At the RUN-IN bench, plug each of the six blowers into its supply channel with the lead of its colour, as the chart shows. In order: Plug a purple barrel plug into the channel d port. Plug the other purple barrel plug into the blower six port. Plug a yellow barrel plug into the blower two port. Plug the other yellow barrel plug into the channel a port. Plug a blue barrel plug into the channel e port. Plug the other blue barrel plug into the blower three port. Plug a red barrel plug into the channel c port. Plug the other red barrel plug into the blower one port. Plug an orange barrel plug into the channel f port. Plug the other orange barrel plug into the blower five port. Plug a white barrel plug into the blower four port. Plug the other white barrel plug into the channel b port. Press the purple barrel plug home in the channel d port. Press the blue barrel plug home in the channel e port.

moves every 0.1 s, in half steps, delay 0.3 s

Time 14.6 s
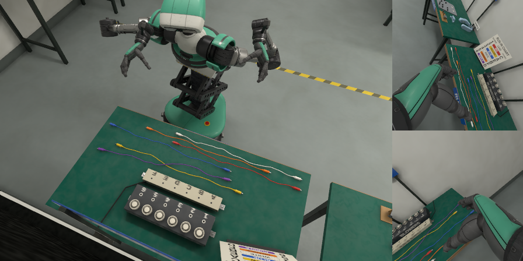C557 R429713471532550419406504466096t515488623i521606624m504606625r487607622l472604602e374721564 L561701459435539435424460552096t515512623i521394624m504394625r487393622l472396602e607745528

hold
R500494502 L500494502e502496506
R502482502e504490500 L502484504e502482520
R502468504498500500500e508482502 L504472504e504464530
R502458504e508468508 L504460504498500500500e506452530
R502448504500500502500e510462506 L502450504e510444524
R502450502e512460508 L502452502e510442520
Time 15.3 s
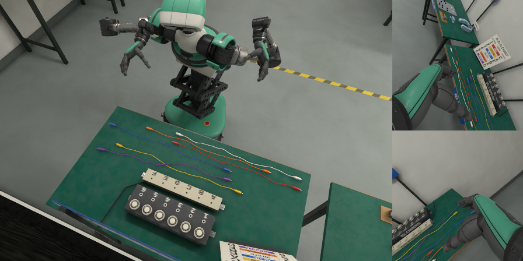C557 R429711471532550419406504466096t515488623i521606624m504606625r487607622l472604602e374720564 L561698459435539435424460552096t515512623i521394624m504394625r487393622l472396602e608743529

R502454500e510456514 L504452504498500502500e510446520
R500458500e510456516 L508448512496500504500e508454518
R498454500e510456514 L512440520494500504500e508456514
R498456500e510456514 L512440520494500504500e508460512
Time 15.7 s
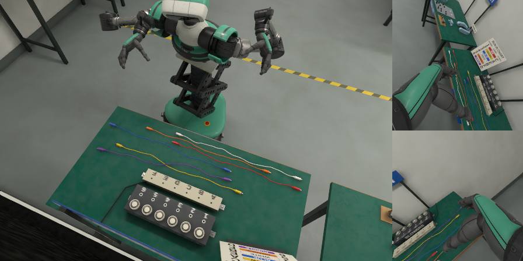C557 R429700472531550419406503465096t515488623i521606624m504606625r487607622l472604602e376712565 L562688460435538435425461552096t515512623i521394624m504394625r487393622l472396602e610732535

R500456500e510456514 L512440520494500504500e508460510
R500458500e508456514 L512444518496500504500e508462510
R500458498e508458512 L512444518496500504500e508462510
R498458498e508458510 L512446516496500504500e506462510
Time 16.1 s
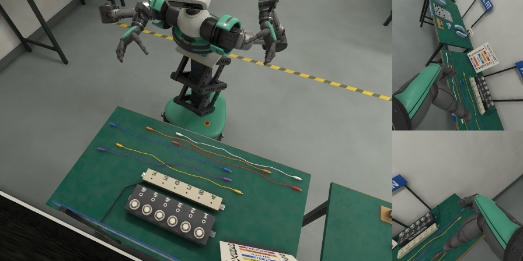C557 R429690472531550419406503465096t515488623i521606624m504606625r487607622l472604602e378702568 L564675463434533433426460554096t515512623i521394624m504394625r487393622l472396602e611722538

R498460500e508460510 L512448516496500502500e506464508
R498464500e508464510 L510452514496500502500e504468508
R498462498e508462508 L508452514494500502500e504466510
R498466498e508464506 L508456512496500502500e504468510
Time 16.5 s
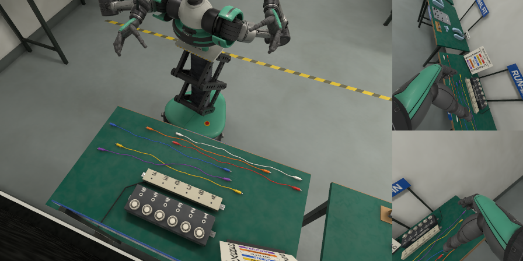C557 R429680471531550419406503465096t515488623i521606624m504606625r487607622l472604602e380693571 L567663467433529432427460555096t515512623i521394624m504394625r487393622l472396602e613713540

R500476498502500498500e506472508 L506466510498500502500e502476508
R498488498 L504480504e500484506
R498498498
L500500500
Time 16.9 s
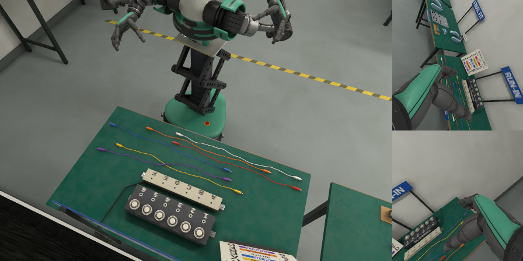C557 R429673471531550419406503466096t515488623i521606624m504606625r487607622l472604602e382685573 L569653470432526431427461557096t515512623i521394624m504394625r487393622l472396602e614706542

hold
hold
hold
B501502501
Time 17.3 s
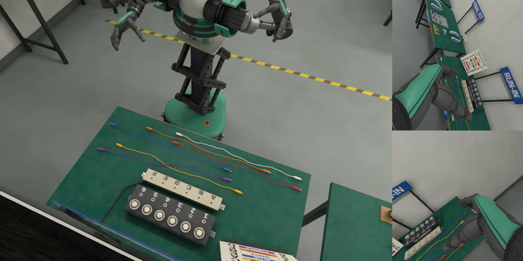C557 R429673471532550419406504466096t515488623i521606624m504606625r487607622l472604602e382683574 L569652470432526431428461557096t515512623i521394624m504394625r487393622l472396602e614704543

B506508503
B512516507
B519525511
B524533514
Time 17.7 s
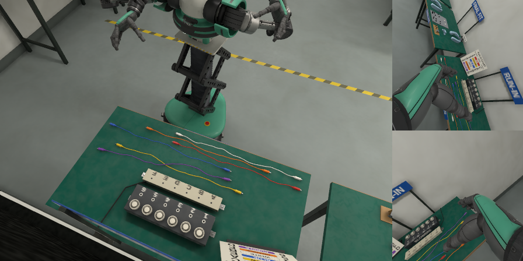C557 R429672471532550419406504465096t515488623i521606624m504606625r487607622l472604602e383683573 L569651470432526431427461557096t515512623i521394624m504394625r487393622l472396602e614704543

B529541517
B533546520
B536550521
B538553522
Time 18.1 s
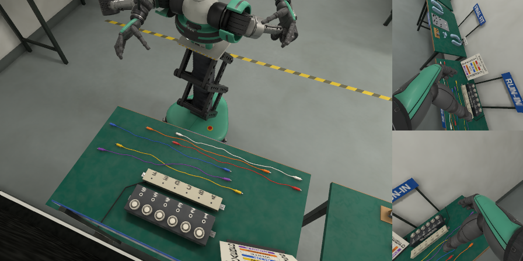C557 R437673454535550421408504462096t515488623i521606624m504606625r487607622l472604602e387683558 L578651458435526429425461554096t515512623i521394624m504394625r487393622l472396602e619704534

B540555523
B540554523
B538553523
B535550521
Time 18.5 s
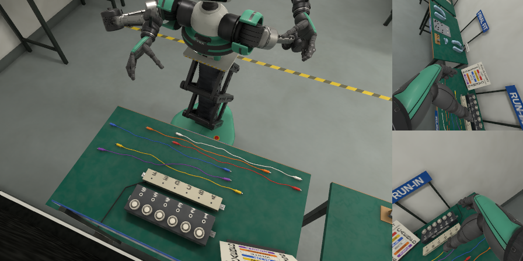C557 R455672424540550423410504456096t515488623i521606624m504606625r487607622l472604602e397683526 L595651438440526425422461549096t515512623i521394624m504394625r487393622l472396602e630704517

B532545519
B528538517
B523532514
B518524510
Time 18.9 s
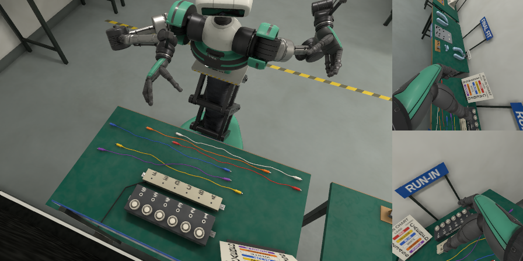C557 R472673398544550426413504451096t515488623i521606624m504606625r487607622l472604602e410683492 L611652420444526421419461544096t515512623i521394624m504394625r487393622l472396602e644704499

B511515506
B505506503
hold
hold
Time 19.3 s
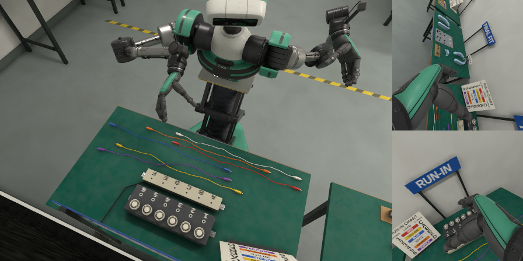C557 R487673379547550428415504447096t515488623i521606624m504606625r487607622l472604602e419683472 L624652407448526419418460541096t515512623i521394624m504394625r487393622l472396602e652704489

hold
hold
hold
hold
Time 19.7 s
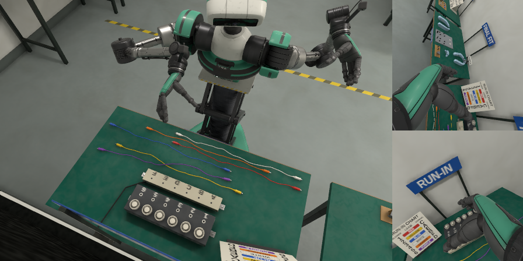C557 R487672380548550428415504447096t515488623i521606624m504606625r487607622l472604602e421683470 L624651408448526419417461540096t515512623i521394624m504394625r487393622l472396602e653704488

hold
hold
hold
hold
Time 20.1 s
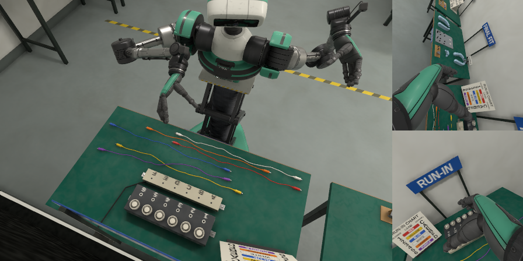C557 R487673379548550428415504447096t515488623i521606624m504606625r487607622l472604602e421683470 L625652407448526419417461540096t515512623i521394624m504394625r487393622l472396602e653704488

Li499500500m500507500r500502500
Li497500500m500533494r500520501l501508504
Li495500500m501555473r501551487l503537506
Li495500500m502550457r502561457l507561486
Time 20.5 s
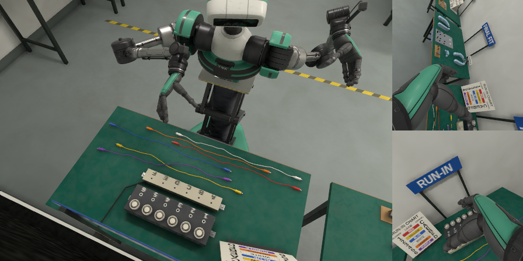C557 R487672379548550428415504447096t515488623i521606624m504606625r487607622l472604602e420683470 L624652408448526419417461540096t515512623i521394624m504394625r487393622l472396602e653704488

Lm502526462r502540448l506552460
Lr502514464l504525456
Lm500502493r501501488l500503472
Lm500500494r500500498l500500492
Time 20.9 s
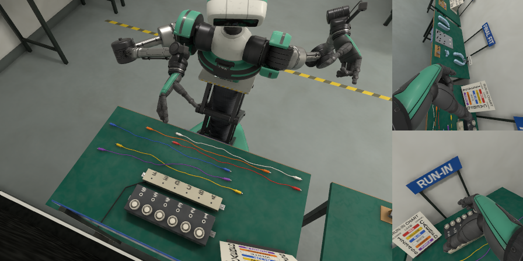C557 R487672379548550428415504447096t515488623i521606624m504606625r487607622l472604602e420683470 L624651408448526419417461540073t515512623i516395624m505453590r489456593l477450599e653704488

Lr500499496l500499496
hold
Lr500500498
Lr500500499
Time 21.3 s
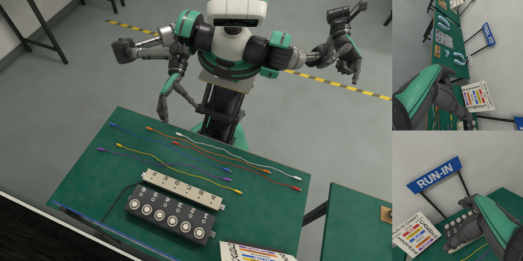C557 R487672379548550428415504447096t515488623i521606624m504606625r487607622l472604602e420683470 L624651408448526419417461540072t515512623i515395624m506456576r490460570l479462562e653704488

hold
Rm500499500
Ri498500500m500488501r500494501l500499500
Ri496500500m500457488r500467498l502482507
Ri495500500m501443464r502439474l505451500
Rm502458455r502446453l507438474
Ri498500500m502482467r504472453l505458454
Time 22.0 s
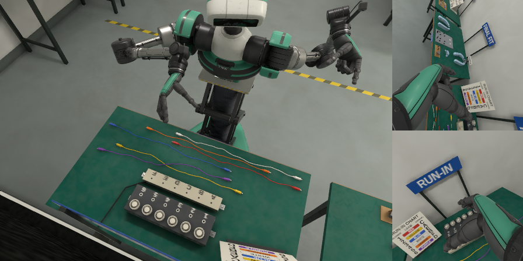C557 R487672379548550428415504447096t515488623i521606624m504603626r487605622l472604602e420683470 L624651408448526419417461540072t515512623i515395624m506456574r490459566l478461560e653704488

Rm501496486r502494474l503485462
Rm500498493r500499492l500501483
Rr500500495l501501494
Rl501501496
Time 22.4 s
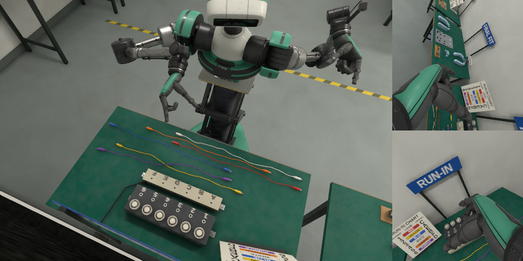C557 R487672379548550428415504447072t515488623i516604624m506545582r490541578l478538579e420683470 L624651408448526419417461540072t515512623i515395624m506456574r490459566l478461560e653704488

Rr500500498l501500498
Rr500500499l500500499
hold
hold
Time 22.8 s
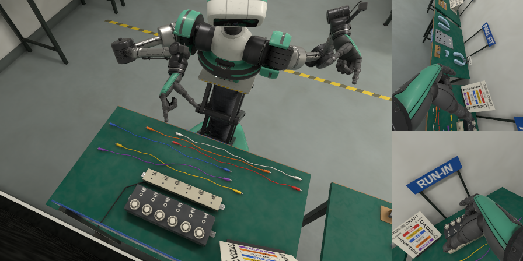C557 R487672379548550428415504447071t515488623i515606624m506543575r490540567l479539561e420683470 L624651408448526419417461540072t515512623i515395624m506456574r490459566l478461560e653704488

L498498498
L494496494500502502500
L486494488500504504500
L480492484500504508500
L474490478500504510500e510478496
L466488474498506512500e510474492
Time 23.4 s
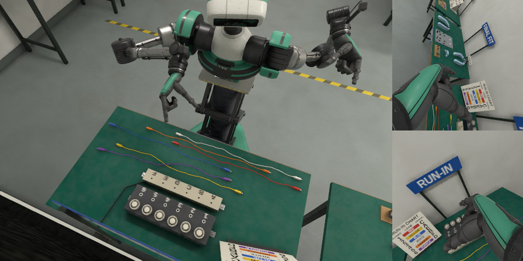C557 R487672379548550428415504447071t515488623i515606624m506543575r490540567l479539560e420683470 L624651407447526419418460541072t515512623i515395624m506456574r490459566l478461560e654704487

L458486470500510514500e514468482
L452488464502512518500e514462480
L444490460504512522500e516460476
L436492458506512524500e516456470
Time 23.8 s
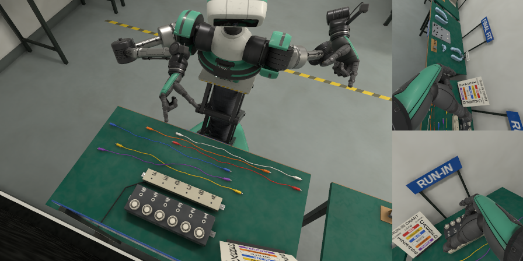C557 R487672379548550428415504447071t515488623i515606624m506543575r490540567l479539560e420683470 L618649403443521421422455544072t515512623i515395624m506456574r490459566l478461560e656699486

L428496456508514528500e516458466
L420504454512516534500e512458458
L414506454516516538500e510452456
L408516456522516542500e508456446
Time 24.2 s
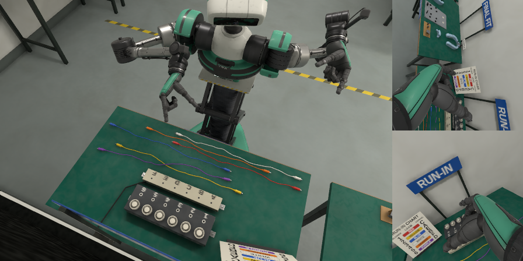C557 R487672379548550428415504447071t515488623i515606624m506543575r490540567l479539560e420682470 L606646394434514427434442548072t515512623i515395624m506456574r490459566l478461560e659689480

L402522458530516546500e506456438
L398532462536514550500e502464432
L394540466544512554500e498470428
L392548470552512558500e492476424
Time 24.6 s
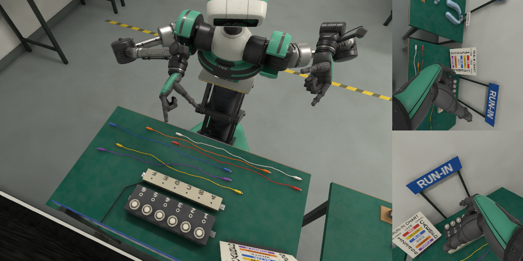C557 R487672379548550428415504447071t515488623i515606624m506543575r490540567l479539560e420683470 L587647385423503436459421546072t515512623i515395624m506456574r490459566l478461560e662680470

L392556476560508560500e488488418
L392564484570506560500e484496416
L394572492580504560500e480508416
L400576498588500560500e476522418
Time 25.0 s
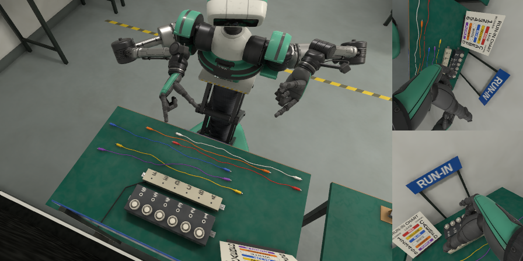C557 R487673379548550428415504447071t515488623i515606624m506543575r490540567l479539560e420683470 L564655377419491442498402519072t515512623i515395624m506456574r490459566l478461560e662672453

L404578504596496558500
L408582508604492558500
L414586514612490556500e466562438
L422586520620488554500e466576448
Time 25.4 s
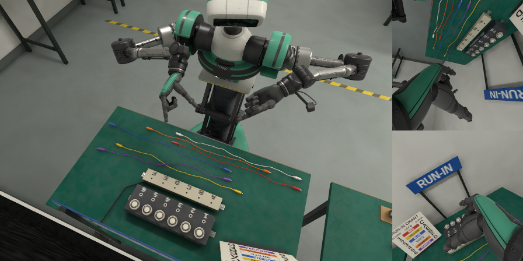C557 R487672379548550428415504447071t515488623i515606624m506543575r490540567l479539560e420683470 L542670374423490437541416464072t515512623i515395624m506456574r490459566l478461560e657674435

L430588522626486554500e464590462
L436586522632482554500e464598476
L444580512638476558500e464606492
L460558488630466562500e464594502
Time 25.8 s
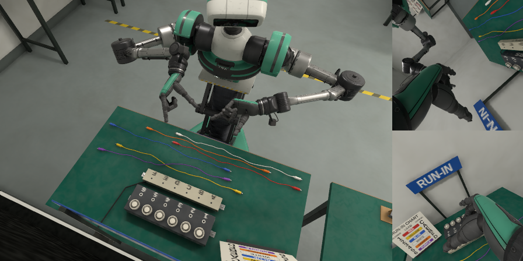C557 R487673379548550428415504447071t515488623i515606624m506543575r490540567l479539560e420683470 L523689376428514432567490427072t515512623i515395624m506456574r490459566l478461560e651687421

L480532458610456560500e470568504
L500518436588452554500e474544498
L514518428574448548500e476530494
L526528428570446542500e476524492
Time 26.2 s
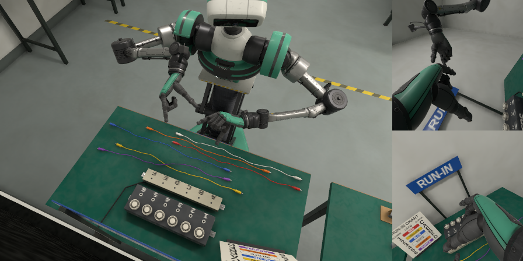C557 R487672379548550428415504447071t515488623i515606624m506543575r490540567l479539560e420683470 L512706378425543449561575475072t515512623i515395624m506456574r490459566l478461560e643708418

L534540434566446540500e476522490
L538554444562444536500e474522490
L544564454556442530500e470524490
L546568464548442520500e466526490
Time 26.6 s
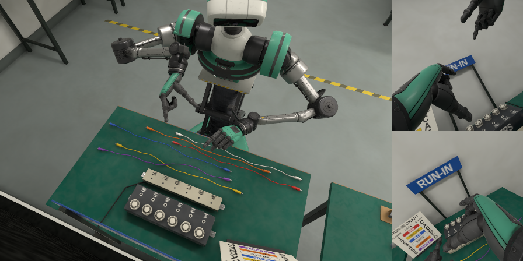C557 R487672379548550428415504447071t515488623i515606624m506543575r490540567l479539560e420683470 L514711363427546449525587544072t515512623i515395624m506456574r490459566l478461560e637716417

L542570472536442502500e454536488
L532560476524448474500e438546490
L520546482516462450500e432548494
L510532488512476442500e434542498
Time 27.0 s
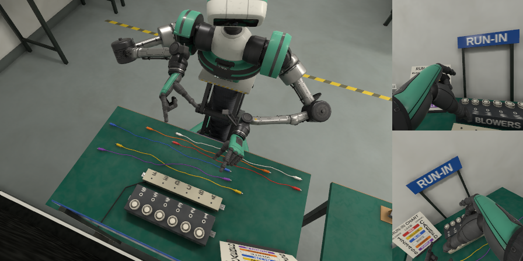C557 R487673379548550428415504447071t515488623i515606624m506543575r490540567l479539560e420683470 L523725353438553442481561577072t515512623i515395624m506456574r490459566l478461560e632721415

L506524494512486442500e440534500
L506522498514492444500e444530500
L506522502516494446500e448528502
L506520506518496448500e450524504
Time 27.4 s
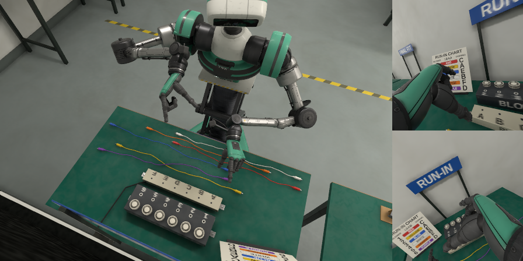C557 R487672379548550428415504447071t515488623i515606624m506543575r490540567l479539560e420683470 L529736349474574438475557578072t515512623i515395624m506456574r490459566l478461560e619730414

L504518512520500452500e452520506
L504518516522502456500e456518506
L502516518524502458500e456516506
L500514518524504462500e458512506
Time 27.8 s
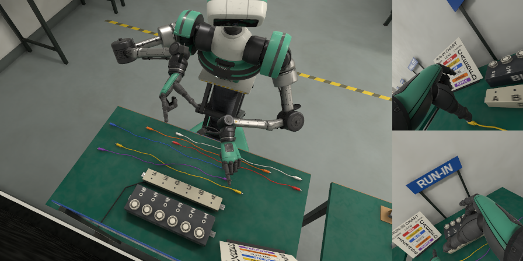C557 R487672379548550428415504447071t515488623i515606624m506543575r490540567l479539560e420683470 L532742349509584447494553584072t515512623i515395624m506456574r490459566l478461560e607736414

L500512518524506466500e462510508
L500512520522506468500e466510508
L500510520522506472500e468508508
L498508518520508476500e472506506
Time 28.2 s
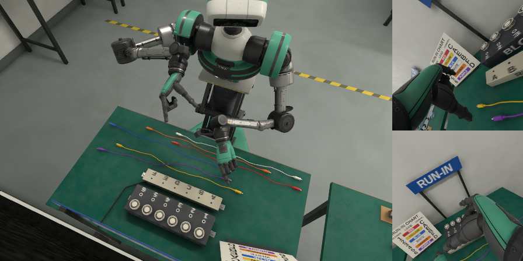C557 R487672379548550428415504447071t515488623i515606624m506543575r490540567l479539560e420683470 L534746353534586462510537592072t515512623i515395624m506456574r490459566l478461560e598739416

L498506518520508478500e474506506
L498504516518506480500e476504506
L498502514514506484500e480502506
L498502512512504488500e486502504
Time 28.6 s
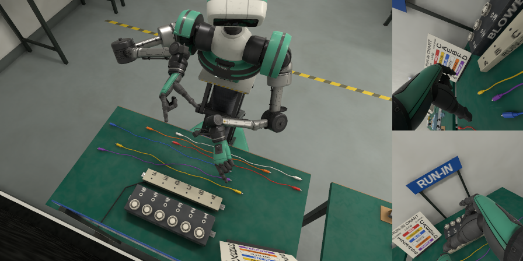C557 R487672379548550428415504447071t515488623i515606624m506543575r490540567l479539560e420683470 L534748358550582473521518596072t515512623i515395624m506456574r490459566l478461560e591741417

L500502510510504492500e490504502
L500500506506504494500e492502502
L500500504504502496500
hold
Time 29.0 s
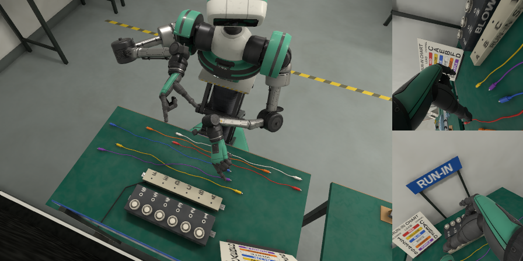C557 R487672379548550428415504447071t515488623i515606624m506543575r490540567l479539560e420683470 L534749361559578480527504596072t515512623i515395624m506456574r490459566l478461560e587742419

hold
hold
hold
L500500500
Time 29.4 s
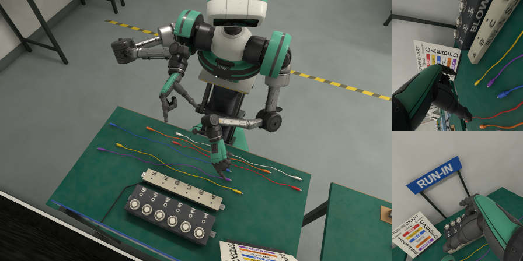C557 R487672379548550428415504447071t515488623i515606624m506543575r490540567l479539560e420683470 L534749362562577482529500596072t515512623i515395624m506456574r490459566l478461560e586742419

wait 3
R504504500502498496500
R512510498504494488500
R518514496506490480500
R526518496510486472500e498510506
R534520498512482464500e496512510
R540518500514480454500e496518510
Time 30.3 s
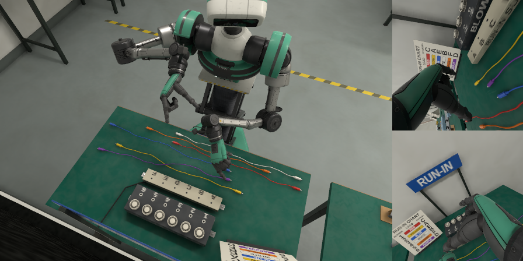C557 R488673379550550429416507446071t515488623i515606624m506543575r490540567l479539560e420684470 L534749362561577482529500596072t515512623i515395624m506456574r490459566l478461560e586742419

R542512502516480442500e496524512
R542502504518480432500e496526516
R538488504518480422500e498528516
R530474502520484412500e496530520
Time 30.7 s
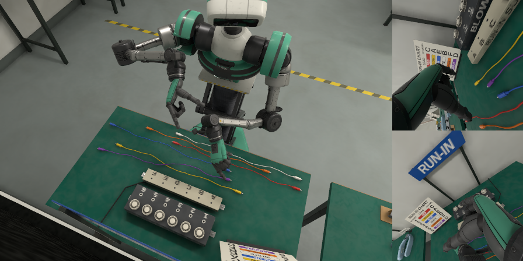C557 R496677379571539441429534438071t515488623i515606624m506543575r490540567l479539560e420687471 L534749362561577482529500596072t515512623i515395624m506456574r490459566l478461560e586742419

R512458498520488404500e498532520
R490442490520494396500e498532524
R460436480522500388500e498534526
R424432468524508382500e498534528
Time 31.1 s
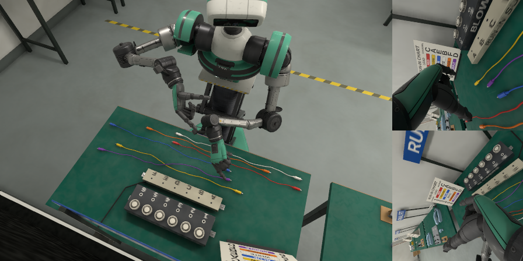C557 R505674380589500455469573439071t515488623i515606624m506543575r490540567l479539560e419693474 L534749362561577482529500596072t515512623i515395624m506456574r490459566l478461560e586742419

R386440458524516378500e500534528
R350460452524524376500e500534532
R318488450524530376500e502532532
R296522454524536378500
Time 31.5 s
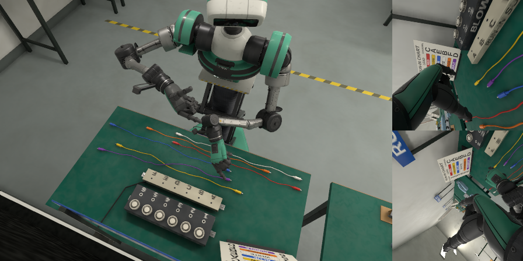C557 R496658376564442449536581453071t515488623i515606624m506543575r490540567l479539560e419699479 L534749362561577482529500596072t515512623i515395624m506456574r490459566l478461560e586742419

R284560464526544380500
R284600480528550384500e502524532
R292630500530552390500e502520532
R312656522530554396500e504518530
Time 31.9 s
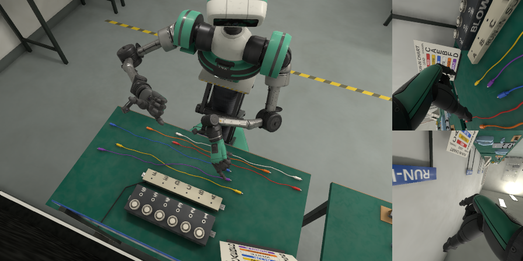C557 R456654364488430430581534452071t515488623i515606624m506543575r490540567l479539560e419706486 L534749362561577482529500596072t515512623i515395624m506456574r490459566l478461560e586742419

R338668544530556404500e504516530
R368674562530556414500e504514526
R396670574530552422500e502512524
R424656580530548430500e502508522
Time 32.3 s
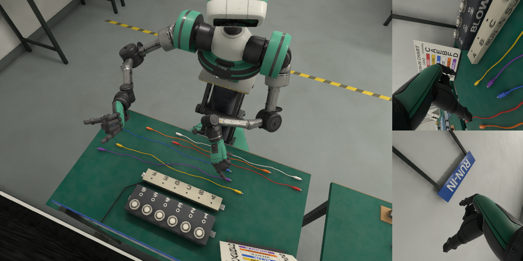C557 R410683363424485437564484425071t515488623i515606624m506543575r490540567l479539560e419710493 L534749362561577482529500596072t515512623i515395624m506456574r490459566l478461560e586742419

R448638582528544440500
R466616580526540450500
R482596572524534458500
R492574560520528466500
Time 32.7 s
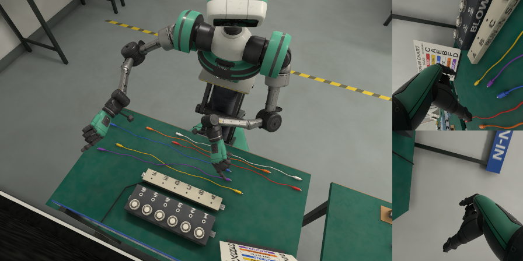C557 R386721379415545473520479404071t515488623i515606624m506543575r490540567l479539560e420712499 L534749362562577482529500596072t515512623i515395624m506456574r490459566l478461560e586742419

R496554546514520476500
R498532530508514484500
R500516514506506492500
R502504504
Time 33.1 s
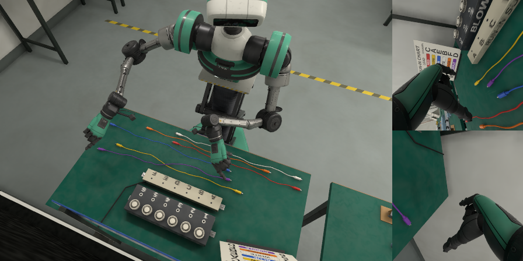C557 R381744395431572503490495401071t515488623i515606624m506543575r490540567l479539560e420713502 L534749362561577482529500596072t515512623i515395624m506456574r490459566l478461560e586742419

hold
hold
hold
hold
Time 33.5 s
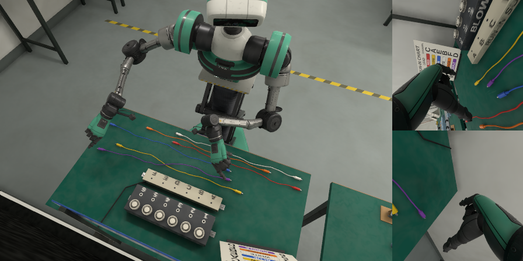C557 R381749400436576510484500401071t515488623i515606624m506543575r490540567l479539560e420713503 L534749362562577482529500596072t515512623i515395624m506456574r490459566l478461560e586742419

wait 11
R500516500t500504501i500497501 L500516500t500496501i500509502
R500534500t500509502i500491502 L500534500t500491502i500515502
R500554500500502498500t500511501i500489501 L500554500t500489501i500516497
R500564500t500512499i500488499 L500566500t500488500i500511492
R502570500t500510495i500489492 L500568500t500490496i501510485
R500564500t500510490i500487485 L500564502t500490490i501510486
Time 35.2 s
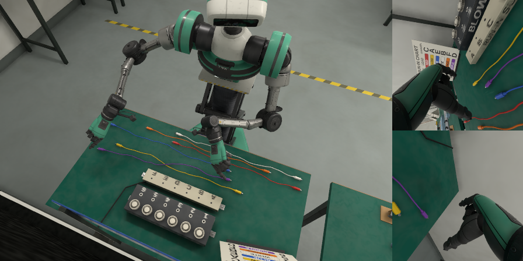C557 R381753400436576510484500401065t515492624i515601625m506543575r490540567l479539560e421714503 L534752362561577482529500596063t515508624i515404626m506456574r490459566l478461560e587743420

R502550500t501512484i501489485 L502550502t500488483i501510491
R500532500t501510487i501490491 L502534502t500490486i501510497
R500516500t500511492i501490497 L500516500498502500500t501489492i501506500
Rt500510497i500494499 Lt501490497i500505500
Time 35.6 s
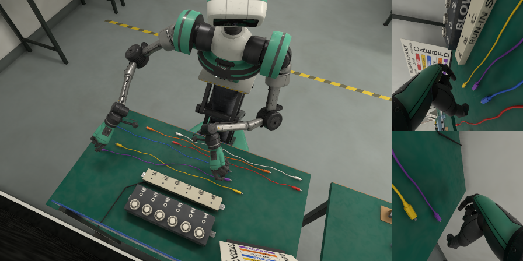C557 R381767400437577511483501401040t515507620i515583617m506543575r490540567l479539560e424719502 L534767362562577482528500596039t516493621i516421611m506456574r490459566l478461560e589746424

Rt500505499i501494499 L500500500500500500500t501496499i500501499
Lt500497498i501506497m500500499r500500499l501500499
Lt500503500i500502500m500501500r500501500l501500500
Ri500499500 Lt500497500
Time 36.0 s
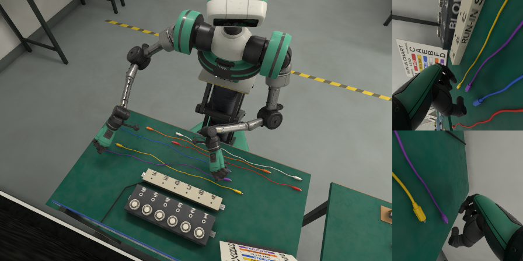C557 R381771399437577511483500401020t516521607i517571608m506543575r490540567l479539560e425721502 L534771362562576481529500596020t516478607i517430608m506456574r490459566l478461560e589746426

Lt500497500i500502500
Rt501503500 Lt501488497i502510496m500500498r500499498l500500498
R500502500t501500500i500499500 L502502498t501499500i500500501m500499500r500499500l500501500
R496518498500502500500t501504499i501495498m501500498r500501498l500500499 L506514492500498500500t500501501i499496502l500500501
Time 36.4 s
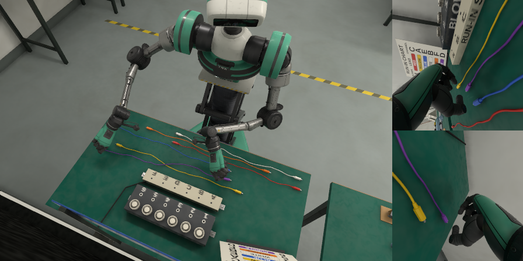C557 R381771399437577511484500401017t516523606i517567608m506543575r490540567l479539560e425721502 L534771362562576481529500596017t517477606i517433607m506457574r490460566l479461559e589746426

R494534496500506500500t500501500i500499500m501500500r500500499l501500500 L512530486500496500500r500500501l500500501
R492540496500508502500t500504499i500497499m500500499r500500499l500500499 L512536484500494500500m500500501
R494538498500508502500t500501500i499502501m500500501r500500501l500500501 L508534488
R496530498 L504526494
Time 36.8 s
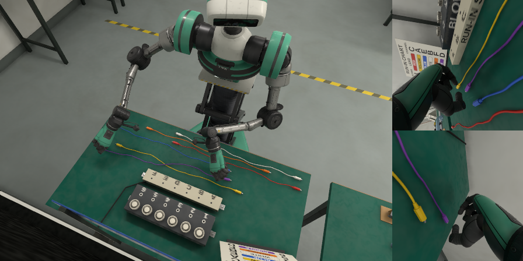C557 R381773399437577511483500401015t517525606i518566607m506543574r490540566l479539559e425722501 L535773361562576482528500596011t517472606i518435608m506456573r490460566l479461559e589746426

R498520498 L502520498
R498512500i500501500 L502514500
R500508502 L500508500
L500506500
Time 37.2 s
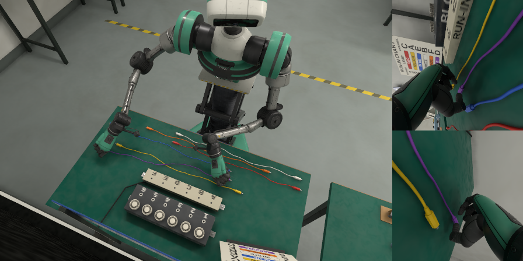C557 R380781399437577514478500402012t517527606i517566608m506543574r490540566l479539560e428726498 L536780359562576484526500597013t517473606i517433608m506456574r490460566l479461560e590747427

hold
Lt502501501
Lt503501501
hold
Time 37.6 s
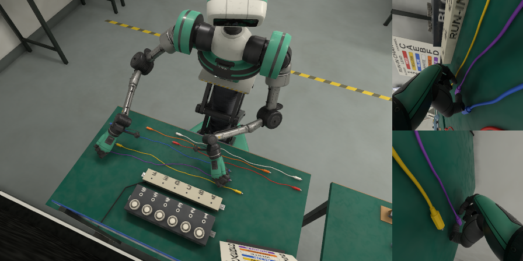C557 R379783399437576514478500402012t517527606i517567608m507543574r490540566l479539560e429726497 L536782359562576484526500597013t516473606i517433608m506456574r490460566l479461560e589747427

Lt503501500
R500500500t500505500i500495500 L504504502t502495500i501505500
R498504500 L506506500
Ri500495500 L506508500i501505500
R500504500i500495500 Li500505500
Lt500499500i500505500
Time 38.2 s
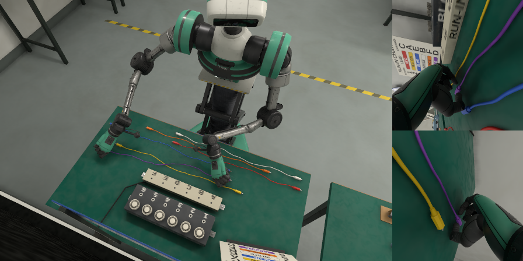C557 R379783399437576514478500402009t517530606i518564608m507543574r490540566l479539560e429727497 L537782359562577484526500597009t516470606i518436608m506456574r490460566l479461560e589747427

Rt500502500i500495500 L502504502500498500500t500498500i500505500
Rt500503500i500495500 Lt500497500i501505500
Lt500498500i500503500
Rt500499500i500499500 Lt501493496i501507496m500500499r500500499l500500499
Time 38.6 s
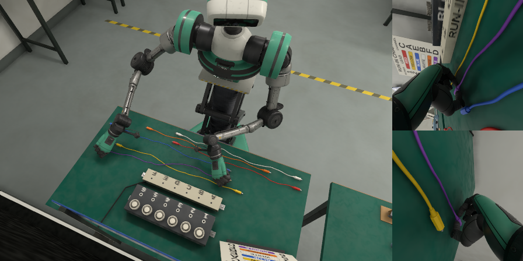C557 R379783398437576514478500402004t517532606i518560608m507543574r490540566l479539560e429727497 L537782358562577483525500597004t517467606i518441608m506456574r490460566l479461560e590747427

Rt501507496i502492495m500500498r500500498l500500498 Lt502485491i503515490m500500497r500500497l500500497
Rt502516491i503485490m500500497r500500497 Lt503479486i505520485l501500497
Rt503521486i504480486m500500497r500500497l501500497 L500504502m500500497r500500497
Rt503521487i504480486m500500497r500500497 Lt503478486i505522485m500500497r500500497l501499498
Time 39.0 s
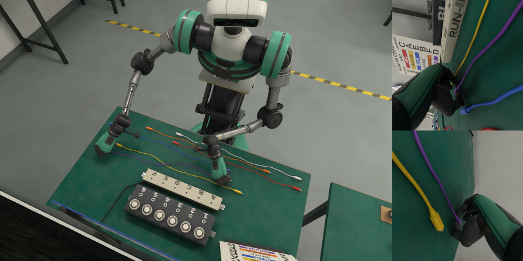C557 R379783398437576514478500402002t517534606i518558608m507543574r490540566l479539560e429727497 L537782358562577484525501597001t517466606i518442608m506456574r490460565l479461559e590747427

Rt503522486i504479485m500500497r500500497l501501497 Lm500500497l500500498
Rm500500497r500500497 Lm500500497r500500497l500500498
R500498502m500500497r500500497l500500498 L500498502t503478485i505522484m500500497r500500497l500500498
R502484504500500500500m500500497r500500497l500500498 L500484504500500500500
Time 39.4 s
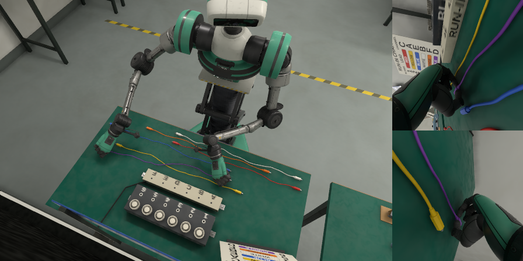C557 R379783399437576514478500402000t517535606i519558607m507543570r490540562l479539557e429727497 L537782358562577484525501597001t517465606i518442608m506456570r490460561l479460556e590747427

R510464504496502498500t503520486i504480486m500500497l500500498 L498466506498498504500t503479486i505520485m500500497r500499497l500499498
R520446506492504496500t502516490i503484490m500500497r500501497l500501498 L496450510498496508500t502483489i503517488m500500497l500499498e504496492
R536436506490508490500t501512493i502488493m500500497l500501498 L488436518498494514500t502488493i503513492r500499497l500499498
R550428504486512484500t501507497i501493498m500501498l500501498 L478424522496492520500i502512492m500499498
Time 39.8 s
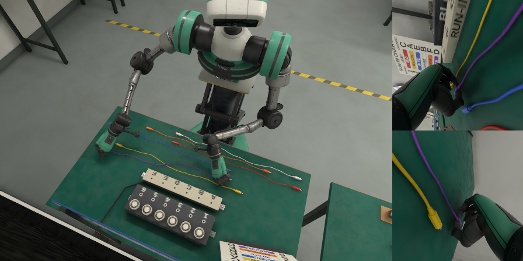C557 R380781399437577514478499402000t518535607i518558608m507543566r490540559l479540554e428726498 L537780359562577484525501597001t517465607i519443608m506456566r491460559l479460553e590747427

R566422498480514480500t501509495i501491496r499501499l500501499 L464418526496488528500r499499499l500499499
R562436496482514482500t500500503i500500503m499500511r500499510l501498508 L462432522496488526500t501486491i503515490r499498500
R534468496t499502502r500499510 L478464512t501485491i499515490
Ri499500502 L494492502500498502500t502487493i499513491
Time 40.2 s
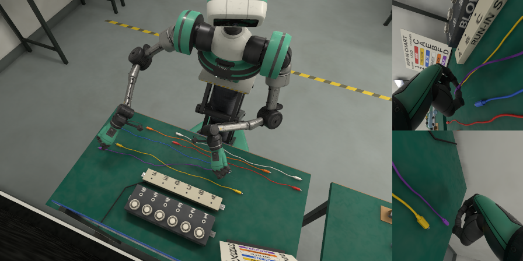C557 R389767400445583510471492405000t518541604i520551605m507544563r490541556l478541551e426723503 L533766363552584484519506598001t518465606i521443608m506455563r491459556l478459551e589747426

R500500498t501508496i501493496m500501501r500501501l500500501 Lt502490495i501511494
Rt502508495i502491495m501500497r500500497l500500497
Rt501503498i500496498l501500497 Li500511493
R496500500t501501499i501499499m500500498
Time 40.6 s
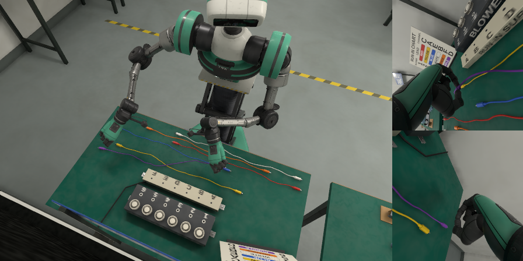C557 R395761399451587507466489407000t517541607i519552608m506543574r490540566l479539559e426723504 L528760365545588485515509599001t517465606i520443608m506455563r490457556l478458550e585747427

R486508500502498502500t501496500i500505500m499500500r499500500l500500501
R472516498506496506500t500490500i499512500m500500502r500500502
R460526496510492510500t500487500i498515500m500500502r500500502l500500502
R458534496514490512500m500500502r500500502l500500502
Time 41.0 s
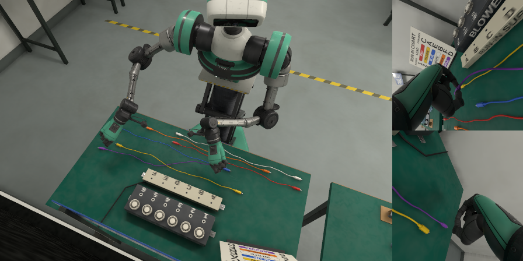C557 R395761399451587507466489407000t517540607i520552608m506544571r490540563l480539556e426723504 L528760365545588485515509599002t518466607i518443608m506455563r490457556l478458550e585747427

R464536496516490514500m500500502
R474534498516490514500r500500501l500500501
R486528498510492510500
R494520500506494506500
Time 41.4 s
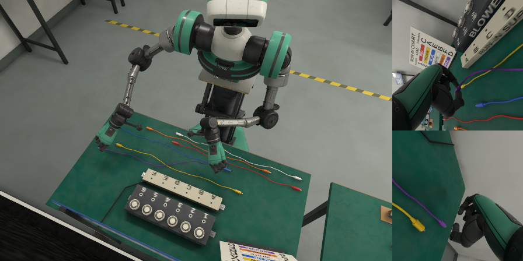C557 R386767398444582512472495404012t517528606i518567608m506543573r490540565l479539559e426723501 L528760365545588485515509599002t518466606i518444608m506455563r490457556l478458550e585747427

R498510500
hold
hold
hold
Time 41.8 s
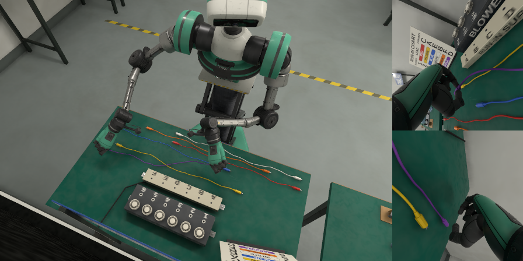C557 R383772398438577515478500403013t518527606i518567608m506543574r490540566l479539559e427724499 L528760365545588485515509599001t518466606i519444608m506455563r490457556l478458550e585747427

hold
hold
hold
R494516506500500502500
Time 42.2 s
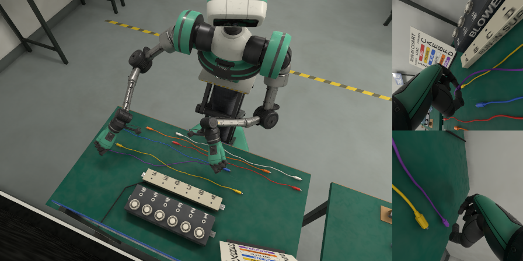C557 R383773398438577514478500403013t518527606i518567608m506543574r490540566l479539559e427724499 L528760365545588485515509599001t518465606i519444608m506455563r490457556l478458550e585747427

R486532510
R486538510
R490534508
R494526504
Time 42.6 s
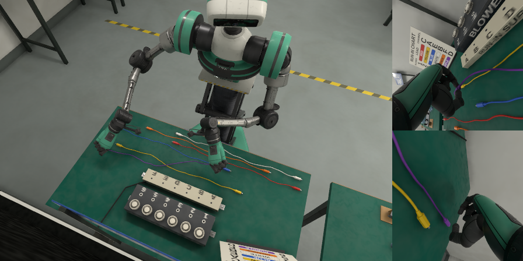C557 R382775399437577514478500403013t518527606i518567608m506543574r490540566l479539559e427725499 L529760365545588485515509599001t518465606i519444608m506455563r490457556l478458550e585747427

R498518502
R500512502
R500508502
R500504500
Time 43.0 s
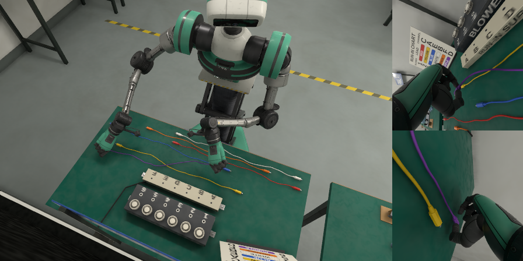C557 R380781400437576514478500403013t518527606i518567608m506543574r490540566l479539559e428726499 L528760365545588485515509599001t518465606i519444607m506455563r490457556l478458550e585747427

hold
hold
R500504500t500505500i500495500
R500506500
R500506500i500495500
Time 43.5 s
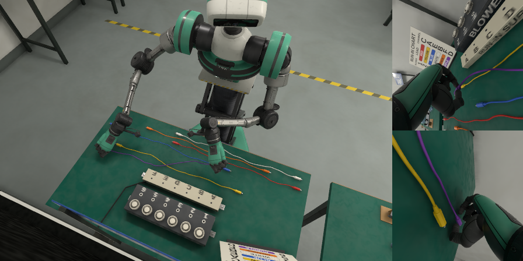C557 R380783400437576514478500403013t517527606i518567608m506543574r490540566l479539559e429727499 L528760365545588485515509599000t518465606i519444607m506455563r490457556l478458550e585747427

R500508502502500500500i501495500
R500508502i501495500
Rt501502500i501495500
Rt500503500i500495500
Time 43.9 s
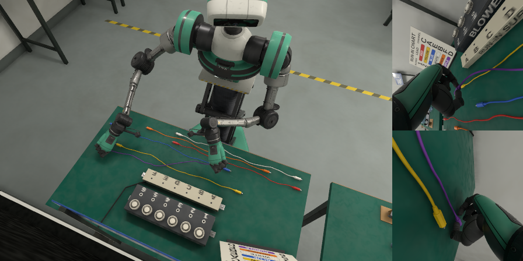C557 R380783400437576514478500403007t517531606i518564608m506543574r490540566l479539559e429727498 L529760365545588485515509599001t518465606i519444607m506455563r490457556l478458550e585747427

Rt500503500i500495500
Rt500503500i500495500
Rt501498500i500499500
Rt501507496i501492496m500500498r500500499l500500499
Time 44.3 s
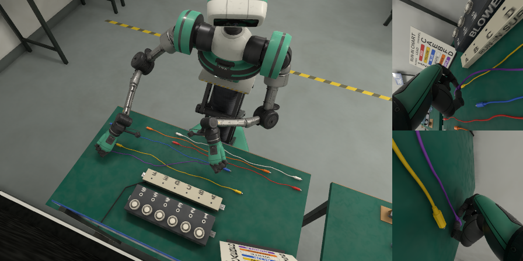C557 R380783400437576514478500403003t517533606i518559608m506543574r490540566l479539559e429727498 L529760365545588485515509599001t518465606i519444607m506455563r490457556l478458550e585747427

Rt502516490i503485490m500500497r500500497l500500498
Rt503521486i504480486m500500497l501500497
Rt503521487m500500497r500500497
Rt503522486i504479486m500500497r500500497l501501497
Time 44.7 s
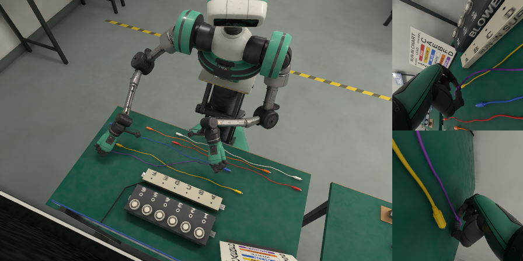C557 R380783400437576514478500403001t517534606i518558607m506543573r490540565l479539559e429727498 L529760365545588485515509599001t518465606i519444608m506455563r490457556l478458550e585747427

R502506504m500500497r500500497 L500498500
R502492504m500500497r500500497l500500498 L500490502
R504474504500500500500m500500497r500500497l500500498 L500480504
R514454504496504498500t503520486i504480486m500500497l500500498 L496464508500498504500
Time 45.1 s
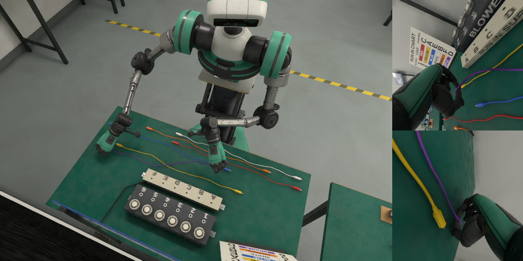C557 R380783400437576514478500403001t517535606i519558607m506544569r490540561l479539555e429727498 L529760365545588485515509599001t518466606i519444608m506455563r490457556l478458550e585747427

R526442506492506494500t502516490i503484490m500500497r500501497l500501498 L494452512498496510500
R544432504486510488500t501512493i502488493m500500497l500501498 L486440518496492516500
R558424500482514482500t502513492i502487492m500501498 L476434522496490522500
R572422494480516478500t502516490i503485490r499501499l500501499e494492510 L462434524496488530500
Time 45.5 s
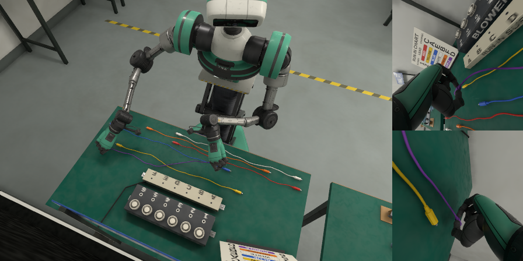C557 R382777401438577514476498403001t517535607i519558608m507544565r490540558l479540553e428726500 L528754366543589485514509599001t518466606i519444608m506455563r490457556l478458550e584746426

R582422488478518476500t503518488i504483488m500501499r499502500e500498498 L452438522496486534500e440496518
R588424480474520476500t502520486i504481486l500501500 L446450516494486536500e444494516
R590428472472522474500t503522485i505479485r500502500 L446462510494486536500e462488500
R590436462472522470500 L446474504494486534500e478486486
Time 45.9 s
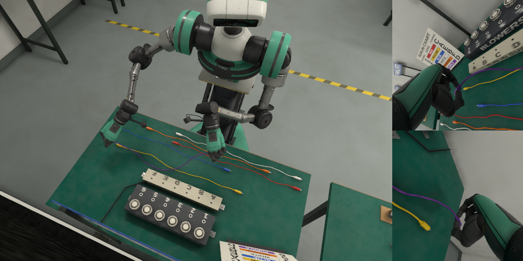C557 R396761400450586508466489407001t518535607i518558608m507544563r490541556l478541551e426723504 L521741371527595485504515599002t518466607i519444608m506455563r490457556l478458550e577746426

R588442454470522470500t502522484 L446480498494484536500e486484480
R580452448470524470500 L446488492494486536500e494486478
R570460444470524470500t501520486i504481487r500500499 L448496486494486536500i502510494e498488480
R562468438470524470500t501518488i504483489 L450502480494486536500t502486492i503512492e500494490
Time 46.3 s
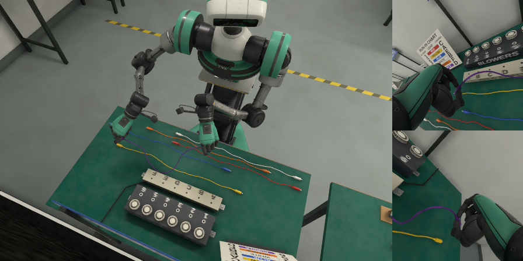C557 R416746393470595495448479417001t519535607i518557608m507545562r490543556l478542551e429728499 L508733373503598482489518598002t518466607i519444608m506455563r490457556l478458550e568743426

R554476436470524470500t501520486i504481487 L452508478494486536500t502484491i503514491e502496494
R544482432468522470500t502522484i505480485 L454514474494486538500t502482489i504516489e502502502
R536490430468522470500 L458520470492486538500t502479487i504518487e506502500
R528500430468524470500 L460526468494486536500t503477485i505519485e510502498
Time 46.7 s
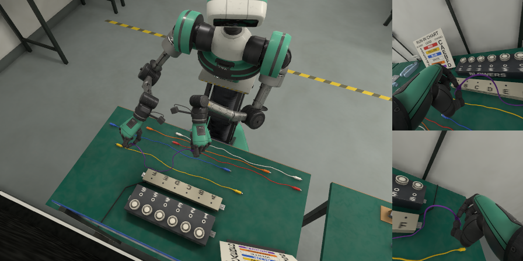C557 R432738380489597477429476433001t519535607i518557608m507545562r490543556l478542551e438735485 L496733369479595477473517595002t518466607i518444608m506455563r490457556l478458550e566741423

R522506428468524472500 L462532464494486536500t503476484i505520484e508504502
R514516428468524472500 L464538462492486536500e512504498
R506524428468524470500 L468544462492486536500i505520485e520500488
R500532430468524470500e536504474 L472554460494486538500e520500488
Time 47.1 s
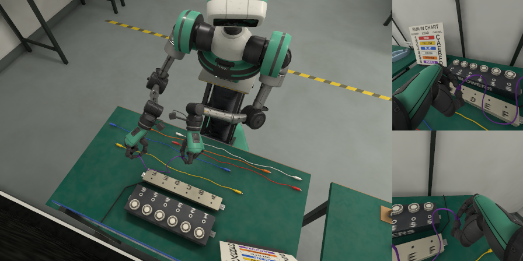C557 R439736366503591459416480450001t519535607i518557608m507545562r490543556l478542551e449738474 L487736363460587471461513591002t519466607i519444608m506455563r490457556l478458550e567740422

R494542434468522472500e516496480 L476562460494488536500e512504502
R492556440474518478500e498488484 L480568468496492524500e502506510
R488562450482514486500e486482484 L484566474496496512500
R488562466e484484488 L490560484
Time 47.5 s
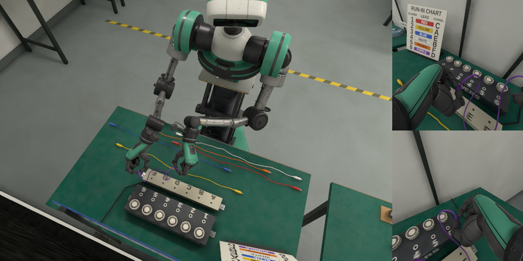C557 R441742348514575435404493471001t519535607i518557608m507545562r490543556l478542551e458740467 L478747353440570460447503585002t519466607i519444608m506455563r490457556l478458550e570740421

R490556482496502498500e494494494 L496550492
R494544494 L500536498t501478485i504519486
R498530500 L500524500t500482488i503515489m500499499r500499499
R500516500t500519487i504483489 L500512500t500487492i503512493m500499498l500499499
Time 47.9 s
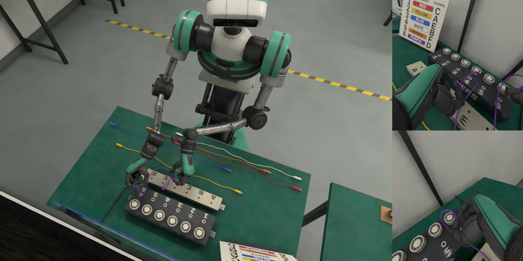C557 R440754337515566427402500480001t519535607i518557608m507545562r490543556l478542551e457736463 L475760348436564457444500583002t519466607i519444608m506455563r490457556l478458550e569741422

Rt499515490i503487492m500501499r499501499l500501499 L500504500t500489493i502510494m500500499
Rt499511493i502490495 Li502510494
Lm500500501l500501501
Rt500510493i502490494m500500501l500499500
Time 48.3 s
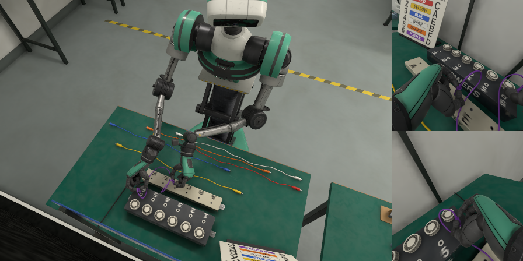C557 R439760337515566426402500480001t519535607i518557608m507545562r490543556l478542551e458737463 L475765347436564457444500583002t518466607i518444608m506454561r490456555l478458550e569742423

hold
hold
Rr500499501l501500501
hold
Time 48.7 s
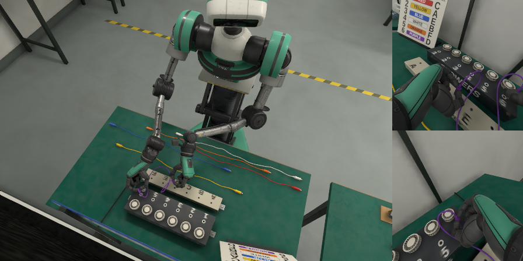C557 R439760337515566426402500480002t517535606i518557608m506546562r489544555l477542550e458737463 L475765347436564457444500583002t518466607i518443608m506454562r490456555l477458550e569742423

L500500498
R502500494 L500506490500500498500
R504502488498500498500 L500514484500500496500
R504506488e498492492 L500516488
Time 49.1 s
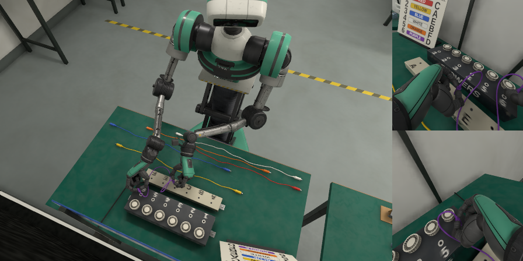C557 R439760337515566426402500480002t516535606i518557608m506546562r489543556l478542551e458737463 L475765347436564457444500583002t518466607i518444608m506454562r490456555l477458550e569742423

R502508494e492492496 L500514494498500498500
Re490494500 L498508498
R500502502 L500504500
R500502502 L500502500
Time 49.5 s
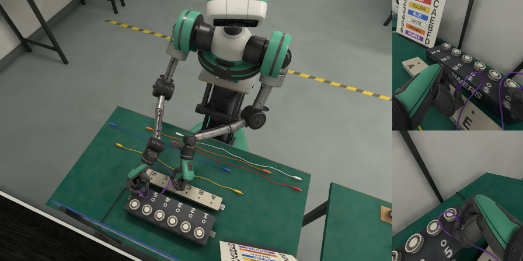C557 R440761335516565426402500480002t516535606i518557608m506546562r489543556l478542551e458736461 L475768345437565457444501583002t518466606i519444608m506454562r490456555l477458551e568741422

R500504500 L500504500
R500504500 L500504502
R500504502 L502504502
R500506502 L504504502
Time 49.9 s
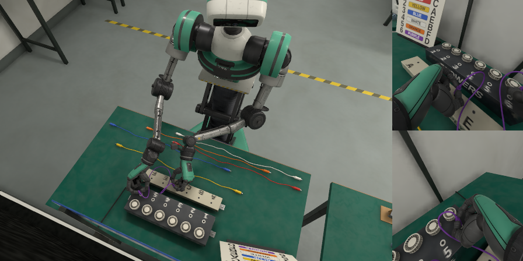C557 R440762335516565426402500480002t516535606i518557608m506546562r489543556l478542551e457735461 L475769344438565456444502583002t517466606i519444608m506454562r490456555l477458551e568741422

R500506502 L504504502
R500504502t502511494i503489493
Rt502514493i503487491 Lt501487493i503512493m500501501r500501501l501500500
Rt502516492i501485490 Lt501484491i503513492
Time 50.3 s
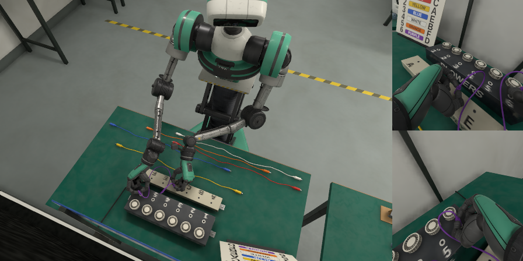C557 R440763335516565425402500480002t516534606i518557608m506546562r489543556l478542551e457735461 L475770345438565456444502583002t518466606i519444608m506454562r490456555l477458551e568741423

Rt502518490i500484488 Lt501482489i503515490
Rt504521487i503481486 Lt502479487i504518488
R498502500502496500500t504522486i503480485 L500502500502496500500t503477485i505520486
R498504498504484498500 L500504500506484500500e478490498
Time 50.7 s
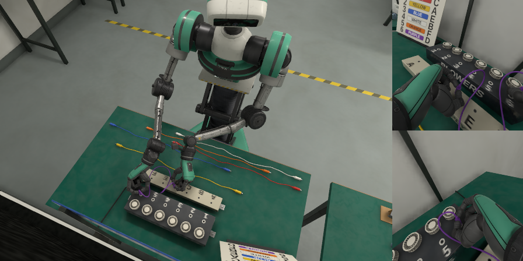C557 R440763335516565426402500480001t516535606i520557608m506546562r489543556l478542551e457736461 L475770345438565456444502583001t518466606i519444607m506455563r490457556l478458551e568741423

R496506498504476496500 L498506498508470500500e462476490
R496508500502496496500 L498506500504464500500i505520485e450468488
R500510502502522498500 L498506500502470498500e458470488
R504510500502536500500 L500508498500496498500e498486480
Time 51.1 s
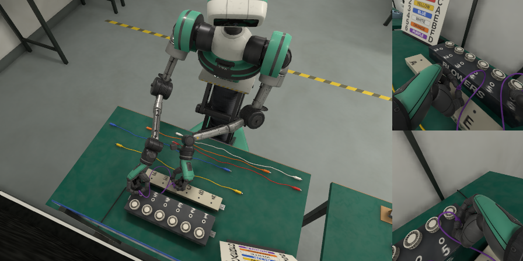C557 R440763335522566428404502472002t516534606i519557608m506546562r489543556l478542551e456735462 L475770345441566453438500578001t518466607i519444608m506455563r490457556l478458551e566740423

R504512500500532500500 L502510496500522500500e540502472
R502512498500506500500 L504512496502534500500e558508474
R500512498502478500500 L502512496502538500500
R496512500502464500500e462494520 L500514496500538498500
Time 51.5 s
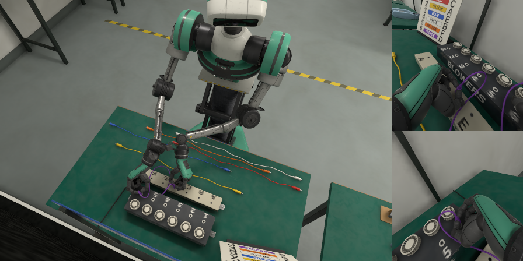C557 R440763335512566426401503487002t517534607i519557608m506546562r489543556l478542551e458735460 L475770345447566447429500571001t518466607i519444607m506455563r490457556l478458551e560735419

R496514500502470500500e464492518 L500514498500532498500t501476483i504519486
R500514500500496498500 L500514498502504500500
R502514500500522498500 L500514500502478500500
R502514500502534498500 L500514502502466498500
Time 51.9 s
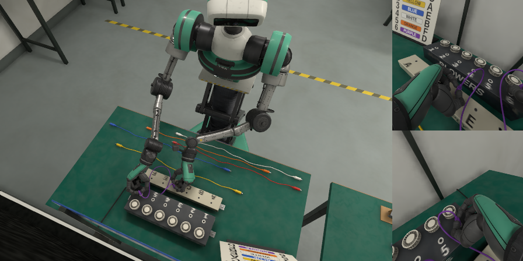C557 R440764335522566428404502472002t518534607i519557608m506546562r489543556l478542551e456735461 L475771345435566463450500587001t519466607i519444607m506455563r490457556l478458551e572737415

R502514500502532500500 L500514502502462498500
R502514498502506500500 L498514500500462500500e440480510
R500514496502478500500 L498512500500468500500e452474498
R498514496502464500500 L500512498500494498500e496484484
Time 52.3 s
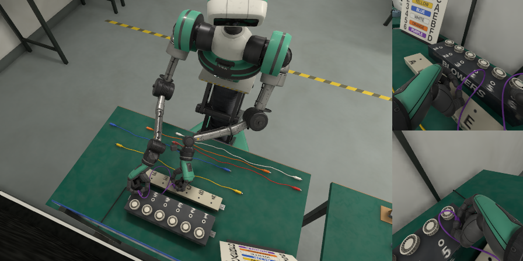C557 R439764335512565425401503486002t518534607i519557607m506546562r489543556l478542551e458735460 L475771345441566454438499579001t519466607i519444607m506455563r490457556l478458551e568737416

R498514498502470498500 L500514494502522498500e538498472
R502514498502496498500 L502514494502536498500e558504472
R504514498502522500500 L502516494502538498500e558504478
R504516500502534500500 L502514494500538500500e556502482
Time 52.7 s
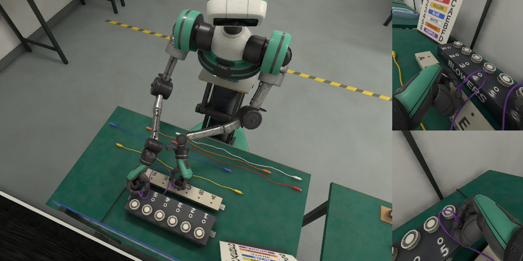C557 R440764335522566428404502472002t519534607i519557607m506546562r489543556l478542551e456735461 L475771345447566447429500571001t518466607i519444607m506455563r490457556l478458551e561733416

R504516500500532498500 L500512496500532500500
R502516498500506498500 L500512498502504500500
R500516496502478500500t501523484i504481487 L498510500502478500500
R498514498502464500500 L498512500500466498500
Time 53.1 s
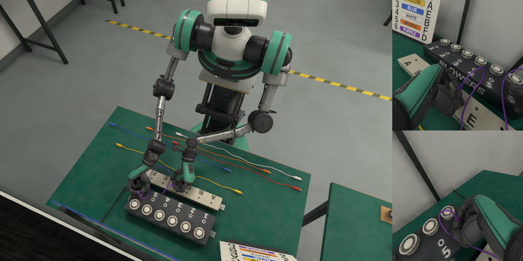C557 R439764335512566426401502486002t519534607i519557607m506546562r489543556l478542551e458735460 L475772345434566463450500587001t519466607i519444607m506455563r490457556l478458551e573733411

R498512498502468500500 L498512500500462498500
R500512498502496498500 L498512500502462498500
R502512500500520498500 L498512500502466498500e440480512
R502512500500518500500 L500512498500478500500e462482504
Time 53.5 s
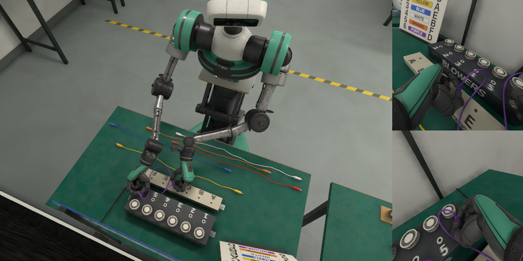C557 R440765335522566428404502472002t519534607i519557607m506546562r489543556l478542551e456735461 L475772345441566454438499579001t518465607i519443608m506455563r490457556l478458551e569734412

R502512498
hold
R500512498502502498500
hold
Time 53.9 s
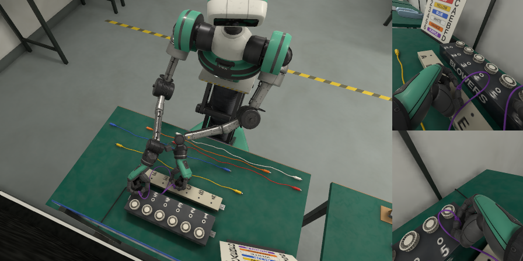C557 R440765335517566426402502479002t518534607i519557607m506546562r489543556l478542551e458736461 L475772345451566443424499565001t517465606i519443608m506455563r490457556l478458551e559731415

hold
R500508500t501517490i503485491 L500506498t502484490i502516490
R500502500t500505498i501495498 L500502500t501495498i501505498e502494492
R500500500t500499500i500501500 L500498500t500501500i500499500e502490488
R500496504t500498500 L502494502t499502500e504492490
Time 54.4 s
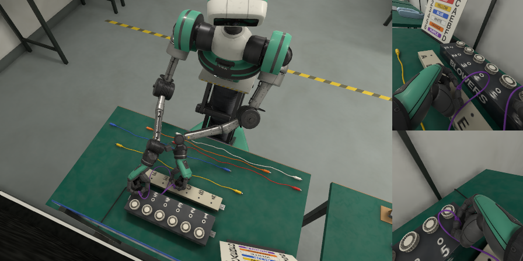C557 R440765335517566426402502480002t518534607i519557607m506546562r489543556l478542551e458736461 L475772345451566443424499565001t517465606i519443608m506455563r490457556l478458551e558731415

R504490516t500498500i499503500 L510488516i499497500e516502492
R508482532t500497500 L520480530500500498500t500503500i499497500
R508474548504496504500t500494501i499507500m500499503r500499502l500499502 L530474538502504492500t500506501i499493500m500501504r500501502l500501501
R504466558512492510500t499495499i499507500m500499506r501497504l500499503 L540466538504510484500t501506500i499492499m500500506r500502506l501502505
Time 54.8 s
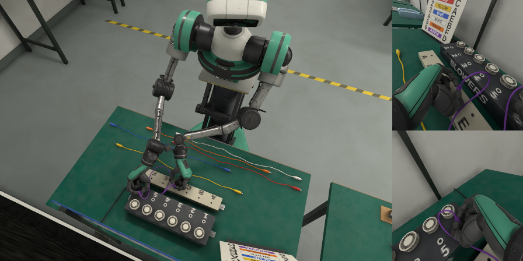C557 R440765335517566427402503480004t518533607i519558607m506546562r489543556l478542551e458736461 L476772345451567443424499565002t517466606i520442609m506455563r490457556l478458551e559730413

R498462560522486518500t499497499i499506500r500498506l501498506e456496540 L546464534506518472500t500504500m500500506r500501505l500501504
R494462560530480524500m500500506r500499503l501499504 L548462528508524462500m500500506r500501503l500500504
R488466560534478528500m500500505r500500502l500500503 L550464518510526456500i499500500m500501505r500500502l501501504
R486470558534478528500m500499505r500500502l500500502 L550468512510528456500r500500502l501501504e544474466
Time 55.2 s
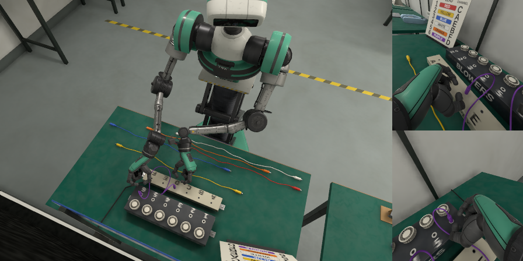C557 R441760345516569430403500478012t518527607i518564607m506545565r490541558l478541553e454739469 L482766353453570446426503567011t517472607i518435608m506456566r490458558l478460552e568732411

R482474556534478528500 L552472508510528456500m500500502r500500502e544470466
R480478556536478528500r500500502 L552474504508528456500r500500502
R478480554536478526500r500500502l501500501 L552476500508528456500r500500502l500500501
R474484552534478526500m500500501r500500502 L554480498510526456500
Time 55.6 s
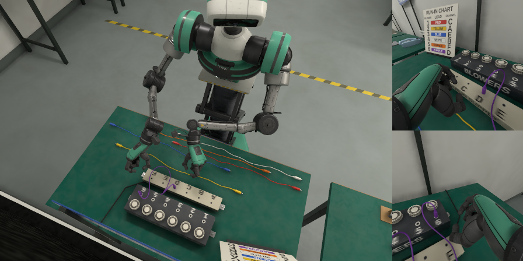C557 R439754357511584447407490465014t517526606i517567608m506544572r490540562l478540557e444735475 L492760358465584457441516579014t517473606i517433608m506456573r490459562l479461557e579729405

R472490552534478528500r500500502 L554484494510526456500r500501501
R470494552534478528500l500499501 L554488490510526456500r500501501
R470498552534480528500 L556494488510528458500e538466482
R468504552534480528500 L556498486510528458500e540464484
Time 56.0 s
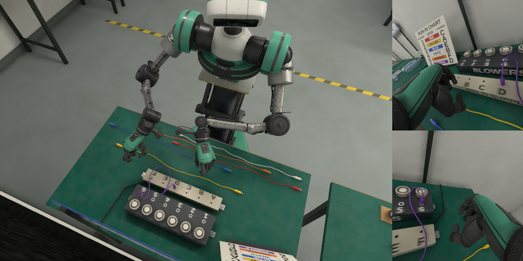C557 R433750371497596473419482445013t517526606i517567608m506543574r490540565l479540559e436730480 L505755359489595470469526591014t517473606i517433608m506456574r490459565l479461560e588723399

R466510550534480526500 L558502482508526458500e538468488
R464516550534478526500 L558508480508526456500
R462524550534478526500 L558516478510528456500
R460532548534480528500 L560522474510528458500
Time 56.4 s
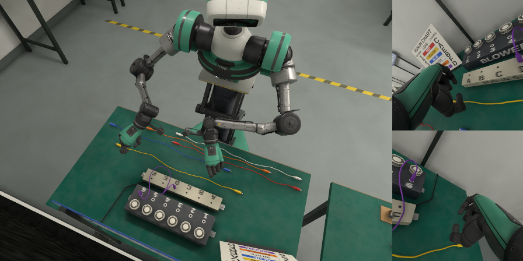C557 R426750384478598495433482428013t517526606i517567608m506543574r490540566l478539560e429724485 L518753357514596476497525597014t517473606i517433608m506456574r490460566l479461560e596716396

R456546546534480528500 L562536474510526458500
R456556544532480526500e486484528 L560548472508526458500
R460562538526484522500e490490522 L552556476506522466500
R466560528520488516500 L542556480506516474500
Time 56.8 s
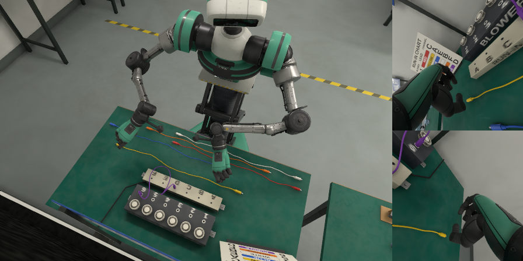C557 R418753394461591512447488416013t517526606i517567608m506543574r490540566l478539560e425720491 L530756353537590477521516596014t517473606i517433608m506456574r490460566l479461560e604711395

R478548516510494508500 L528548488504510486500
R488532508 L516534492
R494516504 L508518496
L502506500
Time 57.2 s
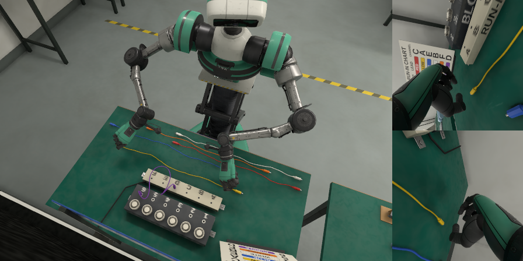C557 R407767403442577525460500408013t517526606i517567608m506543574r490540566l478539560e423718496 L544767347557578474541501591014t517473606i517433608m506456574r490460566l479461560e609710395

R500500500
hold
R500502500 L500502500
R492518502500498500500 L506514496500498500500
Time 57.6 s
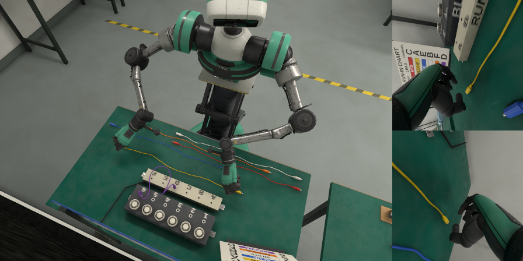C557 R405771404441577525461500408013t517526606i517567608m506543574r490540566l478539560e423719497 L546772346558577473543500590014t517473606i517433608m506456574r490460566l479461560e610711396

R486534502 L512528492498496500500
R484540502500498500500 L510534492498494500500
R488538502500498500500 L508532494
R492530502 L506526498500498500500
R496520500 L504518498
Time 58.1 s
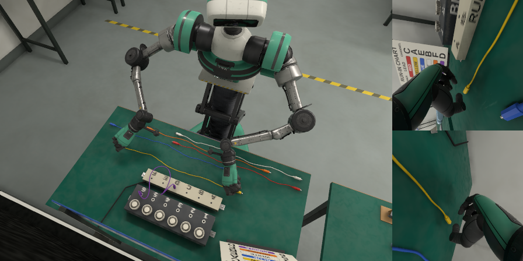C557 R404775404441577525462500408013t517526606i517567608m506543574r490540566l478539560e424719497 L548775345559577474541500591014t517473606i517433608m506456574r490460566l479461560e609713397

R498514500 L502512500
R500510500 L500508500
hold
hold
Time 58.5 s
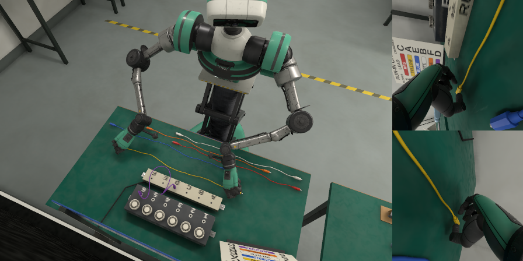C557 R402782405440577524462500407013t517526606i517567608m506543574r490540566l478539560e425721497 L549781344559577475539500592014t517473606i517433608m506456574r490460566l479461560e608715398

hold
R500502502t500505500i500495500 L502502500t501495500i501505500
R498504502 L504506498
Li501505500
Ri501495500 Li500505500
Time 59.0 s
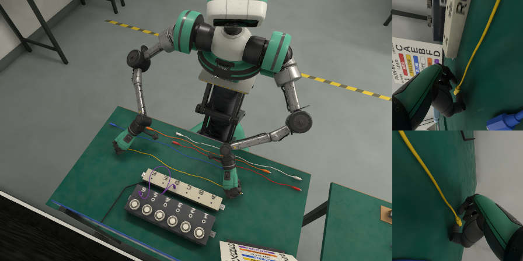C557 R402783405440577524462500407013t517527606i517567607m506543574r490540566l478539560e425722497 L549782344559577475539500592013t517473606i517433608m506456574r490460566l479461560e608715398

Rt500501500 Lt500499500i500505500
Rt500502500i500495500 Lt500498500i500505500
R502506502t500503500i500496500 L502506502t500497500i500505500
Rt501503500i501496500 Lt500496500
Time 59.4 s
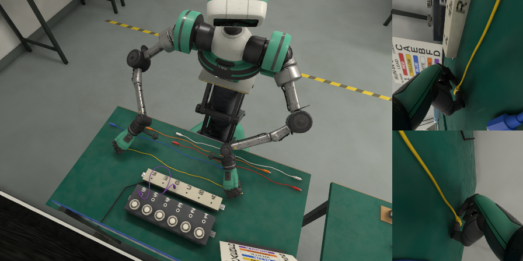C557 R401783405440577524462500407006t517532606i518562607m507543574r490540566l478539560e425722497 L549782344559577474539501592006t517468606i518439608m506456574r490460566l479461560e608715398

Rt501503500i501496500 Lt500501500i500501500
Rt501502499i501497499 Lt501493496i501508496m500500499r500500499l500500499
Rt502511494i502489494m500500497r500500497l501501498 L502506502t502484491i503516490m500500497r500500497l501500497
Rt503519488i504482488 Lt503479487i504520486
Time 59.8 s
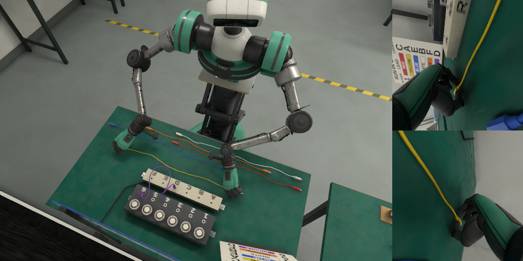C557 R401783405440577524462500407002t517534606i518559607m507543574r490540566l478539560e425722497 L549782344559577474539501592002t517466607i518442608m507456574r490460566l479461560e608715398

Rt503521486i504480486m500500497r500500497l501500497 Lm500500497r500500497l501499497
Rt503522486i504479486m500500497r500500497l500500498 Lt503478486i504522485m500500497r500500497
R502504500i505479486m500500497r500500497l500500498 L500504502m500500497r500500497l500500498
R504492502m500500497r500500497l501500498 L500492504m500500497r500500497l500500498
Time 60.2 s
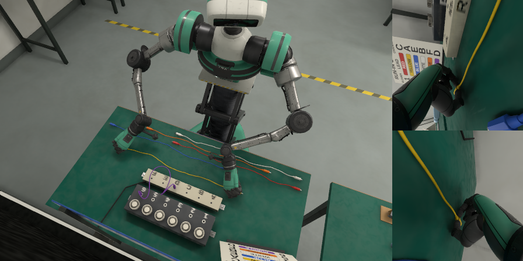C557 R401783405440577524462500407001t517535606i518558607m507544572r490540564l479540558e425722497 L549782344559577474539501592001t517465606i519442607m507456571r490460563l479461557e608715398

R510476502m500500497r500500497l501501498 L502478504500500500500
R518454500496502496500t503520486i504480486m500500497l500501498 L502460506498498504500t503479486i504520485m500500497r500499497l500499498
R534442498492504492500t502516489i503484489m500500497r500501497l500500498 L500448512498496510500t502484490i503517489m500500497l500499498
R552436492488506488500t502512493i503488493m500500497l500500498 L496434518500492516500t502488493i502513492m500500497r500499497l500499498
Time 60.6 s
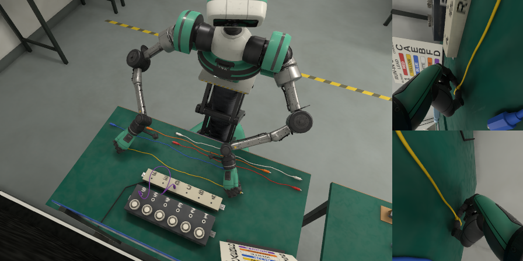C557 R402783405441577524462500407001t517535607i518558608m507544569r490540561l479540555e425722497 L549782344559577475539500592001t517465607i519443608m507456568r490460560l479460555e608715398

R570432484486508486500i502488492m500500497r500501498l500501498e498494488 L492424522502490522500t502490494i502511493m500500497l500499498e526474498
R584430474484510484500t502513492i499486490m500501498e504502474 L484416524502488530500t502488493i501513492m500499498r499499499e526472498
R592432468482510482500t504515491i495487490r500501499l500501499 L480414524502486536500t502485492i500515490r499498500e524478500
R596438462482510480500t505517490i497483488 L476424522502486538500t502483490i501517488e518484502
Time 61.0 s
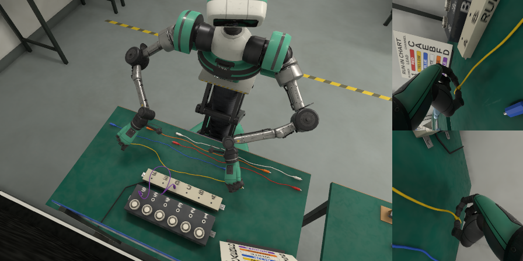C557 R411770404447582520459496409000t517536605i526556608m507544564r490541557l479540552e423719498 L548769347552582476535505593000t517465606i521443609m507456564r490459556l478459552e613712398

R598442458482510480500t506520488i503480486m500501500r499502499 L474432516500486538500t503481487i503518486
R598446452482512480500t505519488i505481486 L472440510500486538500t503481488i504518487r500499499
R598450448480512480500t504515491i503485489m500501499l500501499 L474452504502484536500t502485491i502514490m500499499l500499499
R596454442480512478500t503511495i502489493m500501498r500501499 L474460498502484538500t502490494i502510493
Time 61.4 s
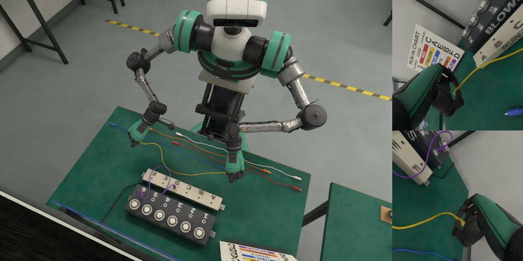C557 R431756396460591512452490413000t516536605i519557608m507545563r490542556l478542551e426721491 L543752353531593480524512596001t517465607i519443608m507455562r490457556l478458551e618707398

R594458438480512478500t502509496i502491494m500500499 L472468494502486538500
R590460434478512478500e554510426 L474476490502486538500m500500501l500500501
R588464430476512476500t502512494i502489493m500499501e554504432 L474480484500486538500
R586470424474512474500t503514492i503486491r500500501e560504436 L476488480500486538500
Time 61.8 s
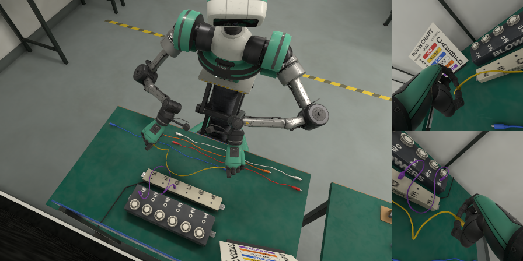C557 R453745385476597501442487419001t517536606i518557608m507546561r490543555l478543550e435727476 L536742353506598483509516598002t518465606i521443608m507454561r490457555l478457550e620707399

R582474418472512474500t503516491i504485489l500499501e566502442 L476494478500486538500
R576480414472514474500t503518490i504483488e566500446 L476500474500486538500
R570484408470516470500t503520488i505481486e566496452 L476504472500486538500
R564494404468516468500t503521487i505480485l501500500e564496460 L480514470500486538500t502488494i500511493l501501500
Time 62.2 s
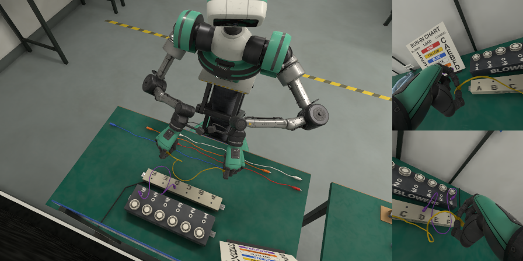C557 R473738368493599485433485428000t518535606i518557608m507545562r490543555l478543550e448729461 L529739349480596483494516598002t518466606i521443608m507454562r490457555l478457551e620709400

R554500400466518468500 L480518466500486540500t502486492i500513491
R542510398464518468500 L480528466500486538500t502489494i498511492e502522512
R534520400464518466500e542486474 L482534464500486538500t503487493i497513491
R522534404464518466500e522474474 L484544464500486538500t503484491i501515490
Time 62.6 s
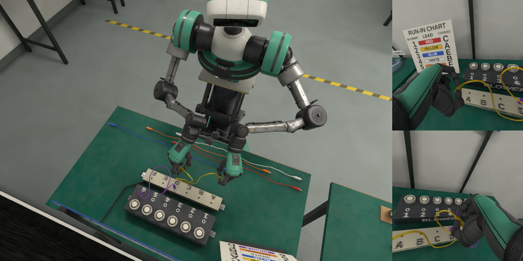C557 R489735347512593465421487440000t518536606i519557607m507545562r490543556l478542551e462728450 L524740343456587480479512597001t518465606i525444608m507454562r490457555l478458551e621712402

R510544410464518466500e512466472 L484552464500488536500t503481488i504517488
R500556422472514472500e512462472 L486560468500492526500t502479486i504518487
R494564438480510480500e518460472 L488564474500494514500t502477484i504520485
R490564458488506490500e522466476 L490560482
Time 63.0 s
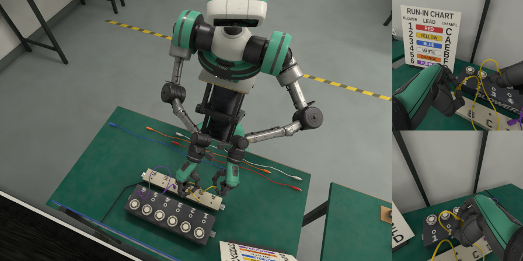C557 R497740325527576441412495454000t518536606i519557607m507545562r490543556l478542551e472724443 L519748334435572474466504594002t519466607i519443608m507454562r490457555l478458551e620718404

R490560476e524474482 L494552492498500502500t502476484i505521485
R492546490e518484488 L498538498
R494530498e512492496 L500524500t501477485i504520486
R496516502t502519489i504481486e506498498 L500512500t500481488i503516490m500500499l500499499
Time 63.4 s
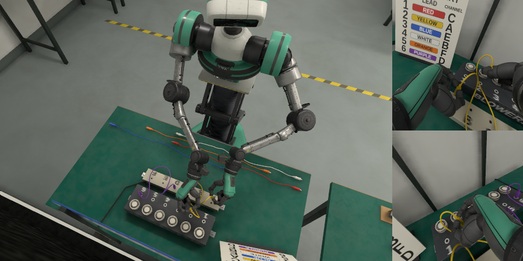C557 R497753312531565430409501459000t518536605i519557607m507545562r490543556l478542551e477715437 L516760329430565472463500593002t520466607i519444608m507454562r490457555l478458551e615724407

Rt501515492i503485489r500500499l500500499 Lt499485491i502512493r500499499
Rt501510495i503489493m500501499r500501498l500501499 Lt499487492i502510494
Rt501508496i502490493r500500499 Li500511494
Lt501488494m500500501r500501501l501501501
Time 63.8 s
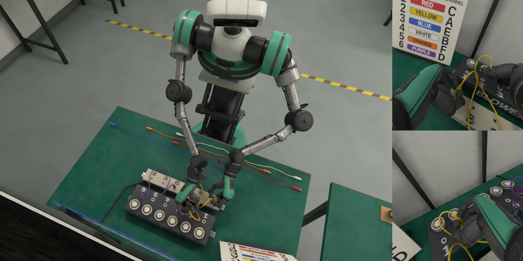C557 R496758312531564430409501459000t518536606i519557607m507545562r490543556l478542551e480713436 L516765328429565472463500593002t520466607i519444608m507454562r490457555l478458550e614726408

Rm500499501l500499501
hold
hold
hold
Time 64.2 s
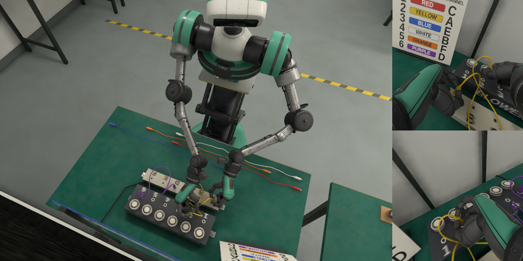C557 R496759312531565430409501460000t517536605i523556607m507546561r490543555l478543550e480713436 L516765328429565472463500593002t518466607i518443609m507454562r490457555l478458550e614727408

hold
hold
Rt504508497i498490493r500500501l501500500
hold
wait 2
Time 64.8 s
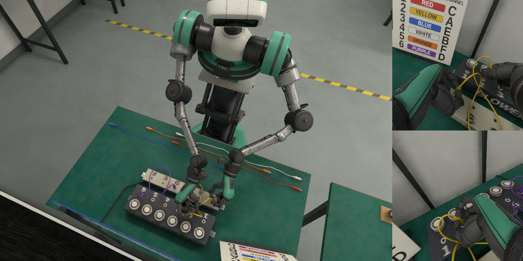C557 R496759312531565430409501460000t517536605i523556607m507545562r490543555l477542551e480713436 L516765328429565472463500593002t518465607i518443609m507454562r490457556l478458551e614727408

hold
hold
hold
hold
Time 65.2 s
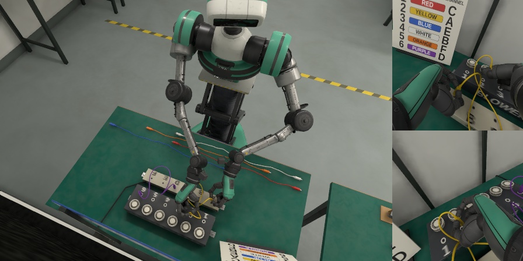C557 R496759312531565430409501460001t519535606i521556607m507545562r490543556l478542551e480713436 L516765328429565472463500593002t518465607i518443609m507454562r490457556l478458551e614727408

hold
R500500500
R504508496502500498500 L496502498498500498500
R506514492502500496500 L494504494494500498500
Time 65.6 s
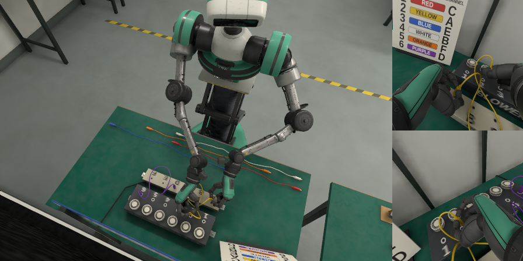C557 R496759312531565430409501460001t519535606i521556607m507545562r490543556l478542551e480713436 L516765328429565472463500593001t518465607i518443609m507454562r490457556l478458551e614727408

R504514494 L496508494
R502512498 L498510498496500500500
R500506500t500511495i499490495 L498508500
R500502500
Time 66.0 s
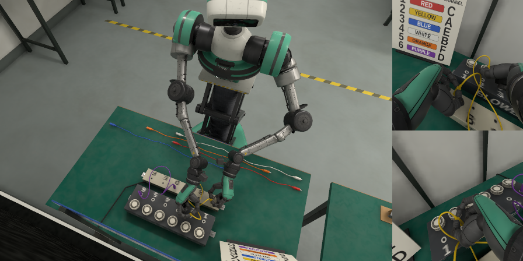C557 R496760311532565431409502459001t519535606i521556607m507545562r490543556l478542551e484712435 L516766328430565470463503593001t518465607i518443609m507454562r490457556l478458551e613727408

hold
hold
R500500498498500506500 L500498502498500500500
R500498496496500510500 L500500502
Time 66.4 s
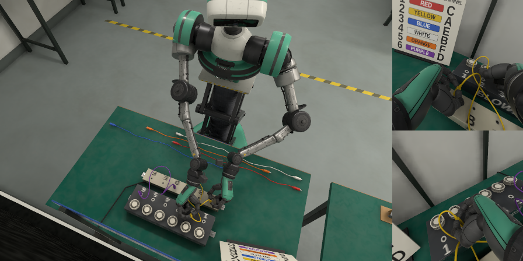C557 R497762310532565431409503460001t518535606i518557608m507545562r490543556l478542551e486711434 L515767327430565469463504593001t518465607i518443609m507454562r490457556l478458551e612728408

R502496496496500510500 L500500500498498498500t501489494i502512492
R502498500498500508500 L500502500
R500502500 L500500500498500500500
R500504500500502502500 L500502500
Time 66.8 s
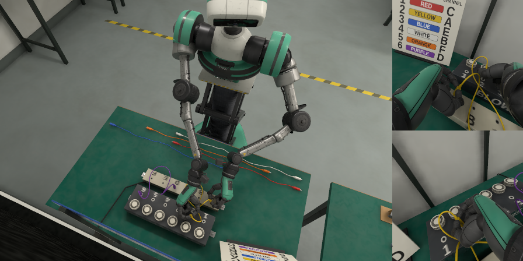C557 R497762310531565430409500459001t518535606i518557608m507545562r490543556l478542551e489710434 L515767327430564469463505593001t518465607i518443609m507454562r490457556l478458551e612728409

R502502500 L500502500t504490495i494511492
R500502502e504498500 L500504502
R500504502e502500500 L498504502
R498504502e500500502 L500504500
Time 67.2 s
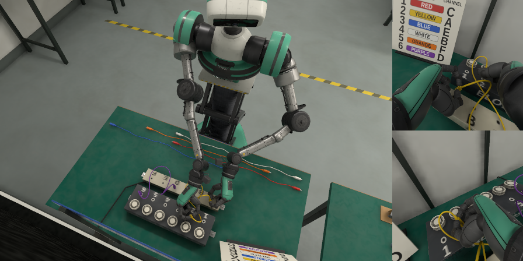C557 R497762309527565429409495460001t518535606i518557608m507545562r490543556l478542551e494707433 L515768327431564468463506593000t516464606i527445608m507454562r490457556l478458551e612729409

R498506504e474514504 L502504502
R498500506e446524506 L506504502t503488494
R494500510500500500500e442522508 L506504502t503485492i501515490
R492500512t501514493i503487492e452516508 L508502502t503487493i501512492
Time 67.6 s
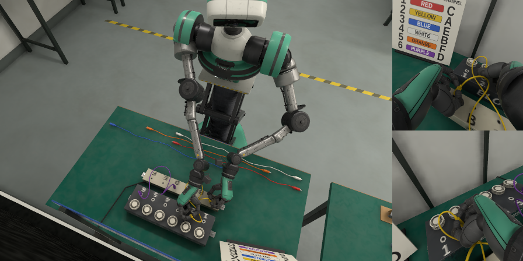C557 R497763310527565429408495460001t518535606i518557608m507545562r490543556l478542551e495708433 L515768327431564468463506593001t517465606i520444609m507454562r490457556l478458551e612729409

Rt501516491i503485490e472506506 L506502502t502484491i501514490
R498504504t502519489i504483489 Lt502482490i503516489
Rt502521487i504481487 Lt502480488i504517488
Rt502523485i504479485 Lt502478486i504519486
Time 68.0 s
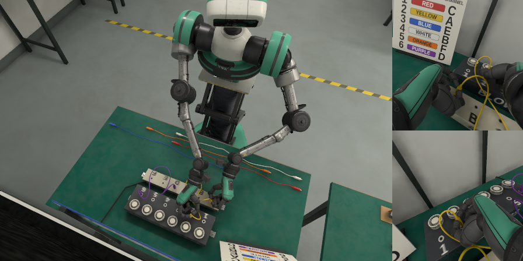C557 R496763311527565429409494460001t518535606i518557608m507545562r490543556l478542551e484712435 L516769328430564468463506593002t519466607i520444608m507454562r490457556l478458551e613729409

Rt502524484i505478484 Lt502475483i505521484
hold
R498502502
R500498500 L500498500
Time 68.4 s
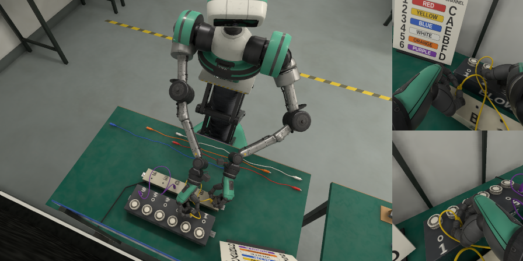C557 R496763312527565429409494460001t519535607i519557608m507545562r490543556l478542551e484712435 L517769328431564468463506593002t520466607i519444608m507454562r490457556l478458551e613729410

R500494500 L500492500
R500486500 L500484500t502477484i505520485
R500480500t502519488i504481487r500500499 L500480500t501481488i504516489m500500499r499499499l500499499
R502480500t502515491i503485490m500501499r499501498l500501499 L500480500t500486491i503512492
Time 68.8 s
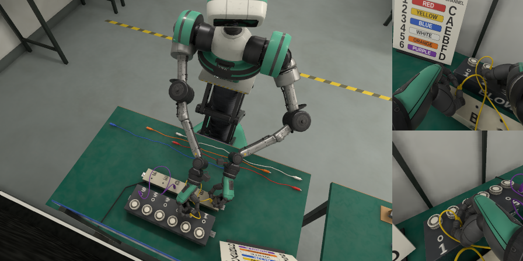C557 R496763312527565429409494460001t518535607i518557609m507545562r490543556l478542551e483712435 L517769328431564468463506593002t520466608i519444608m507454562r490457556l478458551e613729409

R500484500t501510494i502489493e488490498 L500484500t499488493i502511494
Rr499500500e492490498
Rm500500501l500500501 L500496500i502511493m500500501l500501501
hold
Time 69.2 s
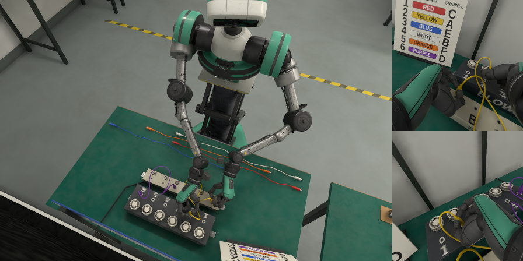C557 R496760312527565429409494460000t518536606i519557609m507545562r490544555l478542550e481711435 L517766328431564468463506593002t520466608i518444608m507454562r490456555l478457550e614728409

hold
hold
R504504492500500496500 L496502498506500502500
R508512486502500494500 L494508498510500504500
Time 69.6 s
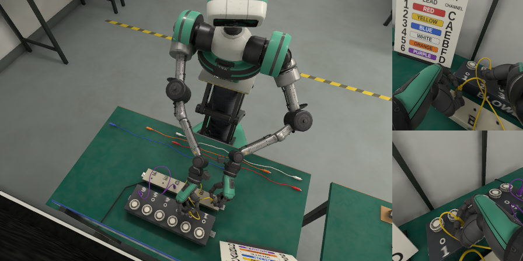C557 R496759312527565429408494460001t517536606i518557608m507546562r489544555l477543550e480710434 L517765328431564468463506593002t518466607i518444609m507454562r489456555l477458550e614728409

R508514488502500496500t502512494i503488493r501500500l501499500 L496512498510500504500
R504514494500500498500t502515492i503486491 L498514500508500502500
Rt502514493 L500508500
R500500502t502511494i502489493
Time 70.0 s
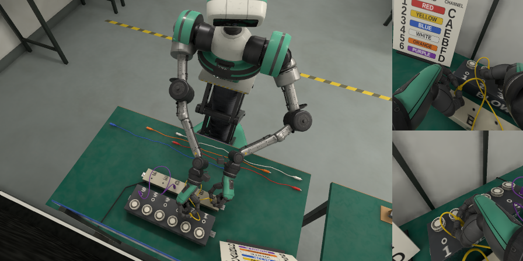C557 R497760310529565430408497460001t517536606i518557608m507546562r489544555l477543551e486709433 L516765328430565470463502593002t518466607i519444609m507454562r489456555l477458551e613728408

hold
hold
hold
R500502502 L500502500500500502500
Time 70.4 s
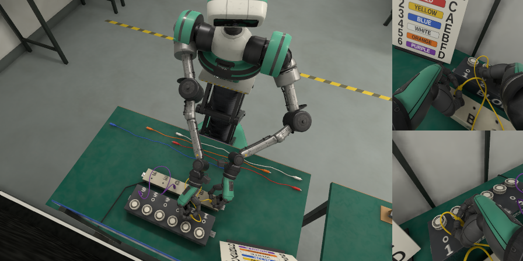C557 R498762309529565430409498460001t517536606i518557608m507546562r490543555l478542551e494707433 L516767327429565472463499593002t518466607i519444609m507454562r489456555l477458551e613728408

Re502500500
R498502502500500502500 L500502502
R500500500
R500504502500500500500e510500500 L500502500
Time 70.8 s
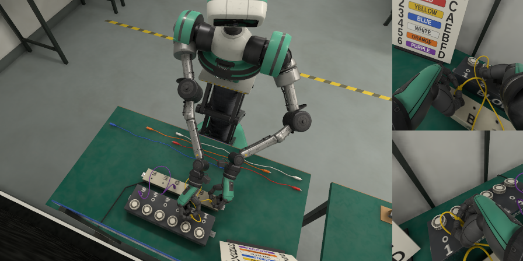C557 R497762309529565430408498460001t518535606i518557608m507546562r490543555l478542551e493707433 L516768327429564472463498593002t518466607i519444609m507454562r489456555l477458551e613728408

L500504498
R500502502 L500504500
R500504502e490504500 L500506502
R498502504e464506500 L502504502t501490495i502508496r500500501l501500500
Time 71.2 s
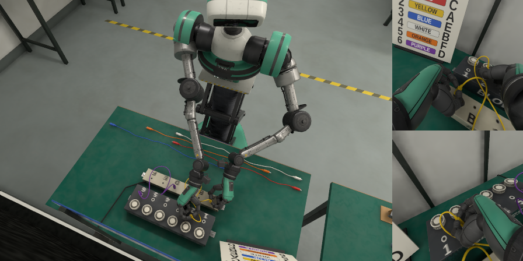C557 R497763310529565430409497460001t518535606i518557608m507546562r490543555l478542551e495707433 L516768327428564472463498593002t518466607i519444609m507454562r489456555l477458551e613728409

R496502506e444506498 L504502502t499504502i499497503m500501503r501502503l501501502
R494502506e458504500 Lt499499502i500500503m500502512r501503511l501503509
R498502504t501512494e484502500 Lt499497502i500500502
Rt501514492i503486491e498500502 Ll501501506
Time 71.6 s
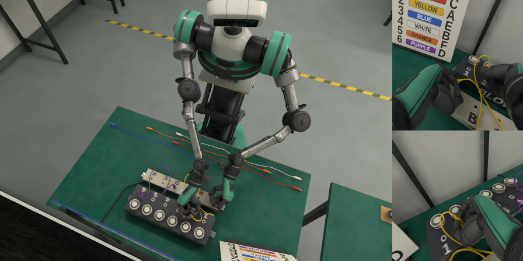C557 R497763310529565430408497460001t518535606i519557608m507546562r490543555l478542551e492708433 L516769328428564472463498593000t518460605i520449606m507454563r489457556l478458551e612729409

Rt501517491i503484490 Lt501496497i501505497m500500501r500500501l501500501
Rt501519489i504482488 Lt500498498i500504498m500500497r500500497l501499498
R500500500i504482487
Lt500497499m500500497r500500497l500500497
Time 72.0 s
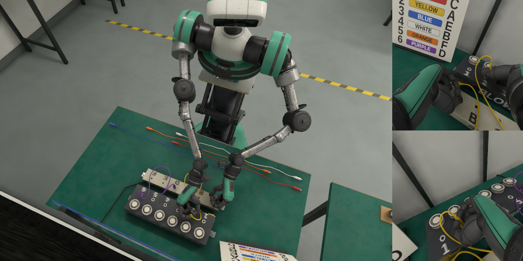C557 R497763311529565430409497460001t518535606i518557608m507546562r490543555l478542551e487708433 L517769328428564472463498593000t517459607i519448609m507457574r490459566l479461560e613729409

Rt502519488 Lm500500497r500500497l500500498
Lt501498498i501502498
Lr499499499l500499499
R498498502t502522486i505479485
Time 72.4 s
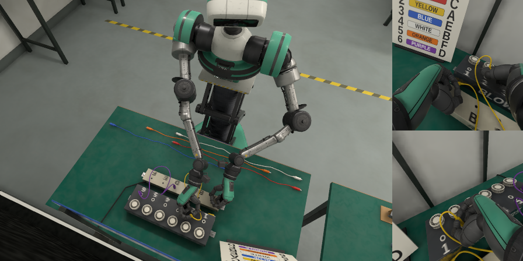C557 R497763310529565430409497460001t518536606i519557608m507546562r490543555l478542551e488708433 L516770328428564472463498593000t517460607i519449608m507456570r490459562l479461557e613729409

Rt502523484i505478483 Lt500498499
R498496500
R504494496498500504500t503520487i505480485 Li500501499
R504496496496500506500t503515491i504484489m500500499r499500499l500501499
R504500498498500504500t503511495i503488493
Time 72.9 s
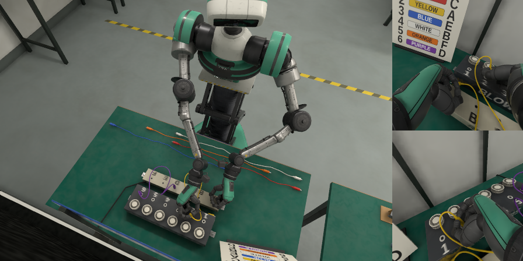C557 R496763311529565430408497460000t517536606i518557608m507546562r490543555l478542551e486708433 L516770328428564472463498593000t518460606i520449607m507456569r490459561l478460555e613729409

R500502500t502510495i502489493
R500504500t502510495l501500501
R500504502m500500501r500500501
R500504502
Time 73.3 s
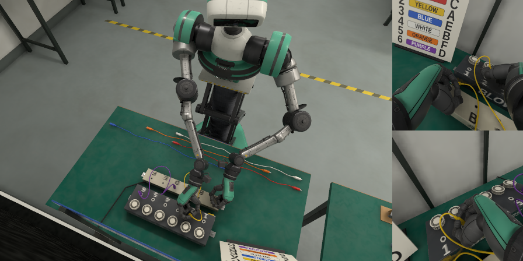C557 R497763310527565429409494460000t517536606i518557608m507546562r490543555l477542550e490708433 L516769328428564472463498593000t517460606i520448607m507456569r490459561l478460555e613729409

hold
Rt502511495i503488493
Rt502514493i503486491
R500502500t503516491i504484489
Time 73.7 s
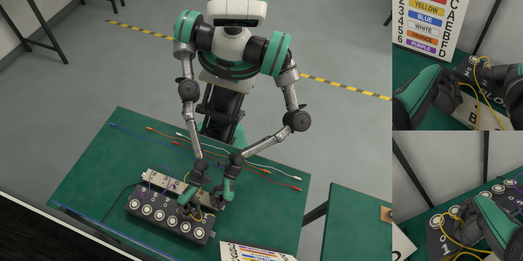C557 R497764310527565429409494460000t517536606i518557608m507546562r490543556l478542551e493708433 L516769328428564472463498593000t517460606i520448607m507457569r490459561l478460555e613729409

Rt503518489i504482487
Rt503520488i504480486
R500500500t504522486i505478484
R498496500i505479484e478500498
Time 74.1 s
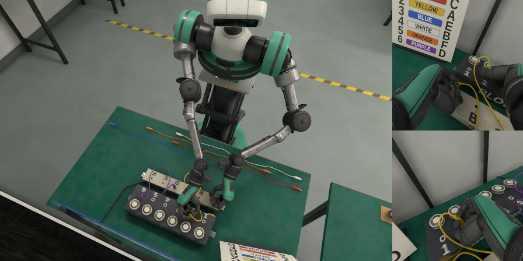C557 R497764310527565429409494460000t517536606i518557608m507546562r490543556l478542551e494708433 L516769328428564472463498593000t517460606i520448607m507457569r490459561l478460555e613729409

R500490498t503518490i503482488r500500499e472498498
R502488496498500500500t503514493i503486491m500500499l500500499e510494500
R506492498t502510495i502489493e544492502 L500498500
R506498500500500500500e536494502
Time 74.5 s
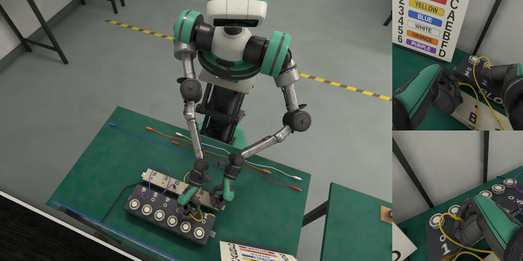C557 R497764310527565429409494460000t517536605i519556608m507546562r490543556l478542551e493708433 L516769328428564472463498593000t517460606i520448607m507457569r490459561l478460555e613729409

Rl501500501e514498500
Re502502500
Re500500500
Re500500500
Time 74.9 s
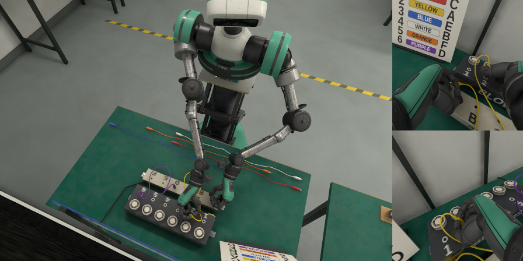C557 R498762309527564429409494460000t517536606i518557608m507546562r490543555l478542550e497707433 L516769328428564472463498593000t517460606i520448607m507457569r490459561l478460555e613728409

R500498502e500500500
hold
hold
hold
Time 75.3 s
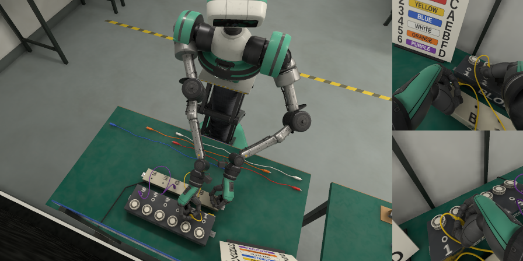C557 R497762309527565429409494460000t517536606i519557608m507546562r490543555l478542551e497707433 L516769328429564472463498593000t517460606i520448607m507456569r490459561l478460555e613729409

hold
hold
Re500502500
R500500500e500502498 Lt500499499
Re500500498
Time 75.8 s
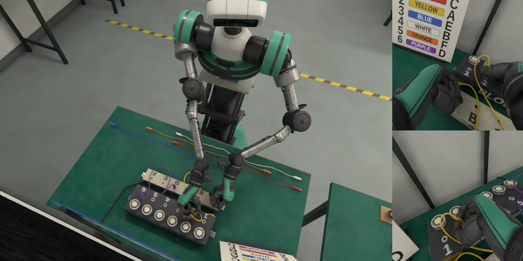C557 R498762310527565429409494460000t517536606i519557608m507546562r490543555l478542551e497707434 L516769328428564472463498593000t517460606i520448607m507456569r490459561l478460555e613729409

hold
hold
hold
R502498498502492498500e440508496
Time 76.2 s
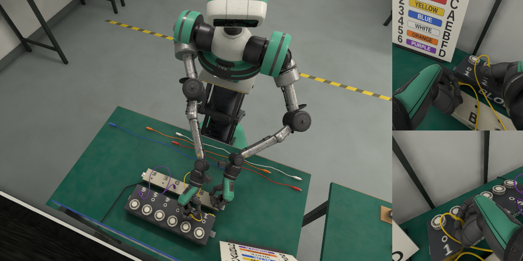C557 R498762309527565429409494460000t517536606i519557608m507546562r490543555l478542551e497707433 L516770328428564472463498593000t517460606i520448607m507457569r490459561l478460555e613729409

R502496498504484498500 Lt500498499
R498500500504480496500t503513494i503487492m500499501r500500501
R502496498504476494500t503515492i503485490
R502498500504478496500t503512494i503488492
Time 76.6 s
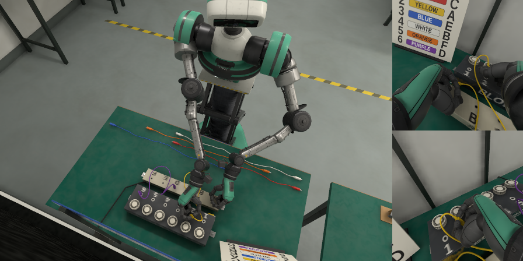C557 R498762309529565429409495458000t517536606i519557608m507546562r490543555l478542551e493707433 L517769328428564472463498593000t517460606i520449607m507457569r490459561l478460555e613729409

R502498500502484496500t503513494i503487492
Rt502511495i502489493r500500499
Rt502511495
R500500500500498500500
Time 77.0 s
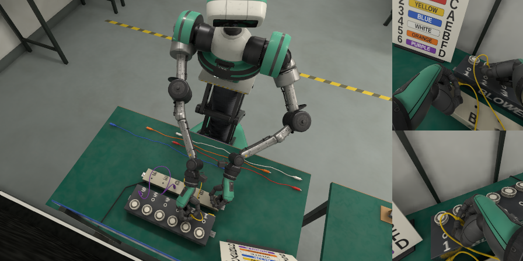C557 R499762309541566437417499444000t517536606i518556608m507545562r490543556l478542551e482708433 L516769328429564472463498593000t517460606i520449607m507457569r490459561l478460555e613729409

hold
hold
R498502500
R496504500498500500500
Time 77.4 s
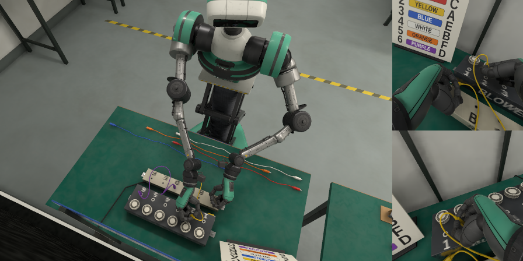C557 R499762309544566439419500441000t518536606i518556608m507545562r490543556l478542551e481708433 L516769328428564472463498593000t517460606i520449607m507456569r490459561l478460555e613729409

R498506500
R500506500
R500504502 Li500502499
R500504502
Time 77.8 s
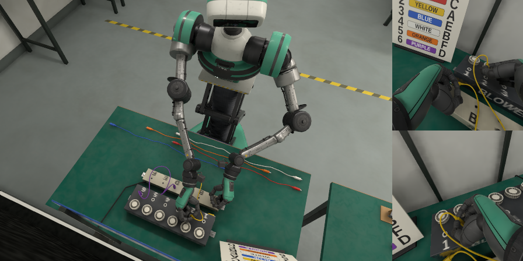C557 R499763309544565439419500441000t518536606i518556608m507545562r490543555l478542551e481708433 L516769328428564472463498593000t517460606i520449607m507456569r490459561l478460555e613729409

R498504504
R496504504
R494502506t502513493i503487491
R494502508t502516492i503485490
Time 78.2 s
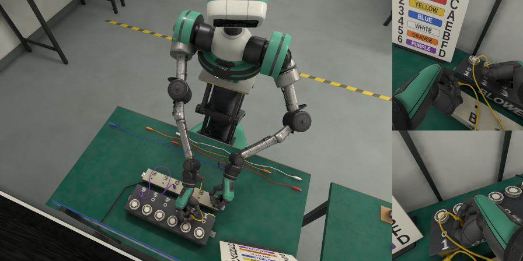C557 R499764309545565439419499441000t518535606i519556608m507545562r490543555l478542551e482709433 L516769328428564472463498593000t517460606i519449607m507457569r490459561l478460555e613729409

R492502510t502518490i504483487
R492502510t503520489i505481486
R490502510t503522487i505479484
R492502510t503523486i505478483
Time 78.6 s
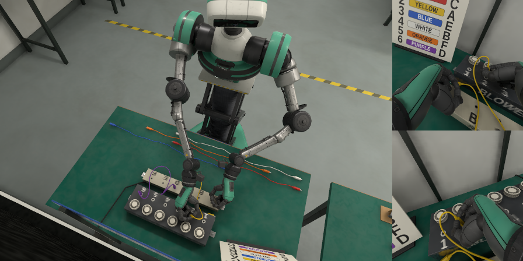C557 R498764310545565438419499441000t518535606i518557608m507545562r490543555l478542551e478709434 L517769328428564472463498593000t517460606i519449607m507457569r490459561l478460555e613729409

R492504510t503523485
hold
hold
hold
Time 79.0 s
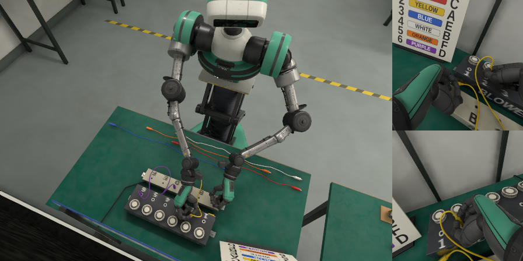C557 R497763311545565438419499441000t518536606i518557609m507545562r490543555l478542551e474710435 L517769328428564472463498593000t517460606i519449607m507457569r490459561l478460555e613729409

hold
hold
R496506506
hold
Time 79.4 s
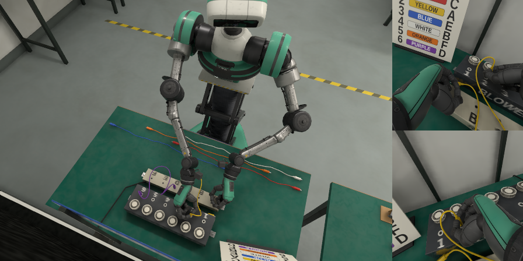C557 R497763312545565438419499441000t519536606i519557609m507545562r490543555l478542551e473710435 L517769328428564472463498593000t517460606i519449607m507457569r490459561l478460555e613729409

R496506508
hold
hold
R496506506
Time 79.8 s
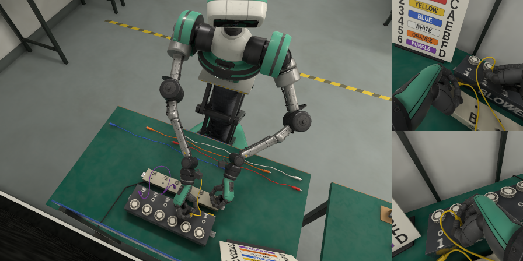C557 R497763312545565438419499441000t519536606i519557609m507545562r490543555l478542551e472710435 L516769328428564472463498593000t517460606i519449607m507457569r490459561l478460555e613729409

hold
R498506504
R498506502
hold
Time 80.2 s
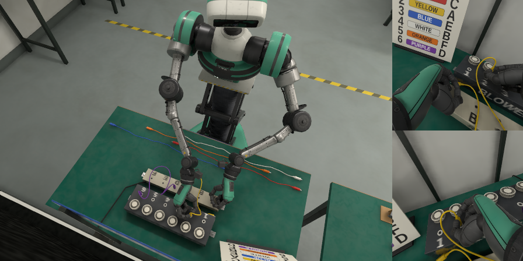C557 R496763312545565438419499441000t519536606i519557609m507545562r490543555l478542551e472710435 L516769328428564472463498593000t517460606i519449607m507457569r490459561l478460555e613729409

hold
hold
R498508506498516498500
R498510508494532498500
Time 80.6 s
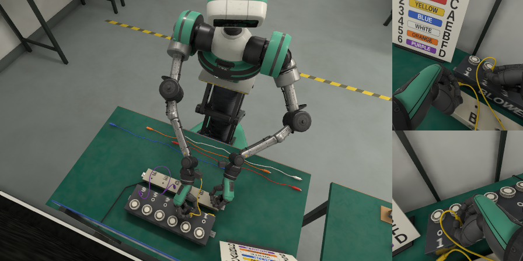C557 R496763312545565438419499441000t519536607i519557609m507545562r490543555l478542551e472710435 L516769328428564472463498593000t517460606i519449607m507457569r490459561l478460555e613729409

R500512506494538500500
R500512504498534500500
R500514504502508500500
R500514502502480500500
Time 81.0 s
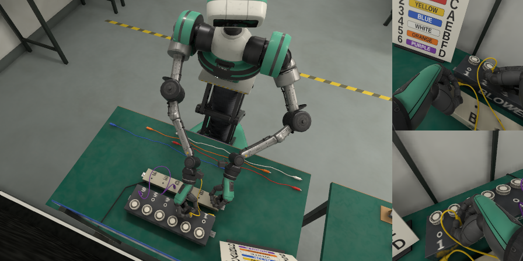C557 R496764312538563432413499450000t520536607i519557608m507545562r490543555l478542551e474711435 L516769328428564472463498593000t517460606i519449607m507457569r490459561l478460555e613729409

R496512502502466500500
R498512504502468498500
R500512504500494498500
R502512504500520500500
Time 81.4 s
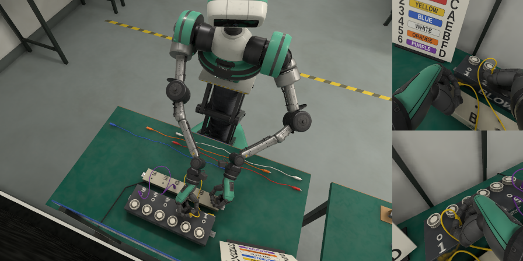C557 R496764312534562429411498455000t520536606i519557608m507545562r490543555l478542551e478712435 L517769328428564472463498593000t517460606i519449607m507457569r490459561l478460555e613729409

R504512504502534500500
R504514506502534500500t499523485
R502514504502508500500
R500514502502480500500e468502506
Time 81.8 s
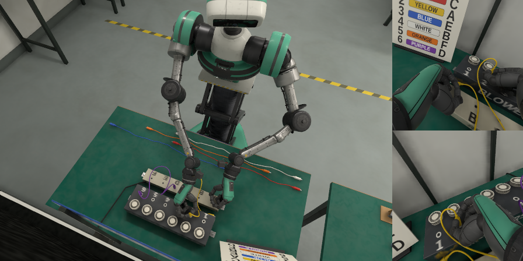C557 R496765312538562431413498450000t521536606i519557608m507545562r490543555l478542551e475713436 L516769328429564472463499593000t517460606i519449607m507457569r490459561l478460555e613729409

R498512502502466498500e448500508
R498508504502468498500
R500508504500492500500
R502510504500520500500
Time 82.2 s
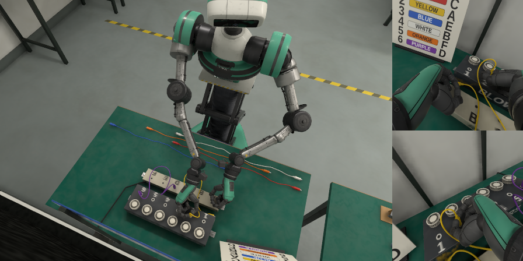C557 R496765312533562429410498456000t521536607i519557608m507545562r490543555l478542551e479713435 L517769328428564472463498593000t517460606i519449607m507457569r490459561l478460555e613729409

R502512504500534500500
R500512506502534500500
R498512504502508498500
R498514502502484498500
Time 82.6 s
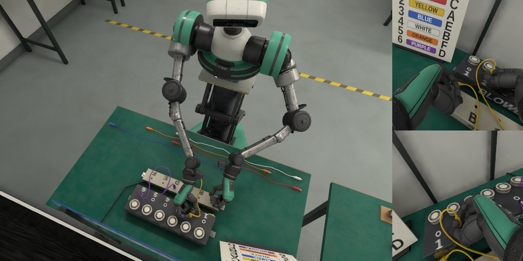C557 R496765312538562431413498450000t520536607i519557608m507545562r490543555l478542551e476713436 L516769328429564472463499593000t517460606i519449607m507457569r490459561l478460555e613729409

R496514504500482498500
hold
R498512504502498500500
hold
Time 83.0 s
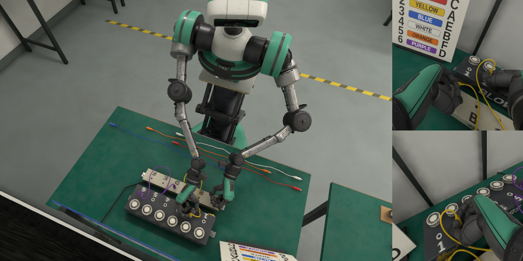C557 R496765312533562429410498456000t520536607i519557608m507545562r490543555l478542551e480713435 L517769328428564472463498593000t517460606i519449607m507457569r490459561l478460555e613729409

hold
R500506502t499518489i504482488
R500502500t499506497i501493497 Lt500501500i500497500m500500501r500500501l501501501
R500498500t500499500i501500500 Lt500508502i499490501m500500502r500501503l501501503
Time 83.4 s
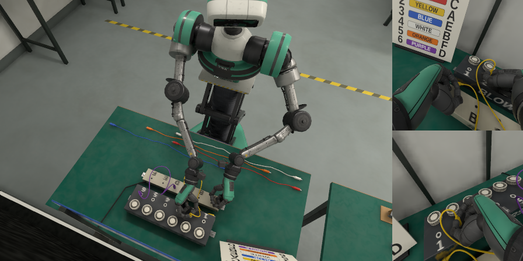C557 R496765312536562430412498453000t520536607i519557608m507545562r490543555l478542551e478713436 L517769328428564472463498593000t517460606i519449607m507457569r490459561l478460555e613729409

R502496504i500501500 L502498500t500511501i498486501m500501504r501502504l500501504
R504490516t501499500i500502500 L506490506m499500505r500501503
R508482534t500498500i499502499 L510482512i499495500r500500502
R508470552t500495500i499506499m500500502r500499501l500499501e420504524 L514474522
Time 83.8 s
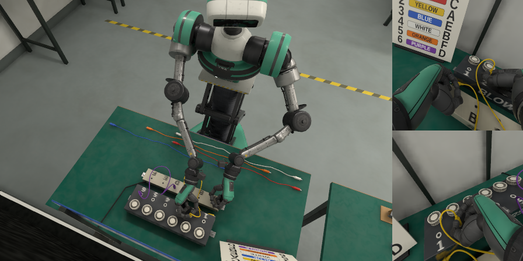C557 R496765312536562431412498453001t519534607i519557609m507545562r490543555l478542551e478713436 L516769328428564472463498593000t517462606i519445607m507457570r490459562l479460557e613729409

R506460564t499492500i499508498m500499506r500499502l501498504e414498528 L516472534
R496454574502500500500t498495500i499506499m500498507r500499505l500499503e414494534 L512472544500498500500
R488450580504502502500m500499507r500497505l501498505e418490538 L504474550502494498500
R478448582506502502500t498500499m500500506r500498506l500499503e424484540 L492482546504488494500
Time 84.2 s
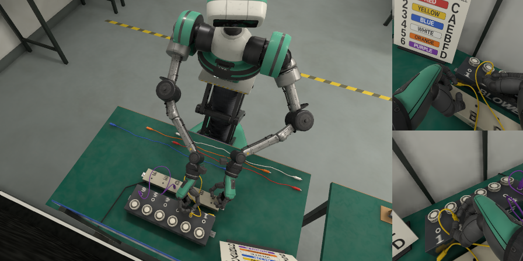C557 R497762319536562430412499453006t520532607i518561608m507545563r490543556l478542551e466714439 L518766330429564472463499593011t517471607i518434608m506457574r490460566l478461559e616728410

R470450582508502502500r500500504l500500503e428482542 L484492542504484492500
R462454580510504502500r500501503l500500502e434478544 L480496536504482492500
R458460578510504504500r500500502e438478546 L478502530506480492500
R452462576508502504500l501500501e440478552 L476504526506480490500
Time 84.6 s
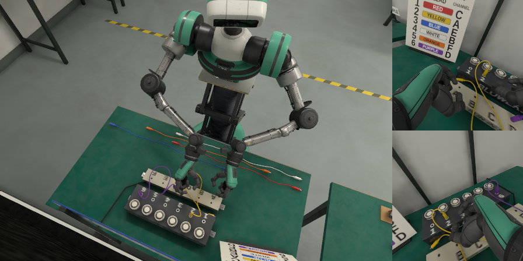C557 R495751336534564431411498455013t518527607i517567607m507543572r490540562l478539556e448712447 L520761340431566470458498591011t517471607i518434608m506457574r490460566l478461559e620727411

R448466576508502502500r500500501l501500501e442478558 L476510522506480490500
R444468576508502502500r500500501e444476562 L474510518506480492500
R440472576506502502500e448474568 L472514518504482490500
R438478574506502502500e450474576 L472518516504482490500
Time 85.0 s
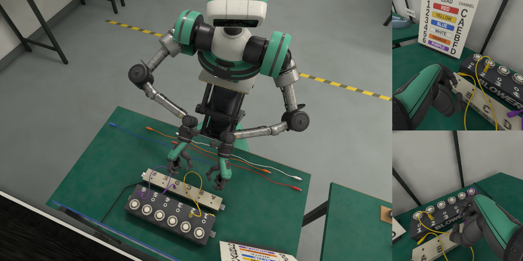C557 R485743353531569435410499457013t517527606i517567607m507543574r490540565l478540558e434708457 L516762347441572464446498584011t517471607i518434608m506457574r490460566l478461559e611732411

R436480572506502502500e456472580 L474516510504482492500
R442486562 L478520506506484492500
R452490550 L484518504504486494500
R466494534502500500500 L490514500502490496500
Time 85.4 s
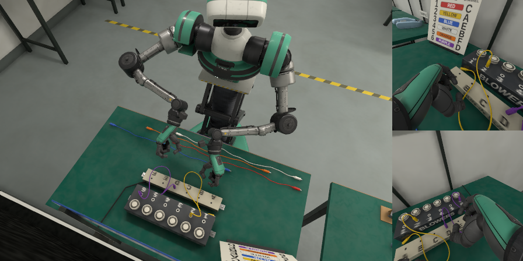C557 R473737370528572437409500458013t517527606i517567607m507543574r490540566l479539559e423702472 L510765350451577459435499576011t517471607i518434608m506457574r490460566l478461559e599736411

R476496524 L494512500502494496500
R488496512502500502500 L498506498502496498500
hold
L502500500
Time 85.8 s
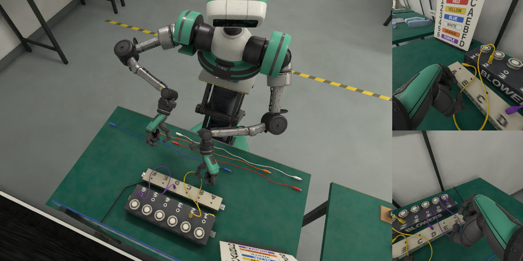C557 R462735381528574438409500459013t517527606i517567607m507543574r490540566l479539559e417698486 L507769351459580457427500568011t517471607i518434608m506457574r490460566l478461559e589737411

hold
R500500500
hold
L498508498
L496522496
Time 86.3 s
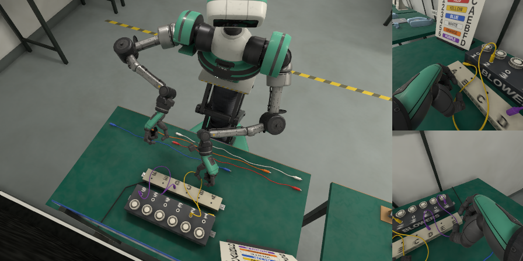C557 R460734382527575439409500459013t517527606i517567607m507543574r490540566l479539559e416698488 L507770350460581457426500567011t517471607i518434608m506457574r490460566l478461559e588737412

L496532496
L498534496e496500502
L498528498
L498520498
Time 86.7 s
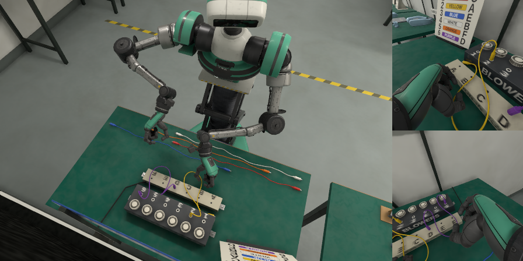C557 R460734382527575439409500459013t517527606i517567607m507543574r490540566l479539559e416698488 L506773350460581457426500567011t517471607i518434608m506457574r490460566l478461559e587738412

L498514500
hold
hold
hold
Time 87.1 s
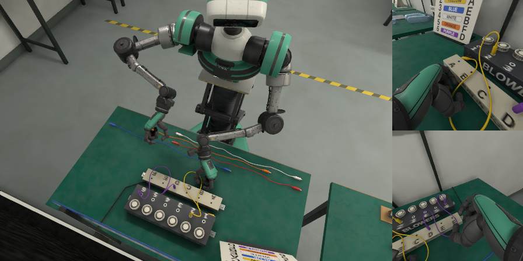C557 R460734382527575439409500459013t517527606i517567607m507543574r490540566l479539559e416698488 L506779349460581457426500567011t517471607i518434608m506457574r490460566l478461559e586738413

hold
Lt500497500i500503500
Lt500495500i500505500
hold
Li500505500
Li500505500
Lt500499500i500505500
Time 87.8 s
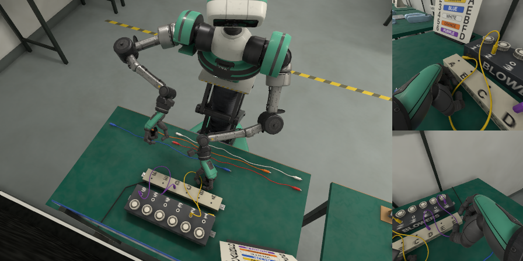C557 R460734382527575439409500459013t517527606i517567607m507543574r490540566l479539559e416698488 L506779349460581457426500567006t517468607i518437608m506457574r490460566l478461559e586738413

Lt501498500i501505500
Lt501497499i501505499
Lt500497500i501506499
Lt500497500i501506499
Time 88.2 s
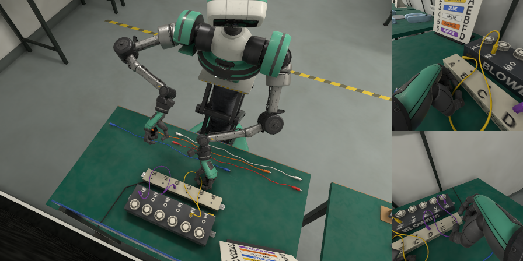C557 R460734382527575439409500459013t517527606i517567607m507543574r490540566l479539559e416698488 L506779349460581457426500567002t517466607i518442609m506457574r490460566l478461559e586738413

Lt500497500
Li501505498
Lt500495499
Lt500495497i500505496
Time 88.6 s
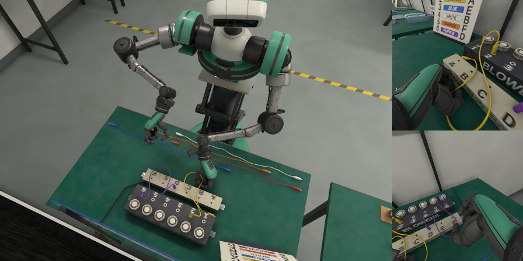C557 R460734382527575439409500459013t517527606i517567607m507543574r490540566l479539559e416698488 L506779349460581457426500567000t517463607i519448609m506457574r490460566l478461559e586738413

Lt502486491i502513490m500500497r500499498l501500498
Lt503479485i504520483r500500497
Lt503477484i505522482m500500497r500500497l501500497
Li505521483m500500497r500500497
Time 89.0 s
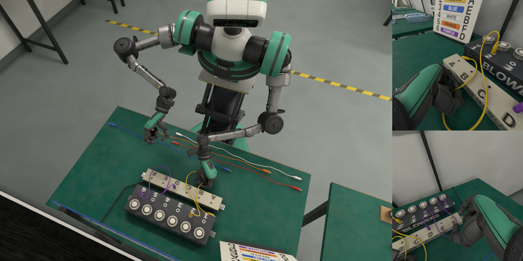C557 R460734382527575439409500459013t517527606i517567607m507543574r490540566l479539559e416698488 L506779349460581457426500567000t517462607i519448609m506457574r490460566l478461559e586738413

Li505521484m500500497r500500497l501500498
Lm500500497r500500497l501500498
Lm500500497r500500497l500500498
Lm500500497l500500498
L502498500m500500497r500499497l500500498
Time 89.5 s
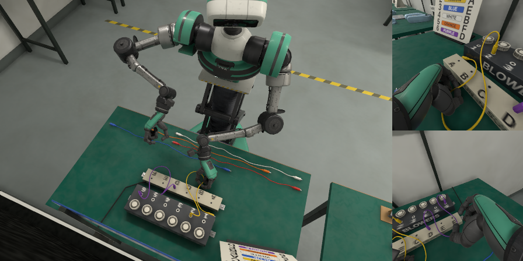C557 R460734382527575439409500459013t517527606i517567607m507543574r490540566l479539559e416698488 L506779349460581457426500567000t518461605i519449607m506456569r490460561l479461556e586738413

L502490500m500500497l500499498
L504482498
L508470494498502500500m500499498r499499499l500499499
L514460492l500499499
L518448488498502502500r500498499l500499499
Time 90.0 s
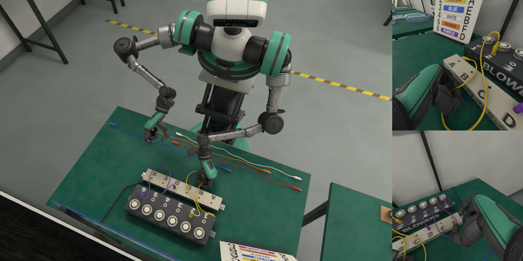C557 R460734382527575439409500459013t517527606i517567607m507543574r490540566l479539559e416698488 L506778349460581457426500567000t518461605i519449607m506456565r490459557l479460552e587738413

L524442482500504502500l500499499e530482480
L528438478500504502500
L530440476498502500500
L528440476498502500500
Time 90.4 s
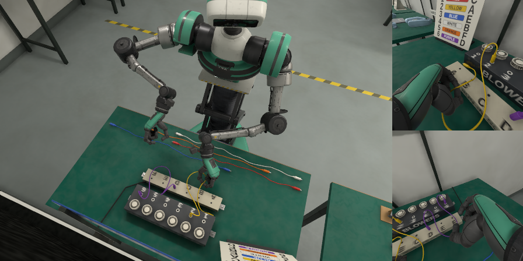C557 R460734382527575439409500459013t517527606i517567607m507543574r490540566l479539559e416698488 L508770347459580456427500568000t518461605i519449607m506455563r490458556l478459551e590737411

L528440476498504502500
L528440474498504502500e528476484
L528440472498504502500e526474482
L526440474498504502500e522476484
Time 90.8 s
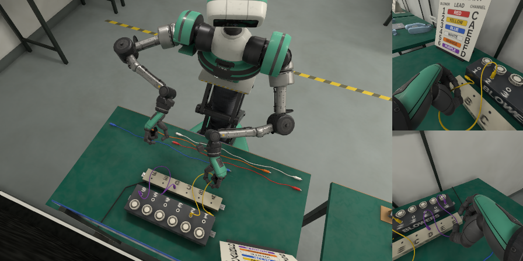C557 R460734382527575439409500459013t517527606i517567607m507543574r490540566l479539559e416698488 L515757343458580456428500570000t518461605i519449607m506455563r490457556l478458551e596733407

L526440474e520478486
L524436476498504502500
L520438478498504502500
L516444484498504502500
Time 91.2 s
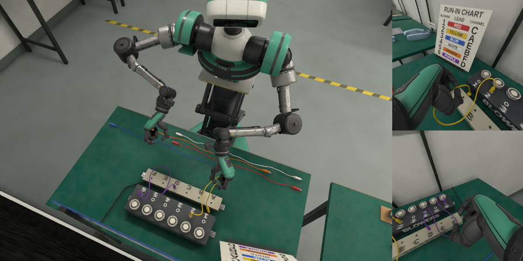C557 R460734382527575439409500459013t517527606i517567607m507543574r490540566l479539559e416698488 L520744337455578457431500572000t518461605i519449607m506455563r490457556l478458551e602728404

L512454490
L508466494
L504476498498502500500
L502488500
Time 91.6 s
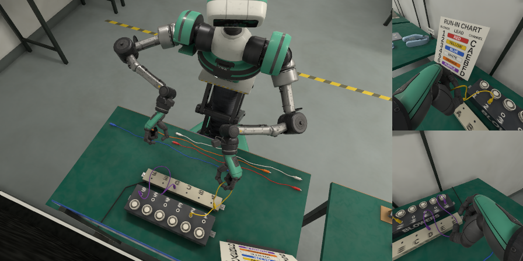C557 R460734382527575439409500459013t517527606i517567607m507543574r490540566l479539559e416698488 L525731333453577457433500574000t518461605i519449607m506455563r490457556l478458551e605723402

L502494500500500500500
hold
hold
hold
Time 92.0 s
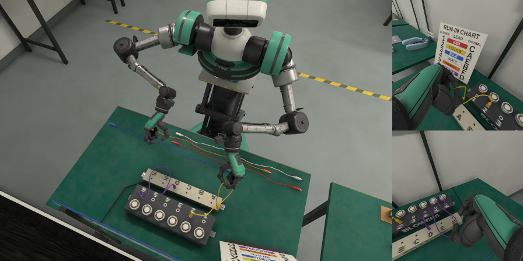C557 R460734382527575439409500459013t517527606i517567607m507543574r490540566l479539559e416698488 L526725332452576457434501575000t518461605i519449607m506455563r490457556l478458551e606722401

hold
hold
hold
hold
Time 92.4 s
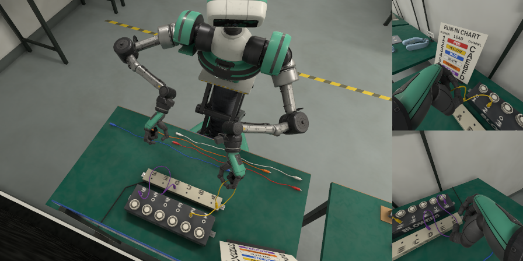C557 R460734382527575439409500459013t517527606i517567607m507543574r490540566l479539559e416698488 L526725332452577457434501575000t518461605i519449607m506455563r490457556l478458551e605722401

hold
hold
hold
hold
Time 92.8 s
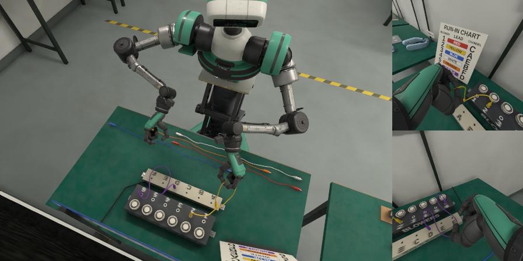C557 R460734382527575439409500459013t517527606i517567607m507543574r490540566l479539559e416698488 L526725332452577457434501575000t518461605i519449607m506455563r490457556l478458551e605722401

hold
hold
L508498504
L520498510
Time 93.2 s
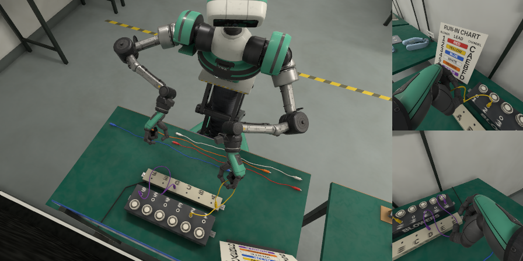C557 R460734382527575439409500459013t517527606i517567607m507543574r490540566l479539559e416698488 L526725332452577457434501575000t518461605i519449607m506455563r490457556l478458551e605722401

L532496514e536494508
L542496518e546492510
L554496522
L560500526
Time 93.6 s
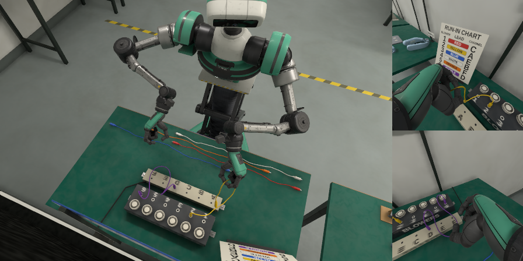C557 R460734382527575439409500459013t517527606i517567607m507543574r490540566l479539559e416698488 L528725333452577457433501575000t518461605i519449607m506455563r490457556l478458551e607722401

L564500524
L564506524
L564512524
L562518524
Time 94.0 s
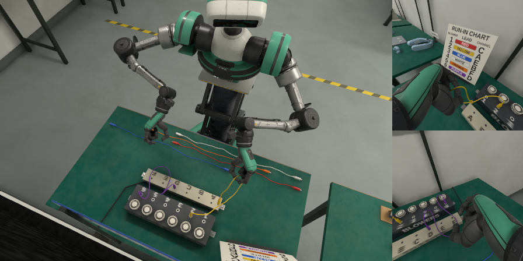C557 R460734382527575439409500459013t517527606i517567607m507543574r490540566l479539559e416698488 L539725338452576457434501575000t518461605i519449607m506455563r490457556l478458551e619720405

L556526526502498500500e564466538
L548534526502494500500e552468534
L532546528500488500500e528490526
L514556528500484500500e504516516
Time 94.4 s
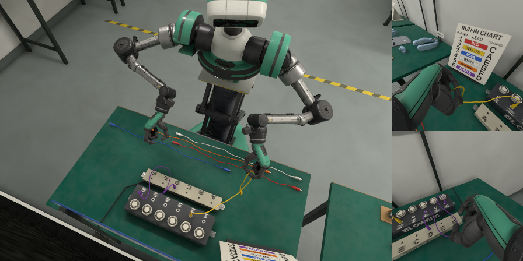C557 R460734382527575439409500459013t517527606i517567607m507543574r490540566l479539559e416698488 L552727343452576457434501575000t518461605i519449607m506455563r490457556l478458551e634716413

L492560526502482500500e478540504
L474558524502482498500
L462554522502484498500
L456548522502486498500
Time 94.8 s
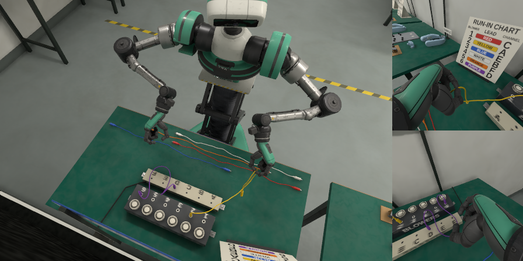C557 R460734383527575439409500459013t517527606i517567607m507543574r490540566l479539559e416698488 L559737349455576453428500569000t518461605i519449607m506455563r490457556l478458551e641714419

L452544522500486500500
L448544522500486500500
L448542522502486500500
L448540520502488500500e434534496
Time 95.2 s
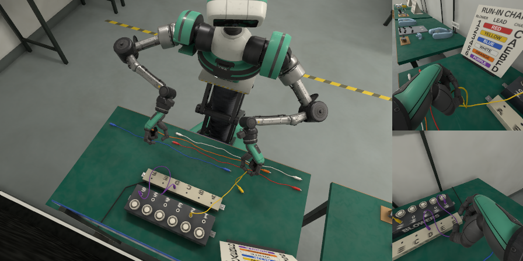C557 R460734382527575439409500459013t517527606i517567607m507543574r490540566l479539559e416698488 L553749353462578450420500560000t518461605i519449607m506455563r490457556l478458551e630726418

L446540520500488500500e436528496
L446540522500488498500
L446538522500490498500
L448536522500492500500t504480486i505519484
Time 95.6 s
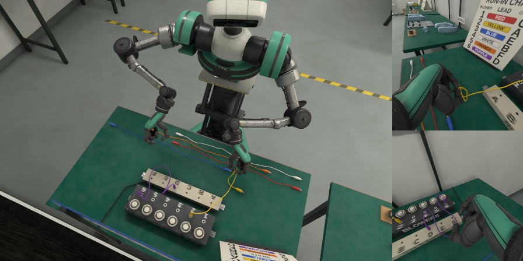C557 R460734382527575439409500459013t517527606i517567607m507543574r490540566l479539559e416698488 L542758358467578447414499552000t518461605i519449607m506455563r490457556l478458551e616735418

L456532518502492500500
L464528514502494500500e452524524
L474520510500496500500e464524528
L484514508e476516522
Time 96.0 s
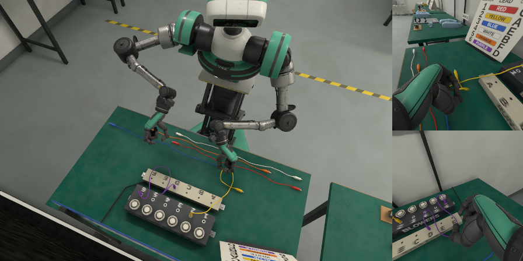C557 R460734382527575439409499459013t517527606i517567607m507543574r490540566l479539559e416698488 L530767362472578444411500545000t517458604i520451606m506455563r490457556l478458551e602741419

L492506504
hold
L500500500
hold
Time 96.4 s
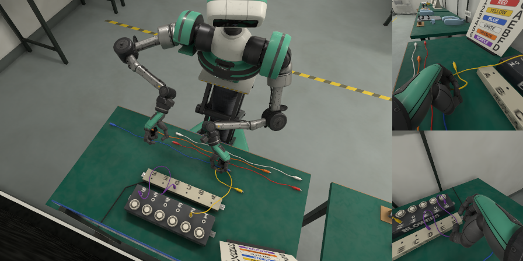C557 R460734382527575439409500459013t517527606i517567607m507543574r490540566l479539559e416698488 L524772364475579444409500541000t517459604i520451607m506455563r490457556l478458551e594745423

L500500500t504480486i505519484
L500506500t503487492i503512490m500500502r500501502l500501501
L500512500t501501500i499495498m500501507r500502506l501501503e496508514
L500514502t501511501i498484501l501502507e494512522
L500516502t501515502i498483501m500500508l501501505e496510520
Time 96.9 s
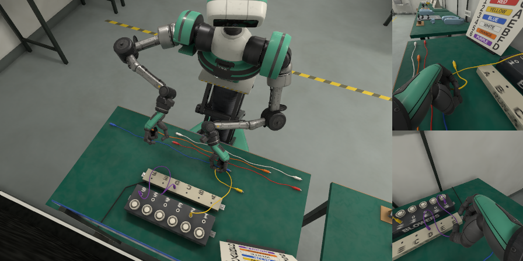C557 R460734382527575439409500459013t517527606i517567607m507543574r490540566l479539559e416698488 L524772364474579444409500542000t517459605i520451607m506455563r490457556l478458551e593746424

L500512500m500500505r500500502e496508516
L502500500500498500500i499496500m500501503r500500502l500500502e494508516
L502466500m500500502e490510518
L502436498500502500500r500500502l500500502e484510518
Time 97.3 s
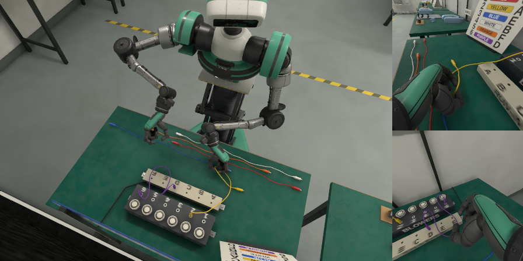C557 R460734382527575439409500459013t517527606i517567607m507543574r490540566l479539559e416698488 L524775364474579444409500542006t518467605i518437607m506457570r490459562l479460556e592747427

L506440496504510490500r500500502e488506512
L508456492508518480500e492500504
L510468488510526470500r500501501e496500500
L510474488510530466500e502498492
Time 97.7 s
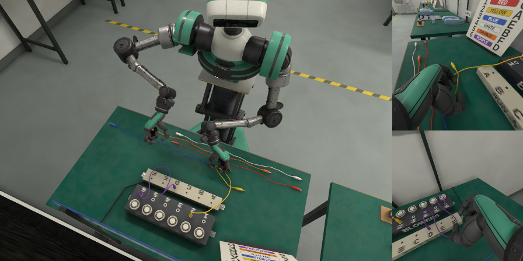C557 R460734382527575439409500459013t517527606i517567607m507543574r490540566l479539559e416698488 L524769364474579444409500542014t518473606i517433607m506457574r490459564l479460558e590749431

L510478488512534464500e504498492
L512480486512534464500e508494488
L512484486512534464500
L512488486512534464500
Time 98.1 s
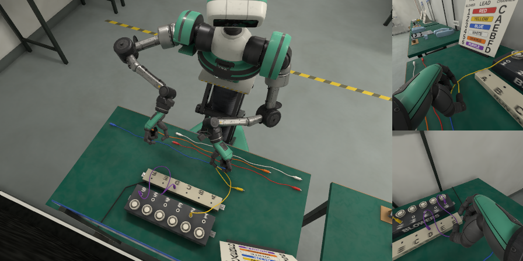C557 R460734382527575439409500459013t517527606i517567607m507543574r490540566l479539559e416698488 L526761362481587454420513558014t518473606i517433607m506457574r490460566l479460559e590749431

L512492486512534464500
L514494486512534464500
L514496486512534464500
L514500486514534464500
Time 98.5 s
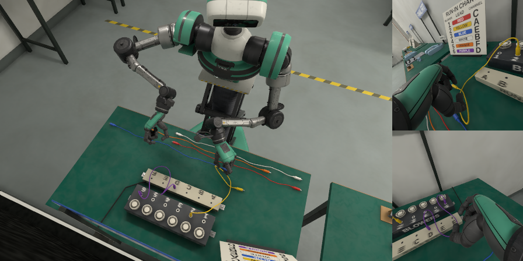C557 R460734383527575439409500459013t517527606i517567607m507543574r490540566l479539559e416698488 L529758360496594466443526578014t518473606i517433607m506457574r490460566l479460559e592747426

L514502484514534464500
L514506484512534464500
L516508486512534464500e526476474
L516512486512534464500
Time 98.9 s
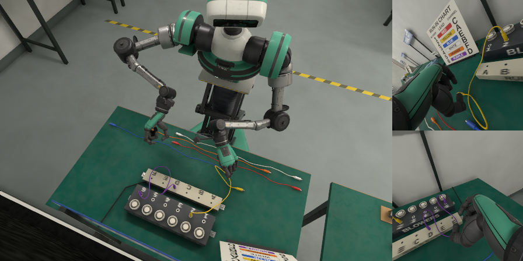C557 R460734382527575439409500459013t517527606i517567607m507543574r490540566l479539559e416698488 L533757357514595474472529592014t518473606i517433607m506457574r490460566l479460559e597743420

L518516484514534464500
L520520484514534464500
L522526482512534464500
L522530482512534466500
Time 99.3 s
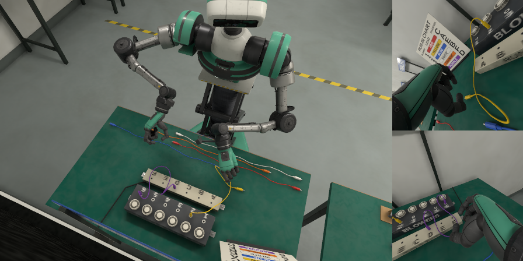C557 R460734382527575439409500459013t517527606i517567607m507543574r490540566l479539559e416698488 L537759354534591476505524597014t518473606i517433607m506457574r490460566l479460559e602738415

L522536486512530472500
L522536488508524478500
L518532490504514486500
L514526492502506494500
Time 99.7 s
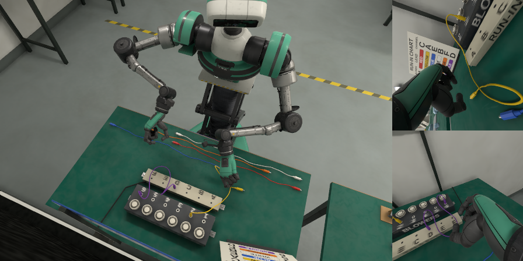C557 R460734382527575439409500459013t517527606i517567607m507543574r490540566l479539559e416698488 L542764350551582474534509594014t518473606i517433607m506457574r490460566l479460559e607735412

L508516496
hold
L500500500
hold
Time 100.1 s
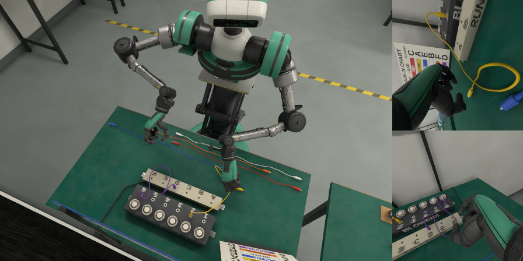C557 R460734382527575439409500459013t517527606i517567607m507543574r490540566l479539559e416698488 L546771348557577471545500589014t518473606i517433607m506457574r490460566l479460559e610734412

L500500500
L506508500500494500500
L512518498500488500500
L514524496500482500500
L514526496500478500500
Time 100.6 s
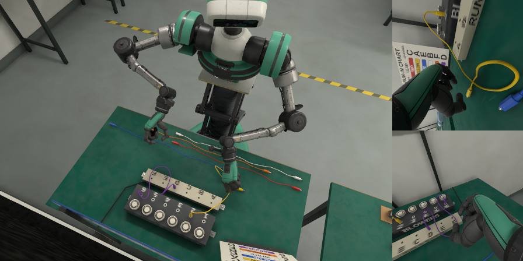C557 R460734382527575439409500459013t517527606i517567607m507543574r490540566l479539559e416698488 L547772347557577471545500589014t518473606i517433607m506457574r490460566l479460559e610734412

L510524496500480500500
L506520498500486500500
L502516500
L502516500
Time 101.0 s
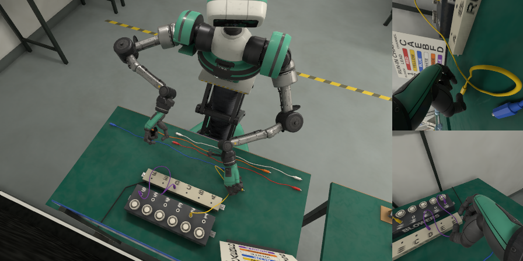C557 R460734382527575439409500459013t517527606i517567607m507543574r490540566l479539559e416698488 L550778347561577480532500595014t518473606i517433607m506457574r490460566l479460559e608736413

L500512500
L500508500
hold
hold
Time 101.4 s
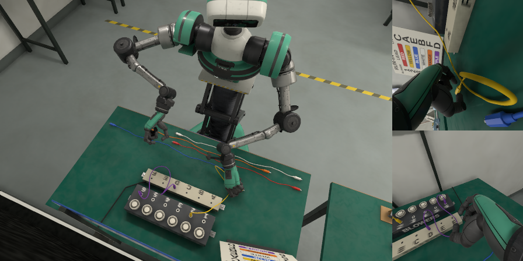C557 R460734382527575439409500459013t517527606i517567607m507543574r490540566l479539559e416698488 L551781347561577482528500596014t518473606i517433607m506457574r490460566l479460559e605737414

hold
L502502500t500495500i501505500
L504504500
Li501505500
Li500504500
Lt500499500i500504500
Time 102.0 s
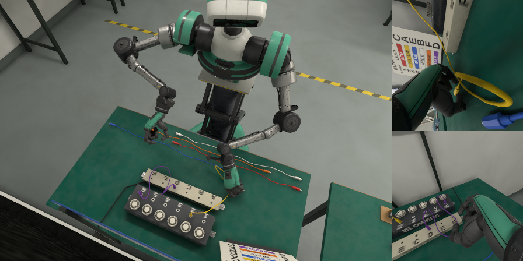C557 R460734382527575439409500459013t517527606i517567607m507543574r490540566l479539559e416698488 L551782347561577482528500596012t518472606i517434607m506457574r490460566l479460559e605737414

Lt500498500i500504500
Lt500497500i500504500
Lt500496500i500504500
Li500504500
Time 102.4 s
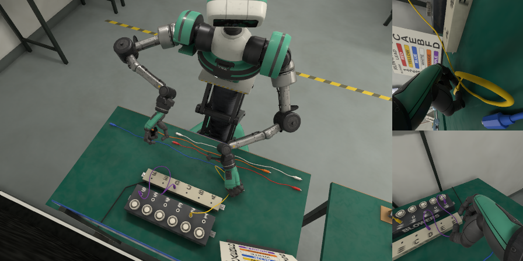C557 R460734383527575439409500459013t517527606i517567607m507543574r490540566l479539559e416698488 L551782347561577482528500596005t517468606i518439607m506457574r490460566l479460559e606737414

Lt501497498i501504498m500500499
Lt502489493i503511493m500500497r500499498l500500498
Lt503481487i504518487r500500497
Lt503479487i503519487m500500497l501500497
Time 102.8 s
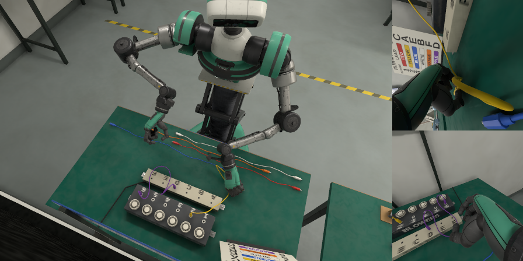C557 R460734383527575439409500459013t517527606i517567607m507543574r490540566l479539559e416698488 L551782347561577482528500596002t517466606i518442608m506457574r490460566l479460559e605737414

Lt503479487i502521486m500500497r500500497
Lt503478486m500500497r500500497l501499498
L502502500m500500497l500500498
L502490502m500500497r500500497l500500498e504494494
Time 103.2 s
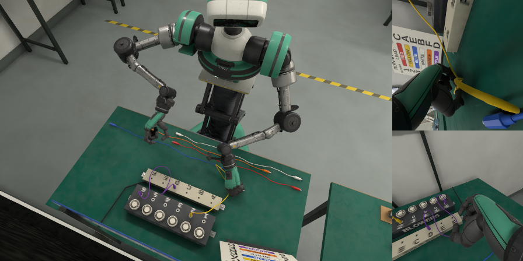C557 R460734383527575439409499459013t517527606i517567607m507543574r490540566l479539559e416698488 L551782347561577482528500596001t518465606i519442607m506456571r491460563l479460557e606737414

L502472506500498502500e508490492
L500450510500496508500t503479486i504519486m500500497r499499497l500499498
L496434514498496514500t502483489i503516489m500500497l500499498
L490418520498492524500t502488493i502512493r500499497l500499498
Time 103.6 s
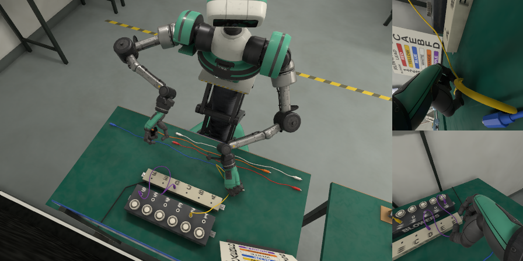C557 R460734383527575439409500459013t517527606i517567607m507543574r490540566l479539559e416698488 L551782347561577482528500596001t517465607i519442608m506456567r491460560l479460554e606737414

L484404524500488532500t502487492m500499498r500499498l500499498
L474400524500486540500t502485491i503514491r500499499
L468404520498484546500t502483489i504516490m500499499r499498500e492500496
L464418512498484548500t502481487i504518488e484502496
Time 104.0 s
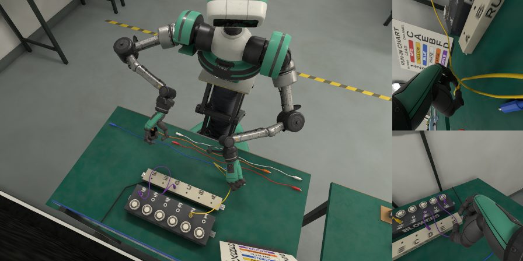C557 R460734382527575439409500459013t517527606i517567607m507543574r490540566l479539559e416698488 L550768350553583483524504597001t518465607i519443608m506456564r490459557l478459552e609735413

L462432502500484550500t503479485i505520486
L462448494500484550500t502479486i504519487
L464460486498482548500t502482489i504517489r500499499
L464472478498482548500t501486492i503513493m500499499r500499498l500499499
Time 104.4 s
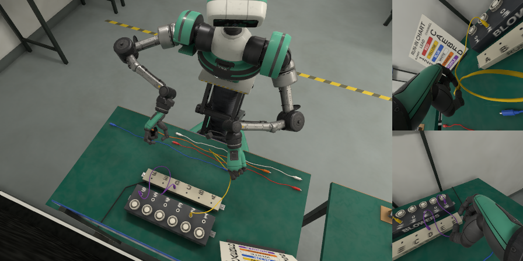C557 R460734382527575439409500459013t517527606i517567607m507543574r490540566l479539559e416698488 L542749354525596486511512599001t518465607i518443608m506455562r490457556l478458551e608735413

L464482472498484550500r500499499
L466496466496484550500t501484491i503515492
L468506462496484548500t502482489i504517490m500500501r500500501l501501501
L470518458496484548500t502479487i504518488m500501501
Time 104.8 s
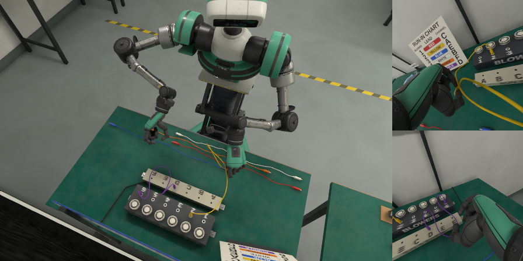C557 R460734382527575439409500459013t517527606i517567607m507543574r490540566l479539559e416698488 L533739351490599486494513599002t518465607i518443608m506455562r490457555l478458550e603738415

L472528454496484550500t502477484i505520485
L474540452496484550500t502475482i505522483
L478552452496484548500
L482566456498488538500t503475483
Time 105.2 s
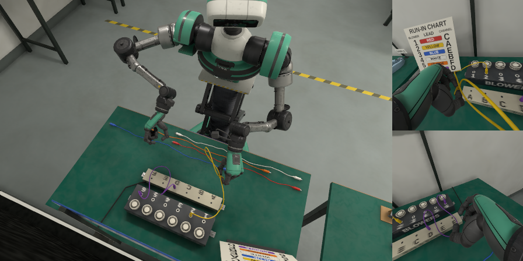C557 R460734382527575439409500459013t517527606i517567607m507543574r490540566l479539559e416698488 L524740343457588481478510597002t518466607i518443608m506455562r490457556l478458550e599743421

L482574464498492528500e488512524
L486572474498494514500e490508514
L492564484
L496548494498500500500
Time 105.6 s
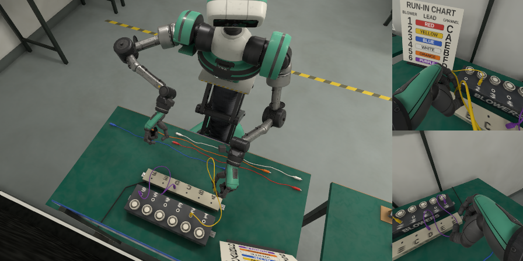C557 R460734382527575439409500459013t517527606i517567607m507543574r490540566l479539559e416698488 L518749332433569474465501594001t518465607i519443608m506455562r490457556l478458551e595748428

L498532500t503476484i505521485
L500516502t502478486i504519487
Lt501482489i503516490m500499499r500500499l500499499
L502500500t501487493i503512493
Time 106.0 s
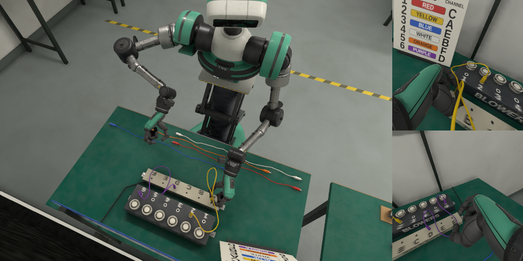C557 R460734382527575439409500459013t517527606i517567607m507543574r490540566l479539559e416698488 L516762328429564472463500593001t518465607i519443609m506455562r490457556l478458551e594749431

hold
Lm500500501l500501501
L500500500
hold
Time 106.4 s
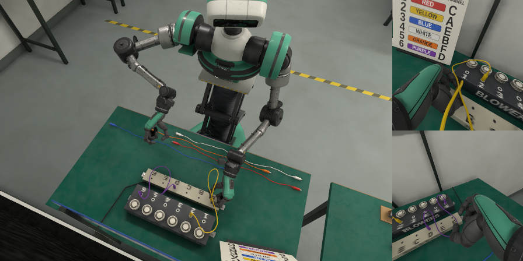C557 R460734382527575439409500459013t517527606i517567607m507543574r490540566l479539559e416698488 L516765328429564472463500593002t517465607i519443609m506454562r490457555l478457550e593750431

hold
L500504498498500506500
L502510498494500512500
L502512498496500510500
L500510500
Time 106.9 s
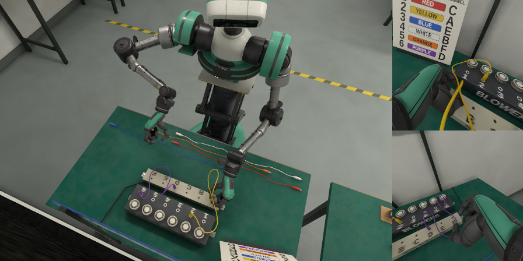C557 R460734382527575439409500459013t517527606i517567607m507543574r490540566l479539559e416698488 L516765328429564472463500593002t517465607i518443609m506454563r490457555l478458551e593750431

L500508502
L500508502
L500506500
L500506500
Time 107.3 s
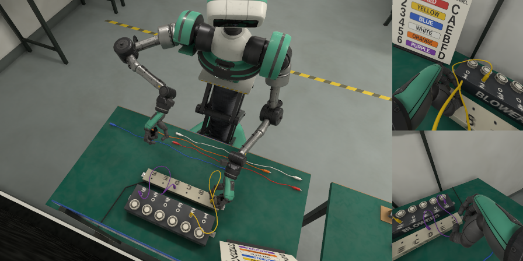C557 R460734382527575439409500459013t517527606i517567607m507543574r490540566l479539559e416698488 L516766327425559470463500593002t517465607i518443609m506454563r490457555l478458551e594750433

L500506500
Lt502485492i503513492m500501500r500500501
Lt502483490i503516490
Lt502481488i504517488l501500500
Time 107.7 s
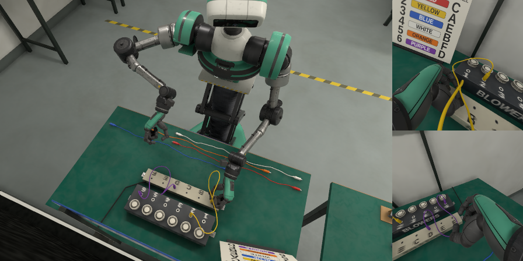C557 R460734383527575439409499459013t517527606i517567607m507543574r490540566l479539559e416698488 L516768328425559470463500593002t517465607i518443609m506454563r490457555l478458551e594750433

Lt503479487i505519487
Lt503477485i505521485
Lt503475483i505523483
hold
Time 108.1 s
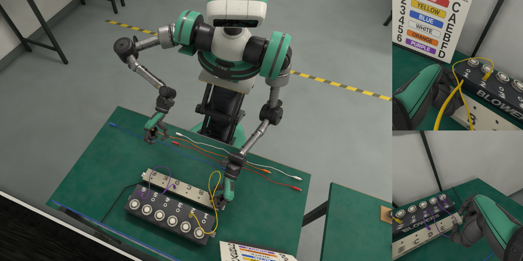C557 R460734383527575439409500459013t517527606i517567607m507543574r490540566l479539559e416698488 L516768327425559470463500593001t518465607i519443609m506455563r490457556l478458551e594750433

hold
hold
L500504500
hold
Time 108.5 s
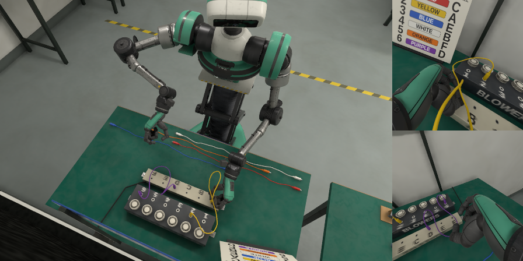C557 R460734383527575439409500459013t517527606i517567607m507543574r490540566l479539559e416698488 L516768328425559470463500593001t518465607i519443609m506455563r490457556l478458551e594750433

L500506502498488502500e490504510
L500508504496474504500e480508520
L500510502496488504500e502502506
L498512500498516502500e538488476
L500514496500534500500
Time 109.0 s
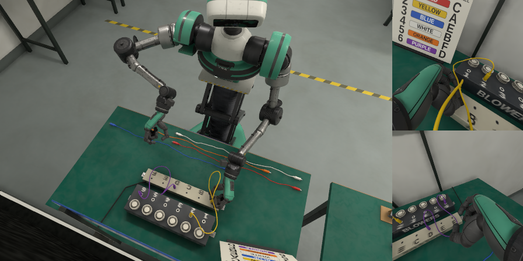C557 R460734383527575439409499459013t517527606i517567607m507543574r490540566l479539559e416698488 L517768328426558467460500592001t518465607i519443609m506455563r490457556l478458551e593751434

L502516496500536500500
L502514498502512500500
L502514502502484498500
L500512504502468498500e446528544
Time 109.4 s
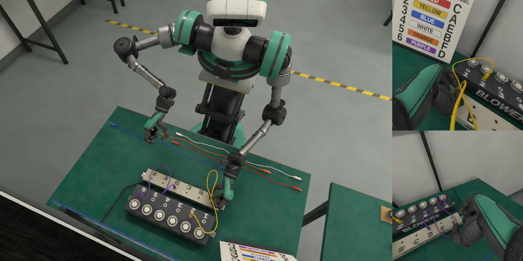C557 R460734383527575439409499459013t517527606i517567607m507543574r490540566l479539559e416698488 L516769328423556470465502594001t517465607i519443609m506455563r490457556l478458551e599749431

L500512504502464498500e448522538
L500512502502486500500e486506510
L500514500502516500500e532488478
L502514498500532498500e558472458
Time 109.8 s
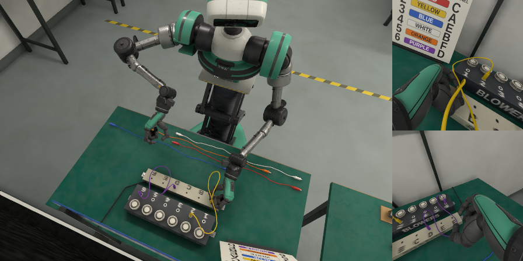C557 R460734383527575439409500459013t517527606i517567607m507543574r490540566l479539559e416698488 L516769328424556467461502592001t518465607i519443609m506455563r490457556l478458551e597750432

L502516498500536498500e562466452
L502514500502514500500
L502514502504484500500
L498514504502466498500
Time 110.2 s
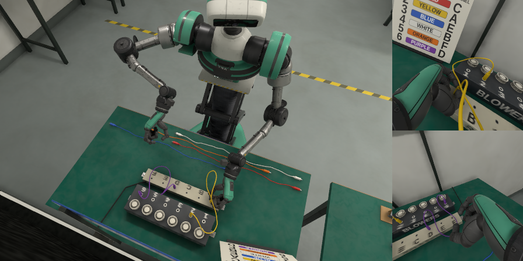C557 R460734383527575439409499459013t517527606i517567607m507543574r490540566l479539559e416698488 L516769328423556470465502594001t518465607i519443609m506455563r490457556l478458551e600748430

L498510504502464498500
L500510502502486500500
L500512500500516500500
L500512498500532498500
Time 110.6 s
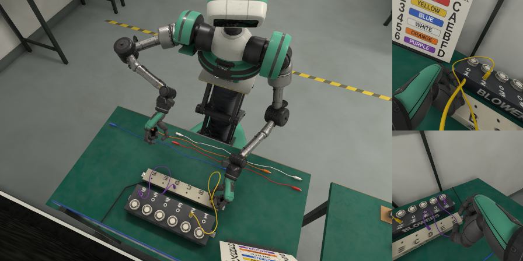C557 R460734383527575439409499459013t517527606i517567607m507543574r490540566l479539559e416698488 L516770328423556469464502593001t519465607i519443609m506455563r490457556l478458551e598749432

L500512498502536498500
L500512500502514500500
L500512502502484500500
L498512504502478500500
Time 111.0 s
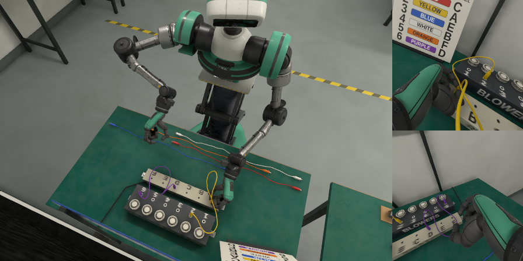C557 R460734383527575439409499459013t517527606i517567607m507543574r490540566l479539559e416698488 L516770328424556467462502593001t518465607i519443609m506455563r490457556l478458551e599749431

hold
L500512500
hold
hold
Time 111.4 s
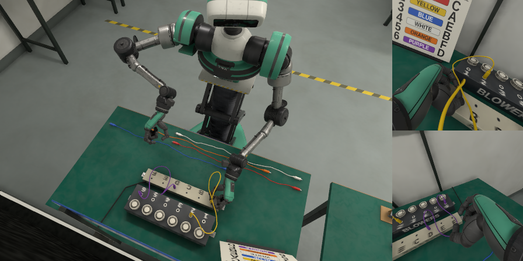C557 R460734383527575439409499459013t517527606i517567607m507543574r490540566l479539559e416698488 L516770328423556469464502593001t519465607i519443609m506455563r490457556l478458551e598749431

hold
hold
hold
hold
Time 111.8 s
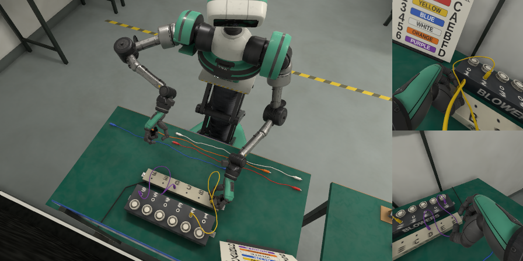C557 R460734383527575439409499459013t517527606i517567607m507543574r490540566l479539559e416698488 L516770328423556468463502593001t519465607i519443609m506455563r490457556l478458551e598749432

R498500500504498502500 L500506500i505523481
R494500502508496508500 L500502500t502480487i504519486m500500502r500501501l500500501
R488502506512494512500 L498498500t500493495i501505494m500501506r500502503l501503503
R484504512516492516500 L502496502t499505499i499493498m500501510r500503507l501502505
R474504522520488518500 L518492508t499509500i499490498m500501509r500502508l501502507e522496504
R464506530524486522500 L536484516500500498500t499511501i498489500e542496510
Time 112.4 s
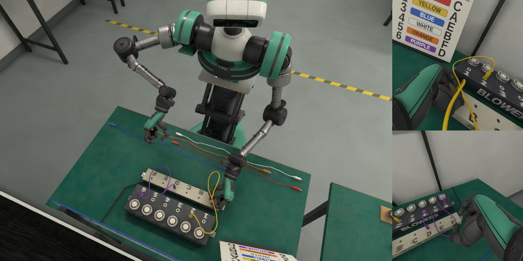C557 R460734383526577441409498458013t517527606i517567607m507543574r490540566l479539559e416697488 L516770328423556469463501593001t518465607i519443609m506455563r490457556l478458551e598749432

R456508538524486524500 L548476528500502490500t500505500i499495500r500500502l500500503e556492510
R452510540524486524500 L554472534500506482500r500500501
R450510542524486524500 L550464538498512468500i500501500r500500501l500500501
R448514542526486524500 L542462540500516456500t500499500
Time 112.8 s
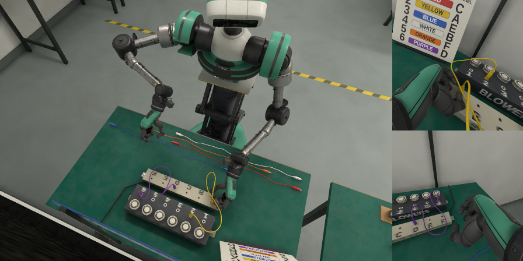C557 R454736388519587455414493450013t517527606i517567607m507543574r490540566l479539559e415694491 L520769329424557469463501593013t517473607i517433607m506457574r490460565l479461558e602749433

R446516544526486524500 L532464544500518450500
R444518546524486524500 L524466542500518450500
R442520548524486524500 L514470544502518448500e522468462
R440520548524488524500 L508470544502518448500e508470458
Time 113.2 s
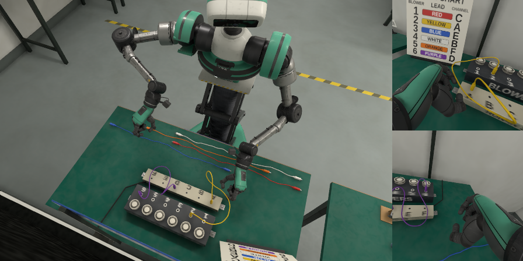C557 R442739397506596473422488439013t517527606i517567607m507543574r490540566l479539559e414691499 L531762338436572473471509595014t517474606i517432607m506457574r490460566l479461560e616744432

R440522546524488524500 L504474544500518448500e496478460
R440526548524486524500 L498480544500518450500e484484462
R440528548526486522500 L492484544500518450500
R438530548526486524500 L488486546500516448500
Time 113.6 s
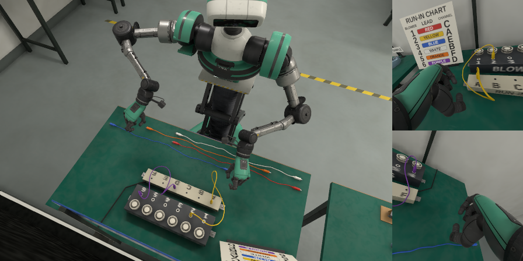C557 R431743407492599489430486430013t517527606i517567607m507543574r490540566l479539559e414688507 L535757347461590479486516598014t517473606i517432607m506457574r490460566l479461560e621738425

R438534548524486524500 L486492546500516448500
R440536548522488524500 L482498546502518448500
R442540546524488522500 L482508544502518450500
R442544544524486522500 L482518542500516450500
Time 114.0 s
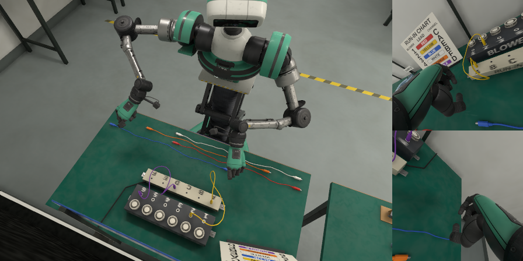C557 R415749419473596507441489420013t517527606i517567607m507543574r490540566l479539559e414687515 L536754358498598482507518598013t517473606i517432607m506457574r490460566l479461560e616736418

R444550542522486522500 L482530540500516450500
R448554538522488522500 L484542536500516450500
R460552528518490518500 L494554526500514458500e470500492
R470548520512492512500 L502558514500512468500
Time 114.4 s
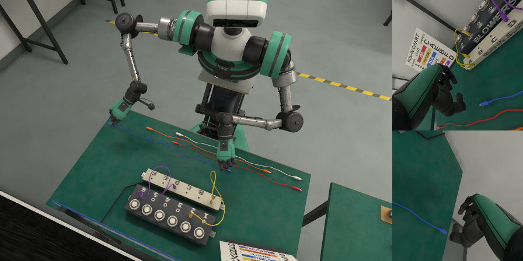C557 R402757429455587519451494413013t517527606i517567607m507543574r490540566l479539559e415687520 L534756367532593480525511596014t517473606i517432607m506457574r490460566l479461560e606735412

R482536512506496508500 L508550504500506482500
R490524506 L508536500
R496512504 L506520500
R500504502
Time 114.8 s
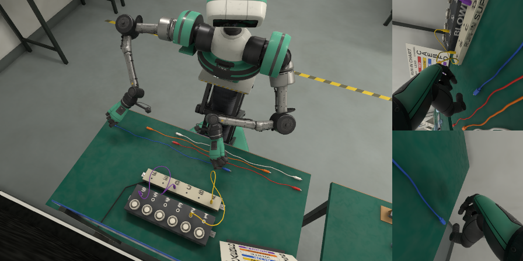C557 R392768436443578526459500409013t517527606i517567607m507543574r490540566l479539559e416688519 L533766373558578476537501593014t517473606i517432607m506457574r490460566l479461560e599736411

hold
hold
R492516500 L508516498502502500500
R484532502500498500500 L514534494
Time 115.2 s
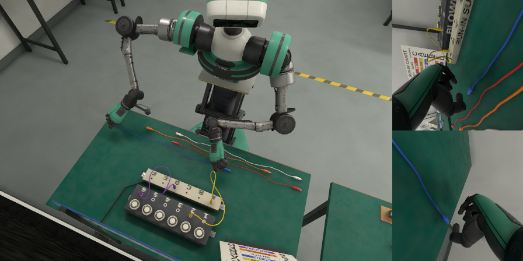C557 R390772437441577526459500409013t517527606i517567607m507543574r490540566l479539559e415689519 L534771373559577475538500593014t517473606i517432607m506457574r490460566l479461560e599736412

R486540502500496500500 L516540494500502500500
R490536500 L512536496
R494528500e498506486 L506530500
R496520502e498500488 L504522500
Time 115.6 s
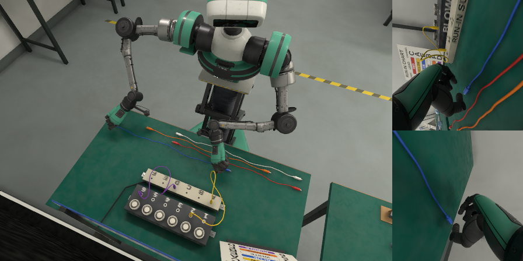C557 R388776437441577526460500408013t517527606i517567607m507543574r490540566l479539559e415690518 L536776372559577476539500592014t517473606i517432607m506457574r490460566l479461560e601737413

R498512500 L502514500
R500508500 L502508500
L500504500
R500502500
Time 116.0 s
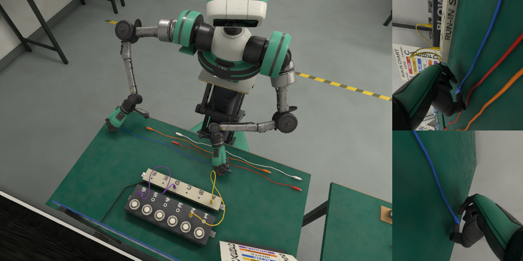C557 R387782437441577525461500408013t517527606i517567607m507543574r490540566l479539559e415692515 L537781371559577475539500592014t517473606i517432607m506457574r490460566l479461560e603738414

hold
hold
Rt500502500i500498500 L502502500t500498500i500502500
R500502502t500505500i500496500 L502504500t500496500i500504501
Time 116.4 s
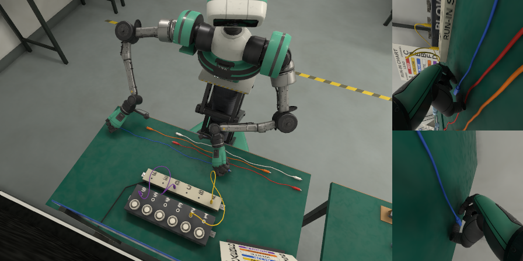C557 R387783437441577525461500408013t517527606i517567607m507543574r490540566l479539559e415692514 L537782371559577475539500592014t517473606i517432607m506457574r490460566l479461560e603738415

R500504502i501496500 Li500505500
Ri501496500 L502504500t501497500i501505500
Ri501496500 Li501505500
Ri500496500 Lt501498500i501505500
Rt500502501i500496501 Lt500498500i500505500
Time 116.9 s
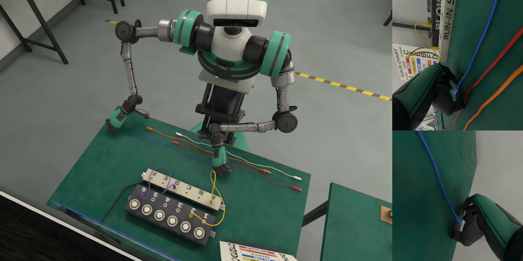C557 R387783437441577525461500408007t517531606i518564607m507543574r490540566l479539559e415692514 L538782371559577475539500592009t517470606i518436608m506457574r490460566l479461560e603738415

Ri500496501 Lt500497500i500505500
Rt501503500i501496500 Lt500497500i500505500
Rt501503500i501495500 Lt500497500
Rt501501500i501495500 Lt501497498i501504498
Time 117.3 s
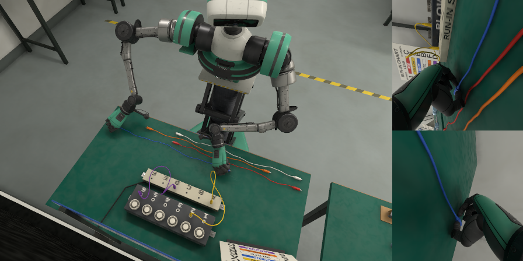C557 R387783437441577525461500408004t517533607i518561608m507543574r490540566l479539559e415692514 L538782371559577475539500592004t517467606i518441607m506457574r490460566l479461560e603738415

Rt501502498i500496498 Lt502489493i503511493m500500497r500500498l500499498
Rt502512493i502489493m500500498r500500497l500500498 Lt503481488i504518487r500500497l501500497
Rt503520487i504483487m500500497 Lt503479487i503520486m500500497r500500497l501499497
Rt503522486i504481486m500500497r500500497l500500497 Lt503479487i502521486m500500497r500500497l501499497
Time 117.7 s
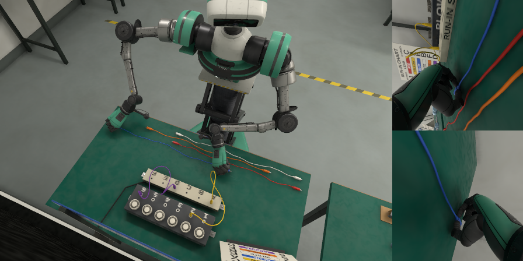C557 R387783437441577525461500408001t517534607i519558608m507543574r490540566l479539559e415692514 L538782371559577475539500592001t517466606i519442607m506457574r490460566l479461560e603738415

Rt504523486i505479486m500500497r500500497 Lt503478486m500500497r500500497
R502502502m500500497r500500497l501501498 L502502500m500500497r500500497l500500498
R504490502t503522485m500500497r500500497l501501498 L502492502m500500497r500500497l500500498
R506474502500500498500i505479485m500500497r500500497l500501498 L500476504500500502500
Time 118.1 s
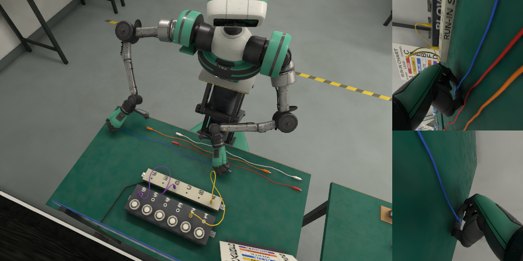C557 R387783437441577525461500408001t517535606i519558607m507543571r490540563l479540556e415692514 L537782371559577475539501592001t518465606i519442607m506457569r490460562l479460556e603738415

R514452498494502496500t503521486i505480486m500500497l500500498 L496454506500498508500t503479486i504520486m500500497r500499497l500499498
R528440492490506494500t502517489i503484489m500500497r500501497l500500498 L494440508500494512500t502484489i503516489m500500497l500499498
R546430482486510490500t502513492i503488492m500500497l500501498 L486426508498490520500t501488493i502512493r500499497l500499498e494492488
R560428472482512484500m500500497r500501498l500501498 L474416506498486526500t502490494i502510494m500499498l500499498e484494486
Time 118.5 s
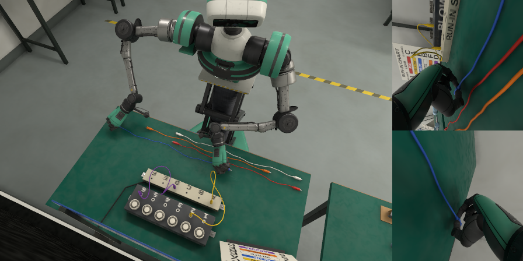C557 R388780437442577525461500408001t517535607i518558608m507543567r490540559l479541554e415691516 L537779372558578475539501592001t518465607i519443608m506457566r490460559l479460553e604737415

R572426462480512482500t502515491i503486491m500501498r499501499 L462408500496482534500t501489493i502511493r499499499e470496488
R582428452478514482500t502517489i504484489 L452408494496480538500t502486492i503514491m500499499r499498500e458498490
R588432444476516480500t502520487i504482488m500501500r499502499 L448418486496480540500t501487493i502513492e452500490
R588438440474516478500t503522485i505480486 L446428476496478540500t501490494i502510494m500499500e448500492
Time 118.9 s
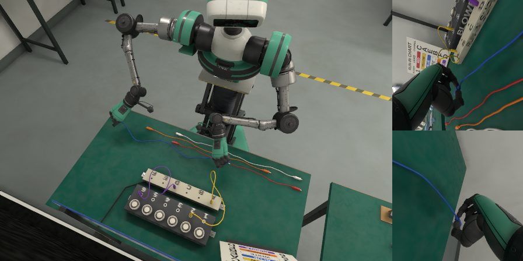C557 R399765432451585519454493412001t518535607i518558608m507544563r490541556l478542551e416687520 L533763373546586478531508595001t518465606i519443608m506456563r490459556l478458551e603736413

R586444434474516478500t503523484i505479485 L446440468496478540500e448498494
R586450430474516478500t502521486i504481486 L444446462496480542500t501488493i502511493
R584456426472516478500t502522485i504480486 L446458458496480542500t502486492i503513491l500500501
R582460422470518476500t503523484i505479485e500514418 L446464452494480540500t502484491i503515490
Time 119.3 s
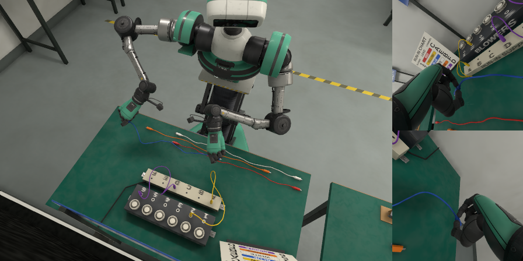C557 R418751420466594507442485420001t518535607i518558608m507545563r490543556l478542551e414688515 L520746370521596480511518598002t518466606i518443608m506455562r490457556l478458550e593736410

R580466416470518474500e506514412 L448472448494480540500t502482489i504517488
R576472412468520474500e512518412 L450480444494480542500t502479487i504519487
R570482410466520472500e518522416 L452488440494480542500t503478485i504521484
R564490410464520472500 L452494436494480542500e476492494
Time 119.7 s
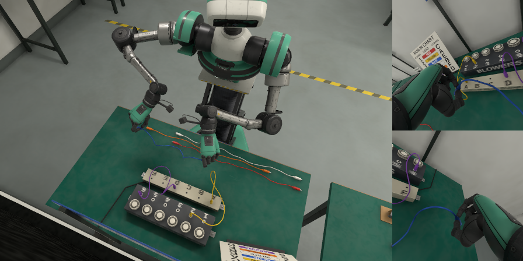C557 R437742403483598490430481432001t518535607i519558608m507545563r490543556l478542551e414691498 L507737360495598479490521597002t518466606i519443608m506455562r490457556l478458551e583735410

R554498412462522470500 L454502434494480542500e488482484
R546506414462522470500 L456508434494480542500e494476480
R536518418462522472500 L462516432494480542500e490486492
R528528424462522472500 L464524432494480542500e480498504
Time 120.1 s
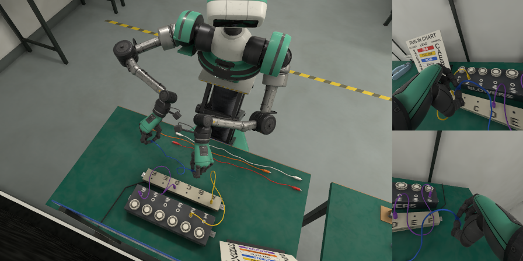C557 R453738383500594467416482448001t518535607i518558608m507545563r490543556l478542551e418696480 L496734346469591473469517594002t518466606i519443608m506455562r490457556l478458551e576734410

R518538428462522470500 L466536434494480542500e474504510
R508550434464520472500 L468546438494482540500e472502512
R502562444470516478500 L472556444496486530500e472498510
R500570456478512484500 L478562454496490518500e472494506
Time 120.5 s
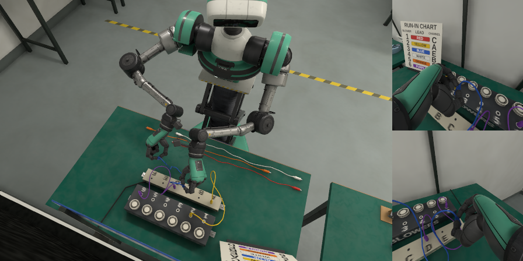C557 R461742364512580442406490468001t518535607i518557608m507545563r490543556l478542551e425703468 L487738331448577463451508587002t518465607i519443608m506455562r490457556l478458551e572731408

R498572470488506492500 L486562470498496510500e480496504
R496562482 L492554484
R496546494 L498542492
R498534502 L500528498
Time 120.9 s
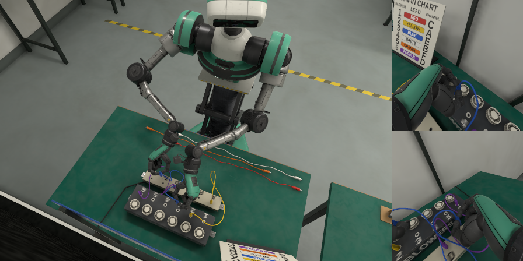C557 R462755352516566426402501479001t518535607i518557608m507545563r490543556l478542551e432713463 L481749319438565456442499582002t518465607i519443608m506455562r490457556l478458551e566730410

R500516502t501521485i504481486 L500514502t502479486i504519486
Rt501517489i504484489m500501499r500501499l500501499 Lt501483489i503516489m500500499r500499499l500500499
R500500500t500513492i503488492m500501498 Lt500488493i502512493r500499498
Rt500510494i502490494m500501499 Lt500490494i502510494
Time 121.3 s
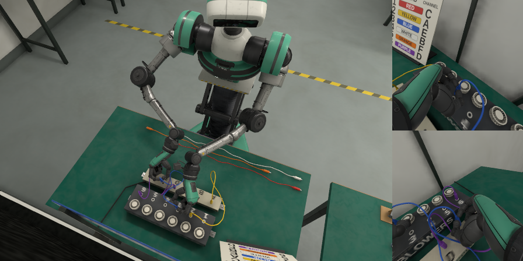C557 R462764350516565426402501479001t518535607i518557608m507545563r490543556l478542551e435718463 L480757317437564456442499582002t518465607i519443608m506455562r490457556l478458551e563730411

Lr500500499
Rm500500501l500499501 Lm500500501r500500501
R500500502 L502500500
R502508502500500502500 L502508500
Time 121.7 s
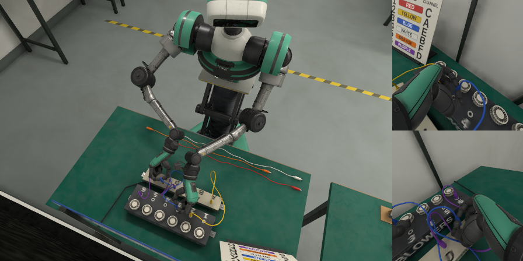C557 R462764350516565426402501479002t517535607i518558608m507546561r490544555l478543550e436718463 L480758318437564456442499582002t518465606i520443608m506455561r490456555l477458550e563730411

R504516502500500504500 L502514500502500502500
R504516500 L500516500
R502512500498502502500 L500512500
R500510502 L500510502
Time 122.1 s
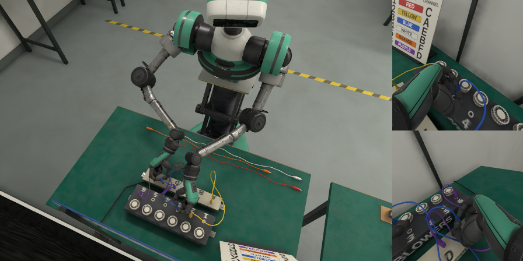C557 R462766351515565426402500479001t517535607i519558608m507546562r490544555l477542551e436718463 L480759318437564456442499582002t517465606i520443608m506455562r490456556l477458550e563730411

R500508502500500500500 L500508502
R500506500 L500506500
R500506500 L502506500
R500504502 L502504502
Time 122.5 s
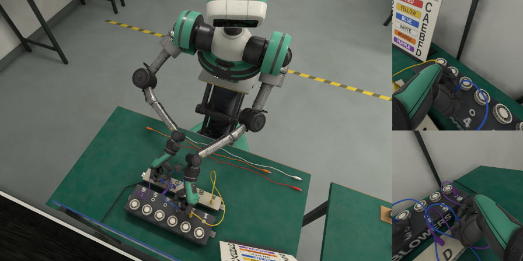C557 R462768351514565425402498480001t517535607i519558608m507546562r490544555l477542551e437720462 L480762318437564457442498582002t517465606i520443608m506455562r490456556l477458550e563730411

R500504502t502512494i502489494m500499501r500500501l501500500 L502504502
Rt502514492i502487492
Rt503516491i503485491
Rt502519489i502483489 Lt502488494i502512492l501500501
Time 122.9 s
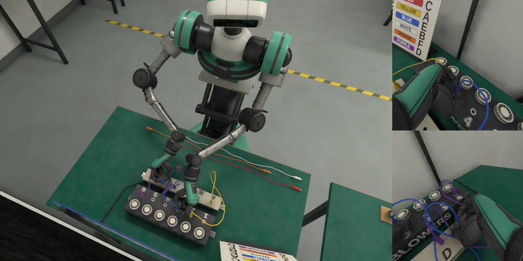C557 R462769351514565425402498480002t517535607i519557608m507546562r490544555l477542551e438720462 L480762318437564457442498582002t517465606i520443608m506455562r490456556l477458550e563731412

Rt503521487i502481487 Lt502485492i502515490
Rt503523484i505480485 Lt503483490i504516489
Rt503524483i505479484 Lt502481488i504518487
R502502500500502500500 L500502500502502500500t503478485i505521484
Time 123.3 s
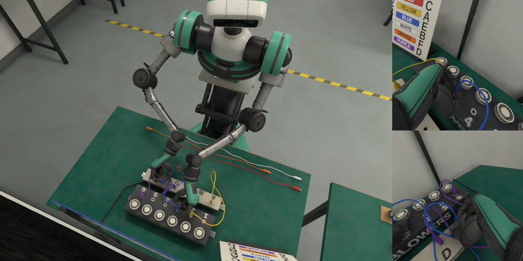C557 R462769351514565425402498480001t518534607i518557608m507545563r490544556l478542551e438720463 L480763318437564457442498582002t518466606i518443608m506455562r490456556l478458550e563731412

R502504502498516502500 L498502500502516498500
R502506504496524504500e528512480 L498504498502524496500
R502506500498506504500 L500506500502506496500
R500508498500480502500 L498508502502480498500
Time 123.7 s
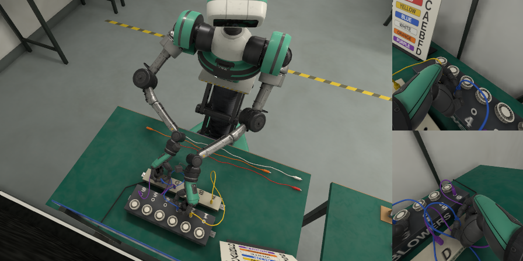C557 R462769351513565425402498482001t518534607i519557608m507545563r490544556l478542551e438721462 L480763318436565458444497583002t518466606i519443608m506455562r490456556l478458551e563731412

R496510500500464500500 L496508504500466500500e458484502
R496510500500466500500 L496508504500466500500e462476496
R500510500500492500500 L496508500500492500500e496486488
R502510500500520498500 L498510498502520500500e534500482
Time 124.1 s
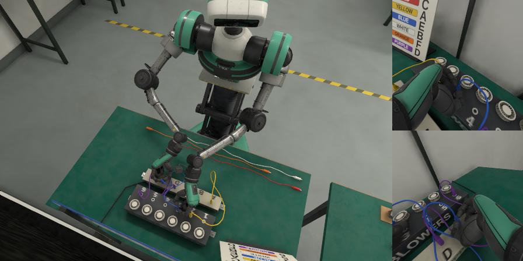C557 R463770351513563424402496480001t518534607i519557608m507545563r490544556l478542551e439721462 L480763318438566458442498581002t519466606i519443607m506455562r490456556l478458551e563730411

R504512500502534498500 L502512498502534500500e550508482
R504512500502534500500 L500512498502532500500
R502512500502508500500 L498512500502508500500
R498514498502480500500e480490514 L496512502502480500500
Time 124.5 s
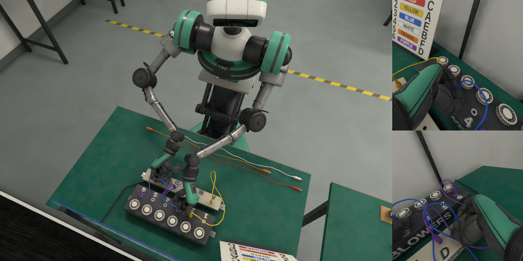C557 R462770351513563423402496480001t519534607i519557608m507545563r490544556l478542551e437721463 L480764318438566458442498582002t520466607i519443607m506455562r490456556l478458551e563727409

R496512498502464500500e464482524 L494512504500466500500
R496512500502466500500e468484524 L496510502500468498500
R500512500500492498500e494500506 L498512500502492498500e492488494
R502514500500522498500e522514486 L498512498502520500500e532500484
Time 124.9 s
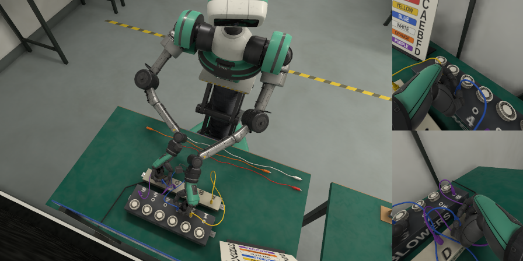C557 R463770351513563424402496480001t519534607i519557607m507545563r490544556l478542551e439721462 L480764318438566457442498581002t520466607i519443607m506455562r490456556l478458551e565728408

R504514500502534500500 L500514498502534500500
R504514500502532500500e542528480 L500514498502532500500t500477485i504520486
R500514500502508500500e518524504 L498514500502508500500
R498514500502480500500 L496514500500480500500
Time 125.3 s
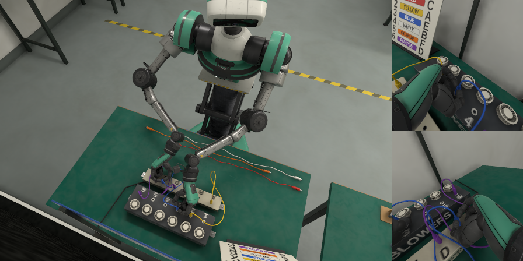C557 R462771351513563423402496480001t520534607i519557607m507545563r490544556l478542551e437721463 L480764318438566458442498582002t520466607i519443607m506455562r490456556l478458551e564726407

R496514498502466500500 L496514502500466500500
R496516498502468500500 L496512502502466500500e452482510
R500514500502492500500 L498510500502492500500e490486494
R502510500500520500500 L500510498500520500500e530500486
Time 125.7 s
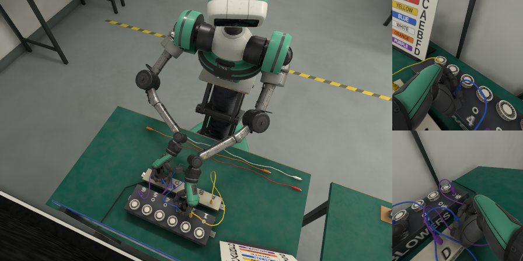C557 R463771351511563423402496483001t520534607i519557607m507545563r490544556l478542551e440724463 L480764318436566459445498583002t520466607i519443607m506455562r490456556l478458551e566727407

R504510500500534500500 L502510496500534500500e548510486
R504510500500532500500 L500510498502532500500
R500510500502508500500 L498510500502508500500
R498512498502482498500 L498510500500482498500
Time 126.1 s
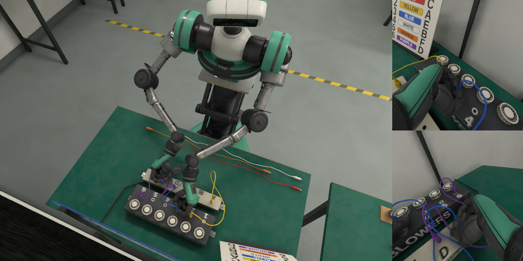C557 R462772351513563423402496480001t520534607i519557607m507545563r490544556l478542551e439723464 L480765318438566457442498582002t519466607i519443607m506455562r490456556l478458551e564725406

R498512500502480498500 L496510502500482498500
hold
L498510500502498500500
hold
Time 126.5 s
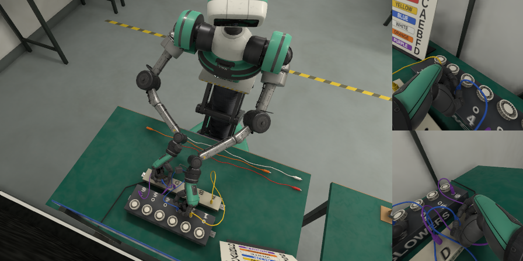C557 R462772351512563423402496482001t520534607i519557607m507545563r490544556l478542551e441725463 L480765318437566458443498582002t519465607i519443608m506455562r490456556l478458551e566726406

hold
R500506500t500520488i503483490 L500506498t500483489i503516489
R498502500t500507496i501494497 L502502498t500494497i501506497
R498498500500500500500t500499500i499500500 L502500498t500501500i500499500
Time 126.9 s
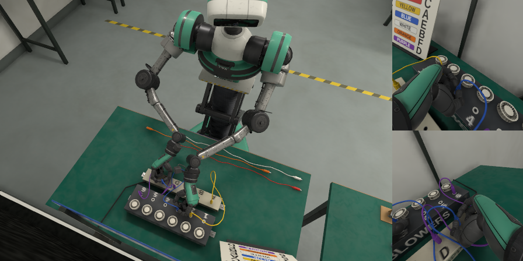C557 R462772351513563424402496480001t520534607i519557607m507545563r490544556l478542551e439724464 L480765318438566458442498582002t519465606i519443608m506455562r490456556l478458551e565725406

R500496502t500499500i500501500 L502496502t500501500
R504490514t500498500i500503500 L510488514t500502500i500497500
R508484530t500498500i500503500e482492514 L520480528t500503500i500497500
R510476544504498504500t500494501i499506500m500500502r500499501l500499501 L536474538500504494500t500506501i499494500m500501502r500501501l500501501
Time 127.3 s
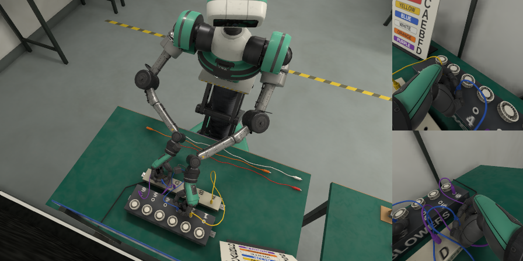C557 R462772351513563424402497480002t520534607i519557607m507545563r490544556l478542551e439724464 L480765318438566458442498582002t519466606i519443607m506455562r490456556l478458551e566726406

R512470552510494508500t499494500i499508500m500499506r500500503 L550468544500508486500t499505500i498492500m500502506r500502505e570512492
R512464554520490514500t498496500r500499504l501498505 L564462544502514472500m500502507r500501504l501502505
R514462552528486520500t498499498m499500506r500498507l501499504 L576464542504520460500i499497500m500501507r500502506l501501503
R514466550532484522500m499500505 L586468538506522456500m500500506r500500503l501501506
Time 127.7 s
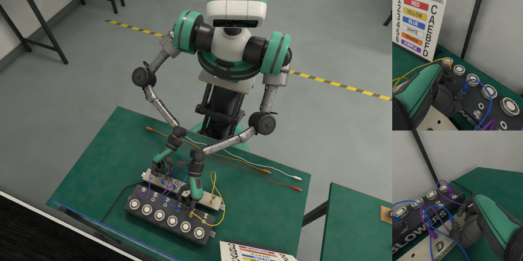C557 R464768359513565425402495479009t520529608i518562608m507545564r490543557l478541551e436723467 L486761324440569459444500583010t519471607i519437608m506455564r490457557l478459551e574729406

R516468546534484522500t499500499m500500505r500499502l501499503 L592470534506522456500t499500500r500500502
R516470544534484522500r500500502e486470490 L598472532504524454500r500500502l500501504e586470484
R518472542534484524500l501499502e490470484 L604476530504524454500e588464488
R518476540534484524500r500500502l500500502e496474482 L608482526506522456500e588462496
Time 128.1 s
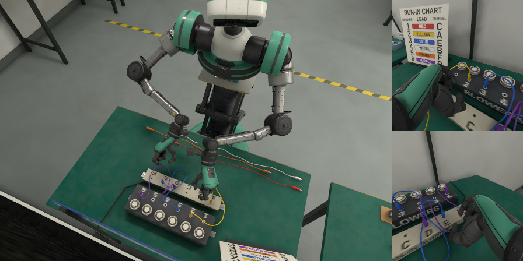C557 R466761371509580441406487468013t518527606i518567608m506544572r490541563l478540556e430717471 L504754334456584468457511590013t518473607i517433608m506457573r490459563l479460557e591728403

R520480536534484522500r500499501 L610486524506522456500r500501501e586460504
R520484536536484522500r500499501 L614492524506522456500e586458512
R522484534534484524500 L614494522504520458500r500501501e586454518
R522488534534484524500 L614498520504520460500
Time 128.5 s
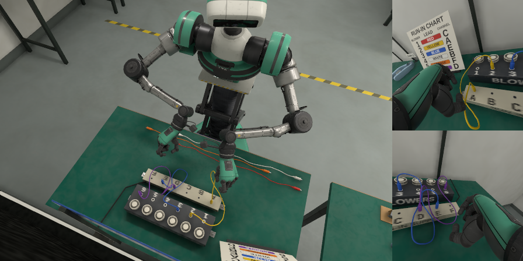C557 R469756380499593462414480453013t517527606i518567608m507544574r490541565l479539559e428712469 L527750341481595476478519596013t517473607i517433608m506457574r490459565l478461560e609722402

R522494534534484522500 L616502518506520460500
R524496532534484522500 L616506516504518462500
R524500532534484522500 L614510516504518462500
R522506530534484522500 L614518516504518464500
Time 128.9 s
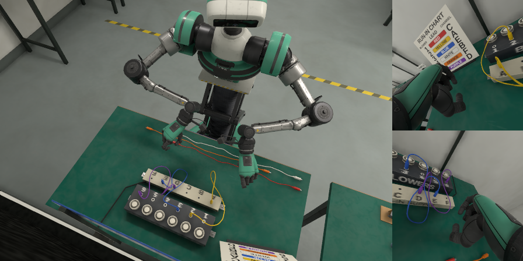C557 R473753389486598486424480438013t517527606i518567608m507544574r490540566l479539559e429708463 L552750346507598480499520598013t517473607i517433608m506457574r490460566l478461560e628712406

R522512530532484522500e524488466 L614520514504518464500
R522518530532484522500e524466458 L612526512504518464500
R518526528534484522500e528454452 L610534510504518466500
R514536528534486524500e532464456 L608542506504516466500
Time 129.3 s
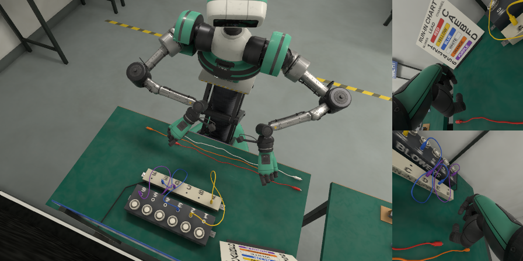C557 R477754397470595507436485425013t517527606i518567608m507544574r490540566l479539559e434707457 L578752350531593480518515597013t517473607i517433608m506457574r490460566l478461560e644700415

R510546528532486522500e534482464 L602550504504516466500
R504554522526488516500e530484470 L582554502502514472500
R496556518518490512500e526484476 L560552500502510480500
R492544512510494506500e518488484 L538542498502506490500
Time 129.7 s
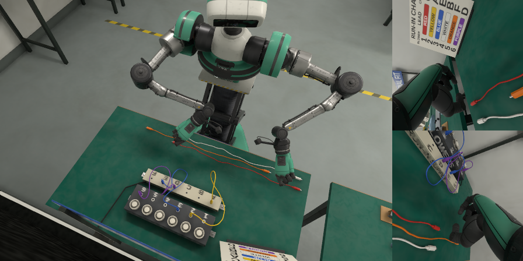C557 R480760404451584524447494416013t517527606i518567608m507544574r490540566l479539559e440699448 L602760352551583477533506594013t517473607i517433608m506457574r490460566l478461560e653688425

R492530508e508494494 L520532498
R496516504e502498498 L508518500
L502504500
hold
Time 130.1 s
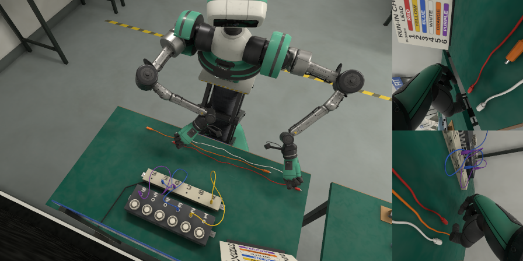C557 R479770407443577531452500412013t517527606i518567608m507544574r490540566l479539559e445696443 L614770351559576474540500592013t517473607i517433608m506457574r490460566l478461560e655686428

hold
hold
R490516504500494500500 L506514492
R480532508500488500500 L512530486500498500500
R480538508502486500500 L512536486
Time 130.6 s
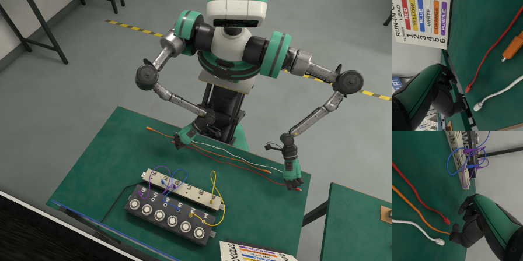C557 R478772408444577530452500412013t517527606i518567608m507544574r490540566l479539559e446696442 L615771351559577475540500592013t517473607i517433608m506457574r490460566l478461560e654687427

R486534506500488500500 L510534490498498500500
R492528504500492500500 L508528494
R496520504500496500500 L502520498
R498514502 L500512500500500500500
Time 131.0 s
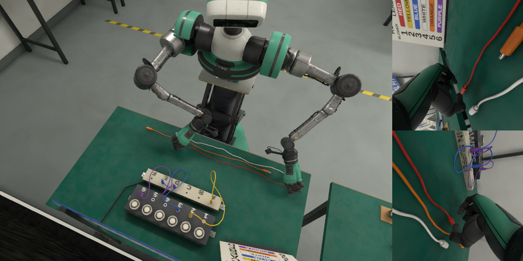C557 R475778409441577526460501409013t517527606i518567608m507544574r490540566l479539559e443697444 L617777349559577475539500592013t517473607i517433608m506457574r490460566l478461560e653690426

R500510500 L500508500
L500504500
hold
hold
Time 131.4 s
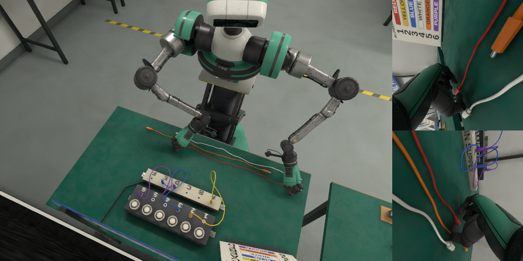C557 R474782409441577525462500408013t517527606i518567608m507544574r490540566l479539559e443699445 L618781348560576475538500592013t517473607i517433608m506457574r490460566l478461560e653693425

R498502502t500503500i500497500 L502502500t500497500i500503500
R498506502t500505500i500495500 L504504500t501495500i501505500
L504504500
Ri500496500 L502504500i501505500
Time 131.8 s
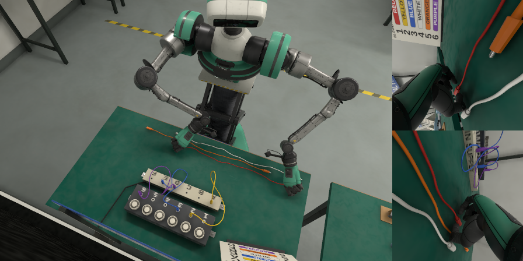C557 R474783409441577525462500408013t517527606i518567608m507544574r490540566l479539559e443700445 L618782348559576475538501592013t517473607i517433608m506457574r490460566l478461560e652693425

Ri500495500 Li500505500
Rt500502500 Lt500498500
Rt500502500i500496500 Lt500498500i500505500
Rt500503500i500496500 Lt500497500
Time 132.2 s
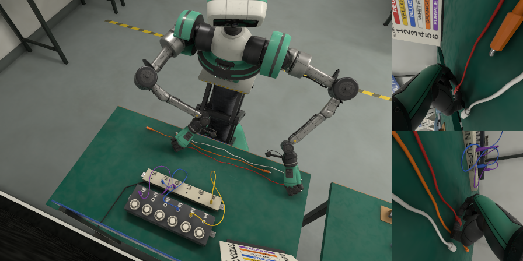C557 R474783409441577524462500408006t517532606i518563607m507544574r490540566l479539559e443700445 L618782348559576475538501592006t517468606i518438607m506457574r490460566l478461560e652694425

Rt500503500i500496500 Lt501497500i501505500
Ri500496500 Lt501498499i501503499
Rt501498500i500500501 Lt502489494i502511494m500500498r500499498l501499498
Rt502507496i502492496m500500498r500500498l500501499 Lt503481488i504518488m500500497r500500497
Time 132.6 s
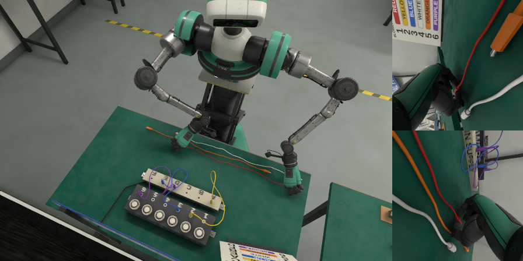C557 R474783409441577524462500408002t517534606i518560607m507544574r490540566l479539559e443700445 L618782348559576475538501592002t517466606i518442608m506457574r490460566l478461560e652694425

Rt502516491i503485491m500500497r500500497l501501498 Lt503479486i505520486m500500497r500500497l501499497
Rt503521487i504480487m500500497r500500497l501500497 Lt503478485i505521485m500500497r500500497
R500502502m500500497r500500497l501500497 L500502502m500500497r500500497l500500498
R502492502t503522486i504479486m500500497r500500497 L498490502m500500497r500500497l500500498
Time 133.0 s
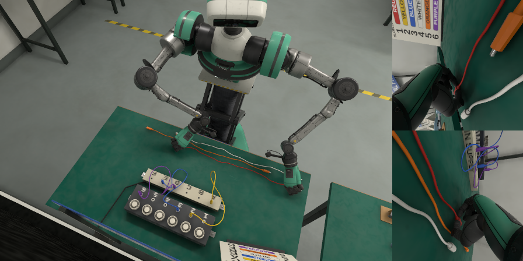C557 R474783409441577524462500408001t518535606i519558607m507544573r490540565l478539559e443700445 L618782348559576475538501592001t517465606i518442607m507457571r490460564l479460558e652694425

R502476500500502500500m500500497r500500497l500500498e498484498 L496474504498498500500i505522485m500500497r500500497l500500498
R506454496494504498500t503520486i504481486m500500497r500500497l500500498e494474498 L488452506498496506500t503479486i505520486m500500497l500499498
R512440494490506494500t502517489i503484490m500500497l500501498e488472502 L476438510498494512500t502483489i504517489m500500497r500499497l500499498
R518428488484510488500t501512492i502488493m500500497r500501497l500501498e484470506 L460428512498492518500t501488492i503513492m500500497l500499498
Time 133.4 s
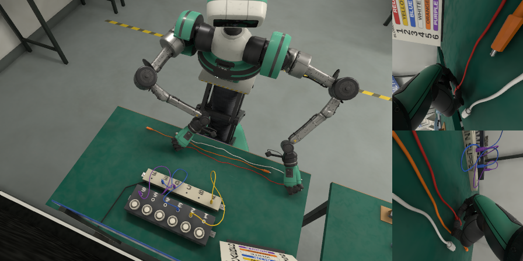C557 R474782409441577525462500408001t518535607i519558608m507544569r490540561l479539555e443699445 L618781348559576475538501592001t518465606i518442608m507457568r490460560l479460555e653693425

R524418478480514482500m500500497l500501498e486470506 L442424514498488524500t500489493i502512493r500499498l500499498
R532412464474516480500t501512493m500500497r500501498l500501498e490468502 L424422510498486530500t501486491i503514491m500499498r500499499l500499498
R536412454470518478500m500501498r500501499e502456492 L410426508498486532500t501484490i503516490
R536420446468520476500m500501498l500501499e506456490 L404430504498484534500t502481488i504518488m500499499r499498499
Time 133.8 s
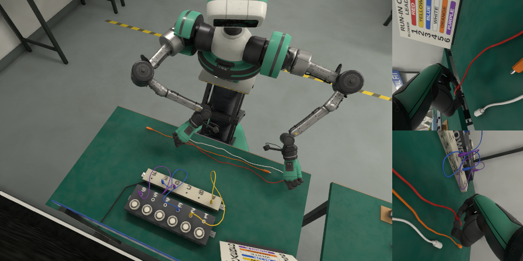C557 R477768407448583520456494410001t518535607i518558608m507544565r490540558l479540552e441693445 L611767350552582476533506594001t518465607i518443608m507457564r490459557l478459552e654687427

R534432442468520474500t500510494i502490494m500501499r499501499e508476492 L400436500498484534500t501484490i503516490m500499500
R530444440468520474500r499501499e506492494 L396442492498484534500t502482489i503518488
R526452438466520474500t500512493i502489493r500502499e508498494 L392448486496482536500t502485492i503514491m500499500
R520460436466520474500 L392454480496482538500t501486492
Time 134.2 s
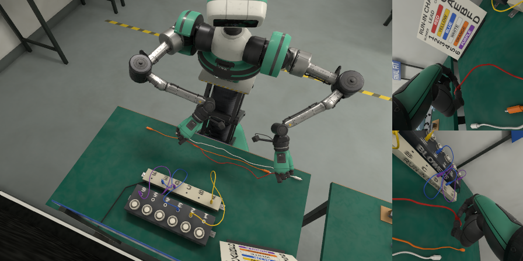C557 R486751396465594507442484420001t518535607i518558608m507545562r490541556l478542551e440685444 L591752352533592479519515597001t518465607i519443608m507455562r490457556l478458551e653687425

R516468434466520474500t501514492i503487492m500500501r500501500 L392458474496482538500t502483490i504516489e438548444
R512480436468520474500t502516490i503485490 L394466468496482540500t502481488i504517488
R508486436466520476500t503518489i504483489 L394470460496480542500t502479486i504519486m500501500
R504492436466520476500t503520487i504481487 L396478454496480544500t503477484i505521484
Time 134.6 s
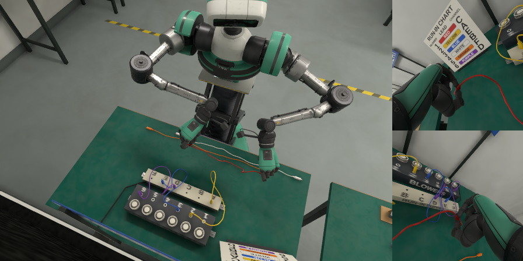C557 R492741382484598487428479434001t517535606i518558608m507545562r490543555l478542551e442684443 L567741348510597480502520598002t518466607i518443608m507454562r490457556l478458551e645698415

R500500438466520474500t503522485i504479485e508520496 L398484448494480544500
R496508440466520474500e506530500 L402494444494480544500t503476484i505522483
R494516442466518474500e510542500 L408502440494478546500
R492524444466518474500e510542502 L418512436494478546500
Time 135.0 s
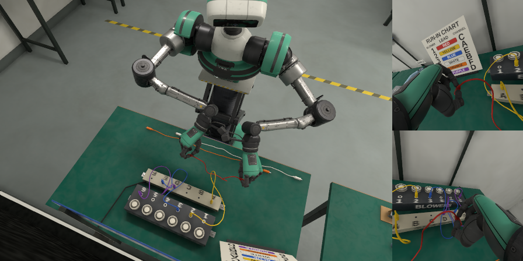C557 R494738367499594465415481451001t517535606i519558608m507545563r490543556l478542551e445688442 L543735339482596477481520596002t518465607i519443608m507455562r490457556l478458551e628708404

R490532446466520476500e514542500 L426522434494478546500
R488542448466520476500e516544500 L434534432492478546500
R486552452466518476500 L444546434492480544500
R486560458474514482500e524560508 L454558440494484536500
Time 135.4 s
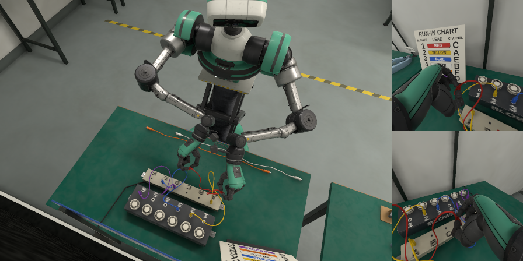C557 R493742353509581443406489469001t517535607i519558608m507545563r490543556l478542551e447696442 L523736325456585469460512591001t518465607i518443608m507455562r490457556l478458551e611716399

R488566466484510488500e532568512 L466564450496488526500
R492566478492504494500e530562512 L478564466496494514500
R496558488496502498500e524550512 L490560480
R498544496 L498548490
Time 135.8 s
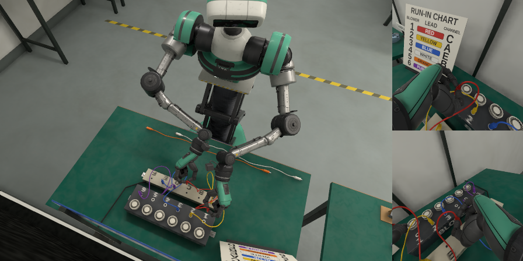C557 R491753342513566426402499482001t517535607i519558608m507545563r490543556l478542551e451706442 L510746311439568460446501584001t518465607i518443608m507455562r490457556l478458551e597723400

R500530500t503521486i504481486 L502532496
R502516502t502518488i503483488m500500499 L502516500t503478485i505521485
Rt502514491i503486491r500501499 L502506502t502482489i504517489m500499499
Rt501510494i502490493 Lt501486492i503514492r500499499l500499499
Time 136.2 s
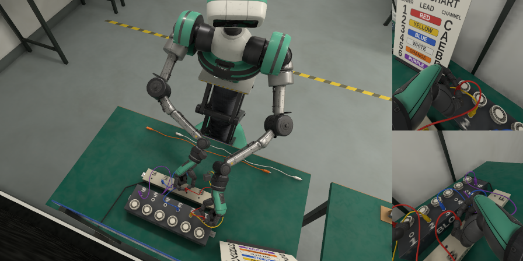C557 R490763339513564424401500484001t517535607i519558608m507545563r490543556l478542551e457717444 L508757306437565458444500583001t518465607i518443608m507455562r490457556l478458551e590726401

Rr500500499 Lt500488493i502512493
Ri502490494 Lm500500501
Ll501501501
hold
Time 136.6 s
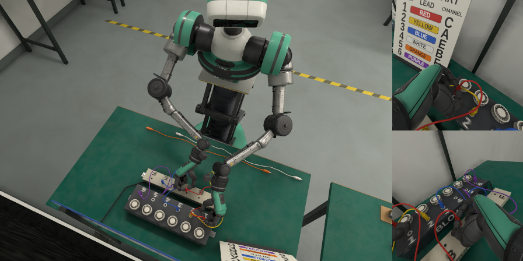C557 R490765339513564424401500484001t518535606i519558608m507545562r490544555l478542550e457718444 L508758306437565457444500583002t518466607i519443608m507454561r490456555l478457550e590727402

Lt504490496r500501501
hold
hold
hold
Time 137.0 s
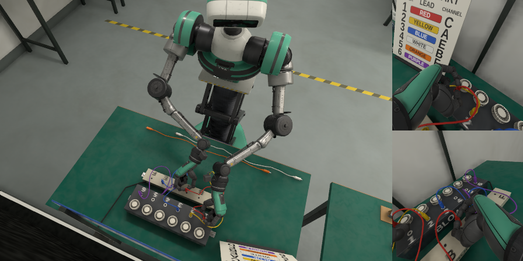C557 R490765339513564424401500484001t517535606i518558608m507545562r490543555l478542550e457718444 L508758306437565457444500583000t515464605i524444608m507454562r490456555l478458550e590727402

R500502500500500502500 L498500502504500502500
R500506498502500504500 L496502506508500506500t505490495i497511492
R502508498 L496504506510500506500
R502510500 L498508504510500506500
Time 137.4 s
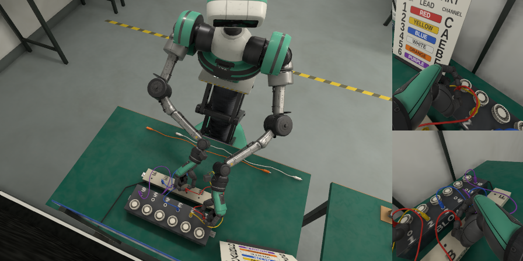C557 R490765339513564424401500484001t517535606i518558608m507545562r490543555l478542550e457718444 L508758306437565458444500583000t516464606i524444608m507454562r490457556l478458551e590727402

R500508502 L500510502508500506500t503488494i502511493
R500506502 L500512504
R500504500
hold
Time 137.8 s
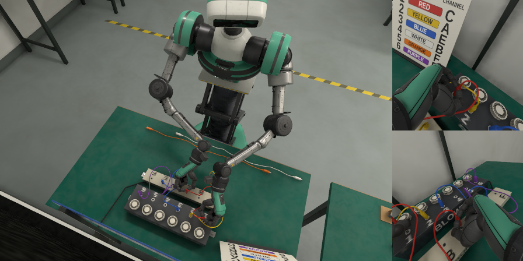C557 R490767339512565425401499484001t517535606i518558608m507545562r490543555l478542550e459718444 L507759307434565462444492583002t519466607i519444608m507454562r490457556l478458551e590727402

L500500500
hold
hold
L500500496496500498500
L500500492492500494500
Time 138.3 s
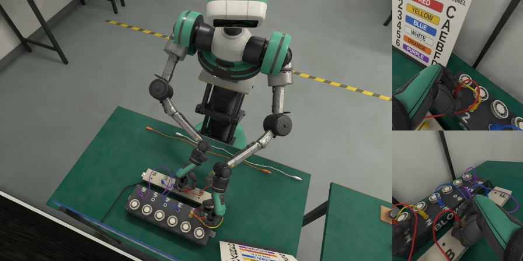C557 R490768339512565425401499483001t517535606i518558608m507545562r490543555l478542550e459718444 L507761308433565463445490583002t520466607i519444608m507454562r490457556l478458551e590727402

R502500502500500502500 L498500492490500494500e496494496
L498500496488500494500t500487493
L500498496488500494500
L500500498490500494500
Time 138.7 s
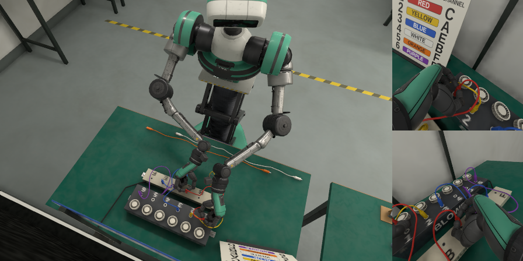C557 R490768339512565425401498484001t517535606i518558608m507545562r490543555l478542550e459718444 L507761307435565460444495583002t520466607i519444608m507454562r490457556l478458551e589727402

R500500500 L500500496490500494500
L500502498492500496500
hold
R500500502 L500502500
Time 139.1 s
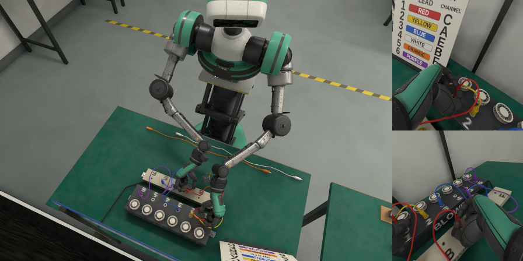C557 R490768339511565425401498484001t517535606i518558608m507545562r490543555l478542550e459719444 L507761305438564455444504583002t519466607i519444608m507454562r490457556l478458551e588727402

R500502502 L500502500
R500504500 L500502500
R500506500 L500504500
R500506500 L500506500
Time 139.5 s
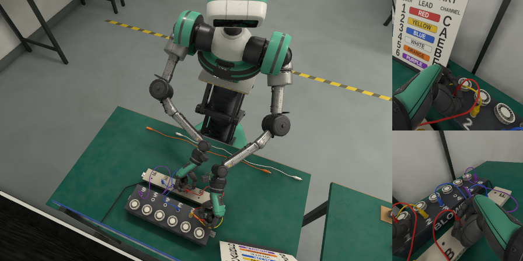C557 R490768339511565425401498483001t517535606i518558608m507545562r490543555l478542550e459719444 L507762305439564454444507583002t519466607i519444608m507454562r490457556l478458551e588727402

R500504502 L504506504
R500504506 L508504508
Rt501512493i503488492m500500501r500500501 L508504506t500485491i503513492
R500504502t501515492i503486490 Lt500483490i503515491
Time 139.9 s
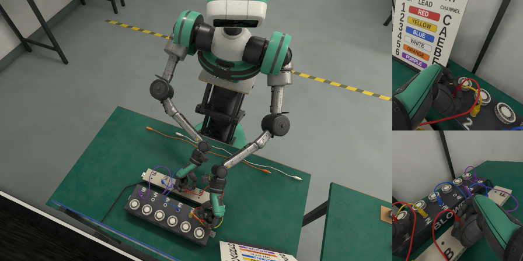C557 R490769339511565425401498484001t517535606i518558608m507545562r490543555l478542550e460719444 L507763305439564454444507583002t519466607i519444608m507454562r490457556l478458551e588727402

R500504500t502517490i504484489 L500504502t500480488i504517489
Rt502519488i504482487 Lt500478486i504519487
Rt502521487i504481486 Lt501476484i505521485
Rt502522486i505480485 Lt501475483i505521484
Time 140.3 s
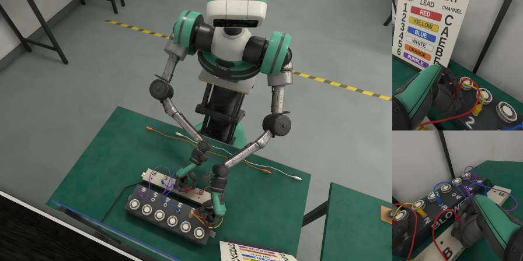C557 R490769340511565425401498483001t518535606i518558608m507545563r490543556l478542550e459719444 L508763306439564453444507583002t520466607i519444608m507454562r490457556l478458551e589728403

R500502500502502500500 L500504500500502500500
R500504500504516500500 L502506500498516500500
R502506498504530498500 L502508500498524502500
R504508500504536498500 L502510502498506502500
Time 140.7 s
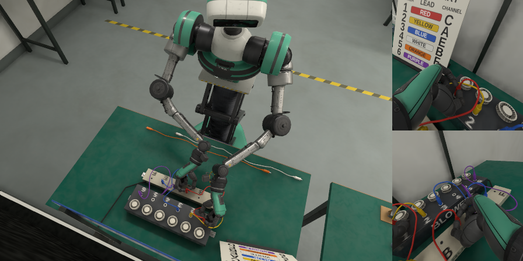C557 R490769340511565425401498484001t518535606i519558607m507545563r490543556l478542551e459719444 L508763306439564453445507583002t520466607i519444608m507454562r490457556l478458551e589728403

R504510500502538500500 L502510502500484500500
R502512500502538500500 L500512500502496500500
R502512502502534500500 L500514500502516500500
R502512502500508500500e518494494 L502514500502504500500
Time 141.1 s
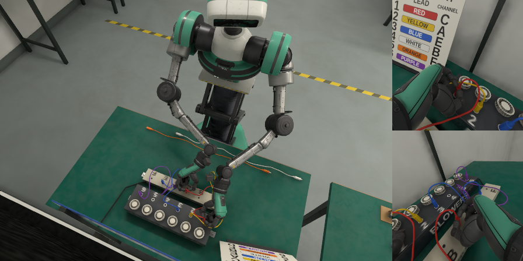C557 R490770340496567425400499505001t519535607i518557607m507545563r490543556l478542551e468720442 L508763306435562456450508586002t520465607i519444608m507454562r490457556l478458551e592728403

R500512500500480500500 L500514502500484500500
R494512498502464500500 L498514502500496498500
R496512498502462500500 L498516500502516498500
R498510498502462500500 L500516500502504498500
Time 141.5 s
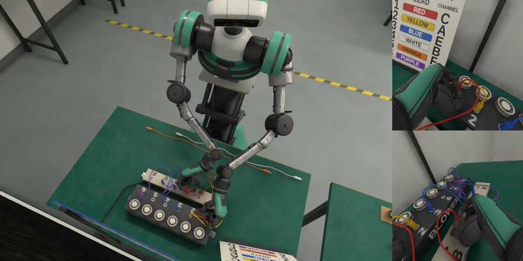C557 R490770340484566427402498520001t519535607i519557607m507545563r490543556l478542551e479719439 L508763306434562458452508587002t520465607i519444608m507454562r490457556l478458551e591728403

R500512496502466500500t500523485 L502516500502484500500
R500512498502492498500 L500516500502496500500
R500512500500520498500 L500516500502516498500
R504512498500534500500 L500516500502504498500e504498498
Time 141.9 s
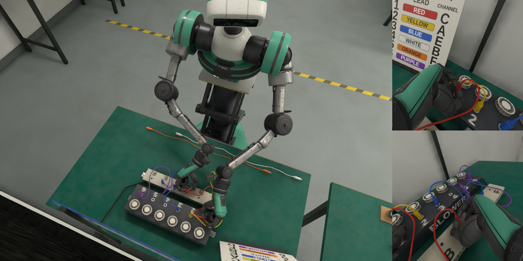C557 R490771340506567426400498491001t520534607i519557606m507545563r490543556l478542551e465720442 L508764306435562456450509586002t520465607i519444608m507454562r490457556l478458551e591729404

R504512498502538500500 L502516502502484500500e484506504
R502514500502538500500 L500516500502496500500e494504502
R500514502502534500500 L498518500502516498500e514496498
R500510500502508500500 L500516500502502498500
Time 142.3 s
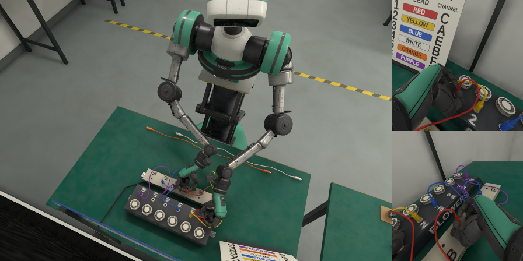C557 R490771340496566425400498504001t519535607i519557606m507545563r490543556l478542551e469720442 L508764306435562456450509586002t521465607i519444608m507454562r490457556l478458551e591729404

R498508498500480500500 L500514502502484500500
R496508498500466498500 L498512502502496500500
R496508500502462498500e428502518 L498512500500516498500
R498508498502460500500e432496518 L500512500500504500500
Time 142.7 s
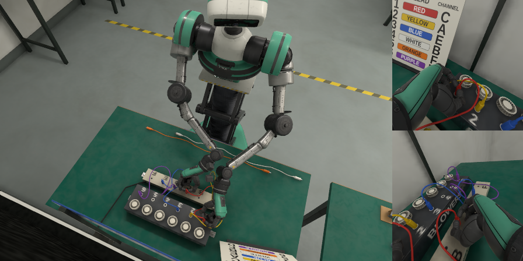C557 R490771340486567427402498517001t519535607i519557607m507545563r490543556l478542551e480719439 L508765306435562456450508586002t521465607i519444608m507454562r490457556l478458551e591729404

R500508498500466502500t499523484i504481487e446496518 L500512502502484500500
R500510498500492500500 L498512502502496500500
R502510500500520498500 L498514500502516498500
R504510500502534500500t501524484i504480487 L500514500502504500500
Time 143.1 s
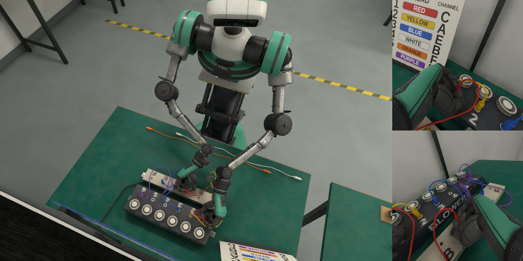C557 R490772340506567426400498491001t520535607i519557606m507545563r490543556l478542551e465720443 L508765306435562456450508586002t521465607i519444608m507454562r490457556l478458551e591729404

R504512500502534500500 L500514502502482500500
R500512500502522500500 L498514502502480498500
hold
Ri504479485
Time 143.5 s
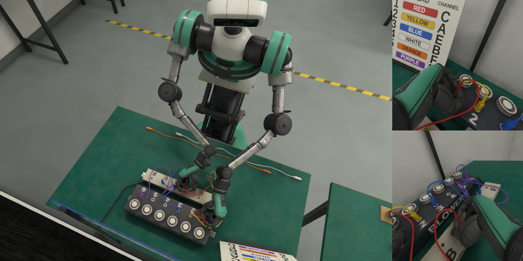C557 R490771340496567425400498504001t519535606i519558607m507545563r490543556l478542551e469720442 L508765306435562456450508586001t521465607i519443608m507454562r490457556l478458551e591729404

L500514500
Rt502518489i503483489 Lt500481488i504518489
R498506500t501507497i501494497 L500508500t500493497i501507497
R500502500t500499500i500501500 L500502500t500501500i500499500
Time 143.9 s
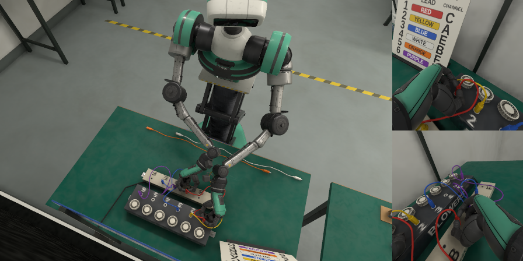C557 R490771340491567426401498510001t518535606i519558608m507545563r490543556l478542551e475720440 L508765306438562452444508583001t520465607i519443608m507454562r490457556l478458551e588730405

R500498500 L500498500t500501500
R500494502t500498500i500502500 L500496502t500502500i500498500
R502488516t500497501i500503500 L508488514t500502500i500497500
R506482534t500494500i499506500m500499502r500499501l500499501 L518482528t500506499i499493499m500501502r500501501l500501501
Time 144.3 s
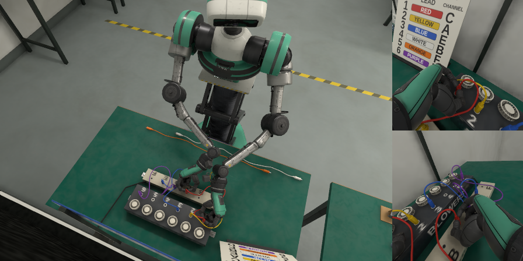C557 R490772340491567426401498511002t519535606i519558608m507545563r490543556l478542551e474720440 L508765306438563453444508583003t520466607i518443608m507454562r490457556l478458551e588730405

R506474552506496502500t499494500i499507500m500499505r500500503l501497503e452498512 L530474540500502494500t498507499i499491499m500502506r500501502e556502504
R502466560514492508500i499505500m500498507r500499504l500499504e442490514 L538468548502506486500t498504500i499494500m500502507r500502506l501502505
R492462566524484514500t499498500m500499507r500497505l500499503e436484516 L546466552504512474500t498501500m500501507r500501504l501501504
R486462570534478518500i499501500m500500506r500498506l501499505e434478518 L550464554506516462500m500500506
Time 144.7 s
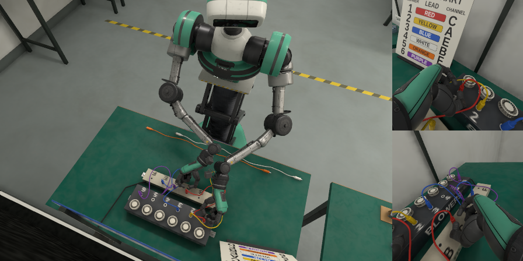C557 R491769345491568427401498510009t519530607i519563608m507545564r490543557l478541551e470721442 L511762310439563453444508583010t520471607i518437608m507455564r490458557l478459551e592731406

R480462572540476520500l501499504e436472518 L552464554506518456500r500502503l500501504
R476466572540476520500l501500504e440470518 L554468554508520456500t499500500r500502503l500501504
R472470570540474520500r500500502 L554474554508520456500r500501503
R470476570540474520500l500500501 L556478554508520454500
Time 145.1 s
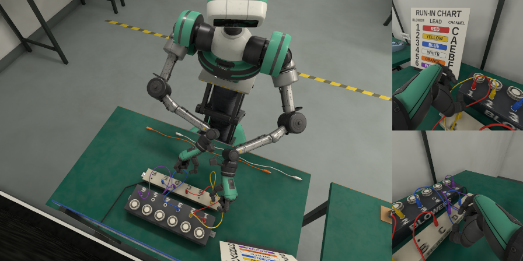C557 R489761360492580440401487496013t518527607i517567608m507543573r490540563l479539557e457718445 L521755322450577460455517588013t518473607i517433608m507457573r490459561l478460555e607728406

R466478572540476520500 L556482554508518454500r500499501
R460480572540476520500 L556486556508518456500r500499501
R458484572542476520500e450462530 L558490556508520456500r500499501
R456488574542476520500e454462532 L560494556508520454500
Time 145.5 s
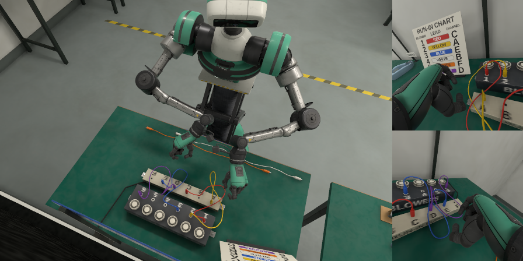C557 R482755376488592463407477472013t518527607i517567608m507544574r490540566l479539559e444712450 L534750335473591469475524594014t517473607i517433608m507457574r490461565l478461559e618721405

R452492574540474520500e456466538 L560498556508518454500m500500501
R450498574540474520500e456470544 L562504558508518456500
R448504576540476520500e460472546 L562510558508518456500
R446510576540476520500e464474548 L564516558506518454500
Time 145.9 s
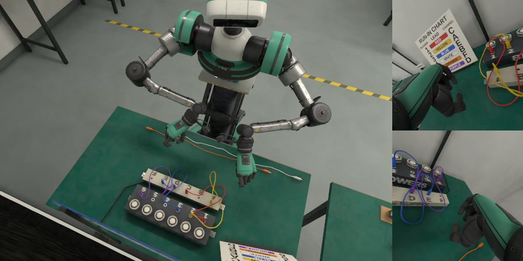C557 R473752393478597487418475449013t518527607i517567608m507544574r490540566l479539559e433704456 L547749347500597476496524597014t517473607i517433608m507457574r490460566l478461559e628714407

R444518574540476520500e466476552 L566524556506518454500
R442526574540476520500 L566532554508518454500
R440536572540476520500 L566546550508518456500
R440548570538476520500 L564558544508518458500
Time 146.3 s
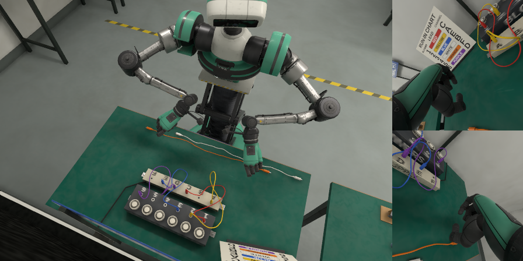C557 R460754410464593509433481428013t518527607i517567608m507544574r490540566l479539559e424698467 L562752360529593478516518597014t517473607i517433608m507457574r490460566l478461559e635709410

R448556556532480516500 L554562532506514464500
R458556540524486512500 L542560518504510474500
R472546522512492506500e498504512 L528548506502506486500
R484534512 L516534502
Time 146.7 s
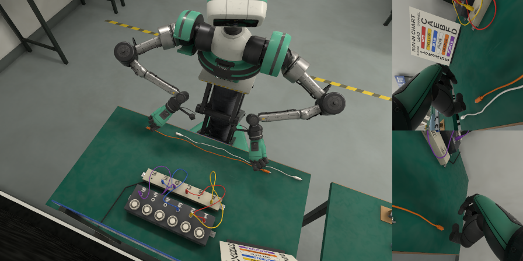C557 R447762426447581526449495414013t518527607i517567608m507544574r490540566l479539559e418696479 L576762370554581478533504594014t517473607i517433608m507457575r490460566l478461559e641706415

R494518504500500500500 L508518500
hold
R500498500
hold
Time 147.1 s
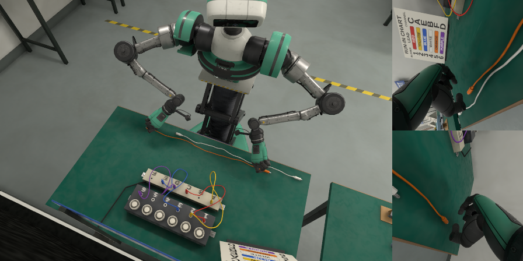C557 R441771430443576530454500411013t518527607i517567608m507544574r490540566l479539559e417697483 L582771372560577477536500593014t517473607i517433608m507457575r490460566l478461559e643707417

R498502500 L500502498
R492518502500494500500 L506516494
R484534506500490500500 L514530490
R484538506500488500500 L514536490500502500500
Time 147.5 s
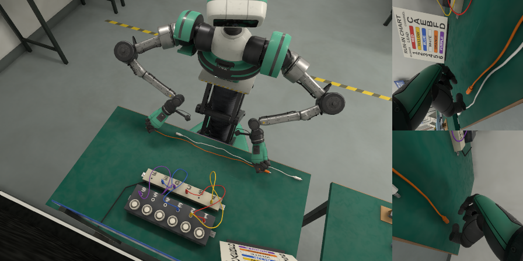C557 R441771430443576530454500411013t518527607i517567608m507544574r490540566l479539559e417697483 L582771372560577477536500593014t517473607i517433608m507457575r490460566l478461559e643707417

R488536504500488498500 L512536494
R492528504500492498500 L506528496e496504498
R496522502500496500500 L504520498e496500496
R498514500 L500512500
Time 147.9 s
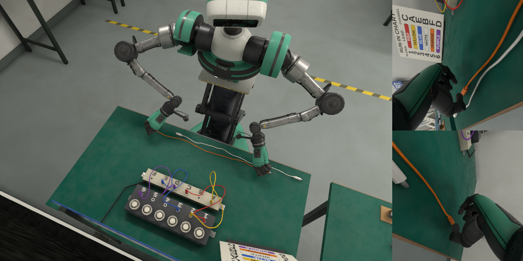C557 R438778431441576526460500408013t518527607i517567608m507544574r490540566l479539559e417698486 L585778370560577476537500593014t517473607i517433608m507457575r490460566l478461559e643708418

R500508500 L500510500
R500504500
hold
R500500500
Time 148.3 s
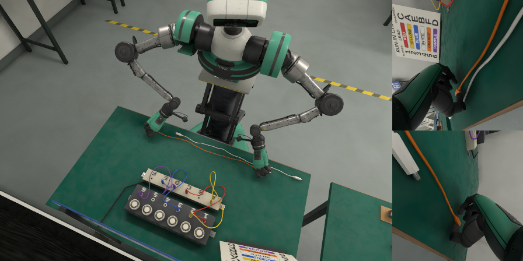C557 R437782431440577524463501407013t518527607i517567608m507544574r490540566l479539559e417699486 L585782369560577476537500593014t517473607i517433608m507457575r490460566l478461559e642709418

hold
Rt500503500i500497500 Lt500497500i500503500
R500502500t500505500i501495500 L502502500t500495500i500505500
R498504500i501495500 L504506500i501505500
R500504502i501495500 Li501505500
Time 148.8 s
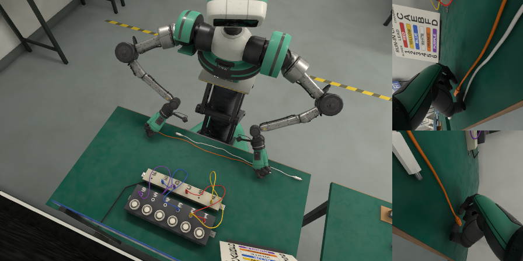C557 R437783431440577524463500407013t517527607i517567608m507544574r490540566l479539559e417699486 L585782369560577476537500593014t517473607i517433608m507457575r490460566l478461559e642709418

Ri500495500 Li501505500
Rt500501500i500495500 Lt501498500i501505500
R500506502t500502500i500495500 Lt501497500i501505500
Rt500503500i500495500 Li500505500
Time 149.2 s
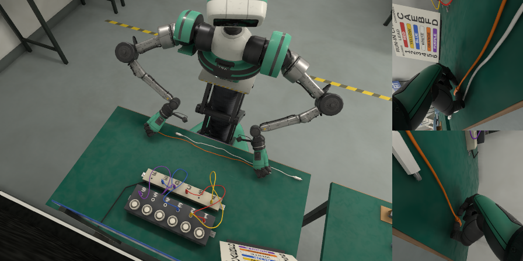C557 R437783431440577524463500407006t517532606i518562608m507544574r490540566l479539559e417699486 L586782369559577476537501593006t517468607i518438608m507457575r490460566l478461559e642709418

Rt501504500i501495500 L502506502t500497500
Rt501499500i501495500 Lt501497498i500503498m500500499
Rt501507496i501493496m500500499r500500499l500500499 Lt502488493i502511493m500500497r500500498l501499498
Rt502515490i503485490m500500497r500500497l501500497 Lt503481487i504518487r500500497
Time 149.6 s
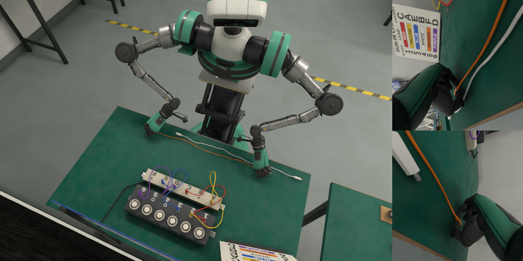C557 R437783431440577524463500407002t517534607i518559608m507544574r490540566l479539559e417699486 L586782369559577476537501593002t517466607i518442608m507457575r490460566l478461559e642709418

Rt503522486i504480486 Lt504479486i505520486m500500497r500500497l501499497
Rm500500497r500500497l501501497 Lt504478486i505521486m500500497r500500497
Rt503523486i504479486m500500497r500500497l501500497 Lm500500497r500500497l500500498
R502504502i504479485m500500497l500500498 L500502500m500500497r500500497l500500498
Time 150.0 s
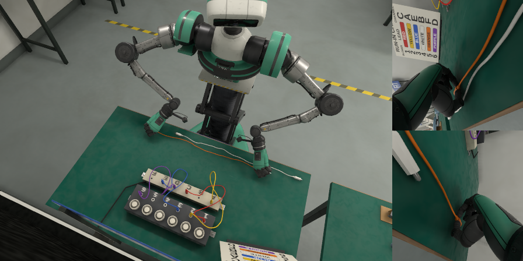C557 R437783431440577524463500407001t517534606i519558607m507544572r490540564l479539558e417699486 L586782369559577476537501593001t517466606i518442607m507456572r490460563l479460557e642709418

R500492500500500500500m500500497r500500497l500500498 L498490500m500500497r500500497l500500498
R500478496 L494474498500500500500
R500460492496502498500t503521486i504480486m500500497r499501497l500501498e494480506 L482454496500498506500t502479486i504520486m500500497r500499497l500499498
R506448490494504494500t502517489i503484489m500500497l500501498e492474510 L470442500500494512500t501483489i503516489m500500497l500499498
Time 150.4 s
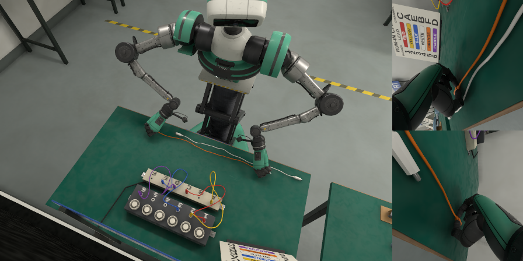C557 R437783431440577524463500407001t517535607i519558608m507544568r491540561l479539554e417699486 L586782369559577476537500593001t517465606i518443608m507456568r490460560l479460554e642709418

R510436482488506488500t501512493i502487493m500500497r500501497l500501498e492474518 L450434502500492516500t500488493i502512493m500500497r500499497l500499498
R516424474484508484500t502510494i502489494m500501497r500501498e492472520 L432430506500492520500t500490494i501510494m500499498l500499498
R522420464480510480500l500501499e494474514 L416430506500490524500r499499499
R526418456478512476500r500502499e498476504 L404430506500490528500t502491495m500499499r499498500
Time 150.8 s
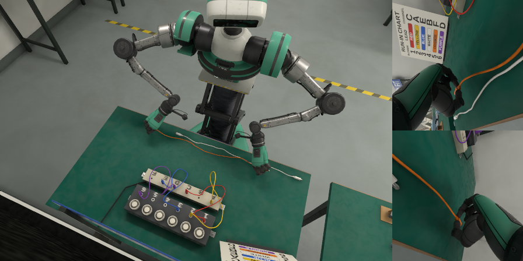C557 R438774429443579522461498408001t517535607i519557608m507544564r490541557l479540552e416696488 L581772369555580478535503594001t518465607i520443608m507456564r490459557l478459552e643707417

R526424448476514474500e498478496 L398436504500490528500t503490495
R528428444474514472500 L394440502500490528500
R526438442472516472500 L392446498500488528500
R522446440472516472500 L390450496500488530500t502488494i502511493e408526464
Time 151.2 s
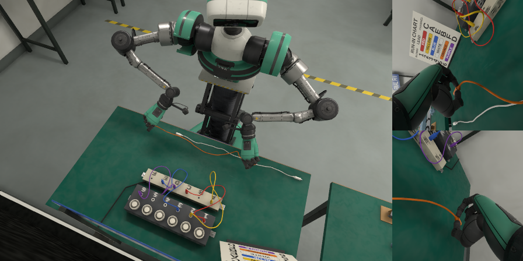C557 R444757420459590513453491412001t517535606i520557608m507545562r490543556l478541551e414690491 L561757370540589480527509596002t516466606i518443608m507455562r490457556l478458550e635711411

R516456440474514474500 L390454494500490530500e408518468
R514462438474514474500t502512494i501488493m500500501 L390458490500490532500t502486492i503513491e408516476
R512470438472514472500 L388462484500488532500t503483490i504515490e408516484
R508478438472514472500i500489492 L388466480500488534500t503481488i504517488e410510490
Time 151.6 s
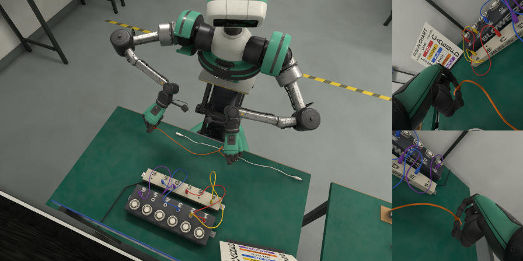C557 R450744407479598498440485421001t517535606i520557608m507545562r490543555l478541551e414687488 L537746369522596483516513598002t517466607i518443608m507455562r490457556l478458550e617718403

R504486440472514472500t502513493i498487491 L388470474500488536500t503479487i504519487
R502492440472514472500t503515491i497485489 L390476470498488538500t503477485i505521485
R500498440472514474500t505517490i498483488 L390480464498486538500
R498504442472514474500t506520488i502481485 L392488458498486540500
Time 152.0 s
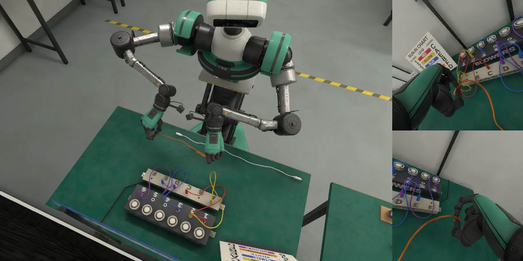C557 R453739392498598480429484431000t517536606i526555608m507545563r490543555l478541551e415687485 L512738366500599485504515599002t517466607i518443608m507455562r490457556l478458550e597721398

R492512444472516472500t506523485i505479483e504516490 L394494450498486542500i505520484e434500512
R490520446472516472500i505480484 L398502446498484546500e438498514
R490528448470514474500 L402510440498482548500e442500518
R488536450472514474500i504481486 L408520434498482548500e444502522
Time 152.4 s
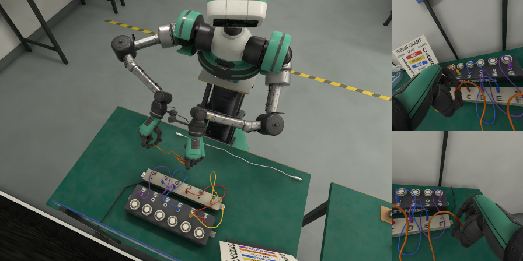C557 R454739379515590460419488442001t519534607i519556608m507545563r490543555l478541551e416690482 L487735357474595484489514598002t517466607i519443608m507455562r490457556l478458550e579722399

R484544452472514472500 L418532430498484550500e448502524
R484552456472514474500 L430546432498484548500e456494518
R486560462480510482500 L446560440498486538500e460478506
R490566470490506490500 L460566448498490528500e460466502
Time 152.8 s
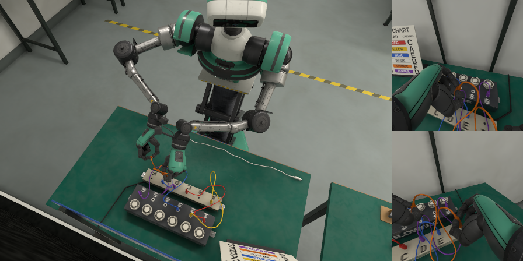C557 R452744366527576441412495454000t522535607i519556607m507545563r490543555l478541551e418696480 L465737343446581479473507596002t517466607i518443608m507455562r490457556l478458550e565721403

R494562480 L476564460e464468504
R496554490t499522485 L490558476e470476506
R498540498 L498546488498500502500e480488506
R500526500t498518488i503483489m500500499r499500500 L502530494e488494506
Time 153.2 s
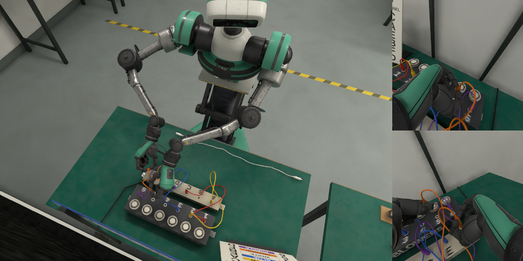C557 R449756358531565430408501460000t522536607i519556607m507545563r490543555l478541551e421704476 L452749331430566473463499593002t517466607i518443608m507455562r490457556l478458550e554716405

Rt498514491i502487492m500501498r499501499l500501499 L504516498i505521485
R502504502t498510494i502491495 Lt503481489i504517489r500499499
Lt503485492i503513492m500499499r500499498l500499499
Rm500500501 L500500500t502487493i502512493r500500499
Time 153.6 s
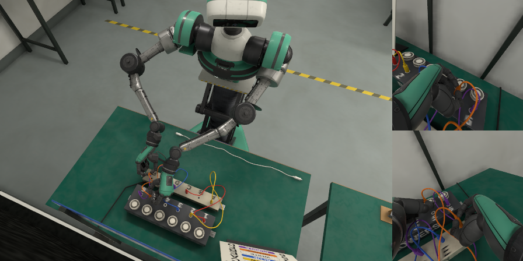C557 R449764357531565430408501460000t520535607i519556607m507545562r490543555l478542551e423708474 L451757329429564472463499593002t517466607i518443608m507455562r490457556l478458550e549713407

Ll500500501
Ri499490494r500499501l500499501 Lm500501501r500500501
Li495509494
hold
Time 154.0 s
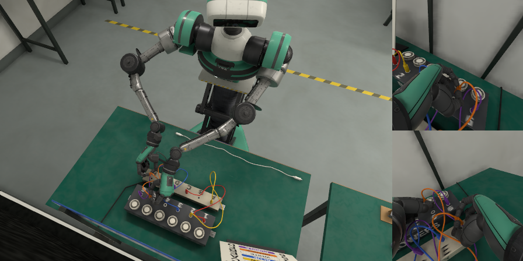C557 R449764357531565430408501460001t517535606i522556608m507546562r490544555l478542550e424708474 L452758328429564472463500593001t517465606i524444609m507454561r490456555l478457550e549713407

hold
Li497511493
hold
hold
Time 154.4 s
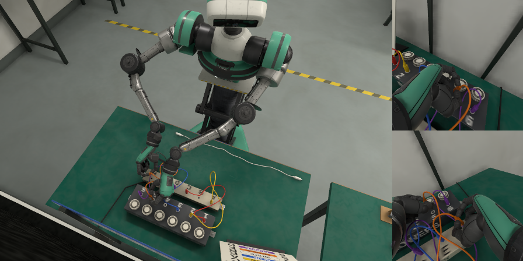C557 R449764357531565430408500460001t517535606i520557608m507546562r490543556l477542551e424708474 L452758328429564472463500593000t515464606i523444609m507455562r490456556l477458551e549713407

hold
hold
R506502494502500496500t503510495i500490493 L500500500
R510504486504500492500
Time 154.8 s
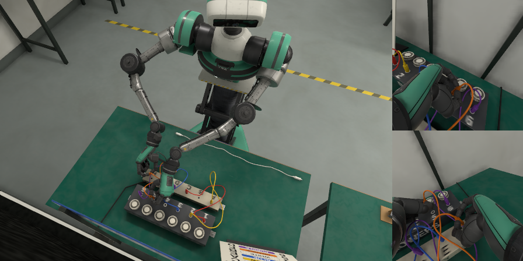C557 R449764357531565430408500460001t516535606i520557608m507546562r490543556l477542551e424708474 L452758328429564472463500593001t515465606i519443609m507455562r490456556l478458551e549713407

R510510486504500490500 L498502502502500500500e496492498
R506516492504500492500 L496502500e494488498
R502518498 L496502500504500502500e494490500
R498514500500500498500 L496504502e494494500
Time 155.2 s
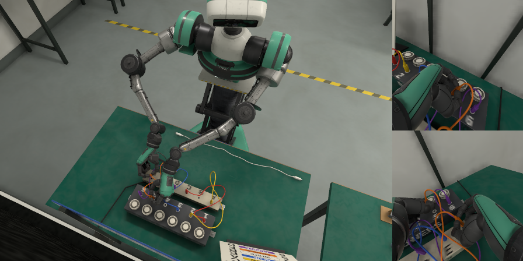C557 R450765355533565431408505460001t518535606i518557608m507546562r490543556l477542551e424708473 L452758329429565472463499593001t515465606i519443609m507455562r490456556l478458551e549713407

R492508500 L496502502504500502500e494492500
R488504500 L498502502504500502500e494492502
R486498500 L498502500504500502500e494492502
R486498500 L498504500504500502500e494494502
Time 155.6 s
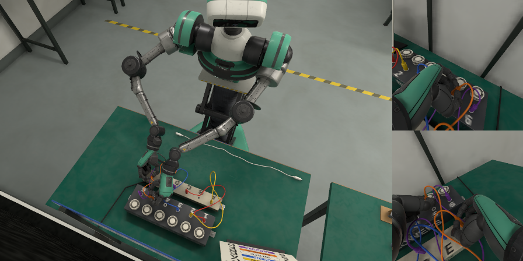C557 R451769354535564432409508460001t518535606i518557608m507546562r490543556l477542551e425710471 L451759329428564474463497593001t515465606i519443609m507455562r490456556l478458551e547710407

L500504500506500500500e496496500
L500502500504500500500e496494500
R508496500 L498504500502500502500
R514496502 L498506500502500502500
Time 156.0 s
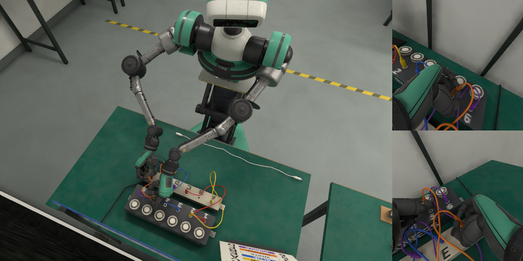C557 R448769354535564432409508460001t518535606i518557608m507546562r490543556l477542551e425709472 L450760329427564476463493593001t515465606i519443609m507455562r490456556l478458551e546709407

R514496502
R510498500 L500502502
L502502500
hold
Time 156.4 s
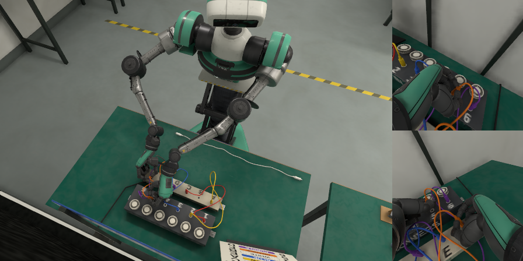C557 R449768354535564432409508460001t518535606i518557608m507546562r490543556l477542551e425709472 L450761329427564477463491593001t515465606i519443609m507455562r490456556l478458551e545708408

hold
hold
R500498500498500506500 L500500500
R500498498496500514500
R500500498494500516500 L498502500
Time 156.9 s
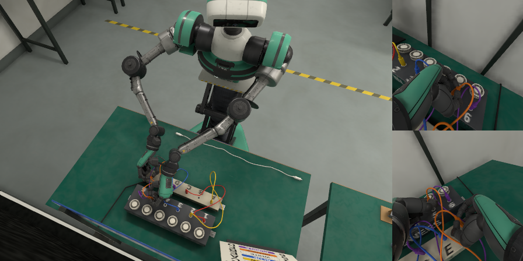C557 R450768354535564432409508460001t518535606i518557608m507546562r490543556l477542551e425710472 L450761329427564477463491592001t515465606i519443609m507455562r490456556l478458551e545708408

R500502498494500516500
R502502500496500512500
R502502500496500510500 L500500500
hold
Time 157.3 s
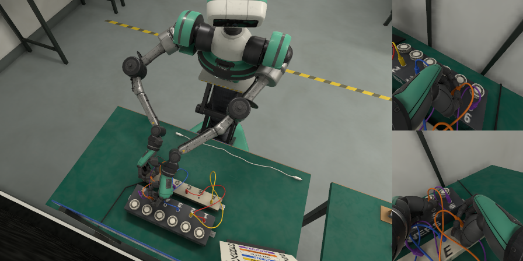C557 R450768354530565430408500460001t518535606i519557608m507546562r490543556l477542551e426711471 L450761329427564477463491592001t515465606i519443609m507455562r490456556l478458551e544708409

L500502502
R500502500
R500504500 L500504500
R500504500 L500504500
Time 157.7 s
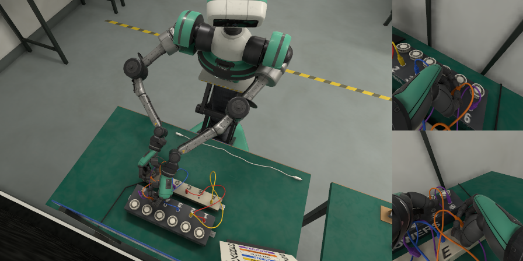C557 R450769354526565429409492460001t518535606i519557608m507546562r490543556l477542551e427712471 L450762328427564477463491592001t515465606i519443609m507455562r490456556l478458551e543708409

R500504500 L500506500
R498504506 L504504502
R496502510 L510502504t504487493i503514491
R496500512t500510495 L514502504t504484492i503516490
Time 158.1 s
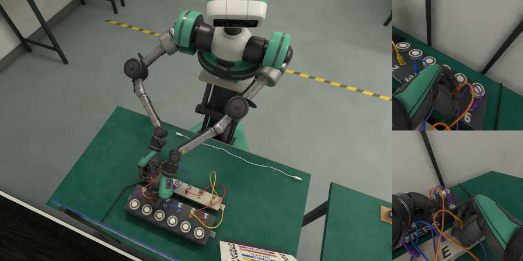C557 R450769354526565429409492460001t518535606i519557608m507546562r490543556l477542551e427713471 L449763329427564477463491593001t515465606i519443609m507455562r490456556l478458551e542708410

R496500512 L514502504t504482490i504518488
R498500508 L510504504t504480488i505520486
Lt504478486i504522483
Lt505476484i506523481
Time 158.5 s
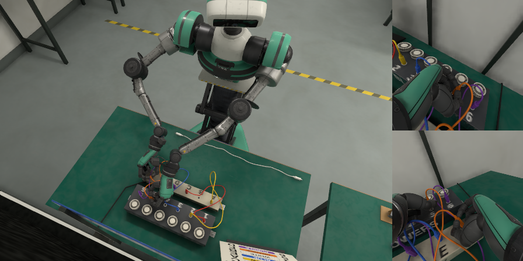C557 R449770355526565429409492460001t519535606i519557608m507546562r490543556l477542551e427713472 L451763329427564477463491593001t516465606i518443609m507455562r490456556l478458551e546710408

Rt500511494i503489493
Rt500513493i503487492l501500500
hold
Rt502508496i496491494
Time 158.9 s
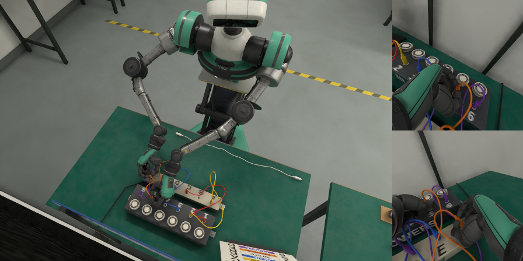C557 R449770356526565429409492460001t519535606i519557608m507546562r490543556l477542551e426713473 L451763329427564477463491593001t516465606i519443610m507455562r490456556l478458551e548710406

Rt504511495i502487491
Rt503509496i503489493
hold
R502494498500500496500
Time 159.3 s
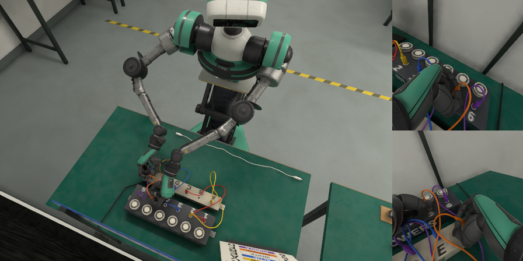C557 R449770356526565429409492460001t516536605i518557608m507546562r490543556l478542551e426713473 L452763329427564477463491593001t516465606i518443610m507455562r490456556l478458551e548710406

R504492494502500494500
R504490490504500490500e498486490
R508494486506500486500
R508496486506500486500
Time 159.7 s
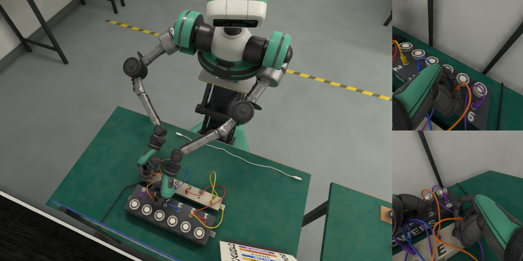C557 R449770356526565429409493460000t516536605i527554607m507546562r490543556l478542551e426713473 L451763329427564477463491593001t516465606i518443610m507455562r490456556l478458551e548710406

R508498488504500488500t504509496i494491492
R504500494502500492500
R502500498502500496500t505509496i494490492
R500500500502500498500
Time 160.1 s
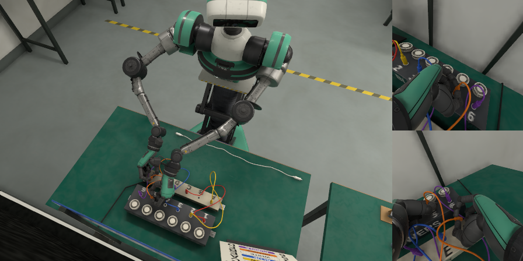C557 R450769354532565431408503460000t516536605i527554607m507546562r490543556l478542551e426711471 L451763329427564477463491593001t516465606i518443610m507455562r490456556l478458551e548710406

hold
hold
Rt505509496i497489492
hold
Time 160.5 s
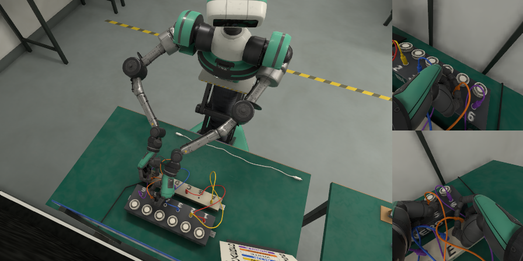C557 R451769353535565432409507460000t517536605i524556608m507546562r490543556l478542551e427710470 L451763329427564477463491593001t516465606i518443610m507455562r490456556l478458551e548710406

R502500504
R502500508
R502500510i499490493
R502500510
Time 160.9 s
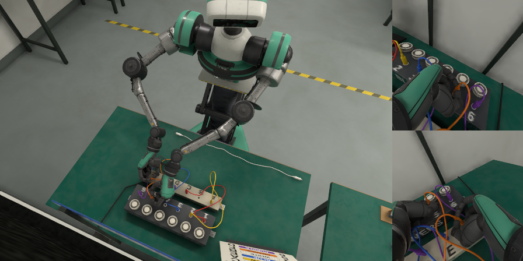C557 R451769353535565432409507460001t519535606i523556608m507546562r490543556l478542551e427710470 L452763329427564477463491593001t516465606i518443610m507455562r490456556l478458551e548710406

hold
R502498504
hold
hold
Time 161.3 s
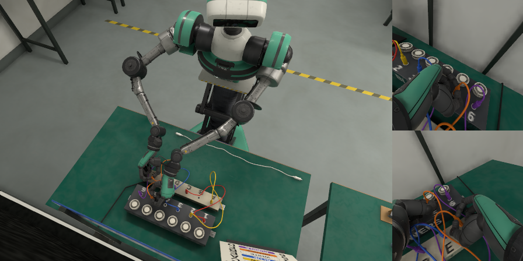C557 R451769355535565432409507460001t521534606i522556607m507546562r490543556l478542551e426710471 L451763329427564477463491593001t516465606i518443610m507455562r490456556l478458551e548710406

hold
R500500500
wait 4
R498500500
R496500498
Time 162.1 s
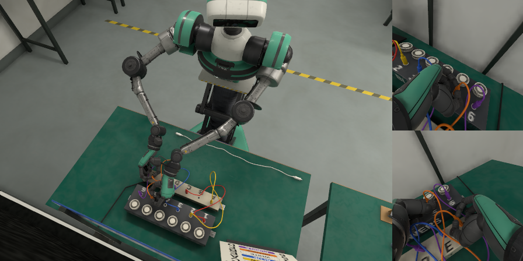C557 R451769355535565432409507460001t521534606i522556607m507546562r490543556l478542551e426710472 L452763329427564477463491593001t516465606i518443610m507455562r490456556l478458551e548710406

R496500498
R496500498
hold
R498500500
hold
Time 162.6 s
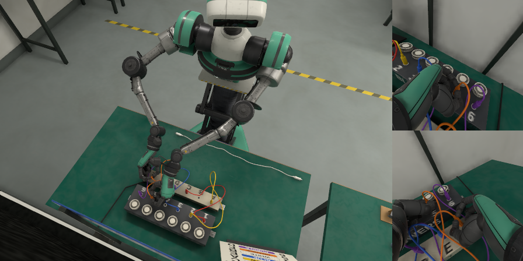C557 R451769355535565432409507460001t521534606i522556607m507546562r490543556l478542551e426710472 L451763329427564477463491593001t516465606i518443610m507455562r490456556l478458551e548710406

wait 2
R498498498
R498498498498500502500
R498500498494500512500
R500500500492500520500
R502500500494500516500
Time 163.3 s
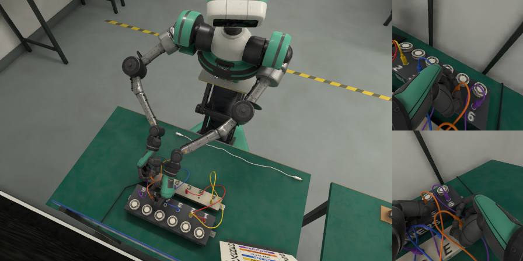C557 R450770354535565432409507460001t521534606i522556607m507546562r490543556l478542551e426710472 L452763329427564477463491593001t516465606i518443610m507455562r490456556l478458551e548710406

R502502500
R500506500
R500504500
R500504502
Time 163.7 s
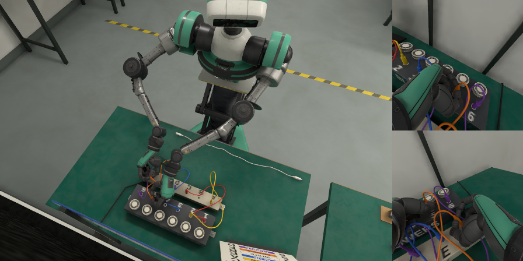C557 R449769354528565429409496460001t521534606i522556607m507546562r490543556l478542551e427712472 L452763329427564477463491593001t516465606i518443610m507455562r490456556l478458551e548710406

R498504504
R498502508t501512494i499489494e496494502
R496502508t500515492i499487492
R496502510t501517491i501486491
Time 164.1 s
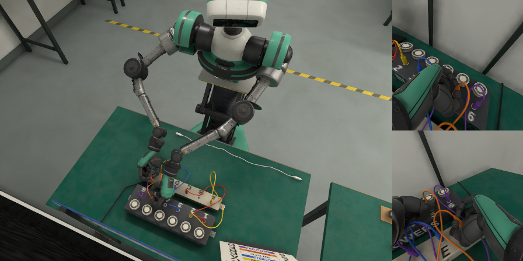C557 R449770354528565429409496460001t521534606i522556607m507546562r490543556l478542551e427713471 L452763329427564477463491593001t516465606i518443610m507455562r490456556l478458551e548710406

R498502510t500519489i502484489
R500502510t501521487i503482488
R502504510t501522485i505481486
Rt500522485
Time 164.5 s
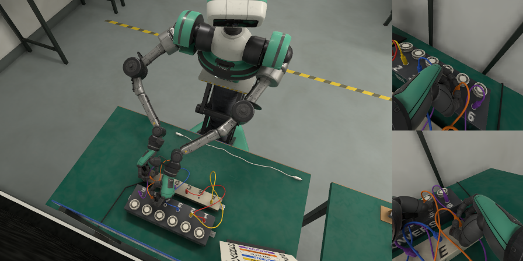C557 R448770355528565429408495460001t522535607i520556607m507546562r490543556l478542551e426712472 L452763329427564477463491593001t516465606i518443610m507455562r490456556l478458551e548710406

R504502504
hold
hold
R506504504500516504500 L504506502498516502500
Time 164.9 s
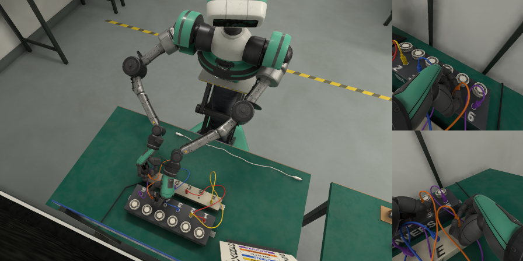C557 R448770356528565429408495460001t523535607i519556608m507546562r490543556l478542551e426712473 L451763329427564477463491593001t516465606i518443610m507455562r490456556l478458551e548710406

R508506506498526508500 L504510504496526504500
R508508504498506512500 L506510504496506502500
R506510502498478512500 L504510504498478500500
R504512504498464510500t498522485i505480485e484486518 L500512504500464500500
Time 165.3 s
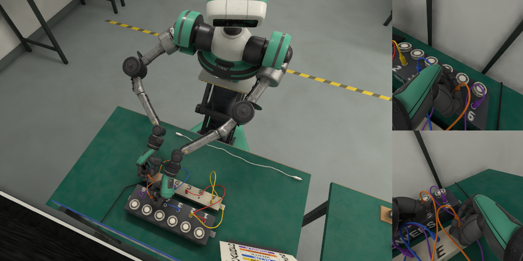C557 R448770356524565428407494464001t523536607i519556608m507546562r490543556l478542551e426713473 L451763329425563480468492594001t516465606i518443610m507455562r490456556l478458551e550711405

R502512504498468506500 L500512504502466500500
R504514504500494504500 L502512502502492500500
R506514504502520500500 L502514502502520498500
R508514504502534500500 L504514500502534498500
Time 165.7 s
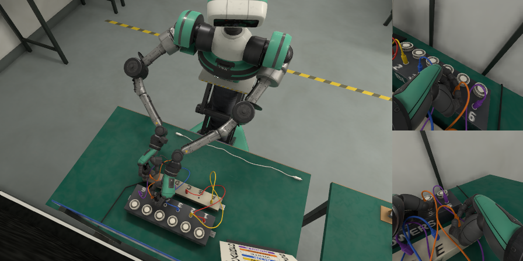C557 R449770356524564427411485457000t523536607i519557608m507546562r490543556l478542551e426713473 L452763329426562472460493591001t516465606i518443609m507455562r490456556l478458551e547711408

R506514504502532500500 L504514500502532500500
R504516504502506498500t497521485 L502514502502506500500
R502516502502478498500e488488512 L500512504500480500500
R500514502502466500500e480480518 L500512506500466500500
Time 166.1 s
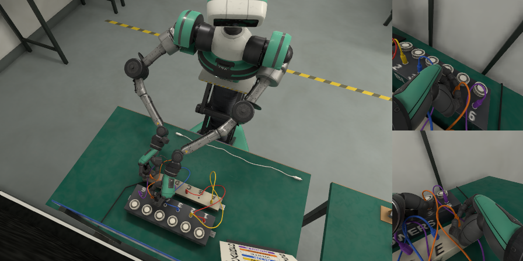C557 R449771356517564425408483464000t523536607i519557608m507546562r490543556l478542551e428715472 L452764329425562478467493594001t516465606i518443609m507455562r490456556l478458551e549712406

R500514502502468500500 L500512504502466500500
R502516504502492498500 L500512502502492498500
R504516506502520498500 L502514502502520498500
R506516504502534498500 L502514500502534500500e546508466
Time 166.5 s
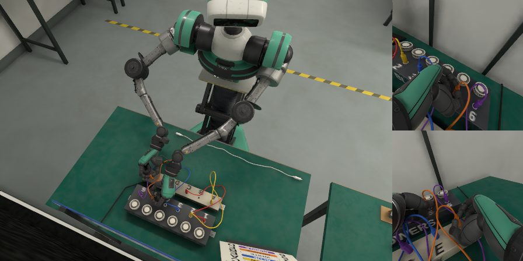C557 R449771356523564427411482457000t523536607i519557607m507546562r490543556l478542551e427713473 L452764329426561472460494592001t517465606i518443609m507455562r490456556l478458551e547712408

R506514504502532500500 L502512500502532500500
R504512504502508500500t496521485 L502510504502506500500
R502510502502480500500 L502508504502478500500
R500510502502464498500 L500508506500466500500
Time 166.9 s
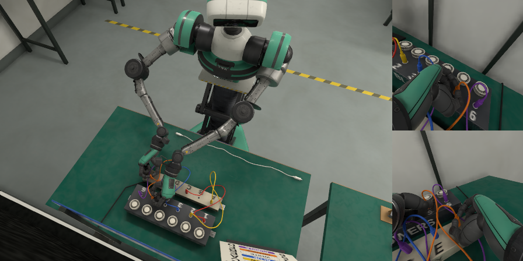C557 R449772356518564425408483464000t523536607i519557607m507546562r490543556l478542551e428715472 L452765329425562478467493594001t517465606i518443609m507455562r490456556l478458551e549712406

R500512502502466498500 L500508504500468500500
R502512502502492500500 L502510502502492500500
R504512504502520500500 L504512500502518498500
R506514504502534500500 L504512500502534498500
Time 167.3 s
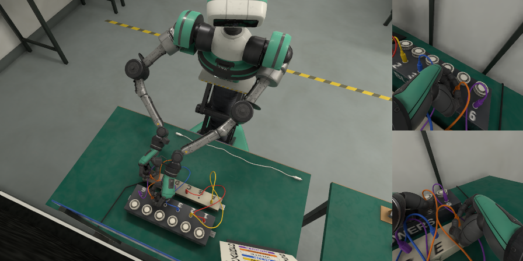C557 R449772356523564427411483457000t523536607i519557607m507546562r490543556l478542551e427715473 L452765329426562472460493591001t516464606i518443610m507455562r490456556l478458551e546712408

R504514504502532500500t495521485i505479484 L504514500502532500500
R502516502502508498500 L502514502500506500500
R500516502502482500500 L502512504500482500500
R498516502502480500500 L500512504502480500500
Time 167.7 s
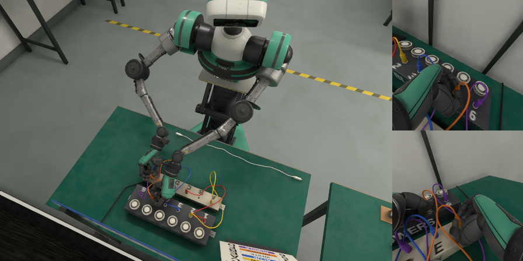C557 R449772357518564425408483464001t522536606i518557608m507546562r490543556l478542551e428716473 L452765329425562478467493594001t517465606i518443609m507455562r490456556l478458551e549712407

hold
hold
R502508502t496516490i504482489 L502508502i505523482
R500502500t498506497i501493497 L502502500t503483490i504517487m500500503r500501502l501501502
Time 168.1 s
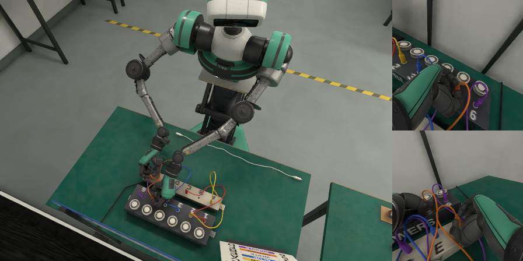C557 R449772357520564425410483461000t522536607i518557608m507546562r490543556l478542551e428717473 L452765329425562476464494593001t517465606i518443609m507455562r490456556l478458551e548713408

R500500500t500499500i500501500 L500500500t502496498i501502495m500501506r500502506
R502496502502500500500t500499500 L502496502t501507501i499491498m500503509r500502506l501503507
R504492512t501498500i500502500 L510490514t501509502i499490499m500501508l500502505
R508488524t500498500i500502500 L522482528500500500500t500511502i498490500m499500506r500500502l500501504e560508464
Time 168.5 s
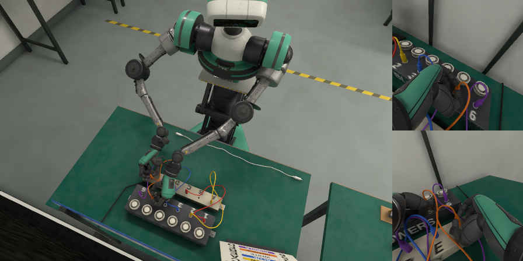C557 R449772357521564426410483460001t522536607i518557608m507546562r490543556l478542551e428716474 L452765329426562475464493593001t517465606i519443609m507455563r490457556l478458551e548713408

R510480538t499494501i499505500m500499502r500499501l500499501 L540474538500502494500t500504500i499497500r500500502l500500502
R514474546504498504500t497493501i499508499m500498506r500499502 L554466544500506484500m500499501r500500502
R514468550512494512500t496494501i499506500m500498507r500498506l501498505 L574462546498512472500r500500502l501500502
R516466552520490518500t497497499m500499507r500499504l501499504 L592460544498516460500r500501502e594470458
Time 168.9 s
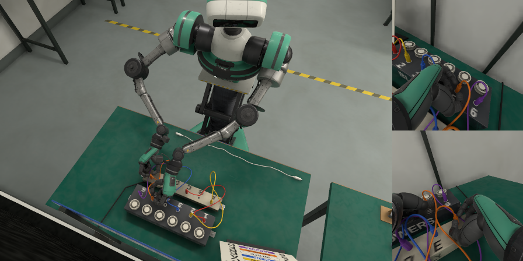C557 R449771359520565427410484460004t522534607i518561608m507546562r490543556l478542551e426715476 L454763332426563475463493593013t518473608i517433608m506457573r490459562l478461557e555714404

R516468550526490520500m499500506r500498504 L604464540500518456500r500501503e592460462
R520470548526490522500t499500499r500498503l500500502 L610464538500518454500r500501502e588456470
R522472544526490522500r500499503 L612478534500516456500r500500501e584462480
R522474542526490522500m500500501l500500502 L612480528500516458500r500500499e582464486
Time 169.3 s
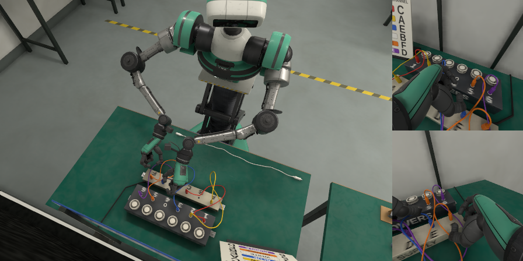C557 R451765368518570431412481457013t519527608i517567608m507543569r490541560l478540554e422711482 L467758341435573479468499595014t518474607i517433607m506456574r490459565l478461562e574712395

R522478540526490522500r500501502 L612486524500516460500e580466494
R526480540528488522500l501500502 L612490522500514462500e580466500
R528482538528488522500 L614490520500514462500
R530484538526490522500r500500501 L616494520502514464500
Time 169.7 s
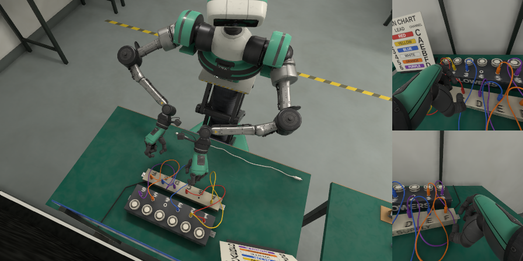C557 R456759381509585449420476446014t518527607i517568608m506543573r490539564l478539557e419705484 L494751350461591484483509598014t518474607i517433607m506456574r490460567l479461560e593704390

R530484538526490522500l500500501e504486474 L616496518500512466500
R532488538526490522500e506486468 L616500518500512466500
R532492536526490522500 L616502516500512466500
R534494534528490522500 L616504516500512466500
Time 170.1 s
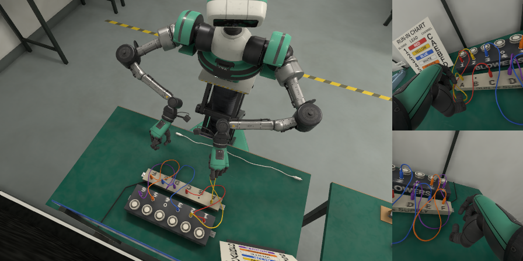C557 R461755390498594466429475435014t518527607i517568608m506543574r490540566l479539559e419702482 L519749355485598487496513599014t518474607i517433607m506456574r490460566l479461560e610697392

R536496534528490522500 L618506516500512468500e578476546
R536498536526490522500 L618508514500510470500e576476552
R536502536526490522500 L616512512500510470500
R536508534526490522500 L616516514500510470500
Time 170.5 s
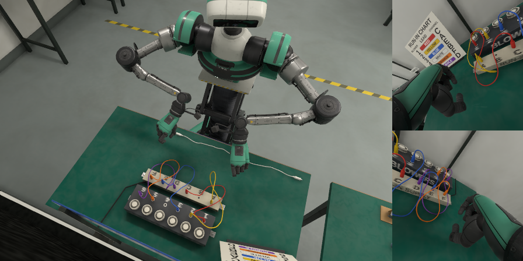C557 R467753399484597484438477425014t518527607i517568608m506543574r490540566l479539560e421700475 L545750360508599486509513599014t518474607i517433607m506456574r490460566l479461560e628693399

R536512532526490522500 L616518512500510470500
R536516534526490520500e534502450 L614522510500512470500
R536522534526490520500e538478440 L614528510500512470500
R532528532526490522500e544454430 L614530510498510472500
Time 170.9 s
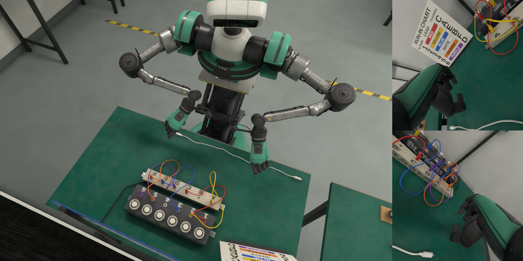C557 R474754407468595500448482417014t518527607i517568608m506543574r490540566l479539560e426701465 L571752363528595484519510598014t518474607i517433607m506456574r490460566l479461560e644689412

R526536530526490522500e550456432 L610538508498510472500
R518546528526490520500e550478446 L604546506500510472500
R508552522520492516500e542492462 L588550504500510476500
R500550518514496510500e532496474 L566548500500508482500
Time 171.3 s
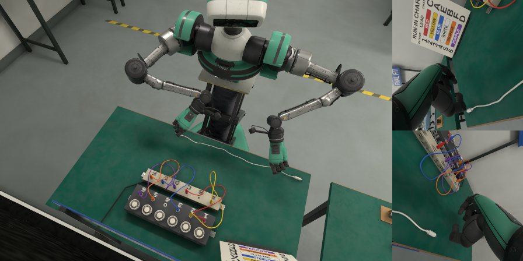C557 R481758415453587514457491410014t518527607i517568608m506543574r490540566l479539560e434697452 L596757365546587481529506595014t518474607i517433607m506456574r490460566l479461560e655685428

R496538512506498504500e518500486 L540540498
R494526506 L520530498
L508516498
hold
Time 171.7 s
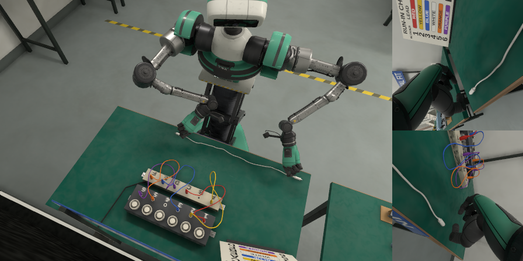C557 R482768420441577523463499407014t518527607i517568608m506543574r490540566l479539560e443694443 L616767365559577477536500593014t518474607i517433607m506456574r490460566l479461560e658683436

R500500500
hold
R498504500 L500502500
R492516504502500500500 L506514492498500498500
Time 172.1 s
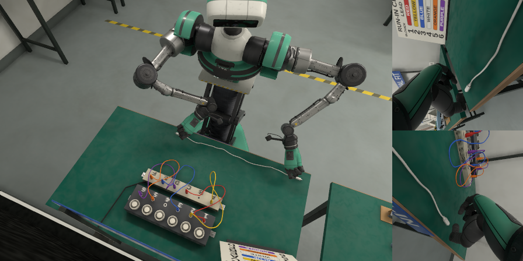C557 R481772421441577523463500407014t518527607i517568608m506543574r490540566l479539560e444695443 L619772365560577477536500593014t518474607i517433607m506456574r490460566l479461560e658684435

R484530506 L512530484498502498500
R484536506 L512536484
R488536504500502500500 L510534488
R492528504 L506526494
R496518502 L504520498500502500500
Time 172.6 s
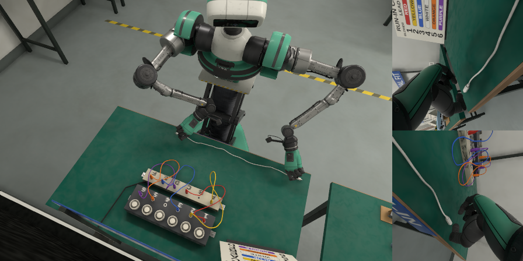C557 R480775422440577524463500407014t518527607i517568608m506543574r490540566l479539560e443696444 L620775363560576476537500593014t518474607i517433607m506456574r490460566l479461560e657685433

R500514502 L500514500
R500510500 L500508500
L500504500
hold
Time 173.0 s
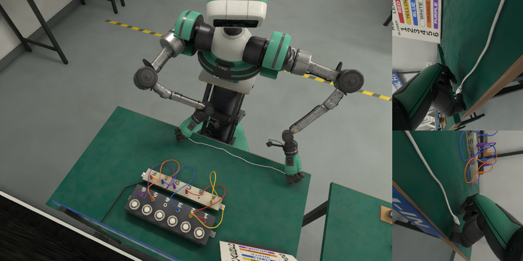C557 R478781422441577525462501407014t518527607i517568608m506543574r490540566l479539560e443699445 L622781362560576475538500593014t518474607i517433607m506456574r490460566l479461560e656687430

hold
R498502500t500503500i500497500 L502502498t500497500i500502501
R498504502t500505500i501495500 L504504498t500495500i500505501
R498504502 Li501505500
Ri501495500 Li501505500
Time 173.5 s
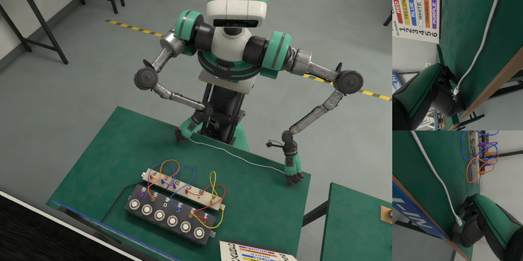C557 R478783423441577525462500407014t517527606i517567608m506543574r490540566l479539560e444700445 L622782362560576475538500593014t517474607i517433607m506456574r490460566l479461560e655687429

Ri500495500 Li501505500
Rt500501500 Lt500498500i500505500
Rt501502500i501495500 Lt500498500i500505500
Rt501503500 Lt501497500i501505500
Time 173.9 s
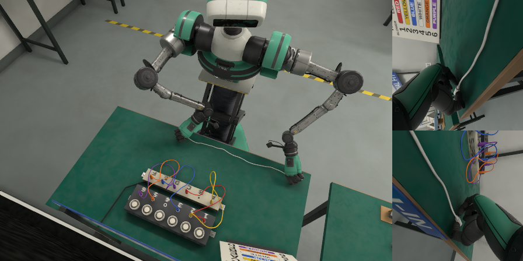C557 R477783422441577524462500407007t517531606i518564608m506543574r490540566l479539560e443700445 L622782361560576475538501592008t517469607i518436608m507456574r490460566l479461560e655687429

Rt501503500i501495500 Lt501497500i501505500
R500506502t500503500i500495500 Lt501500500i501505500
Rt500501500i500498500 Lt501494496i501507496m500500499r500500499l500500499
Rt501506496i501493496m500500499r500501499l500500499 Lt502485490i503515490m500500497r500500497l500500497
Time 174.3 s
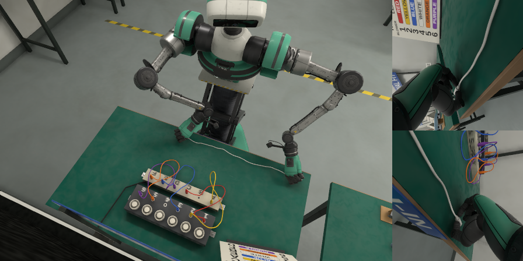C557 R477783422441577524462500407003t517533606i518560607m506543574r490540566l479539560e443700445 L622782361560576475538501593003t517467607i518441608m507456574r490460566l479461560e655687429

Rt503515491i503486491m500500497r500500497l500500497 Lt503478485i505520485
Rt503521487i504480487l501500497 Lt503478487m500500497r500500497l501500497
R502502502m500500497r500500497 L500502502t503477485i505521485m500500497r500500497
R500492498t503521487i504479487m500500497r500500497l501501498 L498490498m500500497r500500497l501499498
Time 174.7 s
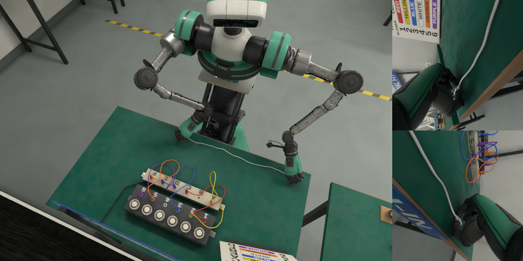C557 R477783422441577524462500407001t517535606i518559607m506543573r490540566l478539559e443700445 L622782361560576475538501593002t518466606i518443608m507456573r490460565l479461559e655687429

R498478492500500500500t503521486i504479486m500500497l501501498 L492474494498500500500m500500497r500500497l500500498
R496458482496502498500t503520487i504480487m500500497r500500497l500500498e492470500 L480454492498496504500t503479486i505520486m500500497r500500497l500500498
R498446476492506494500t503516490i503484490m500500497l500500498e486462502 L468442494498494510500t502483489i504516489m500500497l500500498
R500430466486510488500t502512493i502488493m500500497r500501497l500500498e480460508 L448432496498492518500t501487493i503512493m500500497r500499497l500499498
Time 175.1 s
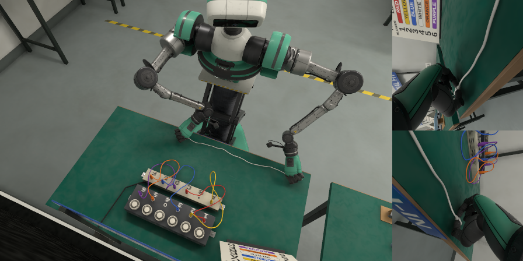C557 R477782422441577525462500407000t517535606i519558608m506543569r490540562l479540556e443700445 L622782361560576475538500593001t518465606i518443608m507456569r490460561l479460555e656687430

R504420456480512484500t501510494i502490494m500500497r500501497l500501498e476464514 L430428498498488524500t500489494i502511494m500500497l500499498
R508412444476516480500l500501498e478462514 L414426498496486526500
R508412434472518478500m500501498r500501498e484464512 L402428500496486528500t501487492i503513492m500499498r499499499l500499499
R508418426468518476500e488472510 L394434502496484532500t502488493i503512492
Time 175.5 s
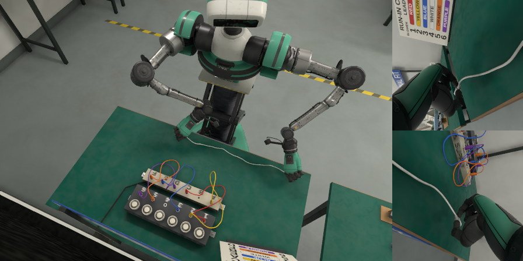C557 R477771417446581522458497409001t518535607i518558608m506543565r490540559l479540553e440693446 L614770360555580476534505594001t518466607i518443608m507456565r490460558l479460553e657685432

R506426422466520474500e490478508 L390440502496484532500t501489494i502511493r500498499
R504436420466520474500t501512493i502489493m500501500r499502500l500501499 L388446500498484534500t501488494i502512493
R500444416466520474500t501510494i502490494 L386450496498484534500t501489494i502511493
R496454414466520474500t501512493i502489493 L384456494496482536500t501488494i502512493e440504426
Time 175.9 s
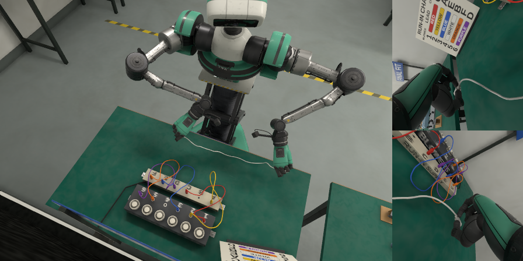C557 R480753403462592510446487417001t518535607i518558608m506544563r490541556l478541551e436685449 L593755360539590478522514597002t517466606i518443608m507455562r490459556l478459551e654686426

R492464416466520474500t502514492i503487492 L384462492496482538500t502486492i503514491r499499500e432502428
R490472416466520474500t502516490i503485490 L382468488494482540500t502483490i504516489e428506434
R488478414466520474500t502518488i504483488 L382474484494480542500t502481489i504518488e424514440
R484484414466520474500t502521486i504481486 L384480478494478546500t502479487i504519486e422516448
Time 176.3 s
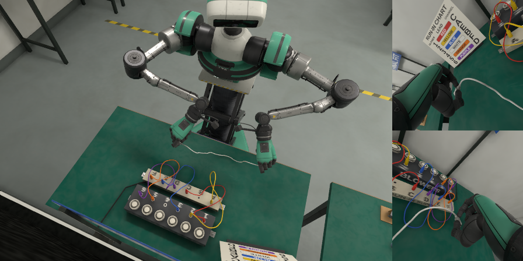C557 R481741384481598491430480431001t518535607i518558608m506545563r490543556l478542551e435683449 L568745359517596480505520598002t517466607i518443608m507455562r490457556l478458551e644688411

R480496416466520474500t503522485i504480485 L388490474496478546500t503477485i505521484
R478502416464520474500e514524490 L396498470494478548500
R478510416464520474500e518526488 L404506468494478548500
R476518420466520476500e520534488 L416518464494478548500
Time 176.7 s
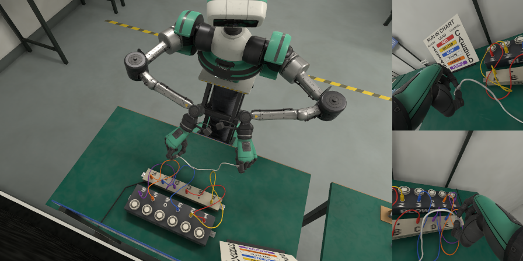C557 R479736364497595469417481448001t518535607i519557608m506545563r490543556l478542551e437686448 L542739355490597476484522596002t517466607i519443608m507455562r490457556l478458551e627690398

R474528424466520476500e524538486 L426528462494478548500
R474536426464522474500e528540486 L436540460492478548500
R472546432466520474500e532544486 L444550458492478546500
R476558442474514482500e538544486 L456562462494484538500
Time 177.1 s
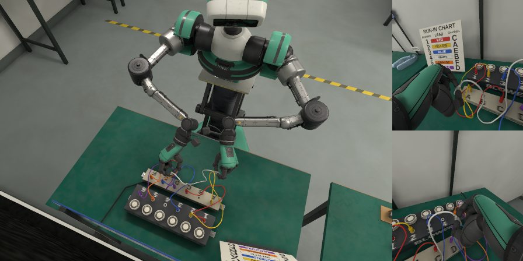C557 R475737345508584446407487465001t518535607i519558608m506545563r490543556l478542551e440692445 L519740348463587469461515591002t517465607i519443608m507455562r490457556l478458551e612697392

R480564452484510490500e542538484 L468568466496488528500
R490562468492504494500e540532486 L480568476498494516500
R496558482496502498500e532528492 L490564484t503476484i505522484
R498542492e522518494 L498548492498500500500
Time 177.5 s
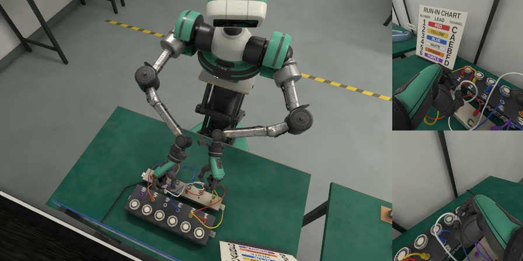C557 R469746329513568428402498480001t518535607i519558608m506545563r490543556l478542551e447700442 L506750338443570458444503583002t517465607i519443608m507455562r490457556l478458551e602707392

R500534500e514514498 L502536500t503477485i505521485
R500514500i504479486r500500499 L502516500t503479487i504520487
Rt502518489i503483489m500500499 Lt502483490i503516490m500499499r500499499l500499499
R502502502t501514492i502487492m500501498r500501498l500500499 Lt502487493i503513493
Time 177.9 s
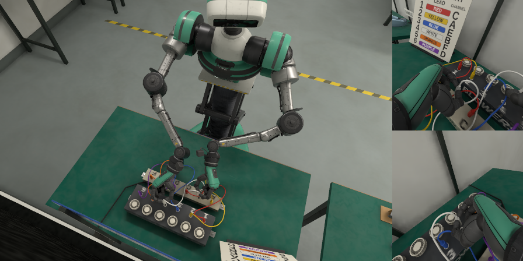C557 R468757324513565425401500483001t518535607i519558608m506545563r490543556l478542551e454706440 L503763334439566456441500581001t517465607i518443609m507455562r490457556l478458551e597713394

Rt501512493i502488493m500500499r500501499
Lm500501501
Rl501500501
hold
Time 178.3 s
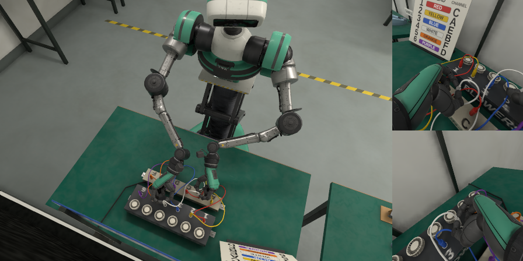C557 R468759324513564425401500483001t518535607i520557608m506545562r490543555l478542550e455707440 L503765334439566455441500581002t517466607i518443609m507454561r490456555l478458550e596714395

hold
hold
hold
hold
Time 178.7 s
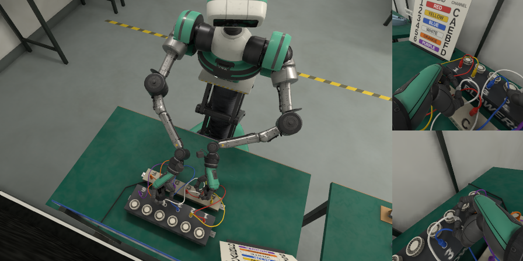C557 R468759324513565425401500483000t516536606i525556608m506545562r490544555l478542550e455707440 L503765334439566455441500581001t517466607i518444609m507455562r490456555l478457550e596714395

hold
hold
hold
hold
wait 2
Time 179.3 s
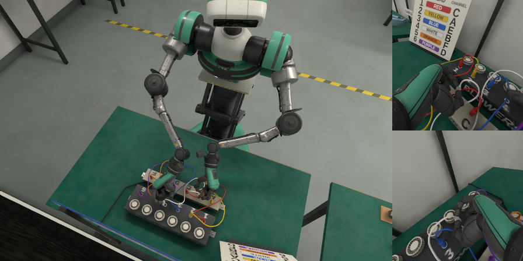C557 R468759324513565425401500483000t516536606i525556608m506545562r490544555l478542550e455707440 L503765334439566455441501581001t517466607i518444609m507455562r490456555l478457550e596714395

hold
hold
hold
hold
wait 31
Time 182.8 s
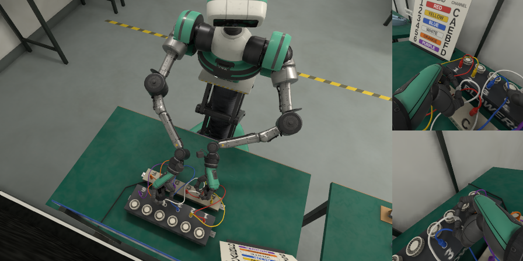C557 R468759324513565425401500483000t516536606i525556608m506545562r490544555l478542550e455707440 L503765334439566455441501581001t517466607i519444609m507455562r490456555l478457550e596714395

hold
hold
hold
hold
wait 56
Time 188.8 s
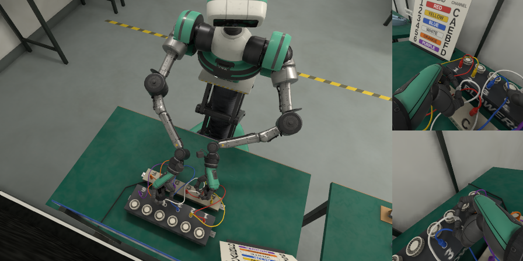C557 R468759324513565425401500483000t516536606i525556608m506545562r490544555l478542550e455707440 L503765334439566455441501581001t517466607i519444609m507455562r490456555l478457550e596714395

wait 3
R502500502 L498502502500500502500
R504502502502500498500 L496504506502500504500
R504502502504500496500 L496508506502500504500
R506502502504500494500 L498512504e500516508
R504502502504500494500 L500514500e500520510
R504504502504500494500 L500512500e500518508
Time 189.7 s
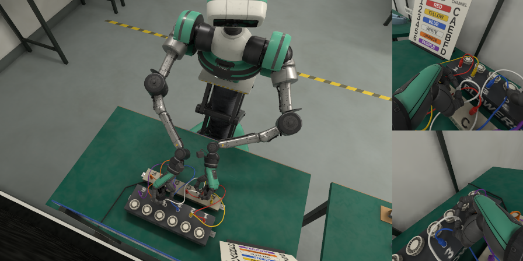C557 R468760324513565425401501483000t516536606i525556608m506545562r490544555l478542550e455707440 L502765334439565456441499581001t517466607i519444609m507455562r490456555l478457550e596714395

R502504500504498494500 L502506496
R502506500 L504502494
R502506500502500498500 L504500492
R502508502 L502500494
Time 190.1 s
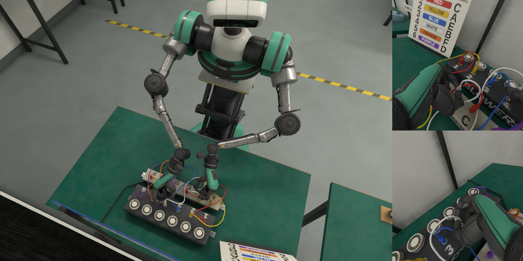C557 R469760324516567427402505483000t516536606i525556608m506545562r490544555l478542550e455707440 L502768335438565456441498581001t517466607i519444609m507455562r490456555l478457550e596718396

hold
hold
hold
hold
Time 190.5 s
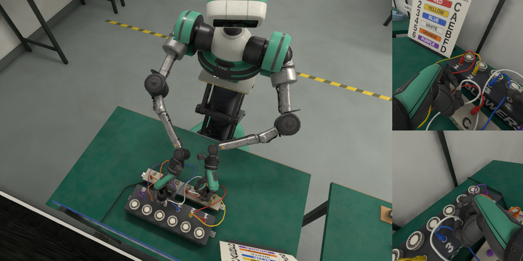C557 R470762325518568429402508483000t516536606i525556608m506545562r490544555l478542550e456707440 L503768333438565456441498581001t517466607i519444609m507455562r490456555l478457550e596718396

hold
R502502500 L502500502500500506500
R500504500 L504502502498500510500e512514512
R500506500 L504504502498500508500
R500504500 L502504502e504516510
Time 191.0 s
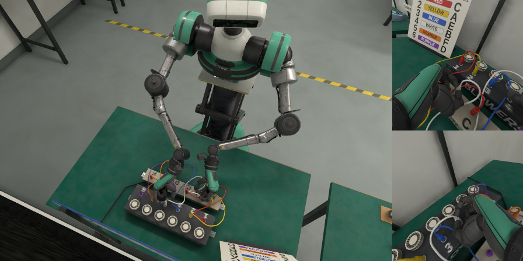C557 R469762325518568429402508483000t516536606i525556608m506545562r490544555l478542550e455707440 L503768333438565456441499581001t517466607i519444609m507455562r490456555l478457550e596718396

R500506500 L500506500
R496504500 Lt502485492i503513491r500501501l501501501
R494504500t503513493i496487492m500500501r500499501 L500504500t502483490i503515489
R492504500t504515492i497485491 L500506502t502480489i504517488
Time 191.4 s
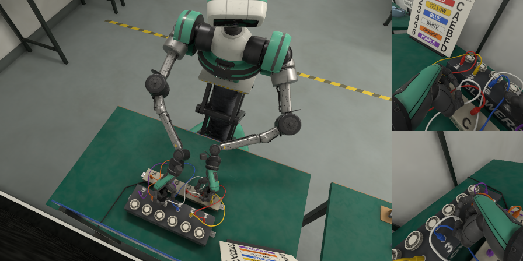C557 R469763325518568429402508483000t516536605i525556608m506545562r490544555l478542550e456708440 L503769333435561455441496581001t517466607i519444609m507455562r490456555l478457550e598721398

Rt504517490i498483489 Lt503478487i505519486
R496504500t504520488i500480485 Lt503476485i505521484
Rt505522485i504477482 Lt504474482i506523482
Rt505523484i505476481
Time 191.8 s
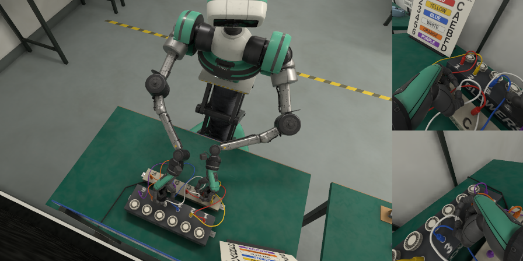C557 R469763324518567428402508483000t516537606i522557609m506545562r490543556l478542550e456708440 L503769333435561455441496581001t517466607i519444609m507455562r490457556l478458551e598721399

hold
hold
hold
R502506500502516500500 L498506500500516498500
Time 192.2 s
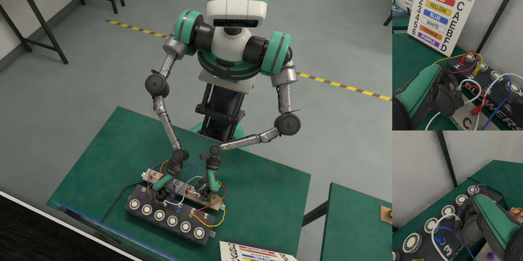C557 R468763324518567428402508483000t515536606i519558610m506545562r490543556l478542551e456708440 L503769333435561455441497581001t517466607i518444609m507455562r490457556l478458551e598721399

R502508500504526500500 L498510498500526496500
R504510500504506500500 L500510500502506498500
R502512500504484500500 L498512502502480500500
R500514502502496500500 L494512504500466500500
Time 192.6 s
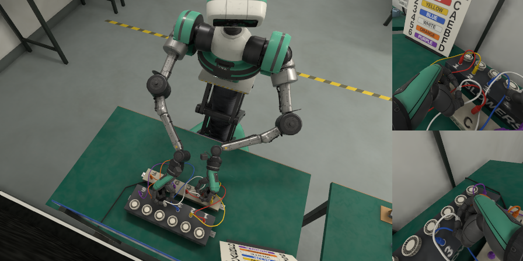C557 R468763324513568428401508490000t515536606i519558610m506545562r490543556l478542551e458708439 L503769333432561459447498585001t517466608i518444609m507455562r490457556l478458551e599721399

R500516502500516500500 L494512504500464498500
R502514500502504500500 L496512504502462500500e444532520
R502514500502484500500e480496508 L498514504502466500500e448536526
R502514500502496498500 L498514502502492498500e486526520
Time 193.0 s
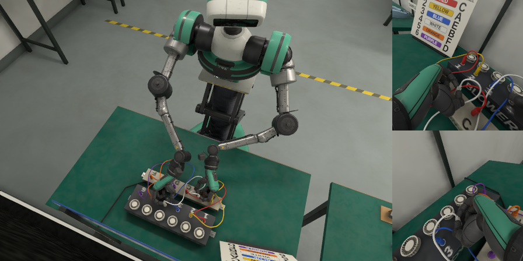C557 R468764324512569428401507490001t516536606i519558610m506545562r490543556l478542551e459708439 L503770333439562450435498576002t518466608i518444609m507455562r490457556l478458551e596723399

R502516502502516498500 L498514500502520498500
R504514500502504498500 L500514498502536500500
R504514498502484500500 L500514498502540500500
R502514500500496498500 L496514498502538500500
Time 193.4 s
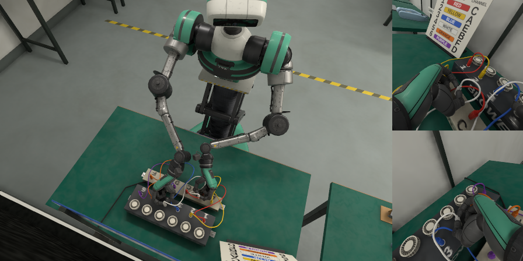C557 R468764324512569428401507490001t516536606i519558610m506545562r490543556l478542551e460708438 L503770333447562443426498567001t519466608i518444609m507455562r490457556l478458551e588728403

R504516500500516498500 L496516500502534500500
R504516500502504500500 L498514502502508500500
R504516500502484500500 L498514504502480500500
R502516500502496498500 L494514504502466500500e454516506
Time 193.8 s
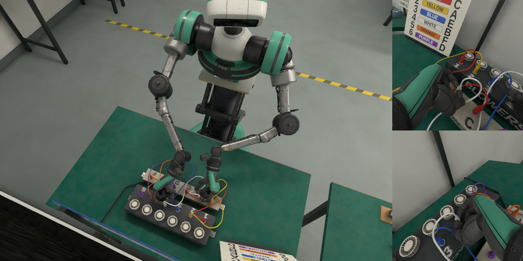C557 R468764324512568428401507490001t517536606i519558610m506545562r490543556l478542551e460708438 L503770333433562459446498584002t520466608i518444608m507455562r490457556l478458551e598726402

R502516500502516498500 L494512504502464500500
R504512500500504498500 L496510504500462500500
R504512500500484500500 L496508504500466500500
R502512500500496500500 L496508502502492498500
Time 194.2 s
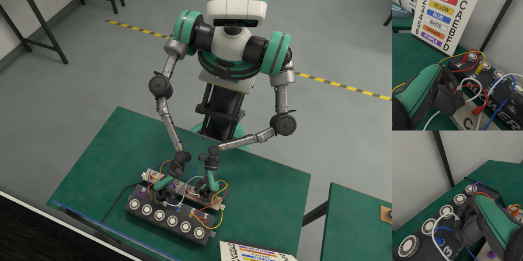C557 R468765324512569429401507491001t517536606i519558609m506545562r490543556l478542551e460709438 L503771333439562450435497576002t520466608i518444609m507455562r490457556l478458551e596728403

R502512502500514498500 L496510500502522498500
R504512500502502498500 L500512498502536500500
R502512498502484500500e480496508 L500512498502538502500e550484490
R502514500500496498500 L496512498500538500500e546480490
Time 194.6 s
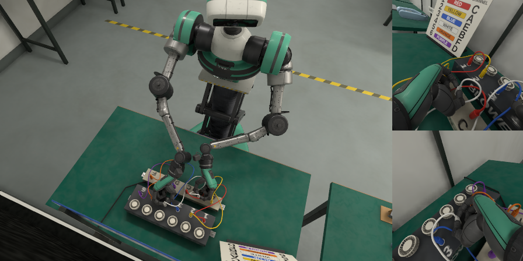C557 R468765324512569428401507490001t517536606i519558609m506545562r490543556l478542551e461709438 L503771333447562443426498567001t519466608i518444609m507455562r490457556l478458551e588730404

R502514500500518498500 L496514498500536500500
R504514500502520498500 L498514500502524500500
hold
L496514502502504500500
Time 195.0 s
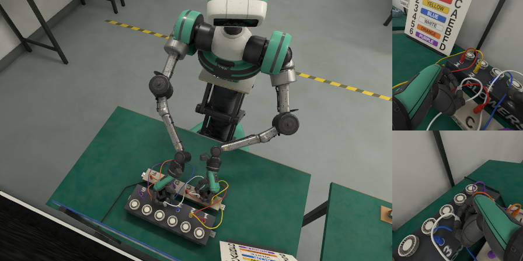C557 R468765324512568428401507490001t517536606i519558609m506545562r490543556l478542551e460709438 L503771333433562459446499584001t520466608i519444608m507455562r490457556l478459550e598726403

hold
Ri505476482 L496512502i505522484
R502508500t503517490i503483487m500499503r500499502l500499501 L498508500t500481488i504515489m500500503r500501502l500501501
R500502500t502504498i501497495m500498507r500496504l501498505 L500502498t498495495i500501497m500501506r500501504l500501503
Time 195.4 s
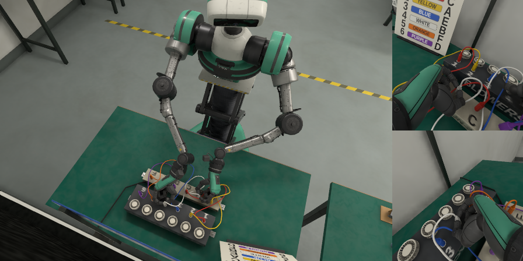C557 R468765324507569428400507497001t516536606i519558609m506545562r490543556l478542551e464709437 L503771333431562463452498588001t520466608i519444608m507455562r490457556l478459551e601725402

R500500500t501493501i499508498m500499506r500498508l500499505 L500500498t497506498i499490499m500503509r500503507l501503506
R500496502t501490502i498510499m500499508r500499507l501498507 L502496500t498508499i499488500m500501505r500502507l500501508
R504488518t501489502i498510500m500500506 L512488514t498509501i498489501m499500504r500501505l500500507
R508480536t500495499i498507500r500500502 L522480530t499504500i499493500m499498506l500499505
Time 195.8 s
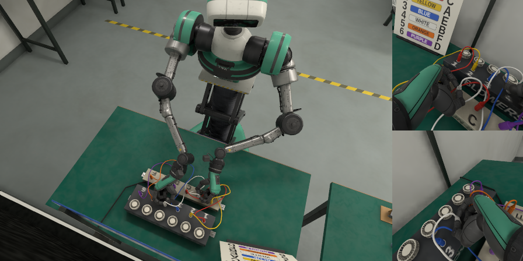C557 R468765324508569428400507497000t517536606i519558608m506543567r490540559l479540554e464709437 L503771334430562464453498588001t519466607i519443607m507456567r490458559l479460552e602725402

R508468554t499500499r500500501l500500501 L532468544t500501500m499499506r500500502l500500502
R508456568i499500501e428484532 L542458554t501499500i500498500m500499502r500500501l500500499e558480506
R506446578t500501500i500498501e426478538 L554446558l500500499e568472508
R504440582i500497500e428476542 L558438558t500499500i500501501m500500498e572468512
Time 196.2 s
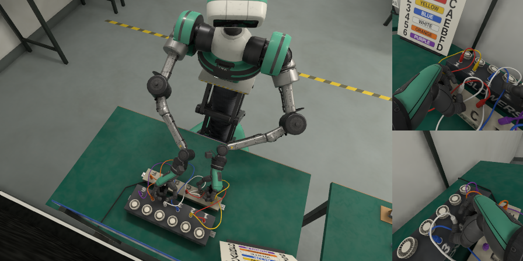C557 R469762329507569428400507497016t518525607i517569607m506543574r490540566l479539559e458708439 L506768338430562465453497588016t517474606i517431607m506457575r490460565l479461561e605725403

R498434582e434476544 L562436556i500503500e572464516
R494434582e440476546 L562436552e572458518
R490436582e444474548 L564436550e572452522
R488438582e450474550 L566438548e570446528
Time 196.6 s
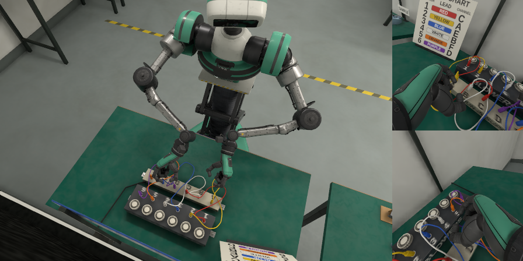C557 R469750346507569428400507497014t517527607i517568608m506543574r490540566l479539560e443704447 L518756350430562464453498588015t517473607i517430608m506456575r490460566l479461560e620719405

R486446574e458478548 L562448542i500501500e564448530
R488458560e466482540 L552460532500500502500e552452528
R490474544 L538474524
R492482528 L526482514
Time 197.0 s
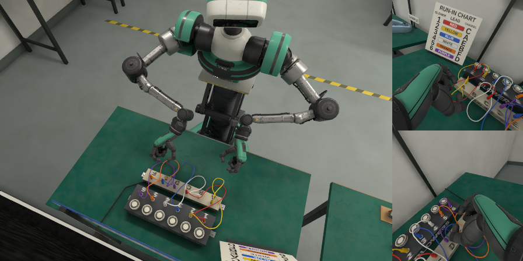C557 R467737364507569428400508497013t517527607i517567608m506543574r490540566l479539560e430699457 L532743361430562464453498588014t517473606i517432608m506456574r490460566l479461560e635709410

R494492514 L514492506
hold
hold
L500500500
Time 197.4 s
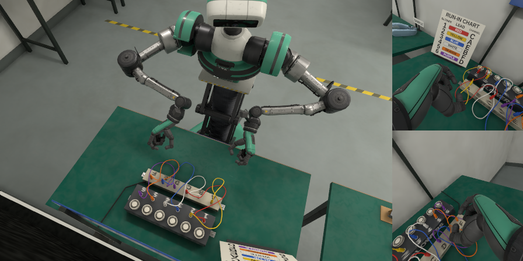C557 R465731372508569428400508497013t517527607i517567608m506543574r490540566l479539560e425696465 L539738366430562464453498588014t517473606i517433608m506456574r490460566l479461560e644701415

R502502500
R512516498
R522534494498502502500
R532552488498504504500
R536568480498506504500
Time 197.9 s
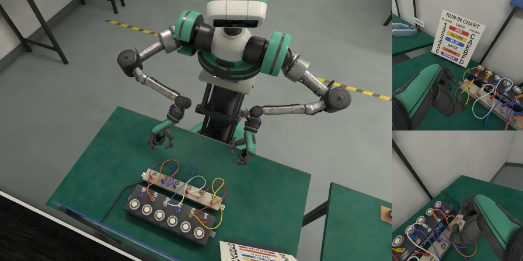C557 R465732373508569428400508497013t517527607i517567608m506543574r490540566l479539560e424696465 L539738366430562464453498588014t517473606i517433608m506456574r490460566l479461560e644700415

R536582470498506506500e552568468
R532588460498508506500e566590476
R524590452498510506500e574594482
R516586446496508506500e578582486
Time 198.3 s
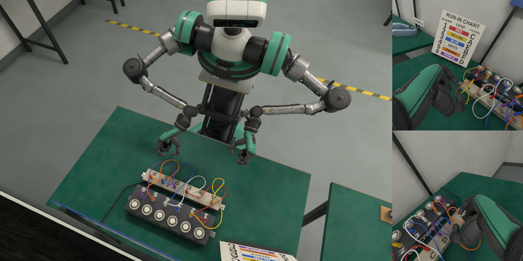C557 R471744369503568427400505500013t517527607i517567608m506543574r490540566l479539560e430703459 L539738366430562464453498588014t517473606i517433608m506456574r490460566l479461560e644700415

R508570448498506506500e568560488
R502550454498504504500e552530486
R498532464
R498516474
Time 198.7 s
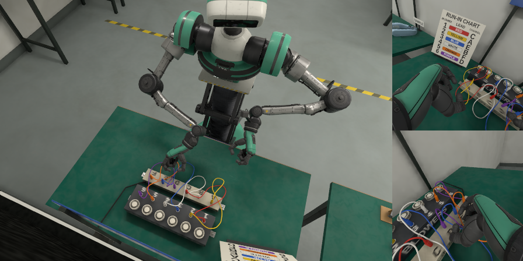C557 R476763358496567426400501506013t517527607i517567608m506543574r490540566l479539560e446721455 L539738366430562464453498588014t517473606i517433608m506456574r490460566l479461560e644700415

R498506486
hold
hold
hold
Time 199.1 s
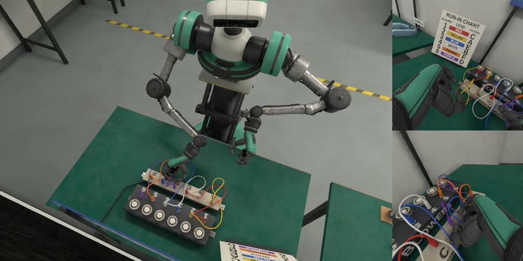C557 R476769351494567426400499507013t517527607i517567608m506543574r490540566l479539560e454725452 L539738366430562464453498588014t517473606i517433608m506456574r490460566l479461560e644700415

R500504486496500500500
R500508474494500502500
R502508474496500502500
R502504480496500502500
hold
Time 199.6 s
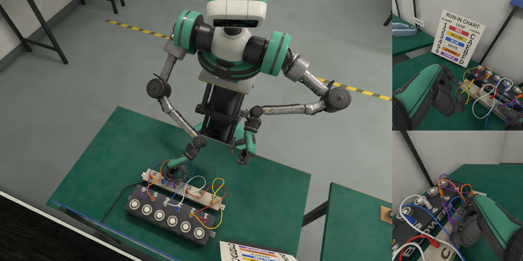C557 R476770350494566425400500507013t517527607i517567608m506543574r490540566l479539560e455725451 L539738366430562464453498588014t517473606i517433608m506456574r490460566l479461560e644700416

hold
hold
R498500500
hold
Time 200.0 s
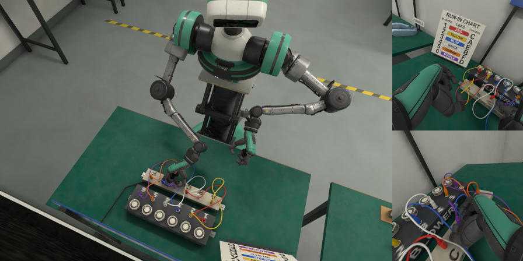C557 R476771345493564423400499507013t517527607i517567608m506543574r490540566l479539560e459725449 L540738366430562464453498588014t517473606i517433608m506456574r490460566l479461560e644700415

hold
Rt500504500i500495500
R500500498500500502500
Ri501495500
Rt500502500i501495500
Rt500502500i501495500
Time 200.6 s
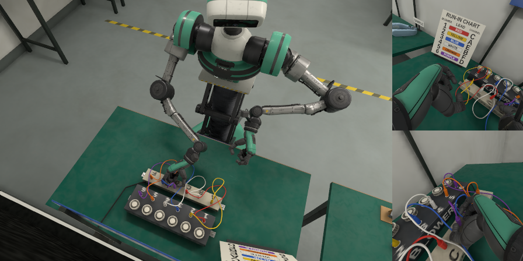C557 R476771345493564423400498507010t517529607i517565608m506543574r490540566l479539560e459725449 L539738366430562464453498588014t517473606i517433608m506456574r490460566l479461560e644700416

Rt500502500i500495500
R500500502t500503500i500495500
Rt500503500i500499500
R500502500t501503498i501496498
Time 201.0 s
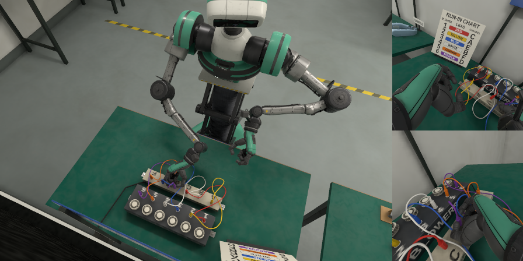C557 R476771345493564423400498507004t517532607i519559608m506543574r490540566l479539560e459725449 L539738366430562464453498588014t517473606i517433608m506456574r490460566l479461560e644700415

R500504500t502512493i503487492m500500497r500500498l500500498
R500506500t502520487i504480486r500500497
Rt503522485i505478484m500500497r500500497l501500497
Rm500500497r500500497
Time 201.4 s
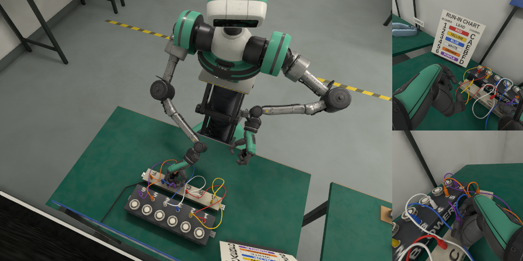C557 R476771345493564423400498507001t518534606i519557608m506543574r490540566l479539559e459725449 L539738366430562464453498588014t517473606i517433608m506456574r490460566l479461560e644700416

Rm500500497r500500497l501501498
Rt502522486m500500497r500500497l500500498
Ri505477484m500500497r500500497l500500498
R502506500502502500500
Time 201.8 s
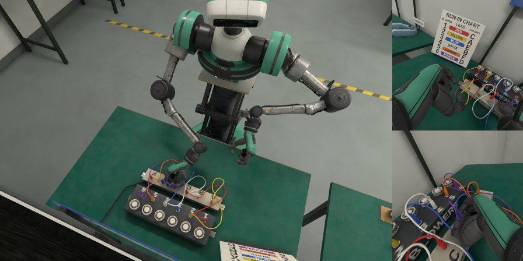C557 R476771345493563423400498507000t518535606i519557608m506544570r490540562l479539556e460725449 L539738366430562464453498588014t517473606i517433608m506456574r490460566l479461560e644700415

R502506500504516500500t502522485i505477483m500500497r500501497l500501498
R502508500508526500500
R504510500508506500500
R502510500504478500500t502523485i505477483m500501498r500501499l500501499e468496512
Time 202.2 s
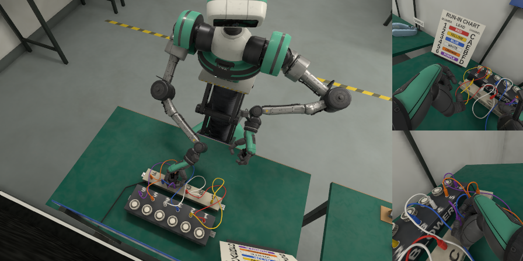C557 R476771345491564424400497509000t519535606i519557608m506544566r490540559l479539554e460725448 L539738366430562464453498588014t517473606i517433608m506456574r490460566l479461560e644700415

R500510502502464498500
R500510502500468498500
R502510500500492500500r499501499l500501499
R504510500502520500500
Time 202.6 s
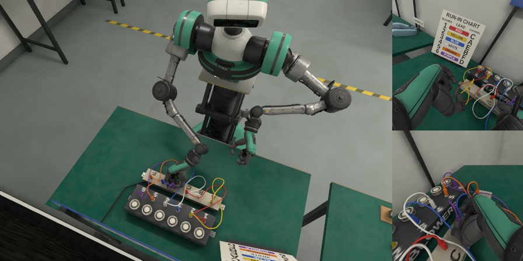C557 R476772345492566426400496507000t519535606i519557608m506544564r490541557l478541552e462725447 L540738366430562464453498588014t517473606i517433608m506456574r490460566l479461560e644700415

R504512500502534498500
R504512502502532498500
R502512502502508500500
R500512502502480500500
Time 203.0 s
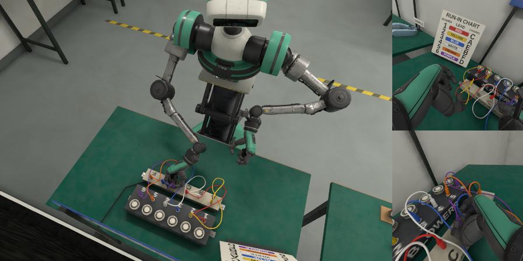C557 R476772345492566426400496508000t519535606i519557608m506545563r490542556l478542551e459725448 L540738366430562464453498588014t517473606i517433608m506456574r490460566l479461560e644700416

R500512502500464498500e444500526
R500512502500464498500e444496524
R500512502502478500500
hold
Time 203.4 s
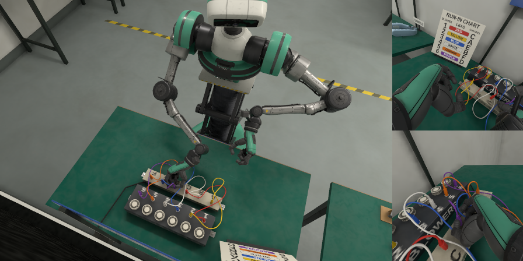C557 R476772344492566425400496507000t519536605i519556608m506545563r490542556l478542551e462725447 L540738366430562464453498588014t517473606i517433608m506456574r490460566l479461560e644700416

hold
hold
R500506502t502521486r500501500
R500502500t500515492i503484489m500500502r500500502l500499501
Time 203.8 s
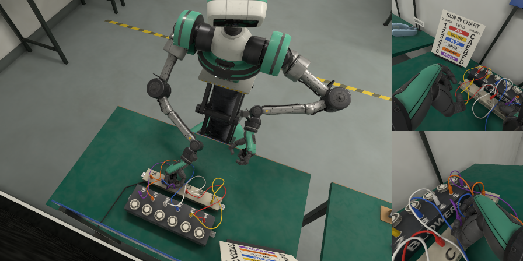C557 R476772344502566425400496494000t519536605i519556608m506545563r490542556l478542551e455724450 L540738366430562464453498588014t517473606i517433608m506456574r490460566l479461560e644700416

R500498500t499501498i500499496m500499507r500499506l501498505
R500496500t498493500i498510499m500498508l501497506
R500498502t498490501i498512500m500500506r500499507l501498506
R498498504t498490502i498512501m500501504r500499505l500499505
R498498508t499495501i499505500m500501504l500500503
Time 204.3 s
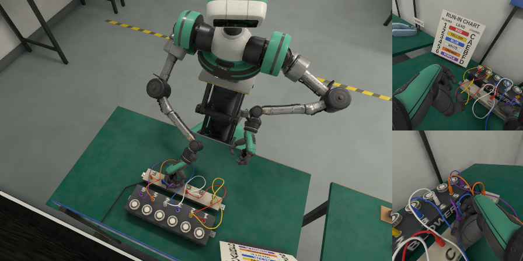C557 R476772344502567426400496494000t519536605i519557608m506544566r490542558l478541553e455724450 L539738366430562464453498588014t517473606i517433608m506456574r490460566l479461560e644700416

R498498512t500499500l500500502
R498498518
R498496524l501500500
R498494532
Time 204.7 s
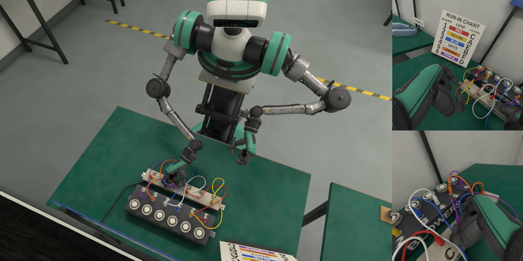C557 R476772345502567426400497494016t516525607i517569608m506544573r490540566l478539560e454724451 L540738366430562464453498588014t517473606i517433608m506456574r490460566l479461560e644700416

R498490540
R496482554e464498528
R498470562i500499500e458492532
R498456570e454490538
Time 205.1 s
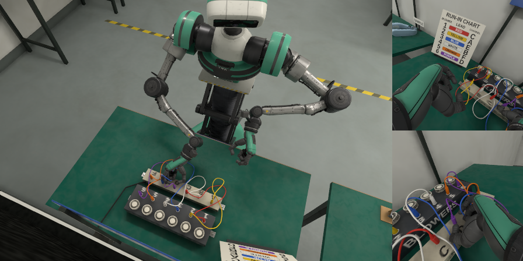C557 R476771349503567426400497493015t517525606i517568607m506544575r490540566l479539560e451725454 L540738366430562464453498588014t517473606i517433608m506456574r490460566l479461560e644700416

R496444576e452488542
R494434576e452482542
R490428572e456478540
R488426570e458476538
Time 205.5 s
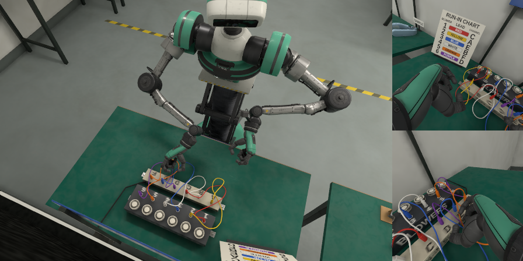C557 R475765363502567426400497494016t517525606i517569607m506544575r490540566l479539560e442724461 L539738366430562464453498588014t517473606i517433608m506456574r490460566l479461560e644700416

R486430568e460474538
R484440560e464476536
R484452550
R488468540
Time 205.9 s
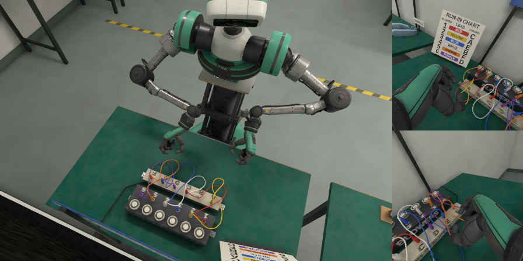C557 R473750379502567425400497494016t517525606i517568607m506544575r490540566l479539560e432719470 L539738366430562464453498588014t517473606i517433608m506456574r490460566l479461560e644700416

R492480528
R496492514
hold
hold
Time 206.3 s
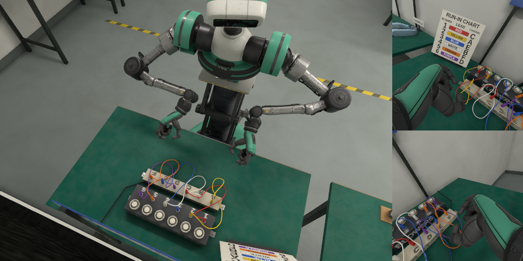C557 R470739390502567425400497494016t517525606i517568607m506544575r490540566l479539560e426715477 L539738366430562464453498588014t517473606i517433608m506456574r490460566l479461560e644700416

hold
R500498500
hold
R500496500
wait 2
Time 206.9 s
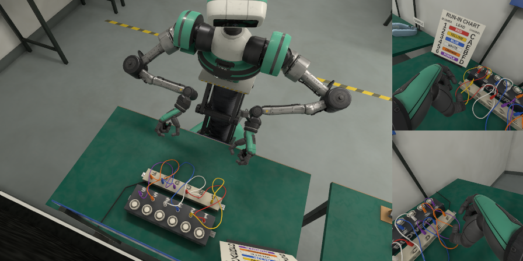C557 R469738392502567426400497494016t517525606i517568607m506544575r490540566l479539560e425715478 L539738366430562464453498588014t517473606i517433608m506456574r490460566l479461560e644700416

hold
R500514482500504500500t500503500i500498500
R500528462500508498500t501505499i501495499m500500499r500500499l500500499
R500544442500516498500t500502500i500498500r500500501e534522454
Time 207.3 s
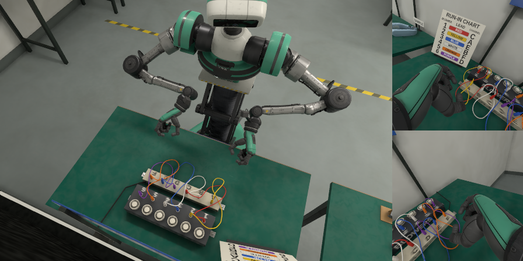C557 R469738392502567426400497494016t517525606i517568607m506544575r490540566l479539560e425714478 L539738366430562464453498588014t517473606i517433608m506456574r490460566l479461560e644700416

R498554430500522498500t500502499i500497499r501500500e546526442
R496560426500526498500t501508497i501492497m500500498r500500498l500501498e562540446
R494564428498528498500t500499500i500499500m500500501r499500500l500500501e578558458
R492566430498530498500t501504499i501495499m500500499r500500499l500500499e590564466
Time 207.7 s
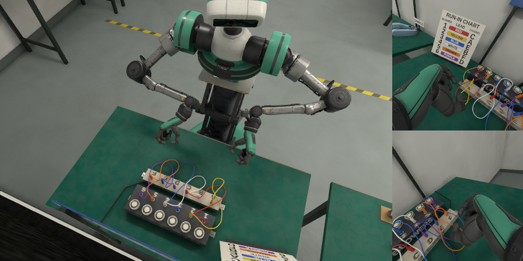C557 R469745383497567426400498503011t517529606i518565607m506544574r490540566l479539559e429718472 L539738366430562464453498588014t517473606i517433608m506456574r490460566l479461560e644700415

R490568434500528498500t500496502i499504502m500500501r500500501l500500501e596560470
R488558444500520498500e580540476
R488546454500512500500r500500501
R490530464
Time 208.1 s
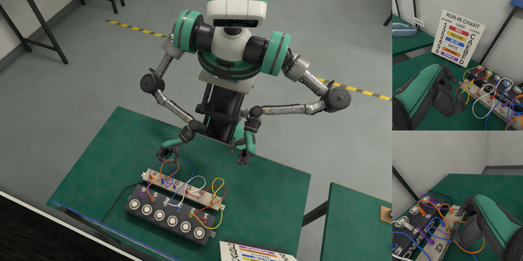C557 R467759367482567428403500523004t518532605i518560606m506544573r490540565l479539559e446728462 L539738366430562464453498588014t517473606i517433608m506456574r490460566l479461560e644700415

R492518474
R494508486
hold
hold
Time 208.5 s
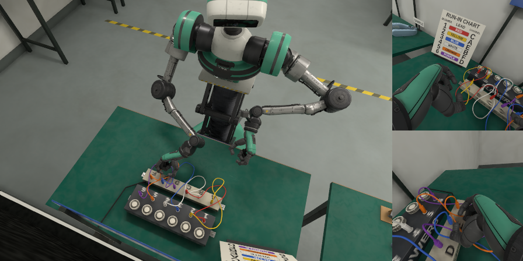C557 R465768357477567430405500531010t518529606i518564607m506544574r490540566l478539559e459733457 L539738366430562464453498588014t517473606i517433608m506456574r490460566l479461560e644700415

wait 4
R500502502
hold
R500500500
hold
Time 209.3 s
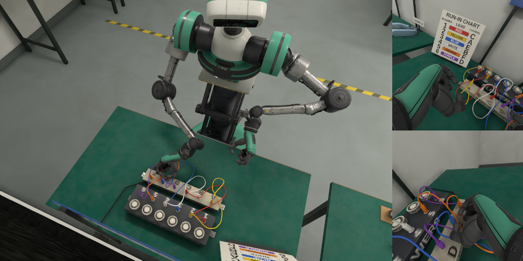C557 R464769356477567429405500531010t518529606i518564607m506544574r490540566l478539559e459733456 L539738366430562464453498588014t517473606i517433608m506456574r490460566l479461560e644700416

hold
R496498492t500501500i500499500
R494498484498500498500t500505498i501496498m500500499r500500499l501500499
R492500482496500498500t500501500i500499500m500500501r500500501l501500500
R494502484496500500500t500505499i500496499m500500499r500500499l500500499
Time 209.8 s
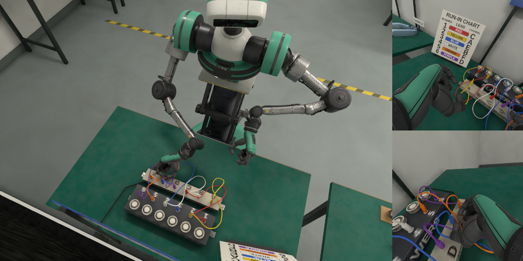C557 R464769356477567429405500531010t518529606i518564607m506544574r490540566l478539559e460733456 L539738366430562464453498588014t517473606i517433608m506456574r490460566l479461560e644700416

R494504486496500500500t500500501i500500501m500500501r500500501l500500501
R494506490496500498500t500501500i500498500m499500500r500500499l500500501
R496506494496500498500t500498501i500501501m500500501r500500501
R498506498
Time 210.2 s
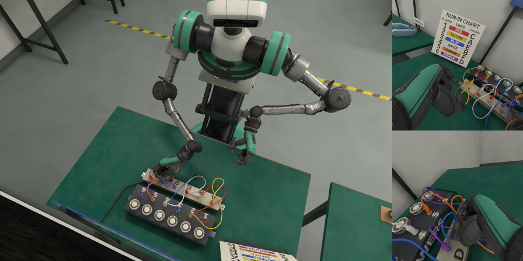C557 R463769352477565428405501531004t518533606i518561607m507544573r490540566l479539559e461732454 L539738366430562464453498588014t517473606i517433608m506456574r490460566l479461560e644700416

R498504500
hold
hold
hold
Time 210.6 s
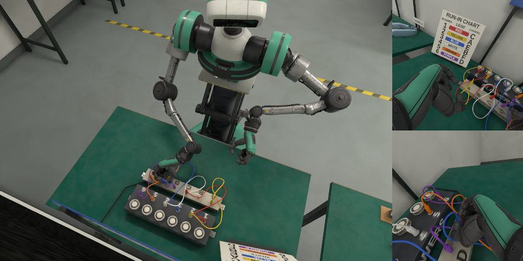C557 R462771351478564426405503531006t518532606i518562608m506544574r490540566l479539560e461732454 L539738366430562464453498588014t517473606i517433608m506456574r490460566l479461560e644700416

R500500500498498502500t500505500i500495500
R502500500498496502500
Ri501495500
R500500502t500502498i501496498r500500499
Rt501511493i502488493m500500497r500500497l500500498
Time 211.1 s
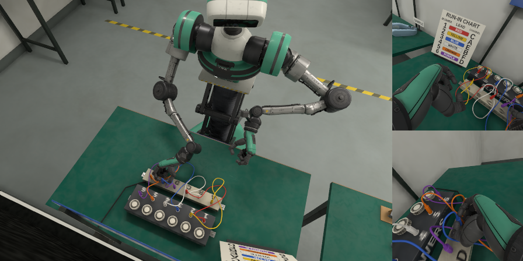C557 R462771351478564426405502530004t518533607i518561608m507544574r490540566l479539560e461732454 L539738366430562464453498588014t517473606i517433608m506456574r490460566l479461560e644700416

Rt503520487i504481487
Rt503522485i505479485m500500497r500500497l501500497
R500502500t503521487i505480486m500500497r500500497
Rt502517490i504483489m500500497r500500497l501501497
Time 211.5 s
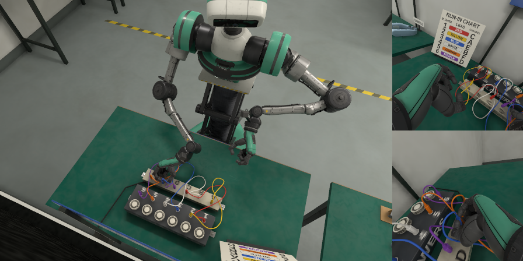C557 R462771351479563426404502529001t518535606i518558608m507544573r490540565l479539559e461732455 L539738366430562464453498588014t517473606i517433608m506456574r490460566l479461560e644700416

R502504500t501512493i503487492m500500497r500500497
R502506500t501514492i503485492m500500497r500500497l500500498
R502508500t502516490i504483490m500500497r500501497l500500498
Rt502518489i504481488m500500497l500500498
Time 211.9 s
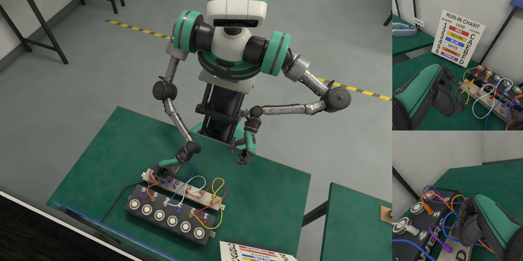C557 R462771351479563425404502529000t518536606i518558608m507544569r490540561l479540555e461732455 L539738366430562464453498588014t517473606i517433608m506456574r490460566l479461560e644700416

Rt502520487i504480486m500500497r500501498l500501498
Rt502522485i505478484m500501498
Rm500501498r499501499l500501499
R500506500502502500500t502522485l500501499
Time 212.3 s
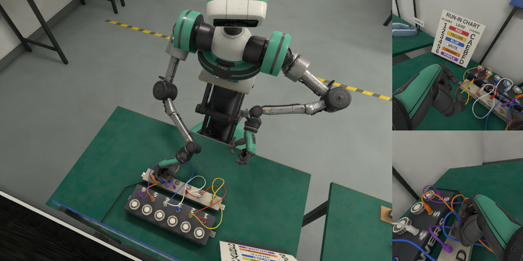C557 R462771351478563425404502529000t518536606i518558608m507544565r490541558l479540553e461732455 L539738366430562464453498588014t517473606i517433608m506456574r490460566l479461560e644700415

R502508500506514500500r500501499
R502508498510524502500
R502510498508506502500
R500510500506480502500
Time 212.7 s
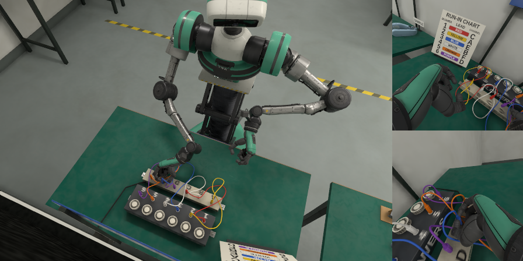C557 R462771351477563426405502531000t518536606i519558608m507545563r490542557l478541551e461732454 L539738366430562464453498588014t517473606i517433608m506456574r490460566l479461560e644700416

R498510502504466500500e448506532
R498510500502466500500
R500510500500492500500
R502510500500520498500
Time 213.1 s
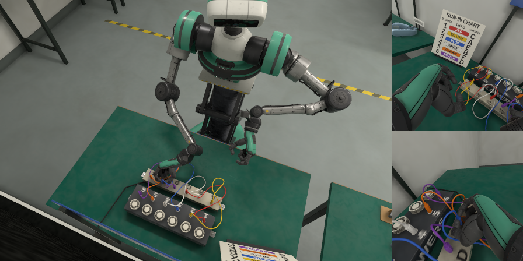C557 R462772350477566429404498529000t519536606i519558608m507545562r490542556l478542551e464732453 L540738366430562464453498588014t517473606i517433608m506456574r490460566l479461560e644700415

R504512500502534498500
R504512500502532500500
R502512502502508500500
R500512502500480498500
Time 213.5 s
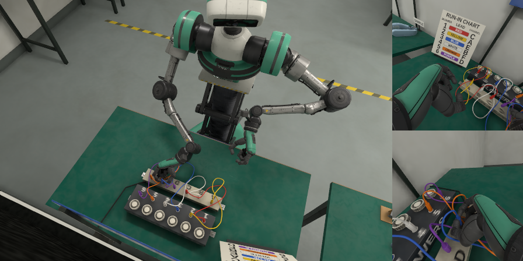C557 R462772350477566429404498529000t519536606i519558608m507545562r490542556l478542551e461732454 L540738366430562464453498588014t517473606i517433608m506456574r490460566l479461560e644700416

R498512502500466498500
R500512502502464498500e446504534
R502512502502476498500
hold
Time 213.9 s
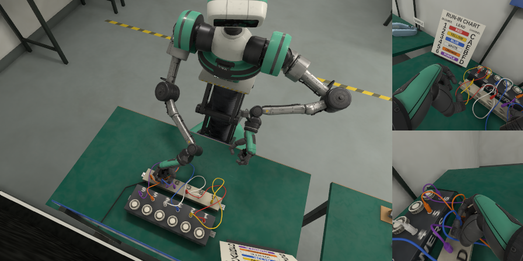C557 R462772350475566429405498532000t519536606i519558608m507545562r490542556l478542551e464732452 L540738366430562464453498588014t517473606i517433608m506456574r490460566l479461560e644700415

hold
R502506500i504478486r499501500
R500500500t500516491i503484491m500500503r500500501l500499501
R500498500t498503497i500496497m500499506r500499506l501498505
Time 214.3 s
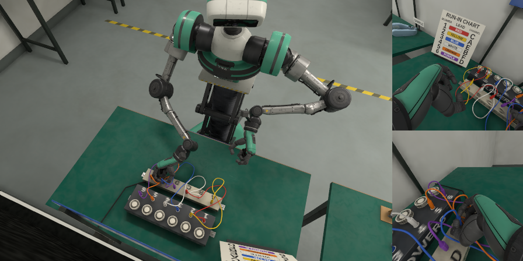C557 R462772350487566426401498516000t520536606i519558607m507545562r490542556l478542551e456732457 L539738366430562464453498588014t517473606i517433608m506456574r490460566l479461560e644700416

R500496500t497494502i499506500m499499510
R500496502t497492502i499507500m500499508l501499506
R502496506t498492502i499507500m500499504r500498504
R502496512t500497499i500503500m500500502l500500502
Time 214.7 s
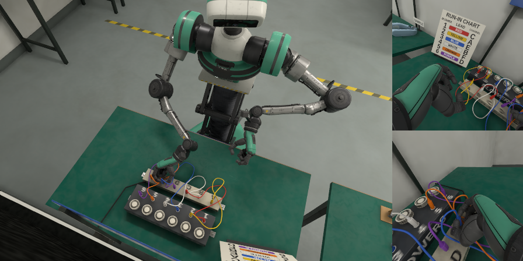C557 R462772350488567427401498515001t519536606i518558607m507544567r490541560l479540554e456732457 L539738366430562464453498588014t517473606i517433608m506456574r490460566l479461560e644700416

R502494518t500500499i500501500r500500502l500500502
R504492526i500499500r500501501l500500501
R506488532t500501500r500501501
R508480542
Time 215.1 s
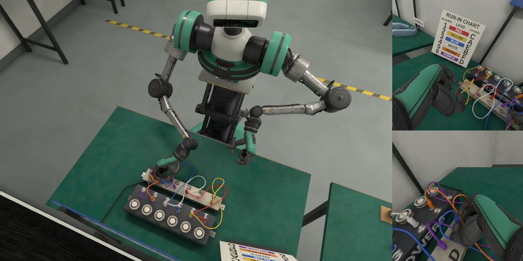C557 R462771352488567427401499515011t517528607i518565607m506543573r490539565l479539559e455732458 L540738366430562464453498588014t517473606i517433608m506456574r490460566l479461560e644700416

R510472552
R510458562500496500500e462498536
R512446568500492500500e456492540
R512438568500490500500e456488542
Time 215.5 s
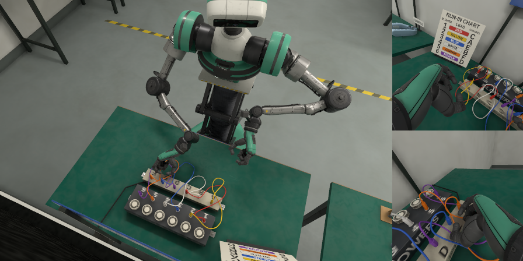C557 R464767360488567427401499515009t517529607i518565607m506543574r490540566l479539560e451734463 L539738366430562464453498588014t517473606i517433608m506456574r490460566l479461560e644700416

R510436564500488500500e458486540
R508434562500486498500e458482540
R506434560500486498500e460480538
R504442554500488500500e466480534
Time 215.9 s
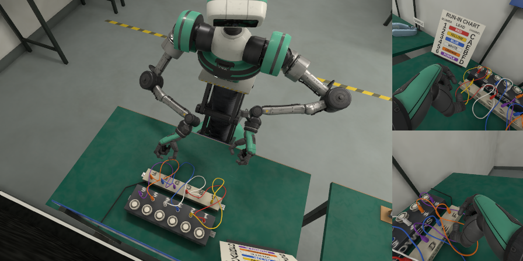C557 R466755375493567426400499509009t517529607i518565607m506543574r490540566l479539560e443733472 L539738366430562464453498588014t517473606i517433608m506456574r490460566l479461560e644700416

R502454546500490500500e472482528
R500466534
R498478524500496500500
R498490512
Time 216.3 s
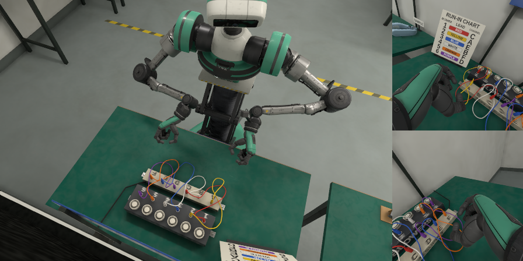C557 R467743387500567425400500500009t517529607i518565607m506543574r490540566l479539560e434729480 L539738366430562464453498588014t517473606i517433608m506456574r490460566l479461560e644700416

hold
hold
hold
hold
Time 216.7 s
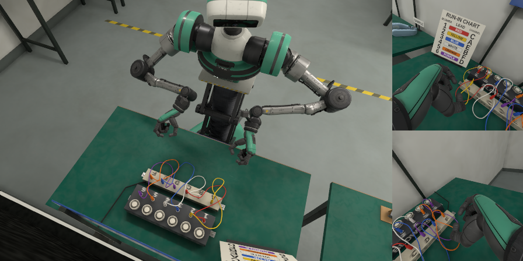C557 R467739392502567425400500497009t517529607i518565607m506543574r490540566l479539560e431726484 L539738366430562464453498588014t517473606i517433608m506456574r490460566l479461560e644700415

hold
hold
hold
hold
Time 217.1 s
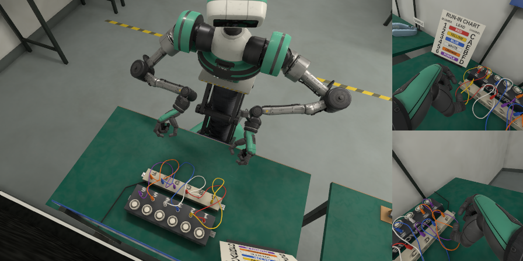C557 R467739392502567425400500497009t517529607i518565607m506543574r490540566l479539560e431726484 L539738366430562464453498588014t517473606i517433608m506456574r490460566l479461560e644700415

hold
hold
hold
hold
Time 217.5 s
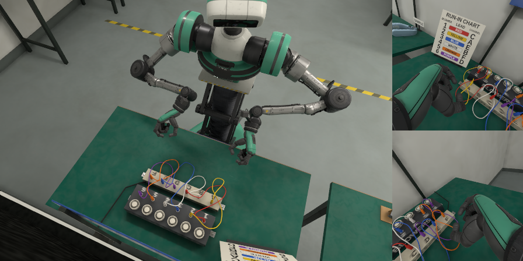C557 R467739392502567425400500497009t517529607i518565607m506543574r490540566l479539560e431726484 L539738366430562464453498588014t517473606i517433608m506456574r490460566l479461560e644700415

done
